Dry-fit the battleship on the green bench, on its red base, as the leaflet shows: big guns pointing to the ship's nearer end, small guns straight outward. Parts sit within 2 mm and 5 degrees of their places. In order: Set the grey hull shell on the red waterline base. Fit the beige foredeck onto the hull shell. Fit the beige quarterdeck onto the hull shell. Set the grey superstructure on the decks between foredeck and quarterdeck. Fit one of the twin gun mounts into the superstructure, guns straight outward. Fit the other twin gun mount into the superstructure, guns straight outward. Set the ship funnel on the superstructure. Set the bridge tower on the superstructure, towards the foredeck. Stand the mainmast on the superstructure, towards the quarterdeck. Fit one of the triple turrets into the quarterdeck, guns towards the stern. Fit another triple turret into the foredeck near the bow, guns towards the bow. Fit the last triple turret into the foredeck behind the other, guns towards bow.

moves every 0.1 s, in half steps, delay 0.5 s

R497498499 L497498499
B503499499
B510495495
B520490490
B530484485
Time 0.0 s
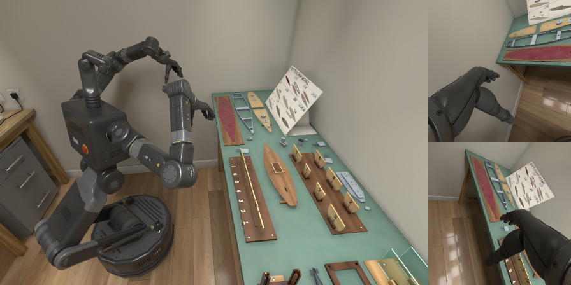C537 R481628454500600500563500578096t515488623i521606624m504606625r487607622l472604602e469630375 L439614554500600500437500422096t515512623i521394624m504394625r487393622l472396602e354592564

B538480481
B546475477
B552472473
B558469470
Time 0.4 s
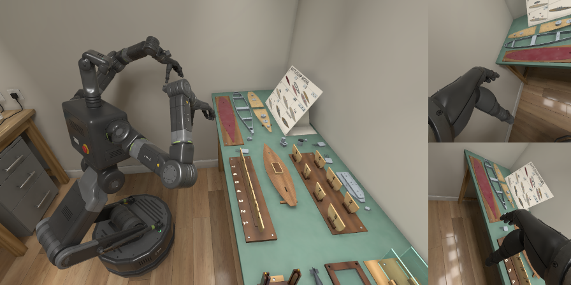C537 R482628454500600500564500577096t515488623i521606624m504606625r487607622l472604602e470630375 L441614554500600500436500423096t515512623i521394624m504394625r487393622l472396602e356592565

B561468469
B563467469
L497498502 B563467468
B560468469
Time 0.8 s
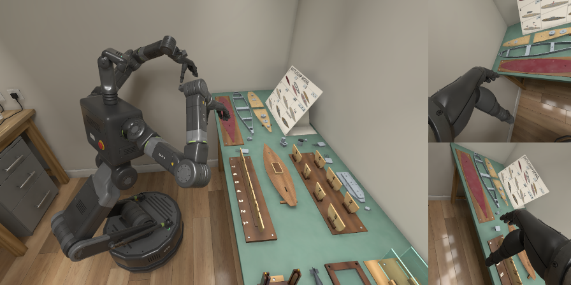C537 R500628453500600500568500573096t515488623i521606624m504606625r487607622l472604602e481630376 L465614556500600500432500427096t515512623i521394624m504394625r487393622l472396602e377592571

B557469471
B551472474
B546476477
B538481481
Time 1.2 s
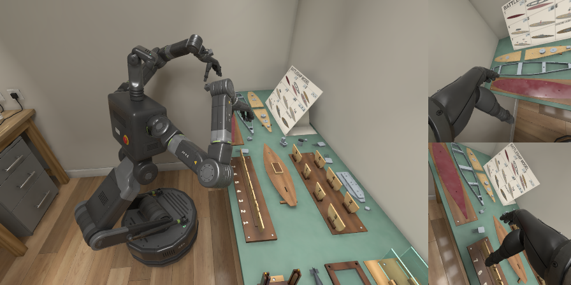C537 R527628451500600500574500567096t515488623i521606624m504606625r487607622l472604602e500630375 L501615557500600500426500433096t515512623i521394624m504394625r487393622l472396602e413592579

B529485485
B519490490
B509495495
hold
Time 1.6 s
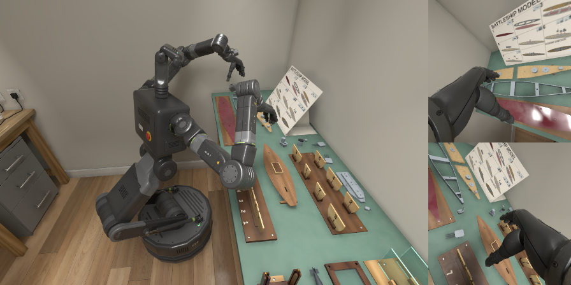C537 R550628447500600500579500561096t515488623i521606624m504606625r487607622l472604602e518630373 L533615554500600500421500439096t515512623i521394624m504394625r487393622l472396602e448592583

hold
hold
hold
hold
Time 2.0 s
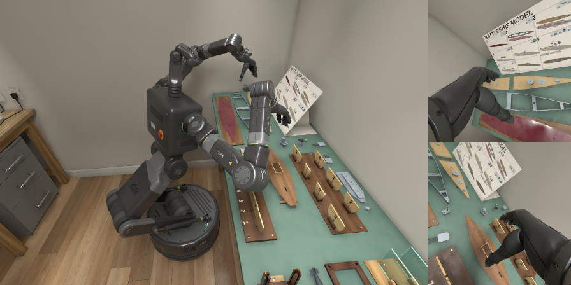C537 R561628444499600500582500558096t515488623i521606624m504606625r487607622l472604602e527630372 L548615552500600500418500442096t515512623i521394624m504394625r487393622l472396602e467592585

hold
R496496500
hold
hold
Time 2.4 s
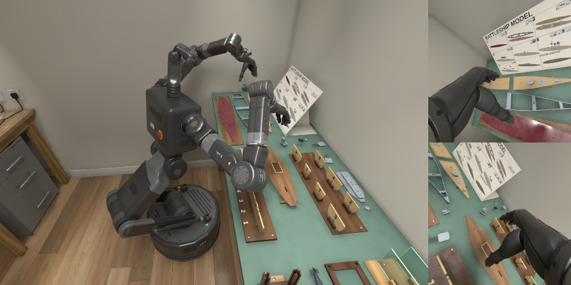C537 R560628444500600500582500558096t515488623i521606624m504606625r487607622l472604602e528630372 L547614552500600500418500442096t515512623i521394624m504394625r487393622l472396602e468592585

hold
hold
hold
Li501500500m501500500r500516501l500505502
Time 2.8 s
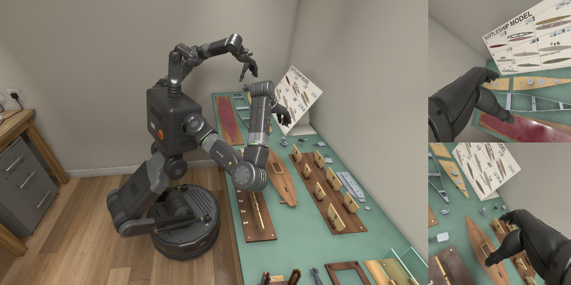C537 R561628444500600500582500558096t515488623i521606624m504606625r487607622l472604602e528630372 L548614552500600500418500442096t515512623i521394624m504394625r487393622l472396602e468592585

Li502500500r500544493l502529507
Li502500500m502500500r502562465l506558491
Lr503548448l507558463
Lr502519457l505533455
Lr501503481l501507467
Ll500499487
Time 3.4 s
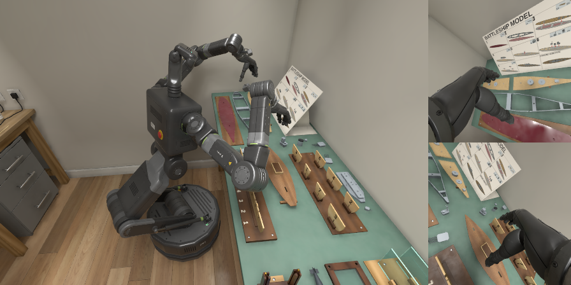C537 R561628444500600500582500558096t515488623i521606624m504606625r487607622l472604602e528630372 L548614552500600500418500442096t515512623i521394624m504394625r488397622l472397603e468592585

Lt500499500i501505501m500502500r500501496l500499495
L497502502500504500500t500493501i501510501m500507500
L499506506500510500500t500489501i500514501m500512500
L499514510500520500500t500486501i500512500m500512500
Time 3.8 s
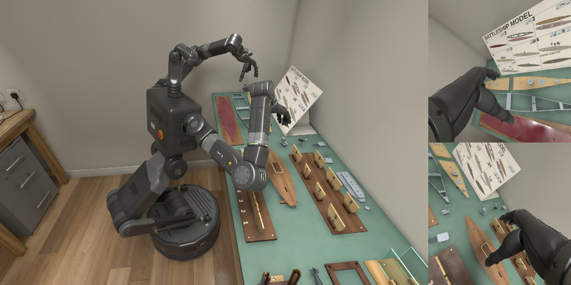C537 R561628444500600500582500558096t515488623i521606624m504606625r487607622l472604602e528630372 L548614552500600500418500442096t515512623i523394624m506394625r490460574l479462573e468592585

L497522514500530500500t500487500i500511500m500512500
L494530518500538500500t500488500i500511500m500512500
L495532519499540498500t500487500i500511500m500512500
L496534521499542498500t500494500i500505500m500510500
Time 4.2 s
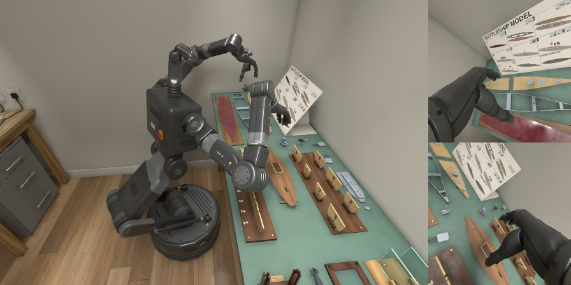C537 R561628444500600500582500558096t515488623i521606624m504606625r487607622l472604602e528630372 L548615552500600500418500443096t515510623i524400625m506396625r490460567l478461560e468592585

L496536521500544500500t500496500i500503500m500505500
L495538522500544500500t500497500m500503500
L494538520500544500500i500503500r500500499
L494536520499542498500t499500500i500501500e481542526
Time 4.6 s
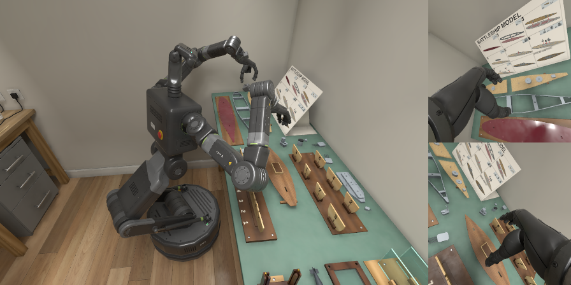C537 R561628444500600500582500558096t515488623i521606624m504606625r487607622l472604602e528630372 L548619554500600500409500458065t515493624i524416626m506412625r490460567l478461560e466597590

L495536519500542500500t500498500i500502500m500502500e486540520
L496538521500544500500t500499500i500499500m500501500e487538517
L496540521500544500500
L495538522499544498500i500499500m500499500
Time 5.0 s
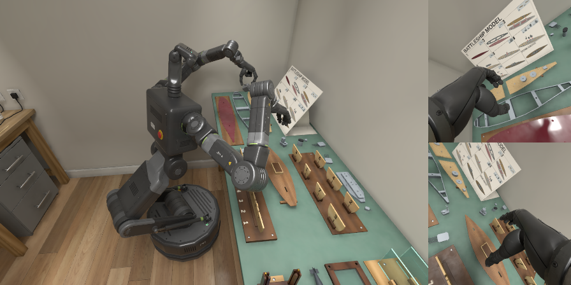C537 R561628444500600500582500558096t515488623i521606624m504606625r487607622l472604602e528630372 L548626558500600500401500486049t515486624i524422626m506421625r490460567l478461560e462606597

L494538520500542500500
L494540520500544500500
L496540521500544500500
L496540521500544500500
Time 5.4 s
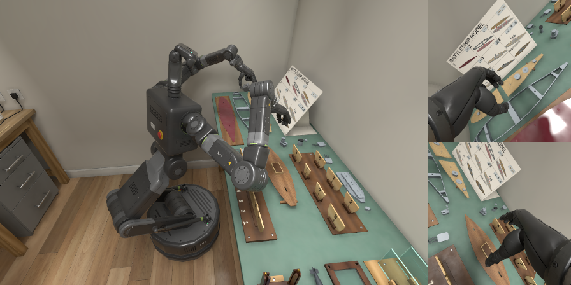C537 R561628444500600500582500558096t515488623i521606624m504606625r487607622l472604602e528630372 L547634562500600500401500515045t515484624i524424626m506423625r490460566l478461560e459614601

L496538521500544500500
L495540519500544500500
L495540519500542500500
L494542520500544500500
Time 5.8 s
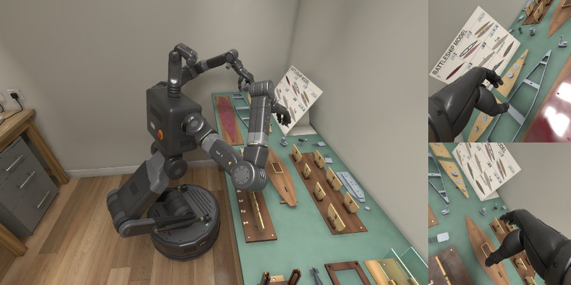C537 R561628444500600500582500558096t515488623i521606624m504606625r487607622l472604602e528630372 L547642566500600500410500543046t515484624i524423626m506423625r490460566l478461560e458622603

L495540522500544500500
L495542519500544500500e522514486
L496540521500542500500
L495542519500544500500
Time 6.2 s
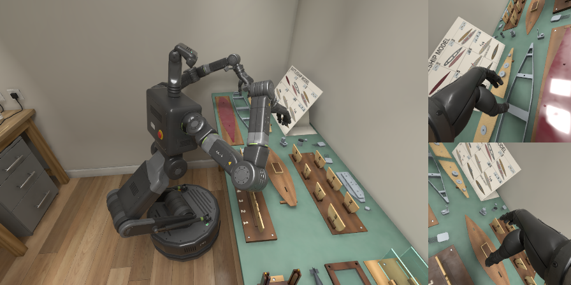C537 R561628444500600500582500558096t515488623i521606624m504606625r487607622l472604602e528630372 L546650570500600500426500567046t515484624i524423626m506422625r490460566l478461560e460629603

L496544521500544500500
L495544519500540500500
L494542518500536500500
L496534512500528500500
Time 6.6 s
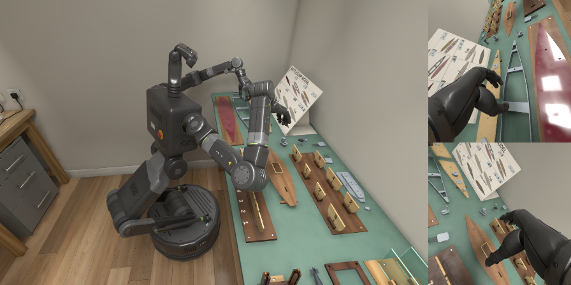C537 R561628444500600500582500558096t515488623i521606624m504606625r487607622l472604602e528630372 L546658574500600500448500586046t515484624i524423626m506422625r490460566l478461560e463633601

L496526509502520499500
L497514507502510499500
L498506504
L498502501500502500500
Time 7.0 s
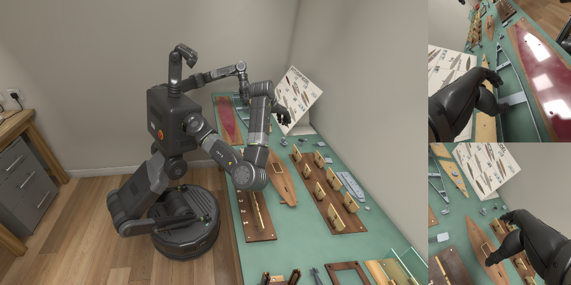C537 R561628444500600500582500558096t515488623i521606624m504606625r487607622l472604602e528630372 L546667578500600500475500597046t515484624i524423626m506422625r490460566l478461560e469636597

hold
hold
hold
hold
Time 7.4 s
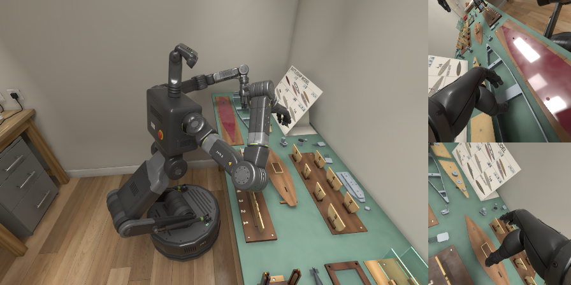C537 R561628444500600500582500558096t515488623i521606624m504606625r487607622l472604602e528630372 L545673580500600500489500599046t515484624i524423626m506422625r490460566l478461560e472637594

hold
L496494500
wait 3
L496512500
L496524500
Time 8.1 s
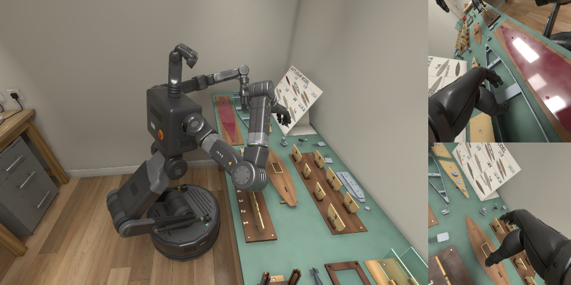C537 R561628444500600500582500558096t515488623i521606624m504606625r487607622l472604602e528630372 L545673580500600500490500599046t515484624i524423626m506422625r490460566l478461560e473637593

L496532500
L497524502
L498514501
L498504501
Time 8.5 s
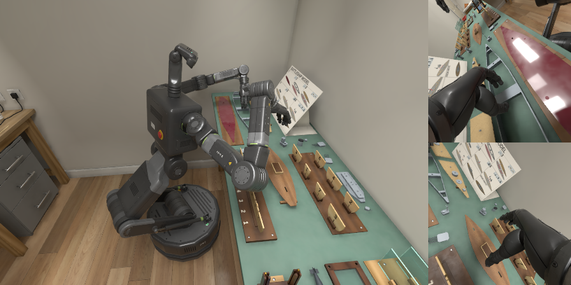C537 R561628444500600500582500558096t515488623i521606624m504606625r487607622l472604602e528630372 L545673580500600500490500599046t515484624i524423626m506422625r490460566l478461560e472637594

hold
hold
hold
Lt500495500i500505500m500505500
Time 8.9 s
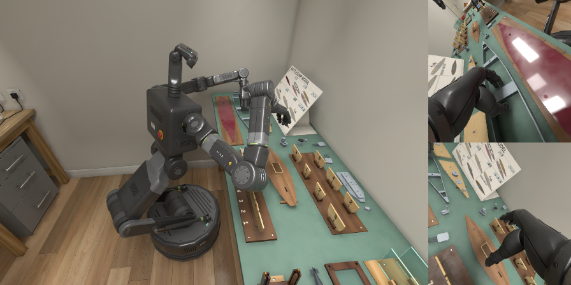C537 R561628444500600500582500558096t515488623i521606624m504606625r487607622l472604602e528630372 L545678580500600500490500599046t515484624i524423626m506422625r490460566l478461560e472640594

hold
Lt500495500i500506500m500505500
Lt500496500i500506500m500505500
Lt500496500i500506500m500505500
Lt500496500i500506500m500505500
Lt500496500i500506500m500505500
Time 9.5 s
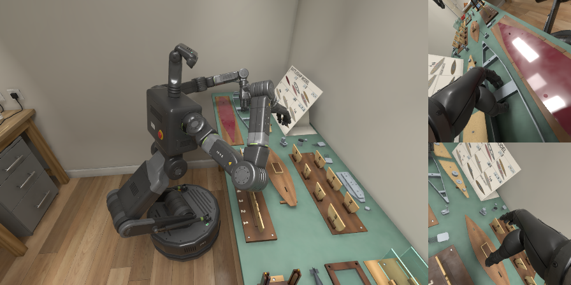C537 R561628444500600500582500558096t515488623i521606624m504606625r487607622l472604602e528630372 L545679580500600500490500599044t515483624i524424626m506423625r490460566l478461560e472640594

Lt500495500i500506500m500505500
Lt500500499i500501500m500505500
Lt500497499i500503499m500501499
Lt500491498i499505498m500502498r500499499l501500499
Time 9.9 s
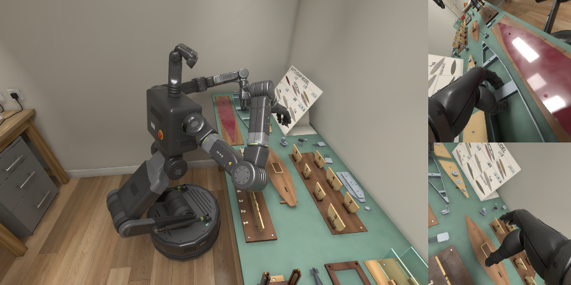C537 R561628444500600500582500558096t515488623i521606624m504606625r487607622l472604602e528630372 L545679580500600500490500599031t515477624i524432626m506430625r490460566l478461560e472640594

Lt501485497i499507498m500504498r500500497l501500497
Lt501484496i499507498m500505498
Lt501486497r500500497l501500497
Li499508498r500500497l501500498
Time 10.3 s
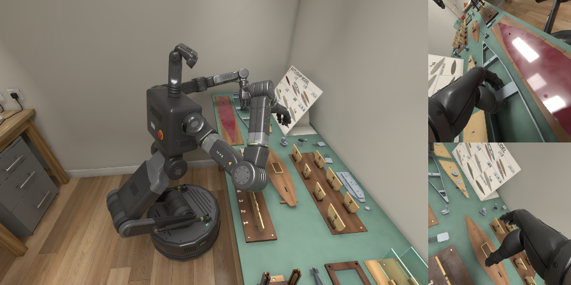C537 R561628444500600500582500558096t515488623i521606624m504606625r487607622l472604602e528630372 L545679580500600500490500599025t515476625i524435626m506435626r490460566l478461560e472640594

Ll500500498
Lr500500497l500500498
L497496499
L497484499r500499497l500499498
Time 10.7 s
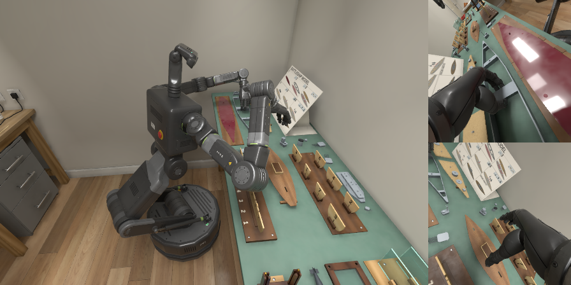C537 R561628444500600500582500558096t515488623i521606624m504606625r487607622l472604602e528630372 L545679580500600500490500599023t515474624i524436626m506435625r490460563l479460557e472641594

L497468499
L496446500e503468501
L492432498t502486497r500499498l500499498e501462502
L482424490e492464510
L470428481
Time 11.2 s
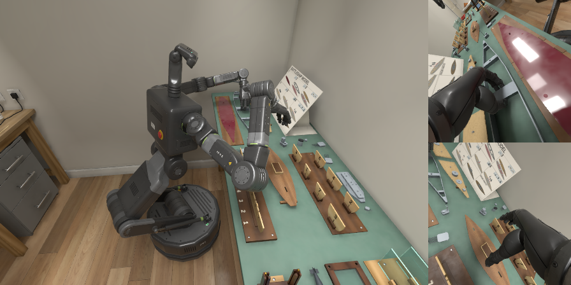C537 R561628444500600500582500558096t515488623i521606624m504606625r487607622l472604602e528630372 L545679580500600500490500599024t515474624i524436626m506435625r490460560l479460554e472641594

L455442473r499498499
L444462466
L431488456
L419510449e434526538
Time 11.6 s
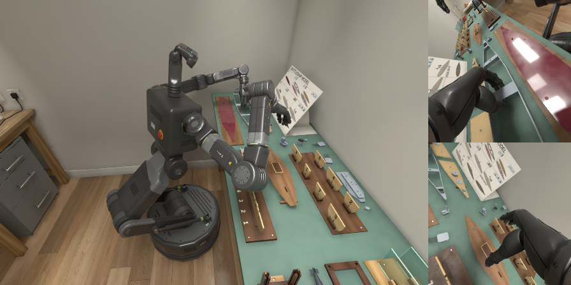C537 R561628444500600500582500558096t515488623i521606624m504606625r487607622l472604602e528630372 L545671580500600500490500599023t515474624i524436626m506435625r490459557l478459552e472636594

L416530448e430532536
L424542453e438534529
L439548462
L457544472498500501500
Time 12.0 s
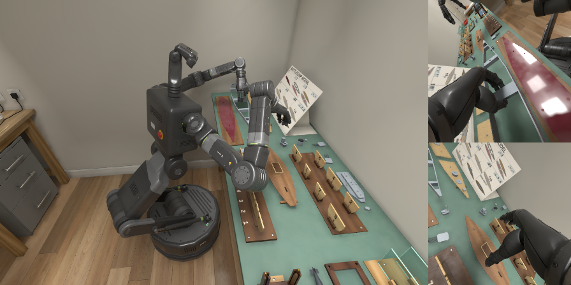C537 R561628444500600500582500558096t515488623i521606624m504606625r487607622l472604602e528630372 L537659575500600500490500599023t515474624i524436626m506435625r490457556l478458551e466633599

L476534484
L487526494
L494516499
hold
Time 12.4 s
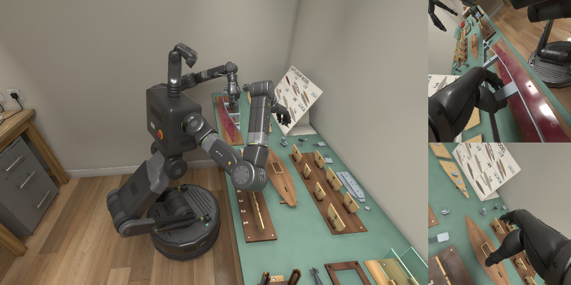C537 R561628444500600500582500558096t515488623i521606624m504606625r487607622l472604602e527630371 L523664565500600501490499599023t515474624i524436626m506435625r490457556l478458551e453639606

L498500501
hold
L498498501
hold
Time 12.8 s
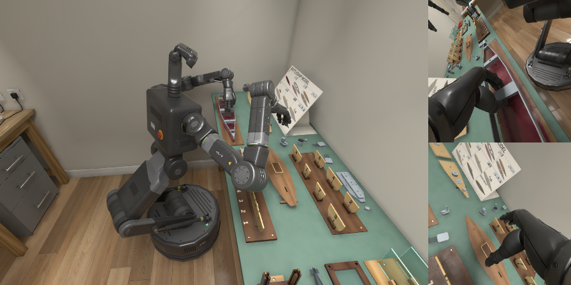C537 R561628444500600500582500558096t515488623i521606624m504606625r487607622l472604602e528630372 L517672561500600500490500599023t515474625i524436626m506435625r490457556l478458551e448644607

hold
Lt503486496
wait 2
L497498502501500502500
L497498502501502502500
hold
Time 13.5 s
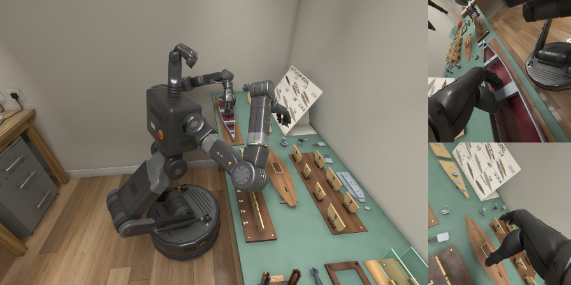C537 R561628444500600500582500558096t515488623i521606624m504606625r487607622l472604602e528630372 L517673561499600500490500599023t515474624i524436626m506435625r490457556l478458551e448645607

L497500499
L497502499500498500500
L497504499500496500500
L498506501
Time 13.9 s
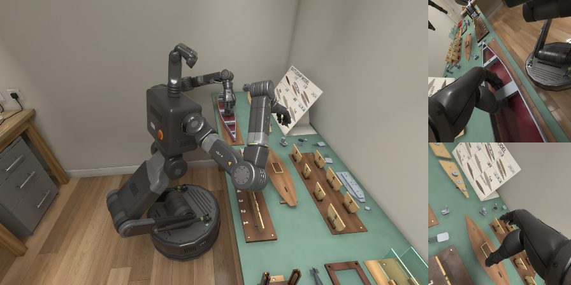C537 R561628444500600500582500558096t515488623i521606624m504606625r487607622l472604602e528630372 L517673561499600500490500599023t516474624i524436626m506435625r490457556l478458551e448645607

L497510502
L497512502
L497512499
L497508499
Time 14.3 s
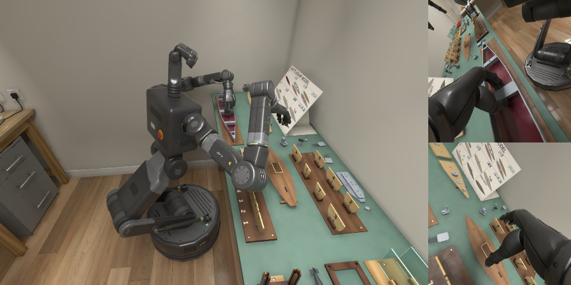C537 R561628444500600500582500558096t515488623i521606624m504606625r487607622l472604602e528630372 L517673561498600500490499600023t516474624i524436626m506435625r490457556l478458551e448645607

hold
L498508501
Lt501486497m500504500
hold
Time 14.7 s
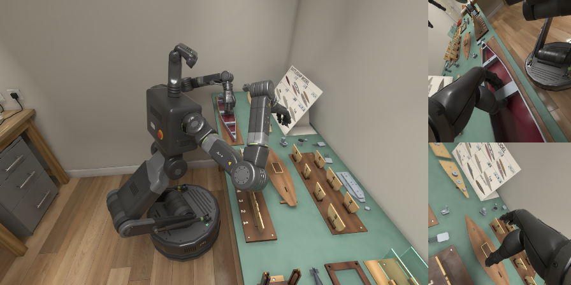C537 R561628444500600500582500558096t515488623i521606624m504606625r487607622l472604602e528630372 L517675561498600500489499599023t516474624i524436626m506436625r490457556l478458551e447646607

hold
L498494501
L498482501
L498480501
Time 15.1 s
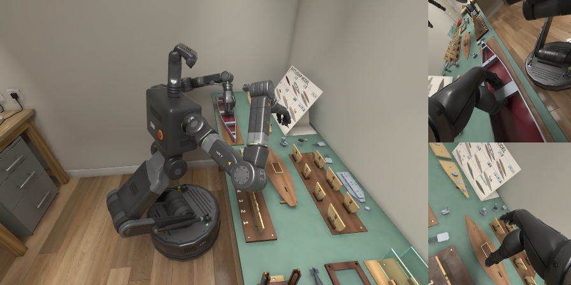C537 R561628444500600500582500558096t515488623i521606624m504606625r487607622l472604602e528630372 L517676561499600500489499599023t516474624i524436626m506436624r490457556l478458551e447646607

L497486499
hold
hold
hold
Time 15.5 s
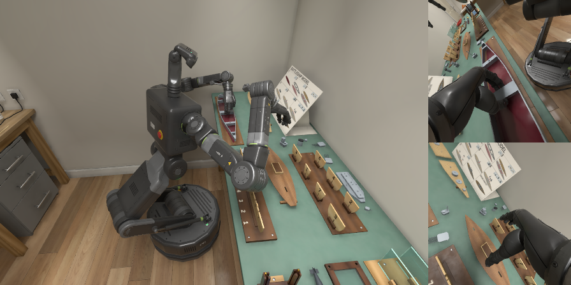C537 R561628444500600500582500558096t515488623i521606624m504606625r487607622l472604602e528630372 L517675561498600501489499599024t516474624i524436626m506435626r490457556l478458551e448646607

Lt501487497m500505497
L497496499498498501500
hold
L497498502
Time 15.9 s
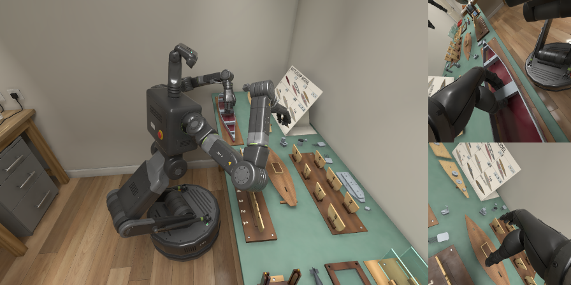C537 R561628444500600500582500558096t515488623i521606624m504606625r487607622l472604602e528630372 L517673561498600500489499599023t516474624i524436626m506435626r490457556l478458551e448645607

L497502502499502498500
L498504501499504498500
L497508499
L497512499
L497512499
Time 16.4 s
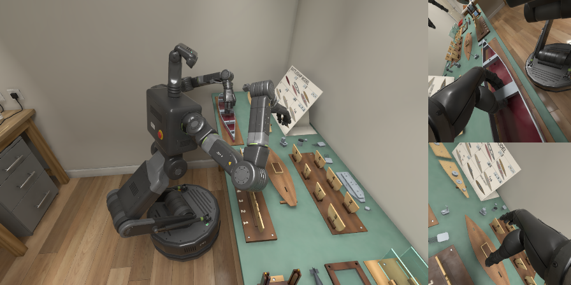C537 R561628444500600500582500558096t515488623i521606624m504606625r487607622l472604602e528630372 L517673561498600500488500599024t515474624i524436626m507435625r490457556l478458551e448645607

L498510501
hold
L498508501
hold
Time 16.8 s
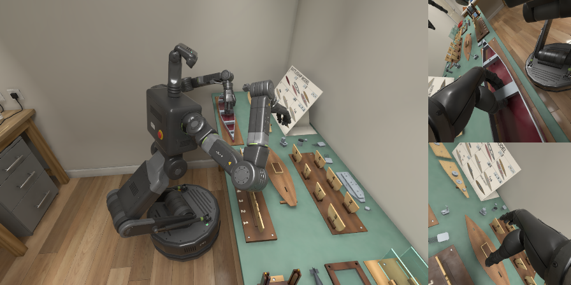C537 R561628444500600500582500558096t515488623i521606624m504606625r487607622l472604602e528630372 L517674561498600499490501599024t515474624i524436626m507435625r490457556l478458551e448646607

hold
hold
L498496501e499490503
L498486501
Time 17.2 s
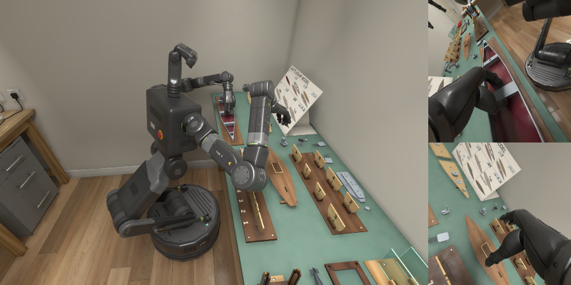C537 R561628444500600500582500558096t515488623i521606624m504606625r487607622l472604602e528630372 L517676561498600499490501599023t515474624i524436626m507435625r490457556l478458551e448647607

L498480501
L497482499
L496486500
L496492500
hold
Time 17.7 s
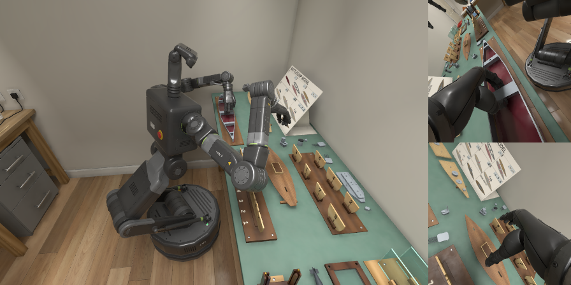C537 R561628444500600500582500558096t515488623i521606624m504606625r487607622l472604602e528630372 L517676561498600499490501599023t515474624i524436626m507435625r490457556l478458551e448646607

hold
hold
Lt503486497m499505499
L498498501501500502500
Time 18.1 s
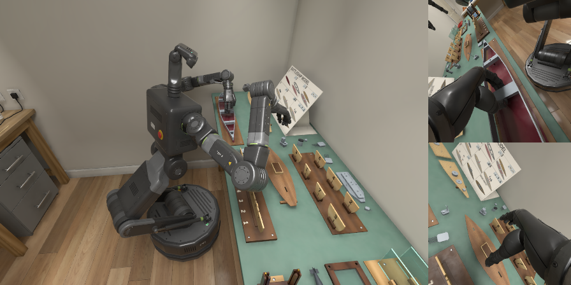C537 R561628444500600500582500558096t515488623i521606624m504606625r487607622l472604602e528630372 L517673561498600499490501599023t515474624i524436626m507435625r490457556l478458551e448644607

L498500501499498503500
L498500501500498504500
L498502501500498504500
L498502501500500504500
hold
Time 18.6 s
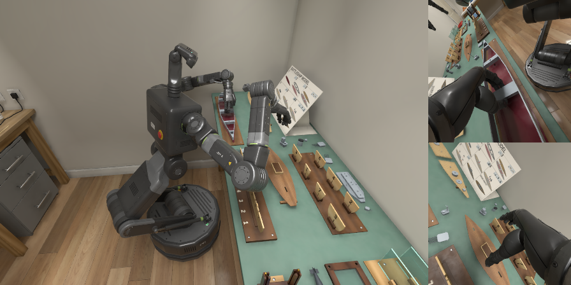C537 R561628444500600500582500558096t515488623i521606624m504606625r487607622l472604602e528630372 L517673561498600499490501599023t516474624i524436626m506435625r490457556l478458551e448644607

L498500501499500503500t501487496i498509497
hold
hold
hold
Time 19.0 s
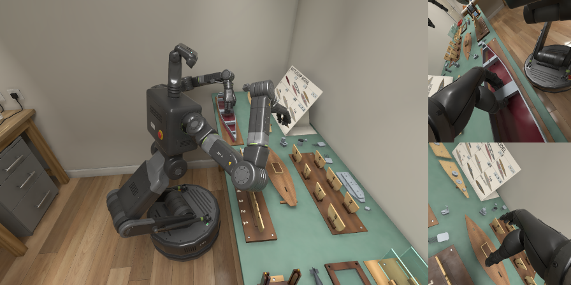C537 R561628444500600500582500558096t515488623i521606624m504606625r487607622l472604602e528630372 L517673561495600500489500599023t516474625i524436626m506435625r490457556l478458551e449644607

hold
hold
hold
Lt500486497i499508498
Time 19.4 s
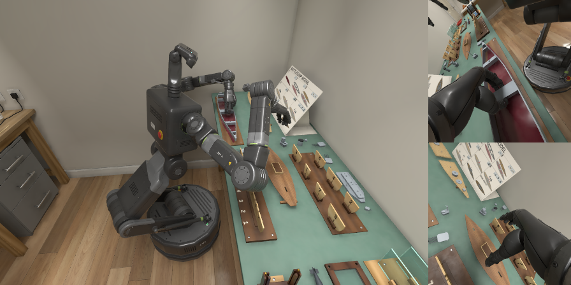C537 R561628444500600500582500558096t515488623i521606624m504606625r487607622l472604602e528630372 L517674562493600499489500599023t516474624i524436626m506436625r490457556l478458551e449644607

L498496501499502498500
hold
L497498499498504497500
L496498500498504497500
L496498500498504497500
L497498502498502497500
L498498501498502497500
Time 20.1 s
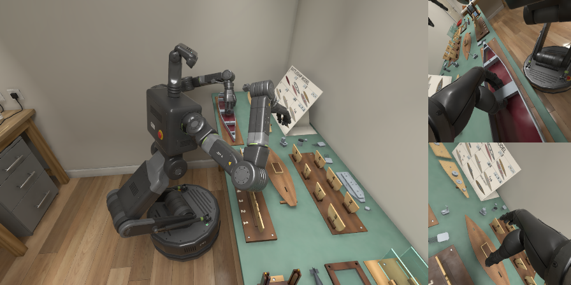C537 R561628444500600500582500558096t515488623i521606624m504606625r487607622l472604602e528630372 L517674562494600499489500599023t515474624i524436626m506435625r490457556l478458551e449644607

L498498501
hold
hold
hold
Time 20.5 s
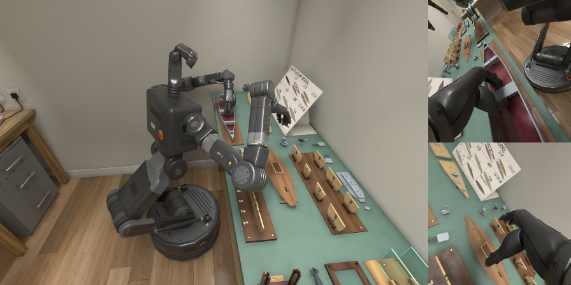C537 R561628444500600500582500558096t515488623i521606624m504606625r487607622l472604602e528630372 L517674562496600498492502600023t515474624i524436626m506435625r490457556l478458551e449645607

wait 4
L497496499500498500500
hold
L498498501501496502500
hold
hold
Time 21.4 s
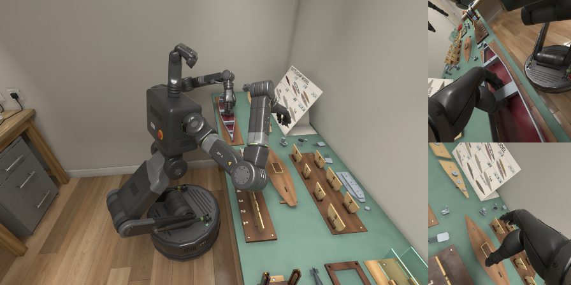C537 R561628444500600500582500558096t515488623i521606624m504606625r487607622l472604602e528630372 L517674562497600497492502600023t515474624i524436626m506435625r490457556l478458551e449645607

L496498500500498500500
hold
hold
hold
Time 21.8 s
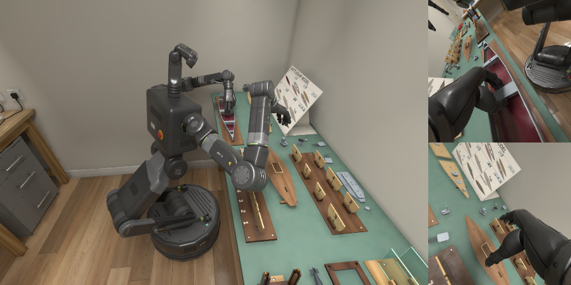C537 R561628444500600500582500558096t515488623i521606624m504606625r487607622l472604602e528630372 L517674562496600498491502600023t515474624i524436626m506435625r490457556l478458551e448645607

hold
hold
L497502499
L497506499
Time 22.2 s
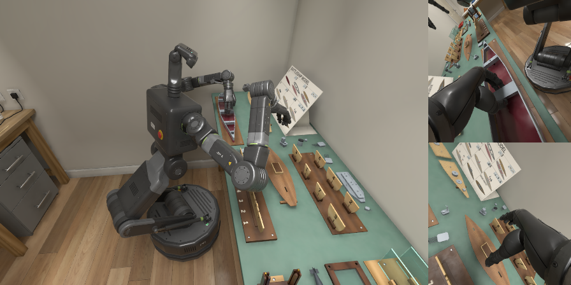C537 R561628444500600500582500558096t515488623i521606624m504606625r487607622l472604602e528630372 L517674562496600498490502599023t515474624i524436626m506435625r490457556l478458551e448645607

L497510499
L498510501
L498508501
L498506501
hold
L497500499
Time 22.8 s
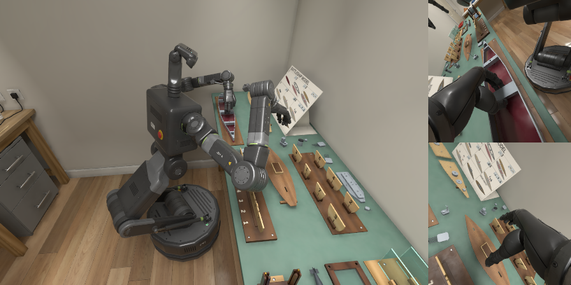C537 R561628444500600500582500558096t515488623i521606624m504606625r487607622l472604602e528630372 L517675561496600498489502599023t515474624i524436626m506435625r490457556l478458551e448645607

hold
hold
hold
L497498502t501493499i500504499m500503499
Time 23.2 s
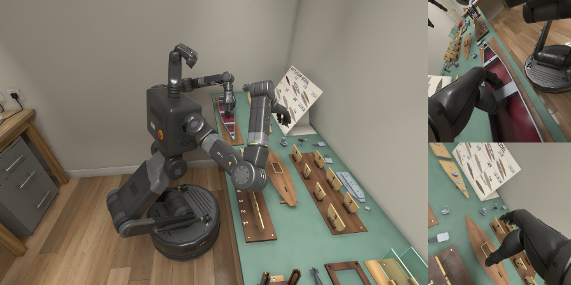C537 R561628444500600500582500558096t515488623i521606624m504606625r487607622l472604602e528630372 L517677562496600498490502599023t515474624i524436626m506435625r490457556l478458551e448646607

Lt500499500i500501500m500501500
Lt500501500i500499500m500499500
Lt500501500i500498500m500498500
Lt500502500i500498500m500497500
Lt500502500i500497500m500497500
Lt500508500i500490500m500491500r500501504l500501503
Lt500506500
Lr500502507l501502506
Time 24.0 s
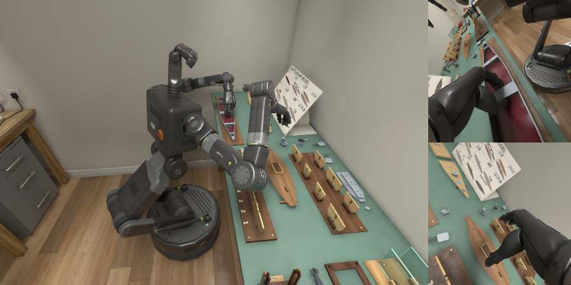C537 R561628444500600500582500558096t515488623i521606624m504606625r487607622l472604602e528630372 L517677562496600498490502599027t515476625i524435626m506434626r490457556l478458551e448647607

hold
L497498499r500500503l500500503
Lr500500502l500500502
Lr500500502
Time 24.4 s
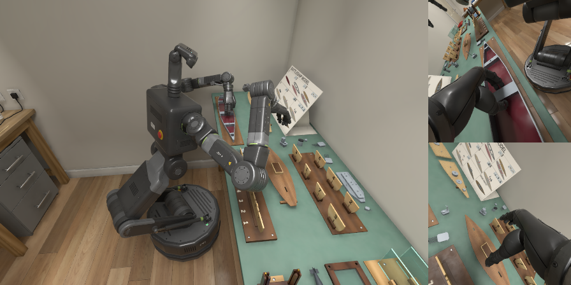C537 R561628444500600500582500558096t515488623i521606624m504606625r487607622l472604602e528630372 L517677562496600498489502599038t515481625i524428626m506428626r490458558l478459553e448647607

hold
Lr500500502l501500501
hold
hold
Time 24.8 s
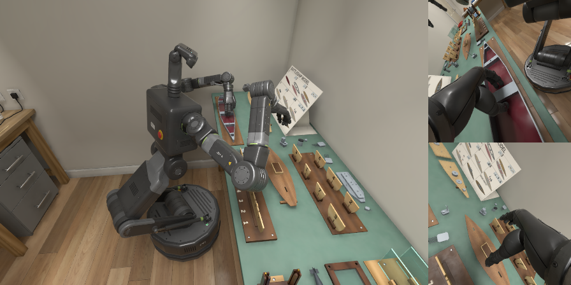C537 R561628444500600500582500558096t515488623i521606624m504606625r487607622l472604602e528630372 L517677562496600498489502599044t515483625i524424626m506424626r490459563l478460557e448647607

L498484501t500503500i500497500m500496500
L498468501
L503458498500498500500
L511462495500494500500
L534468493500486500500
L556472489501478497500
L579478484501470497500e550478479
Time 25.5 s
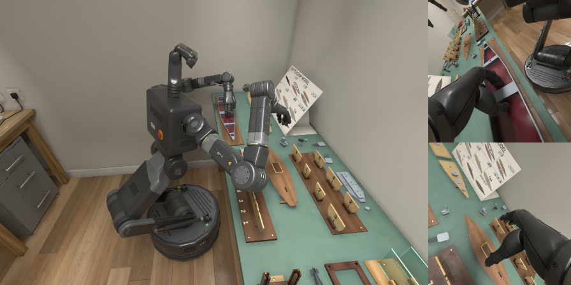C537 R561628444500600500582500558096t515488623i521606624m504606625r487607622l472604602e528630372 L517676562496600498490502599045t515484625i524423626m506423626r490459566l479461559e448646607

L593482480502464496500e556474473
L601486480503460498500
L601490478503460498500
L602494479501460497500
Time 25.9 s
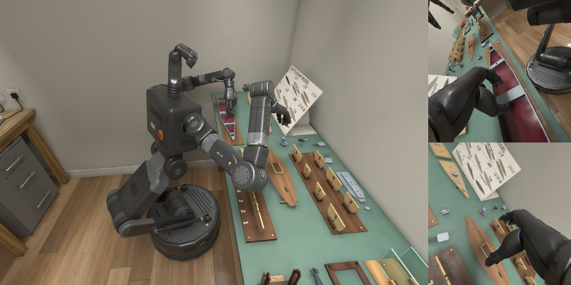C537 R561628444500600500582500558096t515488623i521606624m504606625r487607622l472604602e528630372 L520669561496600497486502599050t515486625i524421626m506420626r490459566l479461559e451643606

L604496478502460496500
L602500479502460496500
L600502479503462498500
L592508481503464498500
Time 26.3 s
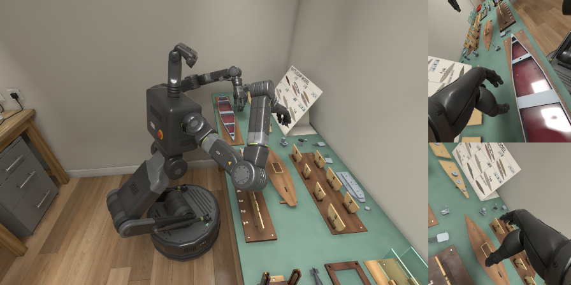C537 R561628444500600500582500558096t515488623i521606624m504606625r487607622l472604602e527630371 L537666557497600498464501593050t515486625i524421626m506420626r490459566l479461559e461639601

L581514483503468498500e547486447
L559518489502476496500e534492463
L536518494501486497500
L513514499501494497500
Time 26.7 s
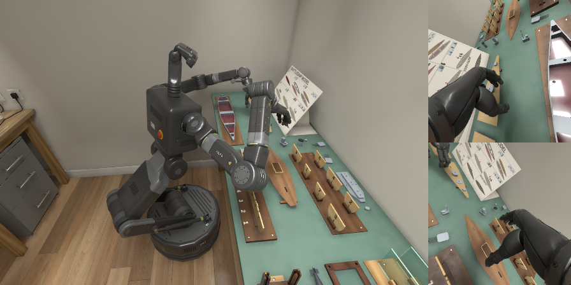C537 R561628444500600500582500558096t515488623i521606624m504606625r487607622l472604602e527630371 L558665553498600499441500581050t515486625i524421626m506420626r490459566l479461559e473636592

hold
hold
hold
hold
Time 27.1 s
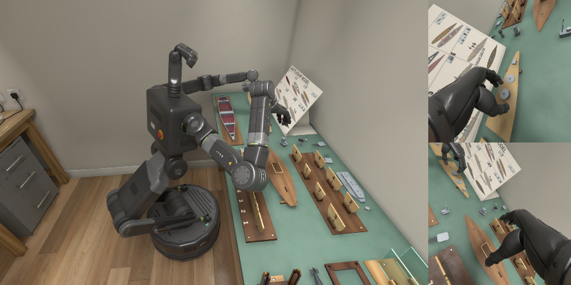C537 R561628444500600500582500558096t515488623i521606624m504606625r487607622l472604602e528630372 L574668550499600500425499567050t515486625i524421626m506420626r490459566l479461559e483633583

L497512499
L497526499
L496532500
L497524502
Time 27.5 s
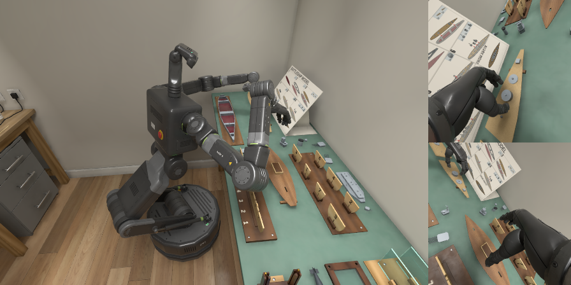C537 R561628444500600500582500558096t515488623i521606624m504606625r487607622l472604602e528630372 L576670550500600500424500564050t515486625i524421626m506420626r490459566l479461559e484634582

L496512500
L497504499
hold
hold
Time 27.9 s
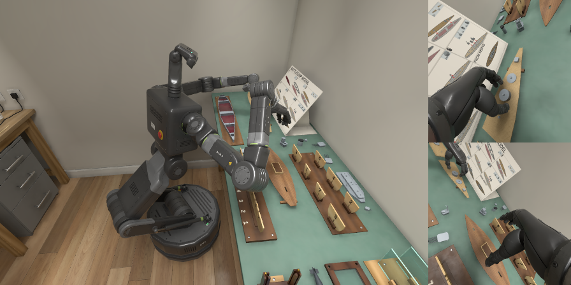C537 R561628444500600500582500558096t515488623i521606624m504606625r487607622l472604602e528630372 L576673550500600500424500565050t515486625i524421626m506420626r490459566l479461559e484635582

hold
Lt500494500i500507500m500506500
hold
Lt500494500i500507500m500506500
Lt500495500i500508500m500506500
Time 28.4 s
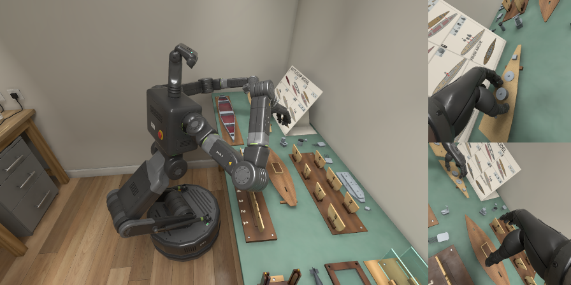C537 R561628444500600500582500558096t515488623i521606624m504606625r487607622l472604602e528630372 L576676550500600500424500564050t515486625i524421626m506420626r490459566l479461559e483638582

Lt500496500i500508500m500506500
Lt500496499i500508499m500506499
Lt500495499i500508499m500506499
Lt501500500i499503500m500506500
hold
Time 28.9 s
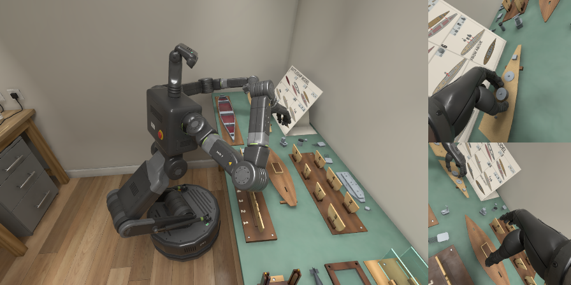C537 R561628444500600500582500558096t515488623i521606624m504606625r487607622l472604602e528630372 L576676550500600500424500565039t515481625i524428626m506426626r490459566l479461559e483638582

Lt501496499i499503499m500500499r500500499
Lt500494499r500500497l500500498
Lt500492499i500505499m500501499
Lr500500497l500500497
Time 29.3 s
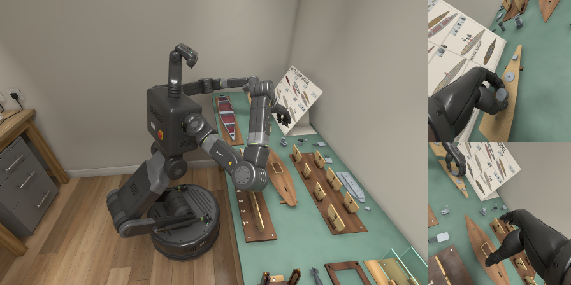C537 R561628444500600500582500558096t515488623i521606624m504606625r487607622l472604602e528630372 L576676550500600500424500565027t515477624i525436626m506433625r490459566l479461559e483638582

Lt500494499r500500497
hold
hold
L498486501
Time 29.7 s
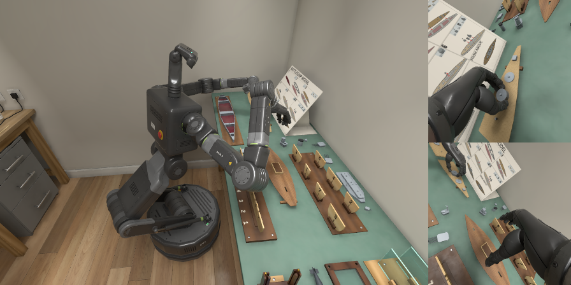C537 R561628444500600500582500558096t515488623i521606624m504606625r487607622l472604602e528630372 L576676550500600500424500565027t515478624i524437626m506434625r490459565l479461559e483638582

L496472500
L490462499t501494499r500499499l500499499
L477462497
L456464494
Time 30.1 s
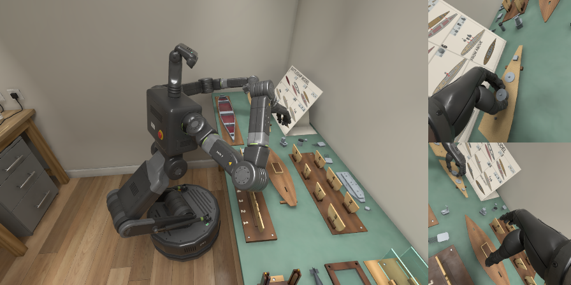C537 R561628444500600500582500558096t515488623i521606624m504606625r487607622l472604602e528630372 L576676550500600500424500565026t514477624i524438626m506435625r490459562l478461556e483638582

L435466490
L412468486503500501500e444486558
L395468485e434482561
L382472483503500501500
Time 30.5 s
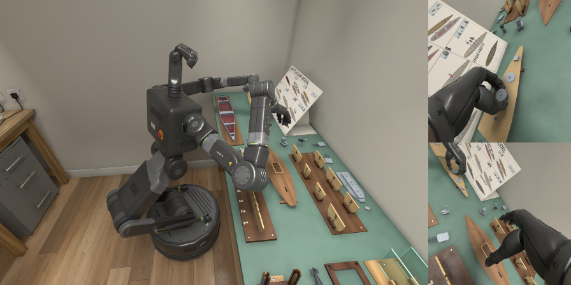C537 R561628444500600500582500558096t515488623i521606624m504606625r487607622l472604602e528630372 L575672550500600500424500565026t514477624i524438626m506435625r490459561l478460556e483636582

L375476483501500502500
L375482480501500502500
L378486481501500502500
L389492484e437490534
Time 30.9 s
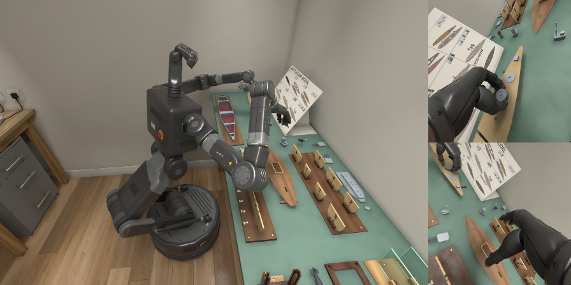C537 R561628444500600500582500558096t515488623i521606624m504606625r487607622l472604602e528630372 L565666548500600501424500564026t514477624i524438626m506435625r490459560l478460555e476634590

L403498487501500502500
L423506489
L445514491501500502500
L469518496
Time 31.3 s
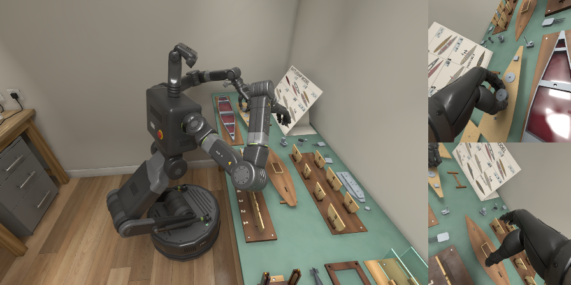C537 R561628444500600500582500558096t515488623i521606624m504606625r487607622l472604602e527630371 L542662544500600503423499564026t514477624i525438626m506435625r490459560l478460555e461632602

L486518499
L496514500
hold
hold
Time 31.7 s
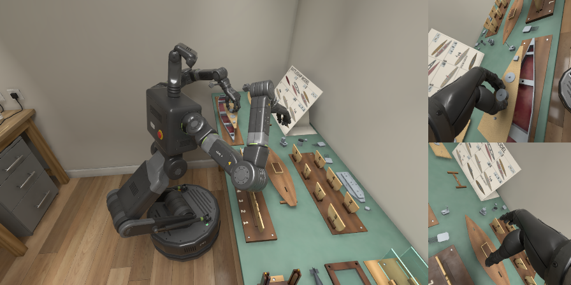C537 R561628444500600500582500558096t515488623i521606624m504606625r487607622l472604602e528630371 L523661541500600504423498564026t514477624i525438626m506435625r490459560l478460555e450631608

hold
hold
Lt502494499l501500500
hold
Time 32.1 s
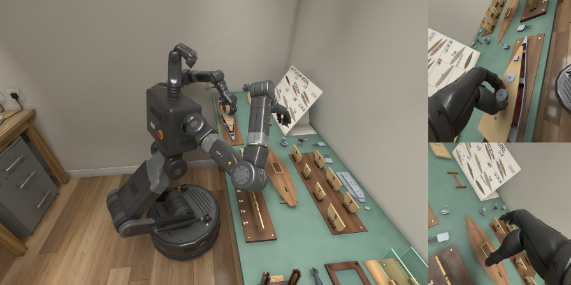C537 R561628444500600500582500558096t515488623i521606624m504606625r487607622l472604602e528630372 L519665541500600504423497564026t514477624i525438626m506435625r490459560l478460555e447633609

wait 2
L497508499500498500500
L496516500497496499500
L496520500497496499500
L497514502499496498500
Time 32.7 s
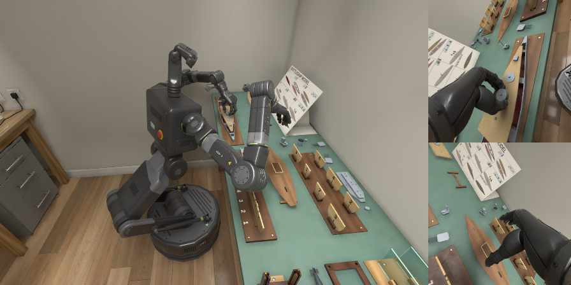C537 R561628444500600500582500558096t515488623i521606624m504606625r487607622l472604602e528630372 L519665541499600504423497564026t515477624i525437626m506435625r490459560l479460555e447633609

L499512498
L499508494
L500504488
L498500485
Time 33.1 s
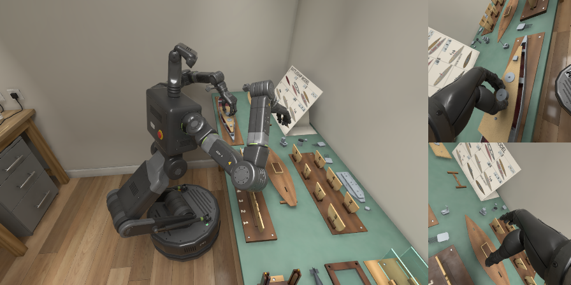C537 R561628444500600500582500558096t515488623i521606624m504606625r487607622l472604602e528630372 L519667540499600504423497563026t515477624i525437626m506435625r490459560l479460555e447634609

L498500482
L498500482
L500498481
L498498482
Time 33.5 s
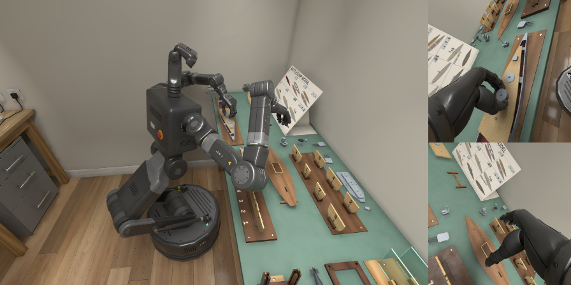C537 R561628444500600500582500558096t515488623i521606624m504606625r487607622l472604602e528630372 L519670540500600503421498562026t515477624i525437626m506435625r490459560l479460555e446636609

L499500487497500499500
L499504494496500500500
L498506501493500500500
L498506504494500499500
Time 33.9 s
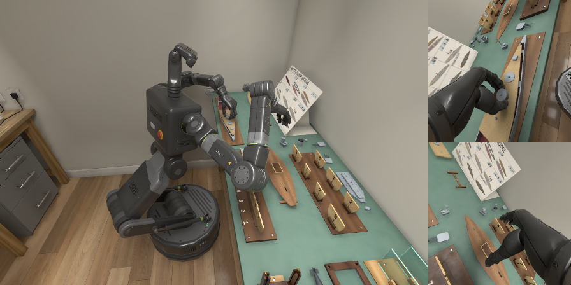C537 R561628444500600500582500558096t515488623i521606624m504606625r487607622l472604602e528630372 L519671537500600503421498562026t515477624i525437626m506435625r490459560l479460555e449636608

L498504504
L497504499497500499500
hold
L498502501
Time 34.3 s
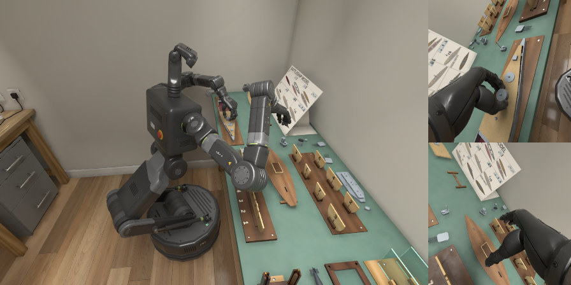C537 R561628444500600500582500558096t515488623i521606624m504606625r487607622l472604602e528630372 L519671534500600502422499562026t515477624i525437626m506435625r490459560l479460555e450637607

hold
hold
L498500501t499494499m500501500
L498498501
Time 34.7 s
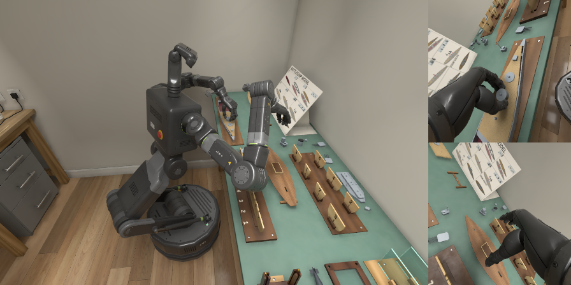C537 R561628444500600500582500558096t515488623i521606624m504606625r487607622l472604602e528630372 L519672534500600499422501562026t515477624i525438626m506435625r490459560l479460555e449638607

L500496500
L501498502500502500500
L503498501500504500500
hold
L500498500
L498500501
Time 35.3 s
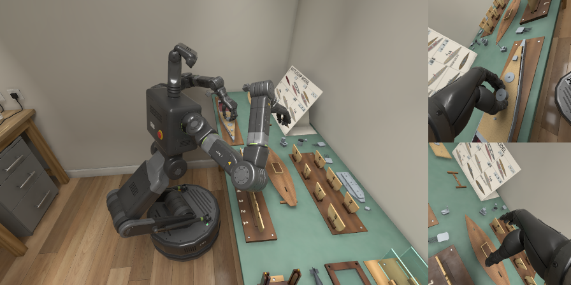C537 R561628444500600500582500558096t515488623i521606624m504606625r487607622l472604602e528630372 L520672534500600498421501562026t515477624i524438626m506435625r490459560l479460555e449638607

L497502499
hold
Lt502494499
hold
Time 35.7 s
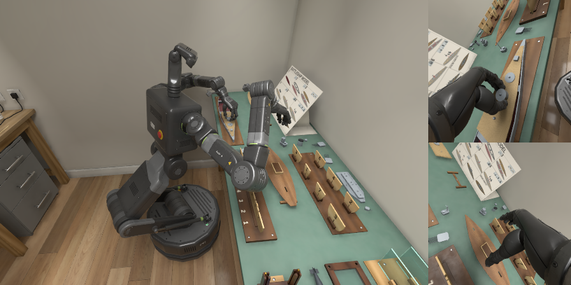C537 R561628444500600500582500558096t515488623i521606624m504606625r487607622l472604602e528630372 L520672534500600498423501563026t514477624i524438626m506435626r490459560l479460555e450638607

hold
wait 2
L496496500504498502500
L494492499508496505500
L494490499508494505500
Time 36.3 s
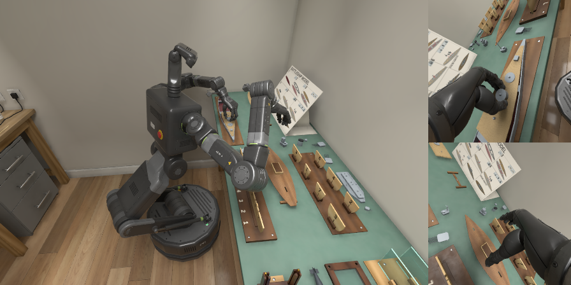C537 R561628444500600500582500558096t515488623i521606624m504606625r487607622l472604602e528630372 L520672534500600498423501563026t514477624i524438626m506435625r490459560l479460555e450638607

L494492501505496504500
L494494509
L495496515
L495496519
L496498521
L496496521e487492506
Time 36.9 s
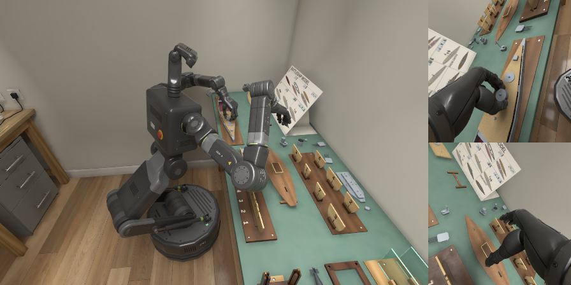C537 R561628444500600500582500558096t515488623i521606624m504606625r487607622l472604602e528630372 L520671534498600502421497561026t515477624i524438626m506434626r490459560l479460555e451637607

L497496518
L497492514
L497488511
L497482507
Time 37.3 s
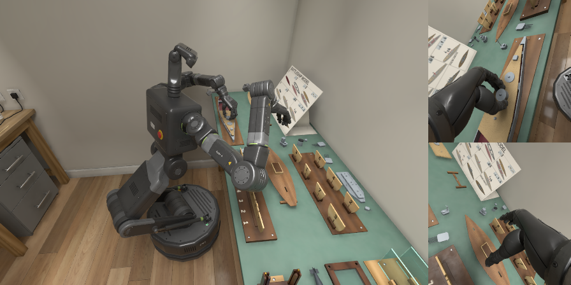C537 R561628444500600500582500558096t515488623i521606624m504606625r487607622l472604602e528630372 L519671536497600502421496561026t515477624i524438626m506434626r490459560l479460555e450636607

L497480502
L497482499
L500484500
L498488501
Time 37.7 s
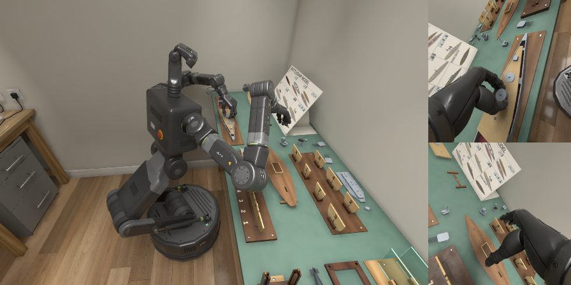C537 R561628444500600500582500558096t515488623i521606624m504606625r487607622l472604602e528630372 L519670540497600503421496561026t515477624i524438626m506434626r490459560l479460555e447635608

L497492499
hold
hold
hold
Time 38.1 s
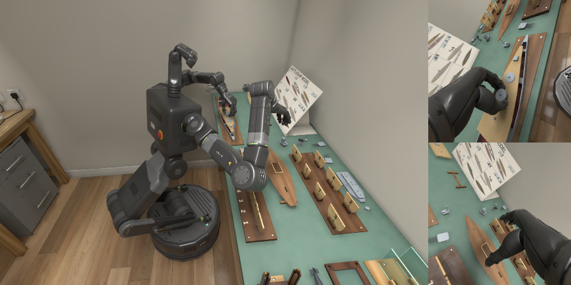C537 R561628444500600500582500558096t515488623i521606624m504606625r487607622l472604602e528630372 L519667540497600502421496561026t515477624i524438626m506434626r490459560l479460555e447634609

L497506502499502498500
L496514500500504496500
L496518500
L497516499
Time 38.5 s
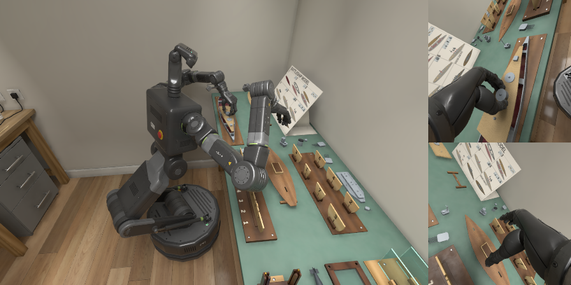C537 R561628444500600500582500558096t515488623i521606624m504606625r487607622l472604602e528630372 L519666540497600503421496561026t515477624i524438626m506434626r490459560l479460555e448633608

L499512498499500498500
L499508494
L498504489
L498500485
L498500482
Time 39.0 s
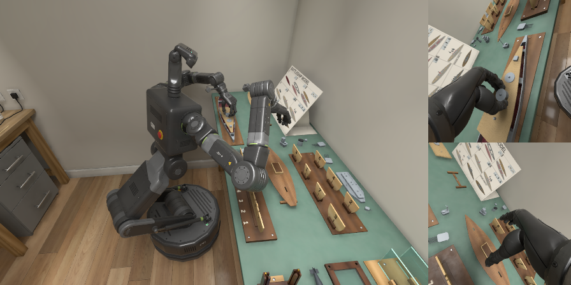C537 R561628444500600500582500558096t515488623i521606624m504606625r487607622l472604602e528630372 L519668540499600502422497562026t515477624i524438626m506434626r490459560l479460555e447635609

L500498481
L500498481
L499498484
L497502488497500499500
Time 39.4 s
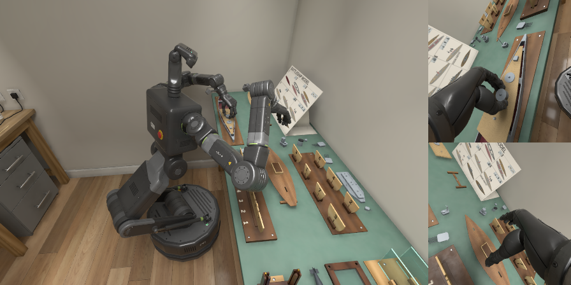C537 R561628444500600500582500558096t515488623i521606624m504606625r487607622l472604602e528630372 L519670539499600502422498562026t515477624i524438626m506434626r490459560l479460555e447636609

L497504495496500500500
L497506499494500499500
L498506504494500499500
hold
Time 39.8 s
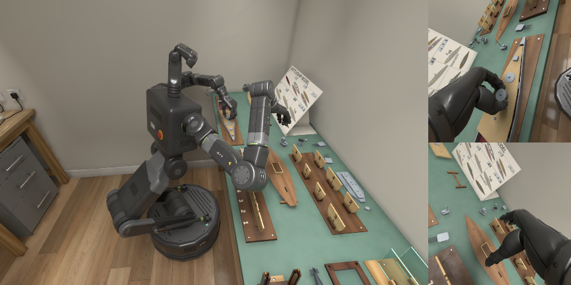C537 R561628444500600500582500558096t515488623i521606624m504606625r487607622l472604602e528630372 L519671536499600502422498562026t515477624i524438626m506434626r490459560l479460555e450636608

L498502501497500499500
hold
hold
hold
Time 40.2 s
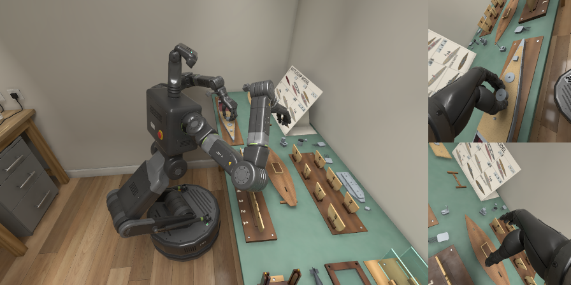C537 R561628444500600500582500558096t515488623i521606624m504606625r487607622l472604602e528630372 L519672534499600500422499562026t515477624i524438626m506434626r490459560l479460555e450637607

hold
hold
hold
hold
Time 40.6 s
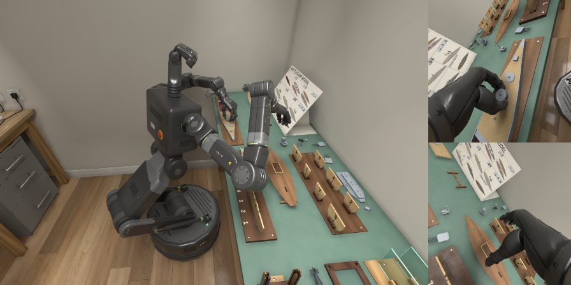C537 R561628444500600500582500558096t515488623i521606624m504606625r487607622l472604602e528630372 L519673534500600498422501562026t515477624i524438626m506435626r490459560l479460555e449639608

L497500502t500497500i500502500
Lt500501500i500501500m500501500
Li500499500m500499500
Lt500502500i500498500m500498500
Lt500502500i500497500m500497500
Lt500503500i500496500m500496500
Lt500509500i500488499m500491500r500500502l500500502
Lt501511500i500482499m500491500r500501503l500501503
Lt501510500i499486499m500493500r500502503
Lt501507500i499495500m500495500r500501503l500501503
Lt500502500i499502500
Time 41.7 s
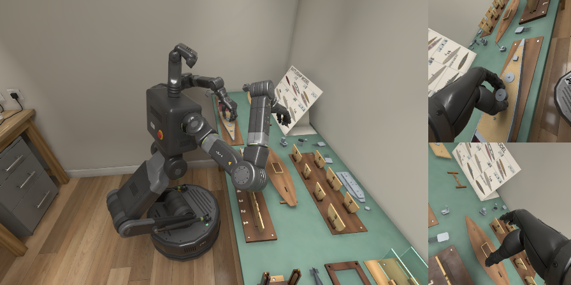C537 R561628444500600500582500558096t515488623i521606624m504606625r487607622l472604602e528630372 L519673534500600498422501562030t515479624i525436626m506432626r490459560l479460555e449639608

Lt500495500i500501500m500499500r500500502
Lt500490500i500501500m500503500r500500499l501500499
Lr500499498l501500497
Lr500500497
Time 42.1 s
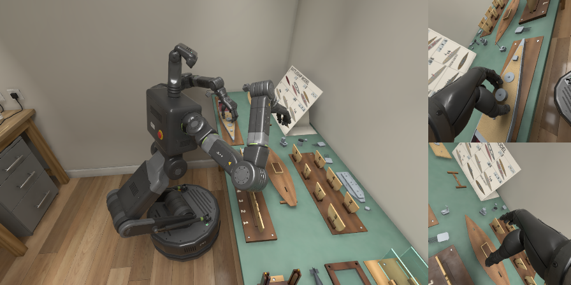C537 R561628444500600500582500558096t515488623i521606624m504606625r487607622l472604602e528630372 L519673534500600498422501562053t515490624i524420625m506424625r490460564l478461558e449639608

L499496498t500496500i500502500r500500497
L499494498t499500500i500501500m500498500r500500502l500500502
L499490498r500500502l500500502
L498484501r500500503
L498476501t500501500r500500502l500500501
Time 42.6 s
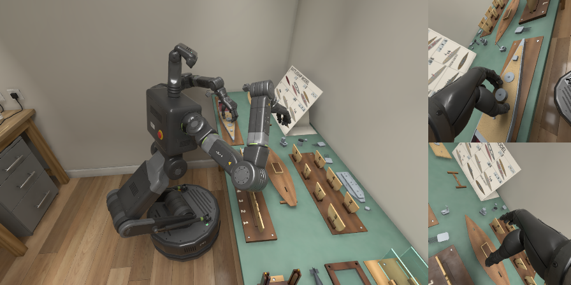C537 R561628444500600500582500558096t515488623i521606624m504606625r487607622l472604602e528630372 L519673534500600498422501562047t515485625i524421625m506424625r490460564l479461558e449639608

L498470501l500500501
L497466499
L497472499
L498484501
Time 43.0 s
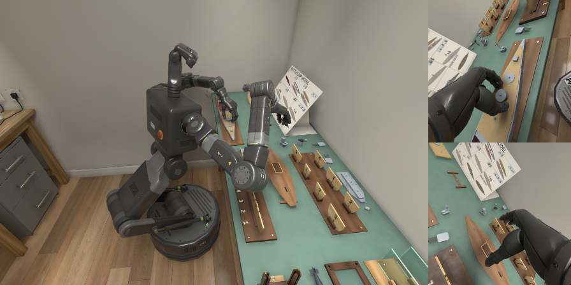C537 R561628444500600500582500558096t515488623i521606624m504606625r487607622l472604602e528630372 L519672534500600498422501562045t515483625i524423625m506423625r490460564l479461558e449638608

hold
hold
hold
Lt500501500i500499500m500501500
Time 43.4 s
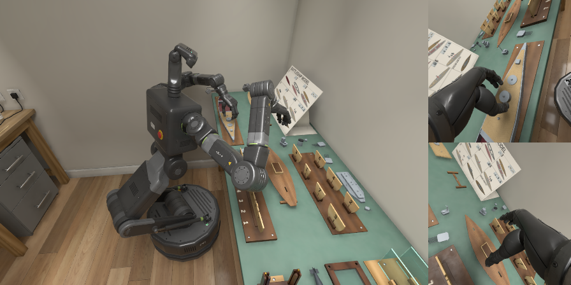C537 R561628444500600500582500558096t515488623i521606624m504606625r487607622l472604602e528630372 L519667534500600498422501562046t515483625i524423625m506423625r490460566l479461559e450636607

Lt500507501i498494501m499511495
L496498500t500513501i496483501m499525480
Lt501523499i494476499m500531460
Lt501521498i495479497m501520461
Li495489497m501508474
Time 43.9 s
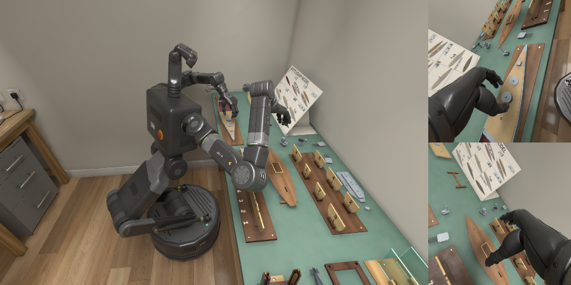C537 R561628444500600500582500558096t515488623i521606624m504606625r487607622l472604602e528630372 L519665534500600498422501562046t515483625i524423625m506423625r490460566l479461559e450635607

Lt500507499m501501488
Lm500501494
hold
Lm500500498
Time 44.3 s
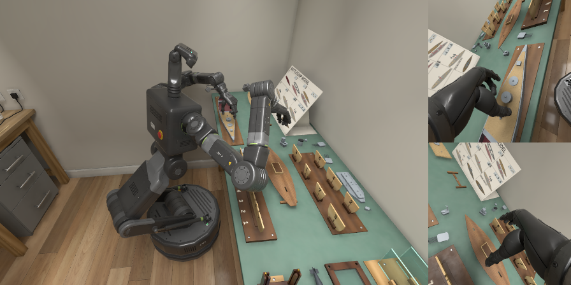C537 R561628444500600500582500558096t515488623i521606624m504606625r487607622l472604602e528630372 L519665534500600498422501562059t515501625i519402626m505453595r490460566l479461559e450635607

hold
hold
hold
hold
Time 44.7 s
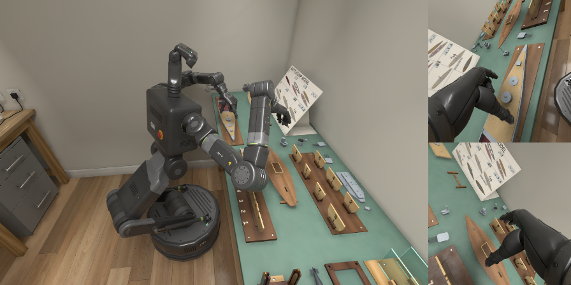C537 R561628444500600500582500558096t515488623i521606624m504606625r487607622l472604602e528630372 L519665534500600498422501562071t515512623i515395624m506457576r490460566l479461559e450635607

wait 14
L499498503t499496501i500503501
L506494513500496500500t499491502i500512502
L514490527500492500500t500486501i500517497e493488504
L529488550500486500500i500514495
L544490572500480500500i500511488
L555496590500476500500t500497497i501512486
L561500599502474499500t500493492
L564502604502472499500t501488483i501503494
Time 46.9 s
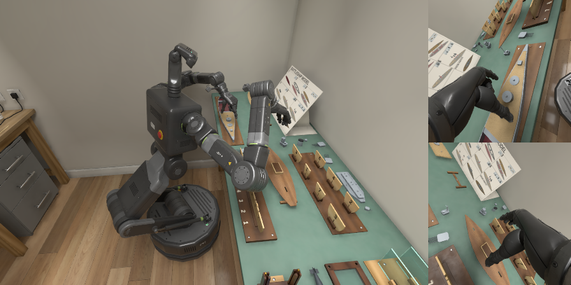C537 R561628444500600500582500558096t515488623i521606624m504606625r487607622l472604602e528630372 L520665535500600498421501561062t515506624i515403625m506456574r490460566l479461559e450635608

L563504602502472499500t500490484i500501498e505496497
L566506603502470499500t500494494i500501499e511494495
L564506601502472499500t499501506i501505499m500500499r500500499l500500499e516494492
L563510602502472499500t500499499i500500501m500501500r499500500l501500500
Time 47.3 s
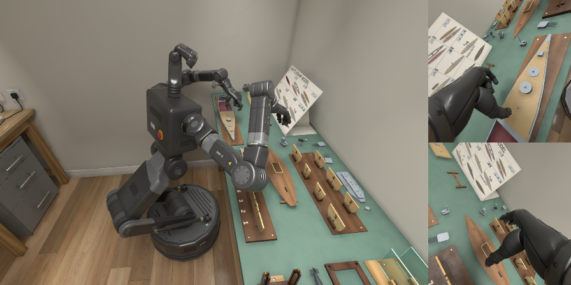C537 R561628444500600500582500558096t515488623i521606624m504606625r487607622l472604602e528630372 L529664549500600498414501550041t516495623i516422611m506456574r490460566l479461559e448634608

L563510602502472499500t500498497i500501500m500500499
L563514602502472499500t500494494i500503499m500500497r500500498l500500498
L563514600502472499500t500500497i500499500m500500501r501500500l500500501
L563518600502472499500t500500499i500499500m500500501l500500501
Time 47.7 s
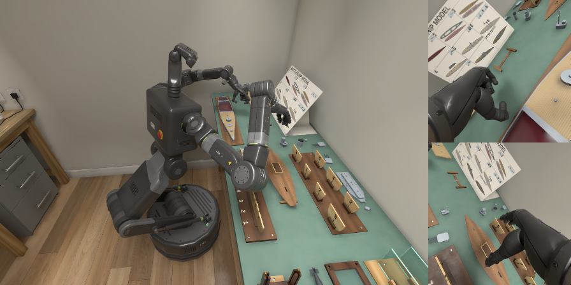C537 R561628444500600500582500558096t515488623i521606624m504606625r487607622l472604602e528630372 L542665569500600498406501533028t516484609i516425607m506456574r490460566l479461559e448633608

L562520598503472498500t500502499i499496501m500500502r500500501
L556524592502474499500e558494464
L549526580502478499500
L533524555502484499500
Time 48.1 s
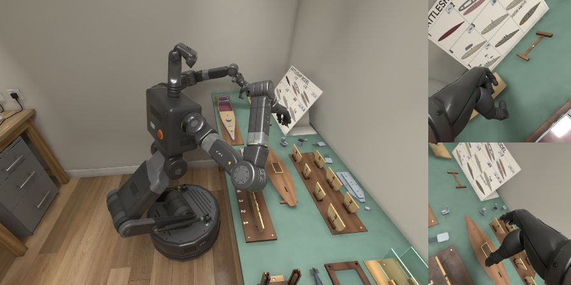C537 R561628444500600500582500558096t515488623i521606624m504606625r487607622l472604602e527630371 L554668589500600499401500515024t516481608i517428607m506456572r490460565l479461558e454634606

L519524531503490498500
L507516512
L503508505502498499500
hold
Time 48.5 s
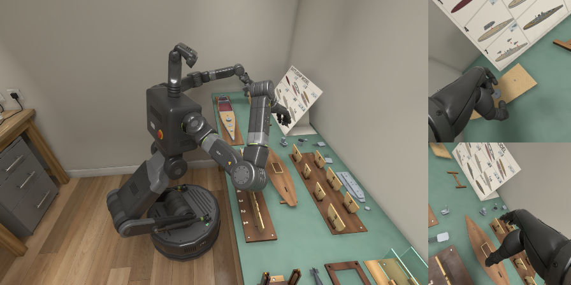C537 R561628444500600500582500558096t515488623i521606624m504606625r487607622l472604602e527630371 L566672608499600499400499497027t516482606i516424608m506457574r490460566l479461560e464634600

L498498501
hold
hold
hold
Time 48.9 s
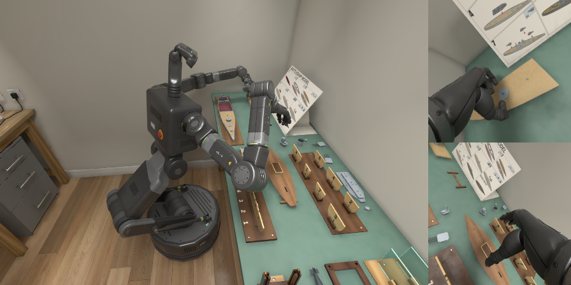C537 R561628444500600500582500558096t515488623i521606624m504606625r487607622l472604602e527630371 L570677614500600500400500491027t516482606i516424608m506457574r490460566l479461560e470635595

hold
L497496499
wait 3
L497510499
L496520498
L494528499
L496522500
hold
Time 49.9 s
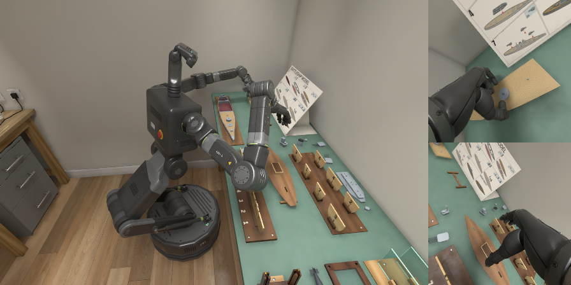C537 R561628444500600500582500558096t515488623i521606624m504606625r487607622l472604602e527630371 L570677614500600500400500491027t516482606i516424608m506457574r490460566l479461560e471635595

hold
hold
Lt500498500i500502500
Lt500496500i500505500
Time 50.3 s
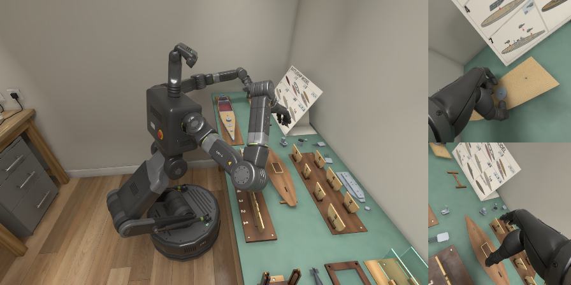C537 R561628444500600500582500558096t515488623i521606624m504606625r487607622l472604602e527630371 L570680614500600500400500491027t516482606i516424608m506457574r490460566l479461560e470636595

L497502499
Lt501496500i501504501
Li501504501
Li501504501
Lt500498500i500504500
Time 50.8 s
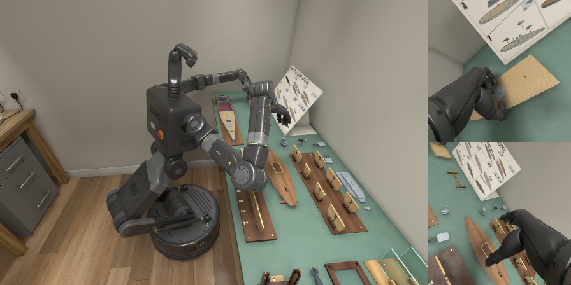C537 R561628444500600500582500558096t515488623i521606624m504606625r487607622l472604602e527630371 L570681614500600500400500491026t516481606i516425607m506457574r490460566l479461560e470637595

Lt500497500i500504500
Lt500497500i499499500
Lt500501500i500501500
Lt500499499i500503499m500500498r500500498l500500498
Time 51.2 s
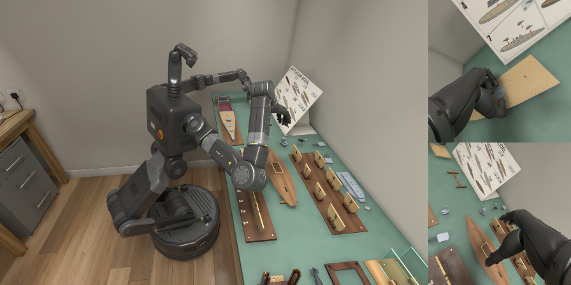C537 R561628444500600500582500558096t515488623i521606624m504606625r487607622l472604602e527630371 L570681614500600500400500491018t517477606i517430607m506457574r490460566l479461560e470637595

Lm500500497r500500497
Lt500498500m500500497l501500497
Lm500500497r500500497
Lm500500497r500500497l501499498
Lm500500497l500500498
L498502501
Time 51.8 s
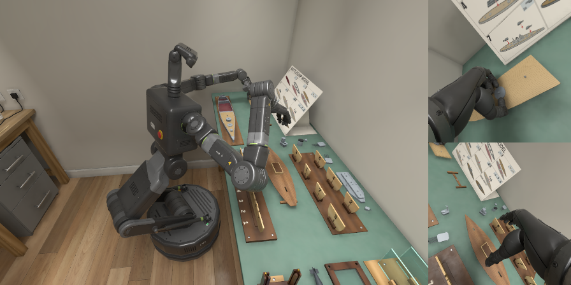C537 R561628444500600500582500558096t515488623i521606624m504606625r487607622l472604602e527630371 L570681614500600500400500491016t517476606i517433607m506457573r490460565l479461559e470637595

Lm500499498r500499498l500499498
hold
L498494501
L497480499
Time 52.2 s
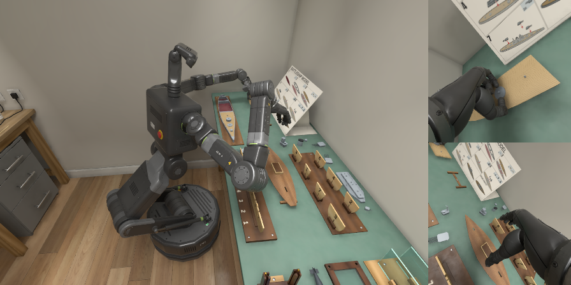C537 R561628444500600500582500558096t515488623i521606624m504606625r487607622l472604602e527630371 L570681614500600500400500491015t517475606i517433607m506456569r490460561l479460556e470637595

L494468499
L490462495t500497499i500504500r499499500
L475464490t500498499
L461468482t500497499
L440468476497500499500i501504498e436490544
L424472467e422490548
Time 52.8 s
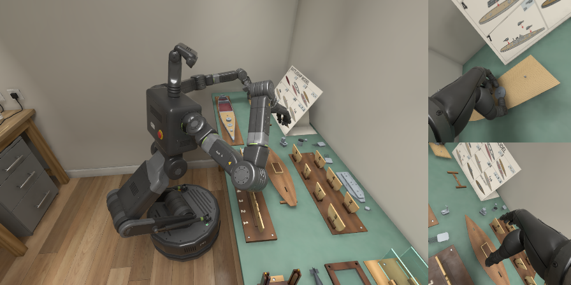C537 R561628444500600500582500558096t515488623i521606624m504606625r487607622l472604602e527630371 L570681614500600500400500491016t517475607i517433607m506455567r490459559l479459554e470637595

L409472459496500500500
L398474452
L392478451496500500500
L391482449
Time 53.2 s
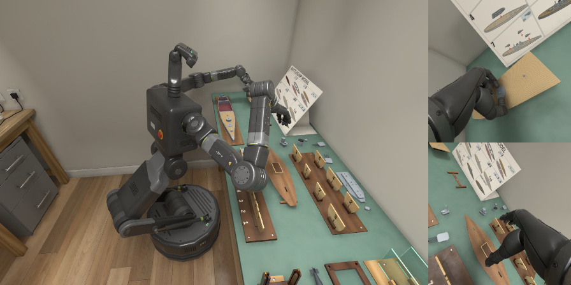C537 R561628444500600500582500558096t515488623i521606624m504606625r487607622l472604602e527630371 L566674612500600500400500491015t517475607i517433608m506455567r490459559l479459554e465635599

L395486452496502500500e409494523
L395488452496502500500
L403494456
L415500461497500502500
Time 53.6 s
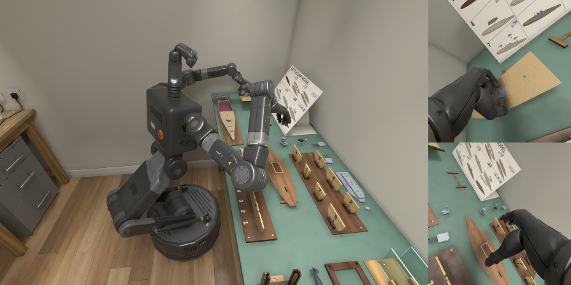C537 R561628444500600500582500558096t515488623i521606624m504606625r487607622l472604602e527630371 L551669604501600499400500491015t517475607i517433608m506455567r490459559l479459554e449633608

L431506467497500502500
L449512478497500502500
L468516487
L484518493t500498499i500503499
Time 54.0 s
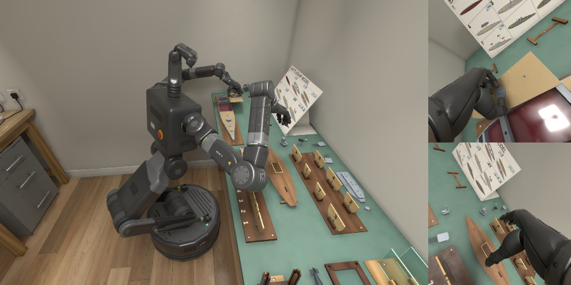C537 R561628444500600500582500558096t515488623i521606624m504606625r487607622l472604602e527630371 L530666595501600497400501491015t517475607i517433608m506455567r490459559l479459554e430632613

L493514497r500500501l500500501
L499508498m500501501
L500504500
hold
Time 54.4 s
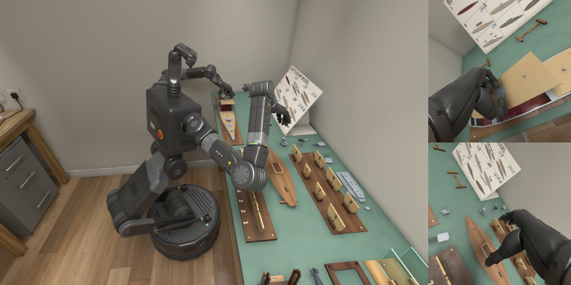C537 R561628444500600500582500558096t515488623i521606624m504606625r487607622l472604602e528630372 L517667588501600496400500491015t517475607i517433608m506455567r490459559l479459554e419633614

hold
hold
hold
hold
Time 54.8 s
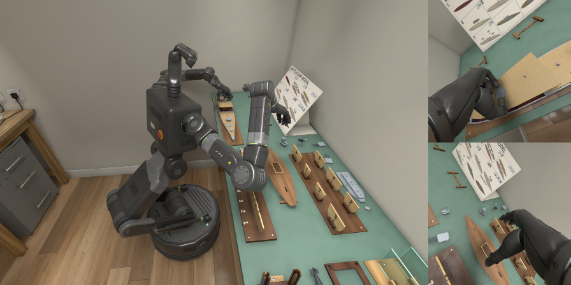C537 R561628444500600500582500558096t515488623i521606624m504606625r487607622l472604602e528630372 L515670587500600495400500491015t517475607i517433608m506456567r490459560l478459554e417634614

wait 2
L497496499504498500500
L496494498510496501500
L496494498514496501500
L496496498513496502500
L497506499507498500500
L498516501
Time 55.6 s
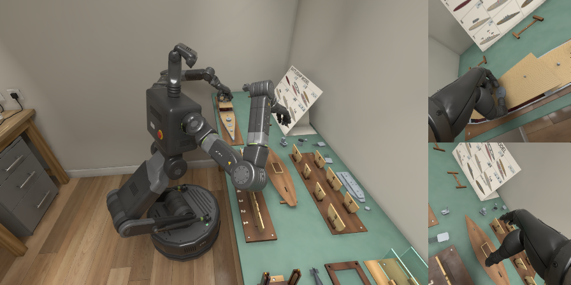C537 R561628444500600500582500558096t515488623i521606624m504606625r487607622l472604602e528630372 L515671587500600495400500491015t517475607i517433608m506456568r490459560l478459555e417634614

L498520501
L497516502
L497510507
L496506512
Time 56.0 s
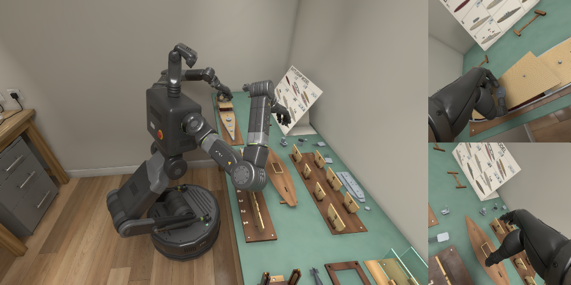C537 R561628444500600500582500558096t515488623i521606624m504606625r487607622l472604602e528630372 L515670587499600503401500488015t517475607i517433608m506456568r490459560l478459555e419634614

L497502518
L497500518
L498502515503500501500e496492500
L498504508506500501500
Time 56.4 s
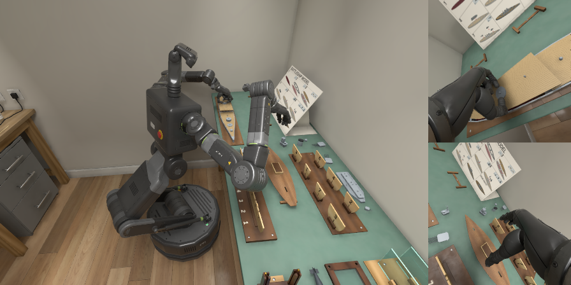C537 R561628444500600500582500558096t515488623i521606624m504606625r487607622l472604602e528630372 L515674587500600504401500489015t517475607i517433608m506456568r490459560l478459555e418635614

L499506503507500500500
L499506498507500500500
L499506498
L497502499504500500500
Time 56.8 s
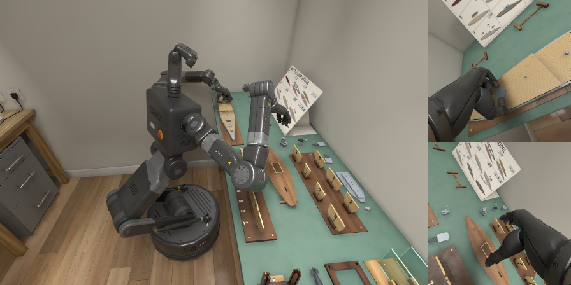C537 R561628444500600500582500558096t515488623i521606624m504606625r487607622l472604602e528630372 L514675590500600504401500488015t517475607i517433608m506456568r490459560l478459555e417636613

hold
hold
hold
hold
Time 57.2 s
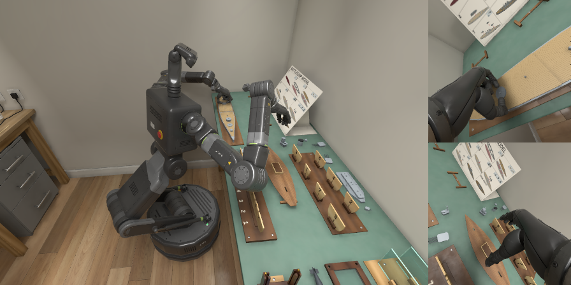C537 R561628444500600500582500558096t515488623i521606624m504606625r487607622l472604602e527630371 L514676591499600508401500488015t517475607i517433608m506456568r490459560l478459555e417635614

hold
L497498499
L494496499500502500500
hold
L496498500500502500500
Lt500498499i500504499
hold
L497502499
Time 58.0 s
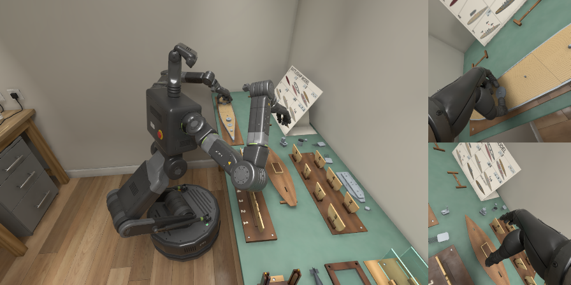C537 R561628444500600500582500558096t515488623i521606624m504606625r487607622l472604602e527630371 L514677591499600510401500488015t517475607i517433608m506456568r490459560l478459555e417635614

hold
L497502499t501498500i501504499
hold
Lm500499499r500500499l501500499
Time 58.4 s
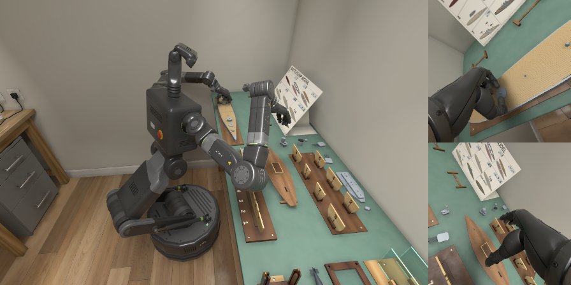C537 R561628444500600500582500558096t515488623i521606624m504606625r487607622l472604602e527630371 L514676591499600510401500490012t517472606i517435608m506456568r490459560l478459555e417635614

hold
hold
Lt499501500i500502499
Lt499506501i499497499m500501503r500500502l500500502
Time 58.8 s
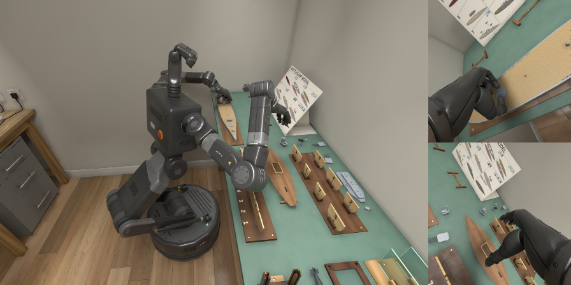C537 R561628444500600500582500558096t515488623i521606624m504606625r487607622l472604602e527630371 L514677591499600510401500490010t517471606i518435608m506456568r490459560l478459555e417635614

Lt499510501i499491499m500500506l500500503
Lt498509502i498489500m500500506r500501506l501502505
Lt498508501i499492500m500500505l501502503
Lt499505500r500501503l500501503
Lt501502499r500500502
Lr500500501
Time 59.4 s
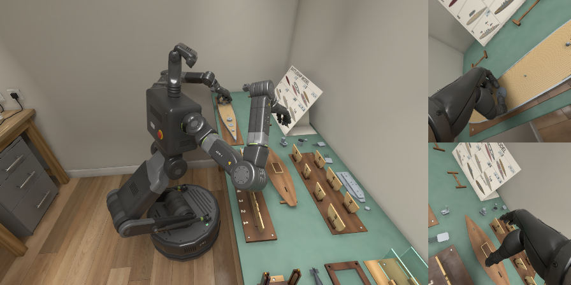C537 R561628444500600500582500558096t515488623i521606624m504606625r487607622l472604602e527630371 L514677591499600510401500490013t517473606i517434607m506456568r490459560l478459555e417635614

L498496501
L500494500
L500490500
L500490500
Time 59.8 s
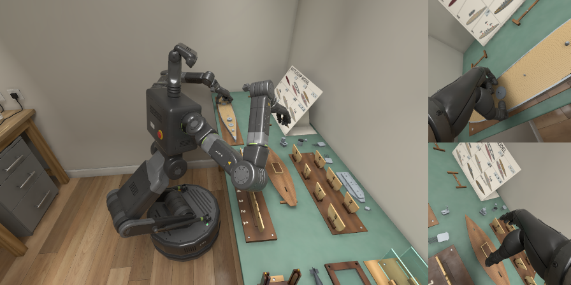C537 R561628444500600500582500558096t515488623i521606624m504606625r487607622l472604602e527630372 L514677591499600510401500490027t515482607i516424607m506456574r490460565l479461559e417635613

L498482501
L498472501
L500462500
L500458500
L498468501
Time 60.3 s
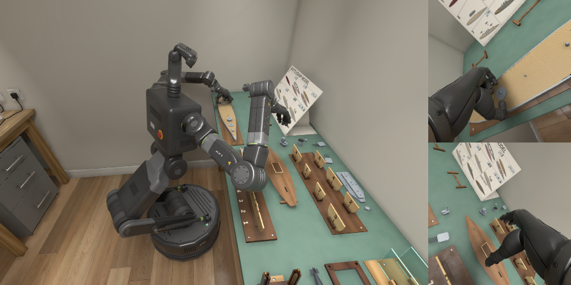C537 R561628444500600500582500558096t515488623i521606624m504606625r487607622l472604602e527630371 L514676591499600510401500490027t517482606i516424607m506456575r490460566l478461560e417635614

L497482499
hold
hold
L498498501
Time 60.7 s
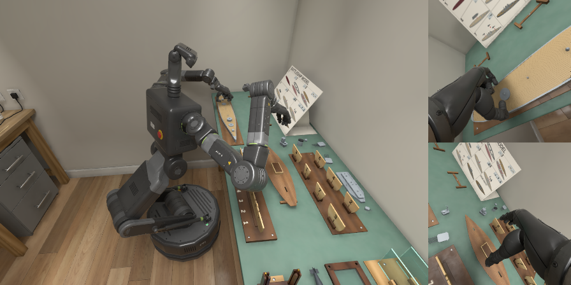C537 R561628444500600500582500558096t515488623i521606624m504606625r487607622l472604602e527630371 L514672591499600510401500489027t517482606i516424607m506456575r490460566l478461560e417633614

hold
hold
R508490509 L497488499
R521480520 L497478499
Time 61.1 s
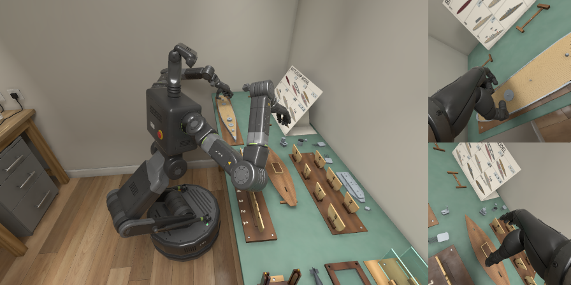C537 R561628444500600500582500558096t515488623i521606624m504606625r487607622l472604602e527630371 L514668591499600510401500490027t517482606i516424607m506456575r490460566l478461560e418632614

R539464537 L499464498
R553452547 L500462500
R562442558 L498464501
R566436562e555438563 L498472501
R563440560e547440561
R557442552 L497492499
R543458539
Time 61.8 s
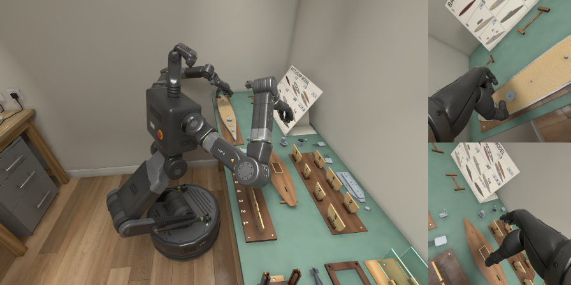C537 R565625447500600500582500558096t515488623i521606624m504606625r487607622l472604602e532627375 L514664591499600510401500490027t517482606i516424607m506456575r490460566l478461560e418631614

R528472527
R513484513
hold
hold
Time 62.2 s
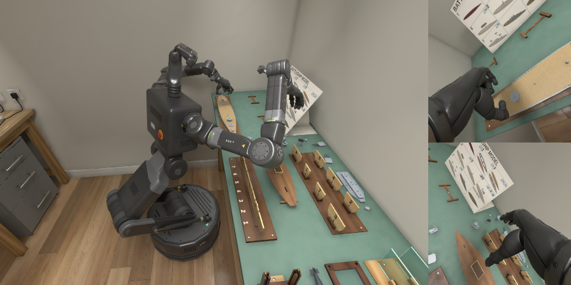C537 R578614459499600500582501558096t515488623i521606624m504606625r487607622l472604602e543616387 L514659591499600510401500489027t517482606i516424607m506456575r490460566l478461560e419629614

hold
hold
hold
R496496500
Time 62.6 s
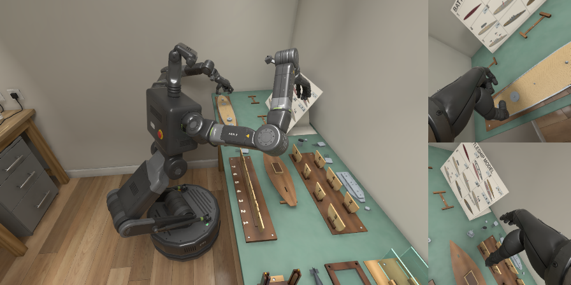C537 R584608465499600500582501558096t515488623i521606624m504606625r487607622l472604602e547610394 L514659591499600510401500490027t517482606i516424607m506456575r490460566l478461560e419629614

hold
hold
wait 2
B500499495
B500496487
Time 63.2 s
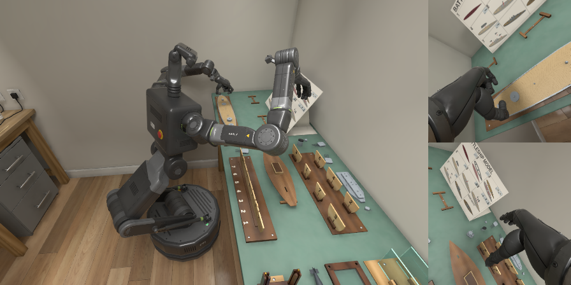C537 R584608465500600500582500558096t515488623i521606624m504606625r487607622l472604602e547610394 L514659591499600510401500490027t517482606i516424607m506456575r490460566l478461560e419629614

B500492476
B499489467
B499486457
B499484449
B499481440
B498480434
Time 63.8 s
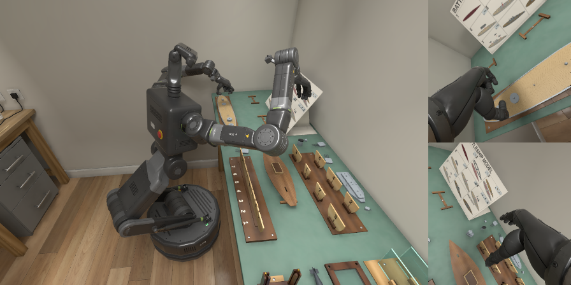C537 R584607463500600500583500556096t515488623i521606624m504606625r487607622l472604602e546610392 L516659590499600509400500491027t517482606i516424607m506456575r490460566l478461560e421629613

B498478428
B498476423
B498474418
B497473415
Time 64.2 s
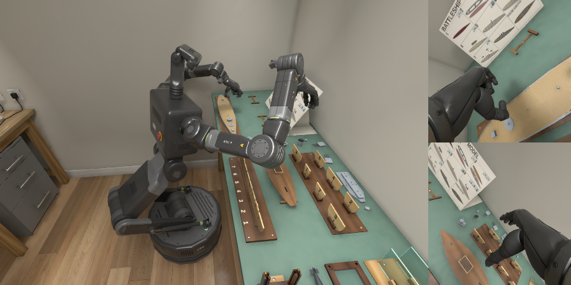C537 R584607441500600500589500546096t515488623i521606624m504606625r487607622l472604602e539610375 L531659575500600509400500502027t517482606i516424607m506456575r490460566l478461560e440629610

B497473414
B497473415
B497473413
L498498501 B497474415
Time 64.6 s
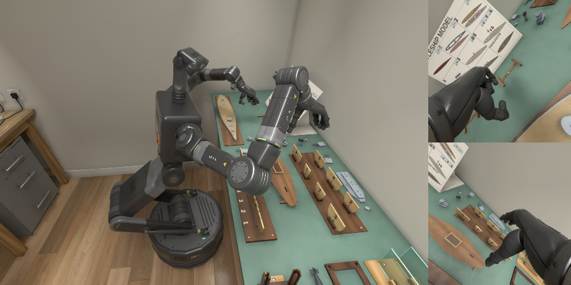C537 R579607405500600500596500528096t515488623i521606624m504606625r487607622l472604602e521610349 L553659547502600509403500522027t517482606i516424607m506456575r490460566l478461560e471629599

B498475420
B498476424
B498478429
B498480436
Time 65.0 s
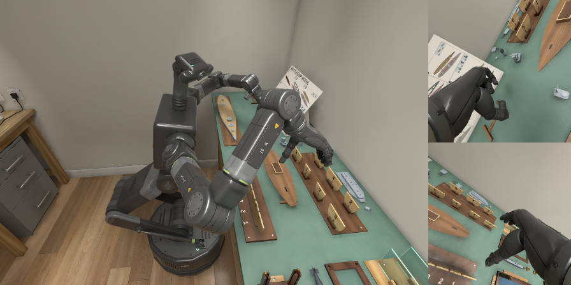C537 R562608363500600500600500504096t515488623i521606624m504606625r487607622l472604602e492610323 L571659507504600509411500545027t517482606i516424607m506456575r490460566l478461560e504629577

B499483444
B499485451
B499488460
B500490469
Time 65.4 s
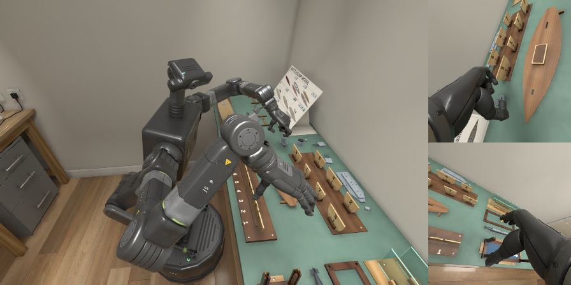C537 R537607328500600500598500481096t515488623i521606624m504606625r487607622l472604602e460610305 L580659465506600507424500565027t517482606i516424607m506456575r490460566l478461560e531629550

B500493478
B500496489
hold
hold
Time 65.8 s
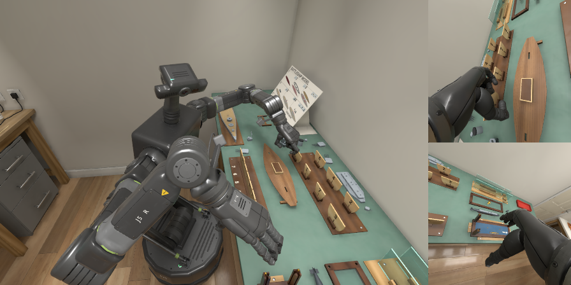C537 R514608306500600500593500464096t515488623i521606624m504606625r487607622l472604602e435610297 L579659435507600506436500577027t517482606i516424607m506456575r490460566l478461560e545629527

hold
hold
hold
Li500499501
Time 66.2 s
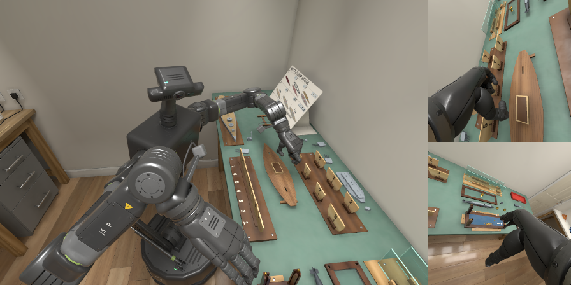C537 R504608299500600500591500458096t515488623i521606624m504606625r487607622l472604602e424610295 L578659423508600506441500581027t517482606i516424607m506456575r490460566l478461560e550629516

Lt500502505i500496507m500500505
Lt503510513i501486515m499494525
Lt500519517i505477516m498469545
Lt498526511i507477508m501443542
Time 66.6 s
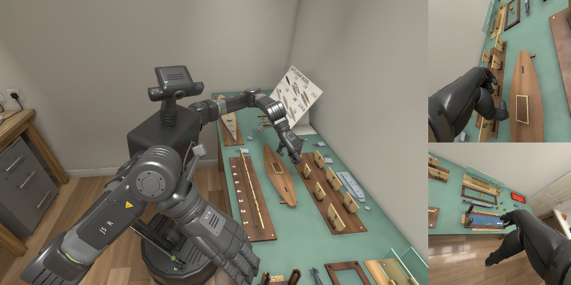C537 R504607299500600500591500458096t515488623i521606624m504606625r487607622l472604602e424610295 L578659423508600506441500581027t517482606i516424607m506456575r490460566l478461560e550629516

Lt500520504i502491503m502450525
Lt499510500i503495500m500469505
Lt499504499m500486500
hold
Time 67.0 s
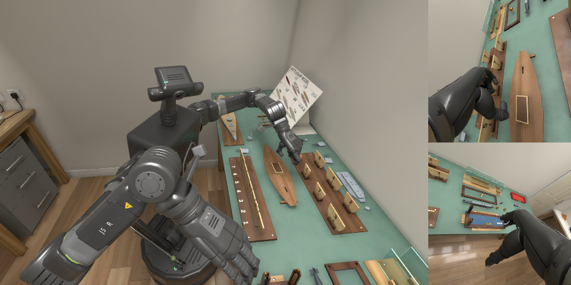C537 R504607299500600500591500458096t515488623i521606624m504606625r487607622l472604602e424610295 L578659423508600506441500581033t517485612i516418616m505457583r490460566l478461560e550629516

Lt499496501i500503501m500505500
Lt499490501i500507501m500511500
Lt499485501i500512500m500511499
Lt500487500m500511500
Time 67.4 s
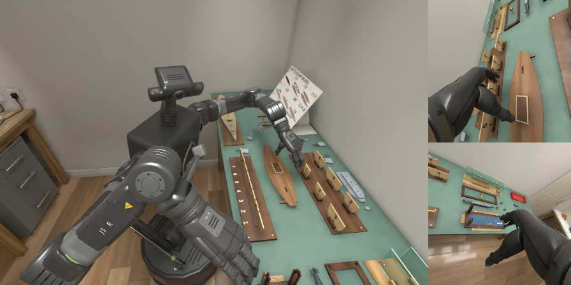C537 R504607299500600500591500458096t515488623i521606624m504606625r487607622l472604602e424610295 L578659423508600506441500581096t517511623i522396625m507402626r490460566l478461560e550629516

Lt500489500m500510500
Lt500495500i500506499m500505500
Lt500496500m500504500
Li500506500
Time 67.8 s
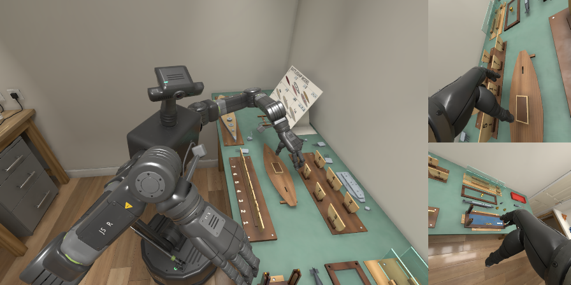C537 R504607299500600500591500458096t515488623i521606624m504606625r487607622l472604602e424610295 L578659423508600506441500581092t515508624i523399626m506402625r490460566l478461560e550629516

Lt500496500i500501500
Lt500491500i500503501m500504500r500500498l501500498
L501496502t499500500i500501500m501500500r500499500l501500500
L512492500500494500500t500502500m500499500r500500501
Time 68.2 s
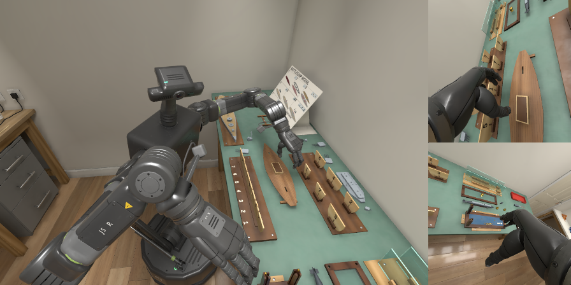C537 R504607299500600500591500458096t515488623i521606624m504606625r487607622l472604602e424610295 L578659423508600506441500581066t515493624i524410625m506414625r490460566l478461560e550629516

L526488496498488501500r500500501l500500501
L547484492498478501500t500502500
L565484488498470501500
L579484484498464501500
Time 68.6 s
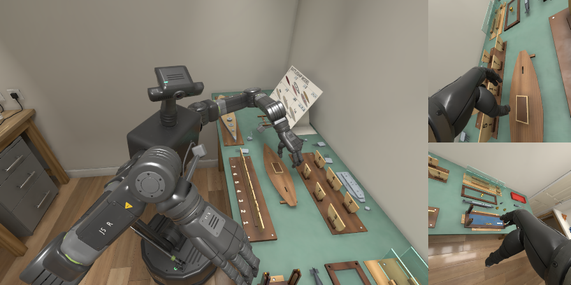C537 R504607299500600500591500458096t515488623i521606624m504606625r487607622l472604602e424610295 L578659423508600506441500581058t515488624i523415625m506416625r490460566l478461559e550629516

L588486483497458502500
L591486484497458502500
L593488483497456502500e521486438
L592492481496458500500e518484437
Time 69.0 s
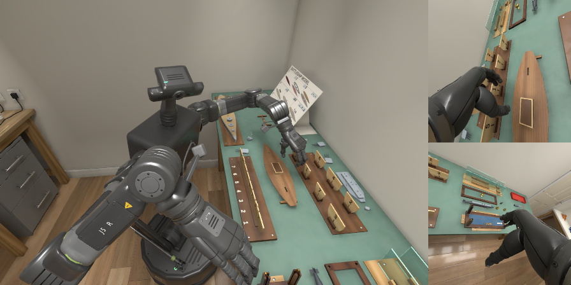C537 R504607299500600500591500458096t515488623i521606624m504606625r487607622l472604602e424610295 L583657422507600506435500576059t515490624i523416625m506416625r490460566l479461560e551628514

L590496482497458499500
L591500484497458499500
L591504484497456499500
L593510483494456499500
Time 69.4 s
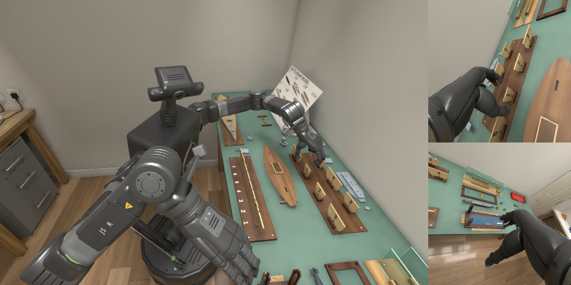C537 R504608299500600500591500458096t515488623i521606624m504606625r487607622l472604602e424610295 L599655419503600505418500557060t515490624i523416625m506416625r490460566l479461560e556627504

L587518482494458499500
L579532484496462498500
L567542487496468498500
L545544493499480498500
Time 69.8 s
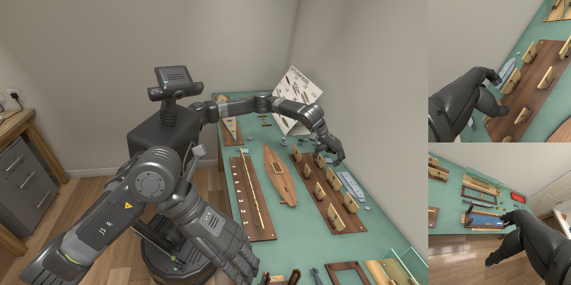C537 R504607299500600500591500458096t515488623i521606624m504606625r487607622l472604602e424610295 L617654415500600504405499532060t515490624i523416625m506416625r490460566l479461560e559625491

L523536500499490498500
L507520503
L499508503
hold
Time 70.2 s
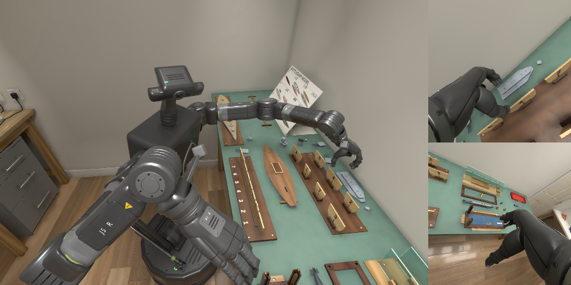C537 R504608299500600500591500458096t515488623i521606624m504606625r487607622l472604602e424610295 L634658411499600501400499504060t515490624i523416625m506416625r490460566l479461560e561625473

L498498501
hold
L501506502
L501520502
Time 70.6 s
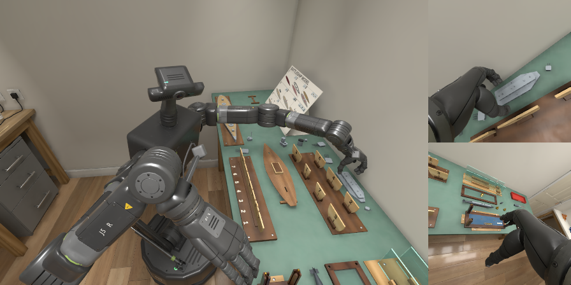C537 R504608299500600500591500458096t515488623i521606624m504606625r487607622l472604602e424610295 L640665410499600500400499495060t515490624i523416625m506416625r490460566l479461560e560627466

L504538502500498500500
L507548503e497518495
L507546503
L505534504
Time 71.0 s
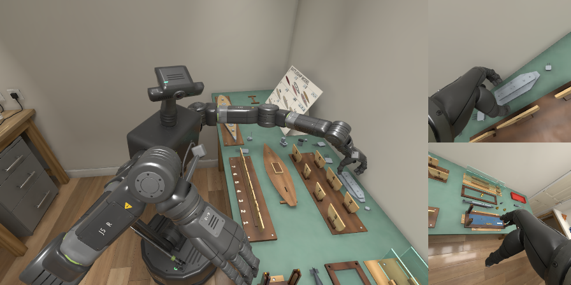C537 R504608299500600500591500458096t515488623i521606624m504606625r487607622l472604602e424610295 L640666410500600500400500495060t515490624i523416625m506416625r490460566l479461560e560628466

L501520502
hold
hold
hold
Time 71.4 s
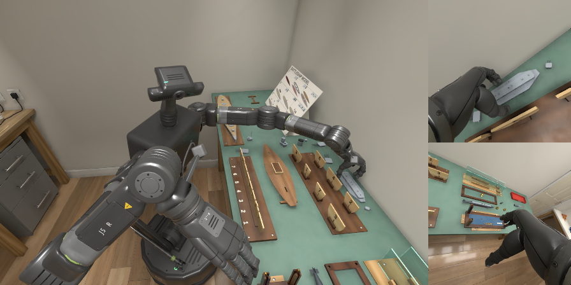C537 R504608299500600500591500458096t515488623i521606624m504606625r487607622l472604602e424610295 L641672410500600500400500494060t515490624i523416625m506416625r490460566l479461560e560630465

Lt500497500i500504500m500503500
Lt500491500i500509500m500509500
Lt500488500i500512500m500512500
Lt500489500i500512500m500512500
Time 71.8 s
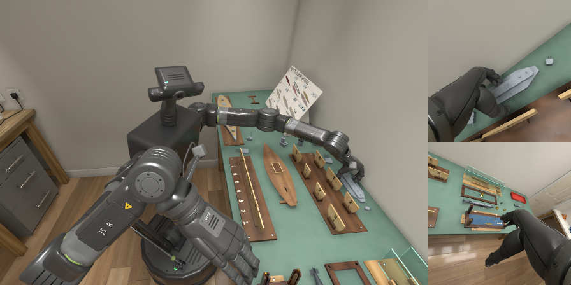C537 R504607299500600500591500458096t515488623i521606624m504606625r487607622l472604602e424610295 L642677410500600500400500494060t515490624i523416625m506416625r490460566l479461560e560632465

Lt500499500i500501500m500501500
Lt501493499i500503500m500503499r500500498l500500498
Lt500497500i500502500m500503500r499500500l501500500
Lt500496499m500503499r499500500
Lt500491498i500506499m500506499r500500498l500500499
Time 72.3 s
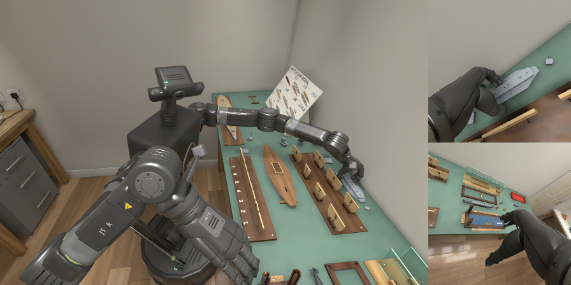C537 R504608299500600500591500458096t515488623i521606624m504606625r487607622l472604602e424610295 L642677410500600500400500494045t515483625i523424625m506424625r490460566l479461560e560632465

Lt500498500i500501500m500501500r501500500l500500501
Lt500495500i500502500m500502500r500500499l500500499
Lt500505501i500498500m500498501r500500502l500500501
Lt500504501r500500501
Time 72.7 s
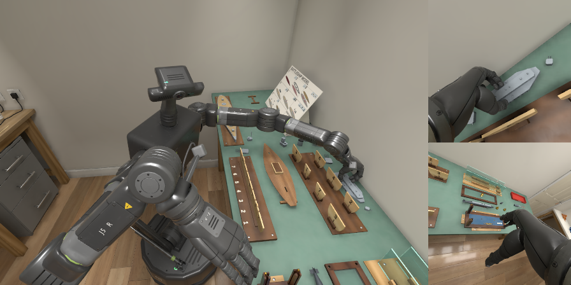C537 R504608299500600500591500458096t515488623i521606624m504606625r487607622l472604602e424610295 L642677410500600500400500494031t515476624i524429625m506429625r490460565l479461559e560632465

hold
hold
L499498503
hold
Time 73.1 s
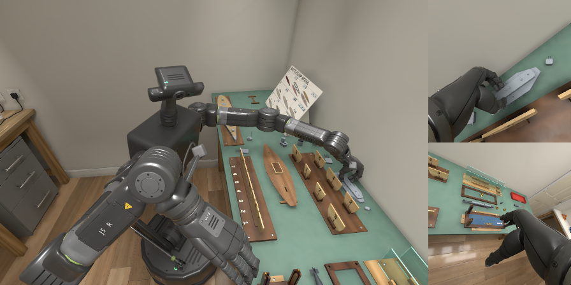C537 R504608299500600500591500458096t515488623i521606624m504606625r487607622l472604602e424610295 L642677410500600500400500494024t515472624i524432625m506433625r490460565l479461559e560632465

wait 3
L499500503
L499502503
hold
hold
Lt500495500i500502501m500503500
Lt500494500i500503501m500505500
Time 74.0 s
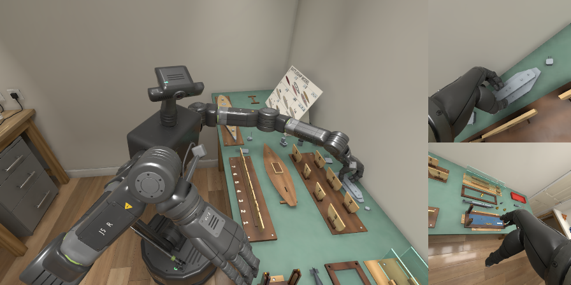C537 R504608299500600500591500458096t515488623i521606624m504606625r487607622l472604602e424610295 L642677410500600500400500494029t515476625i524431625m506431625r490460566l478461560e560632465

Lt500493500i500504500m500505500
Lt500494500i500507500m500501500
L497502502t500498499i500502499m500501499
Lt500494498i500504499m500503499r500500499l501500499
Lt501493498m500504499r500500497l501500497
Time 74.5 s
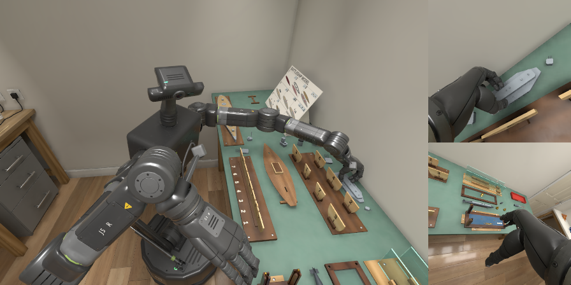C537 R504607299500600500591500458096t515488623i521606624m504606625r487607622l472604602e424610295 L642677410500600500400500494029t515475625i524431625m506432625r490460566l478461560e560632464

Li499504499
Lr500500497
Lr500500497l500500498
hold
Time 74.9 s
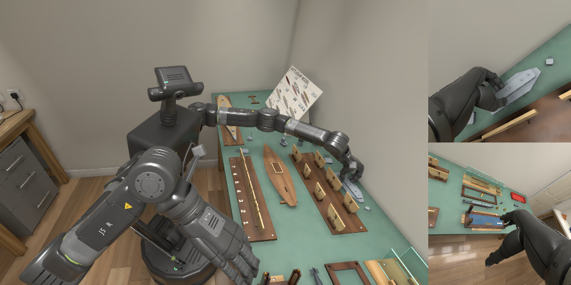C537 R504608299500600500591500458096t515488623i521606624m504606625r487607622l472604602e424610295 L642677410500600500400500494022t515471625i524434626m506434626r490460566l478461560e560632464

hold
L499490503r500499498l500499498
L499470503
L496438500500502500500
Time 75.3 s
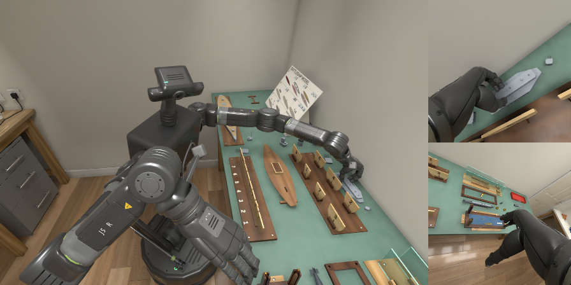C537 R504608299500600500591500458096t515488623i521606624m504606625r487607622l472604602e424610295 L642677410500600500400500494021t515471625i524434626m506435626r490460562l479461557e560632465

L485412498500506500500
L470396493500516500500
L452394487500526500500e499454533
L438404484500536500500
L429422480498542501500
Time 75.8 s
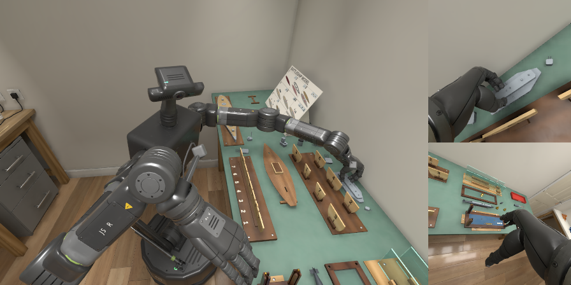C537 R504608299500600500591500458096t515488623i521606624m504606625r487607622l472604602e424610295 L642676410500600500400500494021t515471625i524434626m506435625r490459559l479460554e560632464

L426444479498544501500
L425458478498544501500
L424470479500542500500
L423478477501544502500
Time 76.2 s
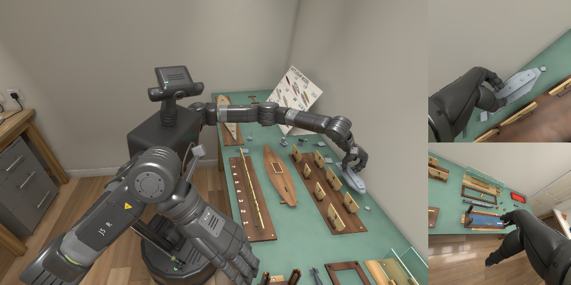C537 R504607299500600500591500458096t515488623i521606624m504606625r487607622l472604602e424610295 L637658408500600501400500504021t515471625i524434626m506435625r490459559l479460554e560624468

L423486477501544502500
L424490476499544503500e500502519
L424494479498544501500e499504522
L426498479498544501500
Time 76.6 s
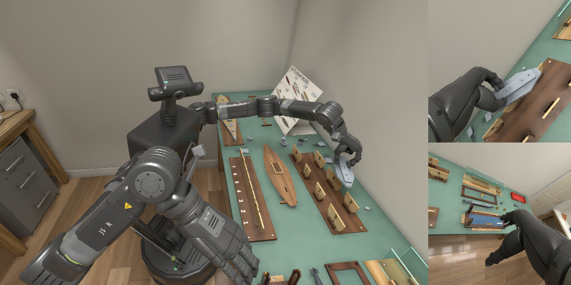C537 R504607299500600500591500458096t515488623i521606624m504606625r487607622l472604602e424610295 L623646404500600500405500531021t515471625i524434626m506435625r490459559l479460554e560620477

L424502479500544500500
L425508478501542502500
R499498503 L425512478499542503500
L425516478498544501500
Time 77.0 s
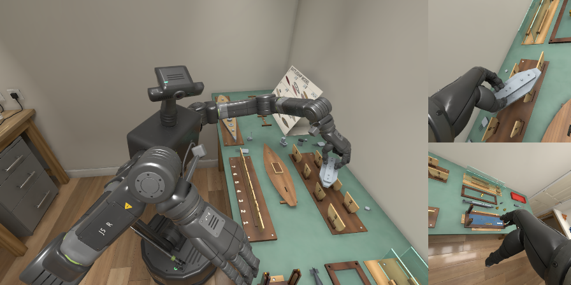C537 R504608299500600500591500458096t515488623i521606624m504606625r487607622l472604602e424610295 L608643399500600501418500557021t515471625i524434626m506435625r490459559l479460554e560621481

L429522480498540501500
L440526483500534500500
L458528488501524502500
L475530494500514500500
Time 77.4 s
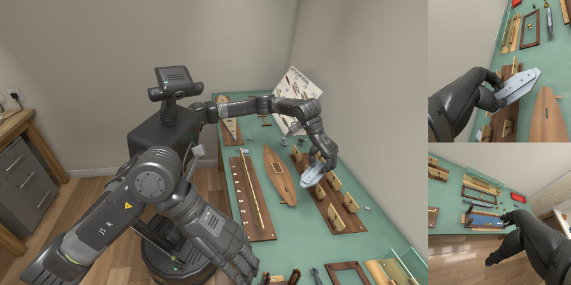C537 R504607299500600500591500458096t515488623i521606624m504606625r487607622l472604602e424610295 L594643394501600501438500578021t515471625i524434626m506435625r490459559l479460554e560623484

L490522499498506501500
L498512504
hold
hold
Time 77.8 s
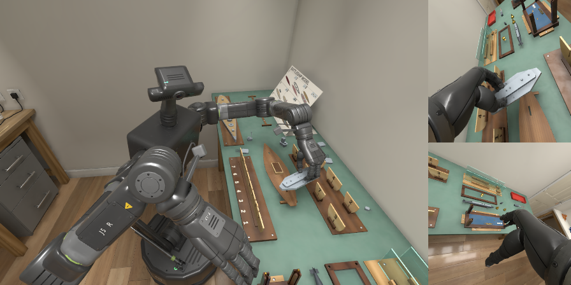C537 R504607299500600500591500458096t515488623i521606624m504606625r487607622l472604602e424610295 L581647390501600500461500592021t515471625i524434626m506435625r490459559l479460554e560627484

hold
hold
B500500505
B500501512
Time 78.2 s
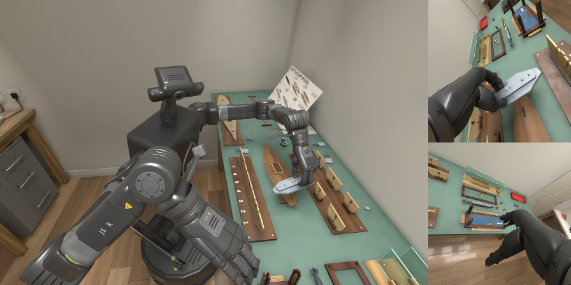C537 R504608299500600500591500458096t515488623i521606624m504606625r487607622l472604602e424610295 L578652389500600500467500594021t515471625i524434626m506435625r490459559l479460554e560630485

L499498503 B500502521
B500503529
B501504537
B501504545
B500505553
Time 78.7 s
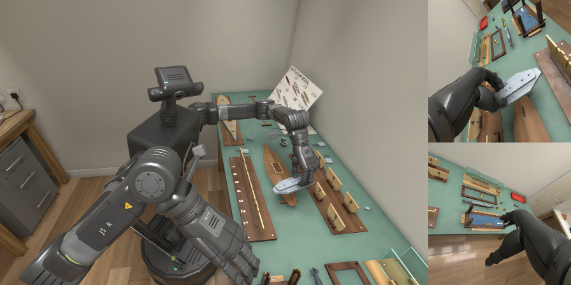C537 R505607299500600500591500458096t515488623i521606624m504606625r487607622l472604602e425610295 L578652389500600500467500594021t515471625i524434626m506435625r490459559l479460554e560630485

B500505559
B500506565
B501506570
B500507575
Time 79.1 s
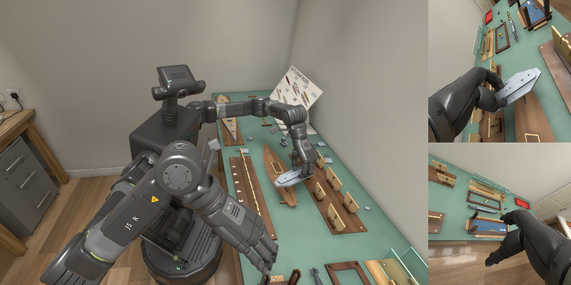C537 R515607306500600500594500466096t515488623i521606624m504606625r487607622l472604602e436610295 L581652401500600500460500591021t515471625i524434626m506435625r490459559l479460554e556630495

B501507579
B500508583
B501508585
B500508587
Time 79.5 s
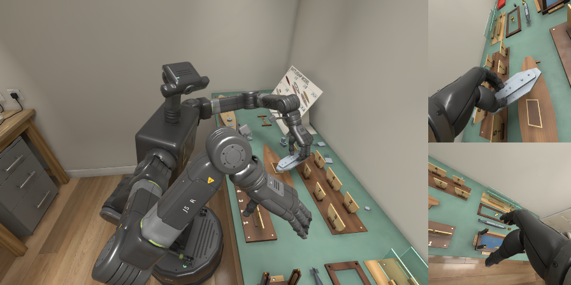C537 R536607321500600500598500481096t515488623i521606624m504606625r487607622l472604602e459610298 L585652426500600500445500584021t515471625i524434626m506435625r490459559l479460554e545630515

B500508588
B500508587
B501508588
B501508587
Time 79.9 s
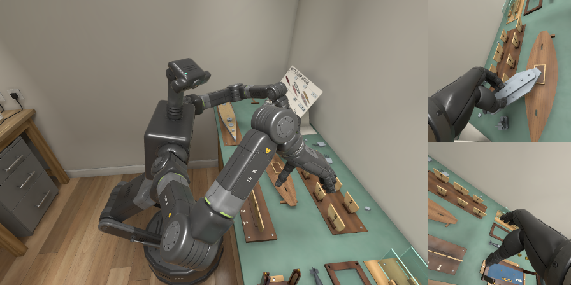C537 R560607348500600500600500504096t515488623i521606624m504606625r487607622l472604602e490610308 L585652461500600500428500569021t515471625i524434626m506435625r490459559l479460554e525630539

B500508583
B500507579
B500507577
B501506572
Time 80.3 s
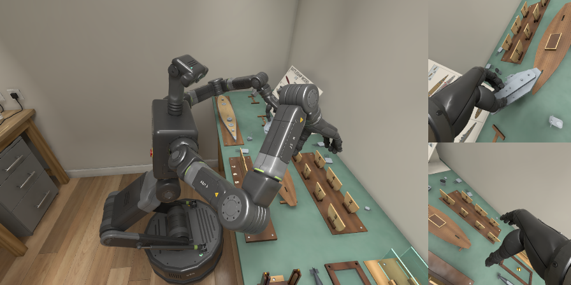C537 R578608383500600500596500528096t515488623i521606624m504606625r487607622l472604602e520610327 L574652499500600500413500549021t515471625i524434626m506435625r490459559l479460554e497630560

B501506566
B501505559
B500505553
B500504546
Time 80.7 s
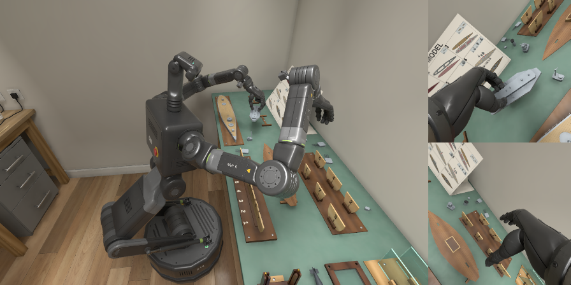C537 R587608420500600500586500551096t515488623i521606624m504606625r487607622l472604602e544610352 L556652532500600500404500527021t515471625i524434626m506435625r490459559l479460554e467630572

B500504539
B500503530
B500502522
B500501513
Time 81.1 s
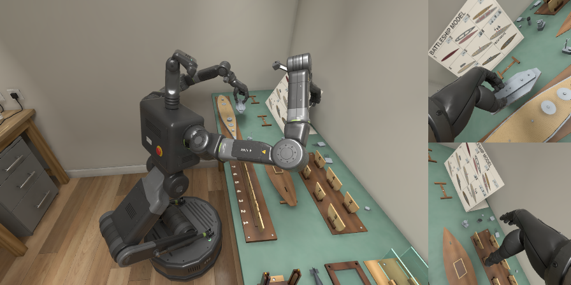C537 R588608451500600500575500566096t515488623i521606624m504606625r487607622l472604602e559610376 L535652554500600500400500508021t515471625i524434626m506435625r490459559l479460554e440630577

hold
hold
L497500499 B500500500
L496512500
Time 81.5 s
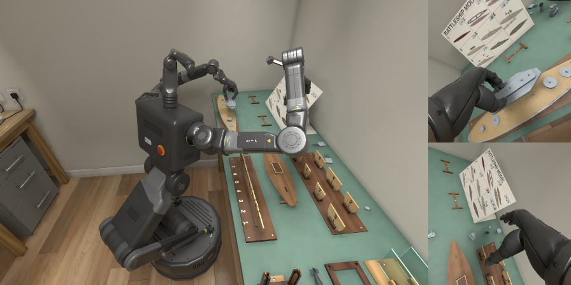C537 R585607469500600500567500574096t515488623i521606624m504606625r487607622l472604602e565610391 L521652566500600500400500496021t515471625i524434626m506435625r490459559l479460554e424630577

L492528502
L489550502500498500500
L491562501
L491558501
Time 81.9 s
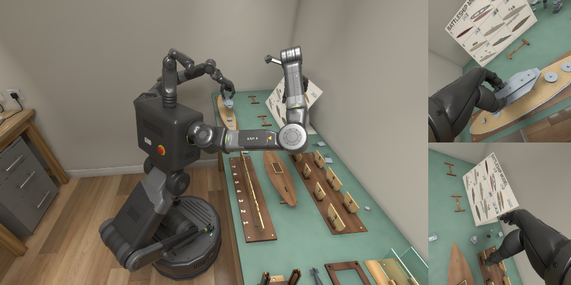C537 R584607473500600500565500576096t515488623i521606624m504606625r487607622l472604602e566610394 L518652568500600500400500494021t515471625i524434626m506435625r490459559l479460554e421630577

L494540501
L496522500
L497510499
L497502499
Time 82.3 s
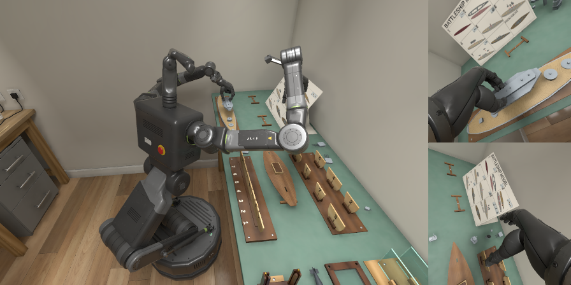C537 R584608473500600500565500576096t515488623i521606624m504606625r487607622l472604602e566610395 L517657568500600500400500494021t515471625i524434626m506435625r490459559l479460554e419633577

hold
hold
hold
hold
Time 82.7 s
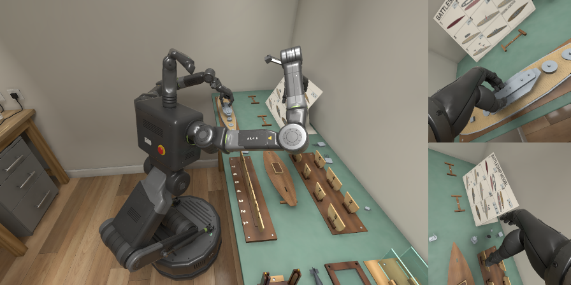C537 R584607473500600500565500576096t515488623i521606624m504606625r487607622l472604602e566610395 L517667568500600500400500493021t515471625i524434626m506435625r490459559l479460554e417638577

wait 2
L497502499498500501500
L496506500499502503500
L494510499
L497510499
L497510499
L497508499t500493498i500503499m500504498r499499500
L497504499
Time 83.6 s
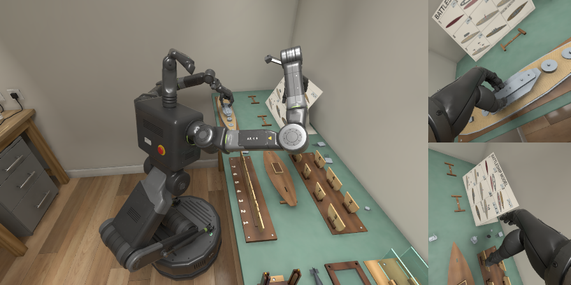C537 R584607473500600500565500576096t515488623i521606624m504606625r487607622l472604602e566610395 L516667568499600500400499493021t515471625i524434626m506435625r490459559l479460554e417638577

hold
L497498499
hold
hold
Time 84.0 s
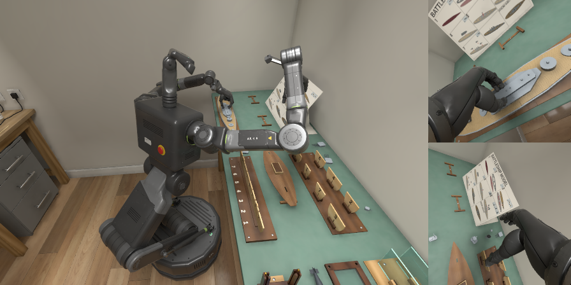C537 R584608473500600500565500576096t515488623i521606624m504606625r487607622l472604602e566610395 L516670568498600500400498494021t515471625i524434626m506435625r490459559l479460554e417639577

Lt500497499i500501500m500502499
Lt500501500i500501500m500501500
Li500499500m500499500
Lt500501500i500498500m500498500
Lt500502500i500497500m500497500
Lt500503500i500497500m500497500
Lt500506500i500493500m500495500r500500502l500500502
Li500493500l500501504
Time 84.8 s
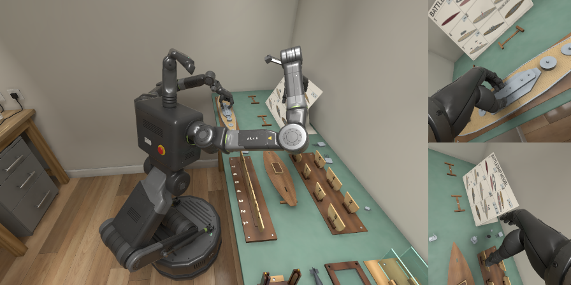C537 R584608473500600500565500576096t515488623i521606624m504606625r487607622l472604602e566610395 L516670568498600500400498494023t515473624i524434625m507435625r490459559l478460554e417640577

Lt500503500i500494500m500497500
Li500496500r500500502l501501503
Lr500500502l501500502
L497496499r500500502
L497494499i499500500r500500502l500500501
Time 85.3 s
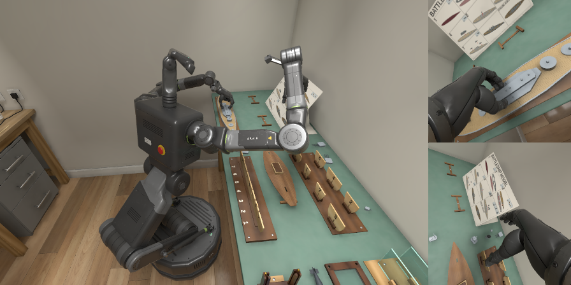C537 R584607473500600500565500576096t515488623i521606624m504606625r487607622l472604602e566610395 L516670568498600500400498494033t515477624i524429625m507430625r490459560l478460555e417640577

L498490501i500503500r500500502
L498486501i500504500
L497480499r500501501
L497476499r500501501
L497472499
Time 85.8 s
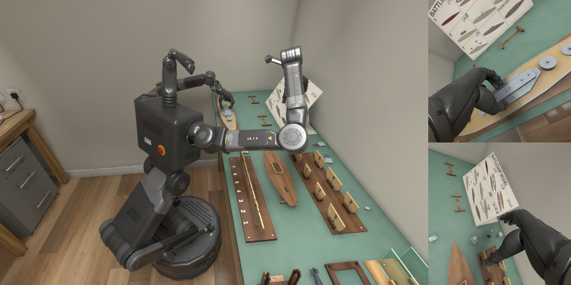C537 R584608473500600500565500576096t515488623i521606624m504606625r487607622l472604602e566610395 L516670568498600500400498494038t515479624i524424625m507428625r490459563l479461559e417639577

L497476499
hold
hold
hold
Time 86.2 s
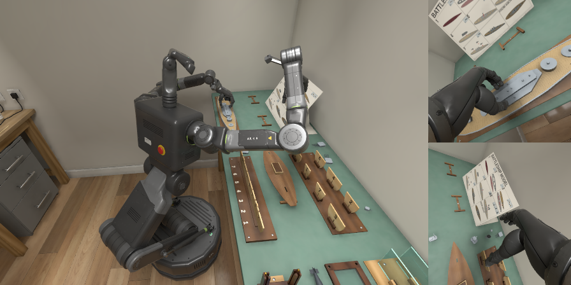C537 R584608473500600500565500576096t515488623i521606624m504606625r487607622l472604602e566610395 L516668568498600500400498494036t515479624i524427625m507428625r490459565l478461559e417639577

hold
Ri499500500m500493500r500499500
Ri497500500m500467494r500480501l501492504
Ri495500500m501445473r501448487l503463506
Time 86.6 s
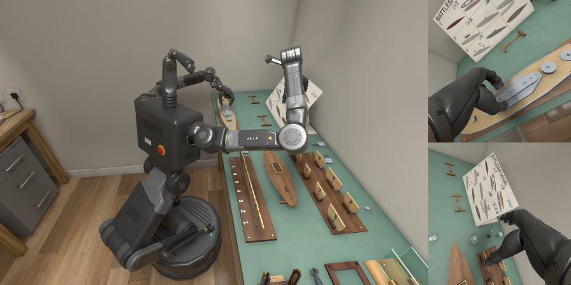C537 R584607473500600500565500576096t515488623i521606624m504606625r487607622l472604602e566610395 L516664568498600500400498494036t515479624i524427625m507428625r490460566l478461559e418637577

Ri495500500m502449457r502437457l507439486
Rm502472461r502458447l506447460
Rr502486461l505473456
Rm500497492r501499487l501496474
Rm500500494r500500498l500500491
Rr500500498
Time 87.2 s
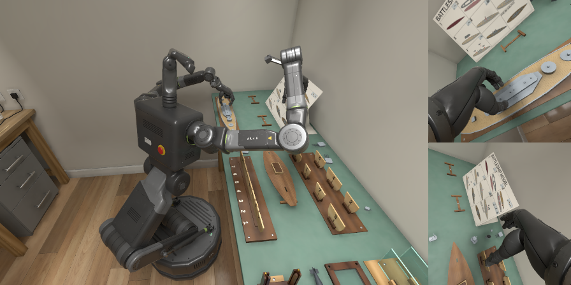C537 R584607473500600500565500576086t515488623i518605624m504572618r488582621l473591608e566610395 L516664568498600500400498494036t515479624i524427625m507428625r490460566l478461559e418637577

Rr500501497l500500498
Rr500500498l500500498
Rr500500498
Rr500500499l500500498
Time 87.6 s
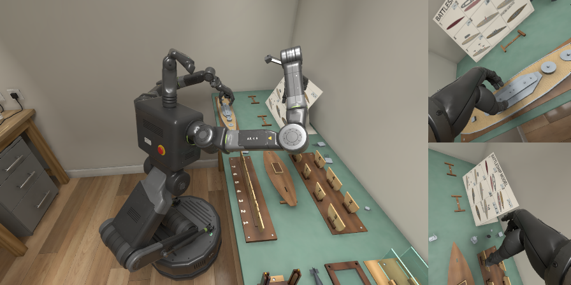C537 R584607473500600500565500576072t515488623i515605624m506543579r490540569l479538565e566610395 L516664568498600500400498494036t515479624i524427625m507428625r490460566l478461559e418637577

hold
hold
hold
hold
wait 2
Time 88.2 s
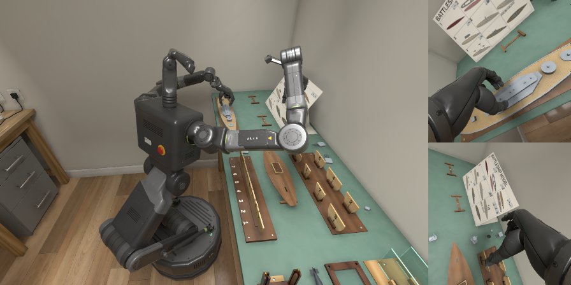C537 R584607473500600500565500576072t515488623i515605624m506544574r490540566l478539560e566610395 L516664568498600500400498494036t515479624i524427625m507428625r490460566l478461559e418637577

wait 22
R504500488t500503501i500492502 L493488497500496500500
R512502474499500498500t500508502i500486502 L488478496500492500500e494482501
R526510451t500511501i500484497 L480468491502484499500
R537518435498498497500t500512500i500488493 L473468486501478497500
R550530418497498495500t500509498i500490487 L466472483499470498500
R557534409495498496500t500509493i501489486 L462474484499468498500
R557538406495498496500t500512486i501490490 L465478484500468500500
R557540406495498496500t500511484i501490495 L467482485500472500500
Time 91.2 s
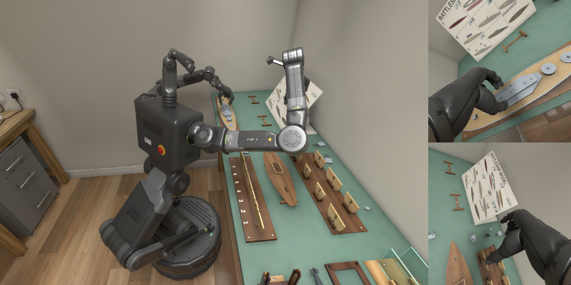C537 R586608470500600500565500576061t515493624i515594626m506544574r490540566l478539560e566611393 L515662568498600500400498491036t515479624i524427625m507428625r490460566l478461559e417636577

R557542406496498493500t501511489i501491499 L477488489500480500500
R557542406496498493500t501510495i501495500 L481492493502486499500
R556544407496498493500t501509499i500499500
R554544408497498495500t500501499i501496499r500500499l500501499 L494496499500498500500
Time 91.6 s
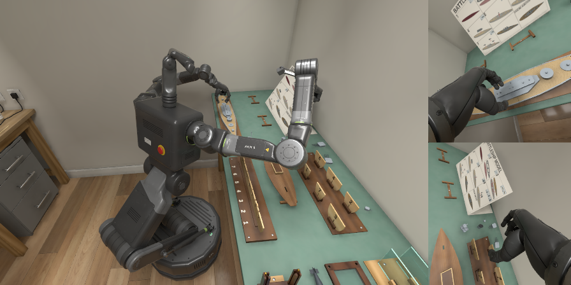C537 R596614454502600498564500577039t516507621i516578610m506544574r490540566l478539560e563617383 L509657564500600500404500472036t515479624i524427625m507428625r490460566l478461559e413632578

R554548408497498495500t500497500i500499500r499500500
R555548410497498495500t500500499i500499500r500500501l501500500 L497498499
R555552410495498496500t501504500r500500501e479520478
R555552410495498496500e479514478
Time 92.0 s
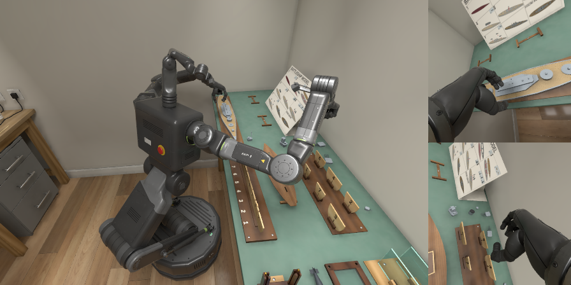C537 R608623436506600495563500578020t517521607i517569608m506544574r490540566l478539560e558625374 L505655562500600500409500459036t515479624i524427625m507428625r490460566l478461559e411630578

R553556411494498494500t500502499i500498499r500500499
R552558412496498493500t500504498i501495498m500500497r500500497l500500498
R551560415497498495500t500501500i500501500m500499500r500500499l500500499
R549564416497498495500i500502501m500500501r500500501l500500501
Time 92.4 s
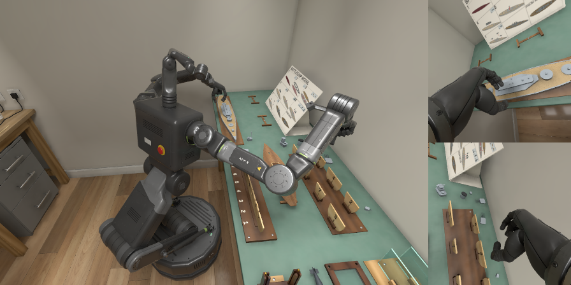C537 R620633418509599493562500579019t517522607i517567608m506544574r490540566l479539560e553632368 L505655562500600500409500459036t515479624i524427625m507428625r490460566l478461559e411630578

R548568421497498495500l500500501
R546572422497498495500
R544580426497498495500
R539584434497498495500
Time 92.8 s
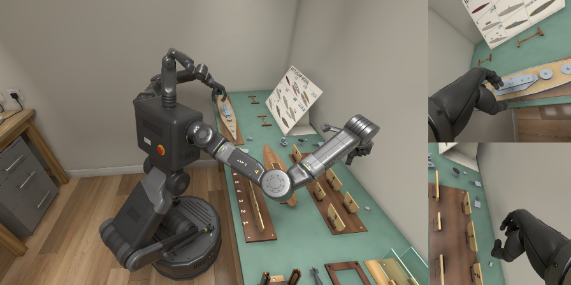C537 R631644401512599491560500580013t517527605i518565607m506544572r490540565l479539559e550634365 L505655562500600500409500459036t515479624i524427625m507428625r490460566l478461559e411630578

R530586449
R522580463498500497500
R512562478
R504540491
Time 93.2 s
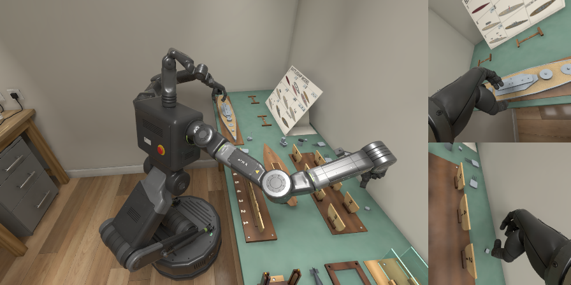C537 R641658385514598489559500581014t517526606i518568608m506544574r490540566l479539560e549635365 L505655562500600500409500459036t515479624i524427625m507428625r490460566l478461559e411630578

R499520498
hold
R497500499
hold
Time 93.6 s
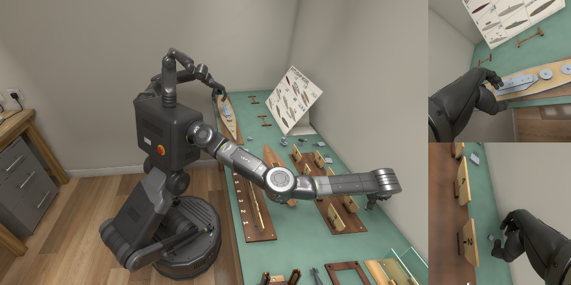C537 R647675376516598488559500581015t517526606i518568608m506544574r490540566l479539560e551635367 L505655562500600500409500459036t515479624i524427625m507428625r490460566l478461559e411630578

hold
hold
hold
hold
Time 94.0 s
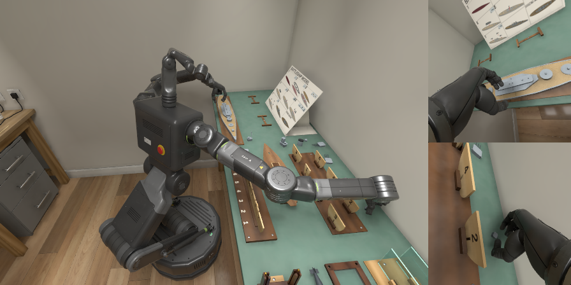C537 R648679375516598488559500581015t517526606i518568608m506544574r490540566l479539560e552635367 L505655562500600500409500459036t515479624i524427625m507428625r490460566l478461559e411630578

R496494500
hold
R497494502
R497496502
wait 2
R497508499
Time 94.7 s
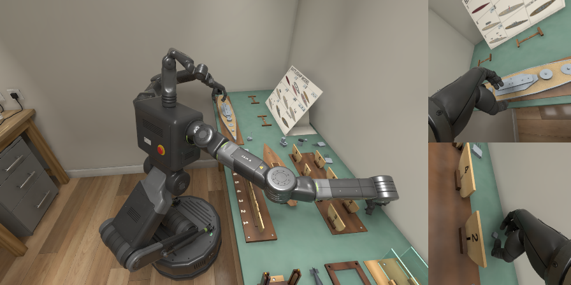C537 R647679375516598488559500581015t517526606i518568608m506544574r490540566l479539560e551635367 L505655562500600500409500459036t515479624i524427625m507428625r490460566l478461559e411630578

R497518499500502500500
R497524499
R498518501
R497510502
hold
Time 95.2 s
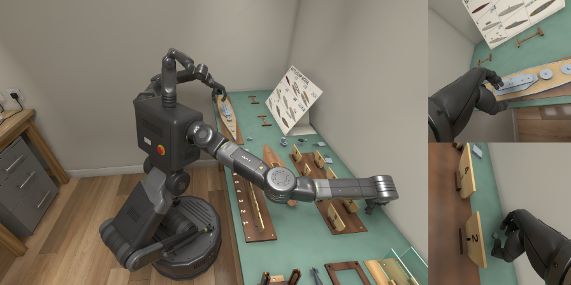C537 R647679375516598488559500581015t517526606i518568608m506544574r490540566l479539560e551635367 L505655562500600500409500459036t515479624i524427625m507428625r490460566l478461559e411630578

R496500500
Ri499501500
hold
Rt500505500i500496501
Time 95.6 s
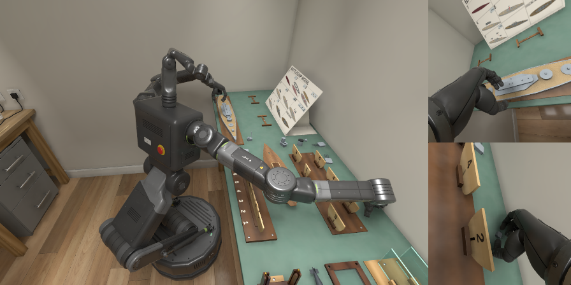C537 R647684375516598488559500580015t517526606i518568608m506544574r490540566l479539560e551636367 L505655562500600500409500459036t515479624i524427625m507428625r490460566l478461559e411630578

hold
hold
Rt500502500i500495500
hold
Rt500501500i500495500
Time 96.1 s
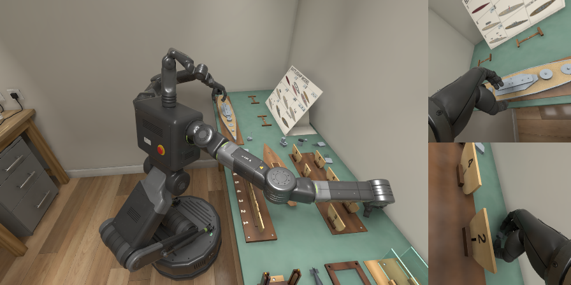C537 R647684376516598488559500580014t517526606i517567607m506544574r490540566l479539560e551636367 L505655562500600500409500459036t515479624i524427625m507428625r490460566l478461559e411630578

Rt500502500i500496501
Rt500503500i500496501
Rt500503500i500496501
Rt500500499i500499499
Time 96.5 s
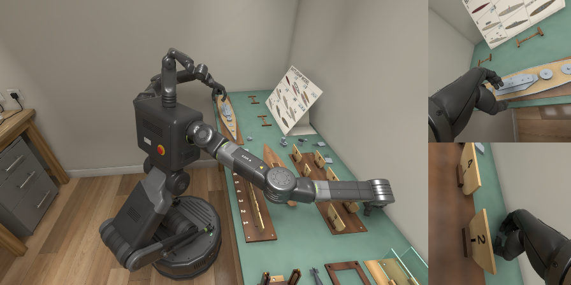C537 R648684376516598488559500580007t517531607i518562607m506544574r490540566l479539560e551636367 L505655562500600500409500459036t515479624i524427625m507428625r490460566l478461559e411630578

Rt500500498i500498498m500500498r500500498l500500498
Rt501502498i501497498m500500497r500500497
Rm500500497r500500497l501500497
Ri500498501m500500497r500500497l501501498
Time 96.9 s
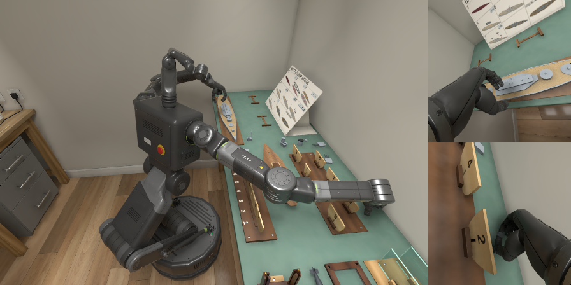C537 R648684376516598488559500580003t517533607i518559608m506544574r490540566l479539560e551636367 L505655562500600500409500459036t515479624i524427625m507428625r490460566l478461559e411630578

Ri500498500m500500497r500501498l501501498
Rr500501498
Rl500500499
R496496498
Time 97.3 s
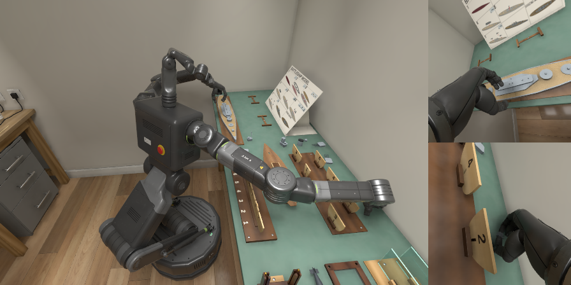C537 R647684376516598488559500580003t518533606i519558607m506544572r490540564l478539558e551636367 L505655562500600500409500459036t515479624i524427625m507428625r490460566l478461559e411630578

R497482499
R495464503
R489438516500498500500
R477422528
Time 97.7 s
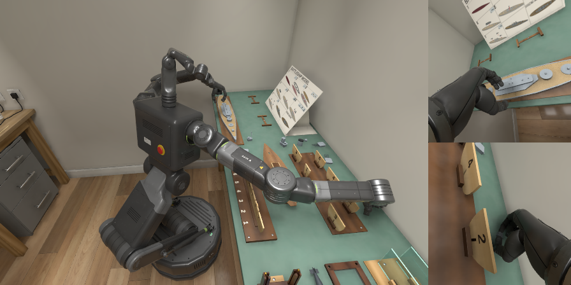C537 R647684376516598488559500580002t518534606i518558607m506544569r490541561l479540556e551636367 L505655562500600500409500459036t515479624i524427625m507428625r490460566l478461559e411630578

R463416546500496500500
R448424560500494500500
R438434575500492500500
R434446580500492500500
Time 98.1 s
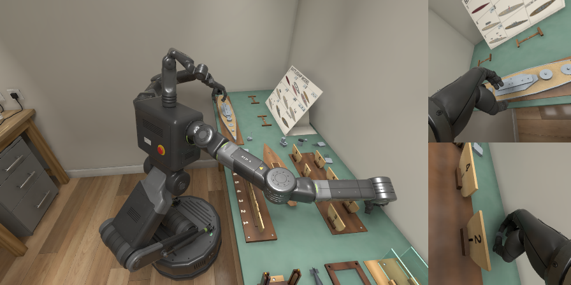C537 R647680376516598488559500580002t518534606i518558608m506544569r490541561l479540555e551636367 L505655562500600500409500459036t515479624i524427625m507428625r490460566l478461559e411630578

R431454587500492500500e481510484
R430464588501492502500
R429470591501490502500
R429474591501490502500
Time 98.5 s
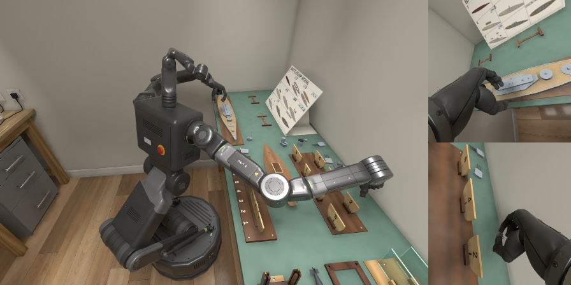C537 R640666385517598488557500582002t518534606i518558608m506544569r490541561l479540555e548638364 L505655562500600500409500459036t515479624i524427625m507428625r490460566l478461559e411630578

R429478591500490500500
R429484591501492502500t499501500i500497499
R427488594503492501500
R427492594501490502500e506488501
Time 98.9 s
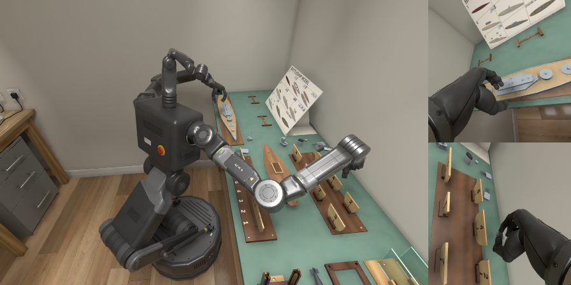C537 R627658402517598489553500585002t518534606i518558608m506544569r490541561l479540555e543641361 L505655562500600500409500459036t515479624i524427625m507428625r490460566l478461559e411630578

R429496591500490500500
R431502587500490500500
R442508571
R455514553503494501500
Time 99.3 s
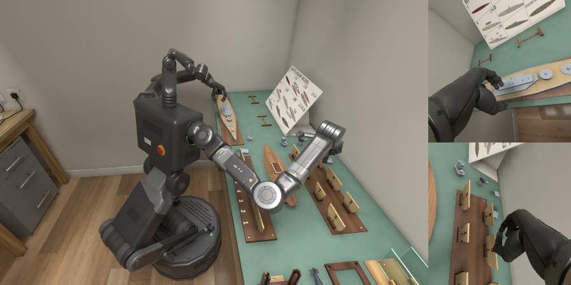C537 R614654419518598490547500588002t518534606i518558608m506544569r490541561l479540555e542643360 L505655562500600500409500459036t515479624i524427625m507428625r490460566l478461559e411630578

R472520531
R486520516
R495514503
hold
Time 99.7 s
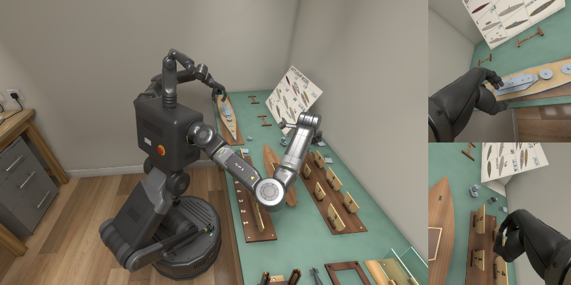C537 R600654437519598491542501591003t517533606i518558608m506544569r490541561l479540555e544641361 L505655562500600500409500459036t515479624i524427625m507428625r490460566l478461559e411630578

hold
hold
hold
hold
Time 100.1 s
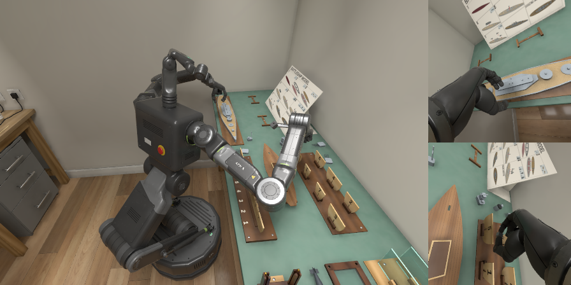C537 R596658442519598492540500592003t517533606i518558608m506544569r490541561l479540555e544641361 L505655562500600500409500459036t515479624i524427625m507428625r490460566l478461559e411630578

hold
R500498500
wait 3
B500501501
B501506507
B503517520
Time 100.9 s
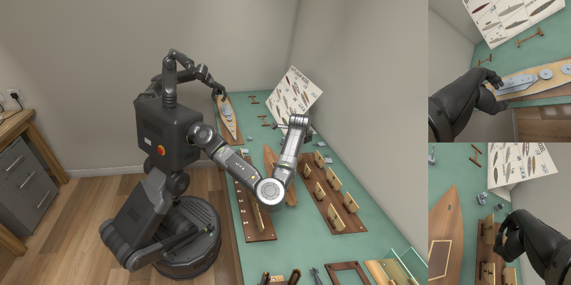C537 R596659442519598492540500592003t517533606i518558608m506544569r490541561l479540555e544641361 L505655562500600500409500459036t515479624i524427625m507428625r490460566l478461559e411630578

B506531535
B507543549
B508553561
B508560569
B509565575
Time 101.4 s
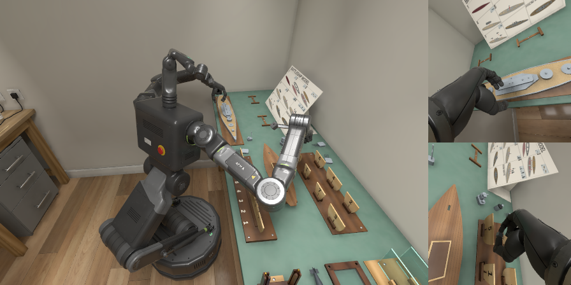C537 R596659443518598492540500592003t517533606i518558608m506544569r490541561l479540555e544641362 L504655563500600500409500459036t515479624i524427625m507428625r490460566l478461559e410630578

B509567577
B509565575
B509563573
B508557566
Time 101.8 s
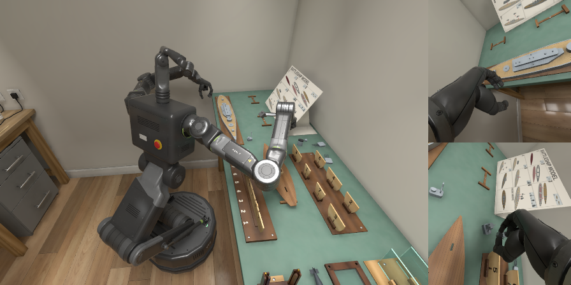C537 R584659476519598495528500596003t517533606i518558608m506544569r490541561l479540555e544641388 L478655583500600500415500447036t515479624i524427625m507428625r490460566l478461559e382631586

B507548555
B506537542
B504524529
B502511514
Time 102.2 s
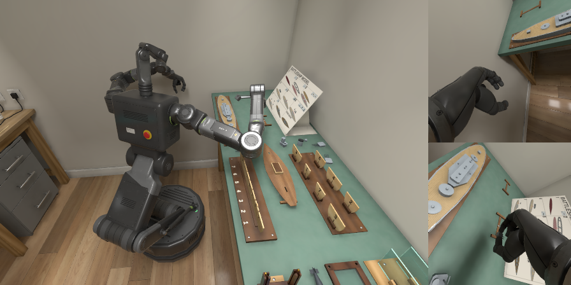C537 R556659526520598499506500600003t517533606i518558608m506544569r490541561l479540555e535641432 L429655607500600500428500430036t515479624i524427625m507428625r490460566l478461559e336630590

R507502496
hold
hold
hold
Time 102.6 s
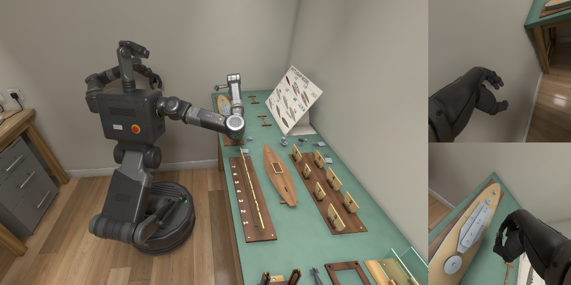C537 R526658559520598502490500599003t517533606i518558608m506544569r490541561l479540555e522641463 L388655619501600500441500419036t515479624i524427625m507428625r490460566l478461559e299630586

hold
hold
hold
hold
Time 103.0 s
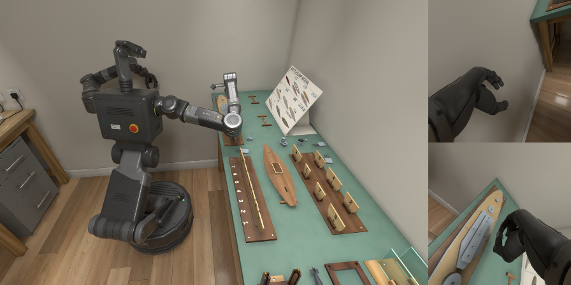C537 R523659563520598503488500599003t517533606i518558608m506544569r490541561l479540555e520641467 L384655619500600500443500418036t515479624i524427625m507428625r490460566l478461559e295630585

R499510498
R497524499
R497542499
R500552500 L497498499
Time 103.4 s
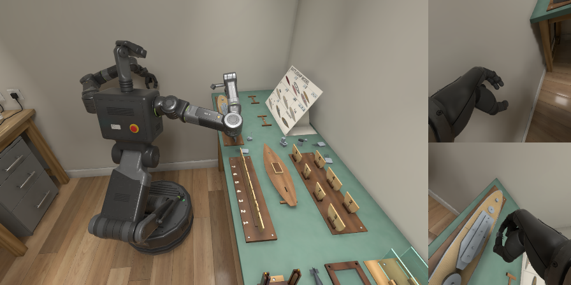C537 R523659564520598503487500599003t517533606i518558608m506544569r490541561l479540555e520641467 L383655620500600500443500418036t515479624i524427625m507428625r490460566l478461559e294630585

R501548497
R499534498
R499518498
hold
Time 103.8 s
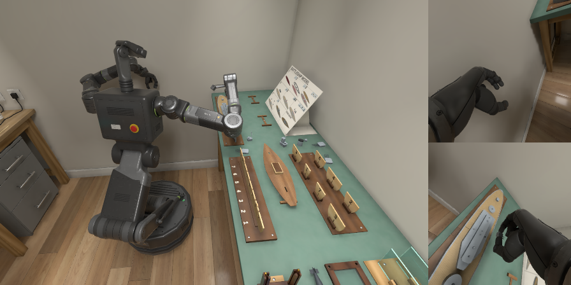C537 R523661564520598503487500599003t517533606i518558608m506544569r490541561l479540555e520641467 L383655620500600500443500418036t515479624i524427625m507428625r490460566l478461559e295630585

R497500499
hold
hold
hold
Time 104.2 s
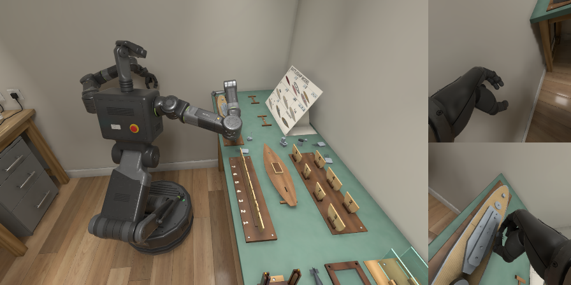C537 R523670564520598503487500599003t517533606i518558608m506544569r490541561l479540555e519643464 L383655620500600500443500418036t515479624i524427625m507428625r490460566l478461559e295630585

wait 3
R499500498504502500500
R496502498507502500500
R496504498510504501500
R496502498509504499500
R496506498
R497508499504500500500
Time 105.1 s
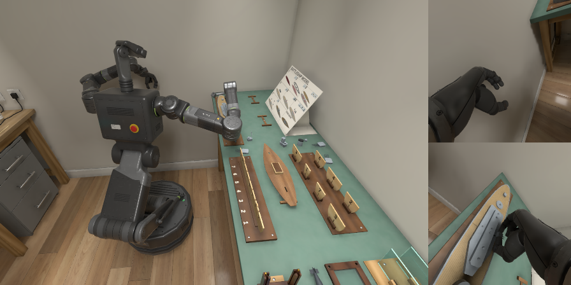C537 R523672564520598503487500599003t517533606i518558608m506544569r490541561l479540555e518643464 L383655620500600500443500418036t515479624i524427625m507428625r490460566l478461559e295630585

R499510498
R499508498
R499504498
hold
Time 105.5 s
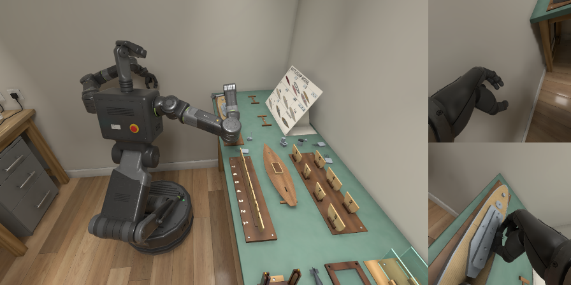C537 R523673564520598507490495599003t517533606i518558608m506544569r490541561l479540555e517645461 L383655620500600500443500418036t515479624i524427625m507428625r490460566l478461559e295630585

hold
hold
hold
R498498501
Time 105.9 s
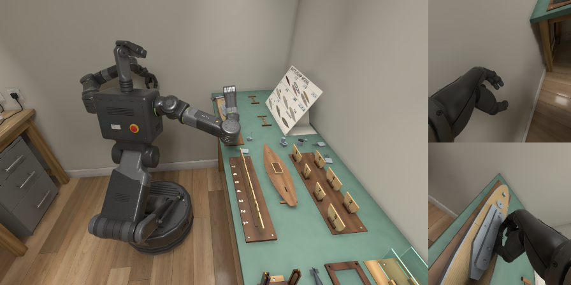C537 R523675564520598509490493599003t517533606i518558608m506544569r490541561l479540555e516646460 L383655620500600500443500418036t515479624i524427625m507428625r490460566l478461559e295630585

hold
hold
R500498500
hold
hold
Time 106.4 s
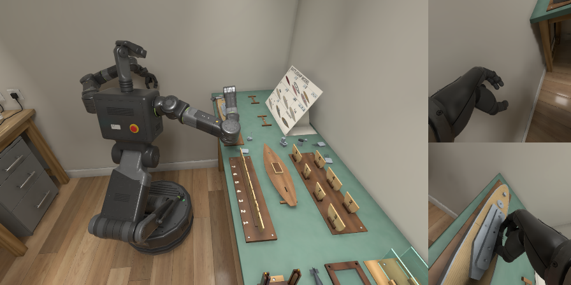C537 R523675564520598509490493599002t517534606i518558608m506544569r490541561l479540555e516646460 L383655620500600500443500418036t515479624i524427625m507428625r490460566l478461559e295630585

R497498499
hold
hold
Ri500499499
Rt501500500i500499500
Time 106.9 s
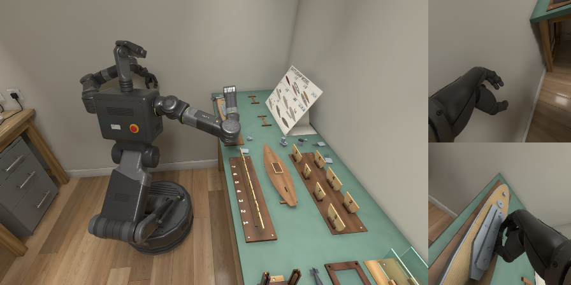C537 R523675564520598509490493599002t517534606i518558608m506544569r490541561l479540555e516646460 L383655620500600500443500418036t515479624i524427625m507428625r490460566l478461559e295630585

Rt500499500i500501500
Rt500498500i500502500
Rt500497501i500503500
Rt500496502i500503500
Rt500492502i499507500m500500502r500500502l500500502
Rt500492502m500500504
Rt500492501i499504500m500500504r500499503
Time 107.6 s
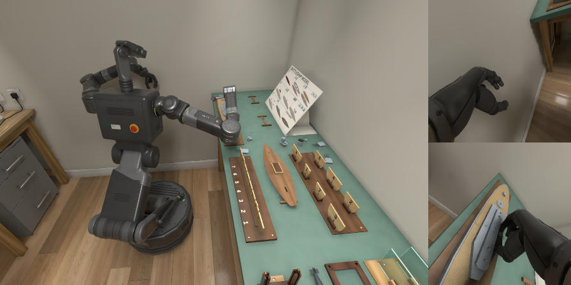C537 R523675564520598509490493599003t517533606i518559608m506544569r490541561l479540555e516646460 L383655620500600500443500418036t515479624i524427625m507428625r490460566l478461559e295630585

Rt501495500m500500503r500500502l500500502
R499498498m500500502r500500502
Rr500500502
R501494497t500499500l500500501
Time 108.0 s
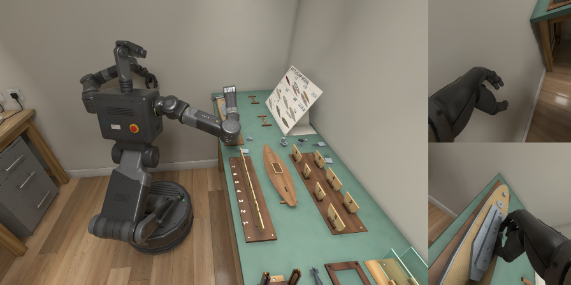C537 R523675564520598509490493599009t517530607i518563608m506544569r490541561l479540556e516646460 L383655620500600500443500418036t515479624i524427625m507428625r490460566l478461559e295630585

R499490498t500500499
R499484498t500502500
R497478499t500504500l501499501
R497478499
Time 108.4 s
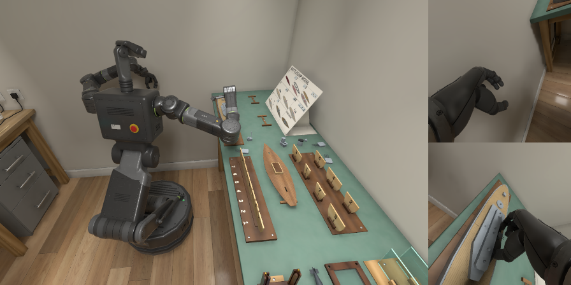C537 R523675564520598509490493599017t517523606i517567608m506543573r490540565l478540558e517646460 L383655620500600500443500418036t515479624i524427625m507428625r490460566l478461559e295630585

hold
hold
R499496498
Re501492497
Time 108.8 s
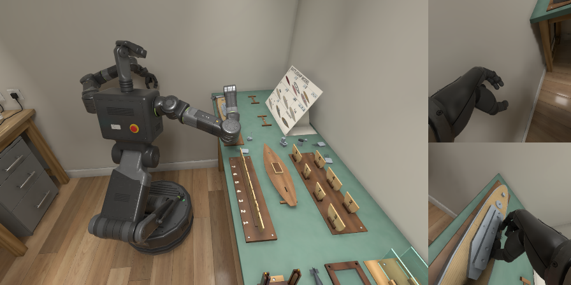C537 R524673564520598509490493599016t517524606i517567608m506543574r490540566l478540559e517646461 L383655620500600500443500418036t515479624i524427625m507428625r490460566l478461559e295630585

hold
hold
hold
R505484492500504500500
R517472485500510500500
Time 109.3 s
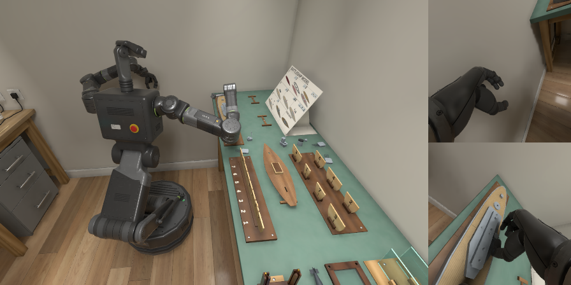C537 R523671564520598509490493599014t517527606i517567608m506543574r490540566l479539560e517646461 L383655620500600500443500418036t515479624i524427625m507428625r490460566l478461559e295630585

R536454471499518503500
R552446459498526504500
R566436448499534506500
R575434442499540503500
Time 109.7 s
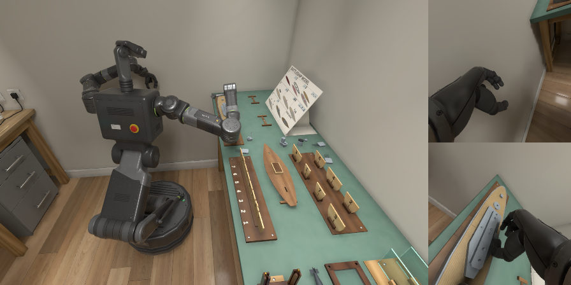C537 R524671564520598509490493599014t517527606i517567608m506543574r490540566l479539560e517645461 L383655620500600500443500418036t515479624i524427625m507428625r490460566l478461559e295630585

R578436440499542503500
R578438440498542504500e503490501
R577440439499542506500
R577442439499540506500
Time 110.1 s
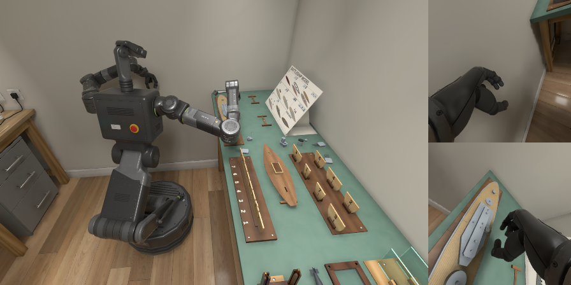C537 R530664559519598507500493600014t517527606i517567608m506543574r490540566l479539560e516646460 L383655620500600500443500418036t515479624i524427625m507428625r490460566l478461559e295630585

R578444440499540503500
R578446440499542503500
R577448441500542504500
R577450439500542504500
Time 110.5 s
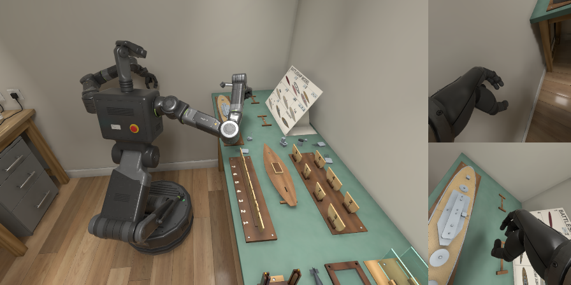C537 R545652548517599502527494596014t517527606i517567608m506543574r490540566l479539560e516646460 L383655620500600500443500418036t515479624i524427625m507428625r490460566l478461559e295630585

R579452437502540503500
R579456437501540502500
R580458439501542502500
R580462439501542502500
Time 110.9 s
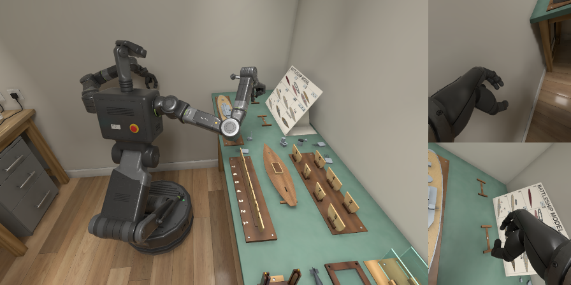C537 R560642536513599497552495585014t517527606i517567608m506543574r490540566l479539560e518644462 L383655620500600500443500418036t515479624i524427625m507428625r490460566l478461559e294630585

R580466439501542502500
R579472437501540502500
R579478437501542502500
R579486437503542501500
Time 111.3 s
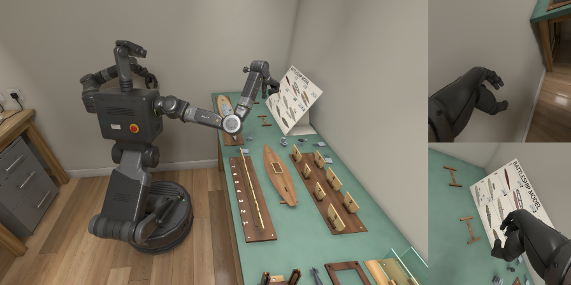C537 R575633525508600496573497568014t517527606i517567608m506543574r490540566l479539560e520640467 L383655620500600500443500418036t515479624i524427625m507428625r490460566l478461559e294630585

R578498440503542501500
R579510437502542499500
R577532439502540499500
R576552440502538499500
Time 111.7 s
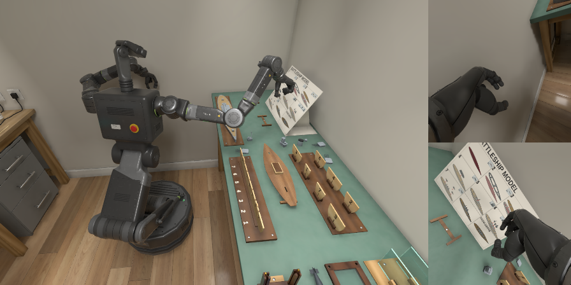C537 R591627513504600495589498545014t517527606i517567608m506543574r490540566l479539560e523634473 L383655620500600500443500418036t515479624i524427625m507428625r490460566l478461559e294630585

R566576448502534499500
R554592458501528497500
R538606467501522497500
R528612473501516497500
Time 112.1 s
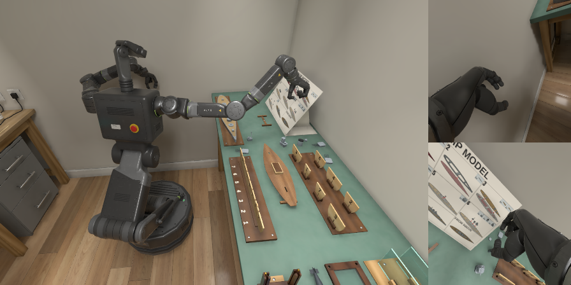C537 R606627501500600497598500519014t517527606i517567608m506543574r490540566l479539560e524627481 L383655620500600500443500418036t515479624i524427625m507428625r490460566l478461559e294630585

R519612481501510497500
R513612487501506497500
R507600493
R502584496502502499500
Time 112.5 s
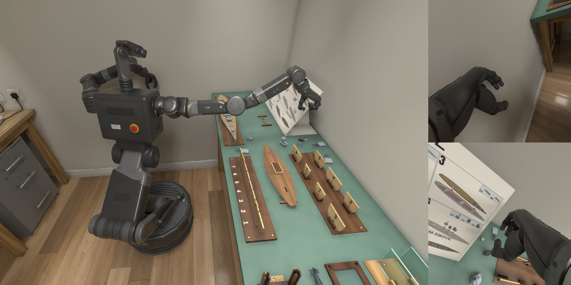C537 R619641492499600499600501496014t517527606i517567608m506543574r490540566l479539560e525624484 L383655620500600500443500418036t515479624i524427625m507428625r490460566l478461559e294630585

R499564498
R499548498
R497528499
R497512499
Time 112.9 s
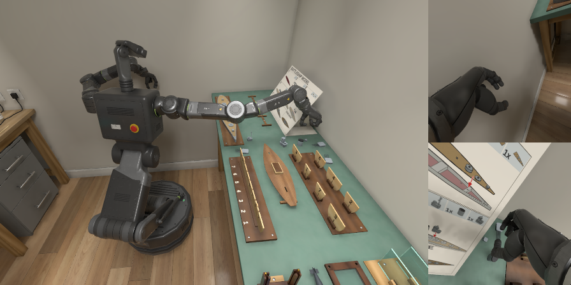C537 R624663488499600499599501488014t517527606i517567608m506543574r490540566l479539560e524631478 L383655620500600500443500418036t515479624i524427625m507428625r490460566l478461559e294630585

R497502499
hold
hold
hold
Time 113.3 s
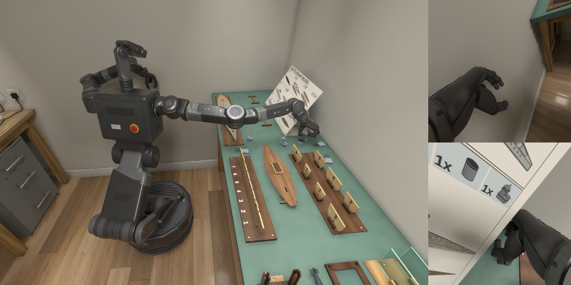C537 R625677488499600500599500487014t517527606i517567608m506543574r490540566l479539560e523635476 L383655620500600500443500418036t515479624i524427625m507428625r490460566l478461559e294630585

hold
hold
R494496499
R493496500
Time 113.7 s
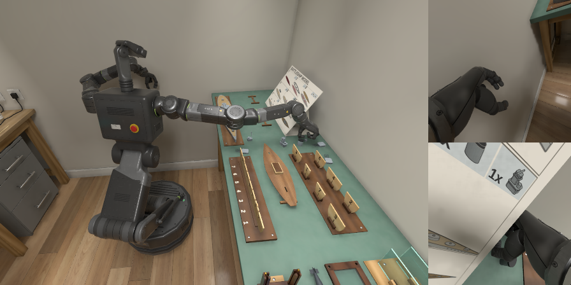C537 R625680488500600500599500487014t517527606i517567608m506543574r490540566l479539560e523635476 L383655620500600500443500418036t515479624i524427625m507428625r490460566l478461559e294630585

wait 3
R496508498
R496520498
R496524498
R497520499
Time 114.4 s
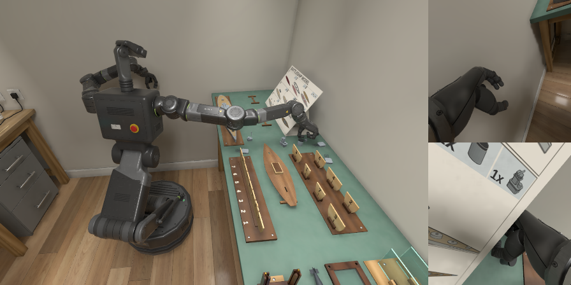C537 R624679488500600500599500487014t517527606i517567608m506543574r490540566l479539560e523636475 L383655620500600500443500418036t515479624i524427625m507428625r490460566l478461559e294630585

R497510499
hold
Ri500501500
hold
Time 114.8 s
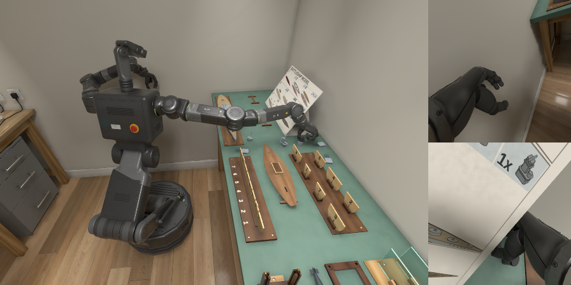C537 R624682488500600500599500487014t517527606i517567608m506543574r490540566l479539560e523636474 L383655620500600500443500418036t515479624i524427625m507428625r490460566l478461559e294630585

Ri500501501
Rt500504500i500496501
hold
Rt500504500
Ri500496500
Rt500502500i500496500
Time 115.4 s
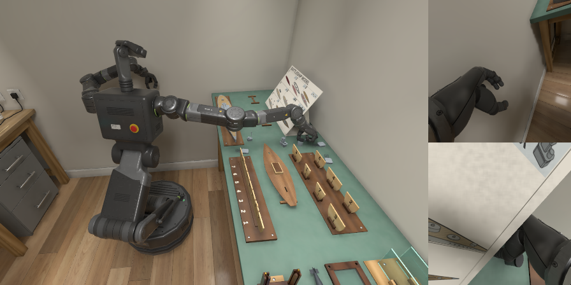C537 R624684488500600500599500487014t517527606i517567607m506543574r490540566l479539560e523637475 L383655620500600500443500418036t515479624i524427625m507428625r490460566l478461559e294630585

Ri500496500
Rt500502500i500496501
Rt500503500i500496501
Rt500503500i500496501
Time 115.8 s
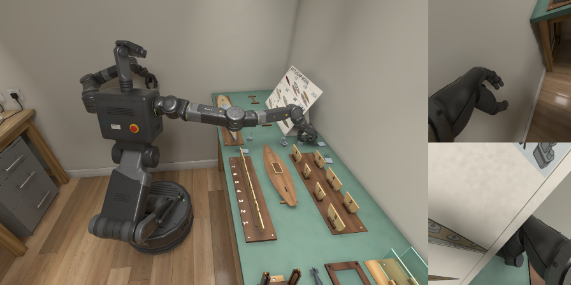C537 R624684488500600500599500487008t517531606i518564607m506543574r490540566l479539560e523637475 L383655620500600500443500418036t515479624i524427625m507428625r490460566l478461559e294630585

Rt500499500i500499500
Rt500500499i500498499m500500498r500500498l500501498
Rm500500497r500500497l500500497
Rt500503498m500500497
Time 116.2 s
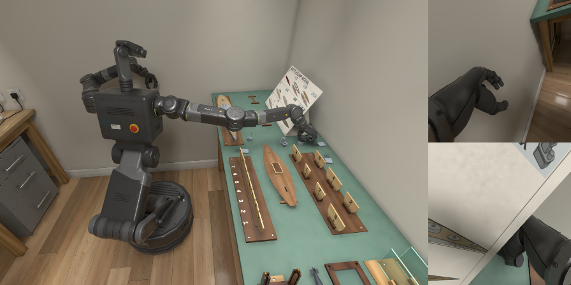C537 R624684488500600500599500487004t517533606i518560608m506543574r490540566l479539560e523637475 L383655620500600500443500418036t515479624i524427625m507428625r490460566l478461559e294630585

Rm500500497r500500497l500500498
Rl500501498
Rt501501500m500500498r500501498
hold
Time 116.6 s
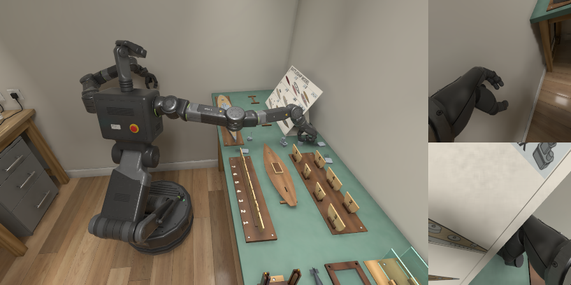C537 R624684488500600500599500487003t517533606i518559607m506543573r490540565l479539559e523637475 L383655620500600500443500418036t515479624i524427625m507428625r490460566l478461559e294630585

R496496498i500498499 L498498497
R497478499 L496498482
R497456499 L491498463
R495428503 L488496442
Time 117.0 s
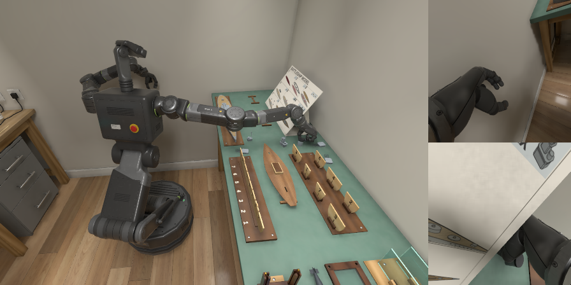C537 R624684488500600500599500487002t517534605i518559607m506544569r490540562l479540556e523637475 L383655620500600500443500418036t515479624i524427625m507428625r490460566l478461559e294630585

R494410501500498500500 L485498429
R492392502500496500500 L487498433
R490382506500494500500 L490500450
R486376511499492498500 L495498473498498501500
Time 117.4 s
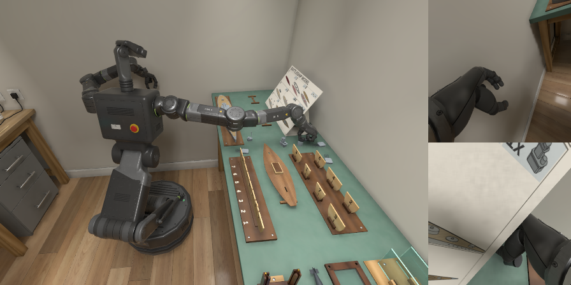C537 R624683488500600500599500487002t518534606i518559607m506544568r491541561l479540555e523637475 L383655618500600500443500418036t515479624i524427625m507428625r490460566l478461559e294630585

R482376516499490498500 L496498490
R473380521497484499500
R466384528498478501500
R455396537498470501500
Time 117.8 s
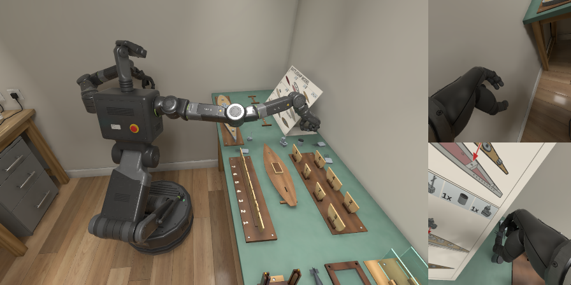C537 R624665488500600501599500489002t518534606i518559607m506544568r491541561l479540555e524633477 L381655605500600501443500418036t515479624i524427625m507428625r490460566l478461559e291630583

R447412547500464500500
R441438550500458500500
R440460551500458500500
R438480552498458501500
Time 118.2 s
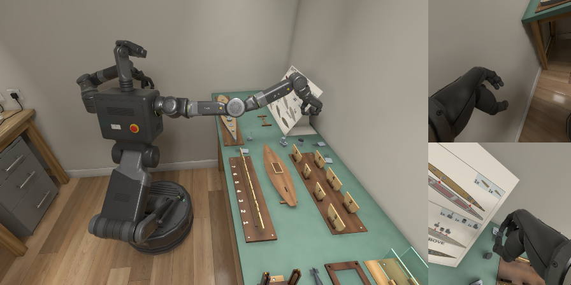C537 R620642491500600500600500497002t518534606i518559607m506544568r491541561l479540555e525626483 L381655603500600500444500417036t515479624i524427625m507428625r490460566l478461559e290630583

R439492554498458501500
R439502554501456502500
R439510554501456502500
R438518552501456502500
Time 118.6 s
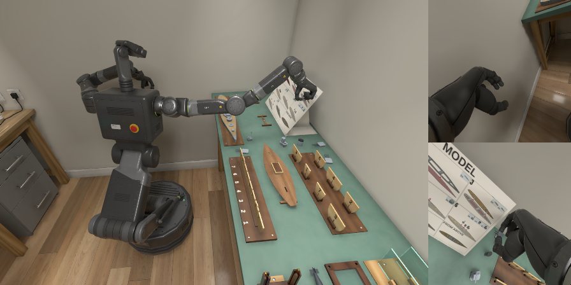C537 R610627500500600500598500521002t518534606i518559607m506544568r491541561l479540555e525623484 L381655603500600500443499418036t515479624i524427625m507428625r490460566l478461559e290630583

R439522554501456502500e495528473
R439526554503458501500e494528471
R439528554503458501500e492526472
R438534552501458502500e493524476
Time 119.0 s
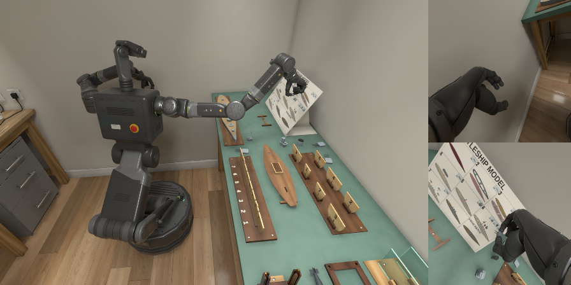C537 R599626510500600499588500548002t518534606i518559607m506544568r491541561l479540555e524628481 L381655603500600500443499418036t515479624i524427625m507428625r490460566l478461559e291630583

R439536554501456502500
R439538554501456502500
R439542554502456503500
R439542554502458503500
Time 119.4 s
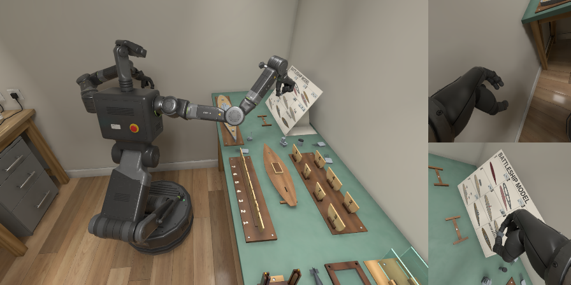C537 R588630521501600499571500570002t518534606i518559607m506544568r491541561l479540555e523634476 L381655603500600500443500418036t515479624i524427625m507428625r490460566l478461559e290629583

R437546555501458502500
R437548555501456502500
R439550554501456502500
R440554551501458502500
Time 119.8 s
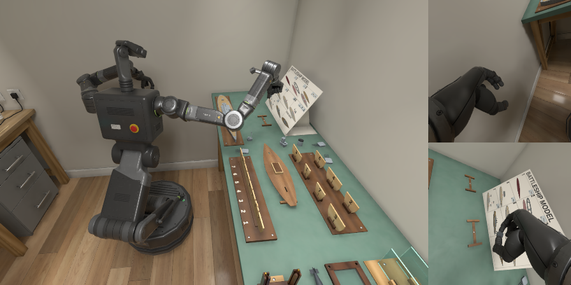C537 R576637531501600499548500588002t518534606i518559607m506544568r491541561l479540555e522638472 L381655603500600500443500418036t515479624i524427625m507428625r490460566l478461559e291630583

R440558551501458502500
R445560548501462502500
R452558541503468501500e499498494
R469550526503480501500
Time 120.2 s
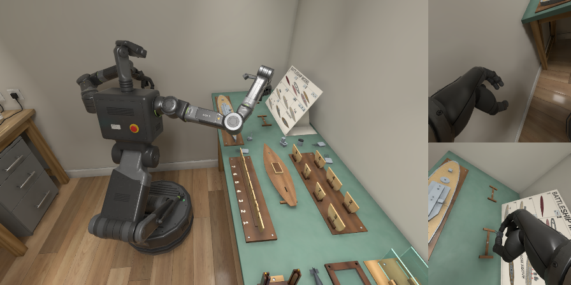C537 R565646541501600499521501598002t518534606i518559607m506544568r491541561l479540555e521641470 L381655603500600500443500418036t515479624i524427625m507428625r490460566l478461559e291630583

R483538510500490500500
R494522501500496500500
hold
hold
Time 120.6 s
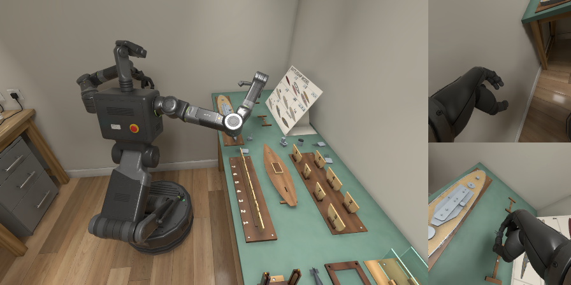C537 R554658551500600499494501600002t518534606i518559607m506544568r491541561l479540555e521643470 L381655603500600500443500418036t515479624i524427625m507428625r490460566l478461559e291630583

hold
hold
hold
hold
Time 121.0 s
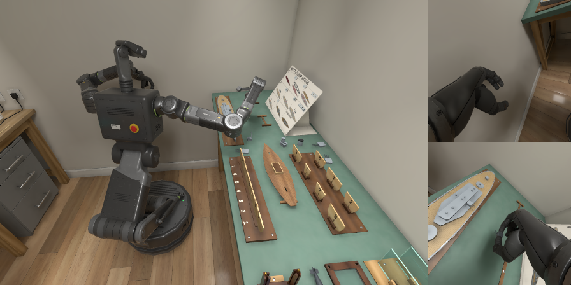C537 R551665553500600499487501599002t518534606i518559607m506544568r491541561l479540555e520643468 L381655603500600500443500418036t515479624i524427625m507428625r490460566l478461559e291630583

Rt499502499i501497499
R499498498
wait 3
B500504500
B501515500
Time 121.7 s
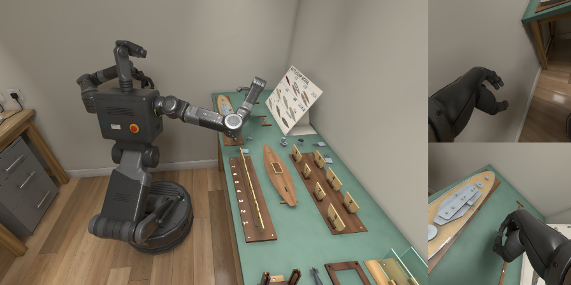C537 R551665553500600500487500599002t518534606i519558607m506544568r491541561l479540555e520643468 L381655603500600500443500418036t515479624i524427625m507428625r490460566l478461559e291630583

B503530499
B504545499
B505555499
B505560499
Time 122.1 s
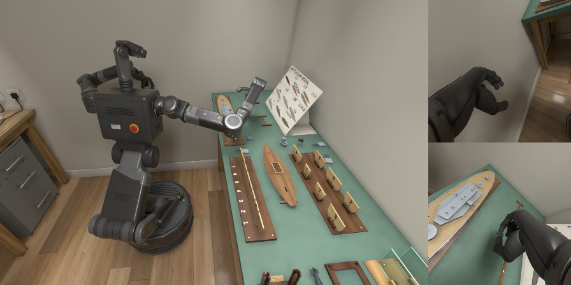C537 R551665553500600500487500599002t517534606i519558607m506544568r491541561l479540555e520643468 L381655603500600500443499418036t515479624i524427625m507428625r490460566l478461559e291630583

B505559498
B505551498
B504540499
B502525500
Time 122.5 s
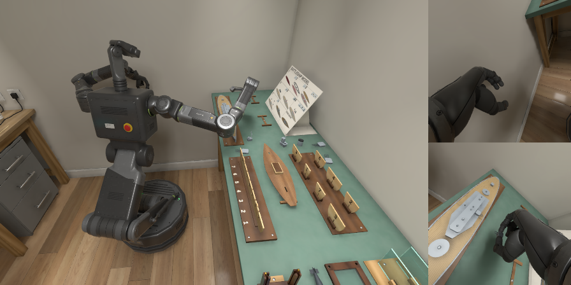C537 R539665556500600500487500599002t517534606i519558607m506544568r491541561l479540555e510643470 L368655607499600500443499418036t515479624i524427625m507428625r490460566l478461559e280630585

hold
hold
hold
hold
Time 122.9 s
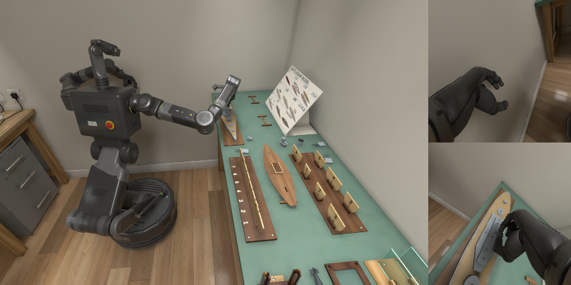C537 R516664562501600500488501599002t517534606i519558607m506544568r491541561l479540555e487643476 L345655613500600500443500418036t515479624i524427625m507428625r490460566l478461559e258630592

hold
Rt501501500i500498499
hold
hold
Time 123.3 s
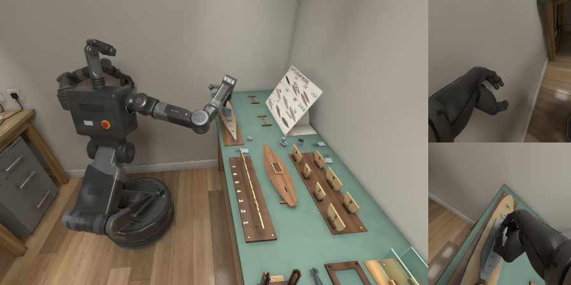C537 R513665562500600500488500599002t517534606i519558607m506544568r491541561l479540555e481643478 L342655614500600500443500418036t515479624i524427625m507428625r490460566l478461559e252630594

R499512498 L499498498
R497524499
R496532500
R497528499
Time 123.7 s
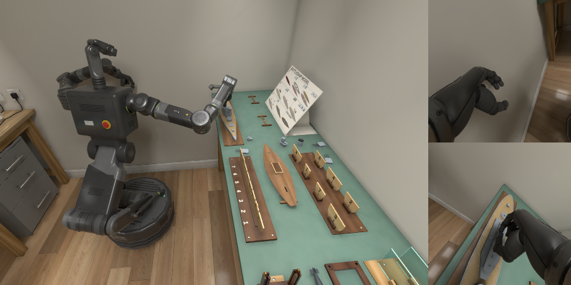C537 R512665563500600500488500599002t517534606i519558607m506544568r491541561l479540555e481643477 L342655614500600500443500418036t515479624i524427625m507428625r490460566l478461559e252630593

R497520499
hold
R497500499
hold
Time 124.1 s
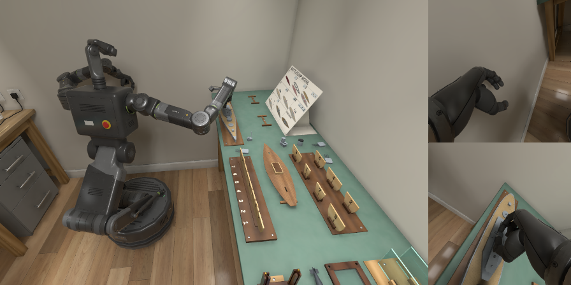C537 R513668562500600500488500599002t518534606i519558607m506544568r491541561l479540555e481644477 L342655614499600500443499418036t515479624i524427625m507428625r490460566l478461559e252630594

hold
R499498498
hold
hold
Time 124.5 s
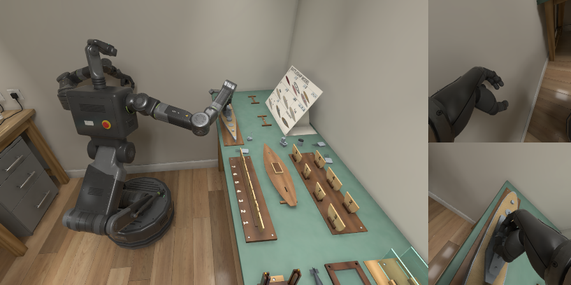C537 R512672563500600500488500599003t518534606i519558607m506544568r491541561l479540555e480645476 L342655614500600500443500418036t515479624i524427625m507428625r490460566l478461559e252630594

hold
R496500498504504500500
R496504498506506499500
R498508497
R499510498502504499500
R499510498
R497510499
R497506499
hold
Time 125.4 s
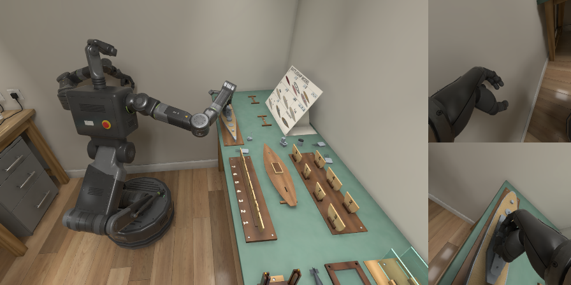C537 R512673562500600502490498599003t518534606i519558607m506544568r491541561l479540555e479646475 L342655614500600500443499418036t515479624i524427625m507428625r490460566l478461559e252630594

hold
hold
hold
R497498499
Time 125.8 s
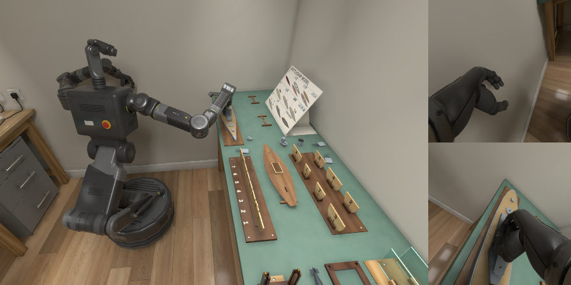C537 R512675562501600502492498600003t518534606i519558607m506544568r491541561l479540555e479647474 L342655614500600500443500418036t515479624i524427625m507428625r490460566l478461559e252630594

hold
hold
hold
hold
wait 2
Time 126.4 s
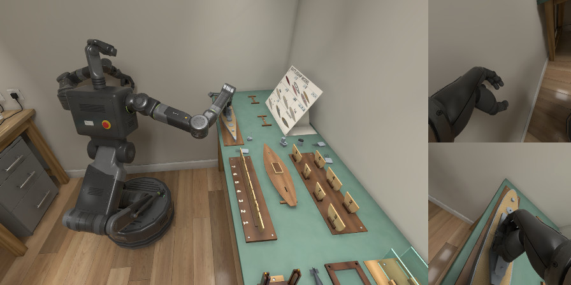C537 R512675562501600502492498600002t518534606i519558607m506544568r491541561l479540555e479647474 L342655614500600500443500418036t515479624i524427625m507428625r490460566l478461559e252630594

R497498499
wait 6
Rt500501500i500499500
Rt500499500i500499500
Ri500501500
R498498501t500498500i500502500
Rt500497500i500503500
Rt500497500i500504500
Rt500494502i499507500m500500502r500500502l500500502
Rt500494501m500500504l500499502
Ri499503500m500500504r500499503l500499503
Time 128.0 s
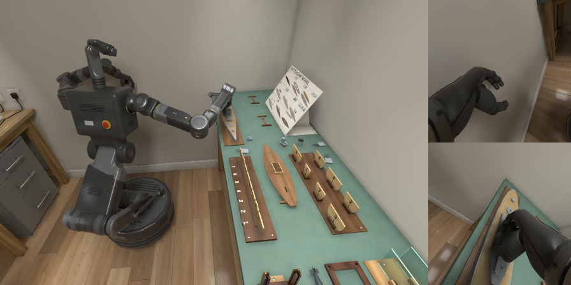C537 R512675562501600502492498600003t518533606i519559608m506544568r491541561l479540555e479647474 L342655614500600500443500418036t515479624i524427625m507428625r490460566l478461559e252630594

Rt499497500m500500503r500500502l500500502
R498496497m500500502r499500502l500500502
Rt499500500r499500502
R498492497t500502499i500498499m500500499r500500499l501500499
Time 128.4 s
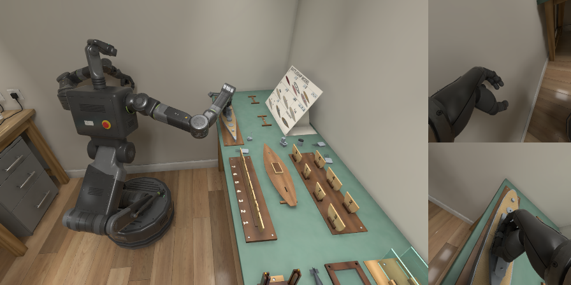C537 R512675563501600502492498600009t518530606i518563607m506543569r491541561l479540556e479647474 L342655614500600500443500418036t515479624i524427625m507428625r490460566l478461559e252630594

R499488498t500503499m500500497r500500497l501500497
R497484499t501502500i500500501m500500501r500500501l501500500
R498478501t500501500i500499500m500500502r500500502l500500501
R497478499t500500501i500501501
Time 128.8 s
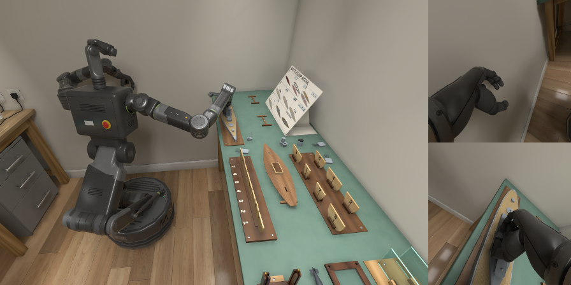C537 R512675563501600502492498600015t517525606i517567607m506543573r490540565l478539559e479647474 L342655614500600500443500418036t515479624i524427625m507428625r490460566l478461559e252630594

Rl500500501
hold
hold
R496480500 L514498496
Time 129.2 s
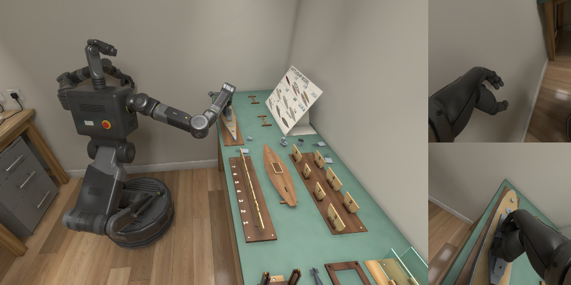C537 R512674562501600502492498600012t517528606i518565607m506543572r490540564l479539557e479647474 L342655614500600500443500418036t515479624i524427625m507428625r490460566l478461559e252630594

R494458501 L531498493
R489428505 L555498487
R484408508 L572498484
R478386511498500501500 L583498482
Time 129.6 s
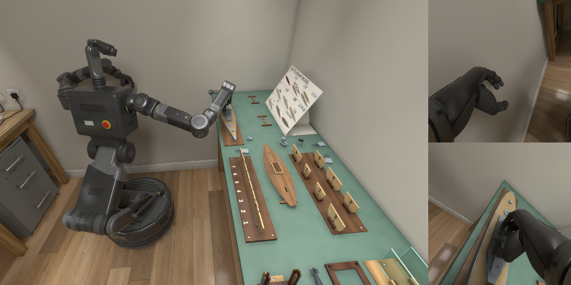C537 R512671562501600502492498600012t517528607i518566608m506543574r490540566l479539559e479647474 L342655614500600500443500418036t515479624i524427625m507428625r490460566l478461559e252630594

R476378510 L579498484
R476372510 L563500487
R474372511 L543500490
R474372511497498499500 L519498493
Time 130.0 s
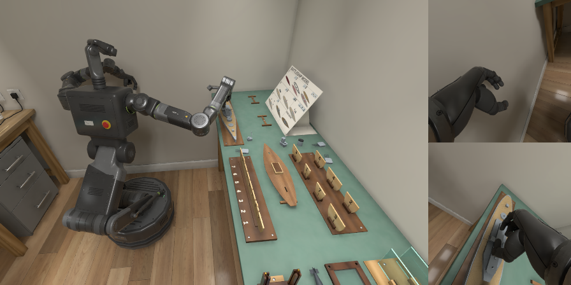C537 R511663563501600502492498600012t517528607i518566608m506543574r490540566l479539560e480645476 L349655612499600500443499418036t515479624i524427625m507428625r490460566l478461559e257629597

R473376510
R475382508
R477396509 L497498499
R483418506 L499498498
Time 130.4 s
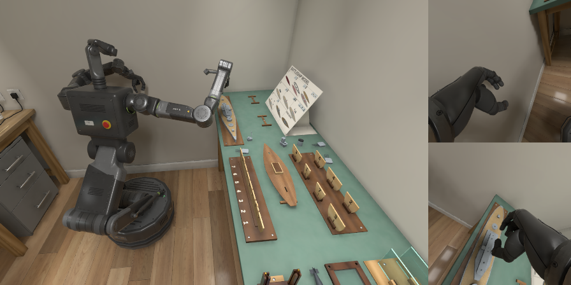C537 R507640565500600502492498600012t517528607i518566608m506543574r490540566l479539560e483638484 L364655610499600500443499418036t515479624i524427625m507428625r490460566l478461559e273628603

R488444503
R494470501e500484519
R496488500 Le500492500
hold
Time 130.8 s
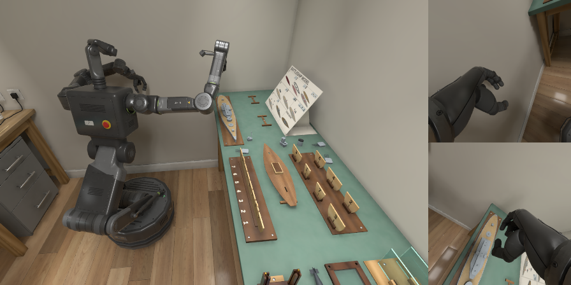C537 R502617567500600501491500600012t517528607i518566608m506543574r490540566l479539560e486625494 L366655609499600500443499418036t515479624i524427625m507428625r490460566l478461559e276628603

R496498498500500500500
hold
B500499498
B501495493
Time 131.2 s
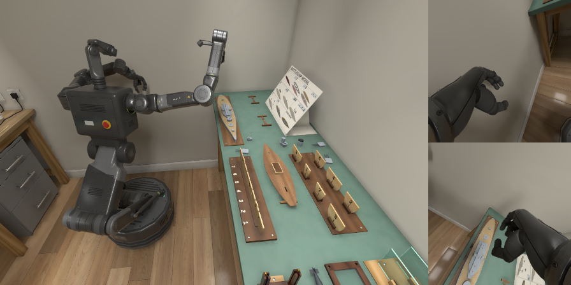C537 R501607568500600500491500600012t517528607i518566608m506543574r490540566l479539560e485617499 L366655609500600500443499418036t515479624i524427625m507428625r490460566l478461559e276628603

B502490485
B503484476
R503500498 B504478468
B505473460
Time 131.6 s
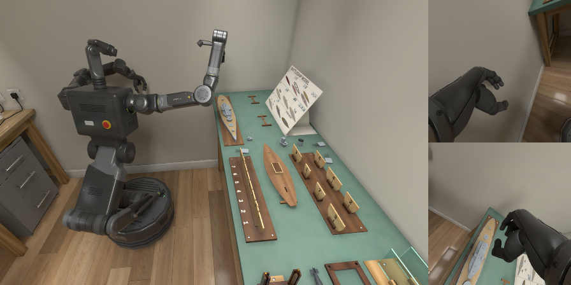C537 R501608568500600500491500600012t517528607i518566608m506543574r490540566l479539560e485618500 L366655609500600500443500418036t515479624i524427625m507428625r490460566l478461559e276627603

B506469453
B506464445
B506459439
B506456433
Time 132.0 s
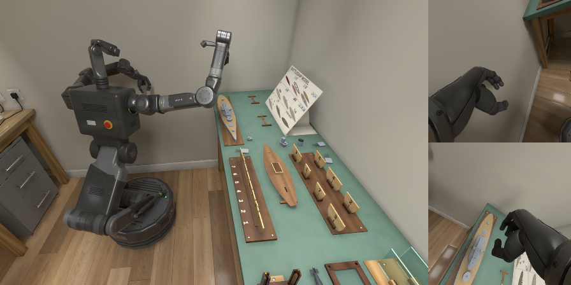C537 R508607561500600500496500600012t517528607i518566608m506543574r490540566l479539560e489618494 L376655608500600500439500421036t515479624i524427625m507428625r490460566l478461559e284627606

B507452428
B507449423
B508446420
B508444416
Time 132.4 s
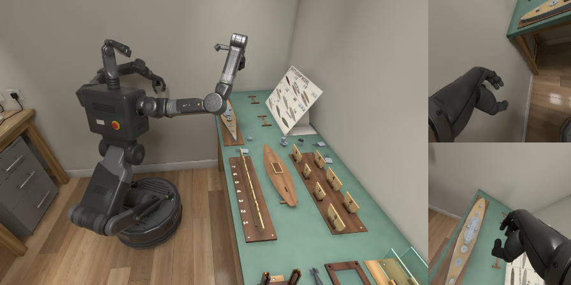C537 R529607537500600500510500599012t517528607i518566608m506543574r490540566l479539560e500618476 L405655603500600500428499430036t515479624i524427625m507428625r490460566l478461559e311627613

B508443415
B507442412
B507442412
B507442412
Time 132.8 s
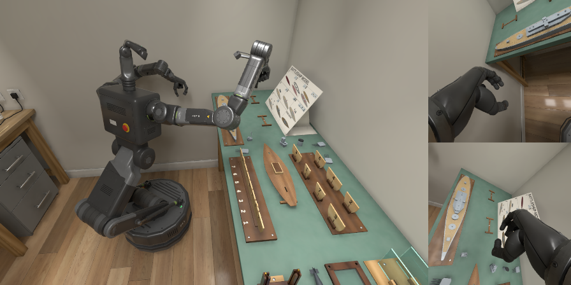C537 R554608496500600500531500595012t517528607i518566608m506543574r490540566l479539560e512618444 L446655587499600500415499447036t515479624i524427625m507428625r490460566l478461559e354627616

B508442413
B508444416
B508445418
B507448421
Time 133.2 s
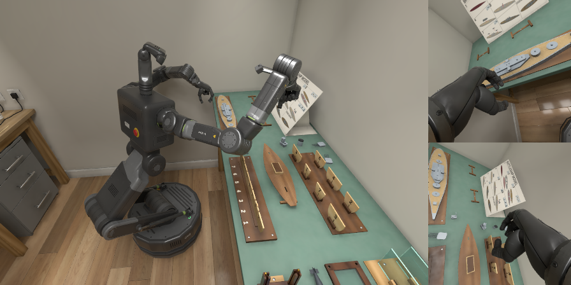C537 R571608443500600500553500585012t517528607i518566608m506543574r490540566l479539560e517618403 L489655558499600500405499469036t515479624i524427625m507428625r490460566l478461559e407627609

B507450424
B506453430
B506456435
B506462442
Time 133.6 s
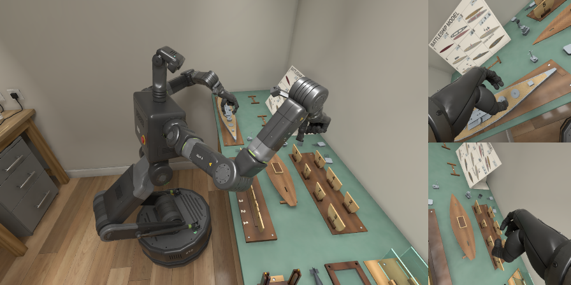C537 R575608388500600500572500569012t517528607i518566608m506543574r490540566l479539560e512618362 L523655519499600500400499493036t515479624i524427625m507428625r490460566l478461559e456627589

B506466448
B505471455
B504475463
B504481471
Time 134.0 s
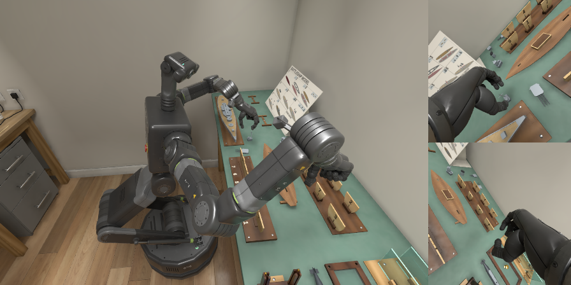C537 R566607341500600500585500552012t517528607i518566608m506543574r490540566l479539560e500618327 L543655480499600500401499515036t515479624i524427625m507428625r490460566l478461559e494627561

B503486479
B502492487
hold
hold
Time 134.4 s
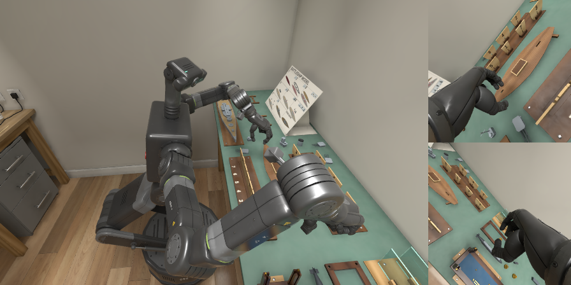C537 R555608311500600500592500540012t517528607i518566608m506543574r490540566l479539560e487618306 L552655452499600500404499529036t515479624i524427625m507428625r490460566l478461559e517627538

hold
hold
hold
L506496506500496500500t500499500i500501500
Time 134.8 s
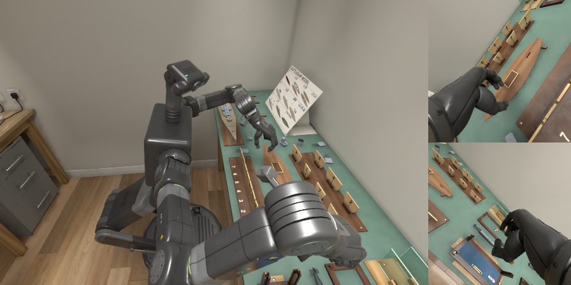C537 R550608299500600500594500534012t517528607i518566608m506543574r490540566l479539560e480618297 L555655440500600501406499534036t515479624i524427625m507428625r490460566l478461559e525627526

L513494513500490500500
L526492524500480500500
L537494529500472500500
R498496504 L547498535500466500500
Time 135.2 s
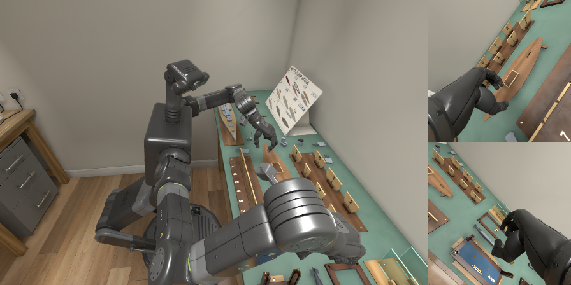C537 R550607300500600500594500535012t517528607i518566608m506543574r490540566l479539560e480618297 L555655441500600500406499534036t515479624i524427625m507428625r490460566l478461559e525627526

L554502538500462500500
L557504540499460498500
L557504540499460498500
L557504540501460497500
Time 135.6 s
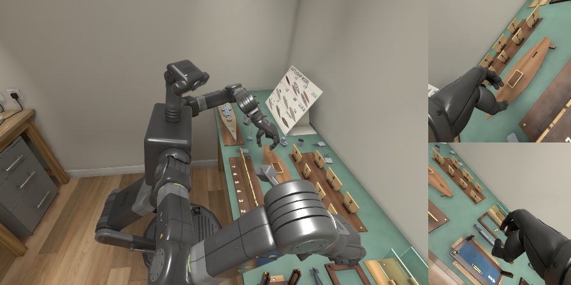C537 R550608300500600500594500535012t517528607i518566608m506543574r490540566l479539560e480618297 L558654444499600500403499525035t515478624i524428625m507428625r490460566l478461559e525626526

L557504540502460499500
L559506539502460499500e508492483
L559506539500460500500
L557508540500460500500
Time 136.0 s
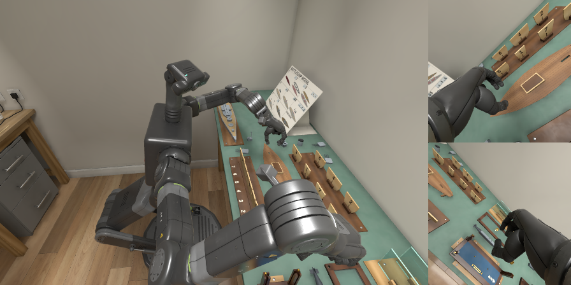C537 R550607300500600500594500535012t517528607i518566608m506543574r490540566l479539560e480618297 L569655450499600500400499500035t515478624i524428625m507428625r490460566l478461559e526626526

L557508540499460498500
L557510540501460497500
L557510540501460497500
L557512540502460499500
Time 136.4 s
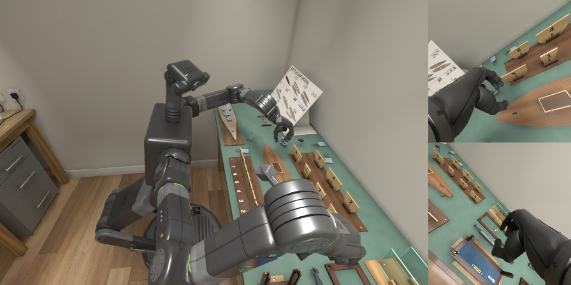C537 R550607300500600500594500535012t517528607i518566608m506543574r490540566l479539560e480618297 L581656458499600500403499474035t515478624i524428625m507428625r490460566l478461559e527626524

L557514540500460500500
L559518539500460500500
L556520538501460497500e515498451
L552522536501462497500
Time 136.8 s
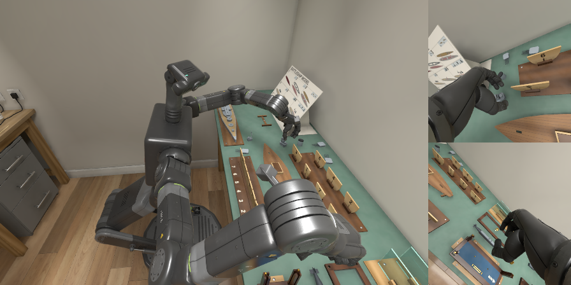C537 R550607300500600500594500535012t517528607i518566608m506543574r490540566l479539560e480618297 L592658465500600500414500449035t515478624i524428625m507428625r490460566l478461559e529626520

L546524533501468497500
L531526523500478500500
L519526516502486499500
L507514507
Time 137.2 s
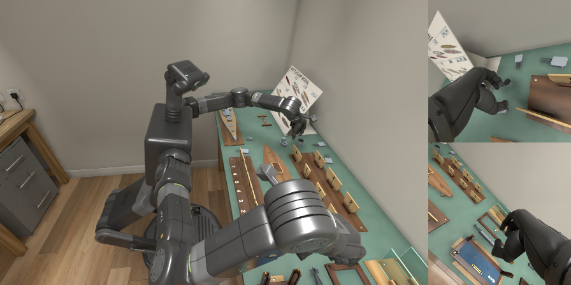C537 R550607300500600500594500535012t517528607i518566608m506543574r490540566l479539560e480618297 L604662473499600500431499428035t515478624i524428625m507428625r490460566l478461559e531627512

hold
L497498502
hold
hold
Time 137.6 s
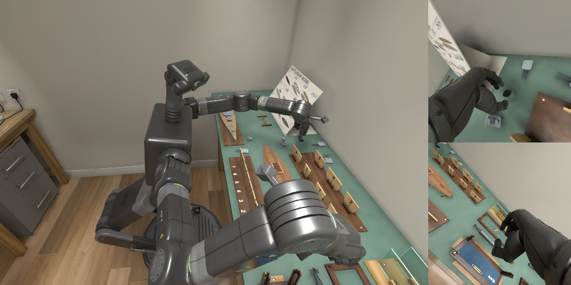C537 R550608300500600500594500535012t517528607i518566608m506543574r490540566l479539560e480618297 L612667478499600500446499416035t515478624i524428625m507428625r490460566l478461559e534627503

L498506501
L497516499
L497526499
L497530499
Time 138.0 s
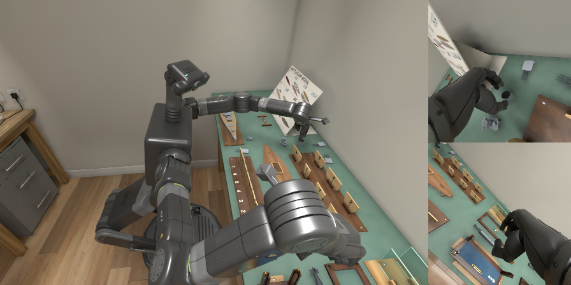C537 R550607300500600500594500535012t517528607i518566608m506543574r490540566l479539560e480618297 L613669479500600500447500415035t515478624i524428625m507428625r490460566l478461559e534628502

L498526501
L498518501
hold
L497502502
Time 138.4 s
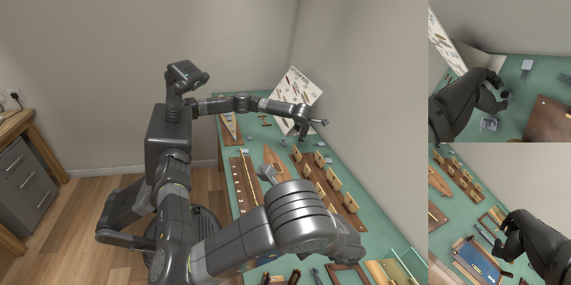C537 R550607300500600500594500535012t517528607i518566608m506543574r490540566l479539560e480618297 L613671479500600500447500415035t515478624i524428625m507428625r490460566l478461559e534629502

hold
hold
hold
Lt500495500i500504500m500505500
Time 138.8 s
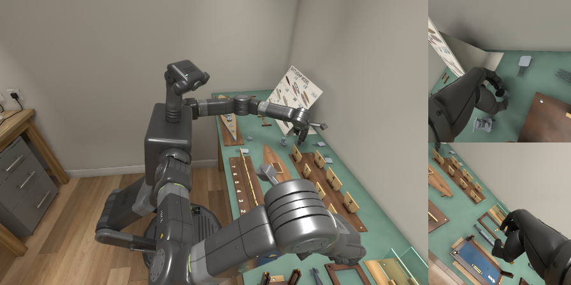C537 R550607300500600500594500535012t517528607i518566608m506543574r490540566l479539560e480618297 L613676478500600500447500415035t515478624i524428625m507428625r490460566l478461559e534632502

hold
Lt500495500i500504500m500505500
Lt500495500i500504500m500505500
Lt500495500i500504500m500505500
Lt500495500i500505500m500505500
Lt500496500i500505500m500505500
Lt500495500i500505500m500505500
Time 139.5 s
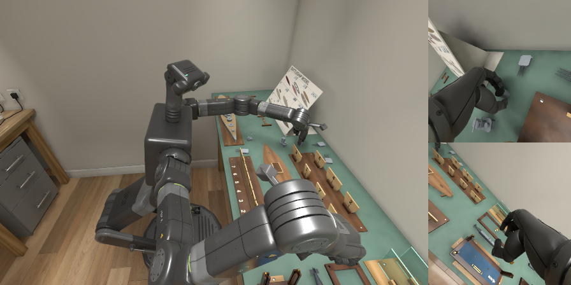C537 R550607300500600500594500535012t517528607i518566608m506543574r490540566l479539560e480618297 L613676478500600500447500415028t515475625i524431625m507432625r490460566l478461559e534633502

Lt500500499i500505500m499500500
Lt500497499i500501500m500501499
Lt500494498i499501499m500502499r500500499l501500499
Lr500500497l501499498
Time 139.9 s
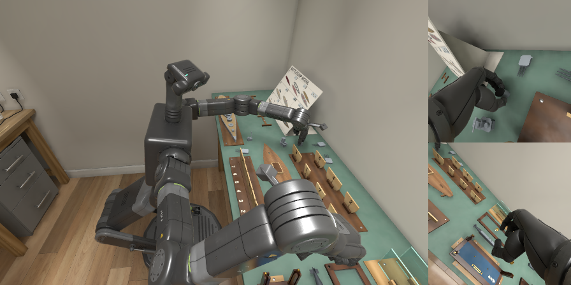C537 R550607300500600500594500535012t517528607i518566608m506543574r490540566l479539560e480618297 L613676478500600500447500415017t515469625i524436625m507437625r490460566l478461559e534633502

Ll501500497
Lr500500497l500500498
Lt501496499r500499498l500499498
Lm500503499r500499498
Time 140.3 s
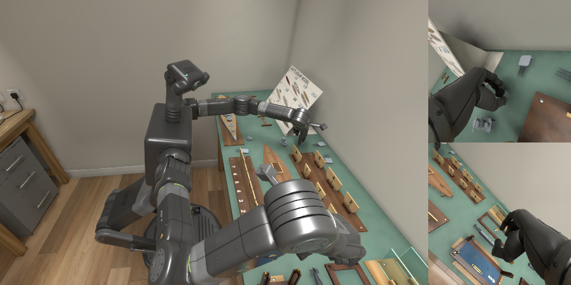C537 R550607300500600500594500535012t517528607i518566608m506543574r490540566l479539560e480618297 L613676478500600500447500415014t515469624i524440626m506439625r490460566l478461559e534633502

hold
L498494501
L498480501
L497460502
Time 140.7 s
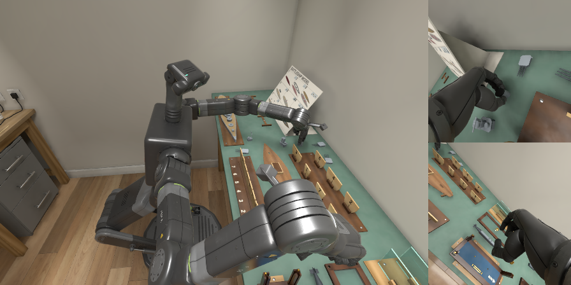C537 R550607300500600500594500535012t517528607i518566608m506543574r490540566l479539560e480618297 L613676478500600500447500415013t515467624i523439625m507439625r490460563l479461557e534633502

L495432508500502500500
L492408514500506500500e496448509
L487392529500510500500e491440527
L481388545500516500500
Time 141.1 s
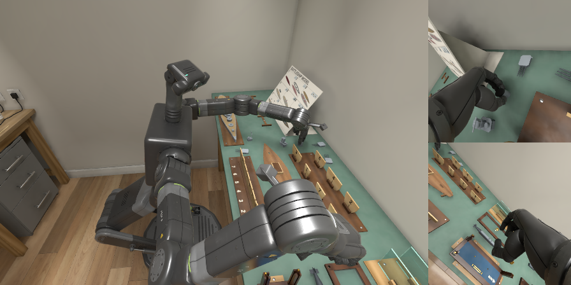C537 R550607300500600500594500535012t517528607i518566608m506543574r490540566l479539560e480618297 L613676478500600500447500415013t515467624i523439625m507440625r490459561l478460555e534633502

L473398566500524500500
L468412581500532500500
L459430598500538500500
L456450604498540501500e441492614
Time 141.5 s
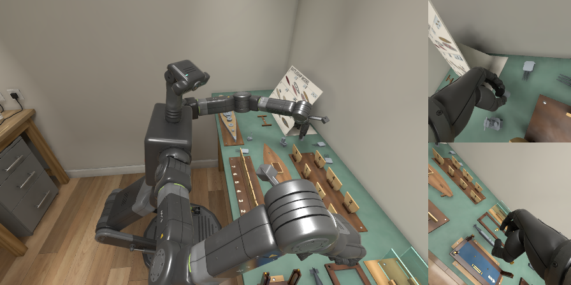C537 R550607300500600500594500535012t517528607i518566608m506543574r490540566l479539560e480618297 L612665479500600500446500416013t515467624i523439625m507440625r490459561l478460555e534627503

L453468611498542501500e434498611
L455482610498542501500
L454494613500544500500
L454506613500544500500
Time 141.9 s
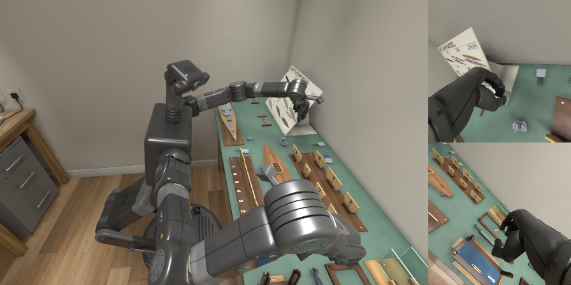C537 R550608300500600500594500535012t517528607i518566608m506543574r490540566l479539560e480618297 L608645490500600501434501425013t515467624i523439625m507440625r490459561l478460555e529618517

L454512613500544500500
L454518613500542500500
L453526611500542500500
L453532611500544500500e418522553
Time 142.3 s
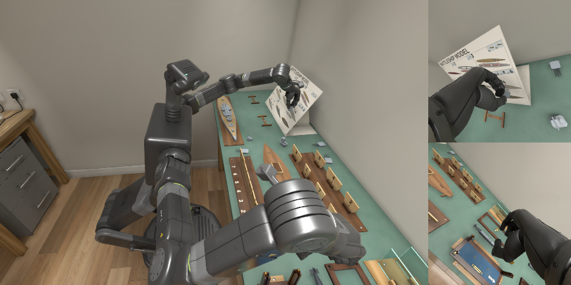C537 R550607300500600500594500535012t517528607i518566608m506543574r490540566l479539560e480617297 L600638510500600500416500445013t515467624i523439625m507440625r490459561l478460555e516617538

L455538610498544501500
L456542609500542500500
L462546591500534500500
L468546571500528500500
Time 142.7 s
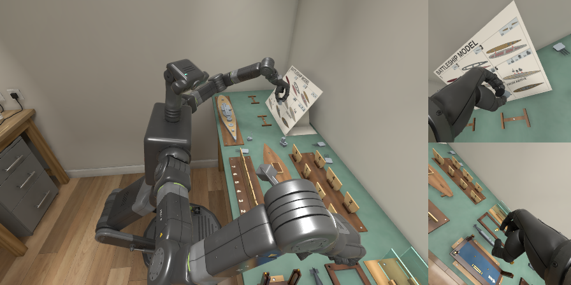C537 R550607300500600500594500535012t517528607i518566608m506543574r490540566l479539560e480617297 L591640532500600500404500472013t515467624i523439625m507440625r490459561l478460555e501623554

L481540542500518500500
L491532520
L496518505
hold
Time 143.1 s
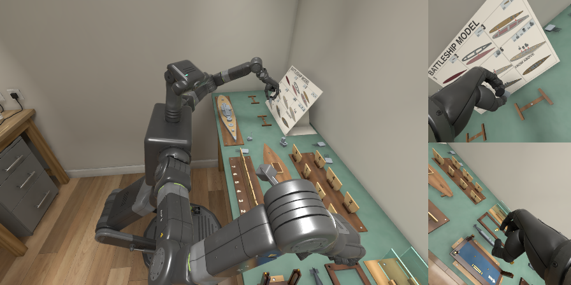C537 R550607300500600500594500535012t517528607i518566608m506543574r490540566l479539560e480618297 L583647553500600500400500500013t515467624i523439625m507440625r490459561l478460555e486628562

hold
hold
B497498504
B489490515
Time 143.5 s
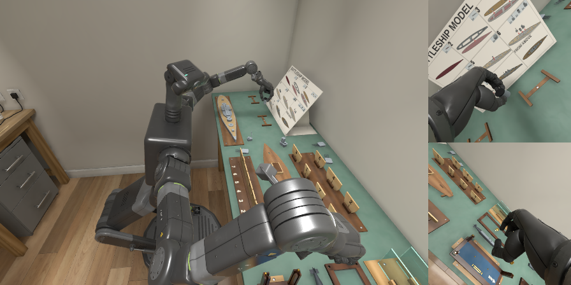C537 R550607300500600500594500535012t517528607i518566608m506543574r490540566l479539560e480618297 L579656563500600500401500513013t515467624i523439625m507440625r490459561l478460555e481631564

B477479530
B466469544
B459462553
B457460556
B459461553
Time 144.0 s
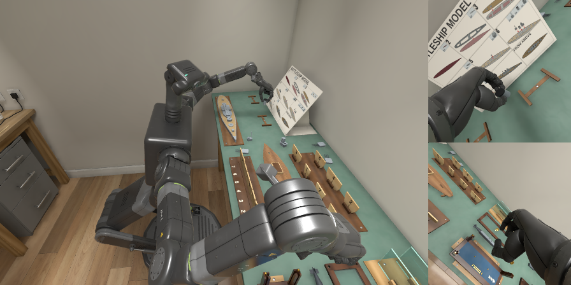C537 R551607300500600500594500535012t517528607i518566608m506543574r490540566l479539560e480618297 L578657563500600500401500513013t515467624i523439625m507440625r490459561l478460555e480631564

B465467546
B475477533
B487489518
hold
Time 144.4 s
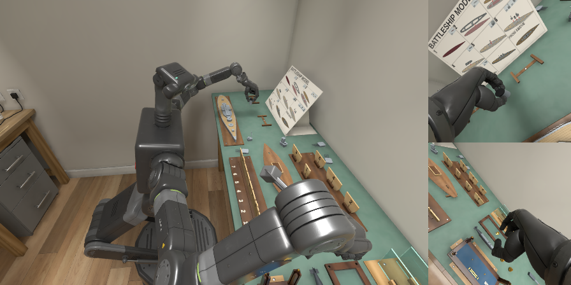C537 R553607301500600500589500545012t517528607i518566608m506543574r490540566l479539560e484618289 L551656565500600500400500502013t515467624i523439625m507440625r490459561l478460555e453631556

hold
hold
Lt499496499
hold
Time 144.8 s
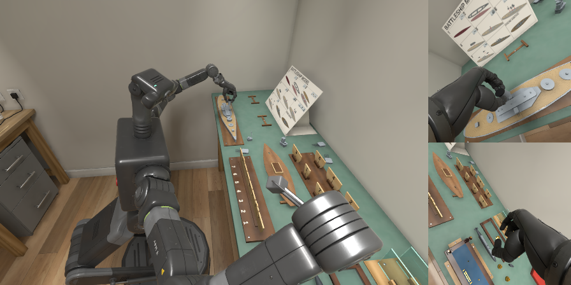C537 R556608300500600501583499556012t517528607i518566608m506543574r490540566l479539560e489618281 L519656562501600501401501489013t515467624i523439625m507440625r490459561l478460555e424631541

hold
hold
hold
L497508502
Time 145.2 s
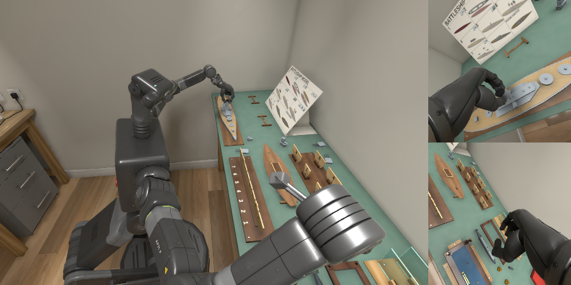C537 R557607303500600500582500557012t517528607i518566608m506543574r490540566l479539560e490618281 L518657564500600500401500488013t515467624i523439625m507440625r490459561l478460555e423631540

L494516501
L494522501
L495522503
L497514502
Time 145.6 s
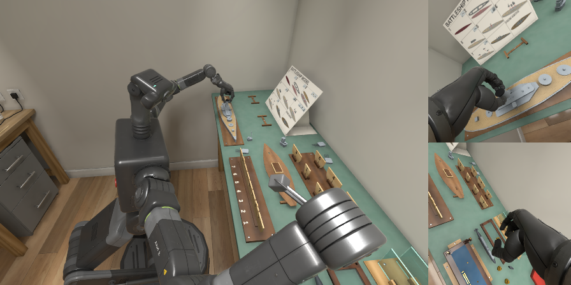C537 R557607302500600500582500557012t517528607i518566608m506543574r490540566l479539560e490618281 L518656563500600500401500488013t515467624i523439625m507440625r490459561l478460555e423631540

L498508501
hold
L497500499
hold
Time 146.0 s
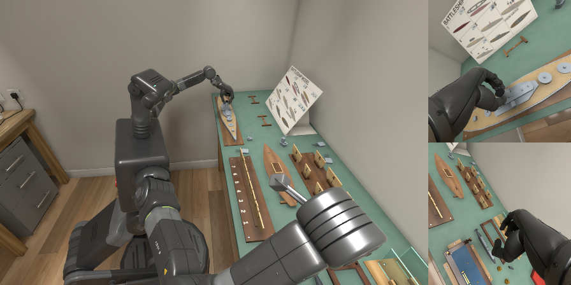C537 R557607302500600500582500557012t517528607i518566608m506543574r490540566l479539560e490618281 L517659563500600500401500488013t515467624i523439625m507440625r490459561l478460555e422632540

hold
hold
hold
hold
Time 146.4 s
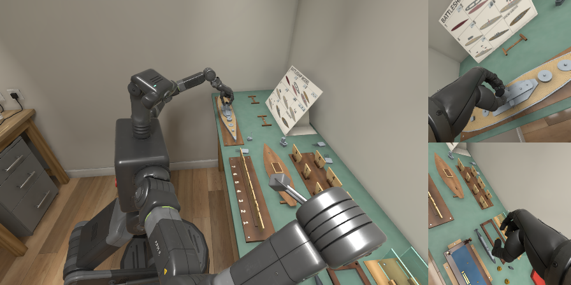C537 R557607302500600500582500557012t517528607i518566608m506543574r490540566l479539560e490618281 L517662563500600500401500488013t515467624i523439625m507440625r490459561l478460555e421633540

L497500499502500496500
L496504498506498494500
L494508499
L496510498
L497510499
R497498499 L497510499t501496500i500502500m499503499
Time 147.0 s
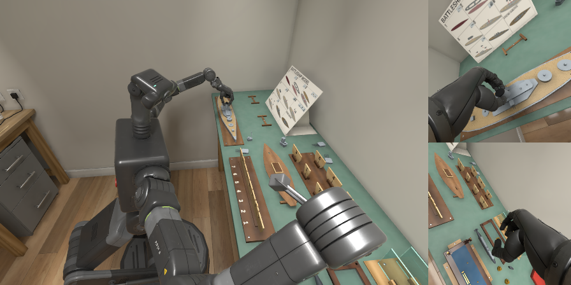C537 R557607302500600500582500557012t517528607i518566608m506543574r490540566l479539560e490618281 L517662563500600500401500488013t515467624i523439625m507440625r490459561l478460555e421633540

L498506501
hold
L498500501
hold
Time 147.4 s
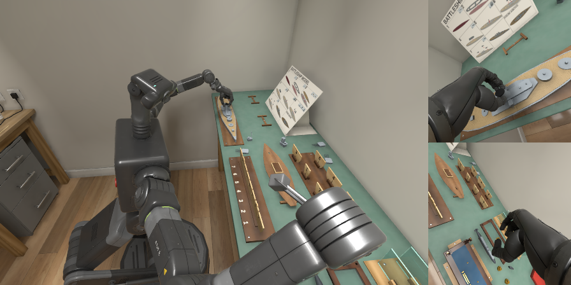C537 R557607302500600500582500557012t517528607i518566608m506543574r490540566l479539560e490618281 L517664563503600503401503487013t515467624i523439625m507440625r490459561l478460555e419633540

hold
hold
L497498502
hold
L498498504
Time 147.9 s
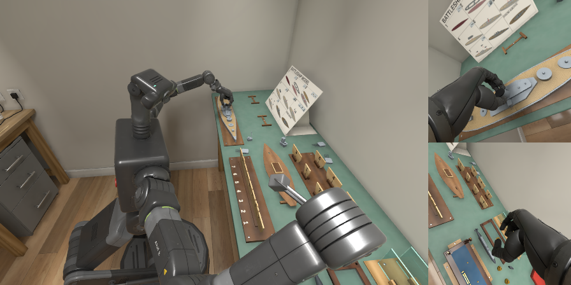C537 R557607302500600500582500557012t517528607i518566608m506543574r490540566l479539560e490618281 L517665563503600503401503487013t515467625i524439626m506440625r490459561l478460555e418634540

hold
L498498501
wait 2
Lt500498499i500501499m500501499
Lt500499500i500501500m500501500
Lt500501500i500499500m500499500
Lt500502500i500498500m500498500
Lt500503500i500497500m500497500
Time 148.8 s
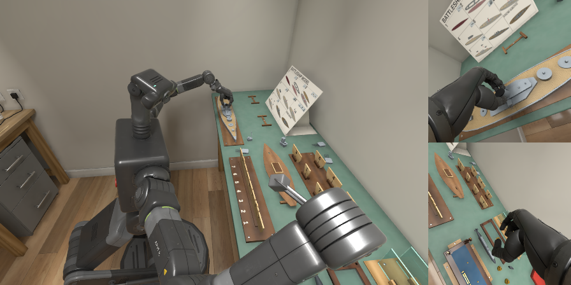C537 R557607302500600500582500557012t517528607i518566608m506543574r490540566l479539560e490618281 L517665563503600503401503487013t515468625i524439626m506440625r490459561l478460555e418634540

Lt500503500i500497500m500497500
Lt500508500i500492500m500492500r500500502l500500501
Lm500492500l500501503
Lt500506499
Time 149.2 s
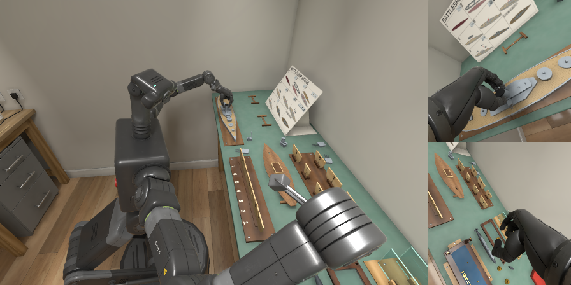C537 R557607302500600500582500557012t517528607i518566608m506543574r490540566l479539560e490618281 L517665563503600503401503487015t515469625i524438626m506439626r490459561l478460555e418634540

Lt500502499r500500502l501501503
Lr500500502
Lr500500502
hold
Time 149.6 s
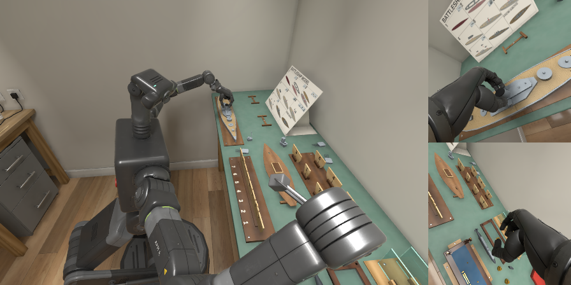C537 R557607302500600500582500557012t517528607i518566608m506543574r490540566l479539560e490618281 L517665564503600503401503487027t515474625i524432626m506433625r490459562l478460556e418634540

Lr500501501
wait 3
L498482501t500503500i500497500m500497500
L498466501t500505500i500495500m500495500
L501454497
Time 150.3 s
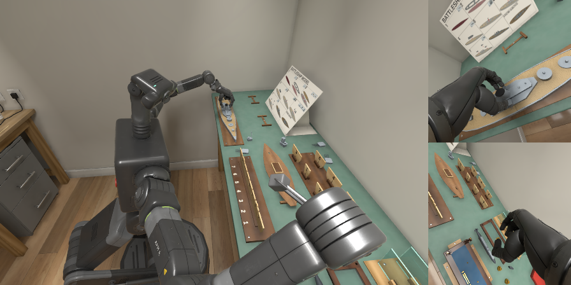C537 R557607302500600500582500557012t517528607i518566608m506543574r490540566l479539560e490618281 L517665564503600503401503487034t515478624i524429626m506429626r490460566l479461559e418634540

L507456489500498500500
L525462468500496500500
L543470448500494500500
L559480428500492500500
L569486418498490501500e560488491
L577494411498490501500
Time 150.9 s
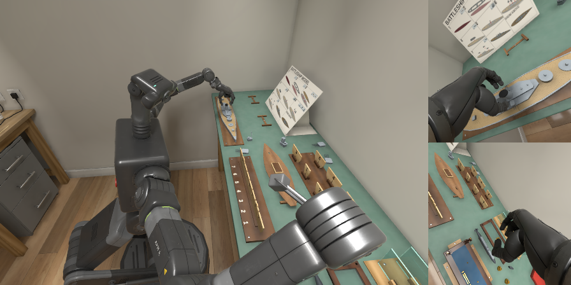C537 R557607302500600500582500557012t517528607i518566608m506543574r490540566l479539560e490618281 L517660564503600503401503487042t515481624i524425626m506425626r490460566l479461559e419633540

L578494410500488500500
L577500408500488500500
L576502409500488500500
L575504412498490501500
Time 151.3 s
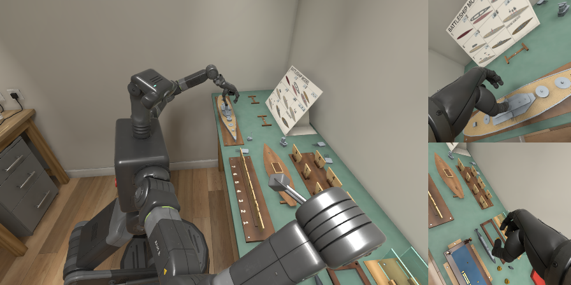C537 R557607302500600500582500557012t517528607i518566608m506543574r490540566l479539560e490618281 L524654555503600503401503483043t515482624i524424626m506424626r490460566l479461559e426631539

L576506413498490501500
L575508412500490500500e583490456
L577510411500490500500
L575508412499490498500
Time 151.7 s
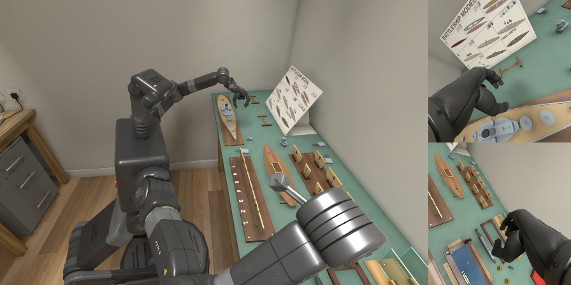C537 R557607302500600500582500557012t517528607i518566608m506543574r490540566l479539560e490618281 L539654538502600502403502476043t515482624i524424626m506424626r490460566l479461559e440630536

L573510413499488498500
L573512413500488500500
L575516412500488500500
L575516412499490498500e576492409
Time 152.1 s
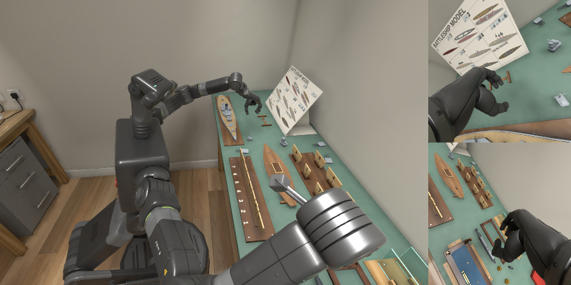C537 R557607302500600500582500557012t517528607i518566608m506543574r490540566l479539560e490618281 L554655521500600501405501469043t515482624i524424626m506424626r490460566l479461559e457629529

L573518416499490498500e570492403
L565520423499490498500e563494400
L557524432500492500500
L542522451500494500500
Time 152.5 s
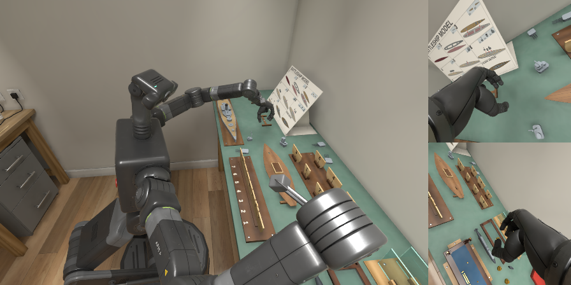C537 R557607301500600500582500557012t517528607i518566608m506543574r490540566l479539560e490618281 L570658503500600501408500462043t515482624i524424626m506424626r490460566l479461559e473628517

L524520471
L509512488499498498500
L501504497
hold
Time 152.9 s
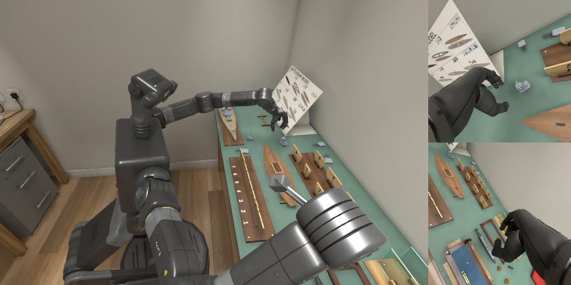C537 R557608301500600500582500557012t517528607i518566608m506543574r490540566l479539560e490618281 L584662487500600500410500456043t515482624i524424626m506424626r490460566l479461559e487627499

hold
hold
L497514499
L497532499
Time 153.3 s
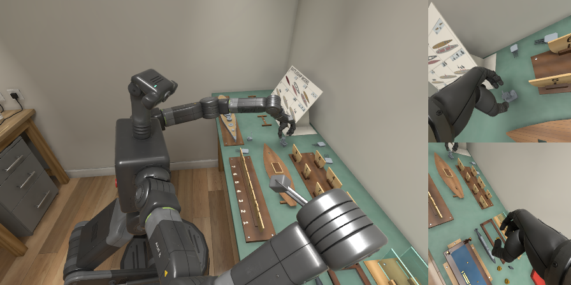C537 R557608301500600500582500557012t517528607i518566608m506543574r490540566l479539560e490618281 L591666479499600500412499453043t515482624i524424626m506424626r490460566l479461559e492628487

L497550499500498500500
L497556499
L496548500
L497534502
L497514502
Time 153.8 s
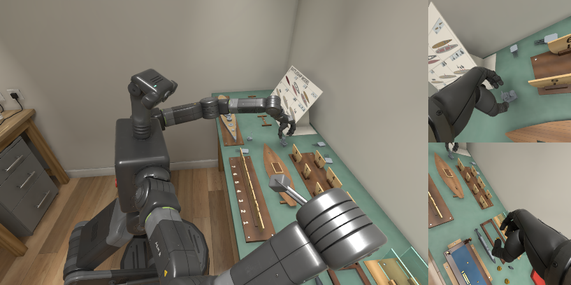C537 R557607301500600500582500557012t517528607i518566608m506543574r490540566l479539560e490618281 L591666479500600500412500453043t515482624i524424626m506424626r490460566l479461559e492628488

hold
hold
hold
Lt500495500i500506500m500505500
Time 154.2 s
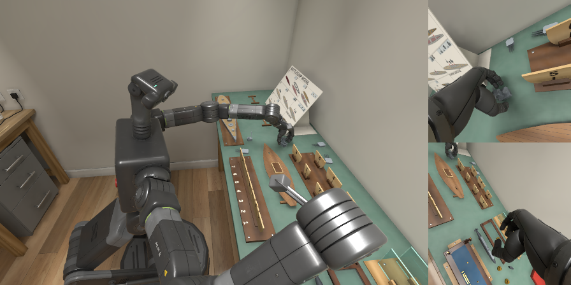C537 R557608301500600500582500557012t517528607i518566608m506543574r490540566l479539560e490618281 L591677479500600500412500452043t515482624i524424626m506424626r490460566l479461559e492634488

hold
Lt500495500i500506500m500505500
Lt500496500i500506500m500506500
Lt500497500i500506500m500505500
Lt500497500i500506500m500506500
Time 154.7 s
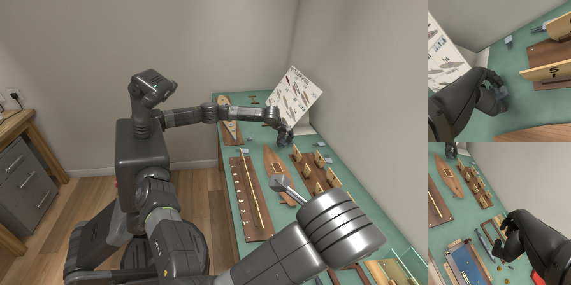C537 R557607301500600500582500557012t517528607i518566608m506543574r490540566l479539560e490618281 L591679479500600500412500452043t515482624i524424626m506424626r490460566l479461559e492635488

Lt500496500i500506500m500506500
Li500506500m500506500
Lt500496500i500506499m500506499
Lt500498499i499502499m500501499
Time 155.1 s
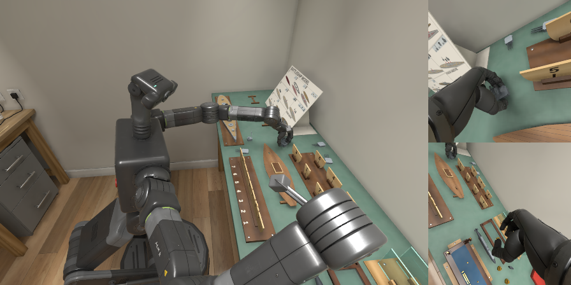C537 R557607301500600500582500557012t517528607i518566608m506543574r490540566l479539560e490618281 L591679479500600500412500452029t515476624i524432626m506432626r490460566l479461559e492635488

Lt500495499i499502499m500501499r500500498l500500498
Lr500500497
Lt500494499m500502499r500500497l500500497
Lr500499497
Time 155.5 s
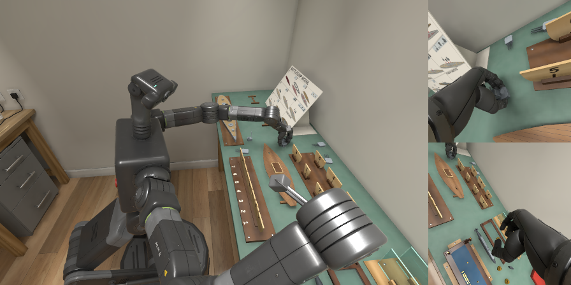C537 R557607301500600500582500557012t517528607i518566608m506543574r490540566l479539560e490618281 L591679479500600500412500452021t515474624i524439626m506438626r490460566l479461559e492635488

hold
Lt501495499i500503499l500499499
hold
L498496501
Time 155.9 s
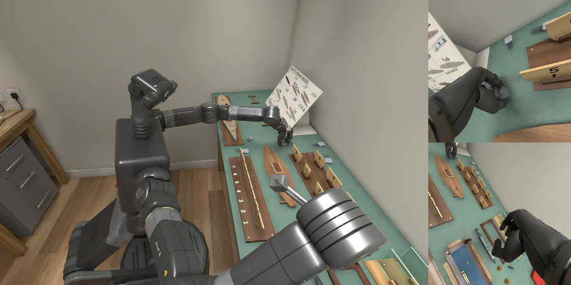C537 R557607301500600500582500557012t517528607i518566608m506543574r490540566l479539560e490618281 L591679479500600500412500452021t515474624i524439626m506438625r490460564l479461558e492635488

L497484502
L493468504
L478454518500502500500
L463448535500504500500e475478558
L442452559500506500500e457480587
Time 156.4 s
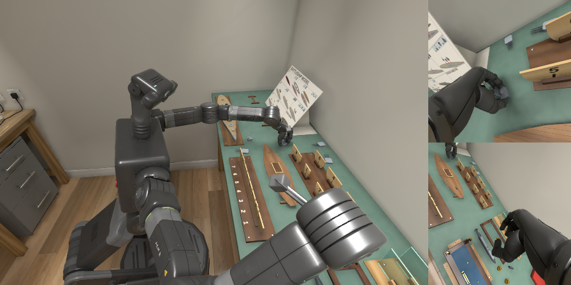C537 R557607301500600500582500557012t517528607i518566608m506543574r490540566l479539560e490618281 L591679479500600500412500452020t515474624i524439625m506438625r490459561l478460555e492635488

L427456573500508500500
L418464581498510501500
L418468581498510501500
L416474582498510501500
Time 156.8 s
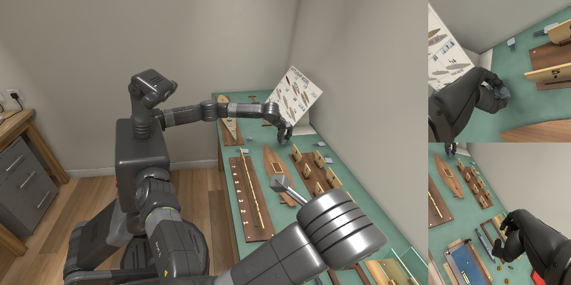C537 R557608301500600500582500557012t517528607i518566608m506543574r490540566l479539560e490618281 L589673481500600500412500453020t515474624i524439625m506438625r490459561l478460555e491633490

L416478582500510500500
L415482583500510500500e416498570
L416486585500510500500e416496561
L416488585498510501500
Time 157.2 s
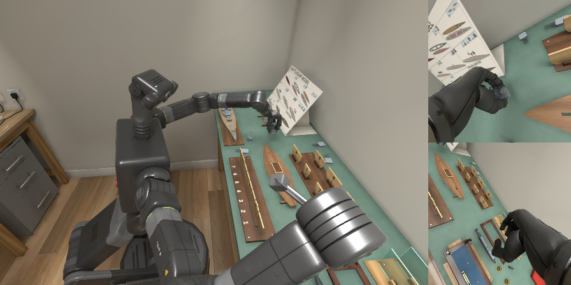C537 R557607302500600500582500557012t517528607i518566608m506543574r490540566l479539560e490618281 L575665494500600500409500458020t515474624i524439625m506438625r490459561l478460555e481630508

L416488585498510501500
L416492585499510503500
L417492583501510502500
L416496585500508500500
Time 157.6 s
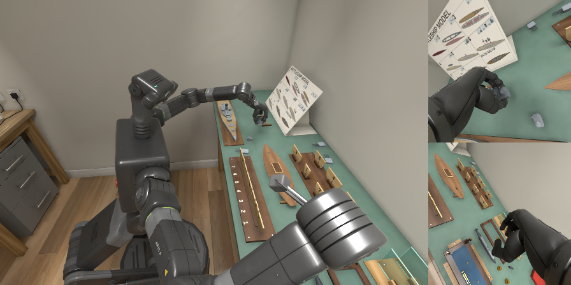C537 R557607302500600500582500557012t517528607i518566608m506543574r490540566l479539560e490618281 L559662510500600500407501464020t515474624i524439625m506438625r490459561l478460555e465631524

L415498583500508500500
L416500582500510500500
L422504576498510501500e424498514
L435510566498508501500e435496509
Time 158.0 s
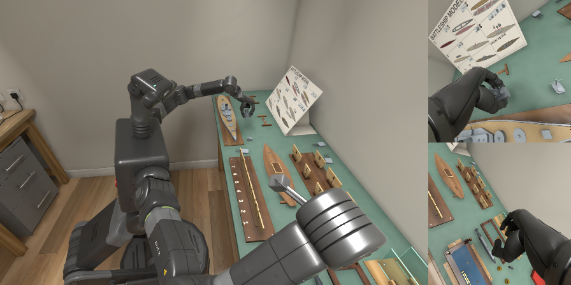C537 R557607302500600500582500557012t517528607i518566608m506543574r490540566l479539560e490618281 L543660526500600500405500470020t515474624i524439625m506438625r490459561l478460555e447632534

L450514549
L471518529500502500500
L487518513
L497514502
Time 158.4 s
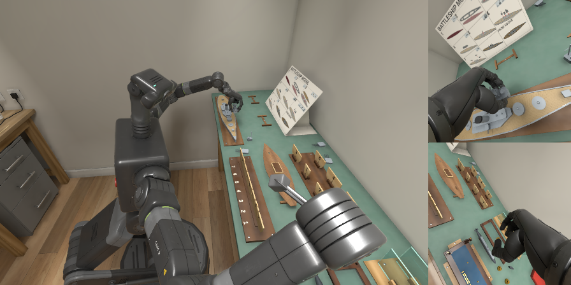C537 R557607302500600500582500557012t517528607i518566608m506543574r490540566l479539560e490618281 L527660542500600500403500476020t515474624i524439625m506438625r490459561l478460555e430633539

hold
hold
hold
hold
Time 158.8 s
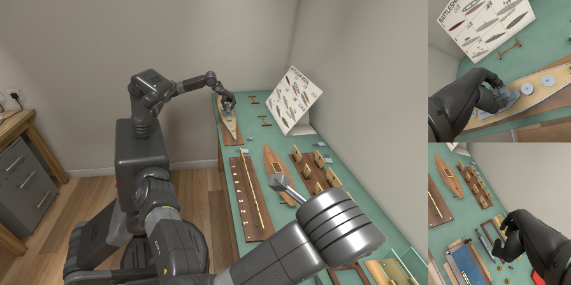C537 R557607302500600500582500557012t517528607i518566608m506543574r490540566l479539560e490618281 L519663550500600500402500479020t515474624i524439625m506438625r490459561l478460555e420632540

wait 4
L497500499501502497500
L497502499501504494500
L496504500503506493500
L496506500501504494500
L497508499
L497510499499502498500
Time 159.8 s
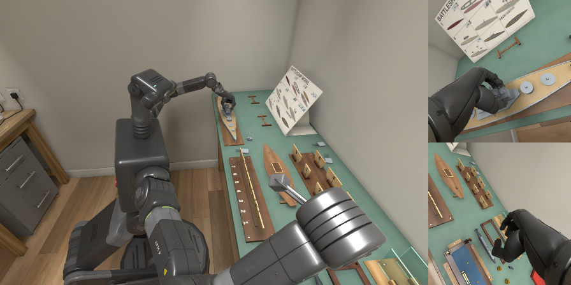C537 R557607302500600500582500557012t517528607i518566608m506543574r490540566l479539560e490618281 L519665550500600500402500479020t515474624i524439625m506438625r490459561l478460555e419633540

L497508499
L497508499
hold
L498502501
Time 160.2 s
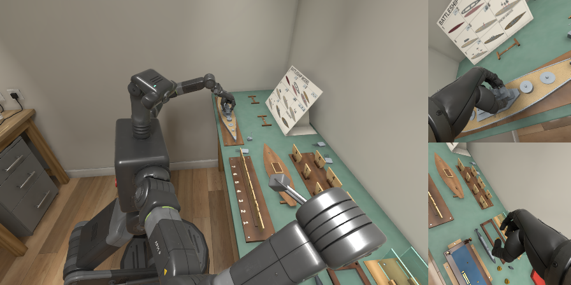C537 R557607302500600500582500557012t517528607i518566608m506543574r490540566l479539560e490618281 L519666550503600501402503482020t515474624i524439625m506438625r490459561l478460555e417633540

L498500501
hold
hold
hold
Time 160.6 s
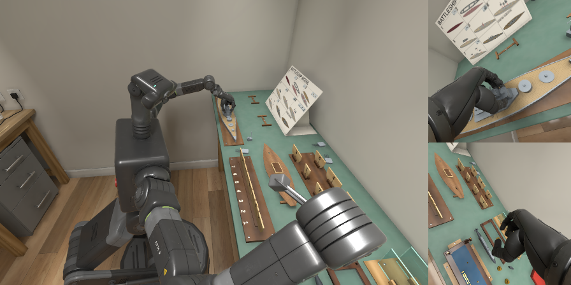C537 R557607302500600500582500557012t517528607i518566608m506543574r490540566l479539560e490618281 L519668550504600501402504483020t515473624i524439625m506438625r490459561l478460555e416634540

hold
L499500498
hold
hold
L498500501
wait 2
Lt500497500i500501500m500501500
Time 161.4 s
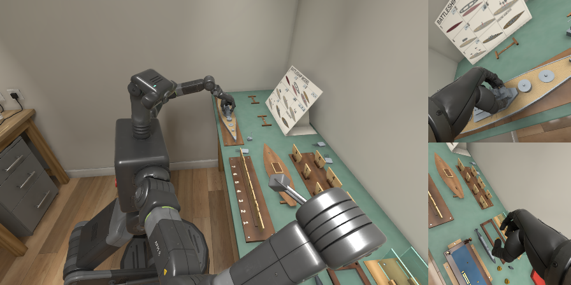C537 R557607302500600500582500557012t517528607i518566608m506543574r490540566l479539560e490618281 L519668550504600501402504482020t515473624i524439625m506438625r490459561l478460555e416634540

Lt500499500i500500501m500500501
Lt500501500i500499500m500499500
Lt500502500i500498500m500498500
Lt500503500i500498499m500497499
Lt500503500i500497500m500497500
Lt500508500i500489500m500490500r500500502l500500502
Li500488500m500490500r500501503l500501502
Lt500504500m500492500l501501503
Lr500500502l500500502
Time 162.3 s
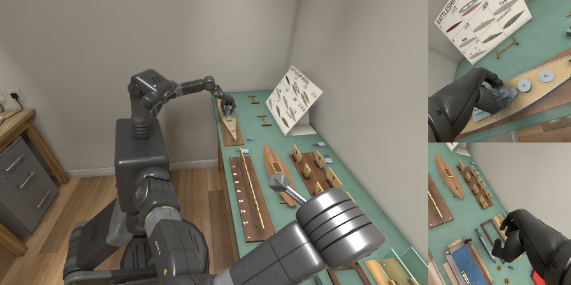C537 R557607302500600500582500557012t517528607i518566608m506543574r490540566l479539560e490618281 L519669550504600501402504482023t515475624i524438626m506437626r490459561l478460555e417634540

Lr500500502l501500502
hold
hold
hold
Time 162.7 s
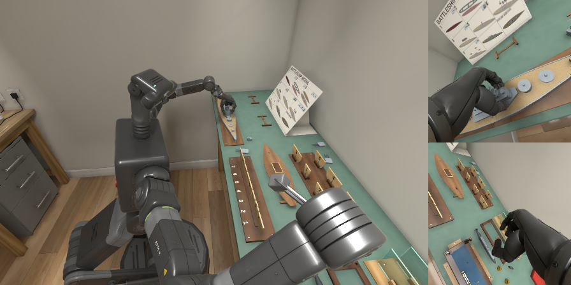C537 R557607302500600500582500557012t517528607i518566608m506543574r490540566l479539560e490618281 L519669550504600501402504482039t515481624i524428626m506428625r490459563l478460557e416634540

L498482501t500498500i499501500m500501500
L498464501t500495499i499503499m500502499r500500499l500500498
L498442501t500498500i500501500m500501500r500500501l499500500
L499438498t500496500i500502500m500502500r500500499l500500499
L500446496500496500500t500500501r500500501l500500501
L504464491500492500500t500497500r500500499l501500500
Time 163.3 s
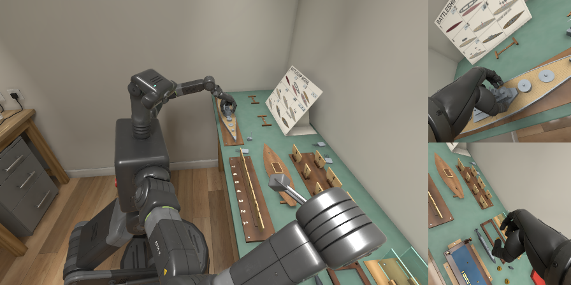C537 R557607302500600500582500557012t517528607i518566608m506543574r490540566l479539560e490618281 L519669550504600501402504482043t515482624i524424625m506425625r490460566l479461560e416634540

L509480480500484500500t500501500r500500501l500500501
L513486468500476500500
L519490455500466500500
L522492449499460503500e537490496
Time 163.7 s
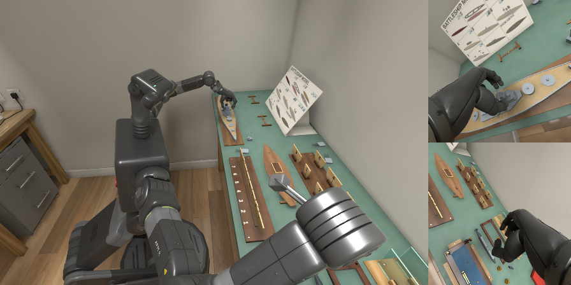C537 R557607302500600500582500557012t517528607i518566608m506543574r490540566l479539560e490618281 L519660550504600501402504482038t515479624i524426625m506426625r490460566l478461559e418632540

L525496445499458503500
L525496445500456500500
L524500443500456500500
L523498446500456500500
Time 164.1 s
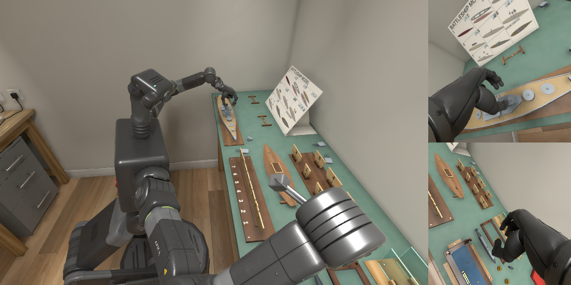C537 R557607302500600500582500557012t517528607i518566608m506543574r490540566l479539560e490618281 L521655547504600501404504473036t515478624i524427625m506427625r490460566l478461560e421631540

L523500446498458501500
L523500446498458501500
L525502445498458501500e575488473
L524502448500456500500
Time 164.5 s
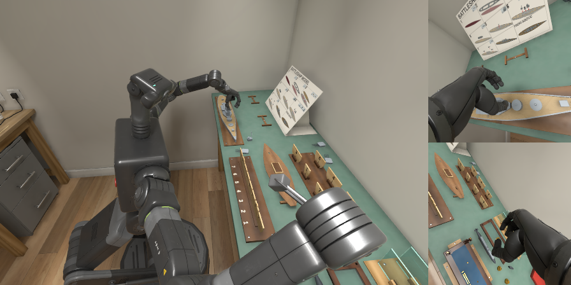C537 R557607302500600500582500557012t517528607i518566608m506543574r490540566l479539560e490618281 L526654537502600502415503448037t515479624i524427625m506427625r490460566l478461560e429630539

L524504448500456500500
L523504446498458501500e575486458
L523504446498458501500e570470457
L523504446498456501500e567458452
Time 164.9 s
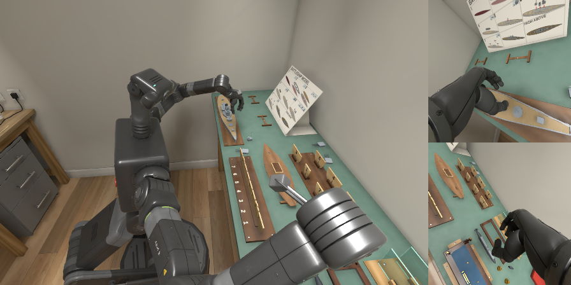C537 R557607302500600500582500557012t517528607i518566608m506543574r490540566l479539560e490618281 L531654526502600502433502426037t515479624i524427625m506427625r490460566l478461560e442629536

L523508446500456500500e565454446
L524508448500458500500e562460443
L524512448500458500500e558462438
L524514448497458499500e558466434
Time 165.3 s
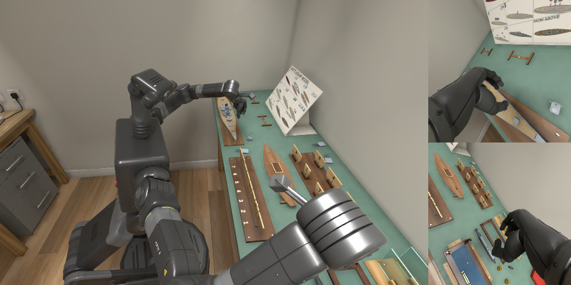C537 R557607301500600500582500557012t517528607i518566608m506543574r490540566l479539560e490618281 L536655516501600501457501410037t515479624i524427625m506427625r490460566l478461560e457627529

L522514451499460498500e550472436
L518520456499464498500e546488441
L512522467500474500500e535494453
L508520479498484501500e521498469
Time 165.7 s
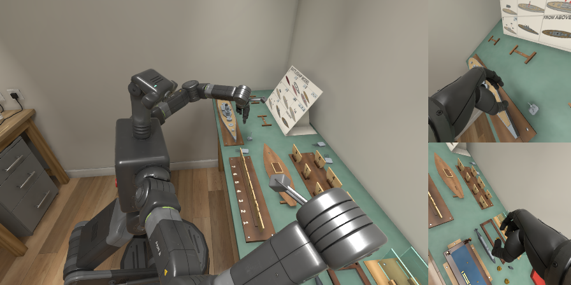C537 R557607301500600500582500557012t517528607i518566608m506543574r490540566l479539560e490618281 L541657505500600501484501401037t515479624i524427625m506427625r490460566l478461560e469619519

L502514492498492501500e511500484
hold
hold
hold
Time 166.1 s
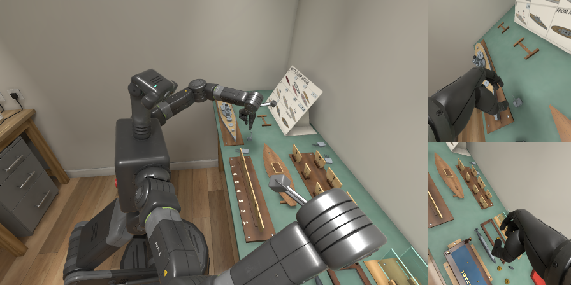C537 R557608301500600500582500557012t517528607i518566608m506543574r490540566l479539560e490618281 L546661495500600501512501401037t515479624i524427625m506427625r490460566l478461560e479614508

hold
hold
L497512499e502498496
L499526498e501496494
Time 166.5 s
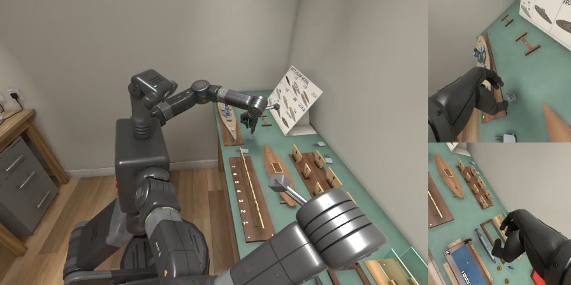C537 R557608301500600500582500557012t517528607i518566608m506543574r490540566l479539560e490618281 L547664492499600500519500402037t515479624i524427625m506427625r490460566l478461560e482614504

L499542498e505494490
L497548499e503498493
L496552500e505500492
L497548502e506502491
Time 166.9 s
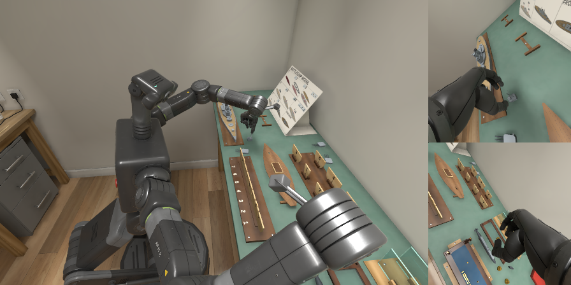C537 R557607301500600500582500557012t517528607i518566608m506543574r490540566l479539560e490618281 L547664492500600500519500402037t515479624i524427625m506427625r490460566l478461560e482614504

L499536503e505502492
L498524501e504506495
L498512501
L498502501
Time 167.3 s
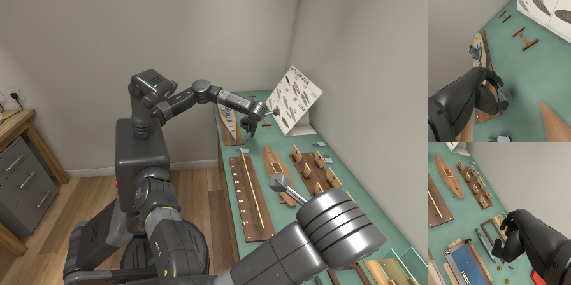C537 R557608301500600500582500557012t517528607i518566608m506543574r490540566l479539560e490618281 L547672492499600500519500402037t515479624i524427625m506427625r490460566l478461560e482613503

hold
hold
hold
hold
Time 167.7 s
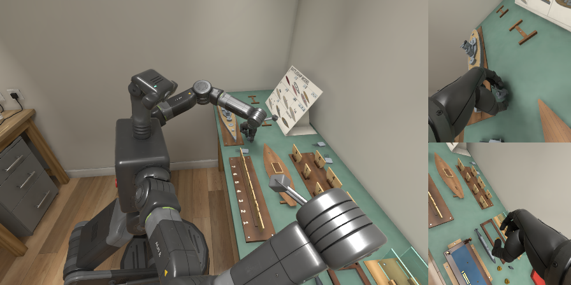C537 R557608301500600500582500557012t517528607i518566608m506543574r490540566l479539560e490618281 L547679492499600500519500402037t515479624i524427625m506427625r490460566l478461560e483614502

L497496502
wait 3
Lt500497500i500502500m500503500
Lt500495500i500504500m500505500
Lt500495500i500504500
Lt500495500i500504500m500505500
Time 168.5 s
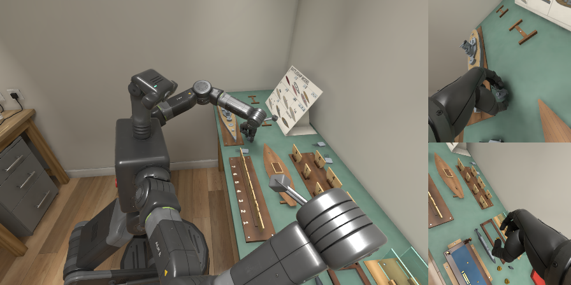C537 R557607301500600500582500557012t517528607i518566608m506543574r490540566l479539560e490618281 L547679492499600500519500402037t515479624i524427625m506427625r490460566l478461560e483614502

Lt500496500i500504500m500505500
Lt500496500i500504500m500505500
Lt500496500i500505500m500505500
Lt500496500i500505500m500505500
Lt500496500i500505500m500505500
Lt499500500i500505500m500499500
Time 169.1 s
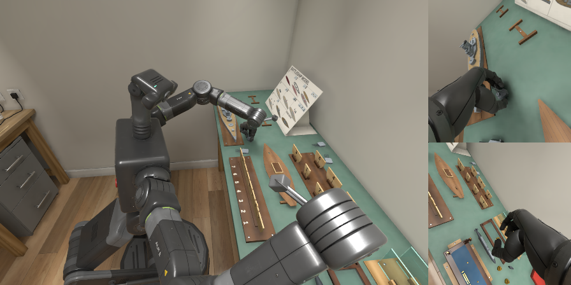C537 R557607301500600500582500557012t517528607i518566608m506543574r490540566l479539560e490618281 L547679492499600500519500402027t515474624i524432625m506433625r490460566l478461560e483614502

Lt500495499i500501500m500502499r500500499l501500499
Lt500494498i500500499r500500497l501500498
Lt501492498i500501499m500504499l501500497
Li499503499r500500497
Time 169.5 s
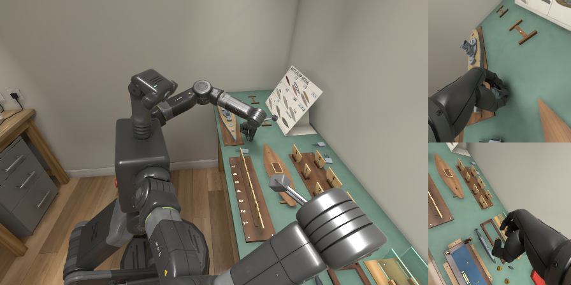C537 R557607301500600500582500557012t517528607i518566608m506543574r490540566l479539560e490618281 L547679492499600500519500402017t515470625i524437625m506438626r490460566l478461560e483614502

Lt501494499r500500497l500499498
hold
hold
L497484502
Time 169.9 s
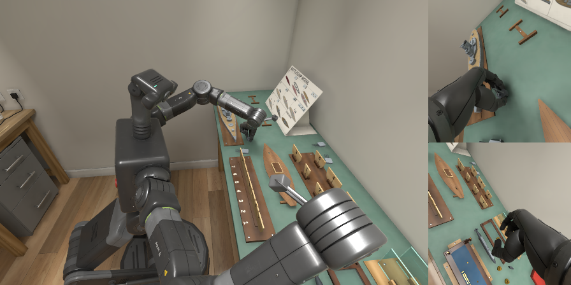C537 R557607301500600500582500557012t517528607i518566608m506543574r490540566l479539560e490618281 L547679492499600500519500402016t515470625i524438626m506439626r490460565l479461559e483614502

L497470507500504500500
L490454522500512500500r500499499l500500499
L484452538500522500500
L476452557500530500500
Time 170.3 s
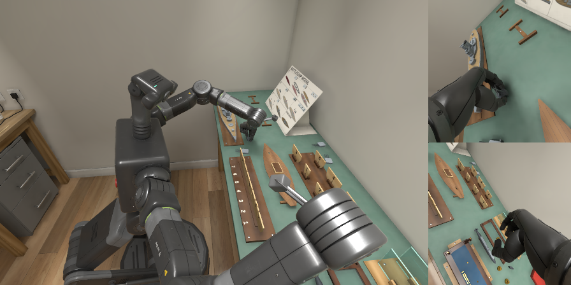C537 R557607301500600500582500557012t517528607i518566608m506543574r490540566l479539560e490618281 L547679492499600500519500402016t515469625i523438625m506439626r490460561l479460556e483614502

L474454568500536500500e441470557
L472456573500540500500e433472560
L471460572500542500500e427478561
L470466570500540500500e423490559
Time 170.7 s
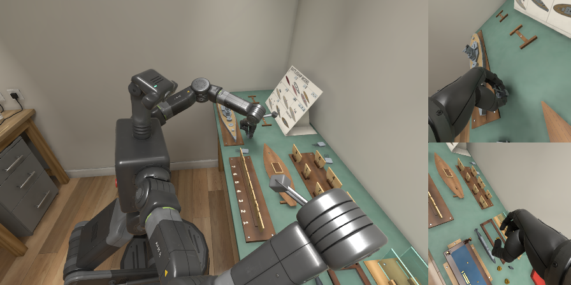C537 R557608301500600500582500557012t517528607i518566608m506543574r490540566l479539560e490618281 L546673494499600500514500401016t515469625i523438625m506439626r490459561l479460555e481611503

L470468573500540500500e420494556
L472470573500540500500e423498550
L472470573500540500500e422502545
L471472572500540500500e425510542
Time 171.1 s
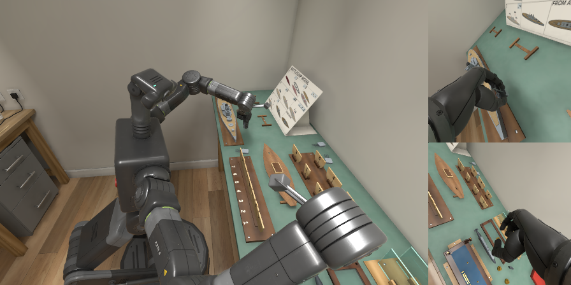C537 R557607302500600500582500557012t517528607i518566608m506543574r490540566l479539560e490618281 L541665507499600500490500401016t515469625i523438625m506439626r490459560l479460555e470605514

L470476573499540498500e423512538
L471478572499540498500
L471478572500542500500
L471482572500542500500
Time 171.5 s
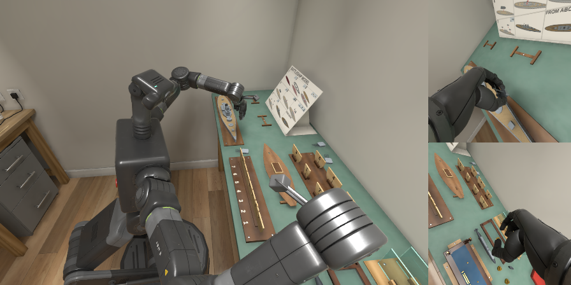C537 R557607302500600500582500557012t517528607i518566608m506543574r490540566l479539560e490618281 L536659521499600500463500407016t515469625i523438625m506439626r490459560l479460555e455604525

L472482573500542500500
L472486573500540500500
L471488572502540499500
L471492572501540497500
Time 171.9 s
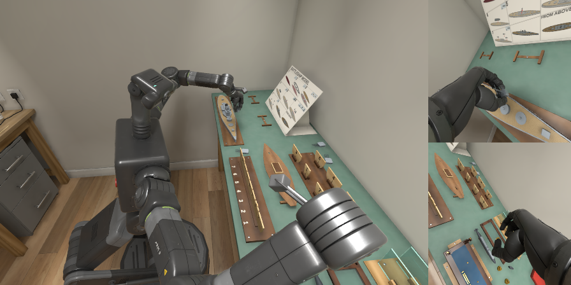C537 R557607302500600500582500557012t517528607i518566608m506543574r490540566l479539560e490618281 L531655534500600500440500420016t515469625i523438625m506439626r490459560l479460555e440606533

L471494572499542498500
L471500572500542500500e479512504
L471506572500542500500
L473514571502540499500
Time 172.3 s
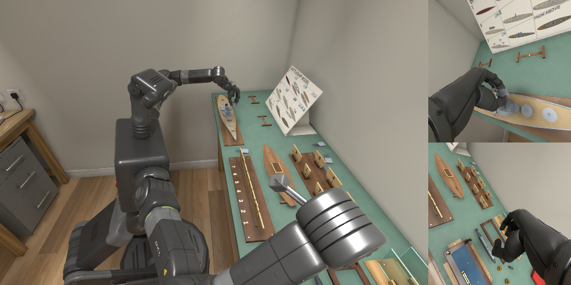C537 R557607302500600500582500557012t517528607i518566608m506543574r490540566l479539560e490618281 L526652548499600500420500440016t515469625i523438625m506439626r490459560l479460555e429611537

L473526566502538499500
L477542554502532499500
L483552541500524500500
L490550522
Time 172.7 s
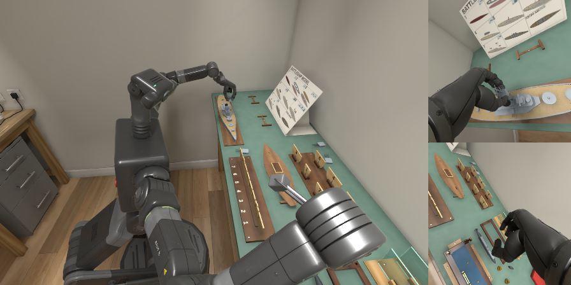C537 R557607302500600500582500557012t517528607i518566608m506543574r490540566l479539560e490618281 L521651562500600500407500464016t515469625i523438625m506439626r490459560l479460555e422615538

L495538510501506502500
L497520499
L497508499
hold
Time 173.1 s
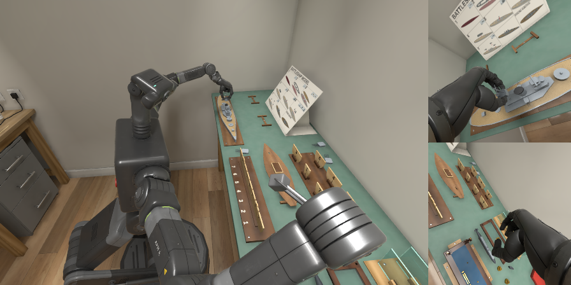C537 R557607302500600500582500557012t517528607i518566608m506543574r490540566l479539560e490618281 L516658574501600500401501486016t515469625i523438625m506439626r490459560l479460555e423618539

hold
hold
hold
hold
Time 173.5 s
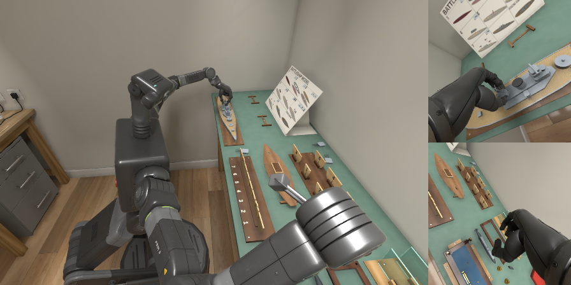C537 R557607302500600500582500557012t517528607i518566608m506543574r490540566l479539560e490618281 L516664576500600500400500490016t515469625i523438625m506439626r490459560l479460555e424621539

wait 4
L499498498
hold
hold
hold
L499502498502502499500
L498506497502504499500
L498508497502504499500
L497508499
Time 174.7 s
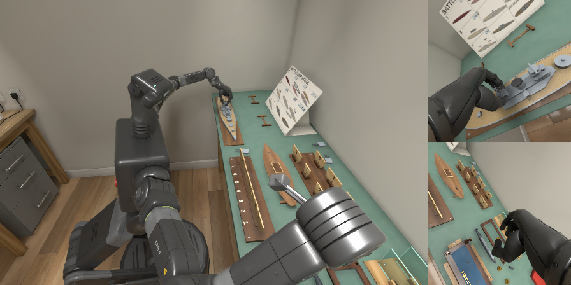C537 R557607302500600500582500557012t517528607i518566608m506543574r490540566l479539560e490618281 L516665576500600500400500490016t515469625i523438625m506439626r490459560l479460555e423622539

L497508499
L497510499
Li500502499m500504498
L498502501
hold
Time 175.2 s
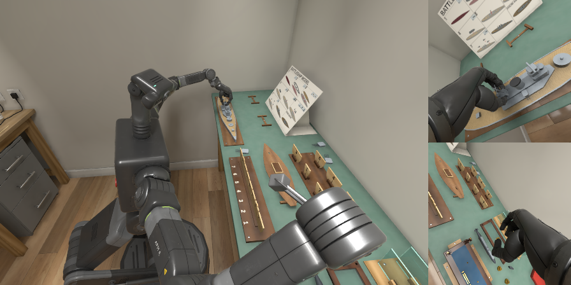C537 R557607302500600500582500557012t517528607i518566608m506543574r490540566l479539560e490618281 L516666575500600501400500492016t515469625i523438625m506439626r490459560l479460555e423622539

hold
hold
hold
hold
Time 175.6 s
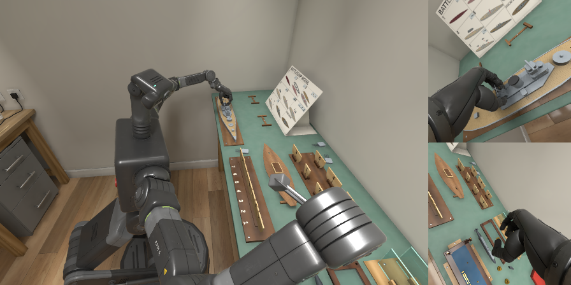C537 R557607302500600500582500557012t517528607i518566608m506543574r490540566l479539560e490618281 L516668575500600501400500492015t515469625i523438625m506439626r490459560l479460555e423623540

L497500499
hold
L498502501
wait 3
Lt500497499i500501500m500502499
Lt500501500i500501500m500501500
Li500499500m500499500
Lt500501500i500498500m500498500
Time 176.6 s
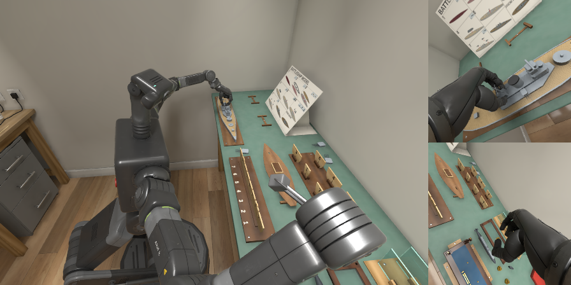C537 R557607302500600500582500557012t517528607i518566608m506543574r490540566l479539560e490618281 L516668576500600501400500492016t516469625i524438625m506440625r490459560l479460555e423623540

L497498499t500502500i500497500m500497500
Lt500503500i500497500m500497500
Lt500508500i500491500m500491500r500500502l500500502
Lm500491500
Li500495500r499500503
Ll500500502
Lr500500502
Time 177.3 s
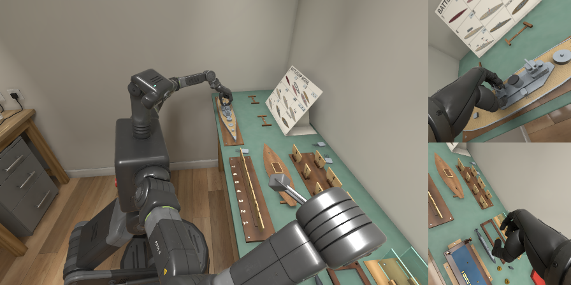C537 R557607302500600500582500557012t517528607i518566608m506543574r490540566l479539560e490618281 L516669576500600501400500492020t515471625i524436625m507438625r490459560l479460555e423623540

Lt500500499r500500502
Ll500500501
hold
Lr500501501l501501501
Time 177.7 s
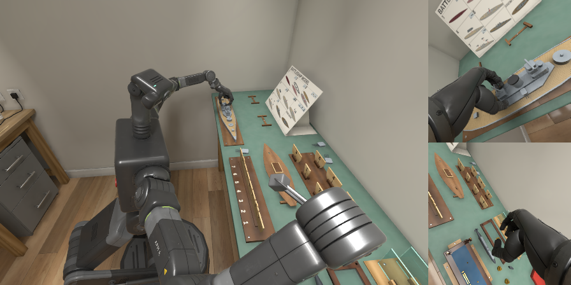C537 R557607302500600500582500557012t517528607i518566608m506543574r490540566l479539560e490618281 L516669576500600501400500492036t515479625i524428625m507428625r490459563l478460557e423623540

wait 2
L498486501
L498472501
L498456501
L497448499e506478499
L497440499e508474498
L497440499
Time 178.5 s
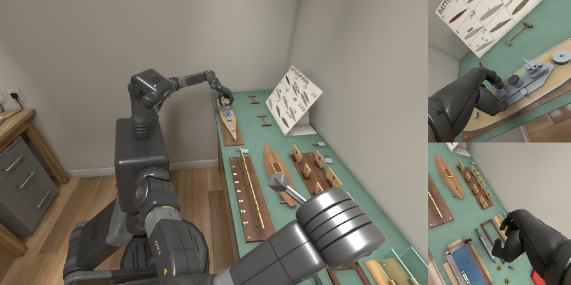C537 R557607302500600500582500557012t517528607i518566608m506543574r490540566l479539560e490618281 L516669576500600501400500492036t515479624i524428625m507428625r490460566l479461559e423623540

L499450498
L499464498
L497480499
hold
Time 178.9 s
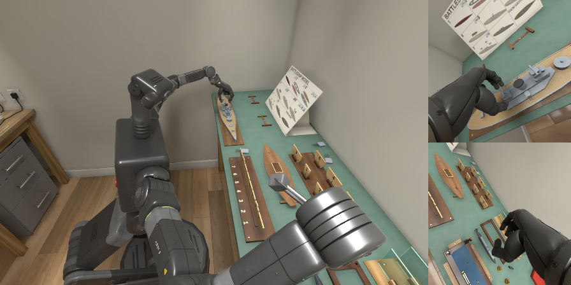C537 R557607302500600500582500557012t517528607i518566608m506543574r490540566l479539560e490618281 L516661576500600501400500492036t515479624i524428625m507428625r490460566l479461559e423621539

hold
hold
L502496487500496500500t500503500i500496500m500497500
L504492472500490500500
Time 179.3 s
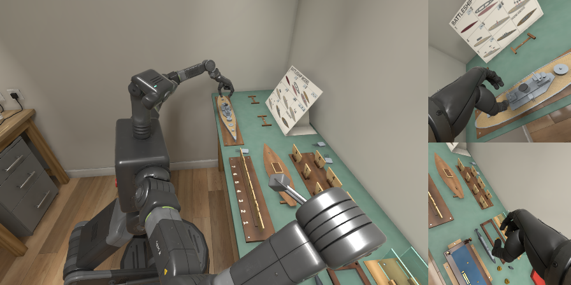C537 R557607302500600500582500557012t517528607i518566608m506543574r490540566l479539560e490618281 L516652576500600501400500492036t515479624i524428625m507428625r490460566l479461559e425617539

L508494444500480500500m500497500
L511498423500472500500
L518504402500466500500
L518508392500462500500e492486498
L520512387499460498500e502480496
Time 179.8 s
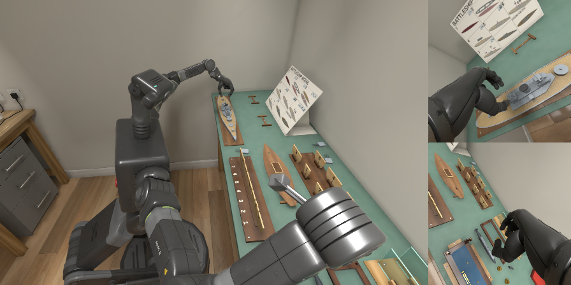C537 R557607302500600500582500557012t517528607i518566608m506543574r490540566l479539560e490618281 L516652575500600501400500492037t515479624i524427625m507427625r490460566l479461559e425617539

L520512384499458498500
L520516384497458499500
L522516386497458499500
L522518386497458499500e568468481
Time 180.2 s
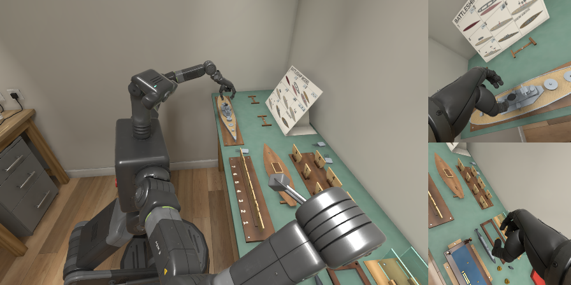C537 R557607302500600500582500557012t517528607i518566608m506543574r490540566l479539560e490618281 L518651562500600502403500475043t515482624i524424625m507424625r490460566l479461559e420617539

L520518387498458501500e577466476
L520518387500460500500e590462466
L520520387500460500500e599468458
L520520387499460498500e601470450
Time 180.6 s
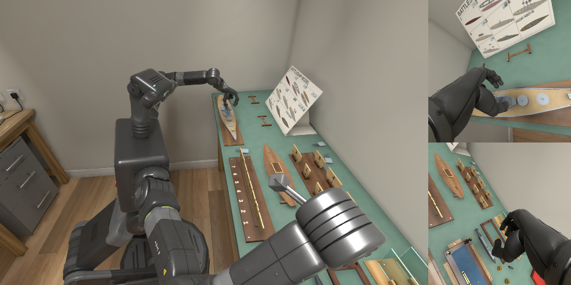C537 R557607302500600500582500557012t517528607i518566608m506543574r490540566l479539560e490618281 L522654540500600502413501450043t515482624i524424625m507424625r490460566l479461559e423613538

L518524388497458499500e607482441
L518526388497458499500e608486431
L521526389499458498500e609494421
L520528387499460498500e605498412
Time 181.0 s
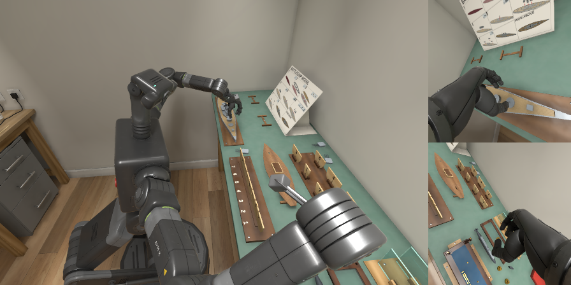C537 R557608302500600500582500557012t517528607i518566608m506543574r490540566l479539560e490618281 L527658518499600501430500429043t515482624i524424625m507424625r490460566l479461559e438607534

L517532391500460500500e599512409
L517532401498464501500e585518413
L513534417498470501500e568522423
L509532443499478498500
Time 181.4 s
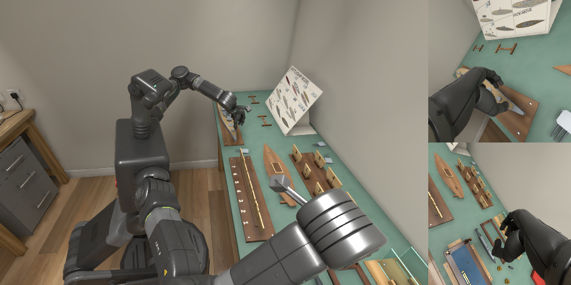C537 R557608301500600500582500557012t517528607i518566608m506543574r490540566l479539560e490618281 L531663496500600501452500412043t515482624i524424625m507424625r490460566l479461559e458602523

L505526466499488498500
L502514487499494498500
R497496502 L498504497
hold
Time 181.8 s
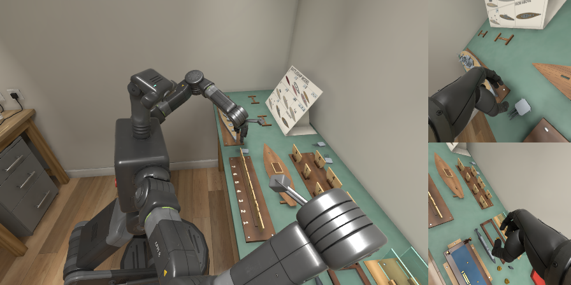C537 R557608301500600500582500557012t517528607i518566608m506543574r490540566l479539560e490618281 L535669475500600501476500403043t515482624i524424625m507424625r490460566l479461559e477604506

hold
hold
hold
hold
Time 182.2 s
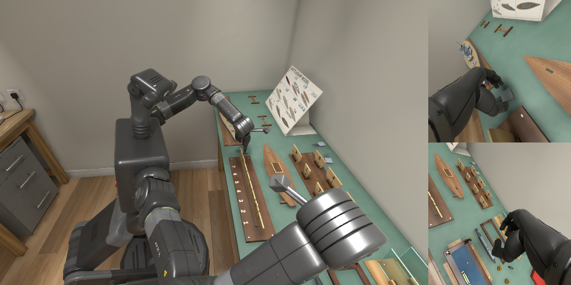C537 R557607301500600500582500557012t517528607i518566608m506543574r490540566l479539560e490618281 L537675466500600500487500401043t515482624i524424625m507424625r490460566l479461559e483607498

L498496504
hold
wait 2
L497510499
L497522499500502500500
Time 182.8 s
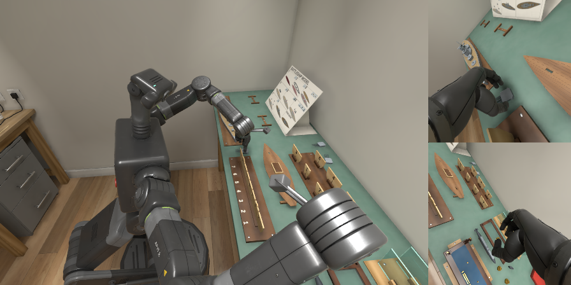C537 R557607301500600500582500557012t517528607i518566608m506543574r490540566l479539560e490617281 L537675466500600500487500401043t515482624i524424625m507424625r490460566l479461559e483607498

L497528499
L498522501
hold
hold
hold
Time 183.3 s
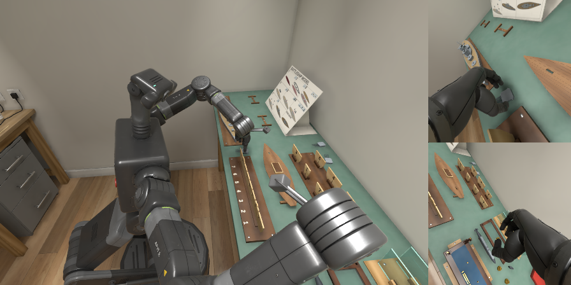C537 R557607301500600500582500557012t517528607i518566608m506543574r490540566l479539560e490617281 L537675466500600500487500401043t515482624i524424625m507424625r490460566l479461559e483607499

Lt500497500i500502500m500503500
Lt500495500i500505500m500505500
Lm500505500
Lt500496500i500505500m500505500
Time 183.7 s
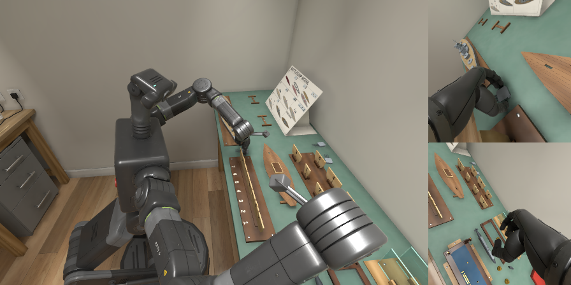C537 R557607301500600500582500557012t517528607i518566608m506543574r490540566l479539560e490617281 L537679466500600500486500401043t515482624i524424625m507424625r490460566l479461559e484610498

Lt500497500i500505500m500505500
Lt500497500m500505500
Li500505500m500505500
Lt499500500i500501500m500501500
Lt500496499i500501499m500501499r500499498l500500499
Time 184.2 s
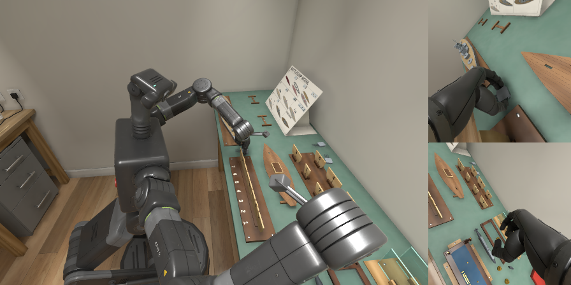C537 R557607301500600500582500557012t517528607i518566608m506543574r490540566l479539560e490617281 L537679466500600500486500401035t515478624i524428625m507428625r490460566l479461559e484610498

Lr500500497l500500498
Lt501494499i499502500m500503499r500500497l500500497
Lr500500497
Lt500496500l500499498
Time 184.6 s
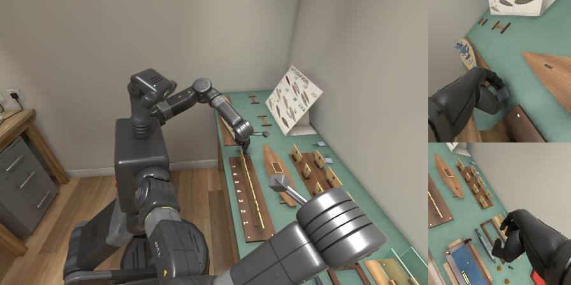C537 R557607301500600500582500557012t517528607i518566608m506543574r490540566l479539560e490617281 L537679466500600500486500401029t515476624i524433625m507433626r490460566l479461559e484610498

Lr500499498
hold
hold
L497486502
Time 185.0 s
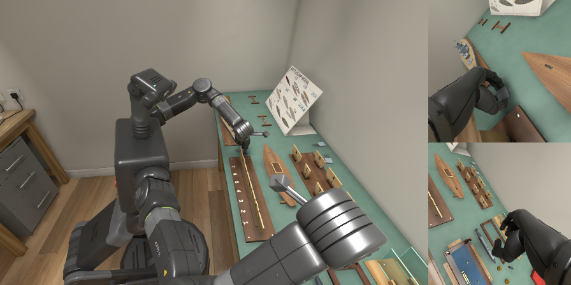C537 R557607301500600500582500557012t517528607i518566608m506543574r490540566l479539560e490617281 L537679466500600500486500401028t515476624i524432625m507433625r490460563l479461557e484610498

L497474507500502500500
L496462524500506500500
L491458543500512500500e469470533
L485452570500520500500e449466555
L482450589500528500500e430470573
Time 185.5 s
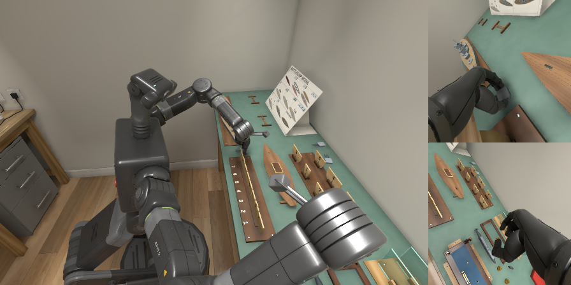C537 R557607301500600500582500557012t517528607i518566608m506543574r490540566l479539560e490617281 L537679466500600500486500401028t515476625i523433626m507433625r490459561l478460555e484610498

L479448604500532500500e415478583
L477450608500534500500e408484580
L477454608500532500500
L480454609500532500500
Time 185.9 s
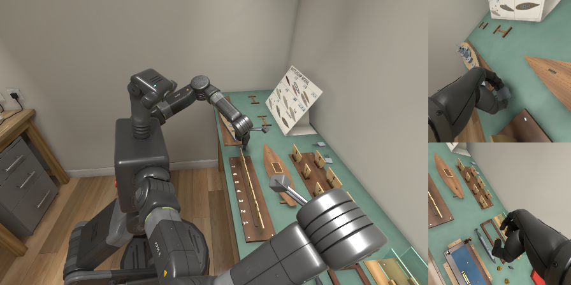C537 R557607301500600500582500557012t517528607i518566608m506543574r490540566l479539560e490618281 L537674470500600500482500402028t515476625i523433626m507433625r490459561l478460555e481606502

L479458611500534500500
L478460614500534500500e401516556
L477462615500536500500e404518547
L477464612500534500500e413520537
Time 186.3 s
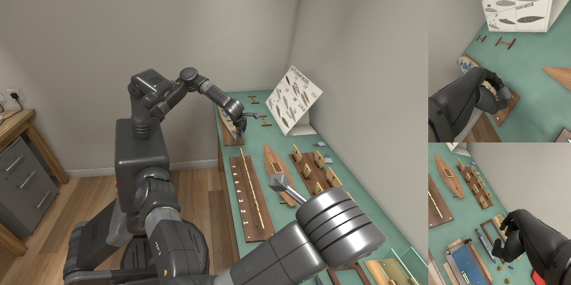C537 R557607302500600500582500557012t517528607i518566608m506543574r490540566l479539560e490618281 L533664488500600500463500407028t515476625i523433626m507433625r490459561l478460555e465602517

L478466614502536499500e418524531
L478470614502536499500e424528525
L478474617502536499500e437528520
L476478618500536500500e448530515
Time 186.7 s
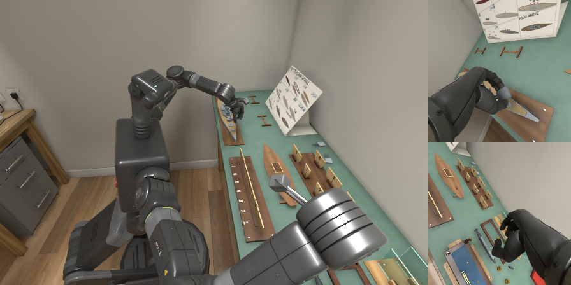C537 R557607301500600500582500557012t517528607i518566608m506543574r490540566l479539560e490618281 L529656510500600500443500418028t515476625i523433626m507433625r490459561l478460555e446603529

L476480618500536500500e461520510
L475486616500536500500
L476490618502536499500
L476500618502536499500
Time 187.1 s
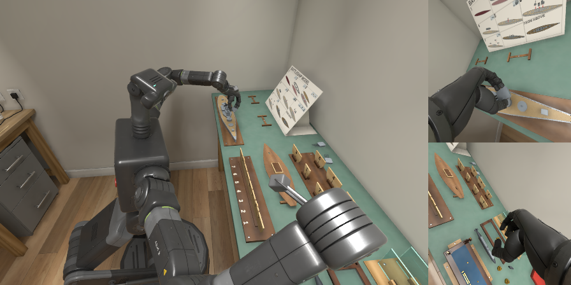C537 R557607301500600500582500557012t517528607i518566608m506543574r490540566l479539560e490618281 L525650531500600500426500433028t515476625i523433626m507433625r490459561l478460555e430608536

L477512615502536499500
L479526611500536500500
L479546604502534499500
L482562589502528499500
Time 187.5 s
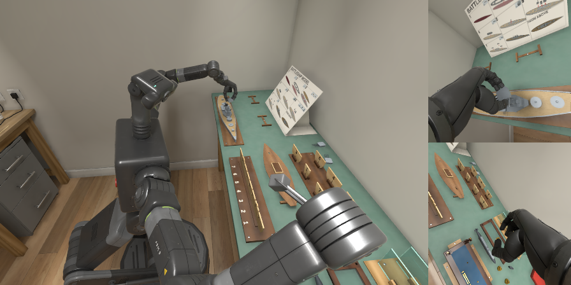C537 R557607302500600500582500557012t517528607i518566608m506543574r490540566l479539560e490618281 L521646554500600499412499452028t515476625i523433626m507433625r490459561l478460555e422612538

L486576565502520499500
L490578541503512501500
L494564520503506501500e513522499
L495542508
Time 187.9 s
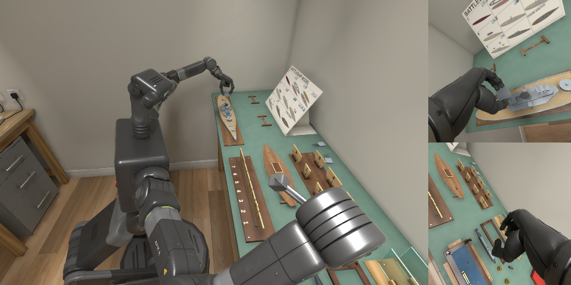C537 R557607302500600500582500557012t517528607i518566608m506543574r490540566l479539560e490618281 L517648576500600499403500475028t515476625i523433626m507433625r490459561l478460555e426616538

L497520499
L499510498
hold
hold
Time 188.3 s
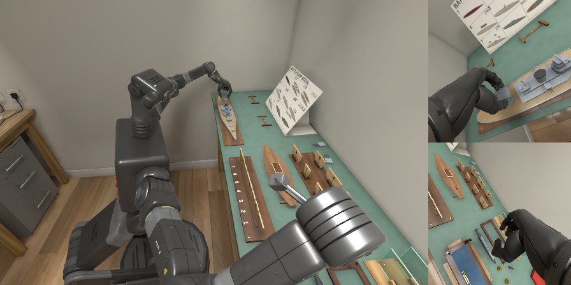C537 R557607302500600500582500557012t517528607i518566608m506543574r490540566l479539560e490618281 L515662590500600499401500489028t515476625i523433626m507433625r490459561l478460555e435622537

hold
hold
hold
hold
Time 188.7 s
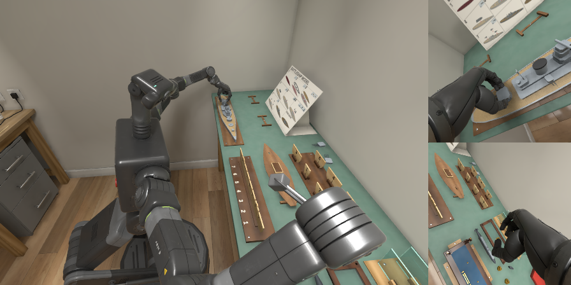C537 R557607302500600500582500557012t517528607i518566608m506543574r490540566l479539560e490618281 L514669591500600500400500490028t515476625i523433626m507433625r490459561l478460555e435624538

hold
hold
hold
L498498497
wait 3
L497502499496500500500
L497506499494500501500
L497510499494500501500
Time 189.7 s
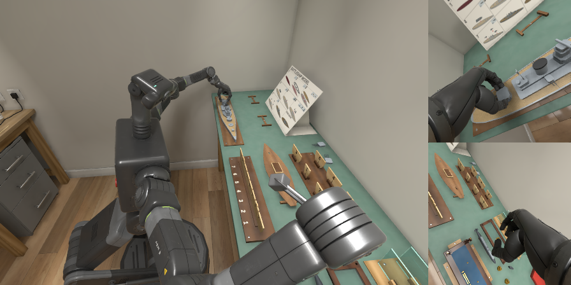C537 R557607302500600500582500557012t517528607i518566608m506543574r490540566l479539560e490618281 L514669591500600500401500490028t515476625i523433626m507433625r490459561l478460555e435624538

L497510499
L497510499
L497508499
L497506499
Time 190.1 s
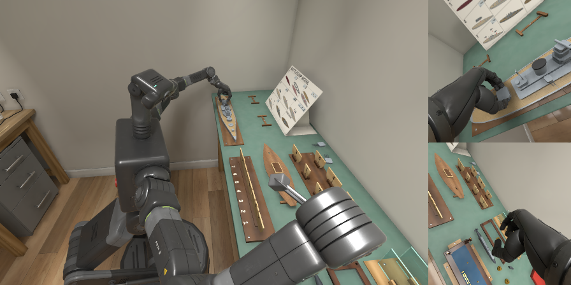C537 R557607302500600500582500557012t517528607i518566608m506543574r490540566l479539560e490618281 L514669590500600499401500490028t515476625i523433626m507433625r490459561l478460555e435624538

hold
hold
hold
hold
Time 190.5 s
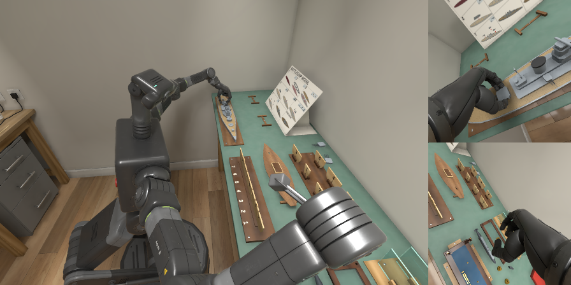C537 R557607302500600500582500557012t517528607i518566608m506543574r490540566l479539560e490618281 L514672590499600497401499490028t515476625i523433626m507433625r490459561l478460555e436625537

Lt500497500i500501500m500501500
Lt501500500i500500501m500500501
Lt500501500i500499500m500499500
Lt500502500i500498500m500498500
Lt500502500i500497499m500497499
Lt500503500i500497500m500497500
Lt500506500i500492500m500492500r500500502l500500502
Lt500504500i500494500
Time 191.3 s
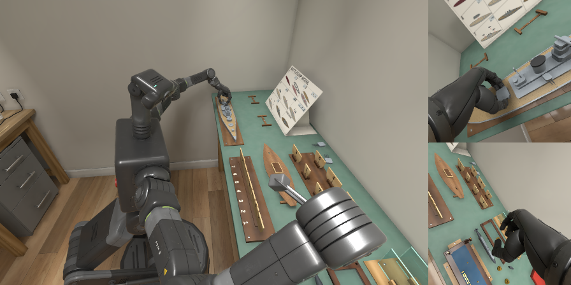C537 R557607302500600500582500557012t517528607i518566608m506543574r490540566l479539560e490618281 L514672590499600497401499490029t516477625i523432626m507433626r490459561l478460555e436625537

hold
Lr500500502l500500502
Lr500500502
Lr500500502
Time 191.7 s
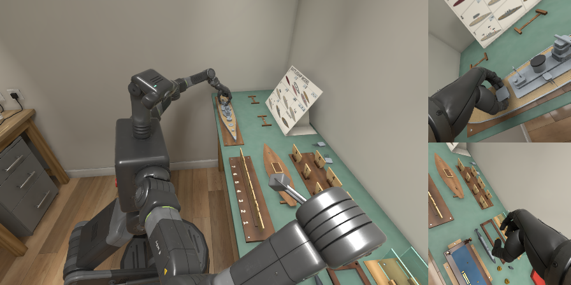C537 R557607302500600500582500557012t517528607i518566608m506543574r490540566l479539560e490618281 L514672590499600497401499490035t515479625i523429626m507430625r490459561l478460555e436625537

Lr500500502l501501501
hold
Lr500501501
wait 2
L497484499
L499466498
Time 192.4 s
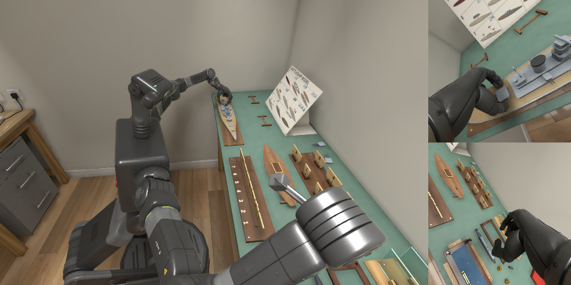C537 R557607302500600500582500557012t517528607i518566608m506543574r490540566l479539560e490618281 L514672590499600497401499490045t515483625i523424626m507423626r490459566l479461559e436625537

L502442492
L506426480
L512418458
L515420437e469464503
L521428416502502499500e463466504
L525440407e468472501
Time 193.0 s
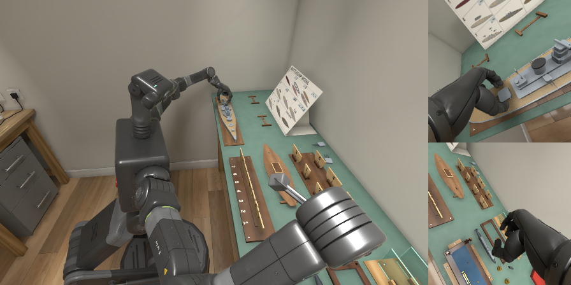C537 R557607302500600500582500557012t517528607i518566608m506543574r490540566l479539560e490618281 L514669590499600497401499490045t515483625i523424626m507423626r490460566l479461559e436624537

L528452401502502499500e478478499
L530460400502502499500
L529468395
L529472398502502499500
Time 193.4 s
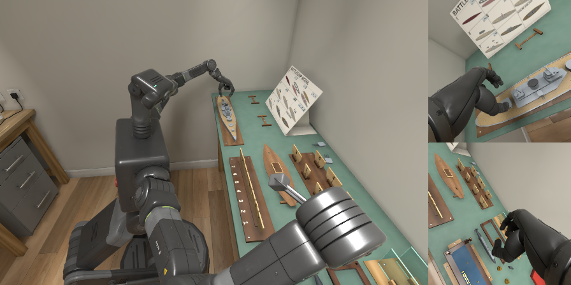C537 R557607302500600500582500557012t517528607i518566608m506543574r490540566l479539560e490618281 L517654581499600497400499490045t515483625i523424626m507423626r490460566l479461559e433619537

L526478404
L524482417500502500500e507482493
L516490438500502500500
L512494458
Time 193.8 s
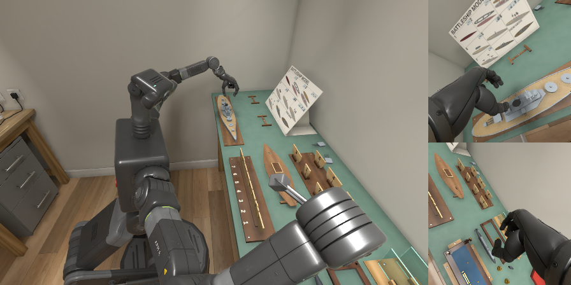C537 R557607302500600500582500557012t517528607i518566608m506543574r490540566l479539560e490618281 L523645562500600499400500491045t515483625i523424626m507423626r490460566l479461559e428614538

L504500479
hold
hold
hold
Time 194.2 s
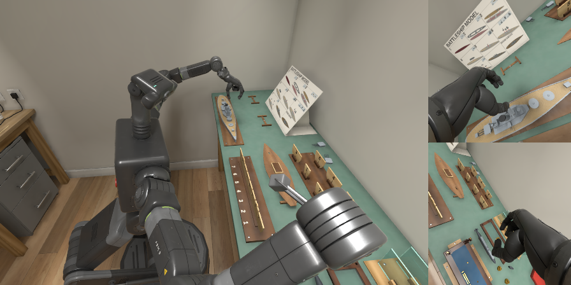C537 R557607302500600500582500557012t517528607i518566608m506543574r490540566l479539560e490618281 L528641545500600500400500492045t515483625i523424626m507423626r490460566l479461559e428611537

hold
hold
hold
L497498502
hold
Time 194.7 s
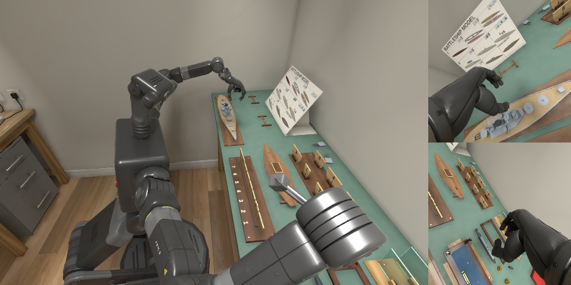C537 R557607302500600500582500557012t517528607i518566608m506543574r490540566l479539560e490618281 L529641541500600500400500493045t515483625i523424626m507423626r490460566l479461559e429610536

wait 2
B503502497
B512507489
B525515477
B538522465
B548528457
B553530453
B554530451
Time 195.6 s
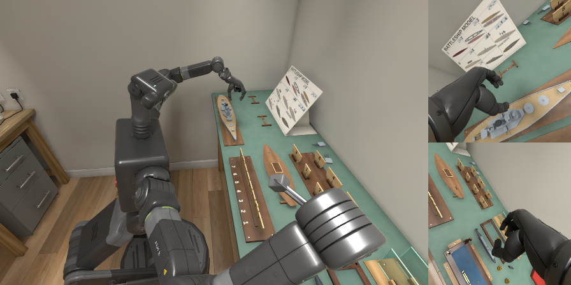C537 R556607301500600500582500557012t517528607i518566608m506543574r490540566l479539560e490618281 L530641541500600500400500493045t515483625i523424626m507423626r490460566l479461559e430610537

B551528453
B543525459
B534520469
B520512481
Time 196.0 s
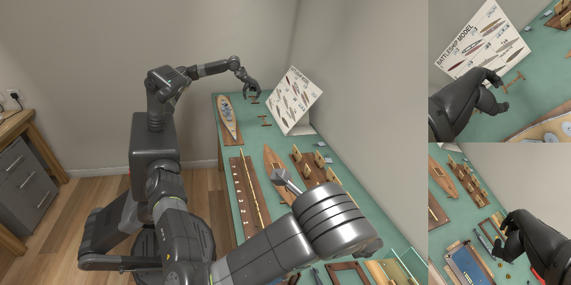C537 R558607302500600500588500548012t517528607i518566608m506543574r490540566l479539560e490618287 L556642543500600500400500503045t515483625i523424626m507423626r490460566l479461559e452610547

hold
hold
hold
hold
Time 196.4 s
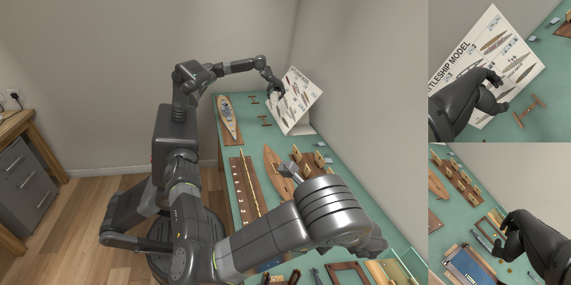C537 R560607303500600500593500536012t517528607i518566608m506543574r490540566l479539560e490618297 L590642541499600500401500516045t515483625i523424626m507423626r490460566l479461559e488610559

hold
hold
hold
hold
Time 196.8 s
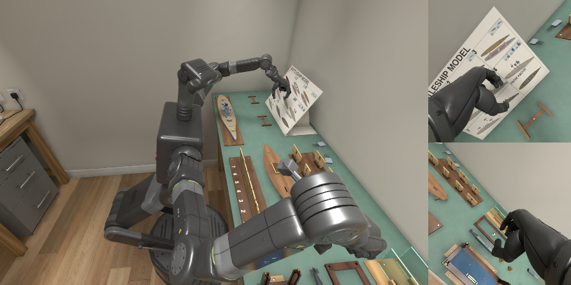C537 R559607302501600500594499535012t517528607i518566608m506543574r490540566l479539560e490618299 L594641541500600500402500518045t515483625i523424626m507423626r490460566l479461559e496610562

hold
hold
hold
L499484498t500499500m499501500
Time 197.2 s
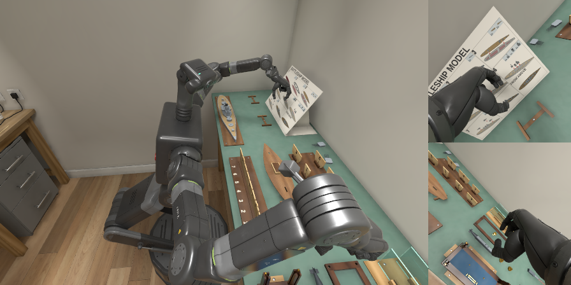C537 R560607302500600500594500535012t517528607i518566608m506543574r490540566l479539560e490618299 L595642541500600500402500518045t515483625i523424626m507423626r490460566l479461559e497610562

L500464493
L507440477m500501500
L517432459
L529432433
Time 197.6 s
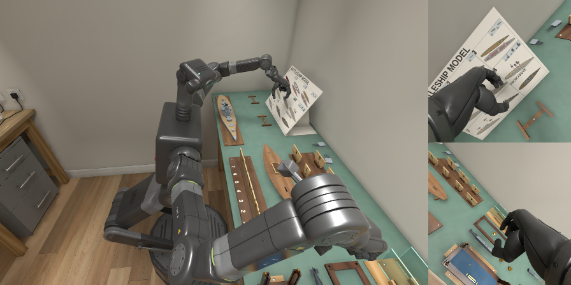C537 R560607302500600500594500534012t517528607i518566608m506543574r490540566l479539560e490618299 L594641541500600500402500518045t515483625i523424626m507423626r490460566l479461559e496610562

L537442414e551452450
L543456401
L544468396
L546480395
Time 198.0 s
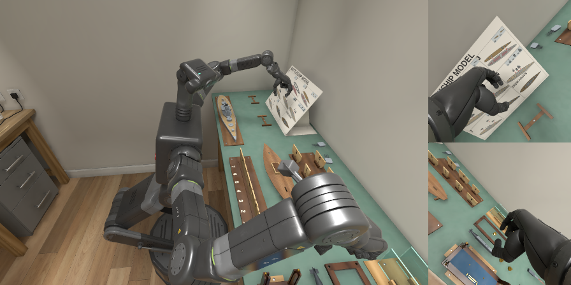C537 R560607302500600500594500535012t517528607i518566608m506543574r490540566l479539560e490618299 L595634538500600500402500518043t515482625i523424626m506424626r490460566l479461559e498608560

L547490394
L546500395e556484430
L546506392e554484424
L544514396e552490424
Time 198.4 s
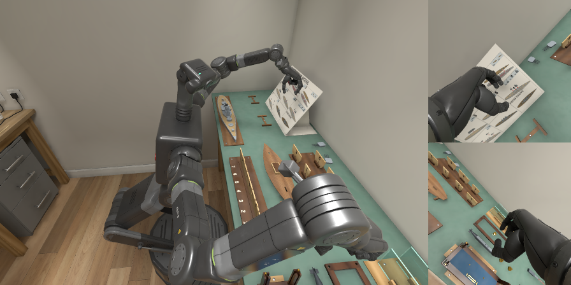C537 R560607302500600500594500534012t517528607i518566608m506543574r490540566l479539560e490618299 L603624521500600500402500518043t515482625i523424626m507424626r490460566l479461559e507600552

L545522397e552502421
L544530400e551510419
L544536400e551516415
L542544404e545520416
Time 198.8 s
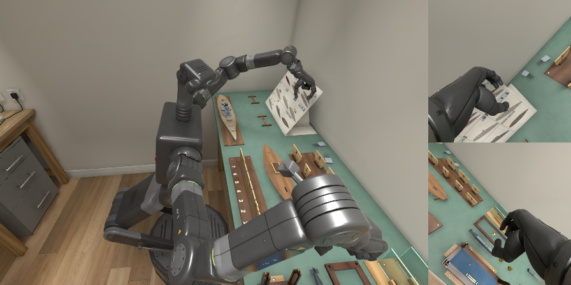C537 R560607302500600500594500534012t517528607i518566608m506543574r490540566l479539560e490618299 L613623500499600500402499518043t515482625i523424626m507424626r490460566l479461559e519596539

L540550405e541526414
L537562411e539532415
L536572417
L532580426
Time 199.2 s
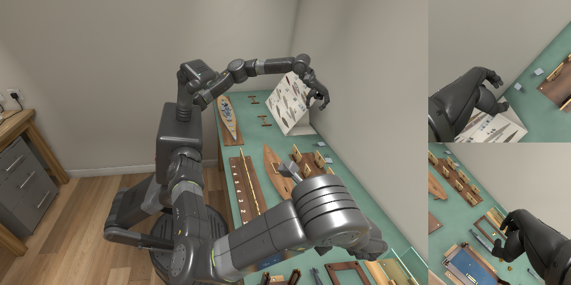C537 R560607302500600500594500534012t517528607i518566608m506543574r490540566l479539560e490618299 L622628480499600500402499518043t515482625i523424626m507424626r490460566l479461559e529595524

L529586433
L523596446
L518600456
L510600470
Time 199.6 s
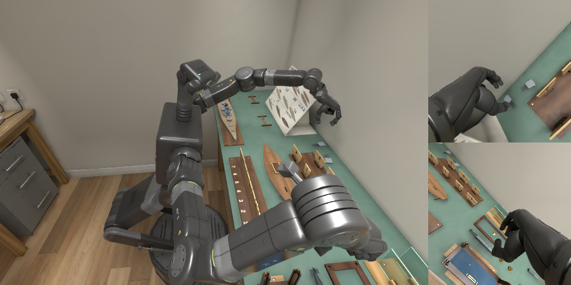C537 R560608302500600500594500534012t517528607i518566608m506543574r490540566l479539560e490618299 L630639462499600500402499518043t515482625i523424626m507424626r490460566l479461559e538600507

L506590482
L501568494
L499546498
L498522501
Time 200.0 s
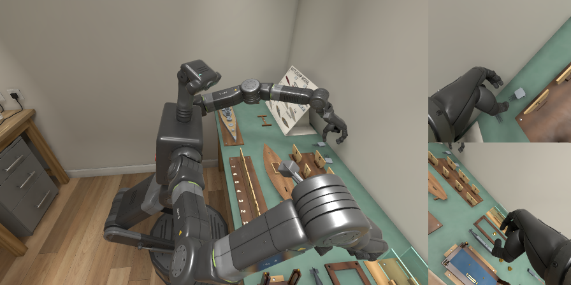C537 R560607302500600500594500534012t517528607i518566608m506543574r490540566l479539560e490618299 L636656449499600500402499518043t515482625i523424626m507424626r490460566l479461559e543610494

hold
hold
hold
hold
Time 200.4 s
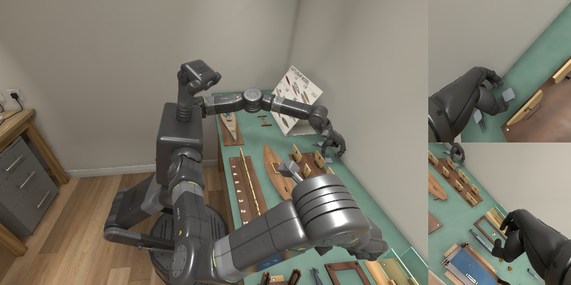C537 R560607302500600500594500534012t517528607i518566608m506543574r490540566l479539560e490618299 L637673446499600500402500518043t515482625i523424626m507424626r490460566l479461559e545620490

L496508500500498500500
L496520500500496500500
L496526500e501524494
L498520501e501526494
L498510501e499518494
L497504502
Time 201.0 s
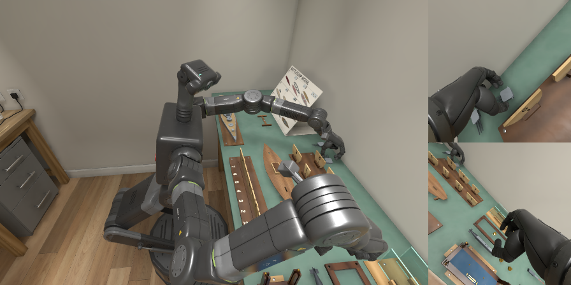C537 R560607302500600500594500534012t517528607i518566608m506543574r490540566l479539560e490618299 L638675446500600500402500518043t515482625i523424626m507424626r490460566l479461559e545622490

L497500502
hold
Li501501500
Lt500494500i500506500m500505500
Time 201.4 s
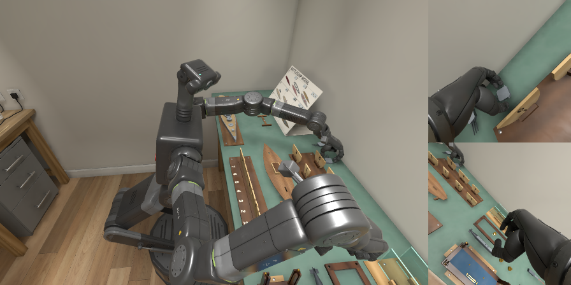C537 R560607302500600500594500535012t517528607i518566608m506543574r490540566l479539560e490618299 L637679445500600500401500517043t515482625i523424626m507424626r490460566l479461559e545625490

hold
Li500506500m500505500
Lt500494500i500506500m500505500
Lt500494500i500506500m500505500
Lt500494500i500506500m500505500
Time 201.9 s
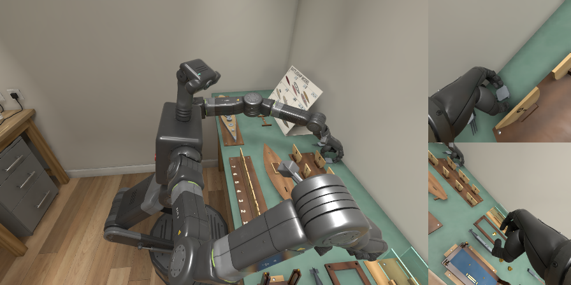C537 R560607302500600500594500535012t517528607i518566608m506543574r490540566l479539560e490618299 L638679445500600500401500517043t515482625i523424626m507424625r490460566l479461559e545626490

Lt500498499i500502499
Lt500493498i500503499m500502499r500500499l500500499
Lr500500497l500500498
Ll500500497
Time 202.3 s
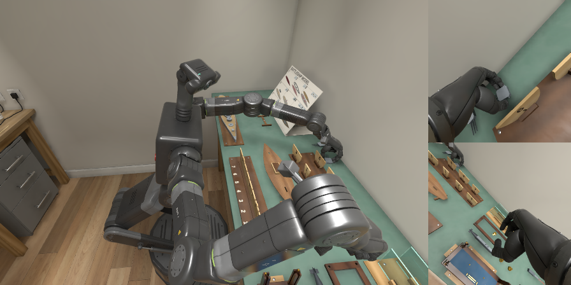C537 R560607302500600500594500534012t517528607i518566608m506543574r490540566l479539560e490618299 L638679446500600500401500517032t515477625i524431626m507430625r490460566l479461559e545626490

Lr500500497
Lr500499498l500499498
hold
L497498502
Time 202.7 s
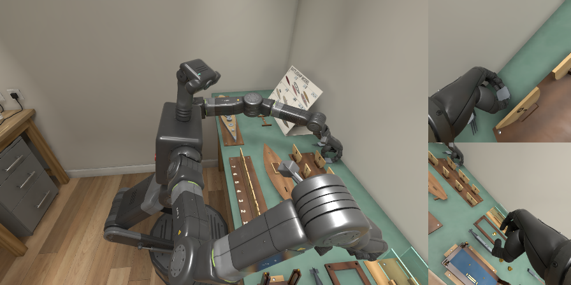C537 R560607302500600500594500534012t517528607i518566608m506543574r490540566l479539560e490618299 L638679446500600500401500517028t515477625i524434625m507433626r490460566l479461559e545626490

L498482501
L497462502500502500500r500499499
L488432507500506500500e499476517
L477414516500514500500
L461410529500524500500
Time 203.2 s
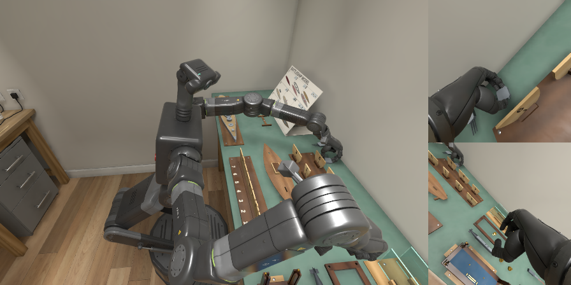C537 R560607302500600500594500535012t517528607i518566608m506543574r490540566l479539560e490618299 L638679446500600500401500517028t515476625i524434626m507433625r490459562l478460556e545626490

L449416536500534500500
L439434542500540500500
L436448541498544501500
L438464540498544501500
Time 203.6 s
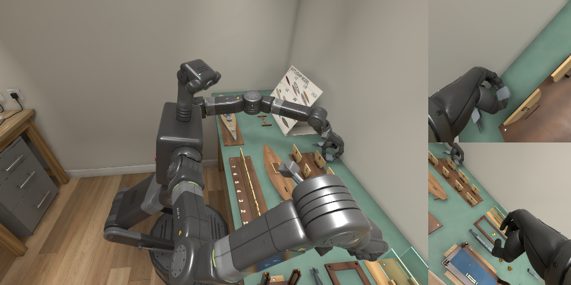C537 R560608302500600500594500534012t517528607i518566608m506543574r490540566l479539560e490618299 L637671446499600500402499519028t515476625i524433626m507433625r490458561l478460556e545623491

L438470540498542501500
L438478540500542500500e474502565
L436482541501542502500e475502558
L436484541499544503500e474508553
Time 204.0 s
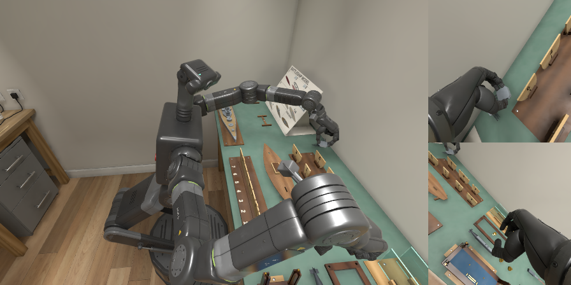C537 R560607302500600500594500535012t517528607i518566608m506543574r490540566l479539560e490618299 L627657453500600501409500541028t515476625i524433626m507433625r490458561l478460556e542617507

L437488543499544503500t502494499m499503499l501500499e476514550
L439490542498544501500
L441494541500542500500
L439494542501542502500
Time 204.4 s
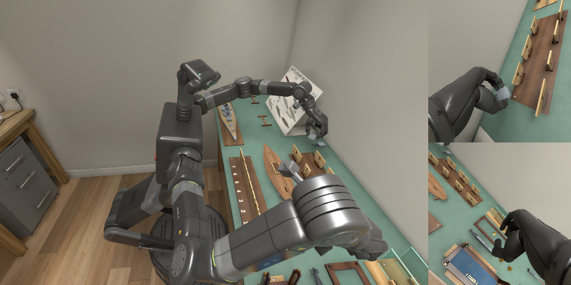C537 R560607302500600500594500534012t517528607i518566608m506543574r490540566l479539560e490618299 L616652460501600501424500564028t515476625i524433626m507433625r490458561l478460556e537617522

L438494540501542502500
L436498541499542503500
L439500542499542503500
L439500542498542501500
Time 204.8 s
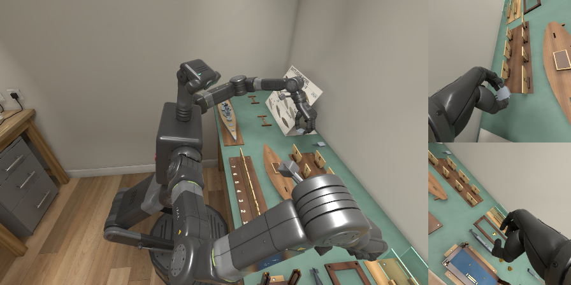C537 R560607302500600500594500534012t517528607i518566608m506543574r490540566l479539560e490618299 L604649468501600500445500584028t516476625i524433626m506433625r490458561l479460555e532619533

L439500542500542500500e476508529
L436504541500542500500t499494499i499504499e476506526
L439502542501542502500e477506524
L438504540501542502500e480510521
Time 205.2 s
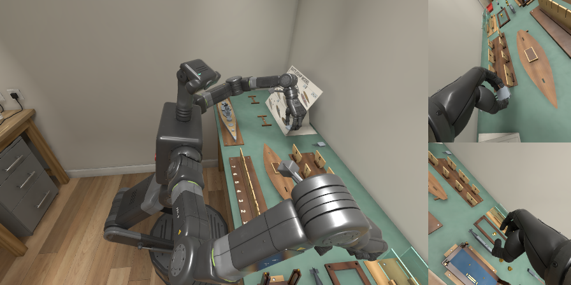C537 R560607302500600500594500535012t517528607i518566608m506543574r490540566l479539560e490618299 L592649475500600501471500596028t516476625i524433626m506433625r490458561l479460555e527622540

L441508541501542502500e479510523
L439508542500542500500e474502523
L439506542498542501500e474500523
L436508541499542503500
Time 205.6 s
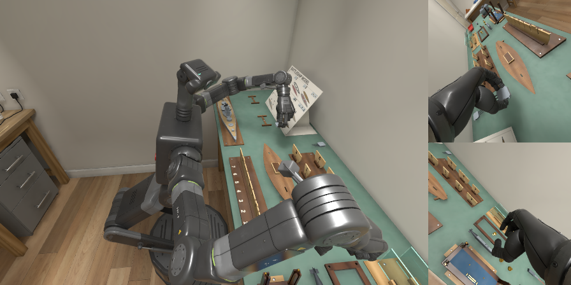C537 R560607302500600500594500534012t517528607i518566608m506543574r490540566l479539560e490618299 L580650483501600500499500600028t516476625i524433626m506433625r490458561l479460555e522624546

L438512540501542502500
L441508541500542500500
L439510542500542500500
L439512542501542502500
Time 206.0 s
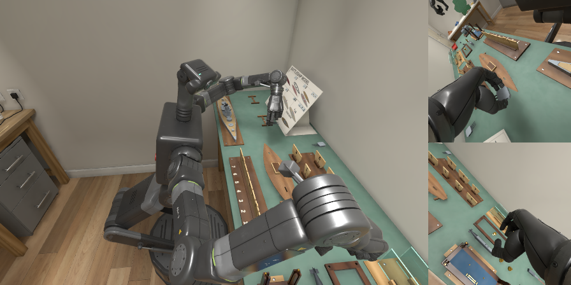C537 R560607302500600500594500535012t517528607i518566608m506543574r490540566l479539560e490618299 L569651491501600500527499596028t515476625i524434625m506433625r490458561l479460555e518626551

L438512540501542502500
L438512540501542502500
L439514542500542500500e468504520
L439518542500542500500e465502519
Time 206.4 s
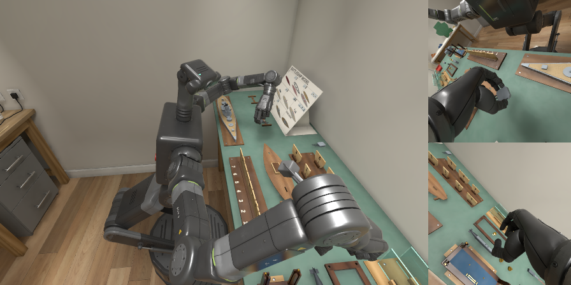C537 R560607302500600500594500535012t517528607i518566608m506543574r490540566l479539560e490618299 L557653498501600500553500585028t515476625i524434625m506433625r490458561l479460555e512627555

L439518542500542500500e461496521
L438518540501542502500e457480522
L439520542501542502500e453466522
L441520541498542501500e449460520
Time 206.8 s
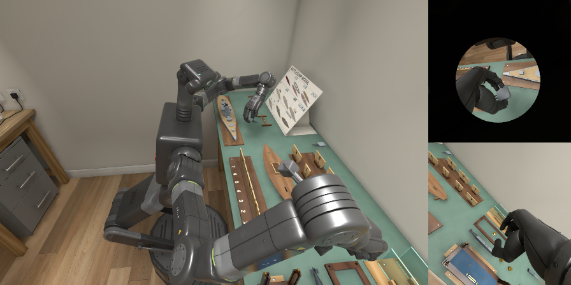C537 R560607302500600500594500535012t517528607i518566608m506543574r490540566l479539560e490618299 L546656506501600500574499567028t515476625i524434625m506433625r490458561l479460555e507629559

L440524539498540501500e449464517
L448524534500534500500e458470512
L458526528500526500500e466482509
L475524517500516500500e480496505
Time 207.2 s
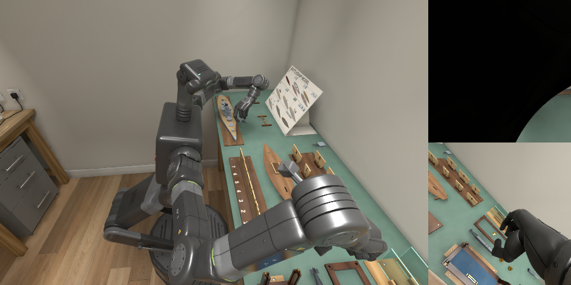C537 R560608302500600500594500534012t517528607i518566608m506543574r490540566l479539560e490618299 L534660514501600500590499543028t515476625i524434625m506433625r490458561l479460555e499629563

L489522509500508500500
L497516502
L498508501
hold
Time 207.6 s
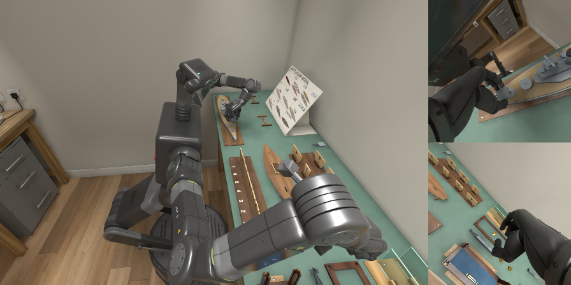C537 R560607302500600500594500535012t517528607i518566608m506543574r490540566l479539560e490618299 L524664521501600500598499520028t515476625i524434625m506433625r490458561l479460555e489622567

hold
hold
hold
hold
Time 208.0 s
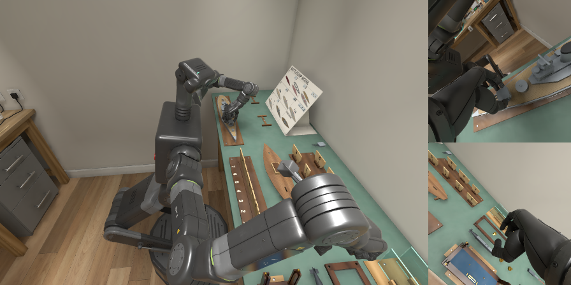C537 R560607302500600500594500535012t517528607i518566608m506543574r490540566l479539560e490617299 L521669522501600500599499514028t515476625i524434625m506433625r490458561l479460555e486621568

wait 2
L499504503501502502500
L499510503
L499512503
L500512500
L498510501
L498508501
L498504501
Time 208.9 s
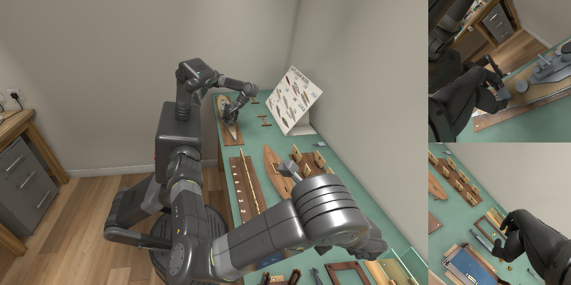C537 R560607302500600500594500535012t517528607i518566608m506543574r490540566l479539560e490617299 L521669522500600500599500514028t515476625i524434625m506433625r490458561l479460555e487622568

L498502501
hold
hold
hold
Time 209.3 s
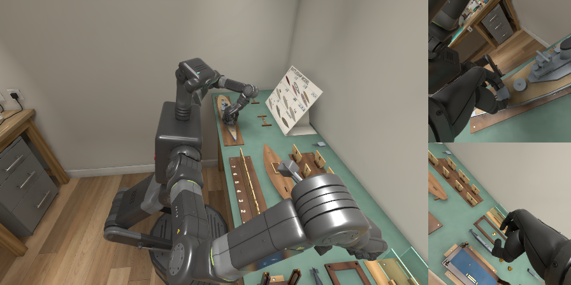C537 R560607302500600500594500535012t517528607i518566608m506543574r490540566l479539560e490617299 L521671522500600500599500513028t515476625i524434625m506433625r490458561l479460555e487622567

hold
L500500500
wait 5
Lt500497500i500502500m500501500
Lt500499500i500501500m500501500
Lt500501500i500499500m500499500
Lt500502500i500498500m500498500
Lt500502500i500497500m500497500
Lt500503500i500497500m500497500
Lt500506500i500492500m500493500r500500502l500500502
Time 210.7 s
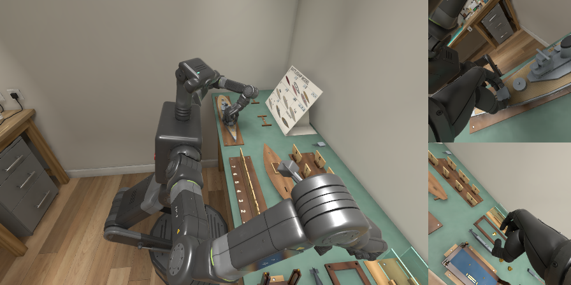C537 R560607302500600500594500535012t517528607i518566608m506543574r490540566l479539560e490617299 L521672522500600500599500513030t515477625i524433626m506432625r490458561l479460555e487623567

Lt500504500l500501502
Ll500501504
Lr499500502
hold
Lr500500502l500500501
hold
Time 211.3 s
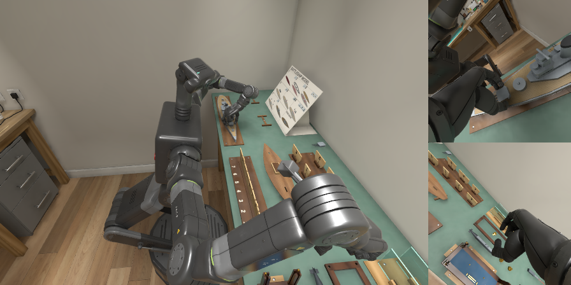C537 R560607302500600500594500534012t517528607i518566608m506543574r490540566l479539560e490617299 L522672522500600500599500513040t515482625i524427626m506427625r490459562l479460556e487623567

Lr500501501
Lr500501501
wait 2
L499488503
L499476503
L498470501
L498474501
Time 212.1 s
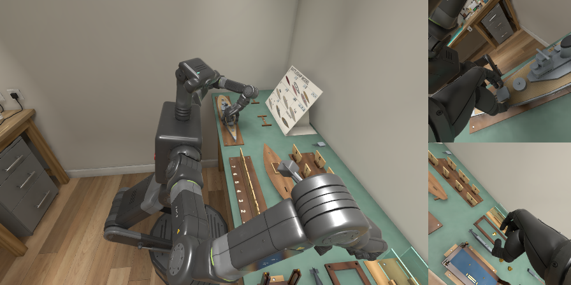C537 R560607302500600500594500535012t517528607i518566608m506543574r490540566l479539560e490617299 L522672522500600500599500513044t515483625i524424626m506424625r490460566l478461559e487623567

L498482501
hold
hold
hold
hold
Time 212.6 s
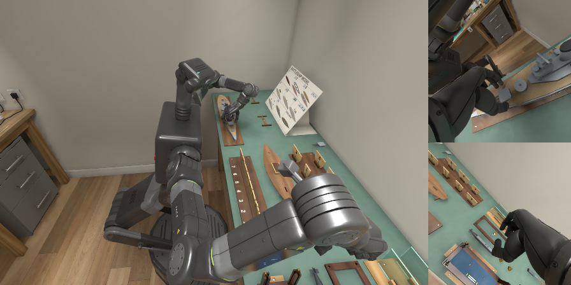C537 R560607302500600500594500535012t517528607i518566608m506543574r490540566l479539560e490617299 L522669522500600500599500513044t515483625i524424626m506424625r490460566l479461559e487622567

hold
R508500502496496498500 L498494501500494500500
R521504504492494498500 L497486499500488500500
R541510505485488495500 L499482498500478500500
R555516509481484493500 L500484496500470500500
R569522509477480489500 L499486494500464500500
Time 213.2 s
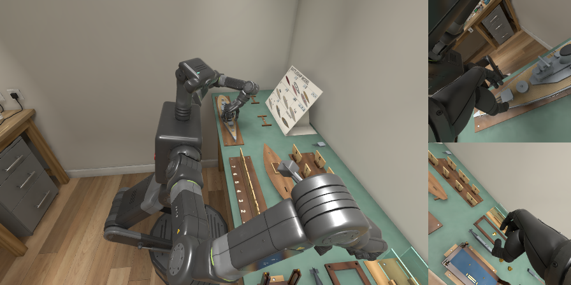C537 R560607302500600500594500535012t517528607i518566608m506543574r490540566l479539560e490617299 L521667522500600500599500513044t515483625i524424626m506424625r490460566l479461559e487621567

R575524508476478487500 L498486492500462500500
R578526508474476485500e531498509 L498486492499458498500
R577526507474478485500e527500509 L498488492499458498500e475500508
R571524508476480484500 L498490492500458500500
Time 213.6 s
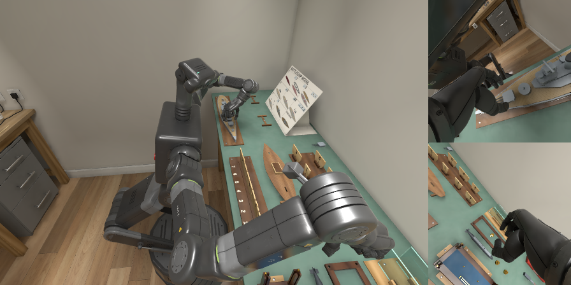C537 R565609302503600494592500540012t517528607i518566608m506543574r490540566l479539560e491616299 L521664522500600501597500523044t515483625i524424626m506424625r490460566l479461559e486621568

R561516507481482484500 L498488492500458500500
R544514506485486488500 L498490492500458500500
R530508503490490492500 L498490492499458498500
L498492492499458498500
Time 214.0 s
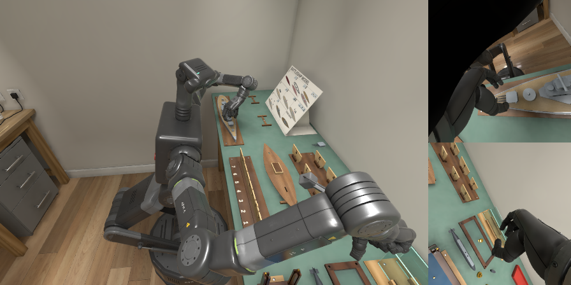C537 R581614303513597479585500553012t517528607i518566608m506543574r490540566l479539560e496615301 L521662520500600500588500548044t515483625i524424626m506424625r490460566l479461559e483622569

R503500501 L498492492500458500500
L498492492500458500500
L498490492500458500500
L498492492499458498500
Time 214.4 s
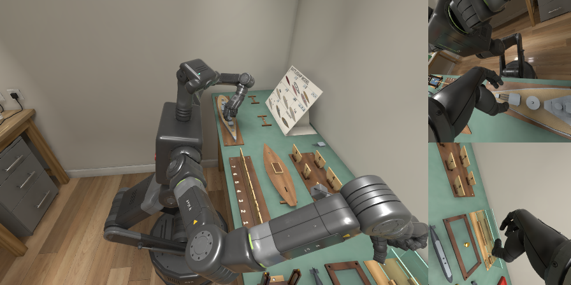C537 R592618304524592469579501562012t517528607i518566608m506543574r490540566l479539560e500614302 L521660518500600501571500570044t515483625i524424626m506424625r490460566l479461559e477623570

R498496501 L498492492499460498500
L498492492499458498500
L496492490500458500500
L498492492500458500500
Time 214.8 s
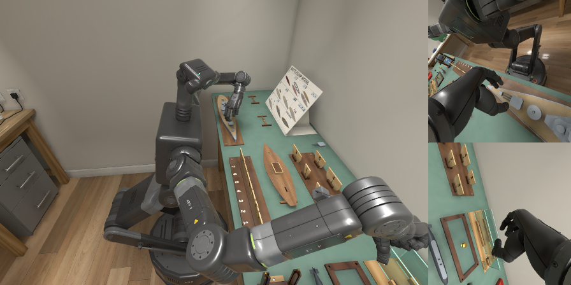C537 R594618304525592469578500563012t517528607i518566608m506543574r490540566l479539560e500614302 L521659517500600501548500587044t515483625i524424626m506424625r490460566l479461559e472625571

L498492492500458500500
L498492492500458500500
L498492492499458498500
L498494492499458498500
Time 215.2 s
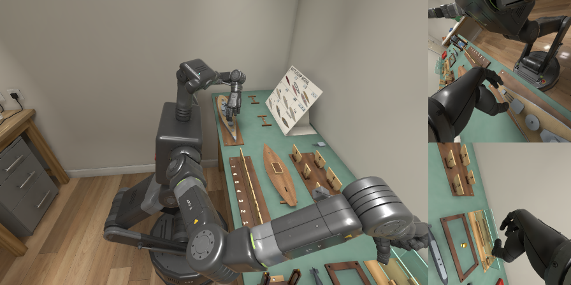C537 R594618304525592469578500563012t517528607i518566608m506543574r490540566l479539560e500614302 L521658515500600500522500597044t515483625i524424626m506424625r490460566l479461559e465627571

L499494491499460498500
L499494491498462501500
L499494494500466500500
L498496497500474500500
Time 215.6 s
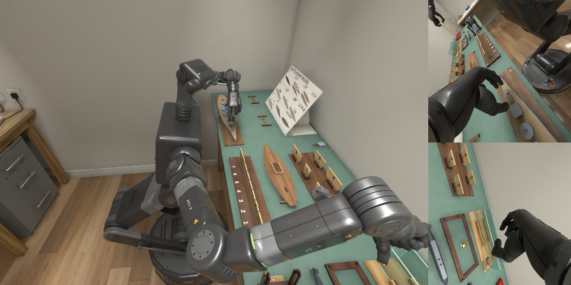C537 R594618304525592469578500563012t517528607i518566608m506543574r490540566l479539560e500614302 L521656513500600501494499600044t515483625i524424626m506424625r490460566l479461559e459630571

L498496497500482500500e491510496
hold
hold
L501498502500500500500
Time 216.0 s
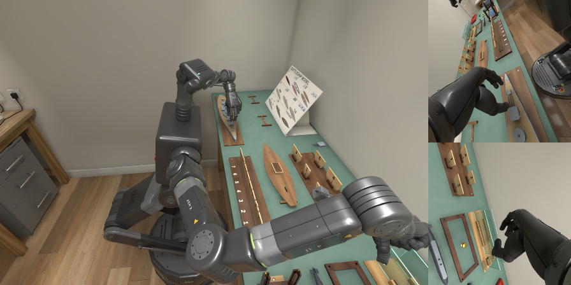C537 R594618304525592469578500563012t517528607i518566608m506543574r490540566l479539560e500614302 L521655511500600500468500595044t515483625i524424626m506424625r490460566l479461559e453632571

hold
hold
hold
hold
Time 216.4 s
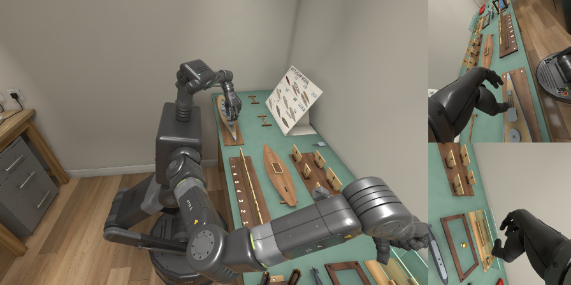C537 R594618304525592469578500563012t517528607i518566608m506543574r490540566l479539560e500614303 L521655511500600500458500591044t515483625i524424626m506424625r490460566l479461559e451634570

R500500500
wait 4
B500502505
B501506513
B501511524
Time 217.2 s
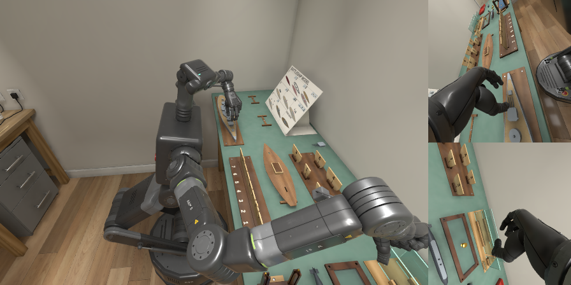C537 R594618304525592469578500563012t517528607i518566608m506543574r490540566l479539560e500614303 L521655511500600500458500591044t515483625i524424626m506424625r490460566l479461559e451634570

B502515534
B502519543
B502523551
L498500501 B502527559
B502530567
B503533572
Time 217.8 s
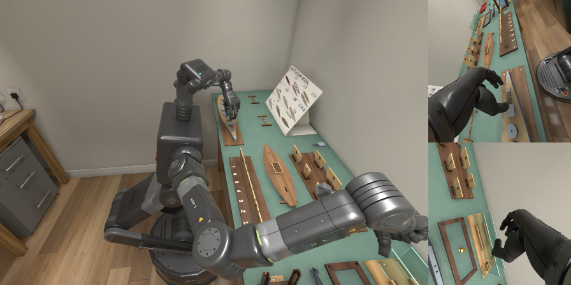C537 R598619310526592470576500565012t517528607i518566608m506543574r490540566l479539560e505614306 L518655515500600500455500589044t515483625i524424626m506424625r490460566l479461559e447634573

B503535578
B502537582
B502538585
B502539585
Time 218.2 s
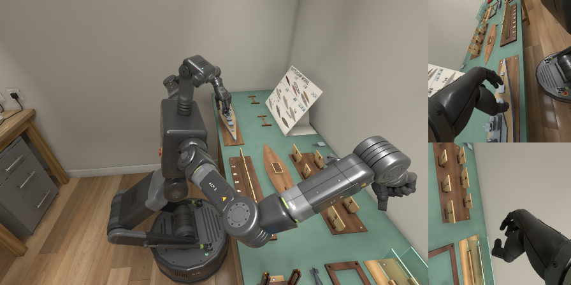C537 R614619341530592474566500575012t517528607i518566608m506543574r490540566l479539560e522614324 L506655532500600500443500582044t515483625i524424626m506424625r490460566l479461559e427634579

B502539585
B502539586
B502537583
B502535580
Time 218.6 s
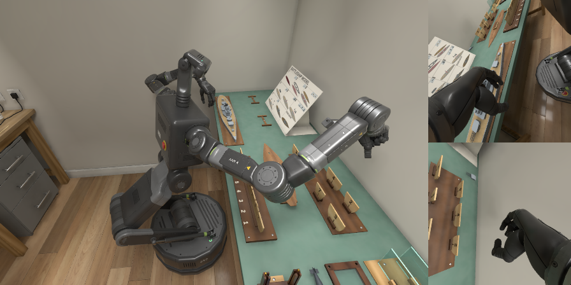C537 R629619393535592481548500588012t517528607i518566608m506543574r490540566l479539560e543614356 L482655556500600500426500568044t515483625i524424626m506424625r490460566l479461559e395634584

B502533575
B503531569
B503529564
B502525556
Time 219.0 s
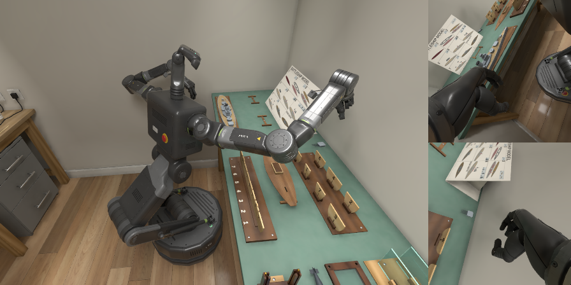C537 R632618453539592490525500597012t517528607i518566608m506543574r490540566l479539560e557614396 L450655576500600500412500548044t515483625i524424626m506424625r490460566l479461559e358634582

B501521547
B501518539
B502513529
B501509520
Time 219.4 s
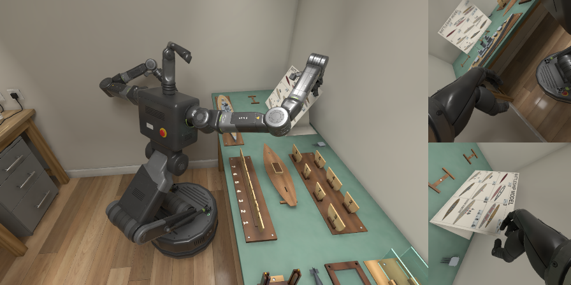C537 R622618505540592498503500600012t517528607i518566608m506543574r490540566l479539560e562614434 L418655585500600500404500528044t515483625i524424626m506424625r490460566l479461559e327634572

hold
hold
hold
hold
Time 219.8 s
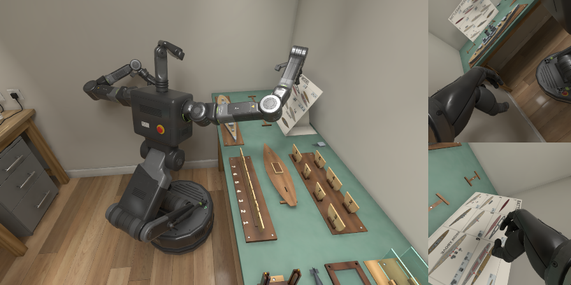C537 R609618538540592504489500599012t517528607i518566608m506543574r490540566l479539560e560614459 L396655588500600500401500514044t515483625i524424626m506424625r490460566l479461559e308634562

hold
hold
Ri499501501
Rt501496507i498507509
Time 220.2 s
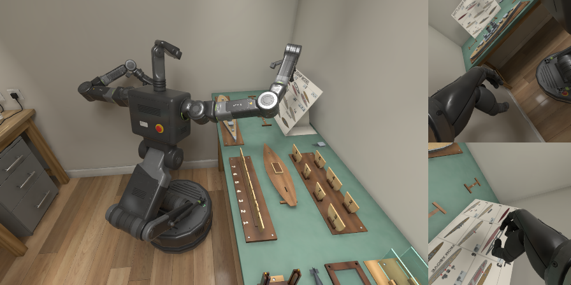C537 R606618546540591505486500599012t517528607i518566608m506543574r490540566l479539560e559614465 L390655588500600500401500510044t515483625i524424626m506424625r490460566l479461559e304634559

Rt501485515i497520516
Rt499470516i498532514
Rt496467509i500527506
Rt500477502
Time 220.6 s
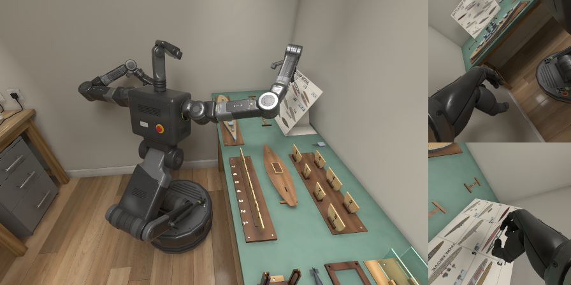C537 R606618545540592506486500599012t517528607i518566608m506543574r490540566l479539560e559614464 L391655588500600500401500510044t515483625i524424626m506424625r490460566l479461559e304634559

Rt499488499i501504500
hold
Ri500502500
Ri500503499
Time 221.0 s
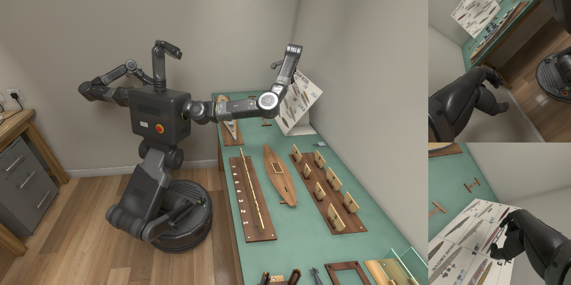C537 R606618545540592506486500599038t518512621i514588624m506543574r490540566l479539560e559614464 L391655588500600500401500510044t515483625i524424626m506424625r490460566l479461559e304634559

hold
R499498494t500504501i500495501
R496496482t500510501i500488501
R496496463t500512501i500489501
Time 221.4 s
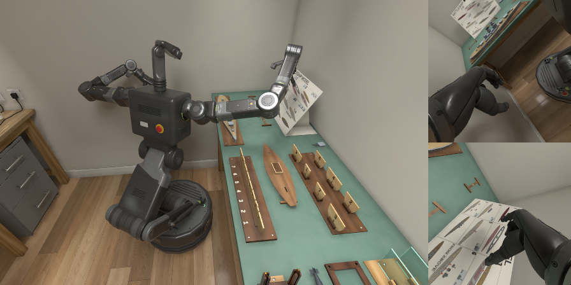C537 R606618545540592506486500599070t516488623i515603625m506543574r490540566l479539560e559614464 L391655588500600500401500510044t515483625i524424626m506424625r490460566l479461559e304634559

R494500436t500513500i500489500
R493504413t500512500i500488500
R495508393t500513500i500488500
R500510385t500508500i500493500
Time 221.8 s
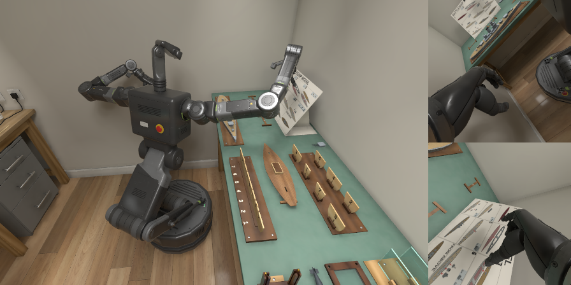C537 R606618545540592506486500599070t515489623i515604624m506543574r490540566l479539560e559615464 L391655588500600500401500510044t515483625i524424626m506424625r490460566l479461559e304634559

R503516383t500506500i500496500
R508518383t500499500i500499500
R514524386498498501500t500503500i500496500
R523528388t500503500
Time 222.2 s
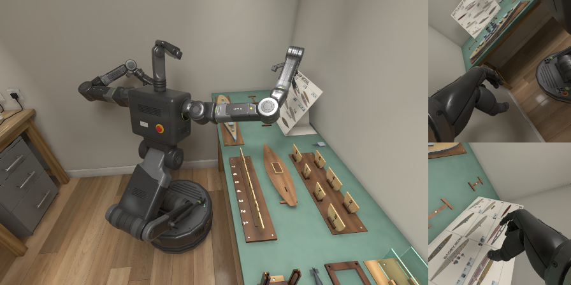C537 R605619534540591506486500599046t515504624i515587625m506543574r490540566l479539560e558619457 L391655588500600500401500510044t515483625i524424626m506424625r490460566l479461559e304634559

R533536393t500504500
R542542404t500504500i500496500e485528476
R555552414t499500500i499500500e487516480
R564560428499500498500t500501500i500501500
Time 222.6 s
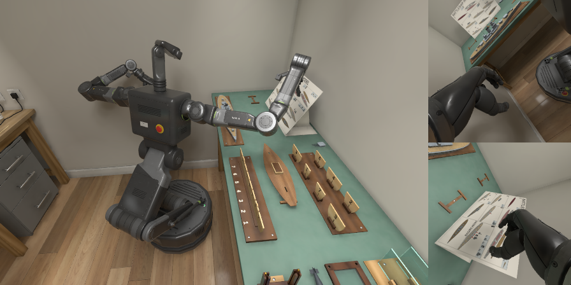C537 R606622512540591506486500599034t515513624i515580625m506543574r490540566l479539560e555629446 L391655588500600500401500510044t515483625i524424626m506424625r490460566l479461559e304634559

R571570444
R573576462499498498500t500501500
R575584477
R568590489
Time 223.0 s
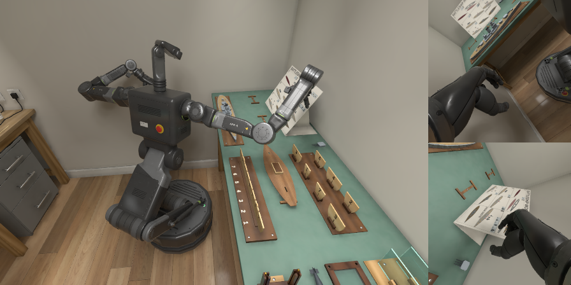C537 R612628491540592506485500599029t515516624i515576625m506543574r490540566l479539560e552637441 L391655588500600500401500510044t515483625i524424626m506424625r490460566l479461559e304634559

R562598497
R550600502
R535594504
R521580504
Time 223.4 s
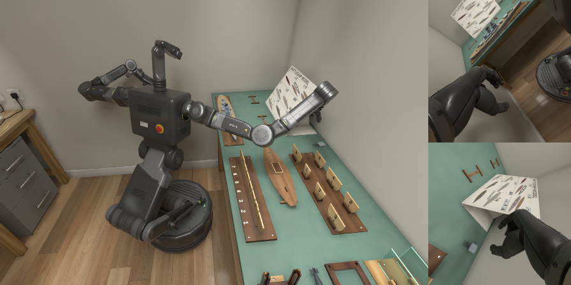C537 R625642479540592507484500599028t515517624i515577625m506543574r490540566l479539560e552638439 L391655588500600500401500510044t515483625i524424626m506424625r490460566l479461559e304634559

R509556504
R502534503
R498518504
hold
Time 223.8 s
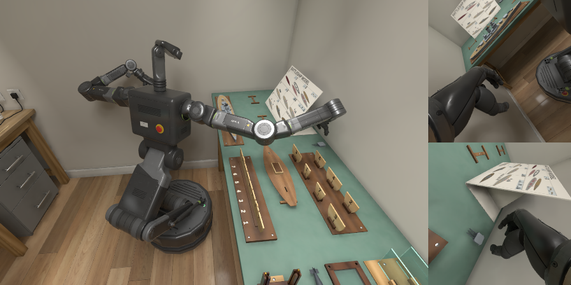C537 R638661477540592506484500599028t515517624i515577625m506543574r490540566l479539560e553635443 L391655588500600500401500510044t515483625i524424626m506424625r490460566l479461559e304634559

R498500501
hold
R498498501
hold
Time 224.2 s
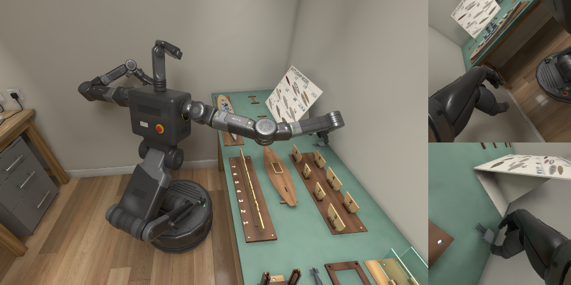C537 R641673478540591506484500599028t515517624i515577625m506543574r490540566l479539560e554636443 L391655588500600500401500510044t515483625i524424626m506424625r490460566l479461559e304634559

hold
hold
R498508501500498500500
R500520500500496500500
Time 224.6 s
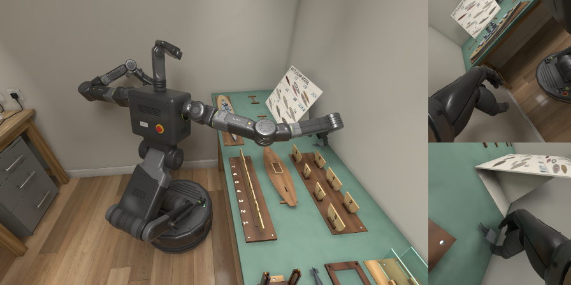C537 R641675478540591506484500599028t515517624i515577625m506543574r490540566l479539560e554636443 L391655588500600500401500510044t515483625i524424626m506424625r490460566l479461559e304634559

R500524500
R498520501
R498510501
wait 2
R498500501i500499500
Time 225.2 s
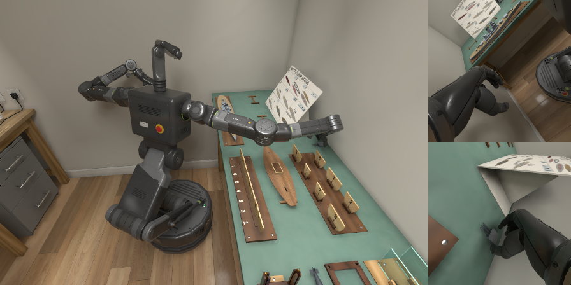C537 R641677478540591507482500598028t515517624i515577625m506543574r490540566l479539560e554636443 L391655588500600500401500510044t515483625i524424626m506424625r490460566l479461559e304634559

hold
hold
Rt500505500i500495500
hold
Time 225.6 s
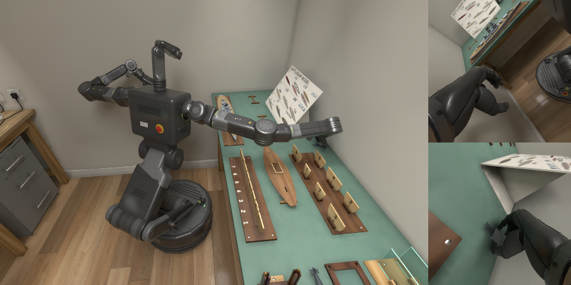C537 R641680478540591507482500598028t515517624i515577625m506543574r490540566l479539560e554636443 L391655588500600500401500510044t515483625i524424626m506424625r490460566l479461559e304634559

Ri500495500
Rt500505500i500494500
hold
Rt500504500i500494500
Rt501505500i501493500
Rt501505500i501493500
Rt501501499i501496499
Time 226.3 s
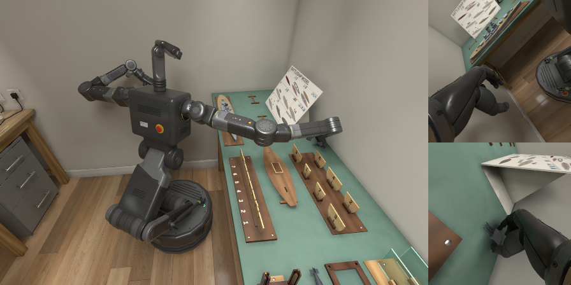C537 R641680478540591507482500598023t514521624i515574626m506543574r490540566l479539560e554636443 L391655588500600500401500510044t515483625i524424626m506424625r490460566l479461559e304634559

Rt501504499i501493498m500500499r500500499l500500499
Rt500504499m500500497r500500497l500500497
Rt500506499
Rt500505499m500500497r500500497
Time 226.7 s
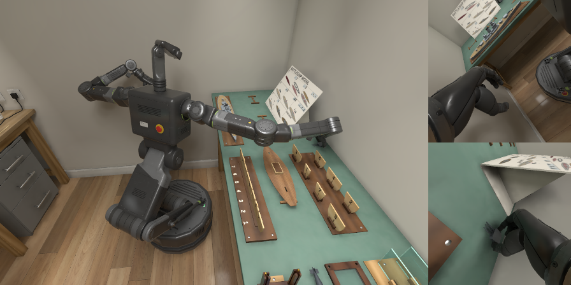C537 R641679478540591507482500598017t514525625i515569626m506543574r490540566l479539560e554636443 L391655588500600500401500510044t515483625i524424626m506424625r490460566l479461559e304634559

Rm500500497r500501498l500501498
hold
R500496500
R498482501
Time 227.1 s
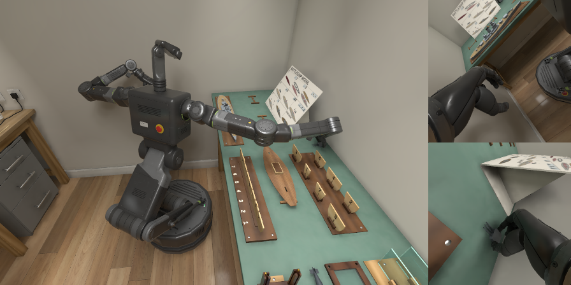C537 R641680478540591507482500598015t515525624i515568626m506543572r490540564l478539558e554636443 L391655588500600500401500510044t515483625i524424626m506424625r490460566l479461559e304634559

R497460502
R490430506500496500500
R480408513500492500500
R460396522500486500500
R441398529500480500500e496500486
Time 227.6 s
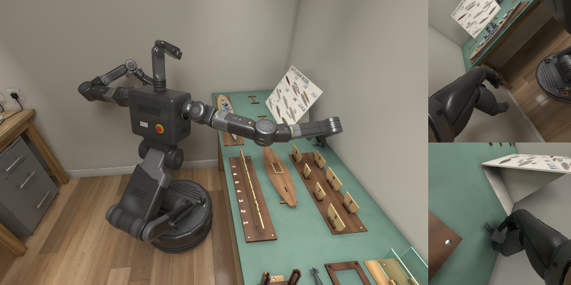C537 R641679477540591507482500598015t515525624i515568626m507543569r490541561l478540555e554636443 L391655588500600500401500510044t515483625i524424626m506424625r490460566l479461559e304634559

R423412535500472500500
R408430542498468501500
R398446548500464500500
R393460551500462500500
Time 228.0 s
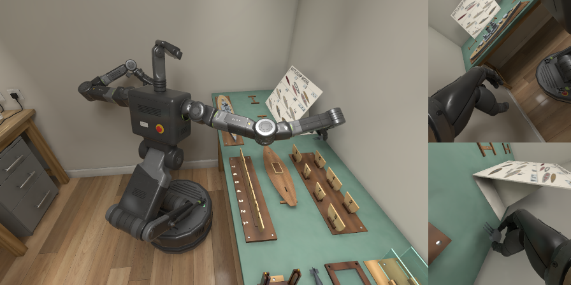C537 R638666479540591509479500598015t515525624i515567626m507543569r490541561l478540555e554636443 L391655588500600500401500510044t515483625i524424626m506424625r490460566l479461559e304634559

R390472554501458502500
R386480556499458503500
R386488556499458503500e489514486
R386496556501458502500
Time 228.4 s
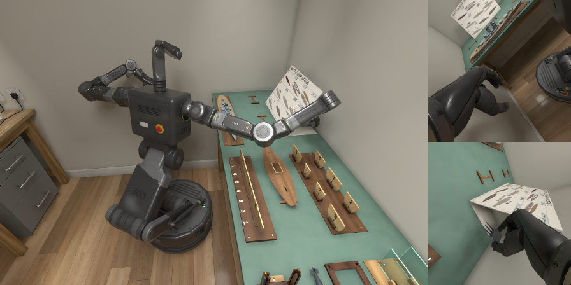C537 R623650486538591515462500592015t515525624i515567625m507543569r490541561l478540555e552637441 L391655588500600500401500510044t515483625i524424626m506424625r490460566l479461559e304634559

R385502557502456503500
R387506557502458503500
R387510557499458503500
R387514557499458503500
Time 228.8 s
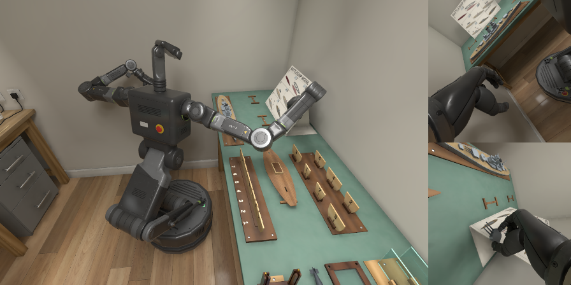C537 R602645496533591524439501579015t515525624i515567625m507543569r490541561l478540555e550642438 L391655588500600500401500510044t515483625i524424626m506424625r490460566l479461559e304634559

R387518557500458504500e501498502
R387520557502458503500e502488499
R386524556502458503500
R388528555501458502500
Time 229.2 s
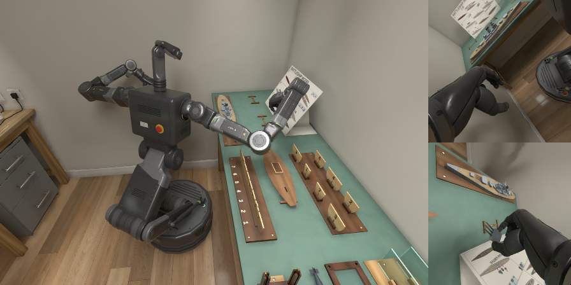C537 R581645506525591532420501560015t515525624i515567625m507543569r490541561l478540555e548645436 L391655588500600500401500510044t515483625i524424626m506424625r490460566l479461559e304634559

R389530556499458503500
R390534558499458503500
R394538556500460504500
R396540552502462503500
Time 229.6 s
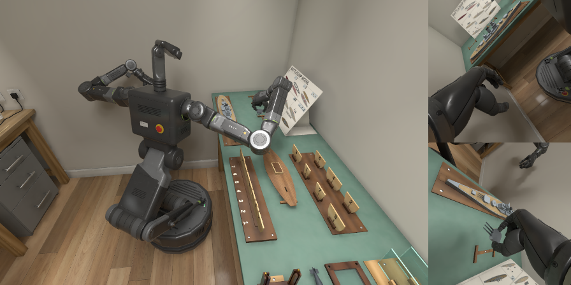C537 R559649517516591538407501536015t515525624i515567625m507543569r490541561l478540555e548645436 L391655588500600500401500510044t515483625i524424626m506424625r490460566l479461559e304634559

R410542544502468503500
R428540535502474503500
R457536522499484503500
R478530511501492502500
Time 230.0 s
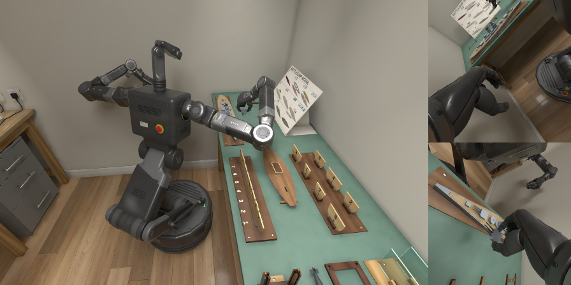C537 R538655527505592540400501510015t515525624i515567625m507543569r490541561l478540555e551640439 L391655588500600500401500510044t515483625i524424626m506424625r490460566l479461559e304634559

R493520504
R498510501
hold
hold
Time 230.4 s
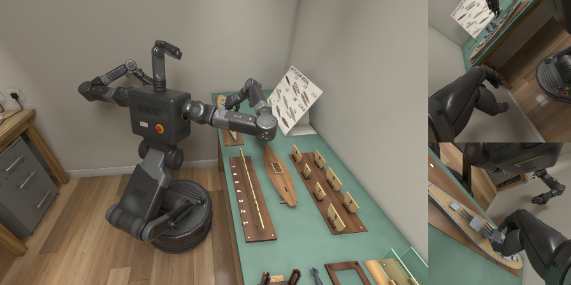C537 R521662535497591540401501490015t515525624i515567625m507543569r490541561l478540555e556632447 L391655588500600500401500510044t515483625i524424626m506424625r490460566l479461559e304634559

hold
hold
hold
hold
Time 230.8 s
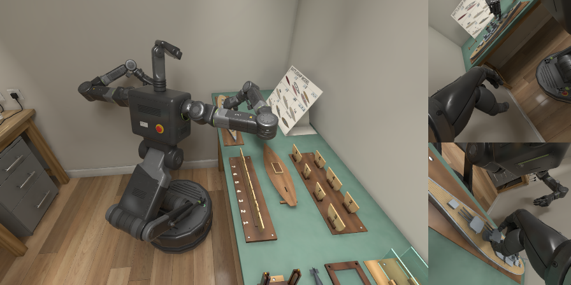C537 R520666536495591541401500488015t515525624i515567625m507543569r490541561l478540555e556631448 L391655588500600500401500510044t515483625i524424626m506424625r490460566l479461559e304634559

hold
R497500499502500496500
R496502500506502491500
R494504499509502485500
R494506499509502485500
R497508499507502489500
R498510501
R500512500
R500510500
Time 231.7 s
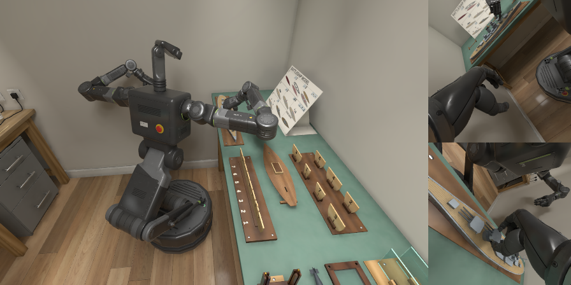C537 R520666536498591542401503488015t515525624i515567625m507543569r490541561l478540555e556632447 L391655588500600500401500510044t515483625i524424626m506424625r490460566l479461559e304634559

R500508500
Rt502506499r500500499
hold
hold
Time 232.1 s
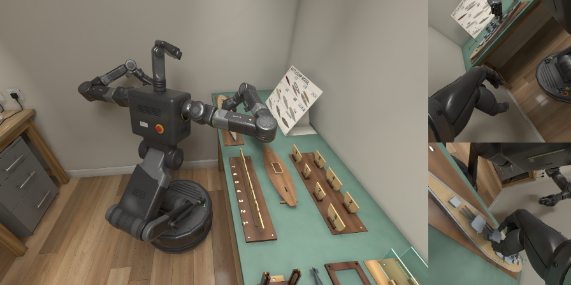C537 R519668536505588547401511490015t515525624i515567625m507543569r490541561l478540555e555634446 L391655588500600500401500510044t515483625i524424626m506424625r490460566l479461559e304634559

hold
R500504500
R498506501
hold
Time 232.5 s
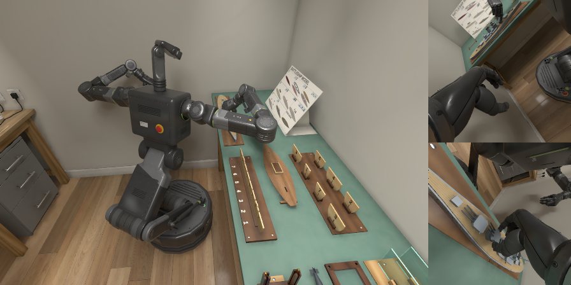C537 R519669536505588547401511490015t514525624i515567625m507543569r490541561l478540555e555634445 L391655588500600500401500510044t515483625i524424626m506424625r490460566l479461559e304634559

hold
hold
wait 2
R498494501
R498488501
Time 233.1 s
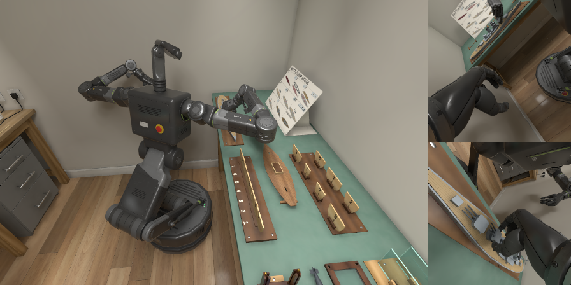C537 R519670536505588547401511490016t514524624i515566625m507543569r490541561l478540555e555634445 L391655588500600500401500510044t515483625i524424626m506424625r490460566l479461559e304634559

R498484501
R500484500
hold
R500494500
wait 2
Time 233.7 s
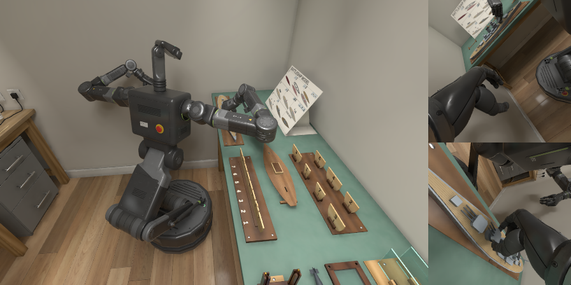C537 R519669536505588546401511490016t515525624i515567625m507543569r490541561l478540555e555634446 L391655588500600500401500510044t515483625i524424626m506424625r490460566l479461559e304634559

hold
hold
hold
R503500501
hold
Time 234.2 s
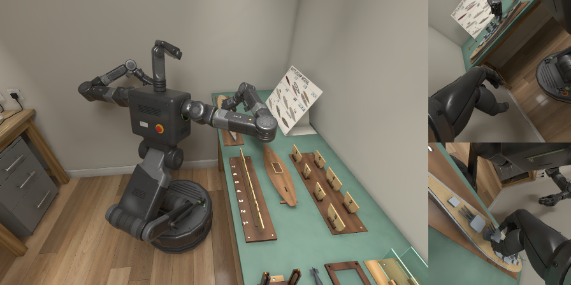C537 R519667536505588546401511490015t515525624i515567625m507543569r490541561l478540555e555633446 L391655588500600500401500510044t515483625i524424626m506424625r490460566l479461559e304634559

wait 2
R500498500504500500500
R499500498510498501500
R501500497517498501500
R502500496523496503500e480536463
R502500496524498501500
R502502496522498501500
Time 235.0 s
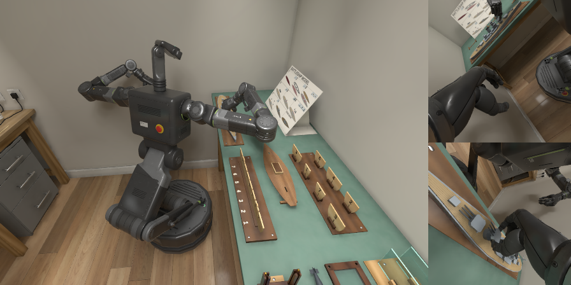C537 R519667536505588546401511490015t515525624i515567625m507543569r490541561l478540555e555633446 L391655588500600500401500510044t515483625i524424626m506424625r490460566l479461559e304634559

R501504497514498501500
R502506499508498502500
R500510500
R501512502
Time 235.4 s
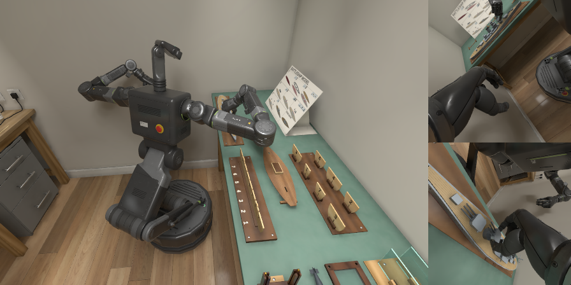C537 R519667536504583555401511490015t515525624i515567625m507543569r490541561l478540555e553638442 L391655588500600500401500510044t515483625i524424626m506424625r490460566l479461559e304634559

R501512502
R500510500
R500508500
hold
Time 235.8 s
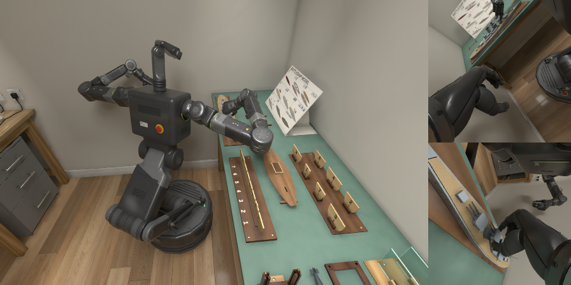C537 R519668536502577564401512489015t515525624i515567625m507543569r490541561l478540555e549643437 L391655588500600500401500510044t515483625i524424626m506424625r490460566l479461559e304634559

R500502500500500500500
hold
hold
R499500503
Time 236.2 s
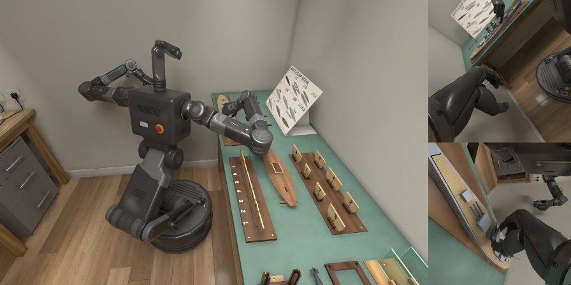C537 R520670536502577564401511489015t515525624i515567625m507543569r490541561l478540555e549644436 L391655588500600500401500510044t515483625i524424626m506424625r490460566l479461559e304634559

hold
hold
hold
hold
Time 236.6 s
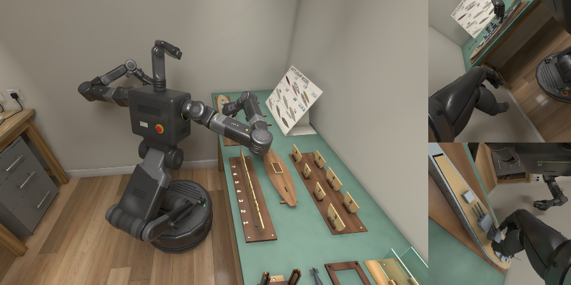C537 R520671536502577564401511489015t515525624i515567625m507543569r490541561l478540555e549644436 L391655588500600500401500510044t515483625i524424626m506424625r490460566l479461559e304634559

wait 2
Rt500503500i500498500
Rt499500500i500499500
Rt500499500i500501500
Rt500499500i500502500
Rt500498500i500503500
Rt500497500i500503500
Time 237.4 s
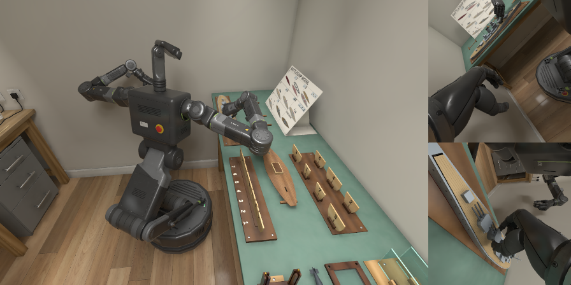C537 R519671536502577564401511489016t515525624i515567625m507543569r490541561l478540555e549644436 L391655588500600500401500510044t515483625i524424626m506424625r490460566l479461559e304634559

Rt500495500i500506500m500500502r500500502l500500501
Rl501499503
Rm500500504
Rm500500504r500500502l501499503
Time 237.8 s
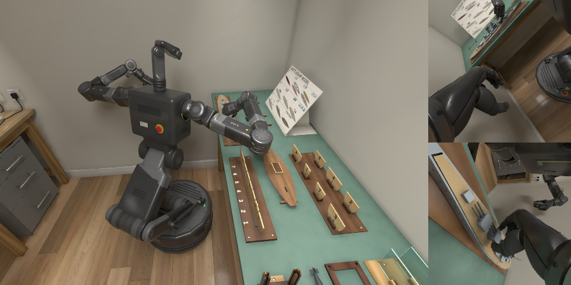C537 R519671536502577564401511489018t515523625i515569626m507543569r490541561l478540555e549644436 L391655588500600500401500510044t515483625i524424626m506424625r490460566l479461559e304634559

Rr500500502l500500502
hold
Rr500500502
hold
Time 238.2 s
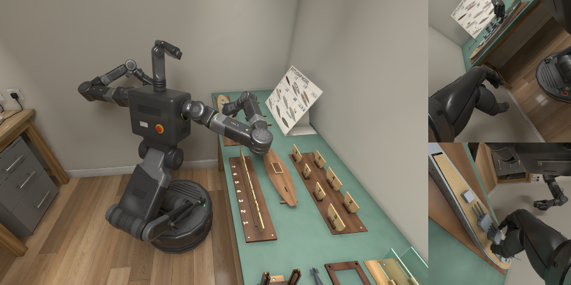C537 R519671536502577564401511489026t515518625i515575626m507543570r490541562l479540557e549644436 L391655588500600500401500510044t515483625i524424626m506424625r490460566l479461559e304634559

Rr500499501
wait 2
R500498500496498500500
R501496502489498502500
R502494503480496505500
R503492505474496507500
R503492505472494508500
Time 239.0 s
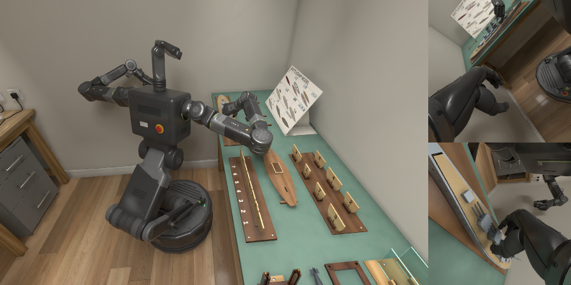C537 R519671536502577564401511489027t515518625i515575626m507543574r490540566l479539560e549644436 L391655588500600500401500510044t515483625i524424626m506424625r490460566l479461559e304634559

R502492503472494508500
R502494503477496505500
R501496502483498503500
R501498502492498502500
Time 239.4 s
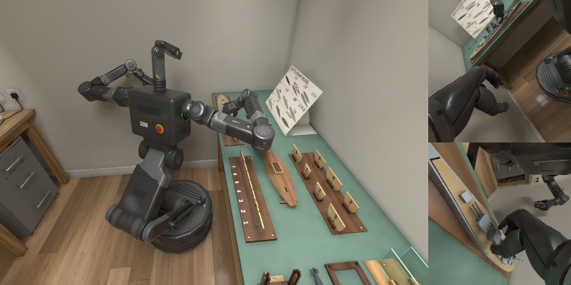C537 R519670536499582557401508487027t515518625i515575626m507543574r490540566l479539560e551641439 L391655588500600500401500510044t515483625i524424626m506424625r490460566l479461559e304634559

hold
hold
Rt500504500i500496500
Rt500506500i500494500
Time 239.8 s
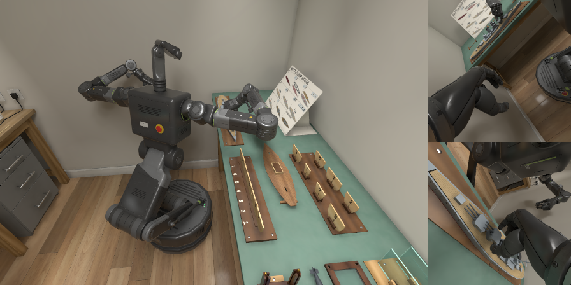C537 R520669536494590542402502483027t515518625i515575626m507543574r490540566l479539560e556632448 L391655588500600500401500510044t515483625i524424626m506424625r490460566l479461559e304634559

Ri500494500
Rt500505500i500494500
Rt500505500i500494500
Rt500505500i500494500
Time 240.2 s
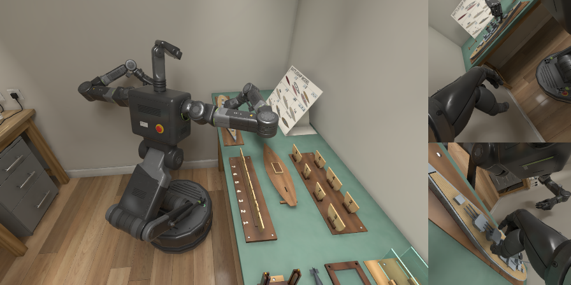C537 R520669536493591540402500482027t515518625i515575626m507543574r490540566l479539560e557630450 L391655588500600500401500510044t515483625i524424626m506424625r490460566l479461559e304634559

Rt500503499i500496499
Rt500505498i501495498m500500498r500501498l500500498
Rm500500497r500500497
Rt500505499m500500497l501500497
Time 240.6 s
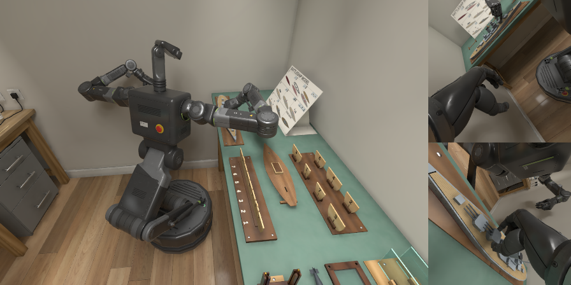C537 R520669536493591540402500482017t515524625i515568626m507543574r490540566l479539560e557630450 L391655588500600500401500510044t515483625i524424626m506424625r490460566l479461559e304634559

Rm500500497r500500497
hold
Rm500500498l500501498
hold
R500500500500502500500
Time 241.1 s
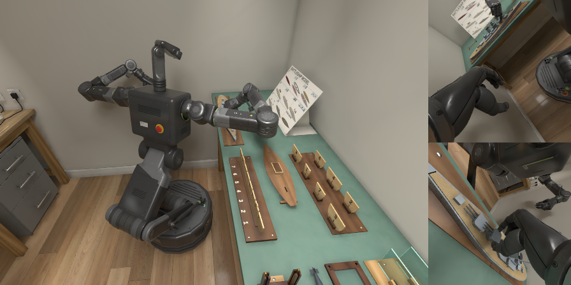C537 R520669536493591540402500482016t515525624i515567625m507543572r490541564l478539558e557630450 L391655588500600500401500510044t515483625i524424626m506424625r490460566l479461559e304634559

R499500498500506500500
R499500498500508500500
R499498498500508500500
R500498500500506500500
R500498500500504500500
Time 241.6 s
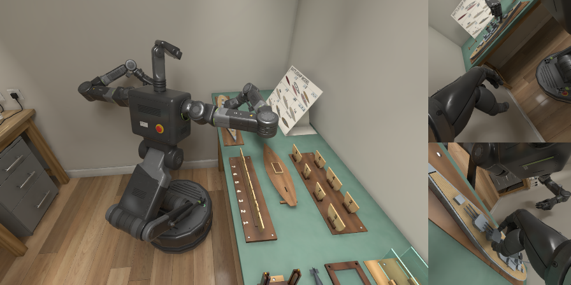C537 R520669536493591540402500482016t515525624i515567625m507543569r490540561l479540555e557630450 L391655588500600500401500510044t515483625i524424626m506424625r490460566l479461559e304634559

hold
hold
hold
hold
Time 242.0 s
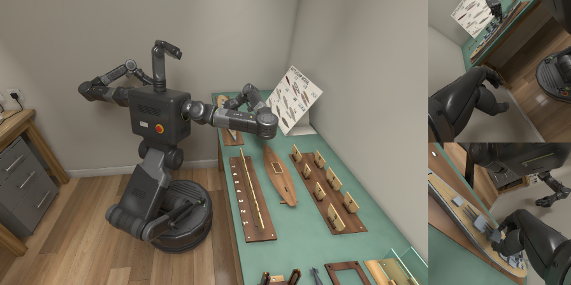C537 R520670536495591540401500487016t515525624i515567625m507543569r490540561l479540555e556631448 L391655588500600500401500510044t515483625i524424626m506424625r490460566l479461559e304634559

Rt501502500i500498500
Rt500499500i500499500
R500500500i500501500
Rt500498500i500502500
Rt500498500i500503500
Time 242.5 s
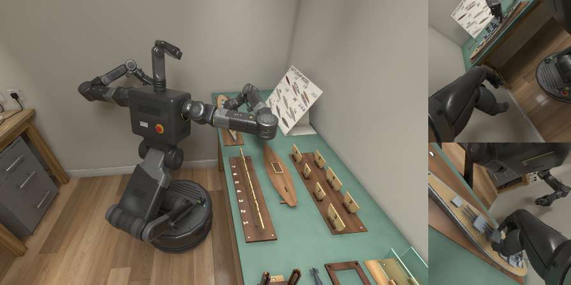C537 R520670536495591540401500488016t515525624i515567625m507543569r490540561l479540555e556631448 L391655588500600500401500510044t515483625i524424626m506424625r490460566l479461559e304634559

Rt500497500i500503500
Rt500495500i500505500m500500502r500500502l500500502
Rt500496500m500500504l500499503
Ri500503500m500500504
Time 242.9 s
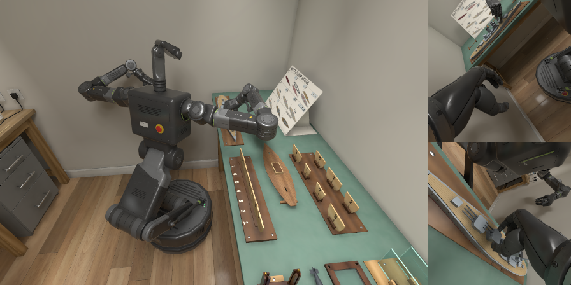C537 R520670536495591540401500488018t515523625i515568625m507543569r490540561l479540555e556631448 L391655588500600500401500510044t515483625i524424626m506424625r490460566l479461559e304634559

Ri500502500m500500503r500500502l500499503
hold
Rr500500502
hold
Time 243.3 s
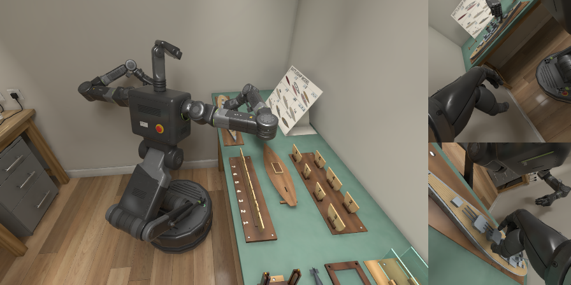C537 R520670536495591540401500488024t515519625i515573625m507543570r491540562l479540556e556632448 L391655588500600500401500510044t515483625i524424626m506424625r490460566l479461559e304634559

Rm499500501
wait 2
R500484500
R500466500
R500440500
R500422500
R500402500
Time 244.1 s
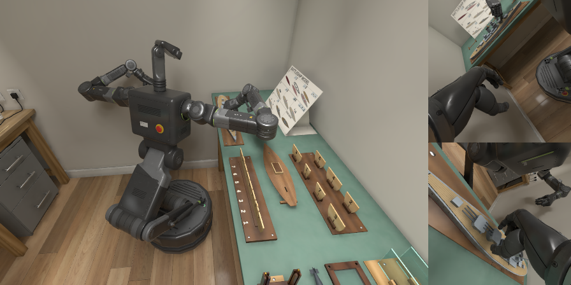C537 R520670536495591540401500488027t515518625i515576626m506543574r491540565l478539559e556632448 L391655588500600500401500510044t515483625i524424626m506424625r490460566l479461559e304634559

R500394500
R498396501
R498410501
R500434500
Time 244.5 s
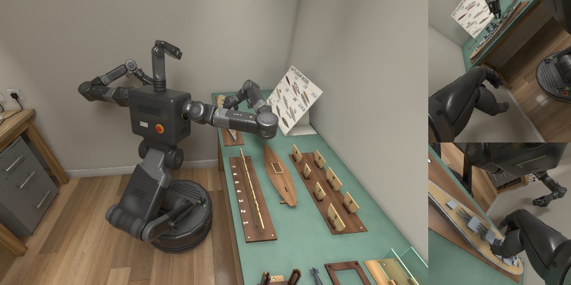C537 R520662536495591541401500488027t515518625i515576626m506543574r491540565l478539559e556631448 L391655588500600500401500510044t515483625i524424626m506424625r490460566l479461559e304634559

R500454500e504486510
R500476500
hold
hold
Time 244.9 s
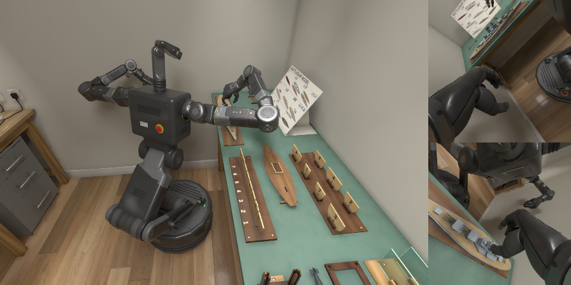C537 R520643536495591540401500488027t515518625i515576626m506543574r491540565l478539559e557624452 L391655588500600500401500510044t515483625i524424626m506424625r490460566l479461559e304634559

hold
hold
hold
hold
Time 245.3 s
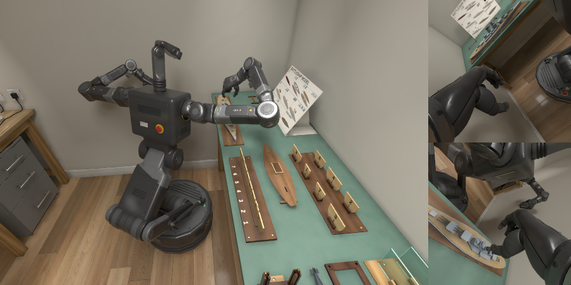C537 R520635536495591540401500488027t515518625i515576626m506543574r491540565l478539559e558620454 L391655588500600500401500510044t515483625i524424626m506424625r490460566l479461559e304634559

hold
hold
hold
hold
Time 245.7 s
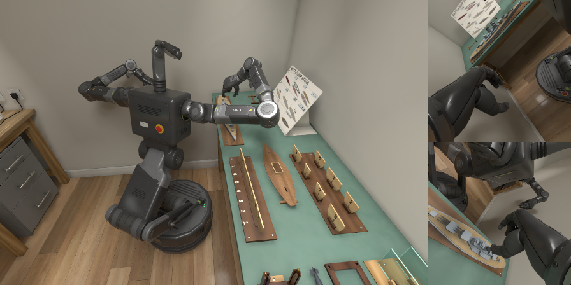C537 R520635536495591540401500488027t515518625i515576626m506543574r491540565l478539559e558620454 L391655588500600500401500510044t515483625i524424626m506424625r490460566l479461559e304634559

hold
hold
hold
hold
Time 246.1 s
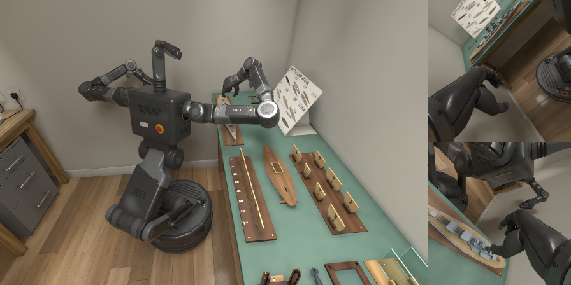C537 R520635536495591540401500488027t515518625i515576626m506543574r491540565l478539559e558620454 L391655588500600500401500510044t515483625i524424626m506424625r490460566l479461559e304634559

done
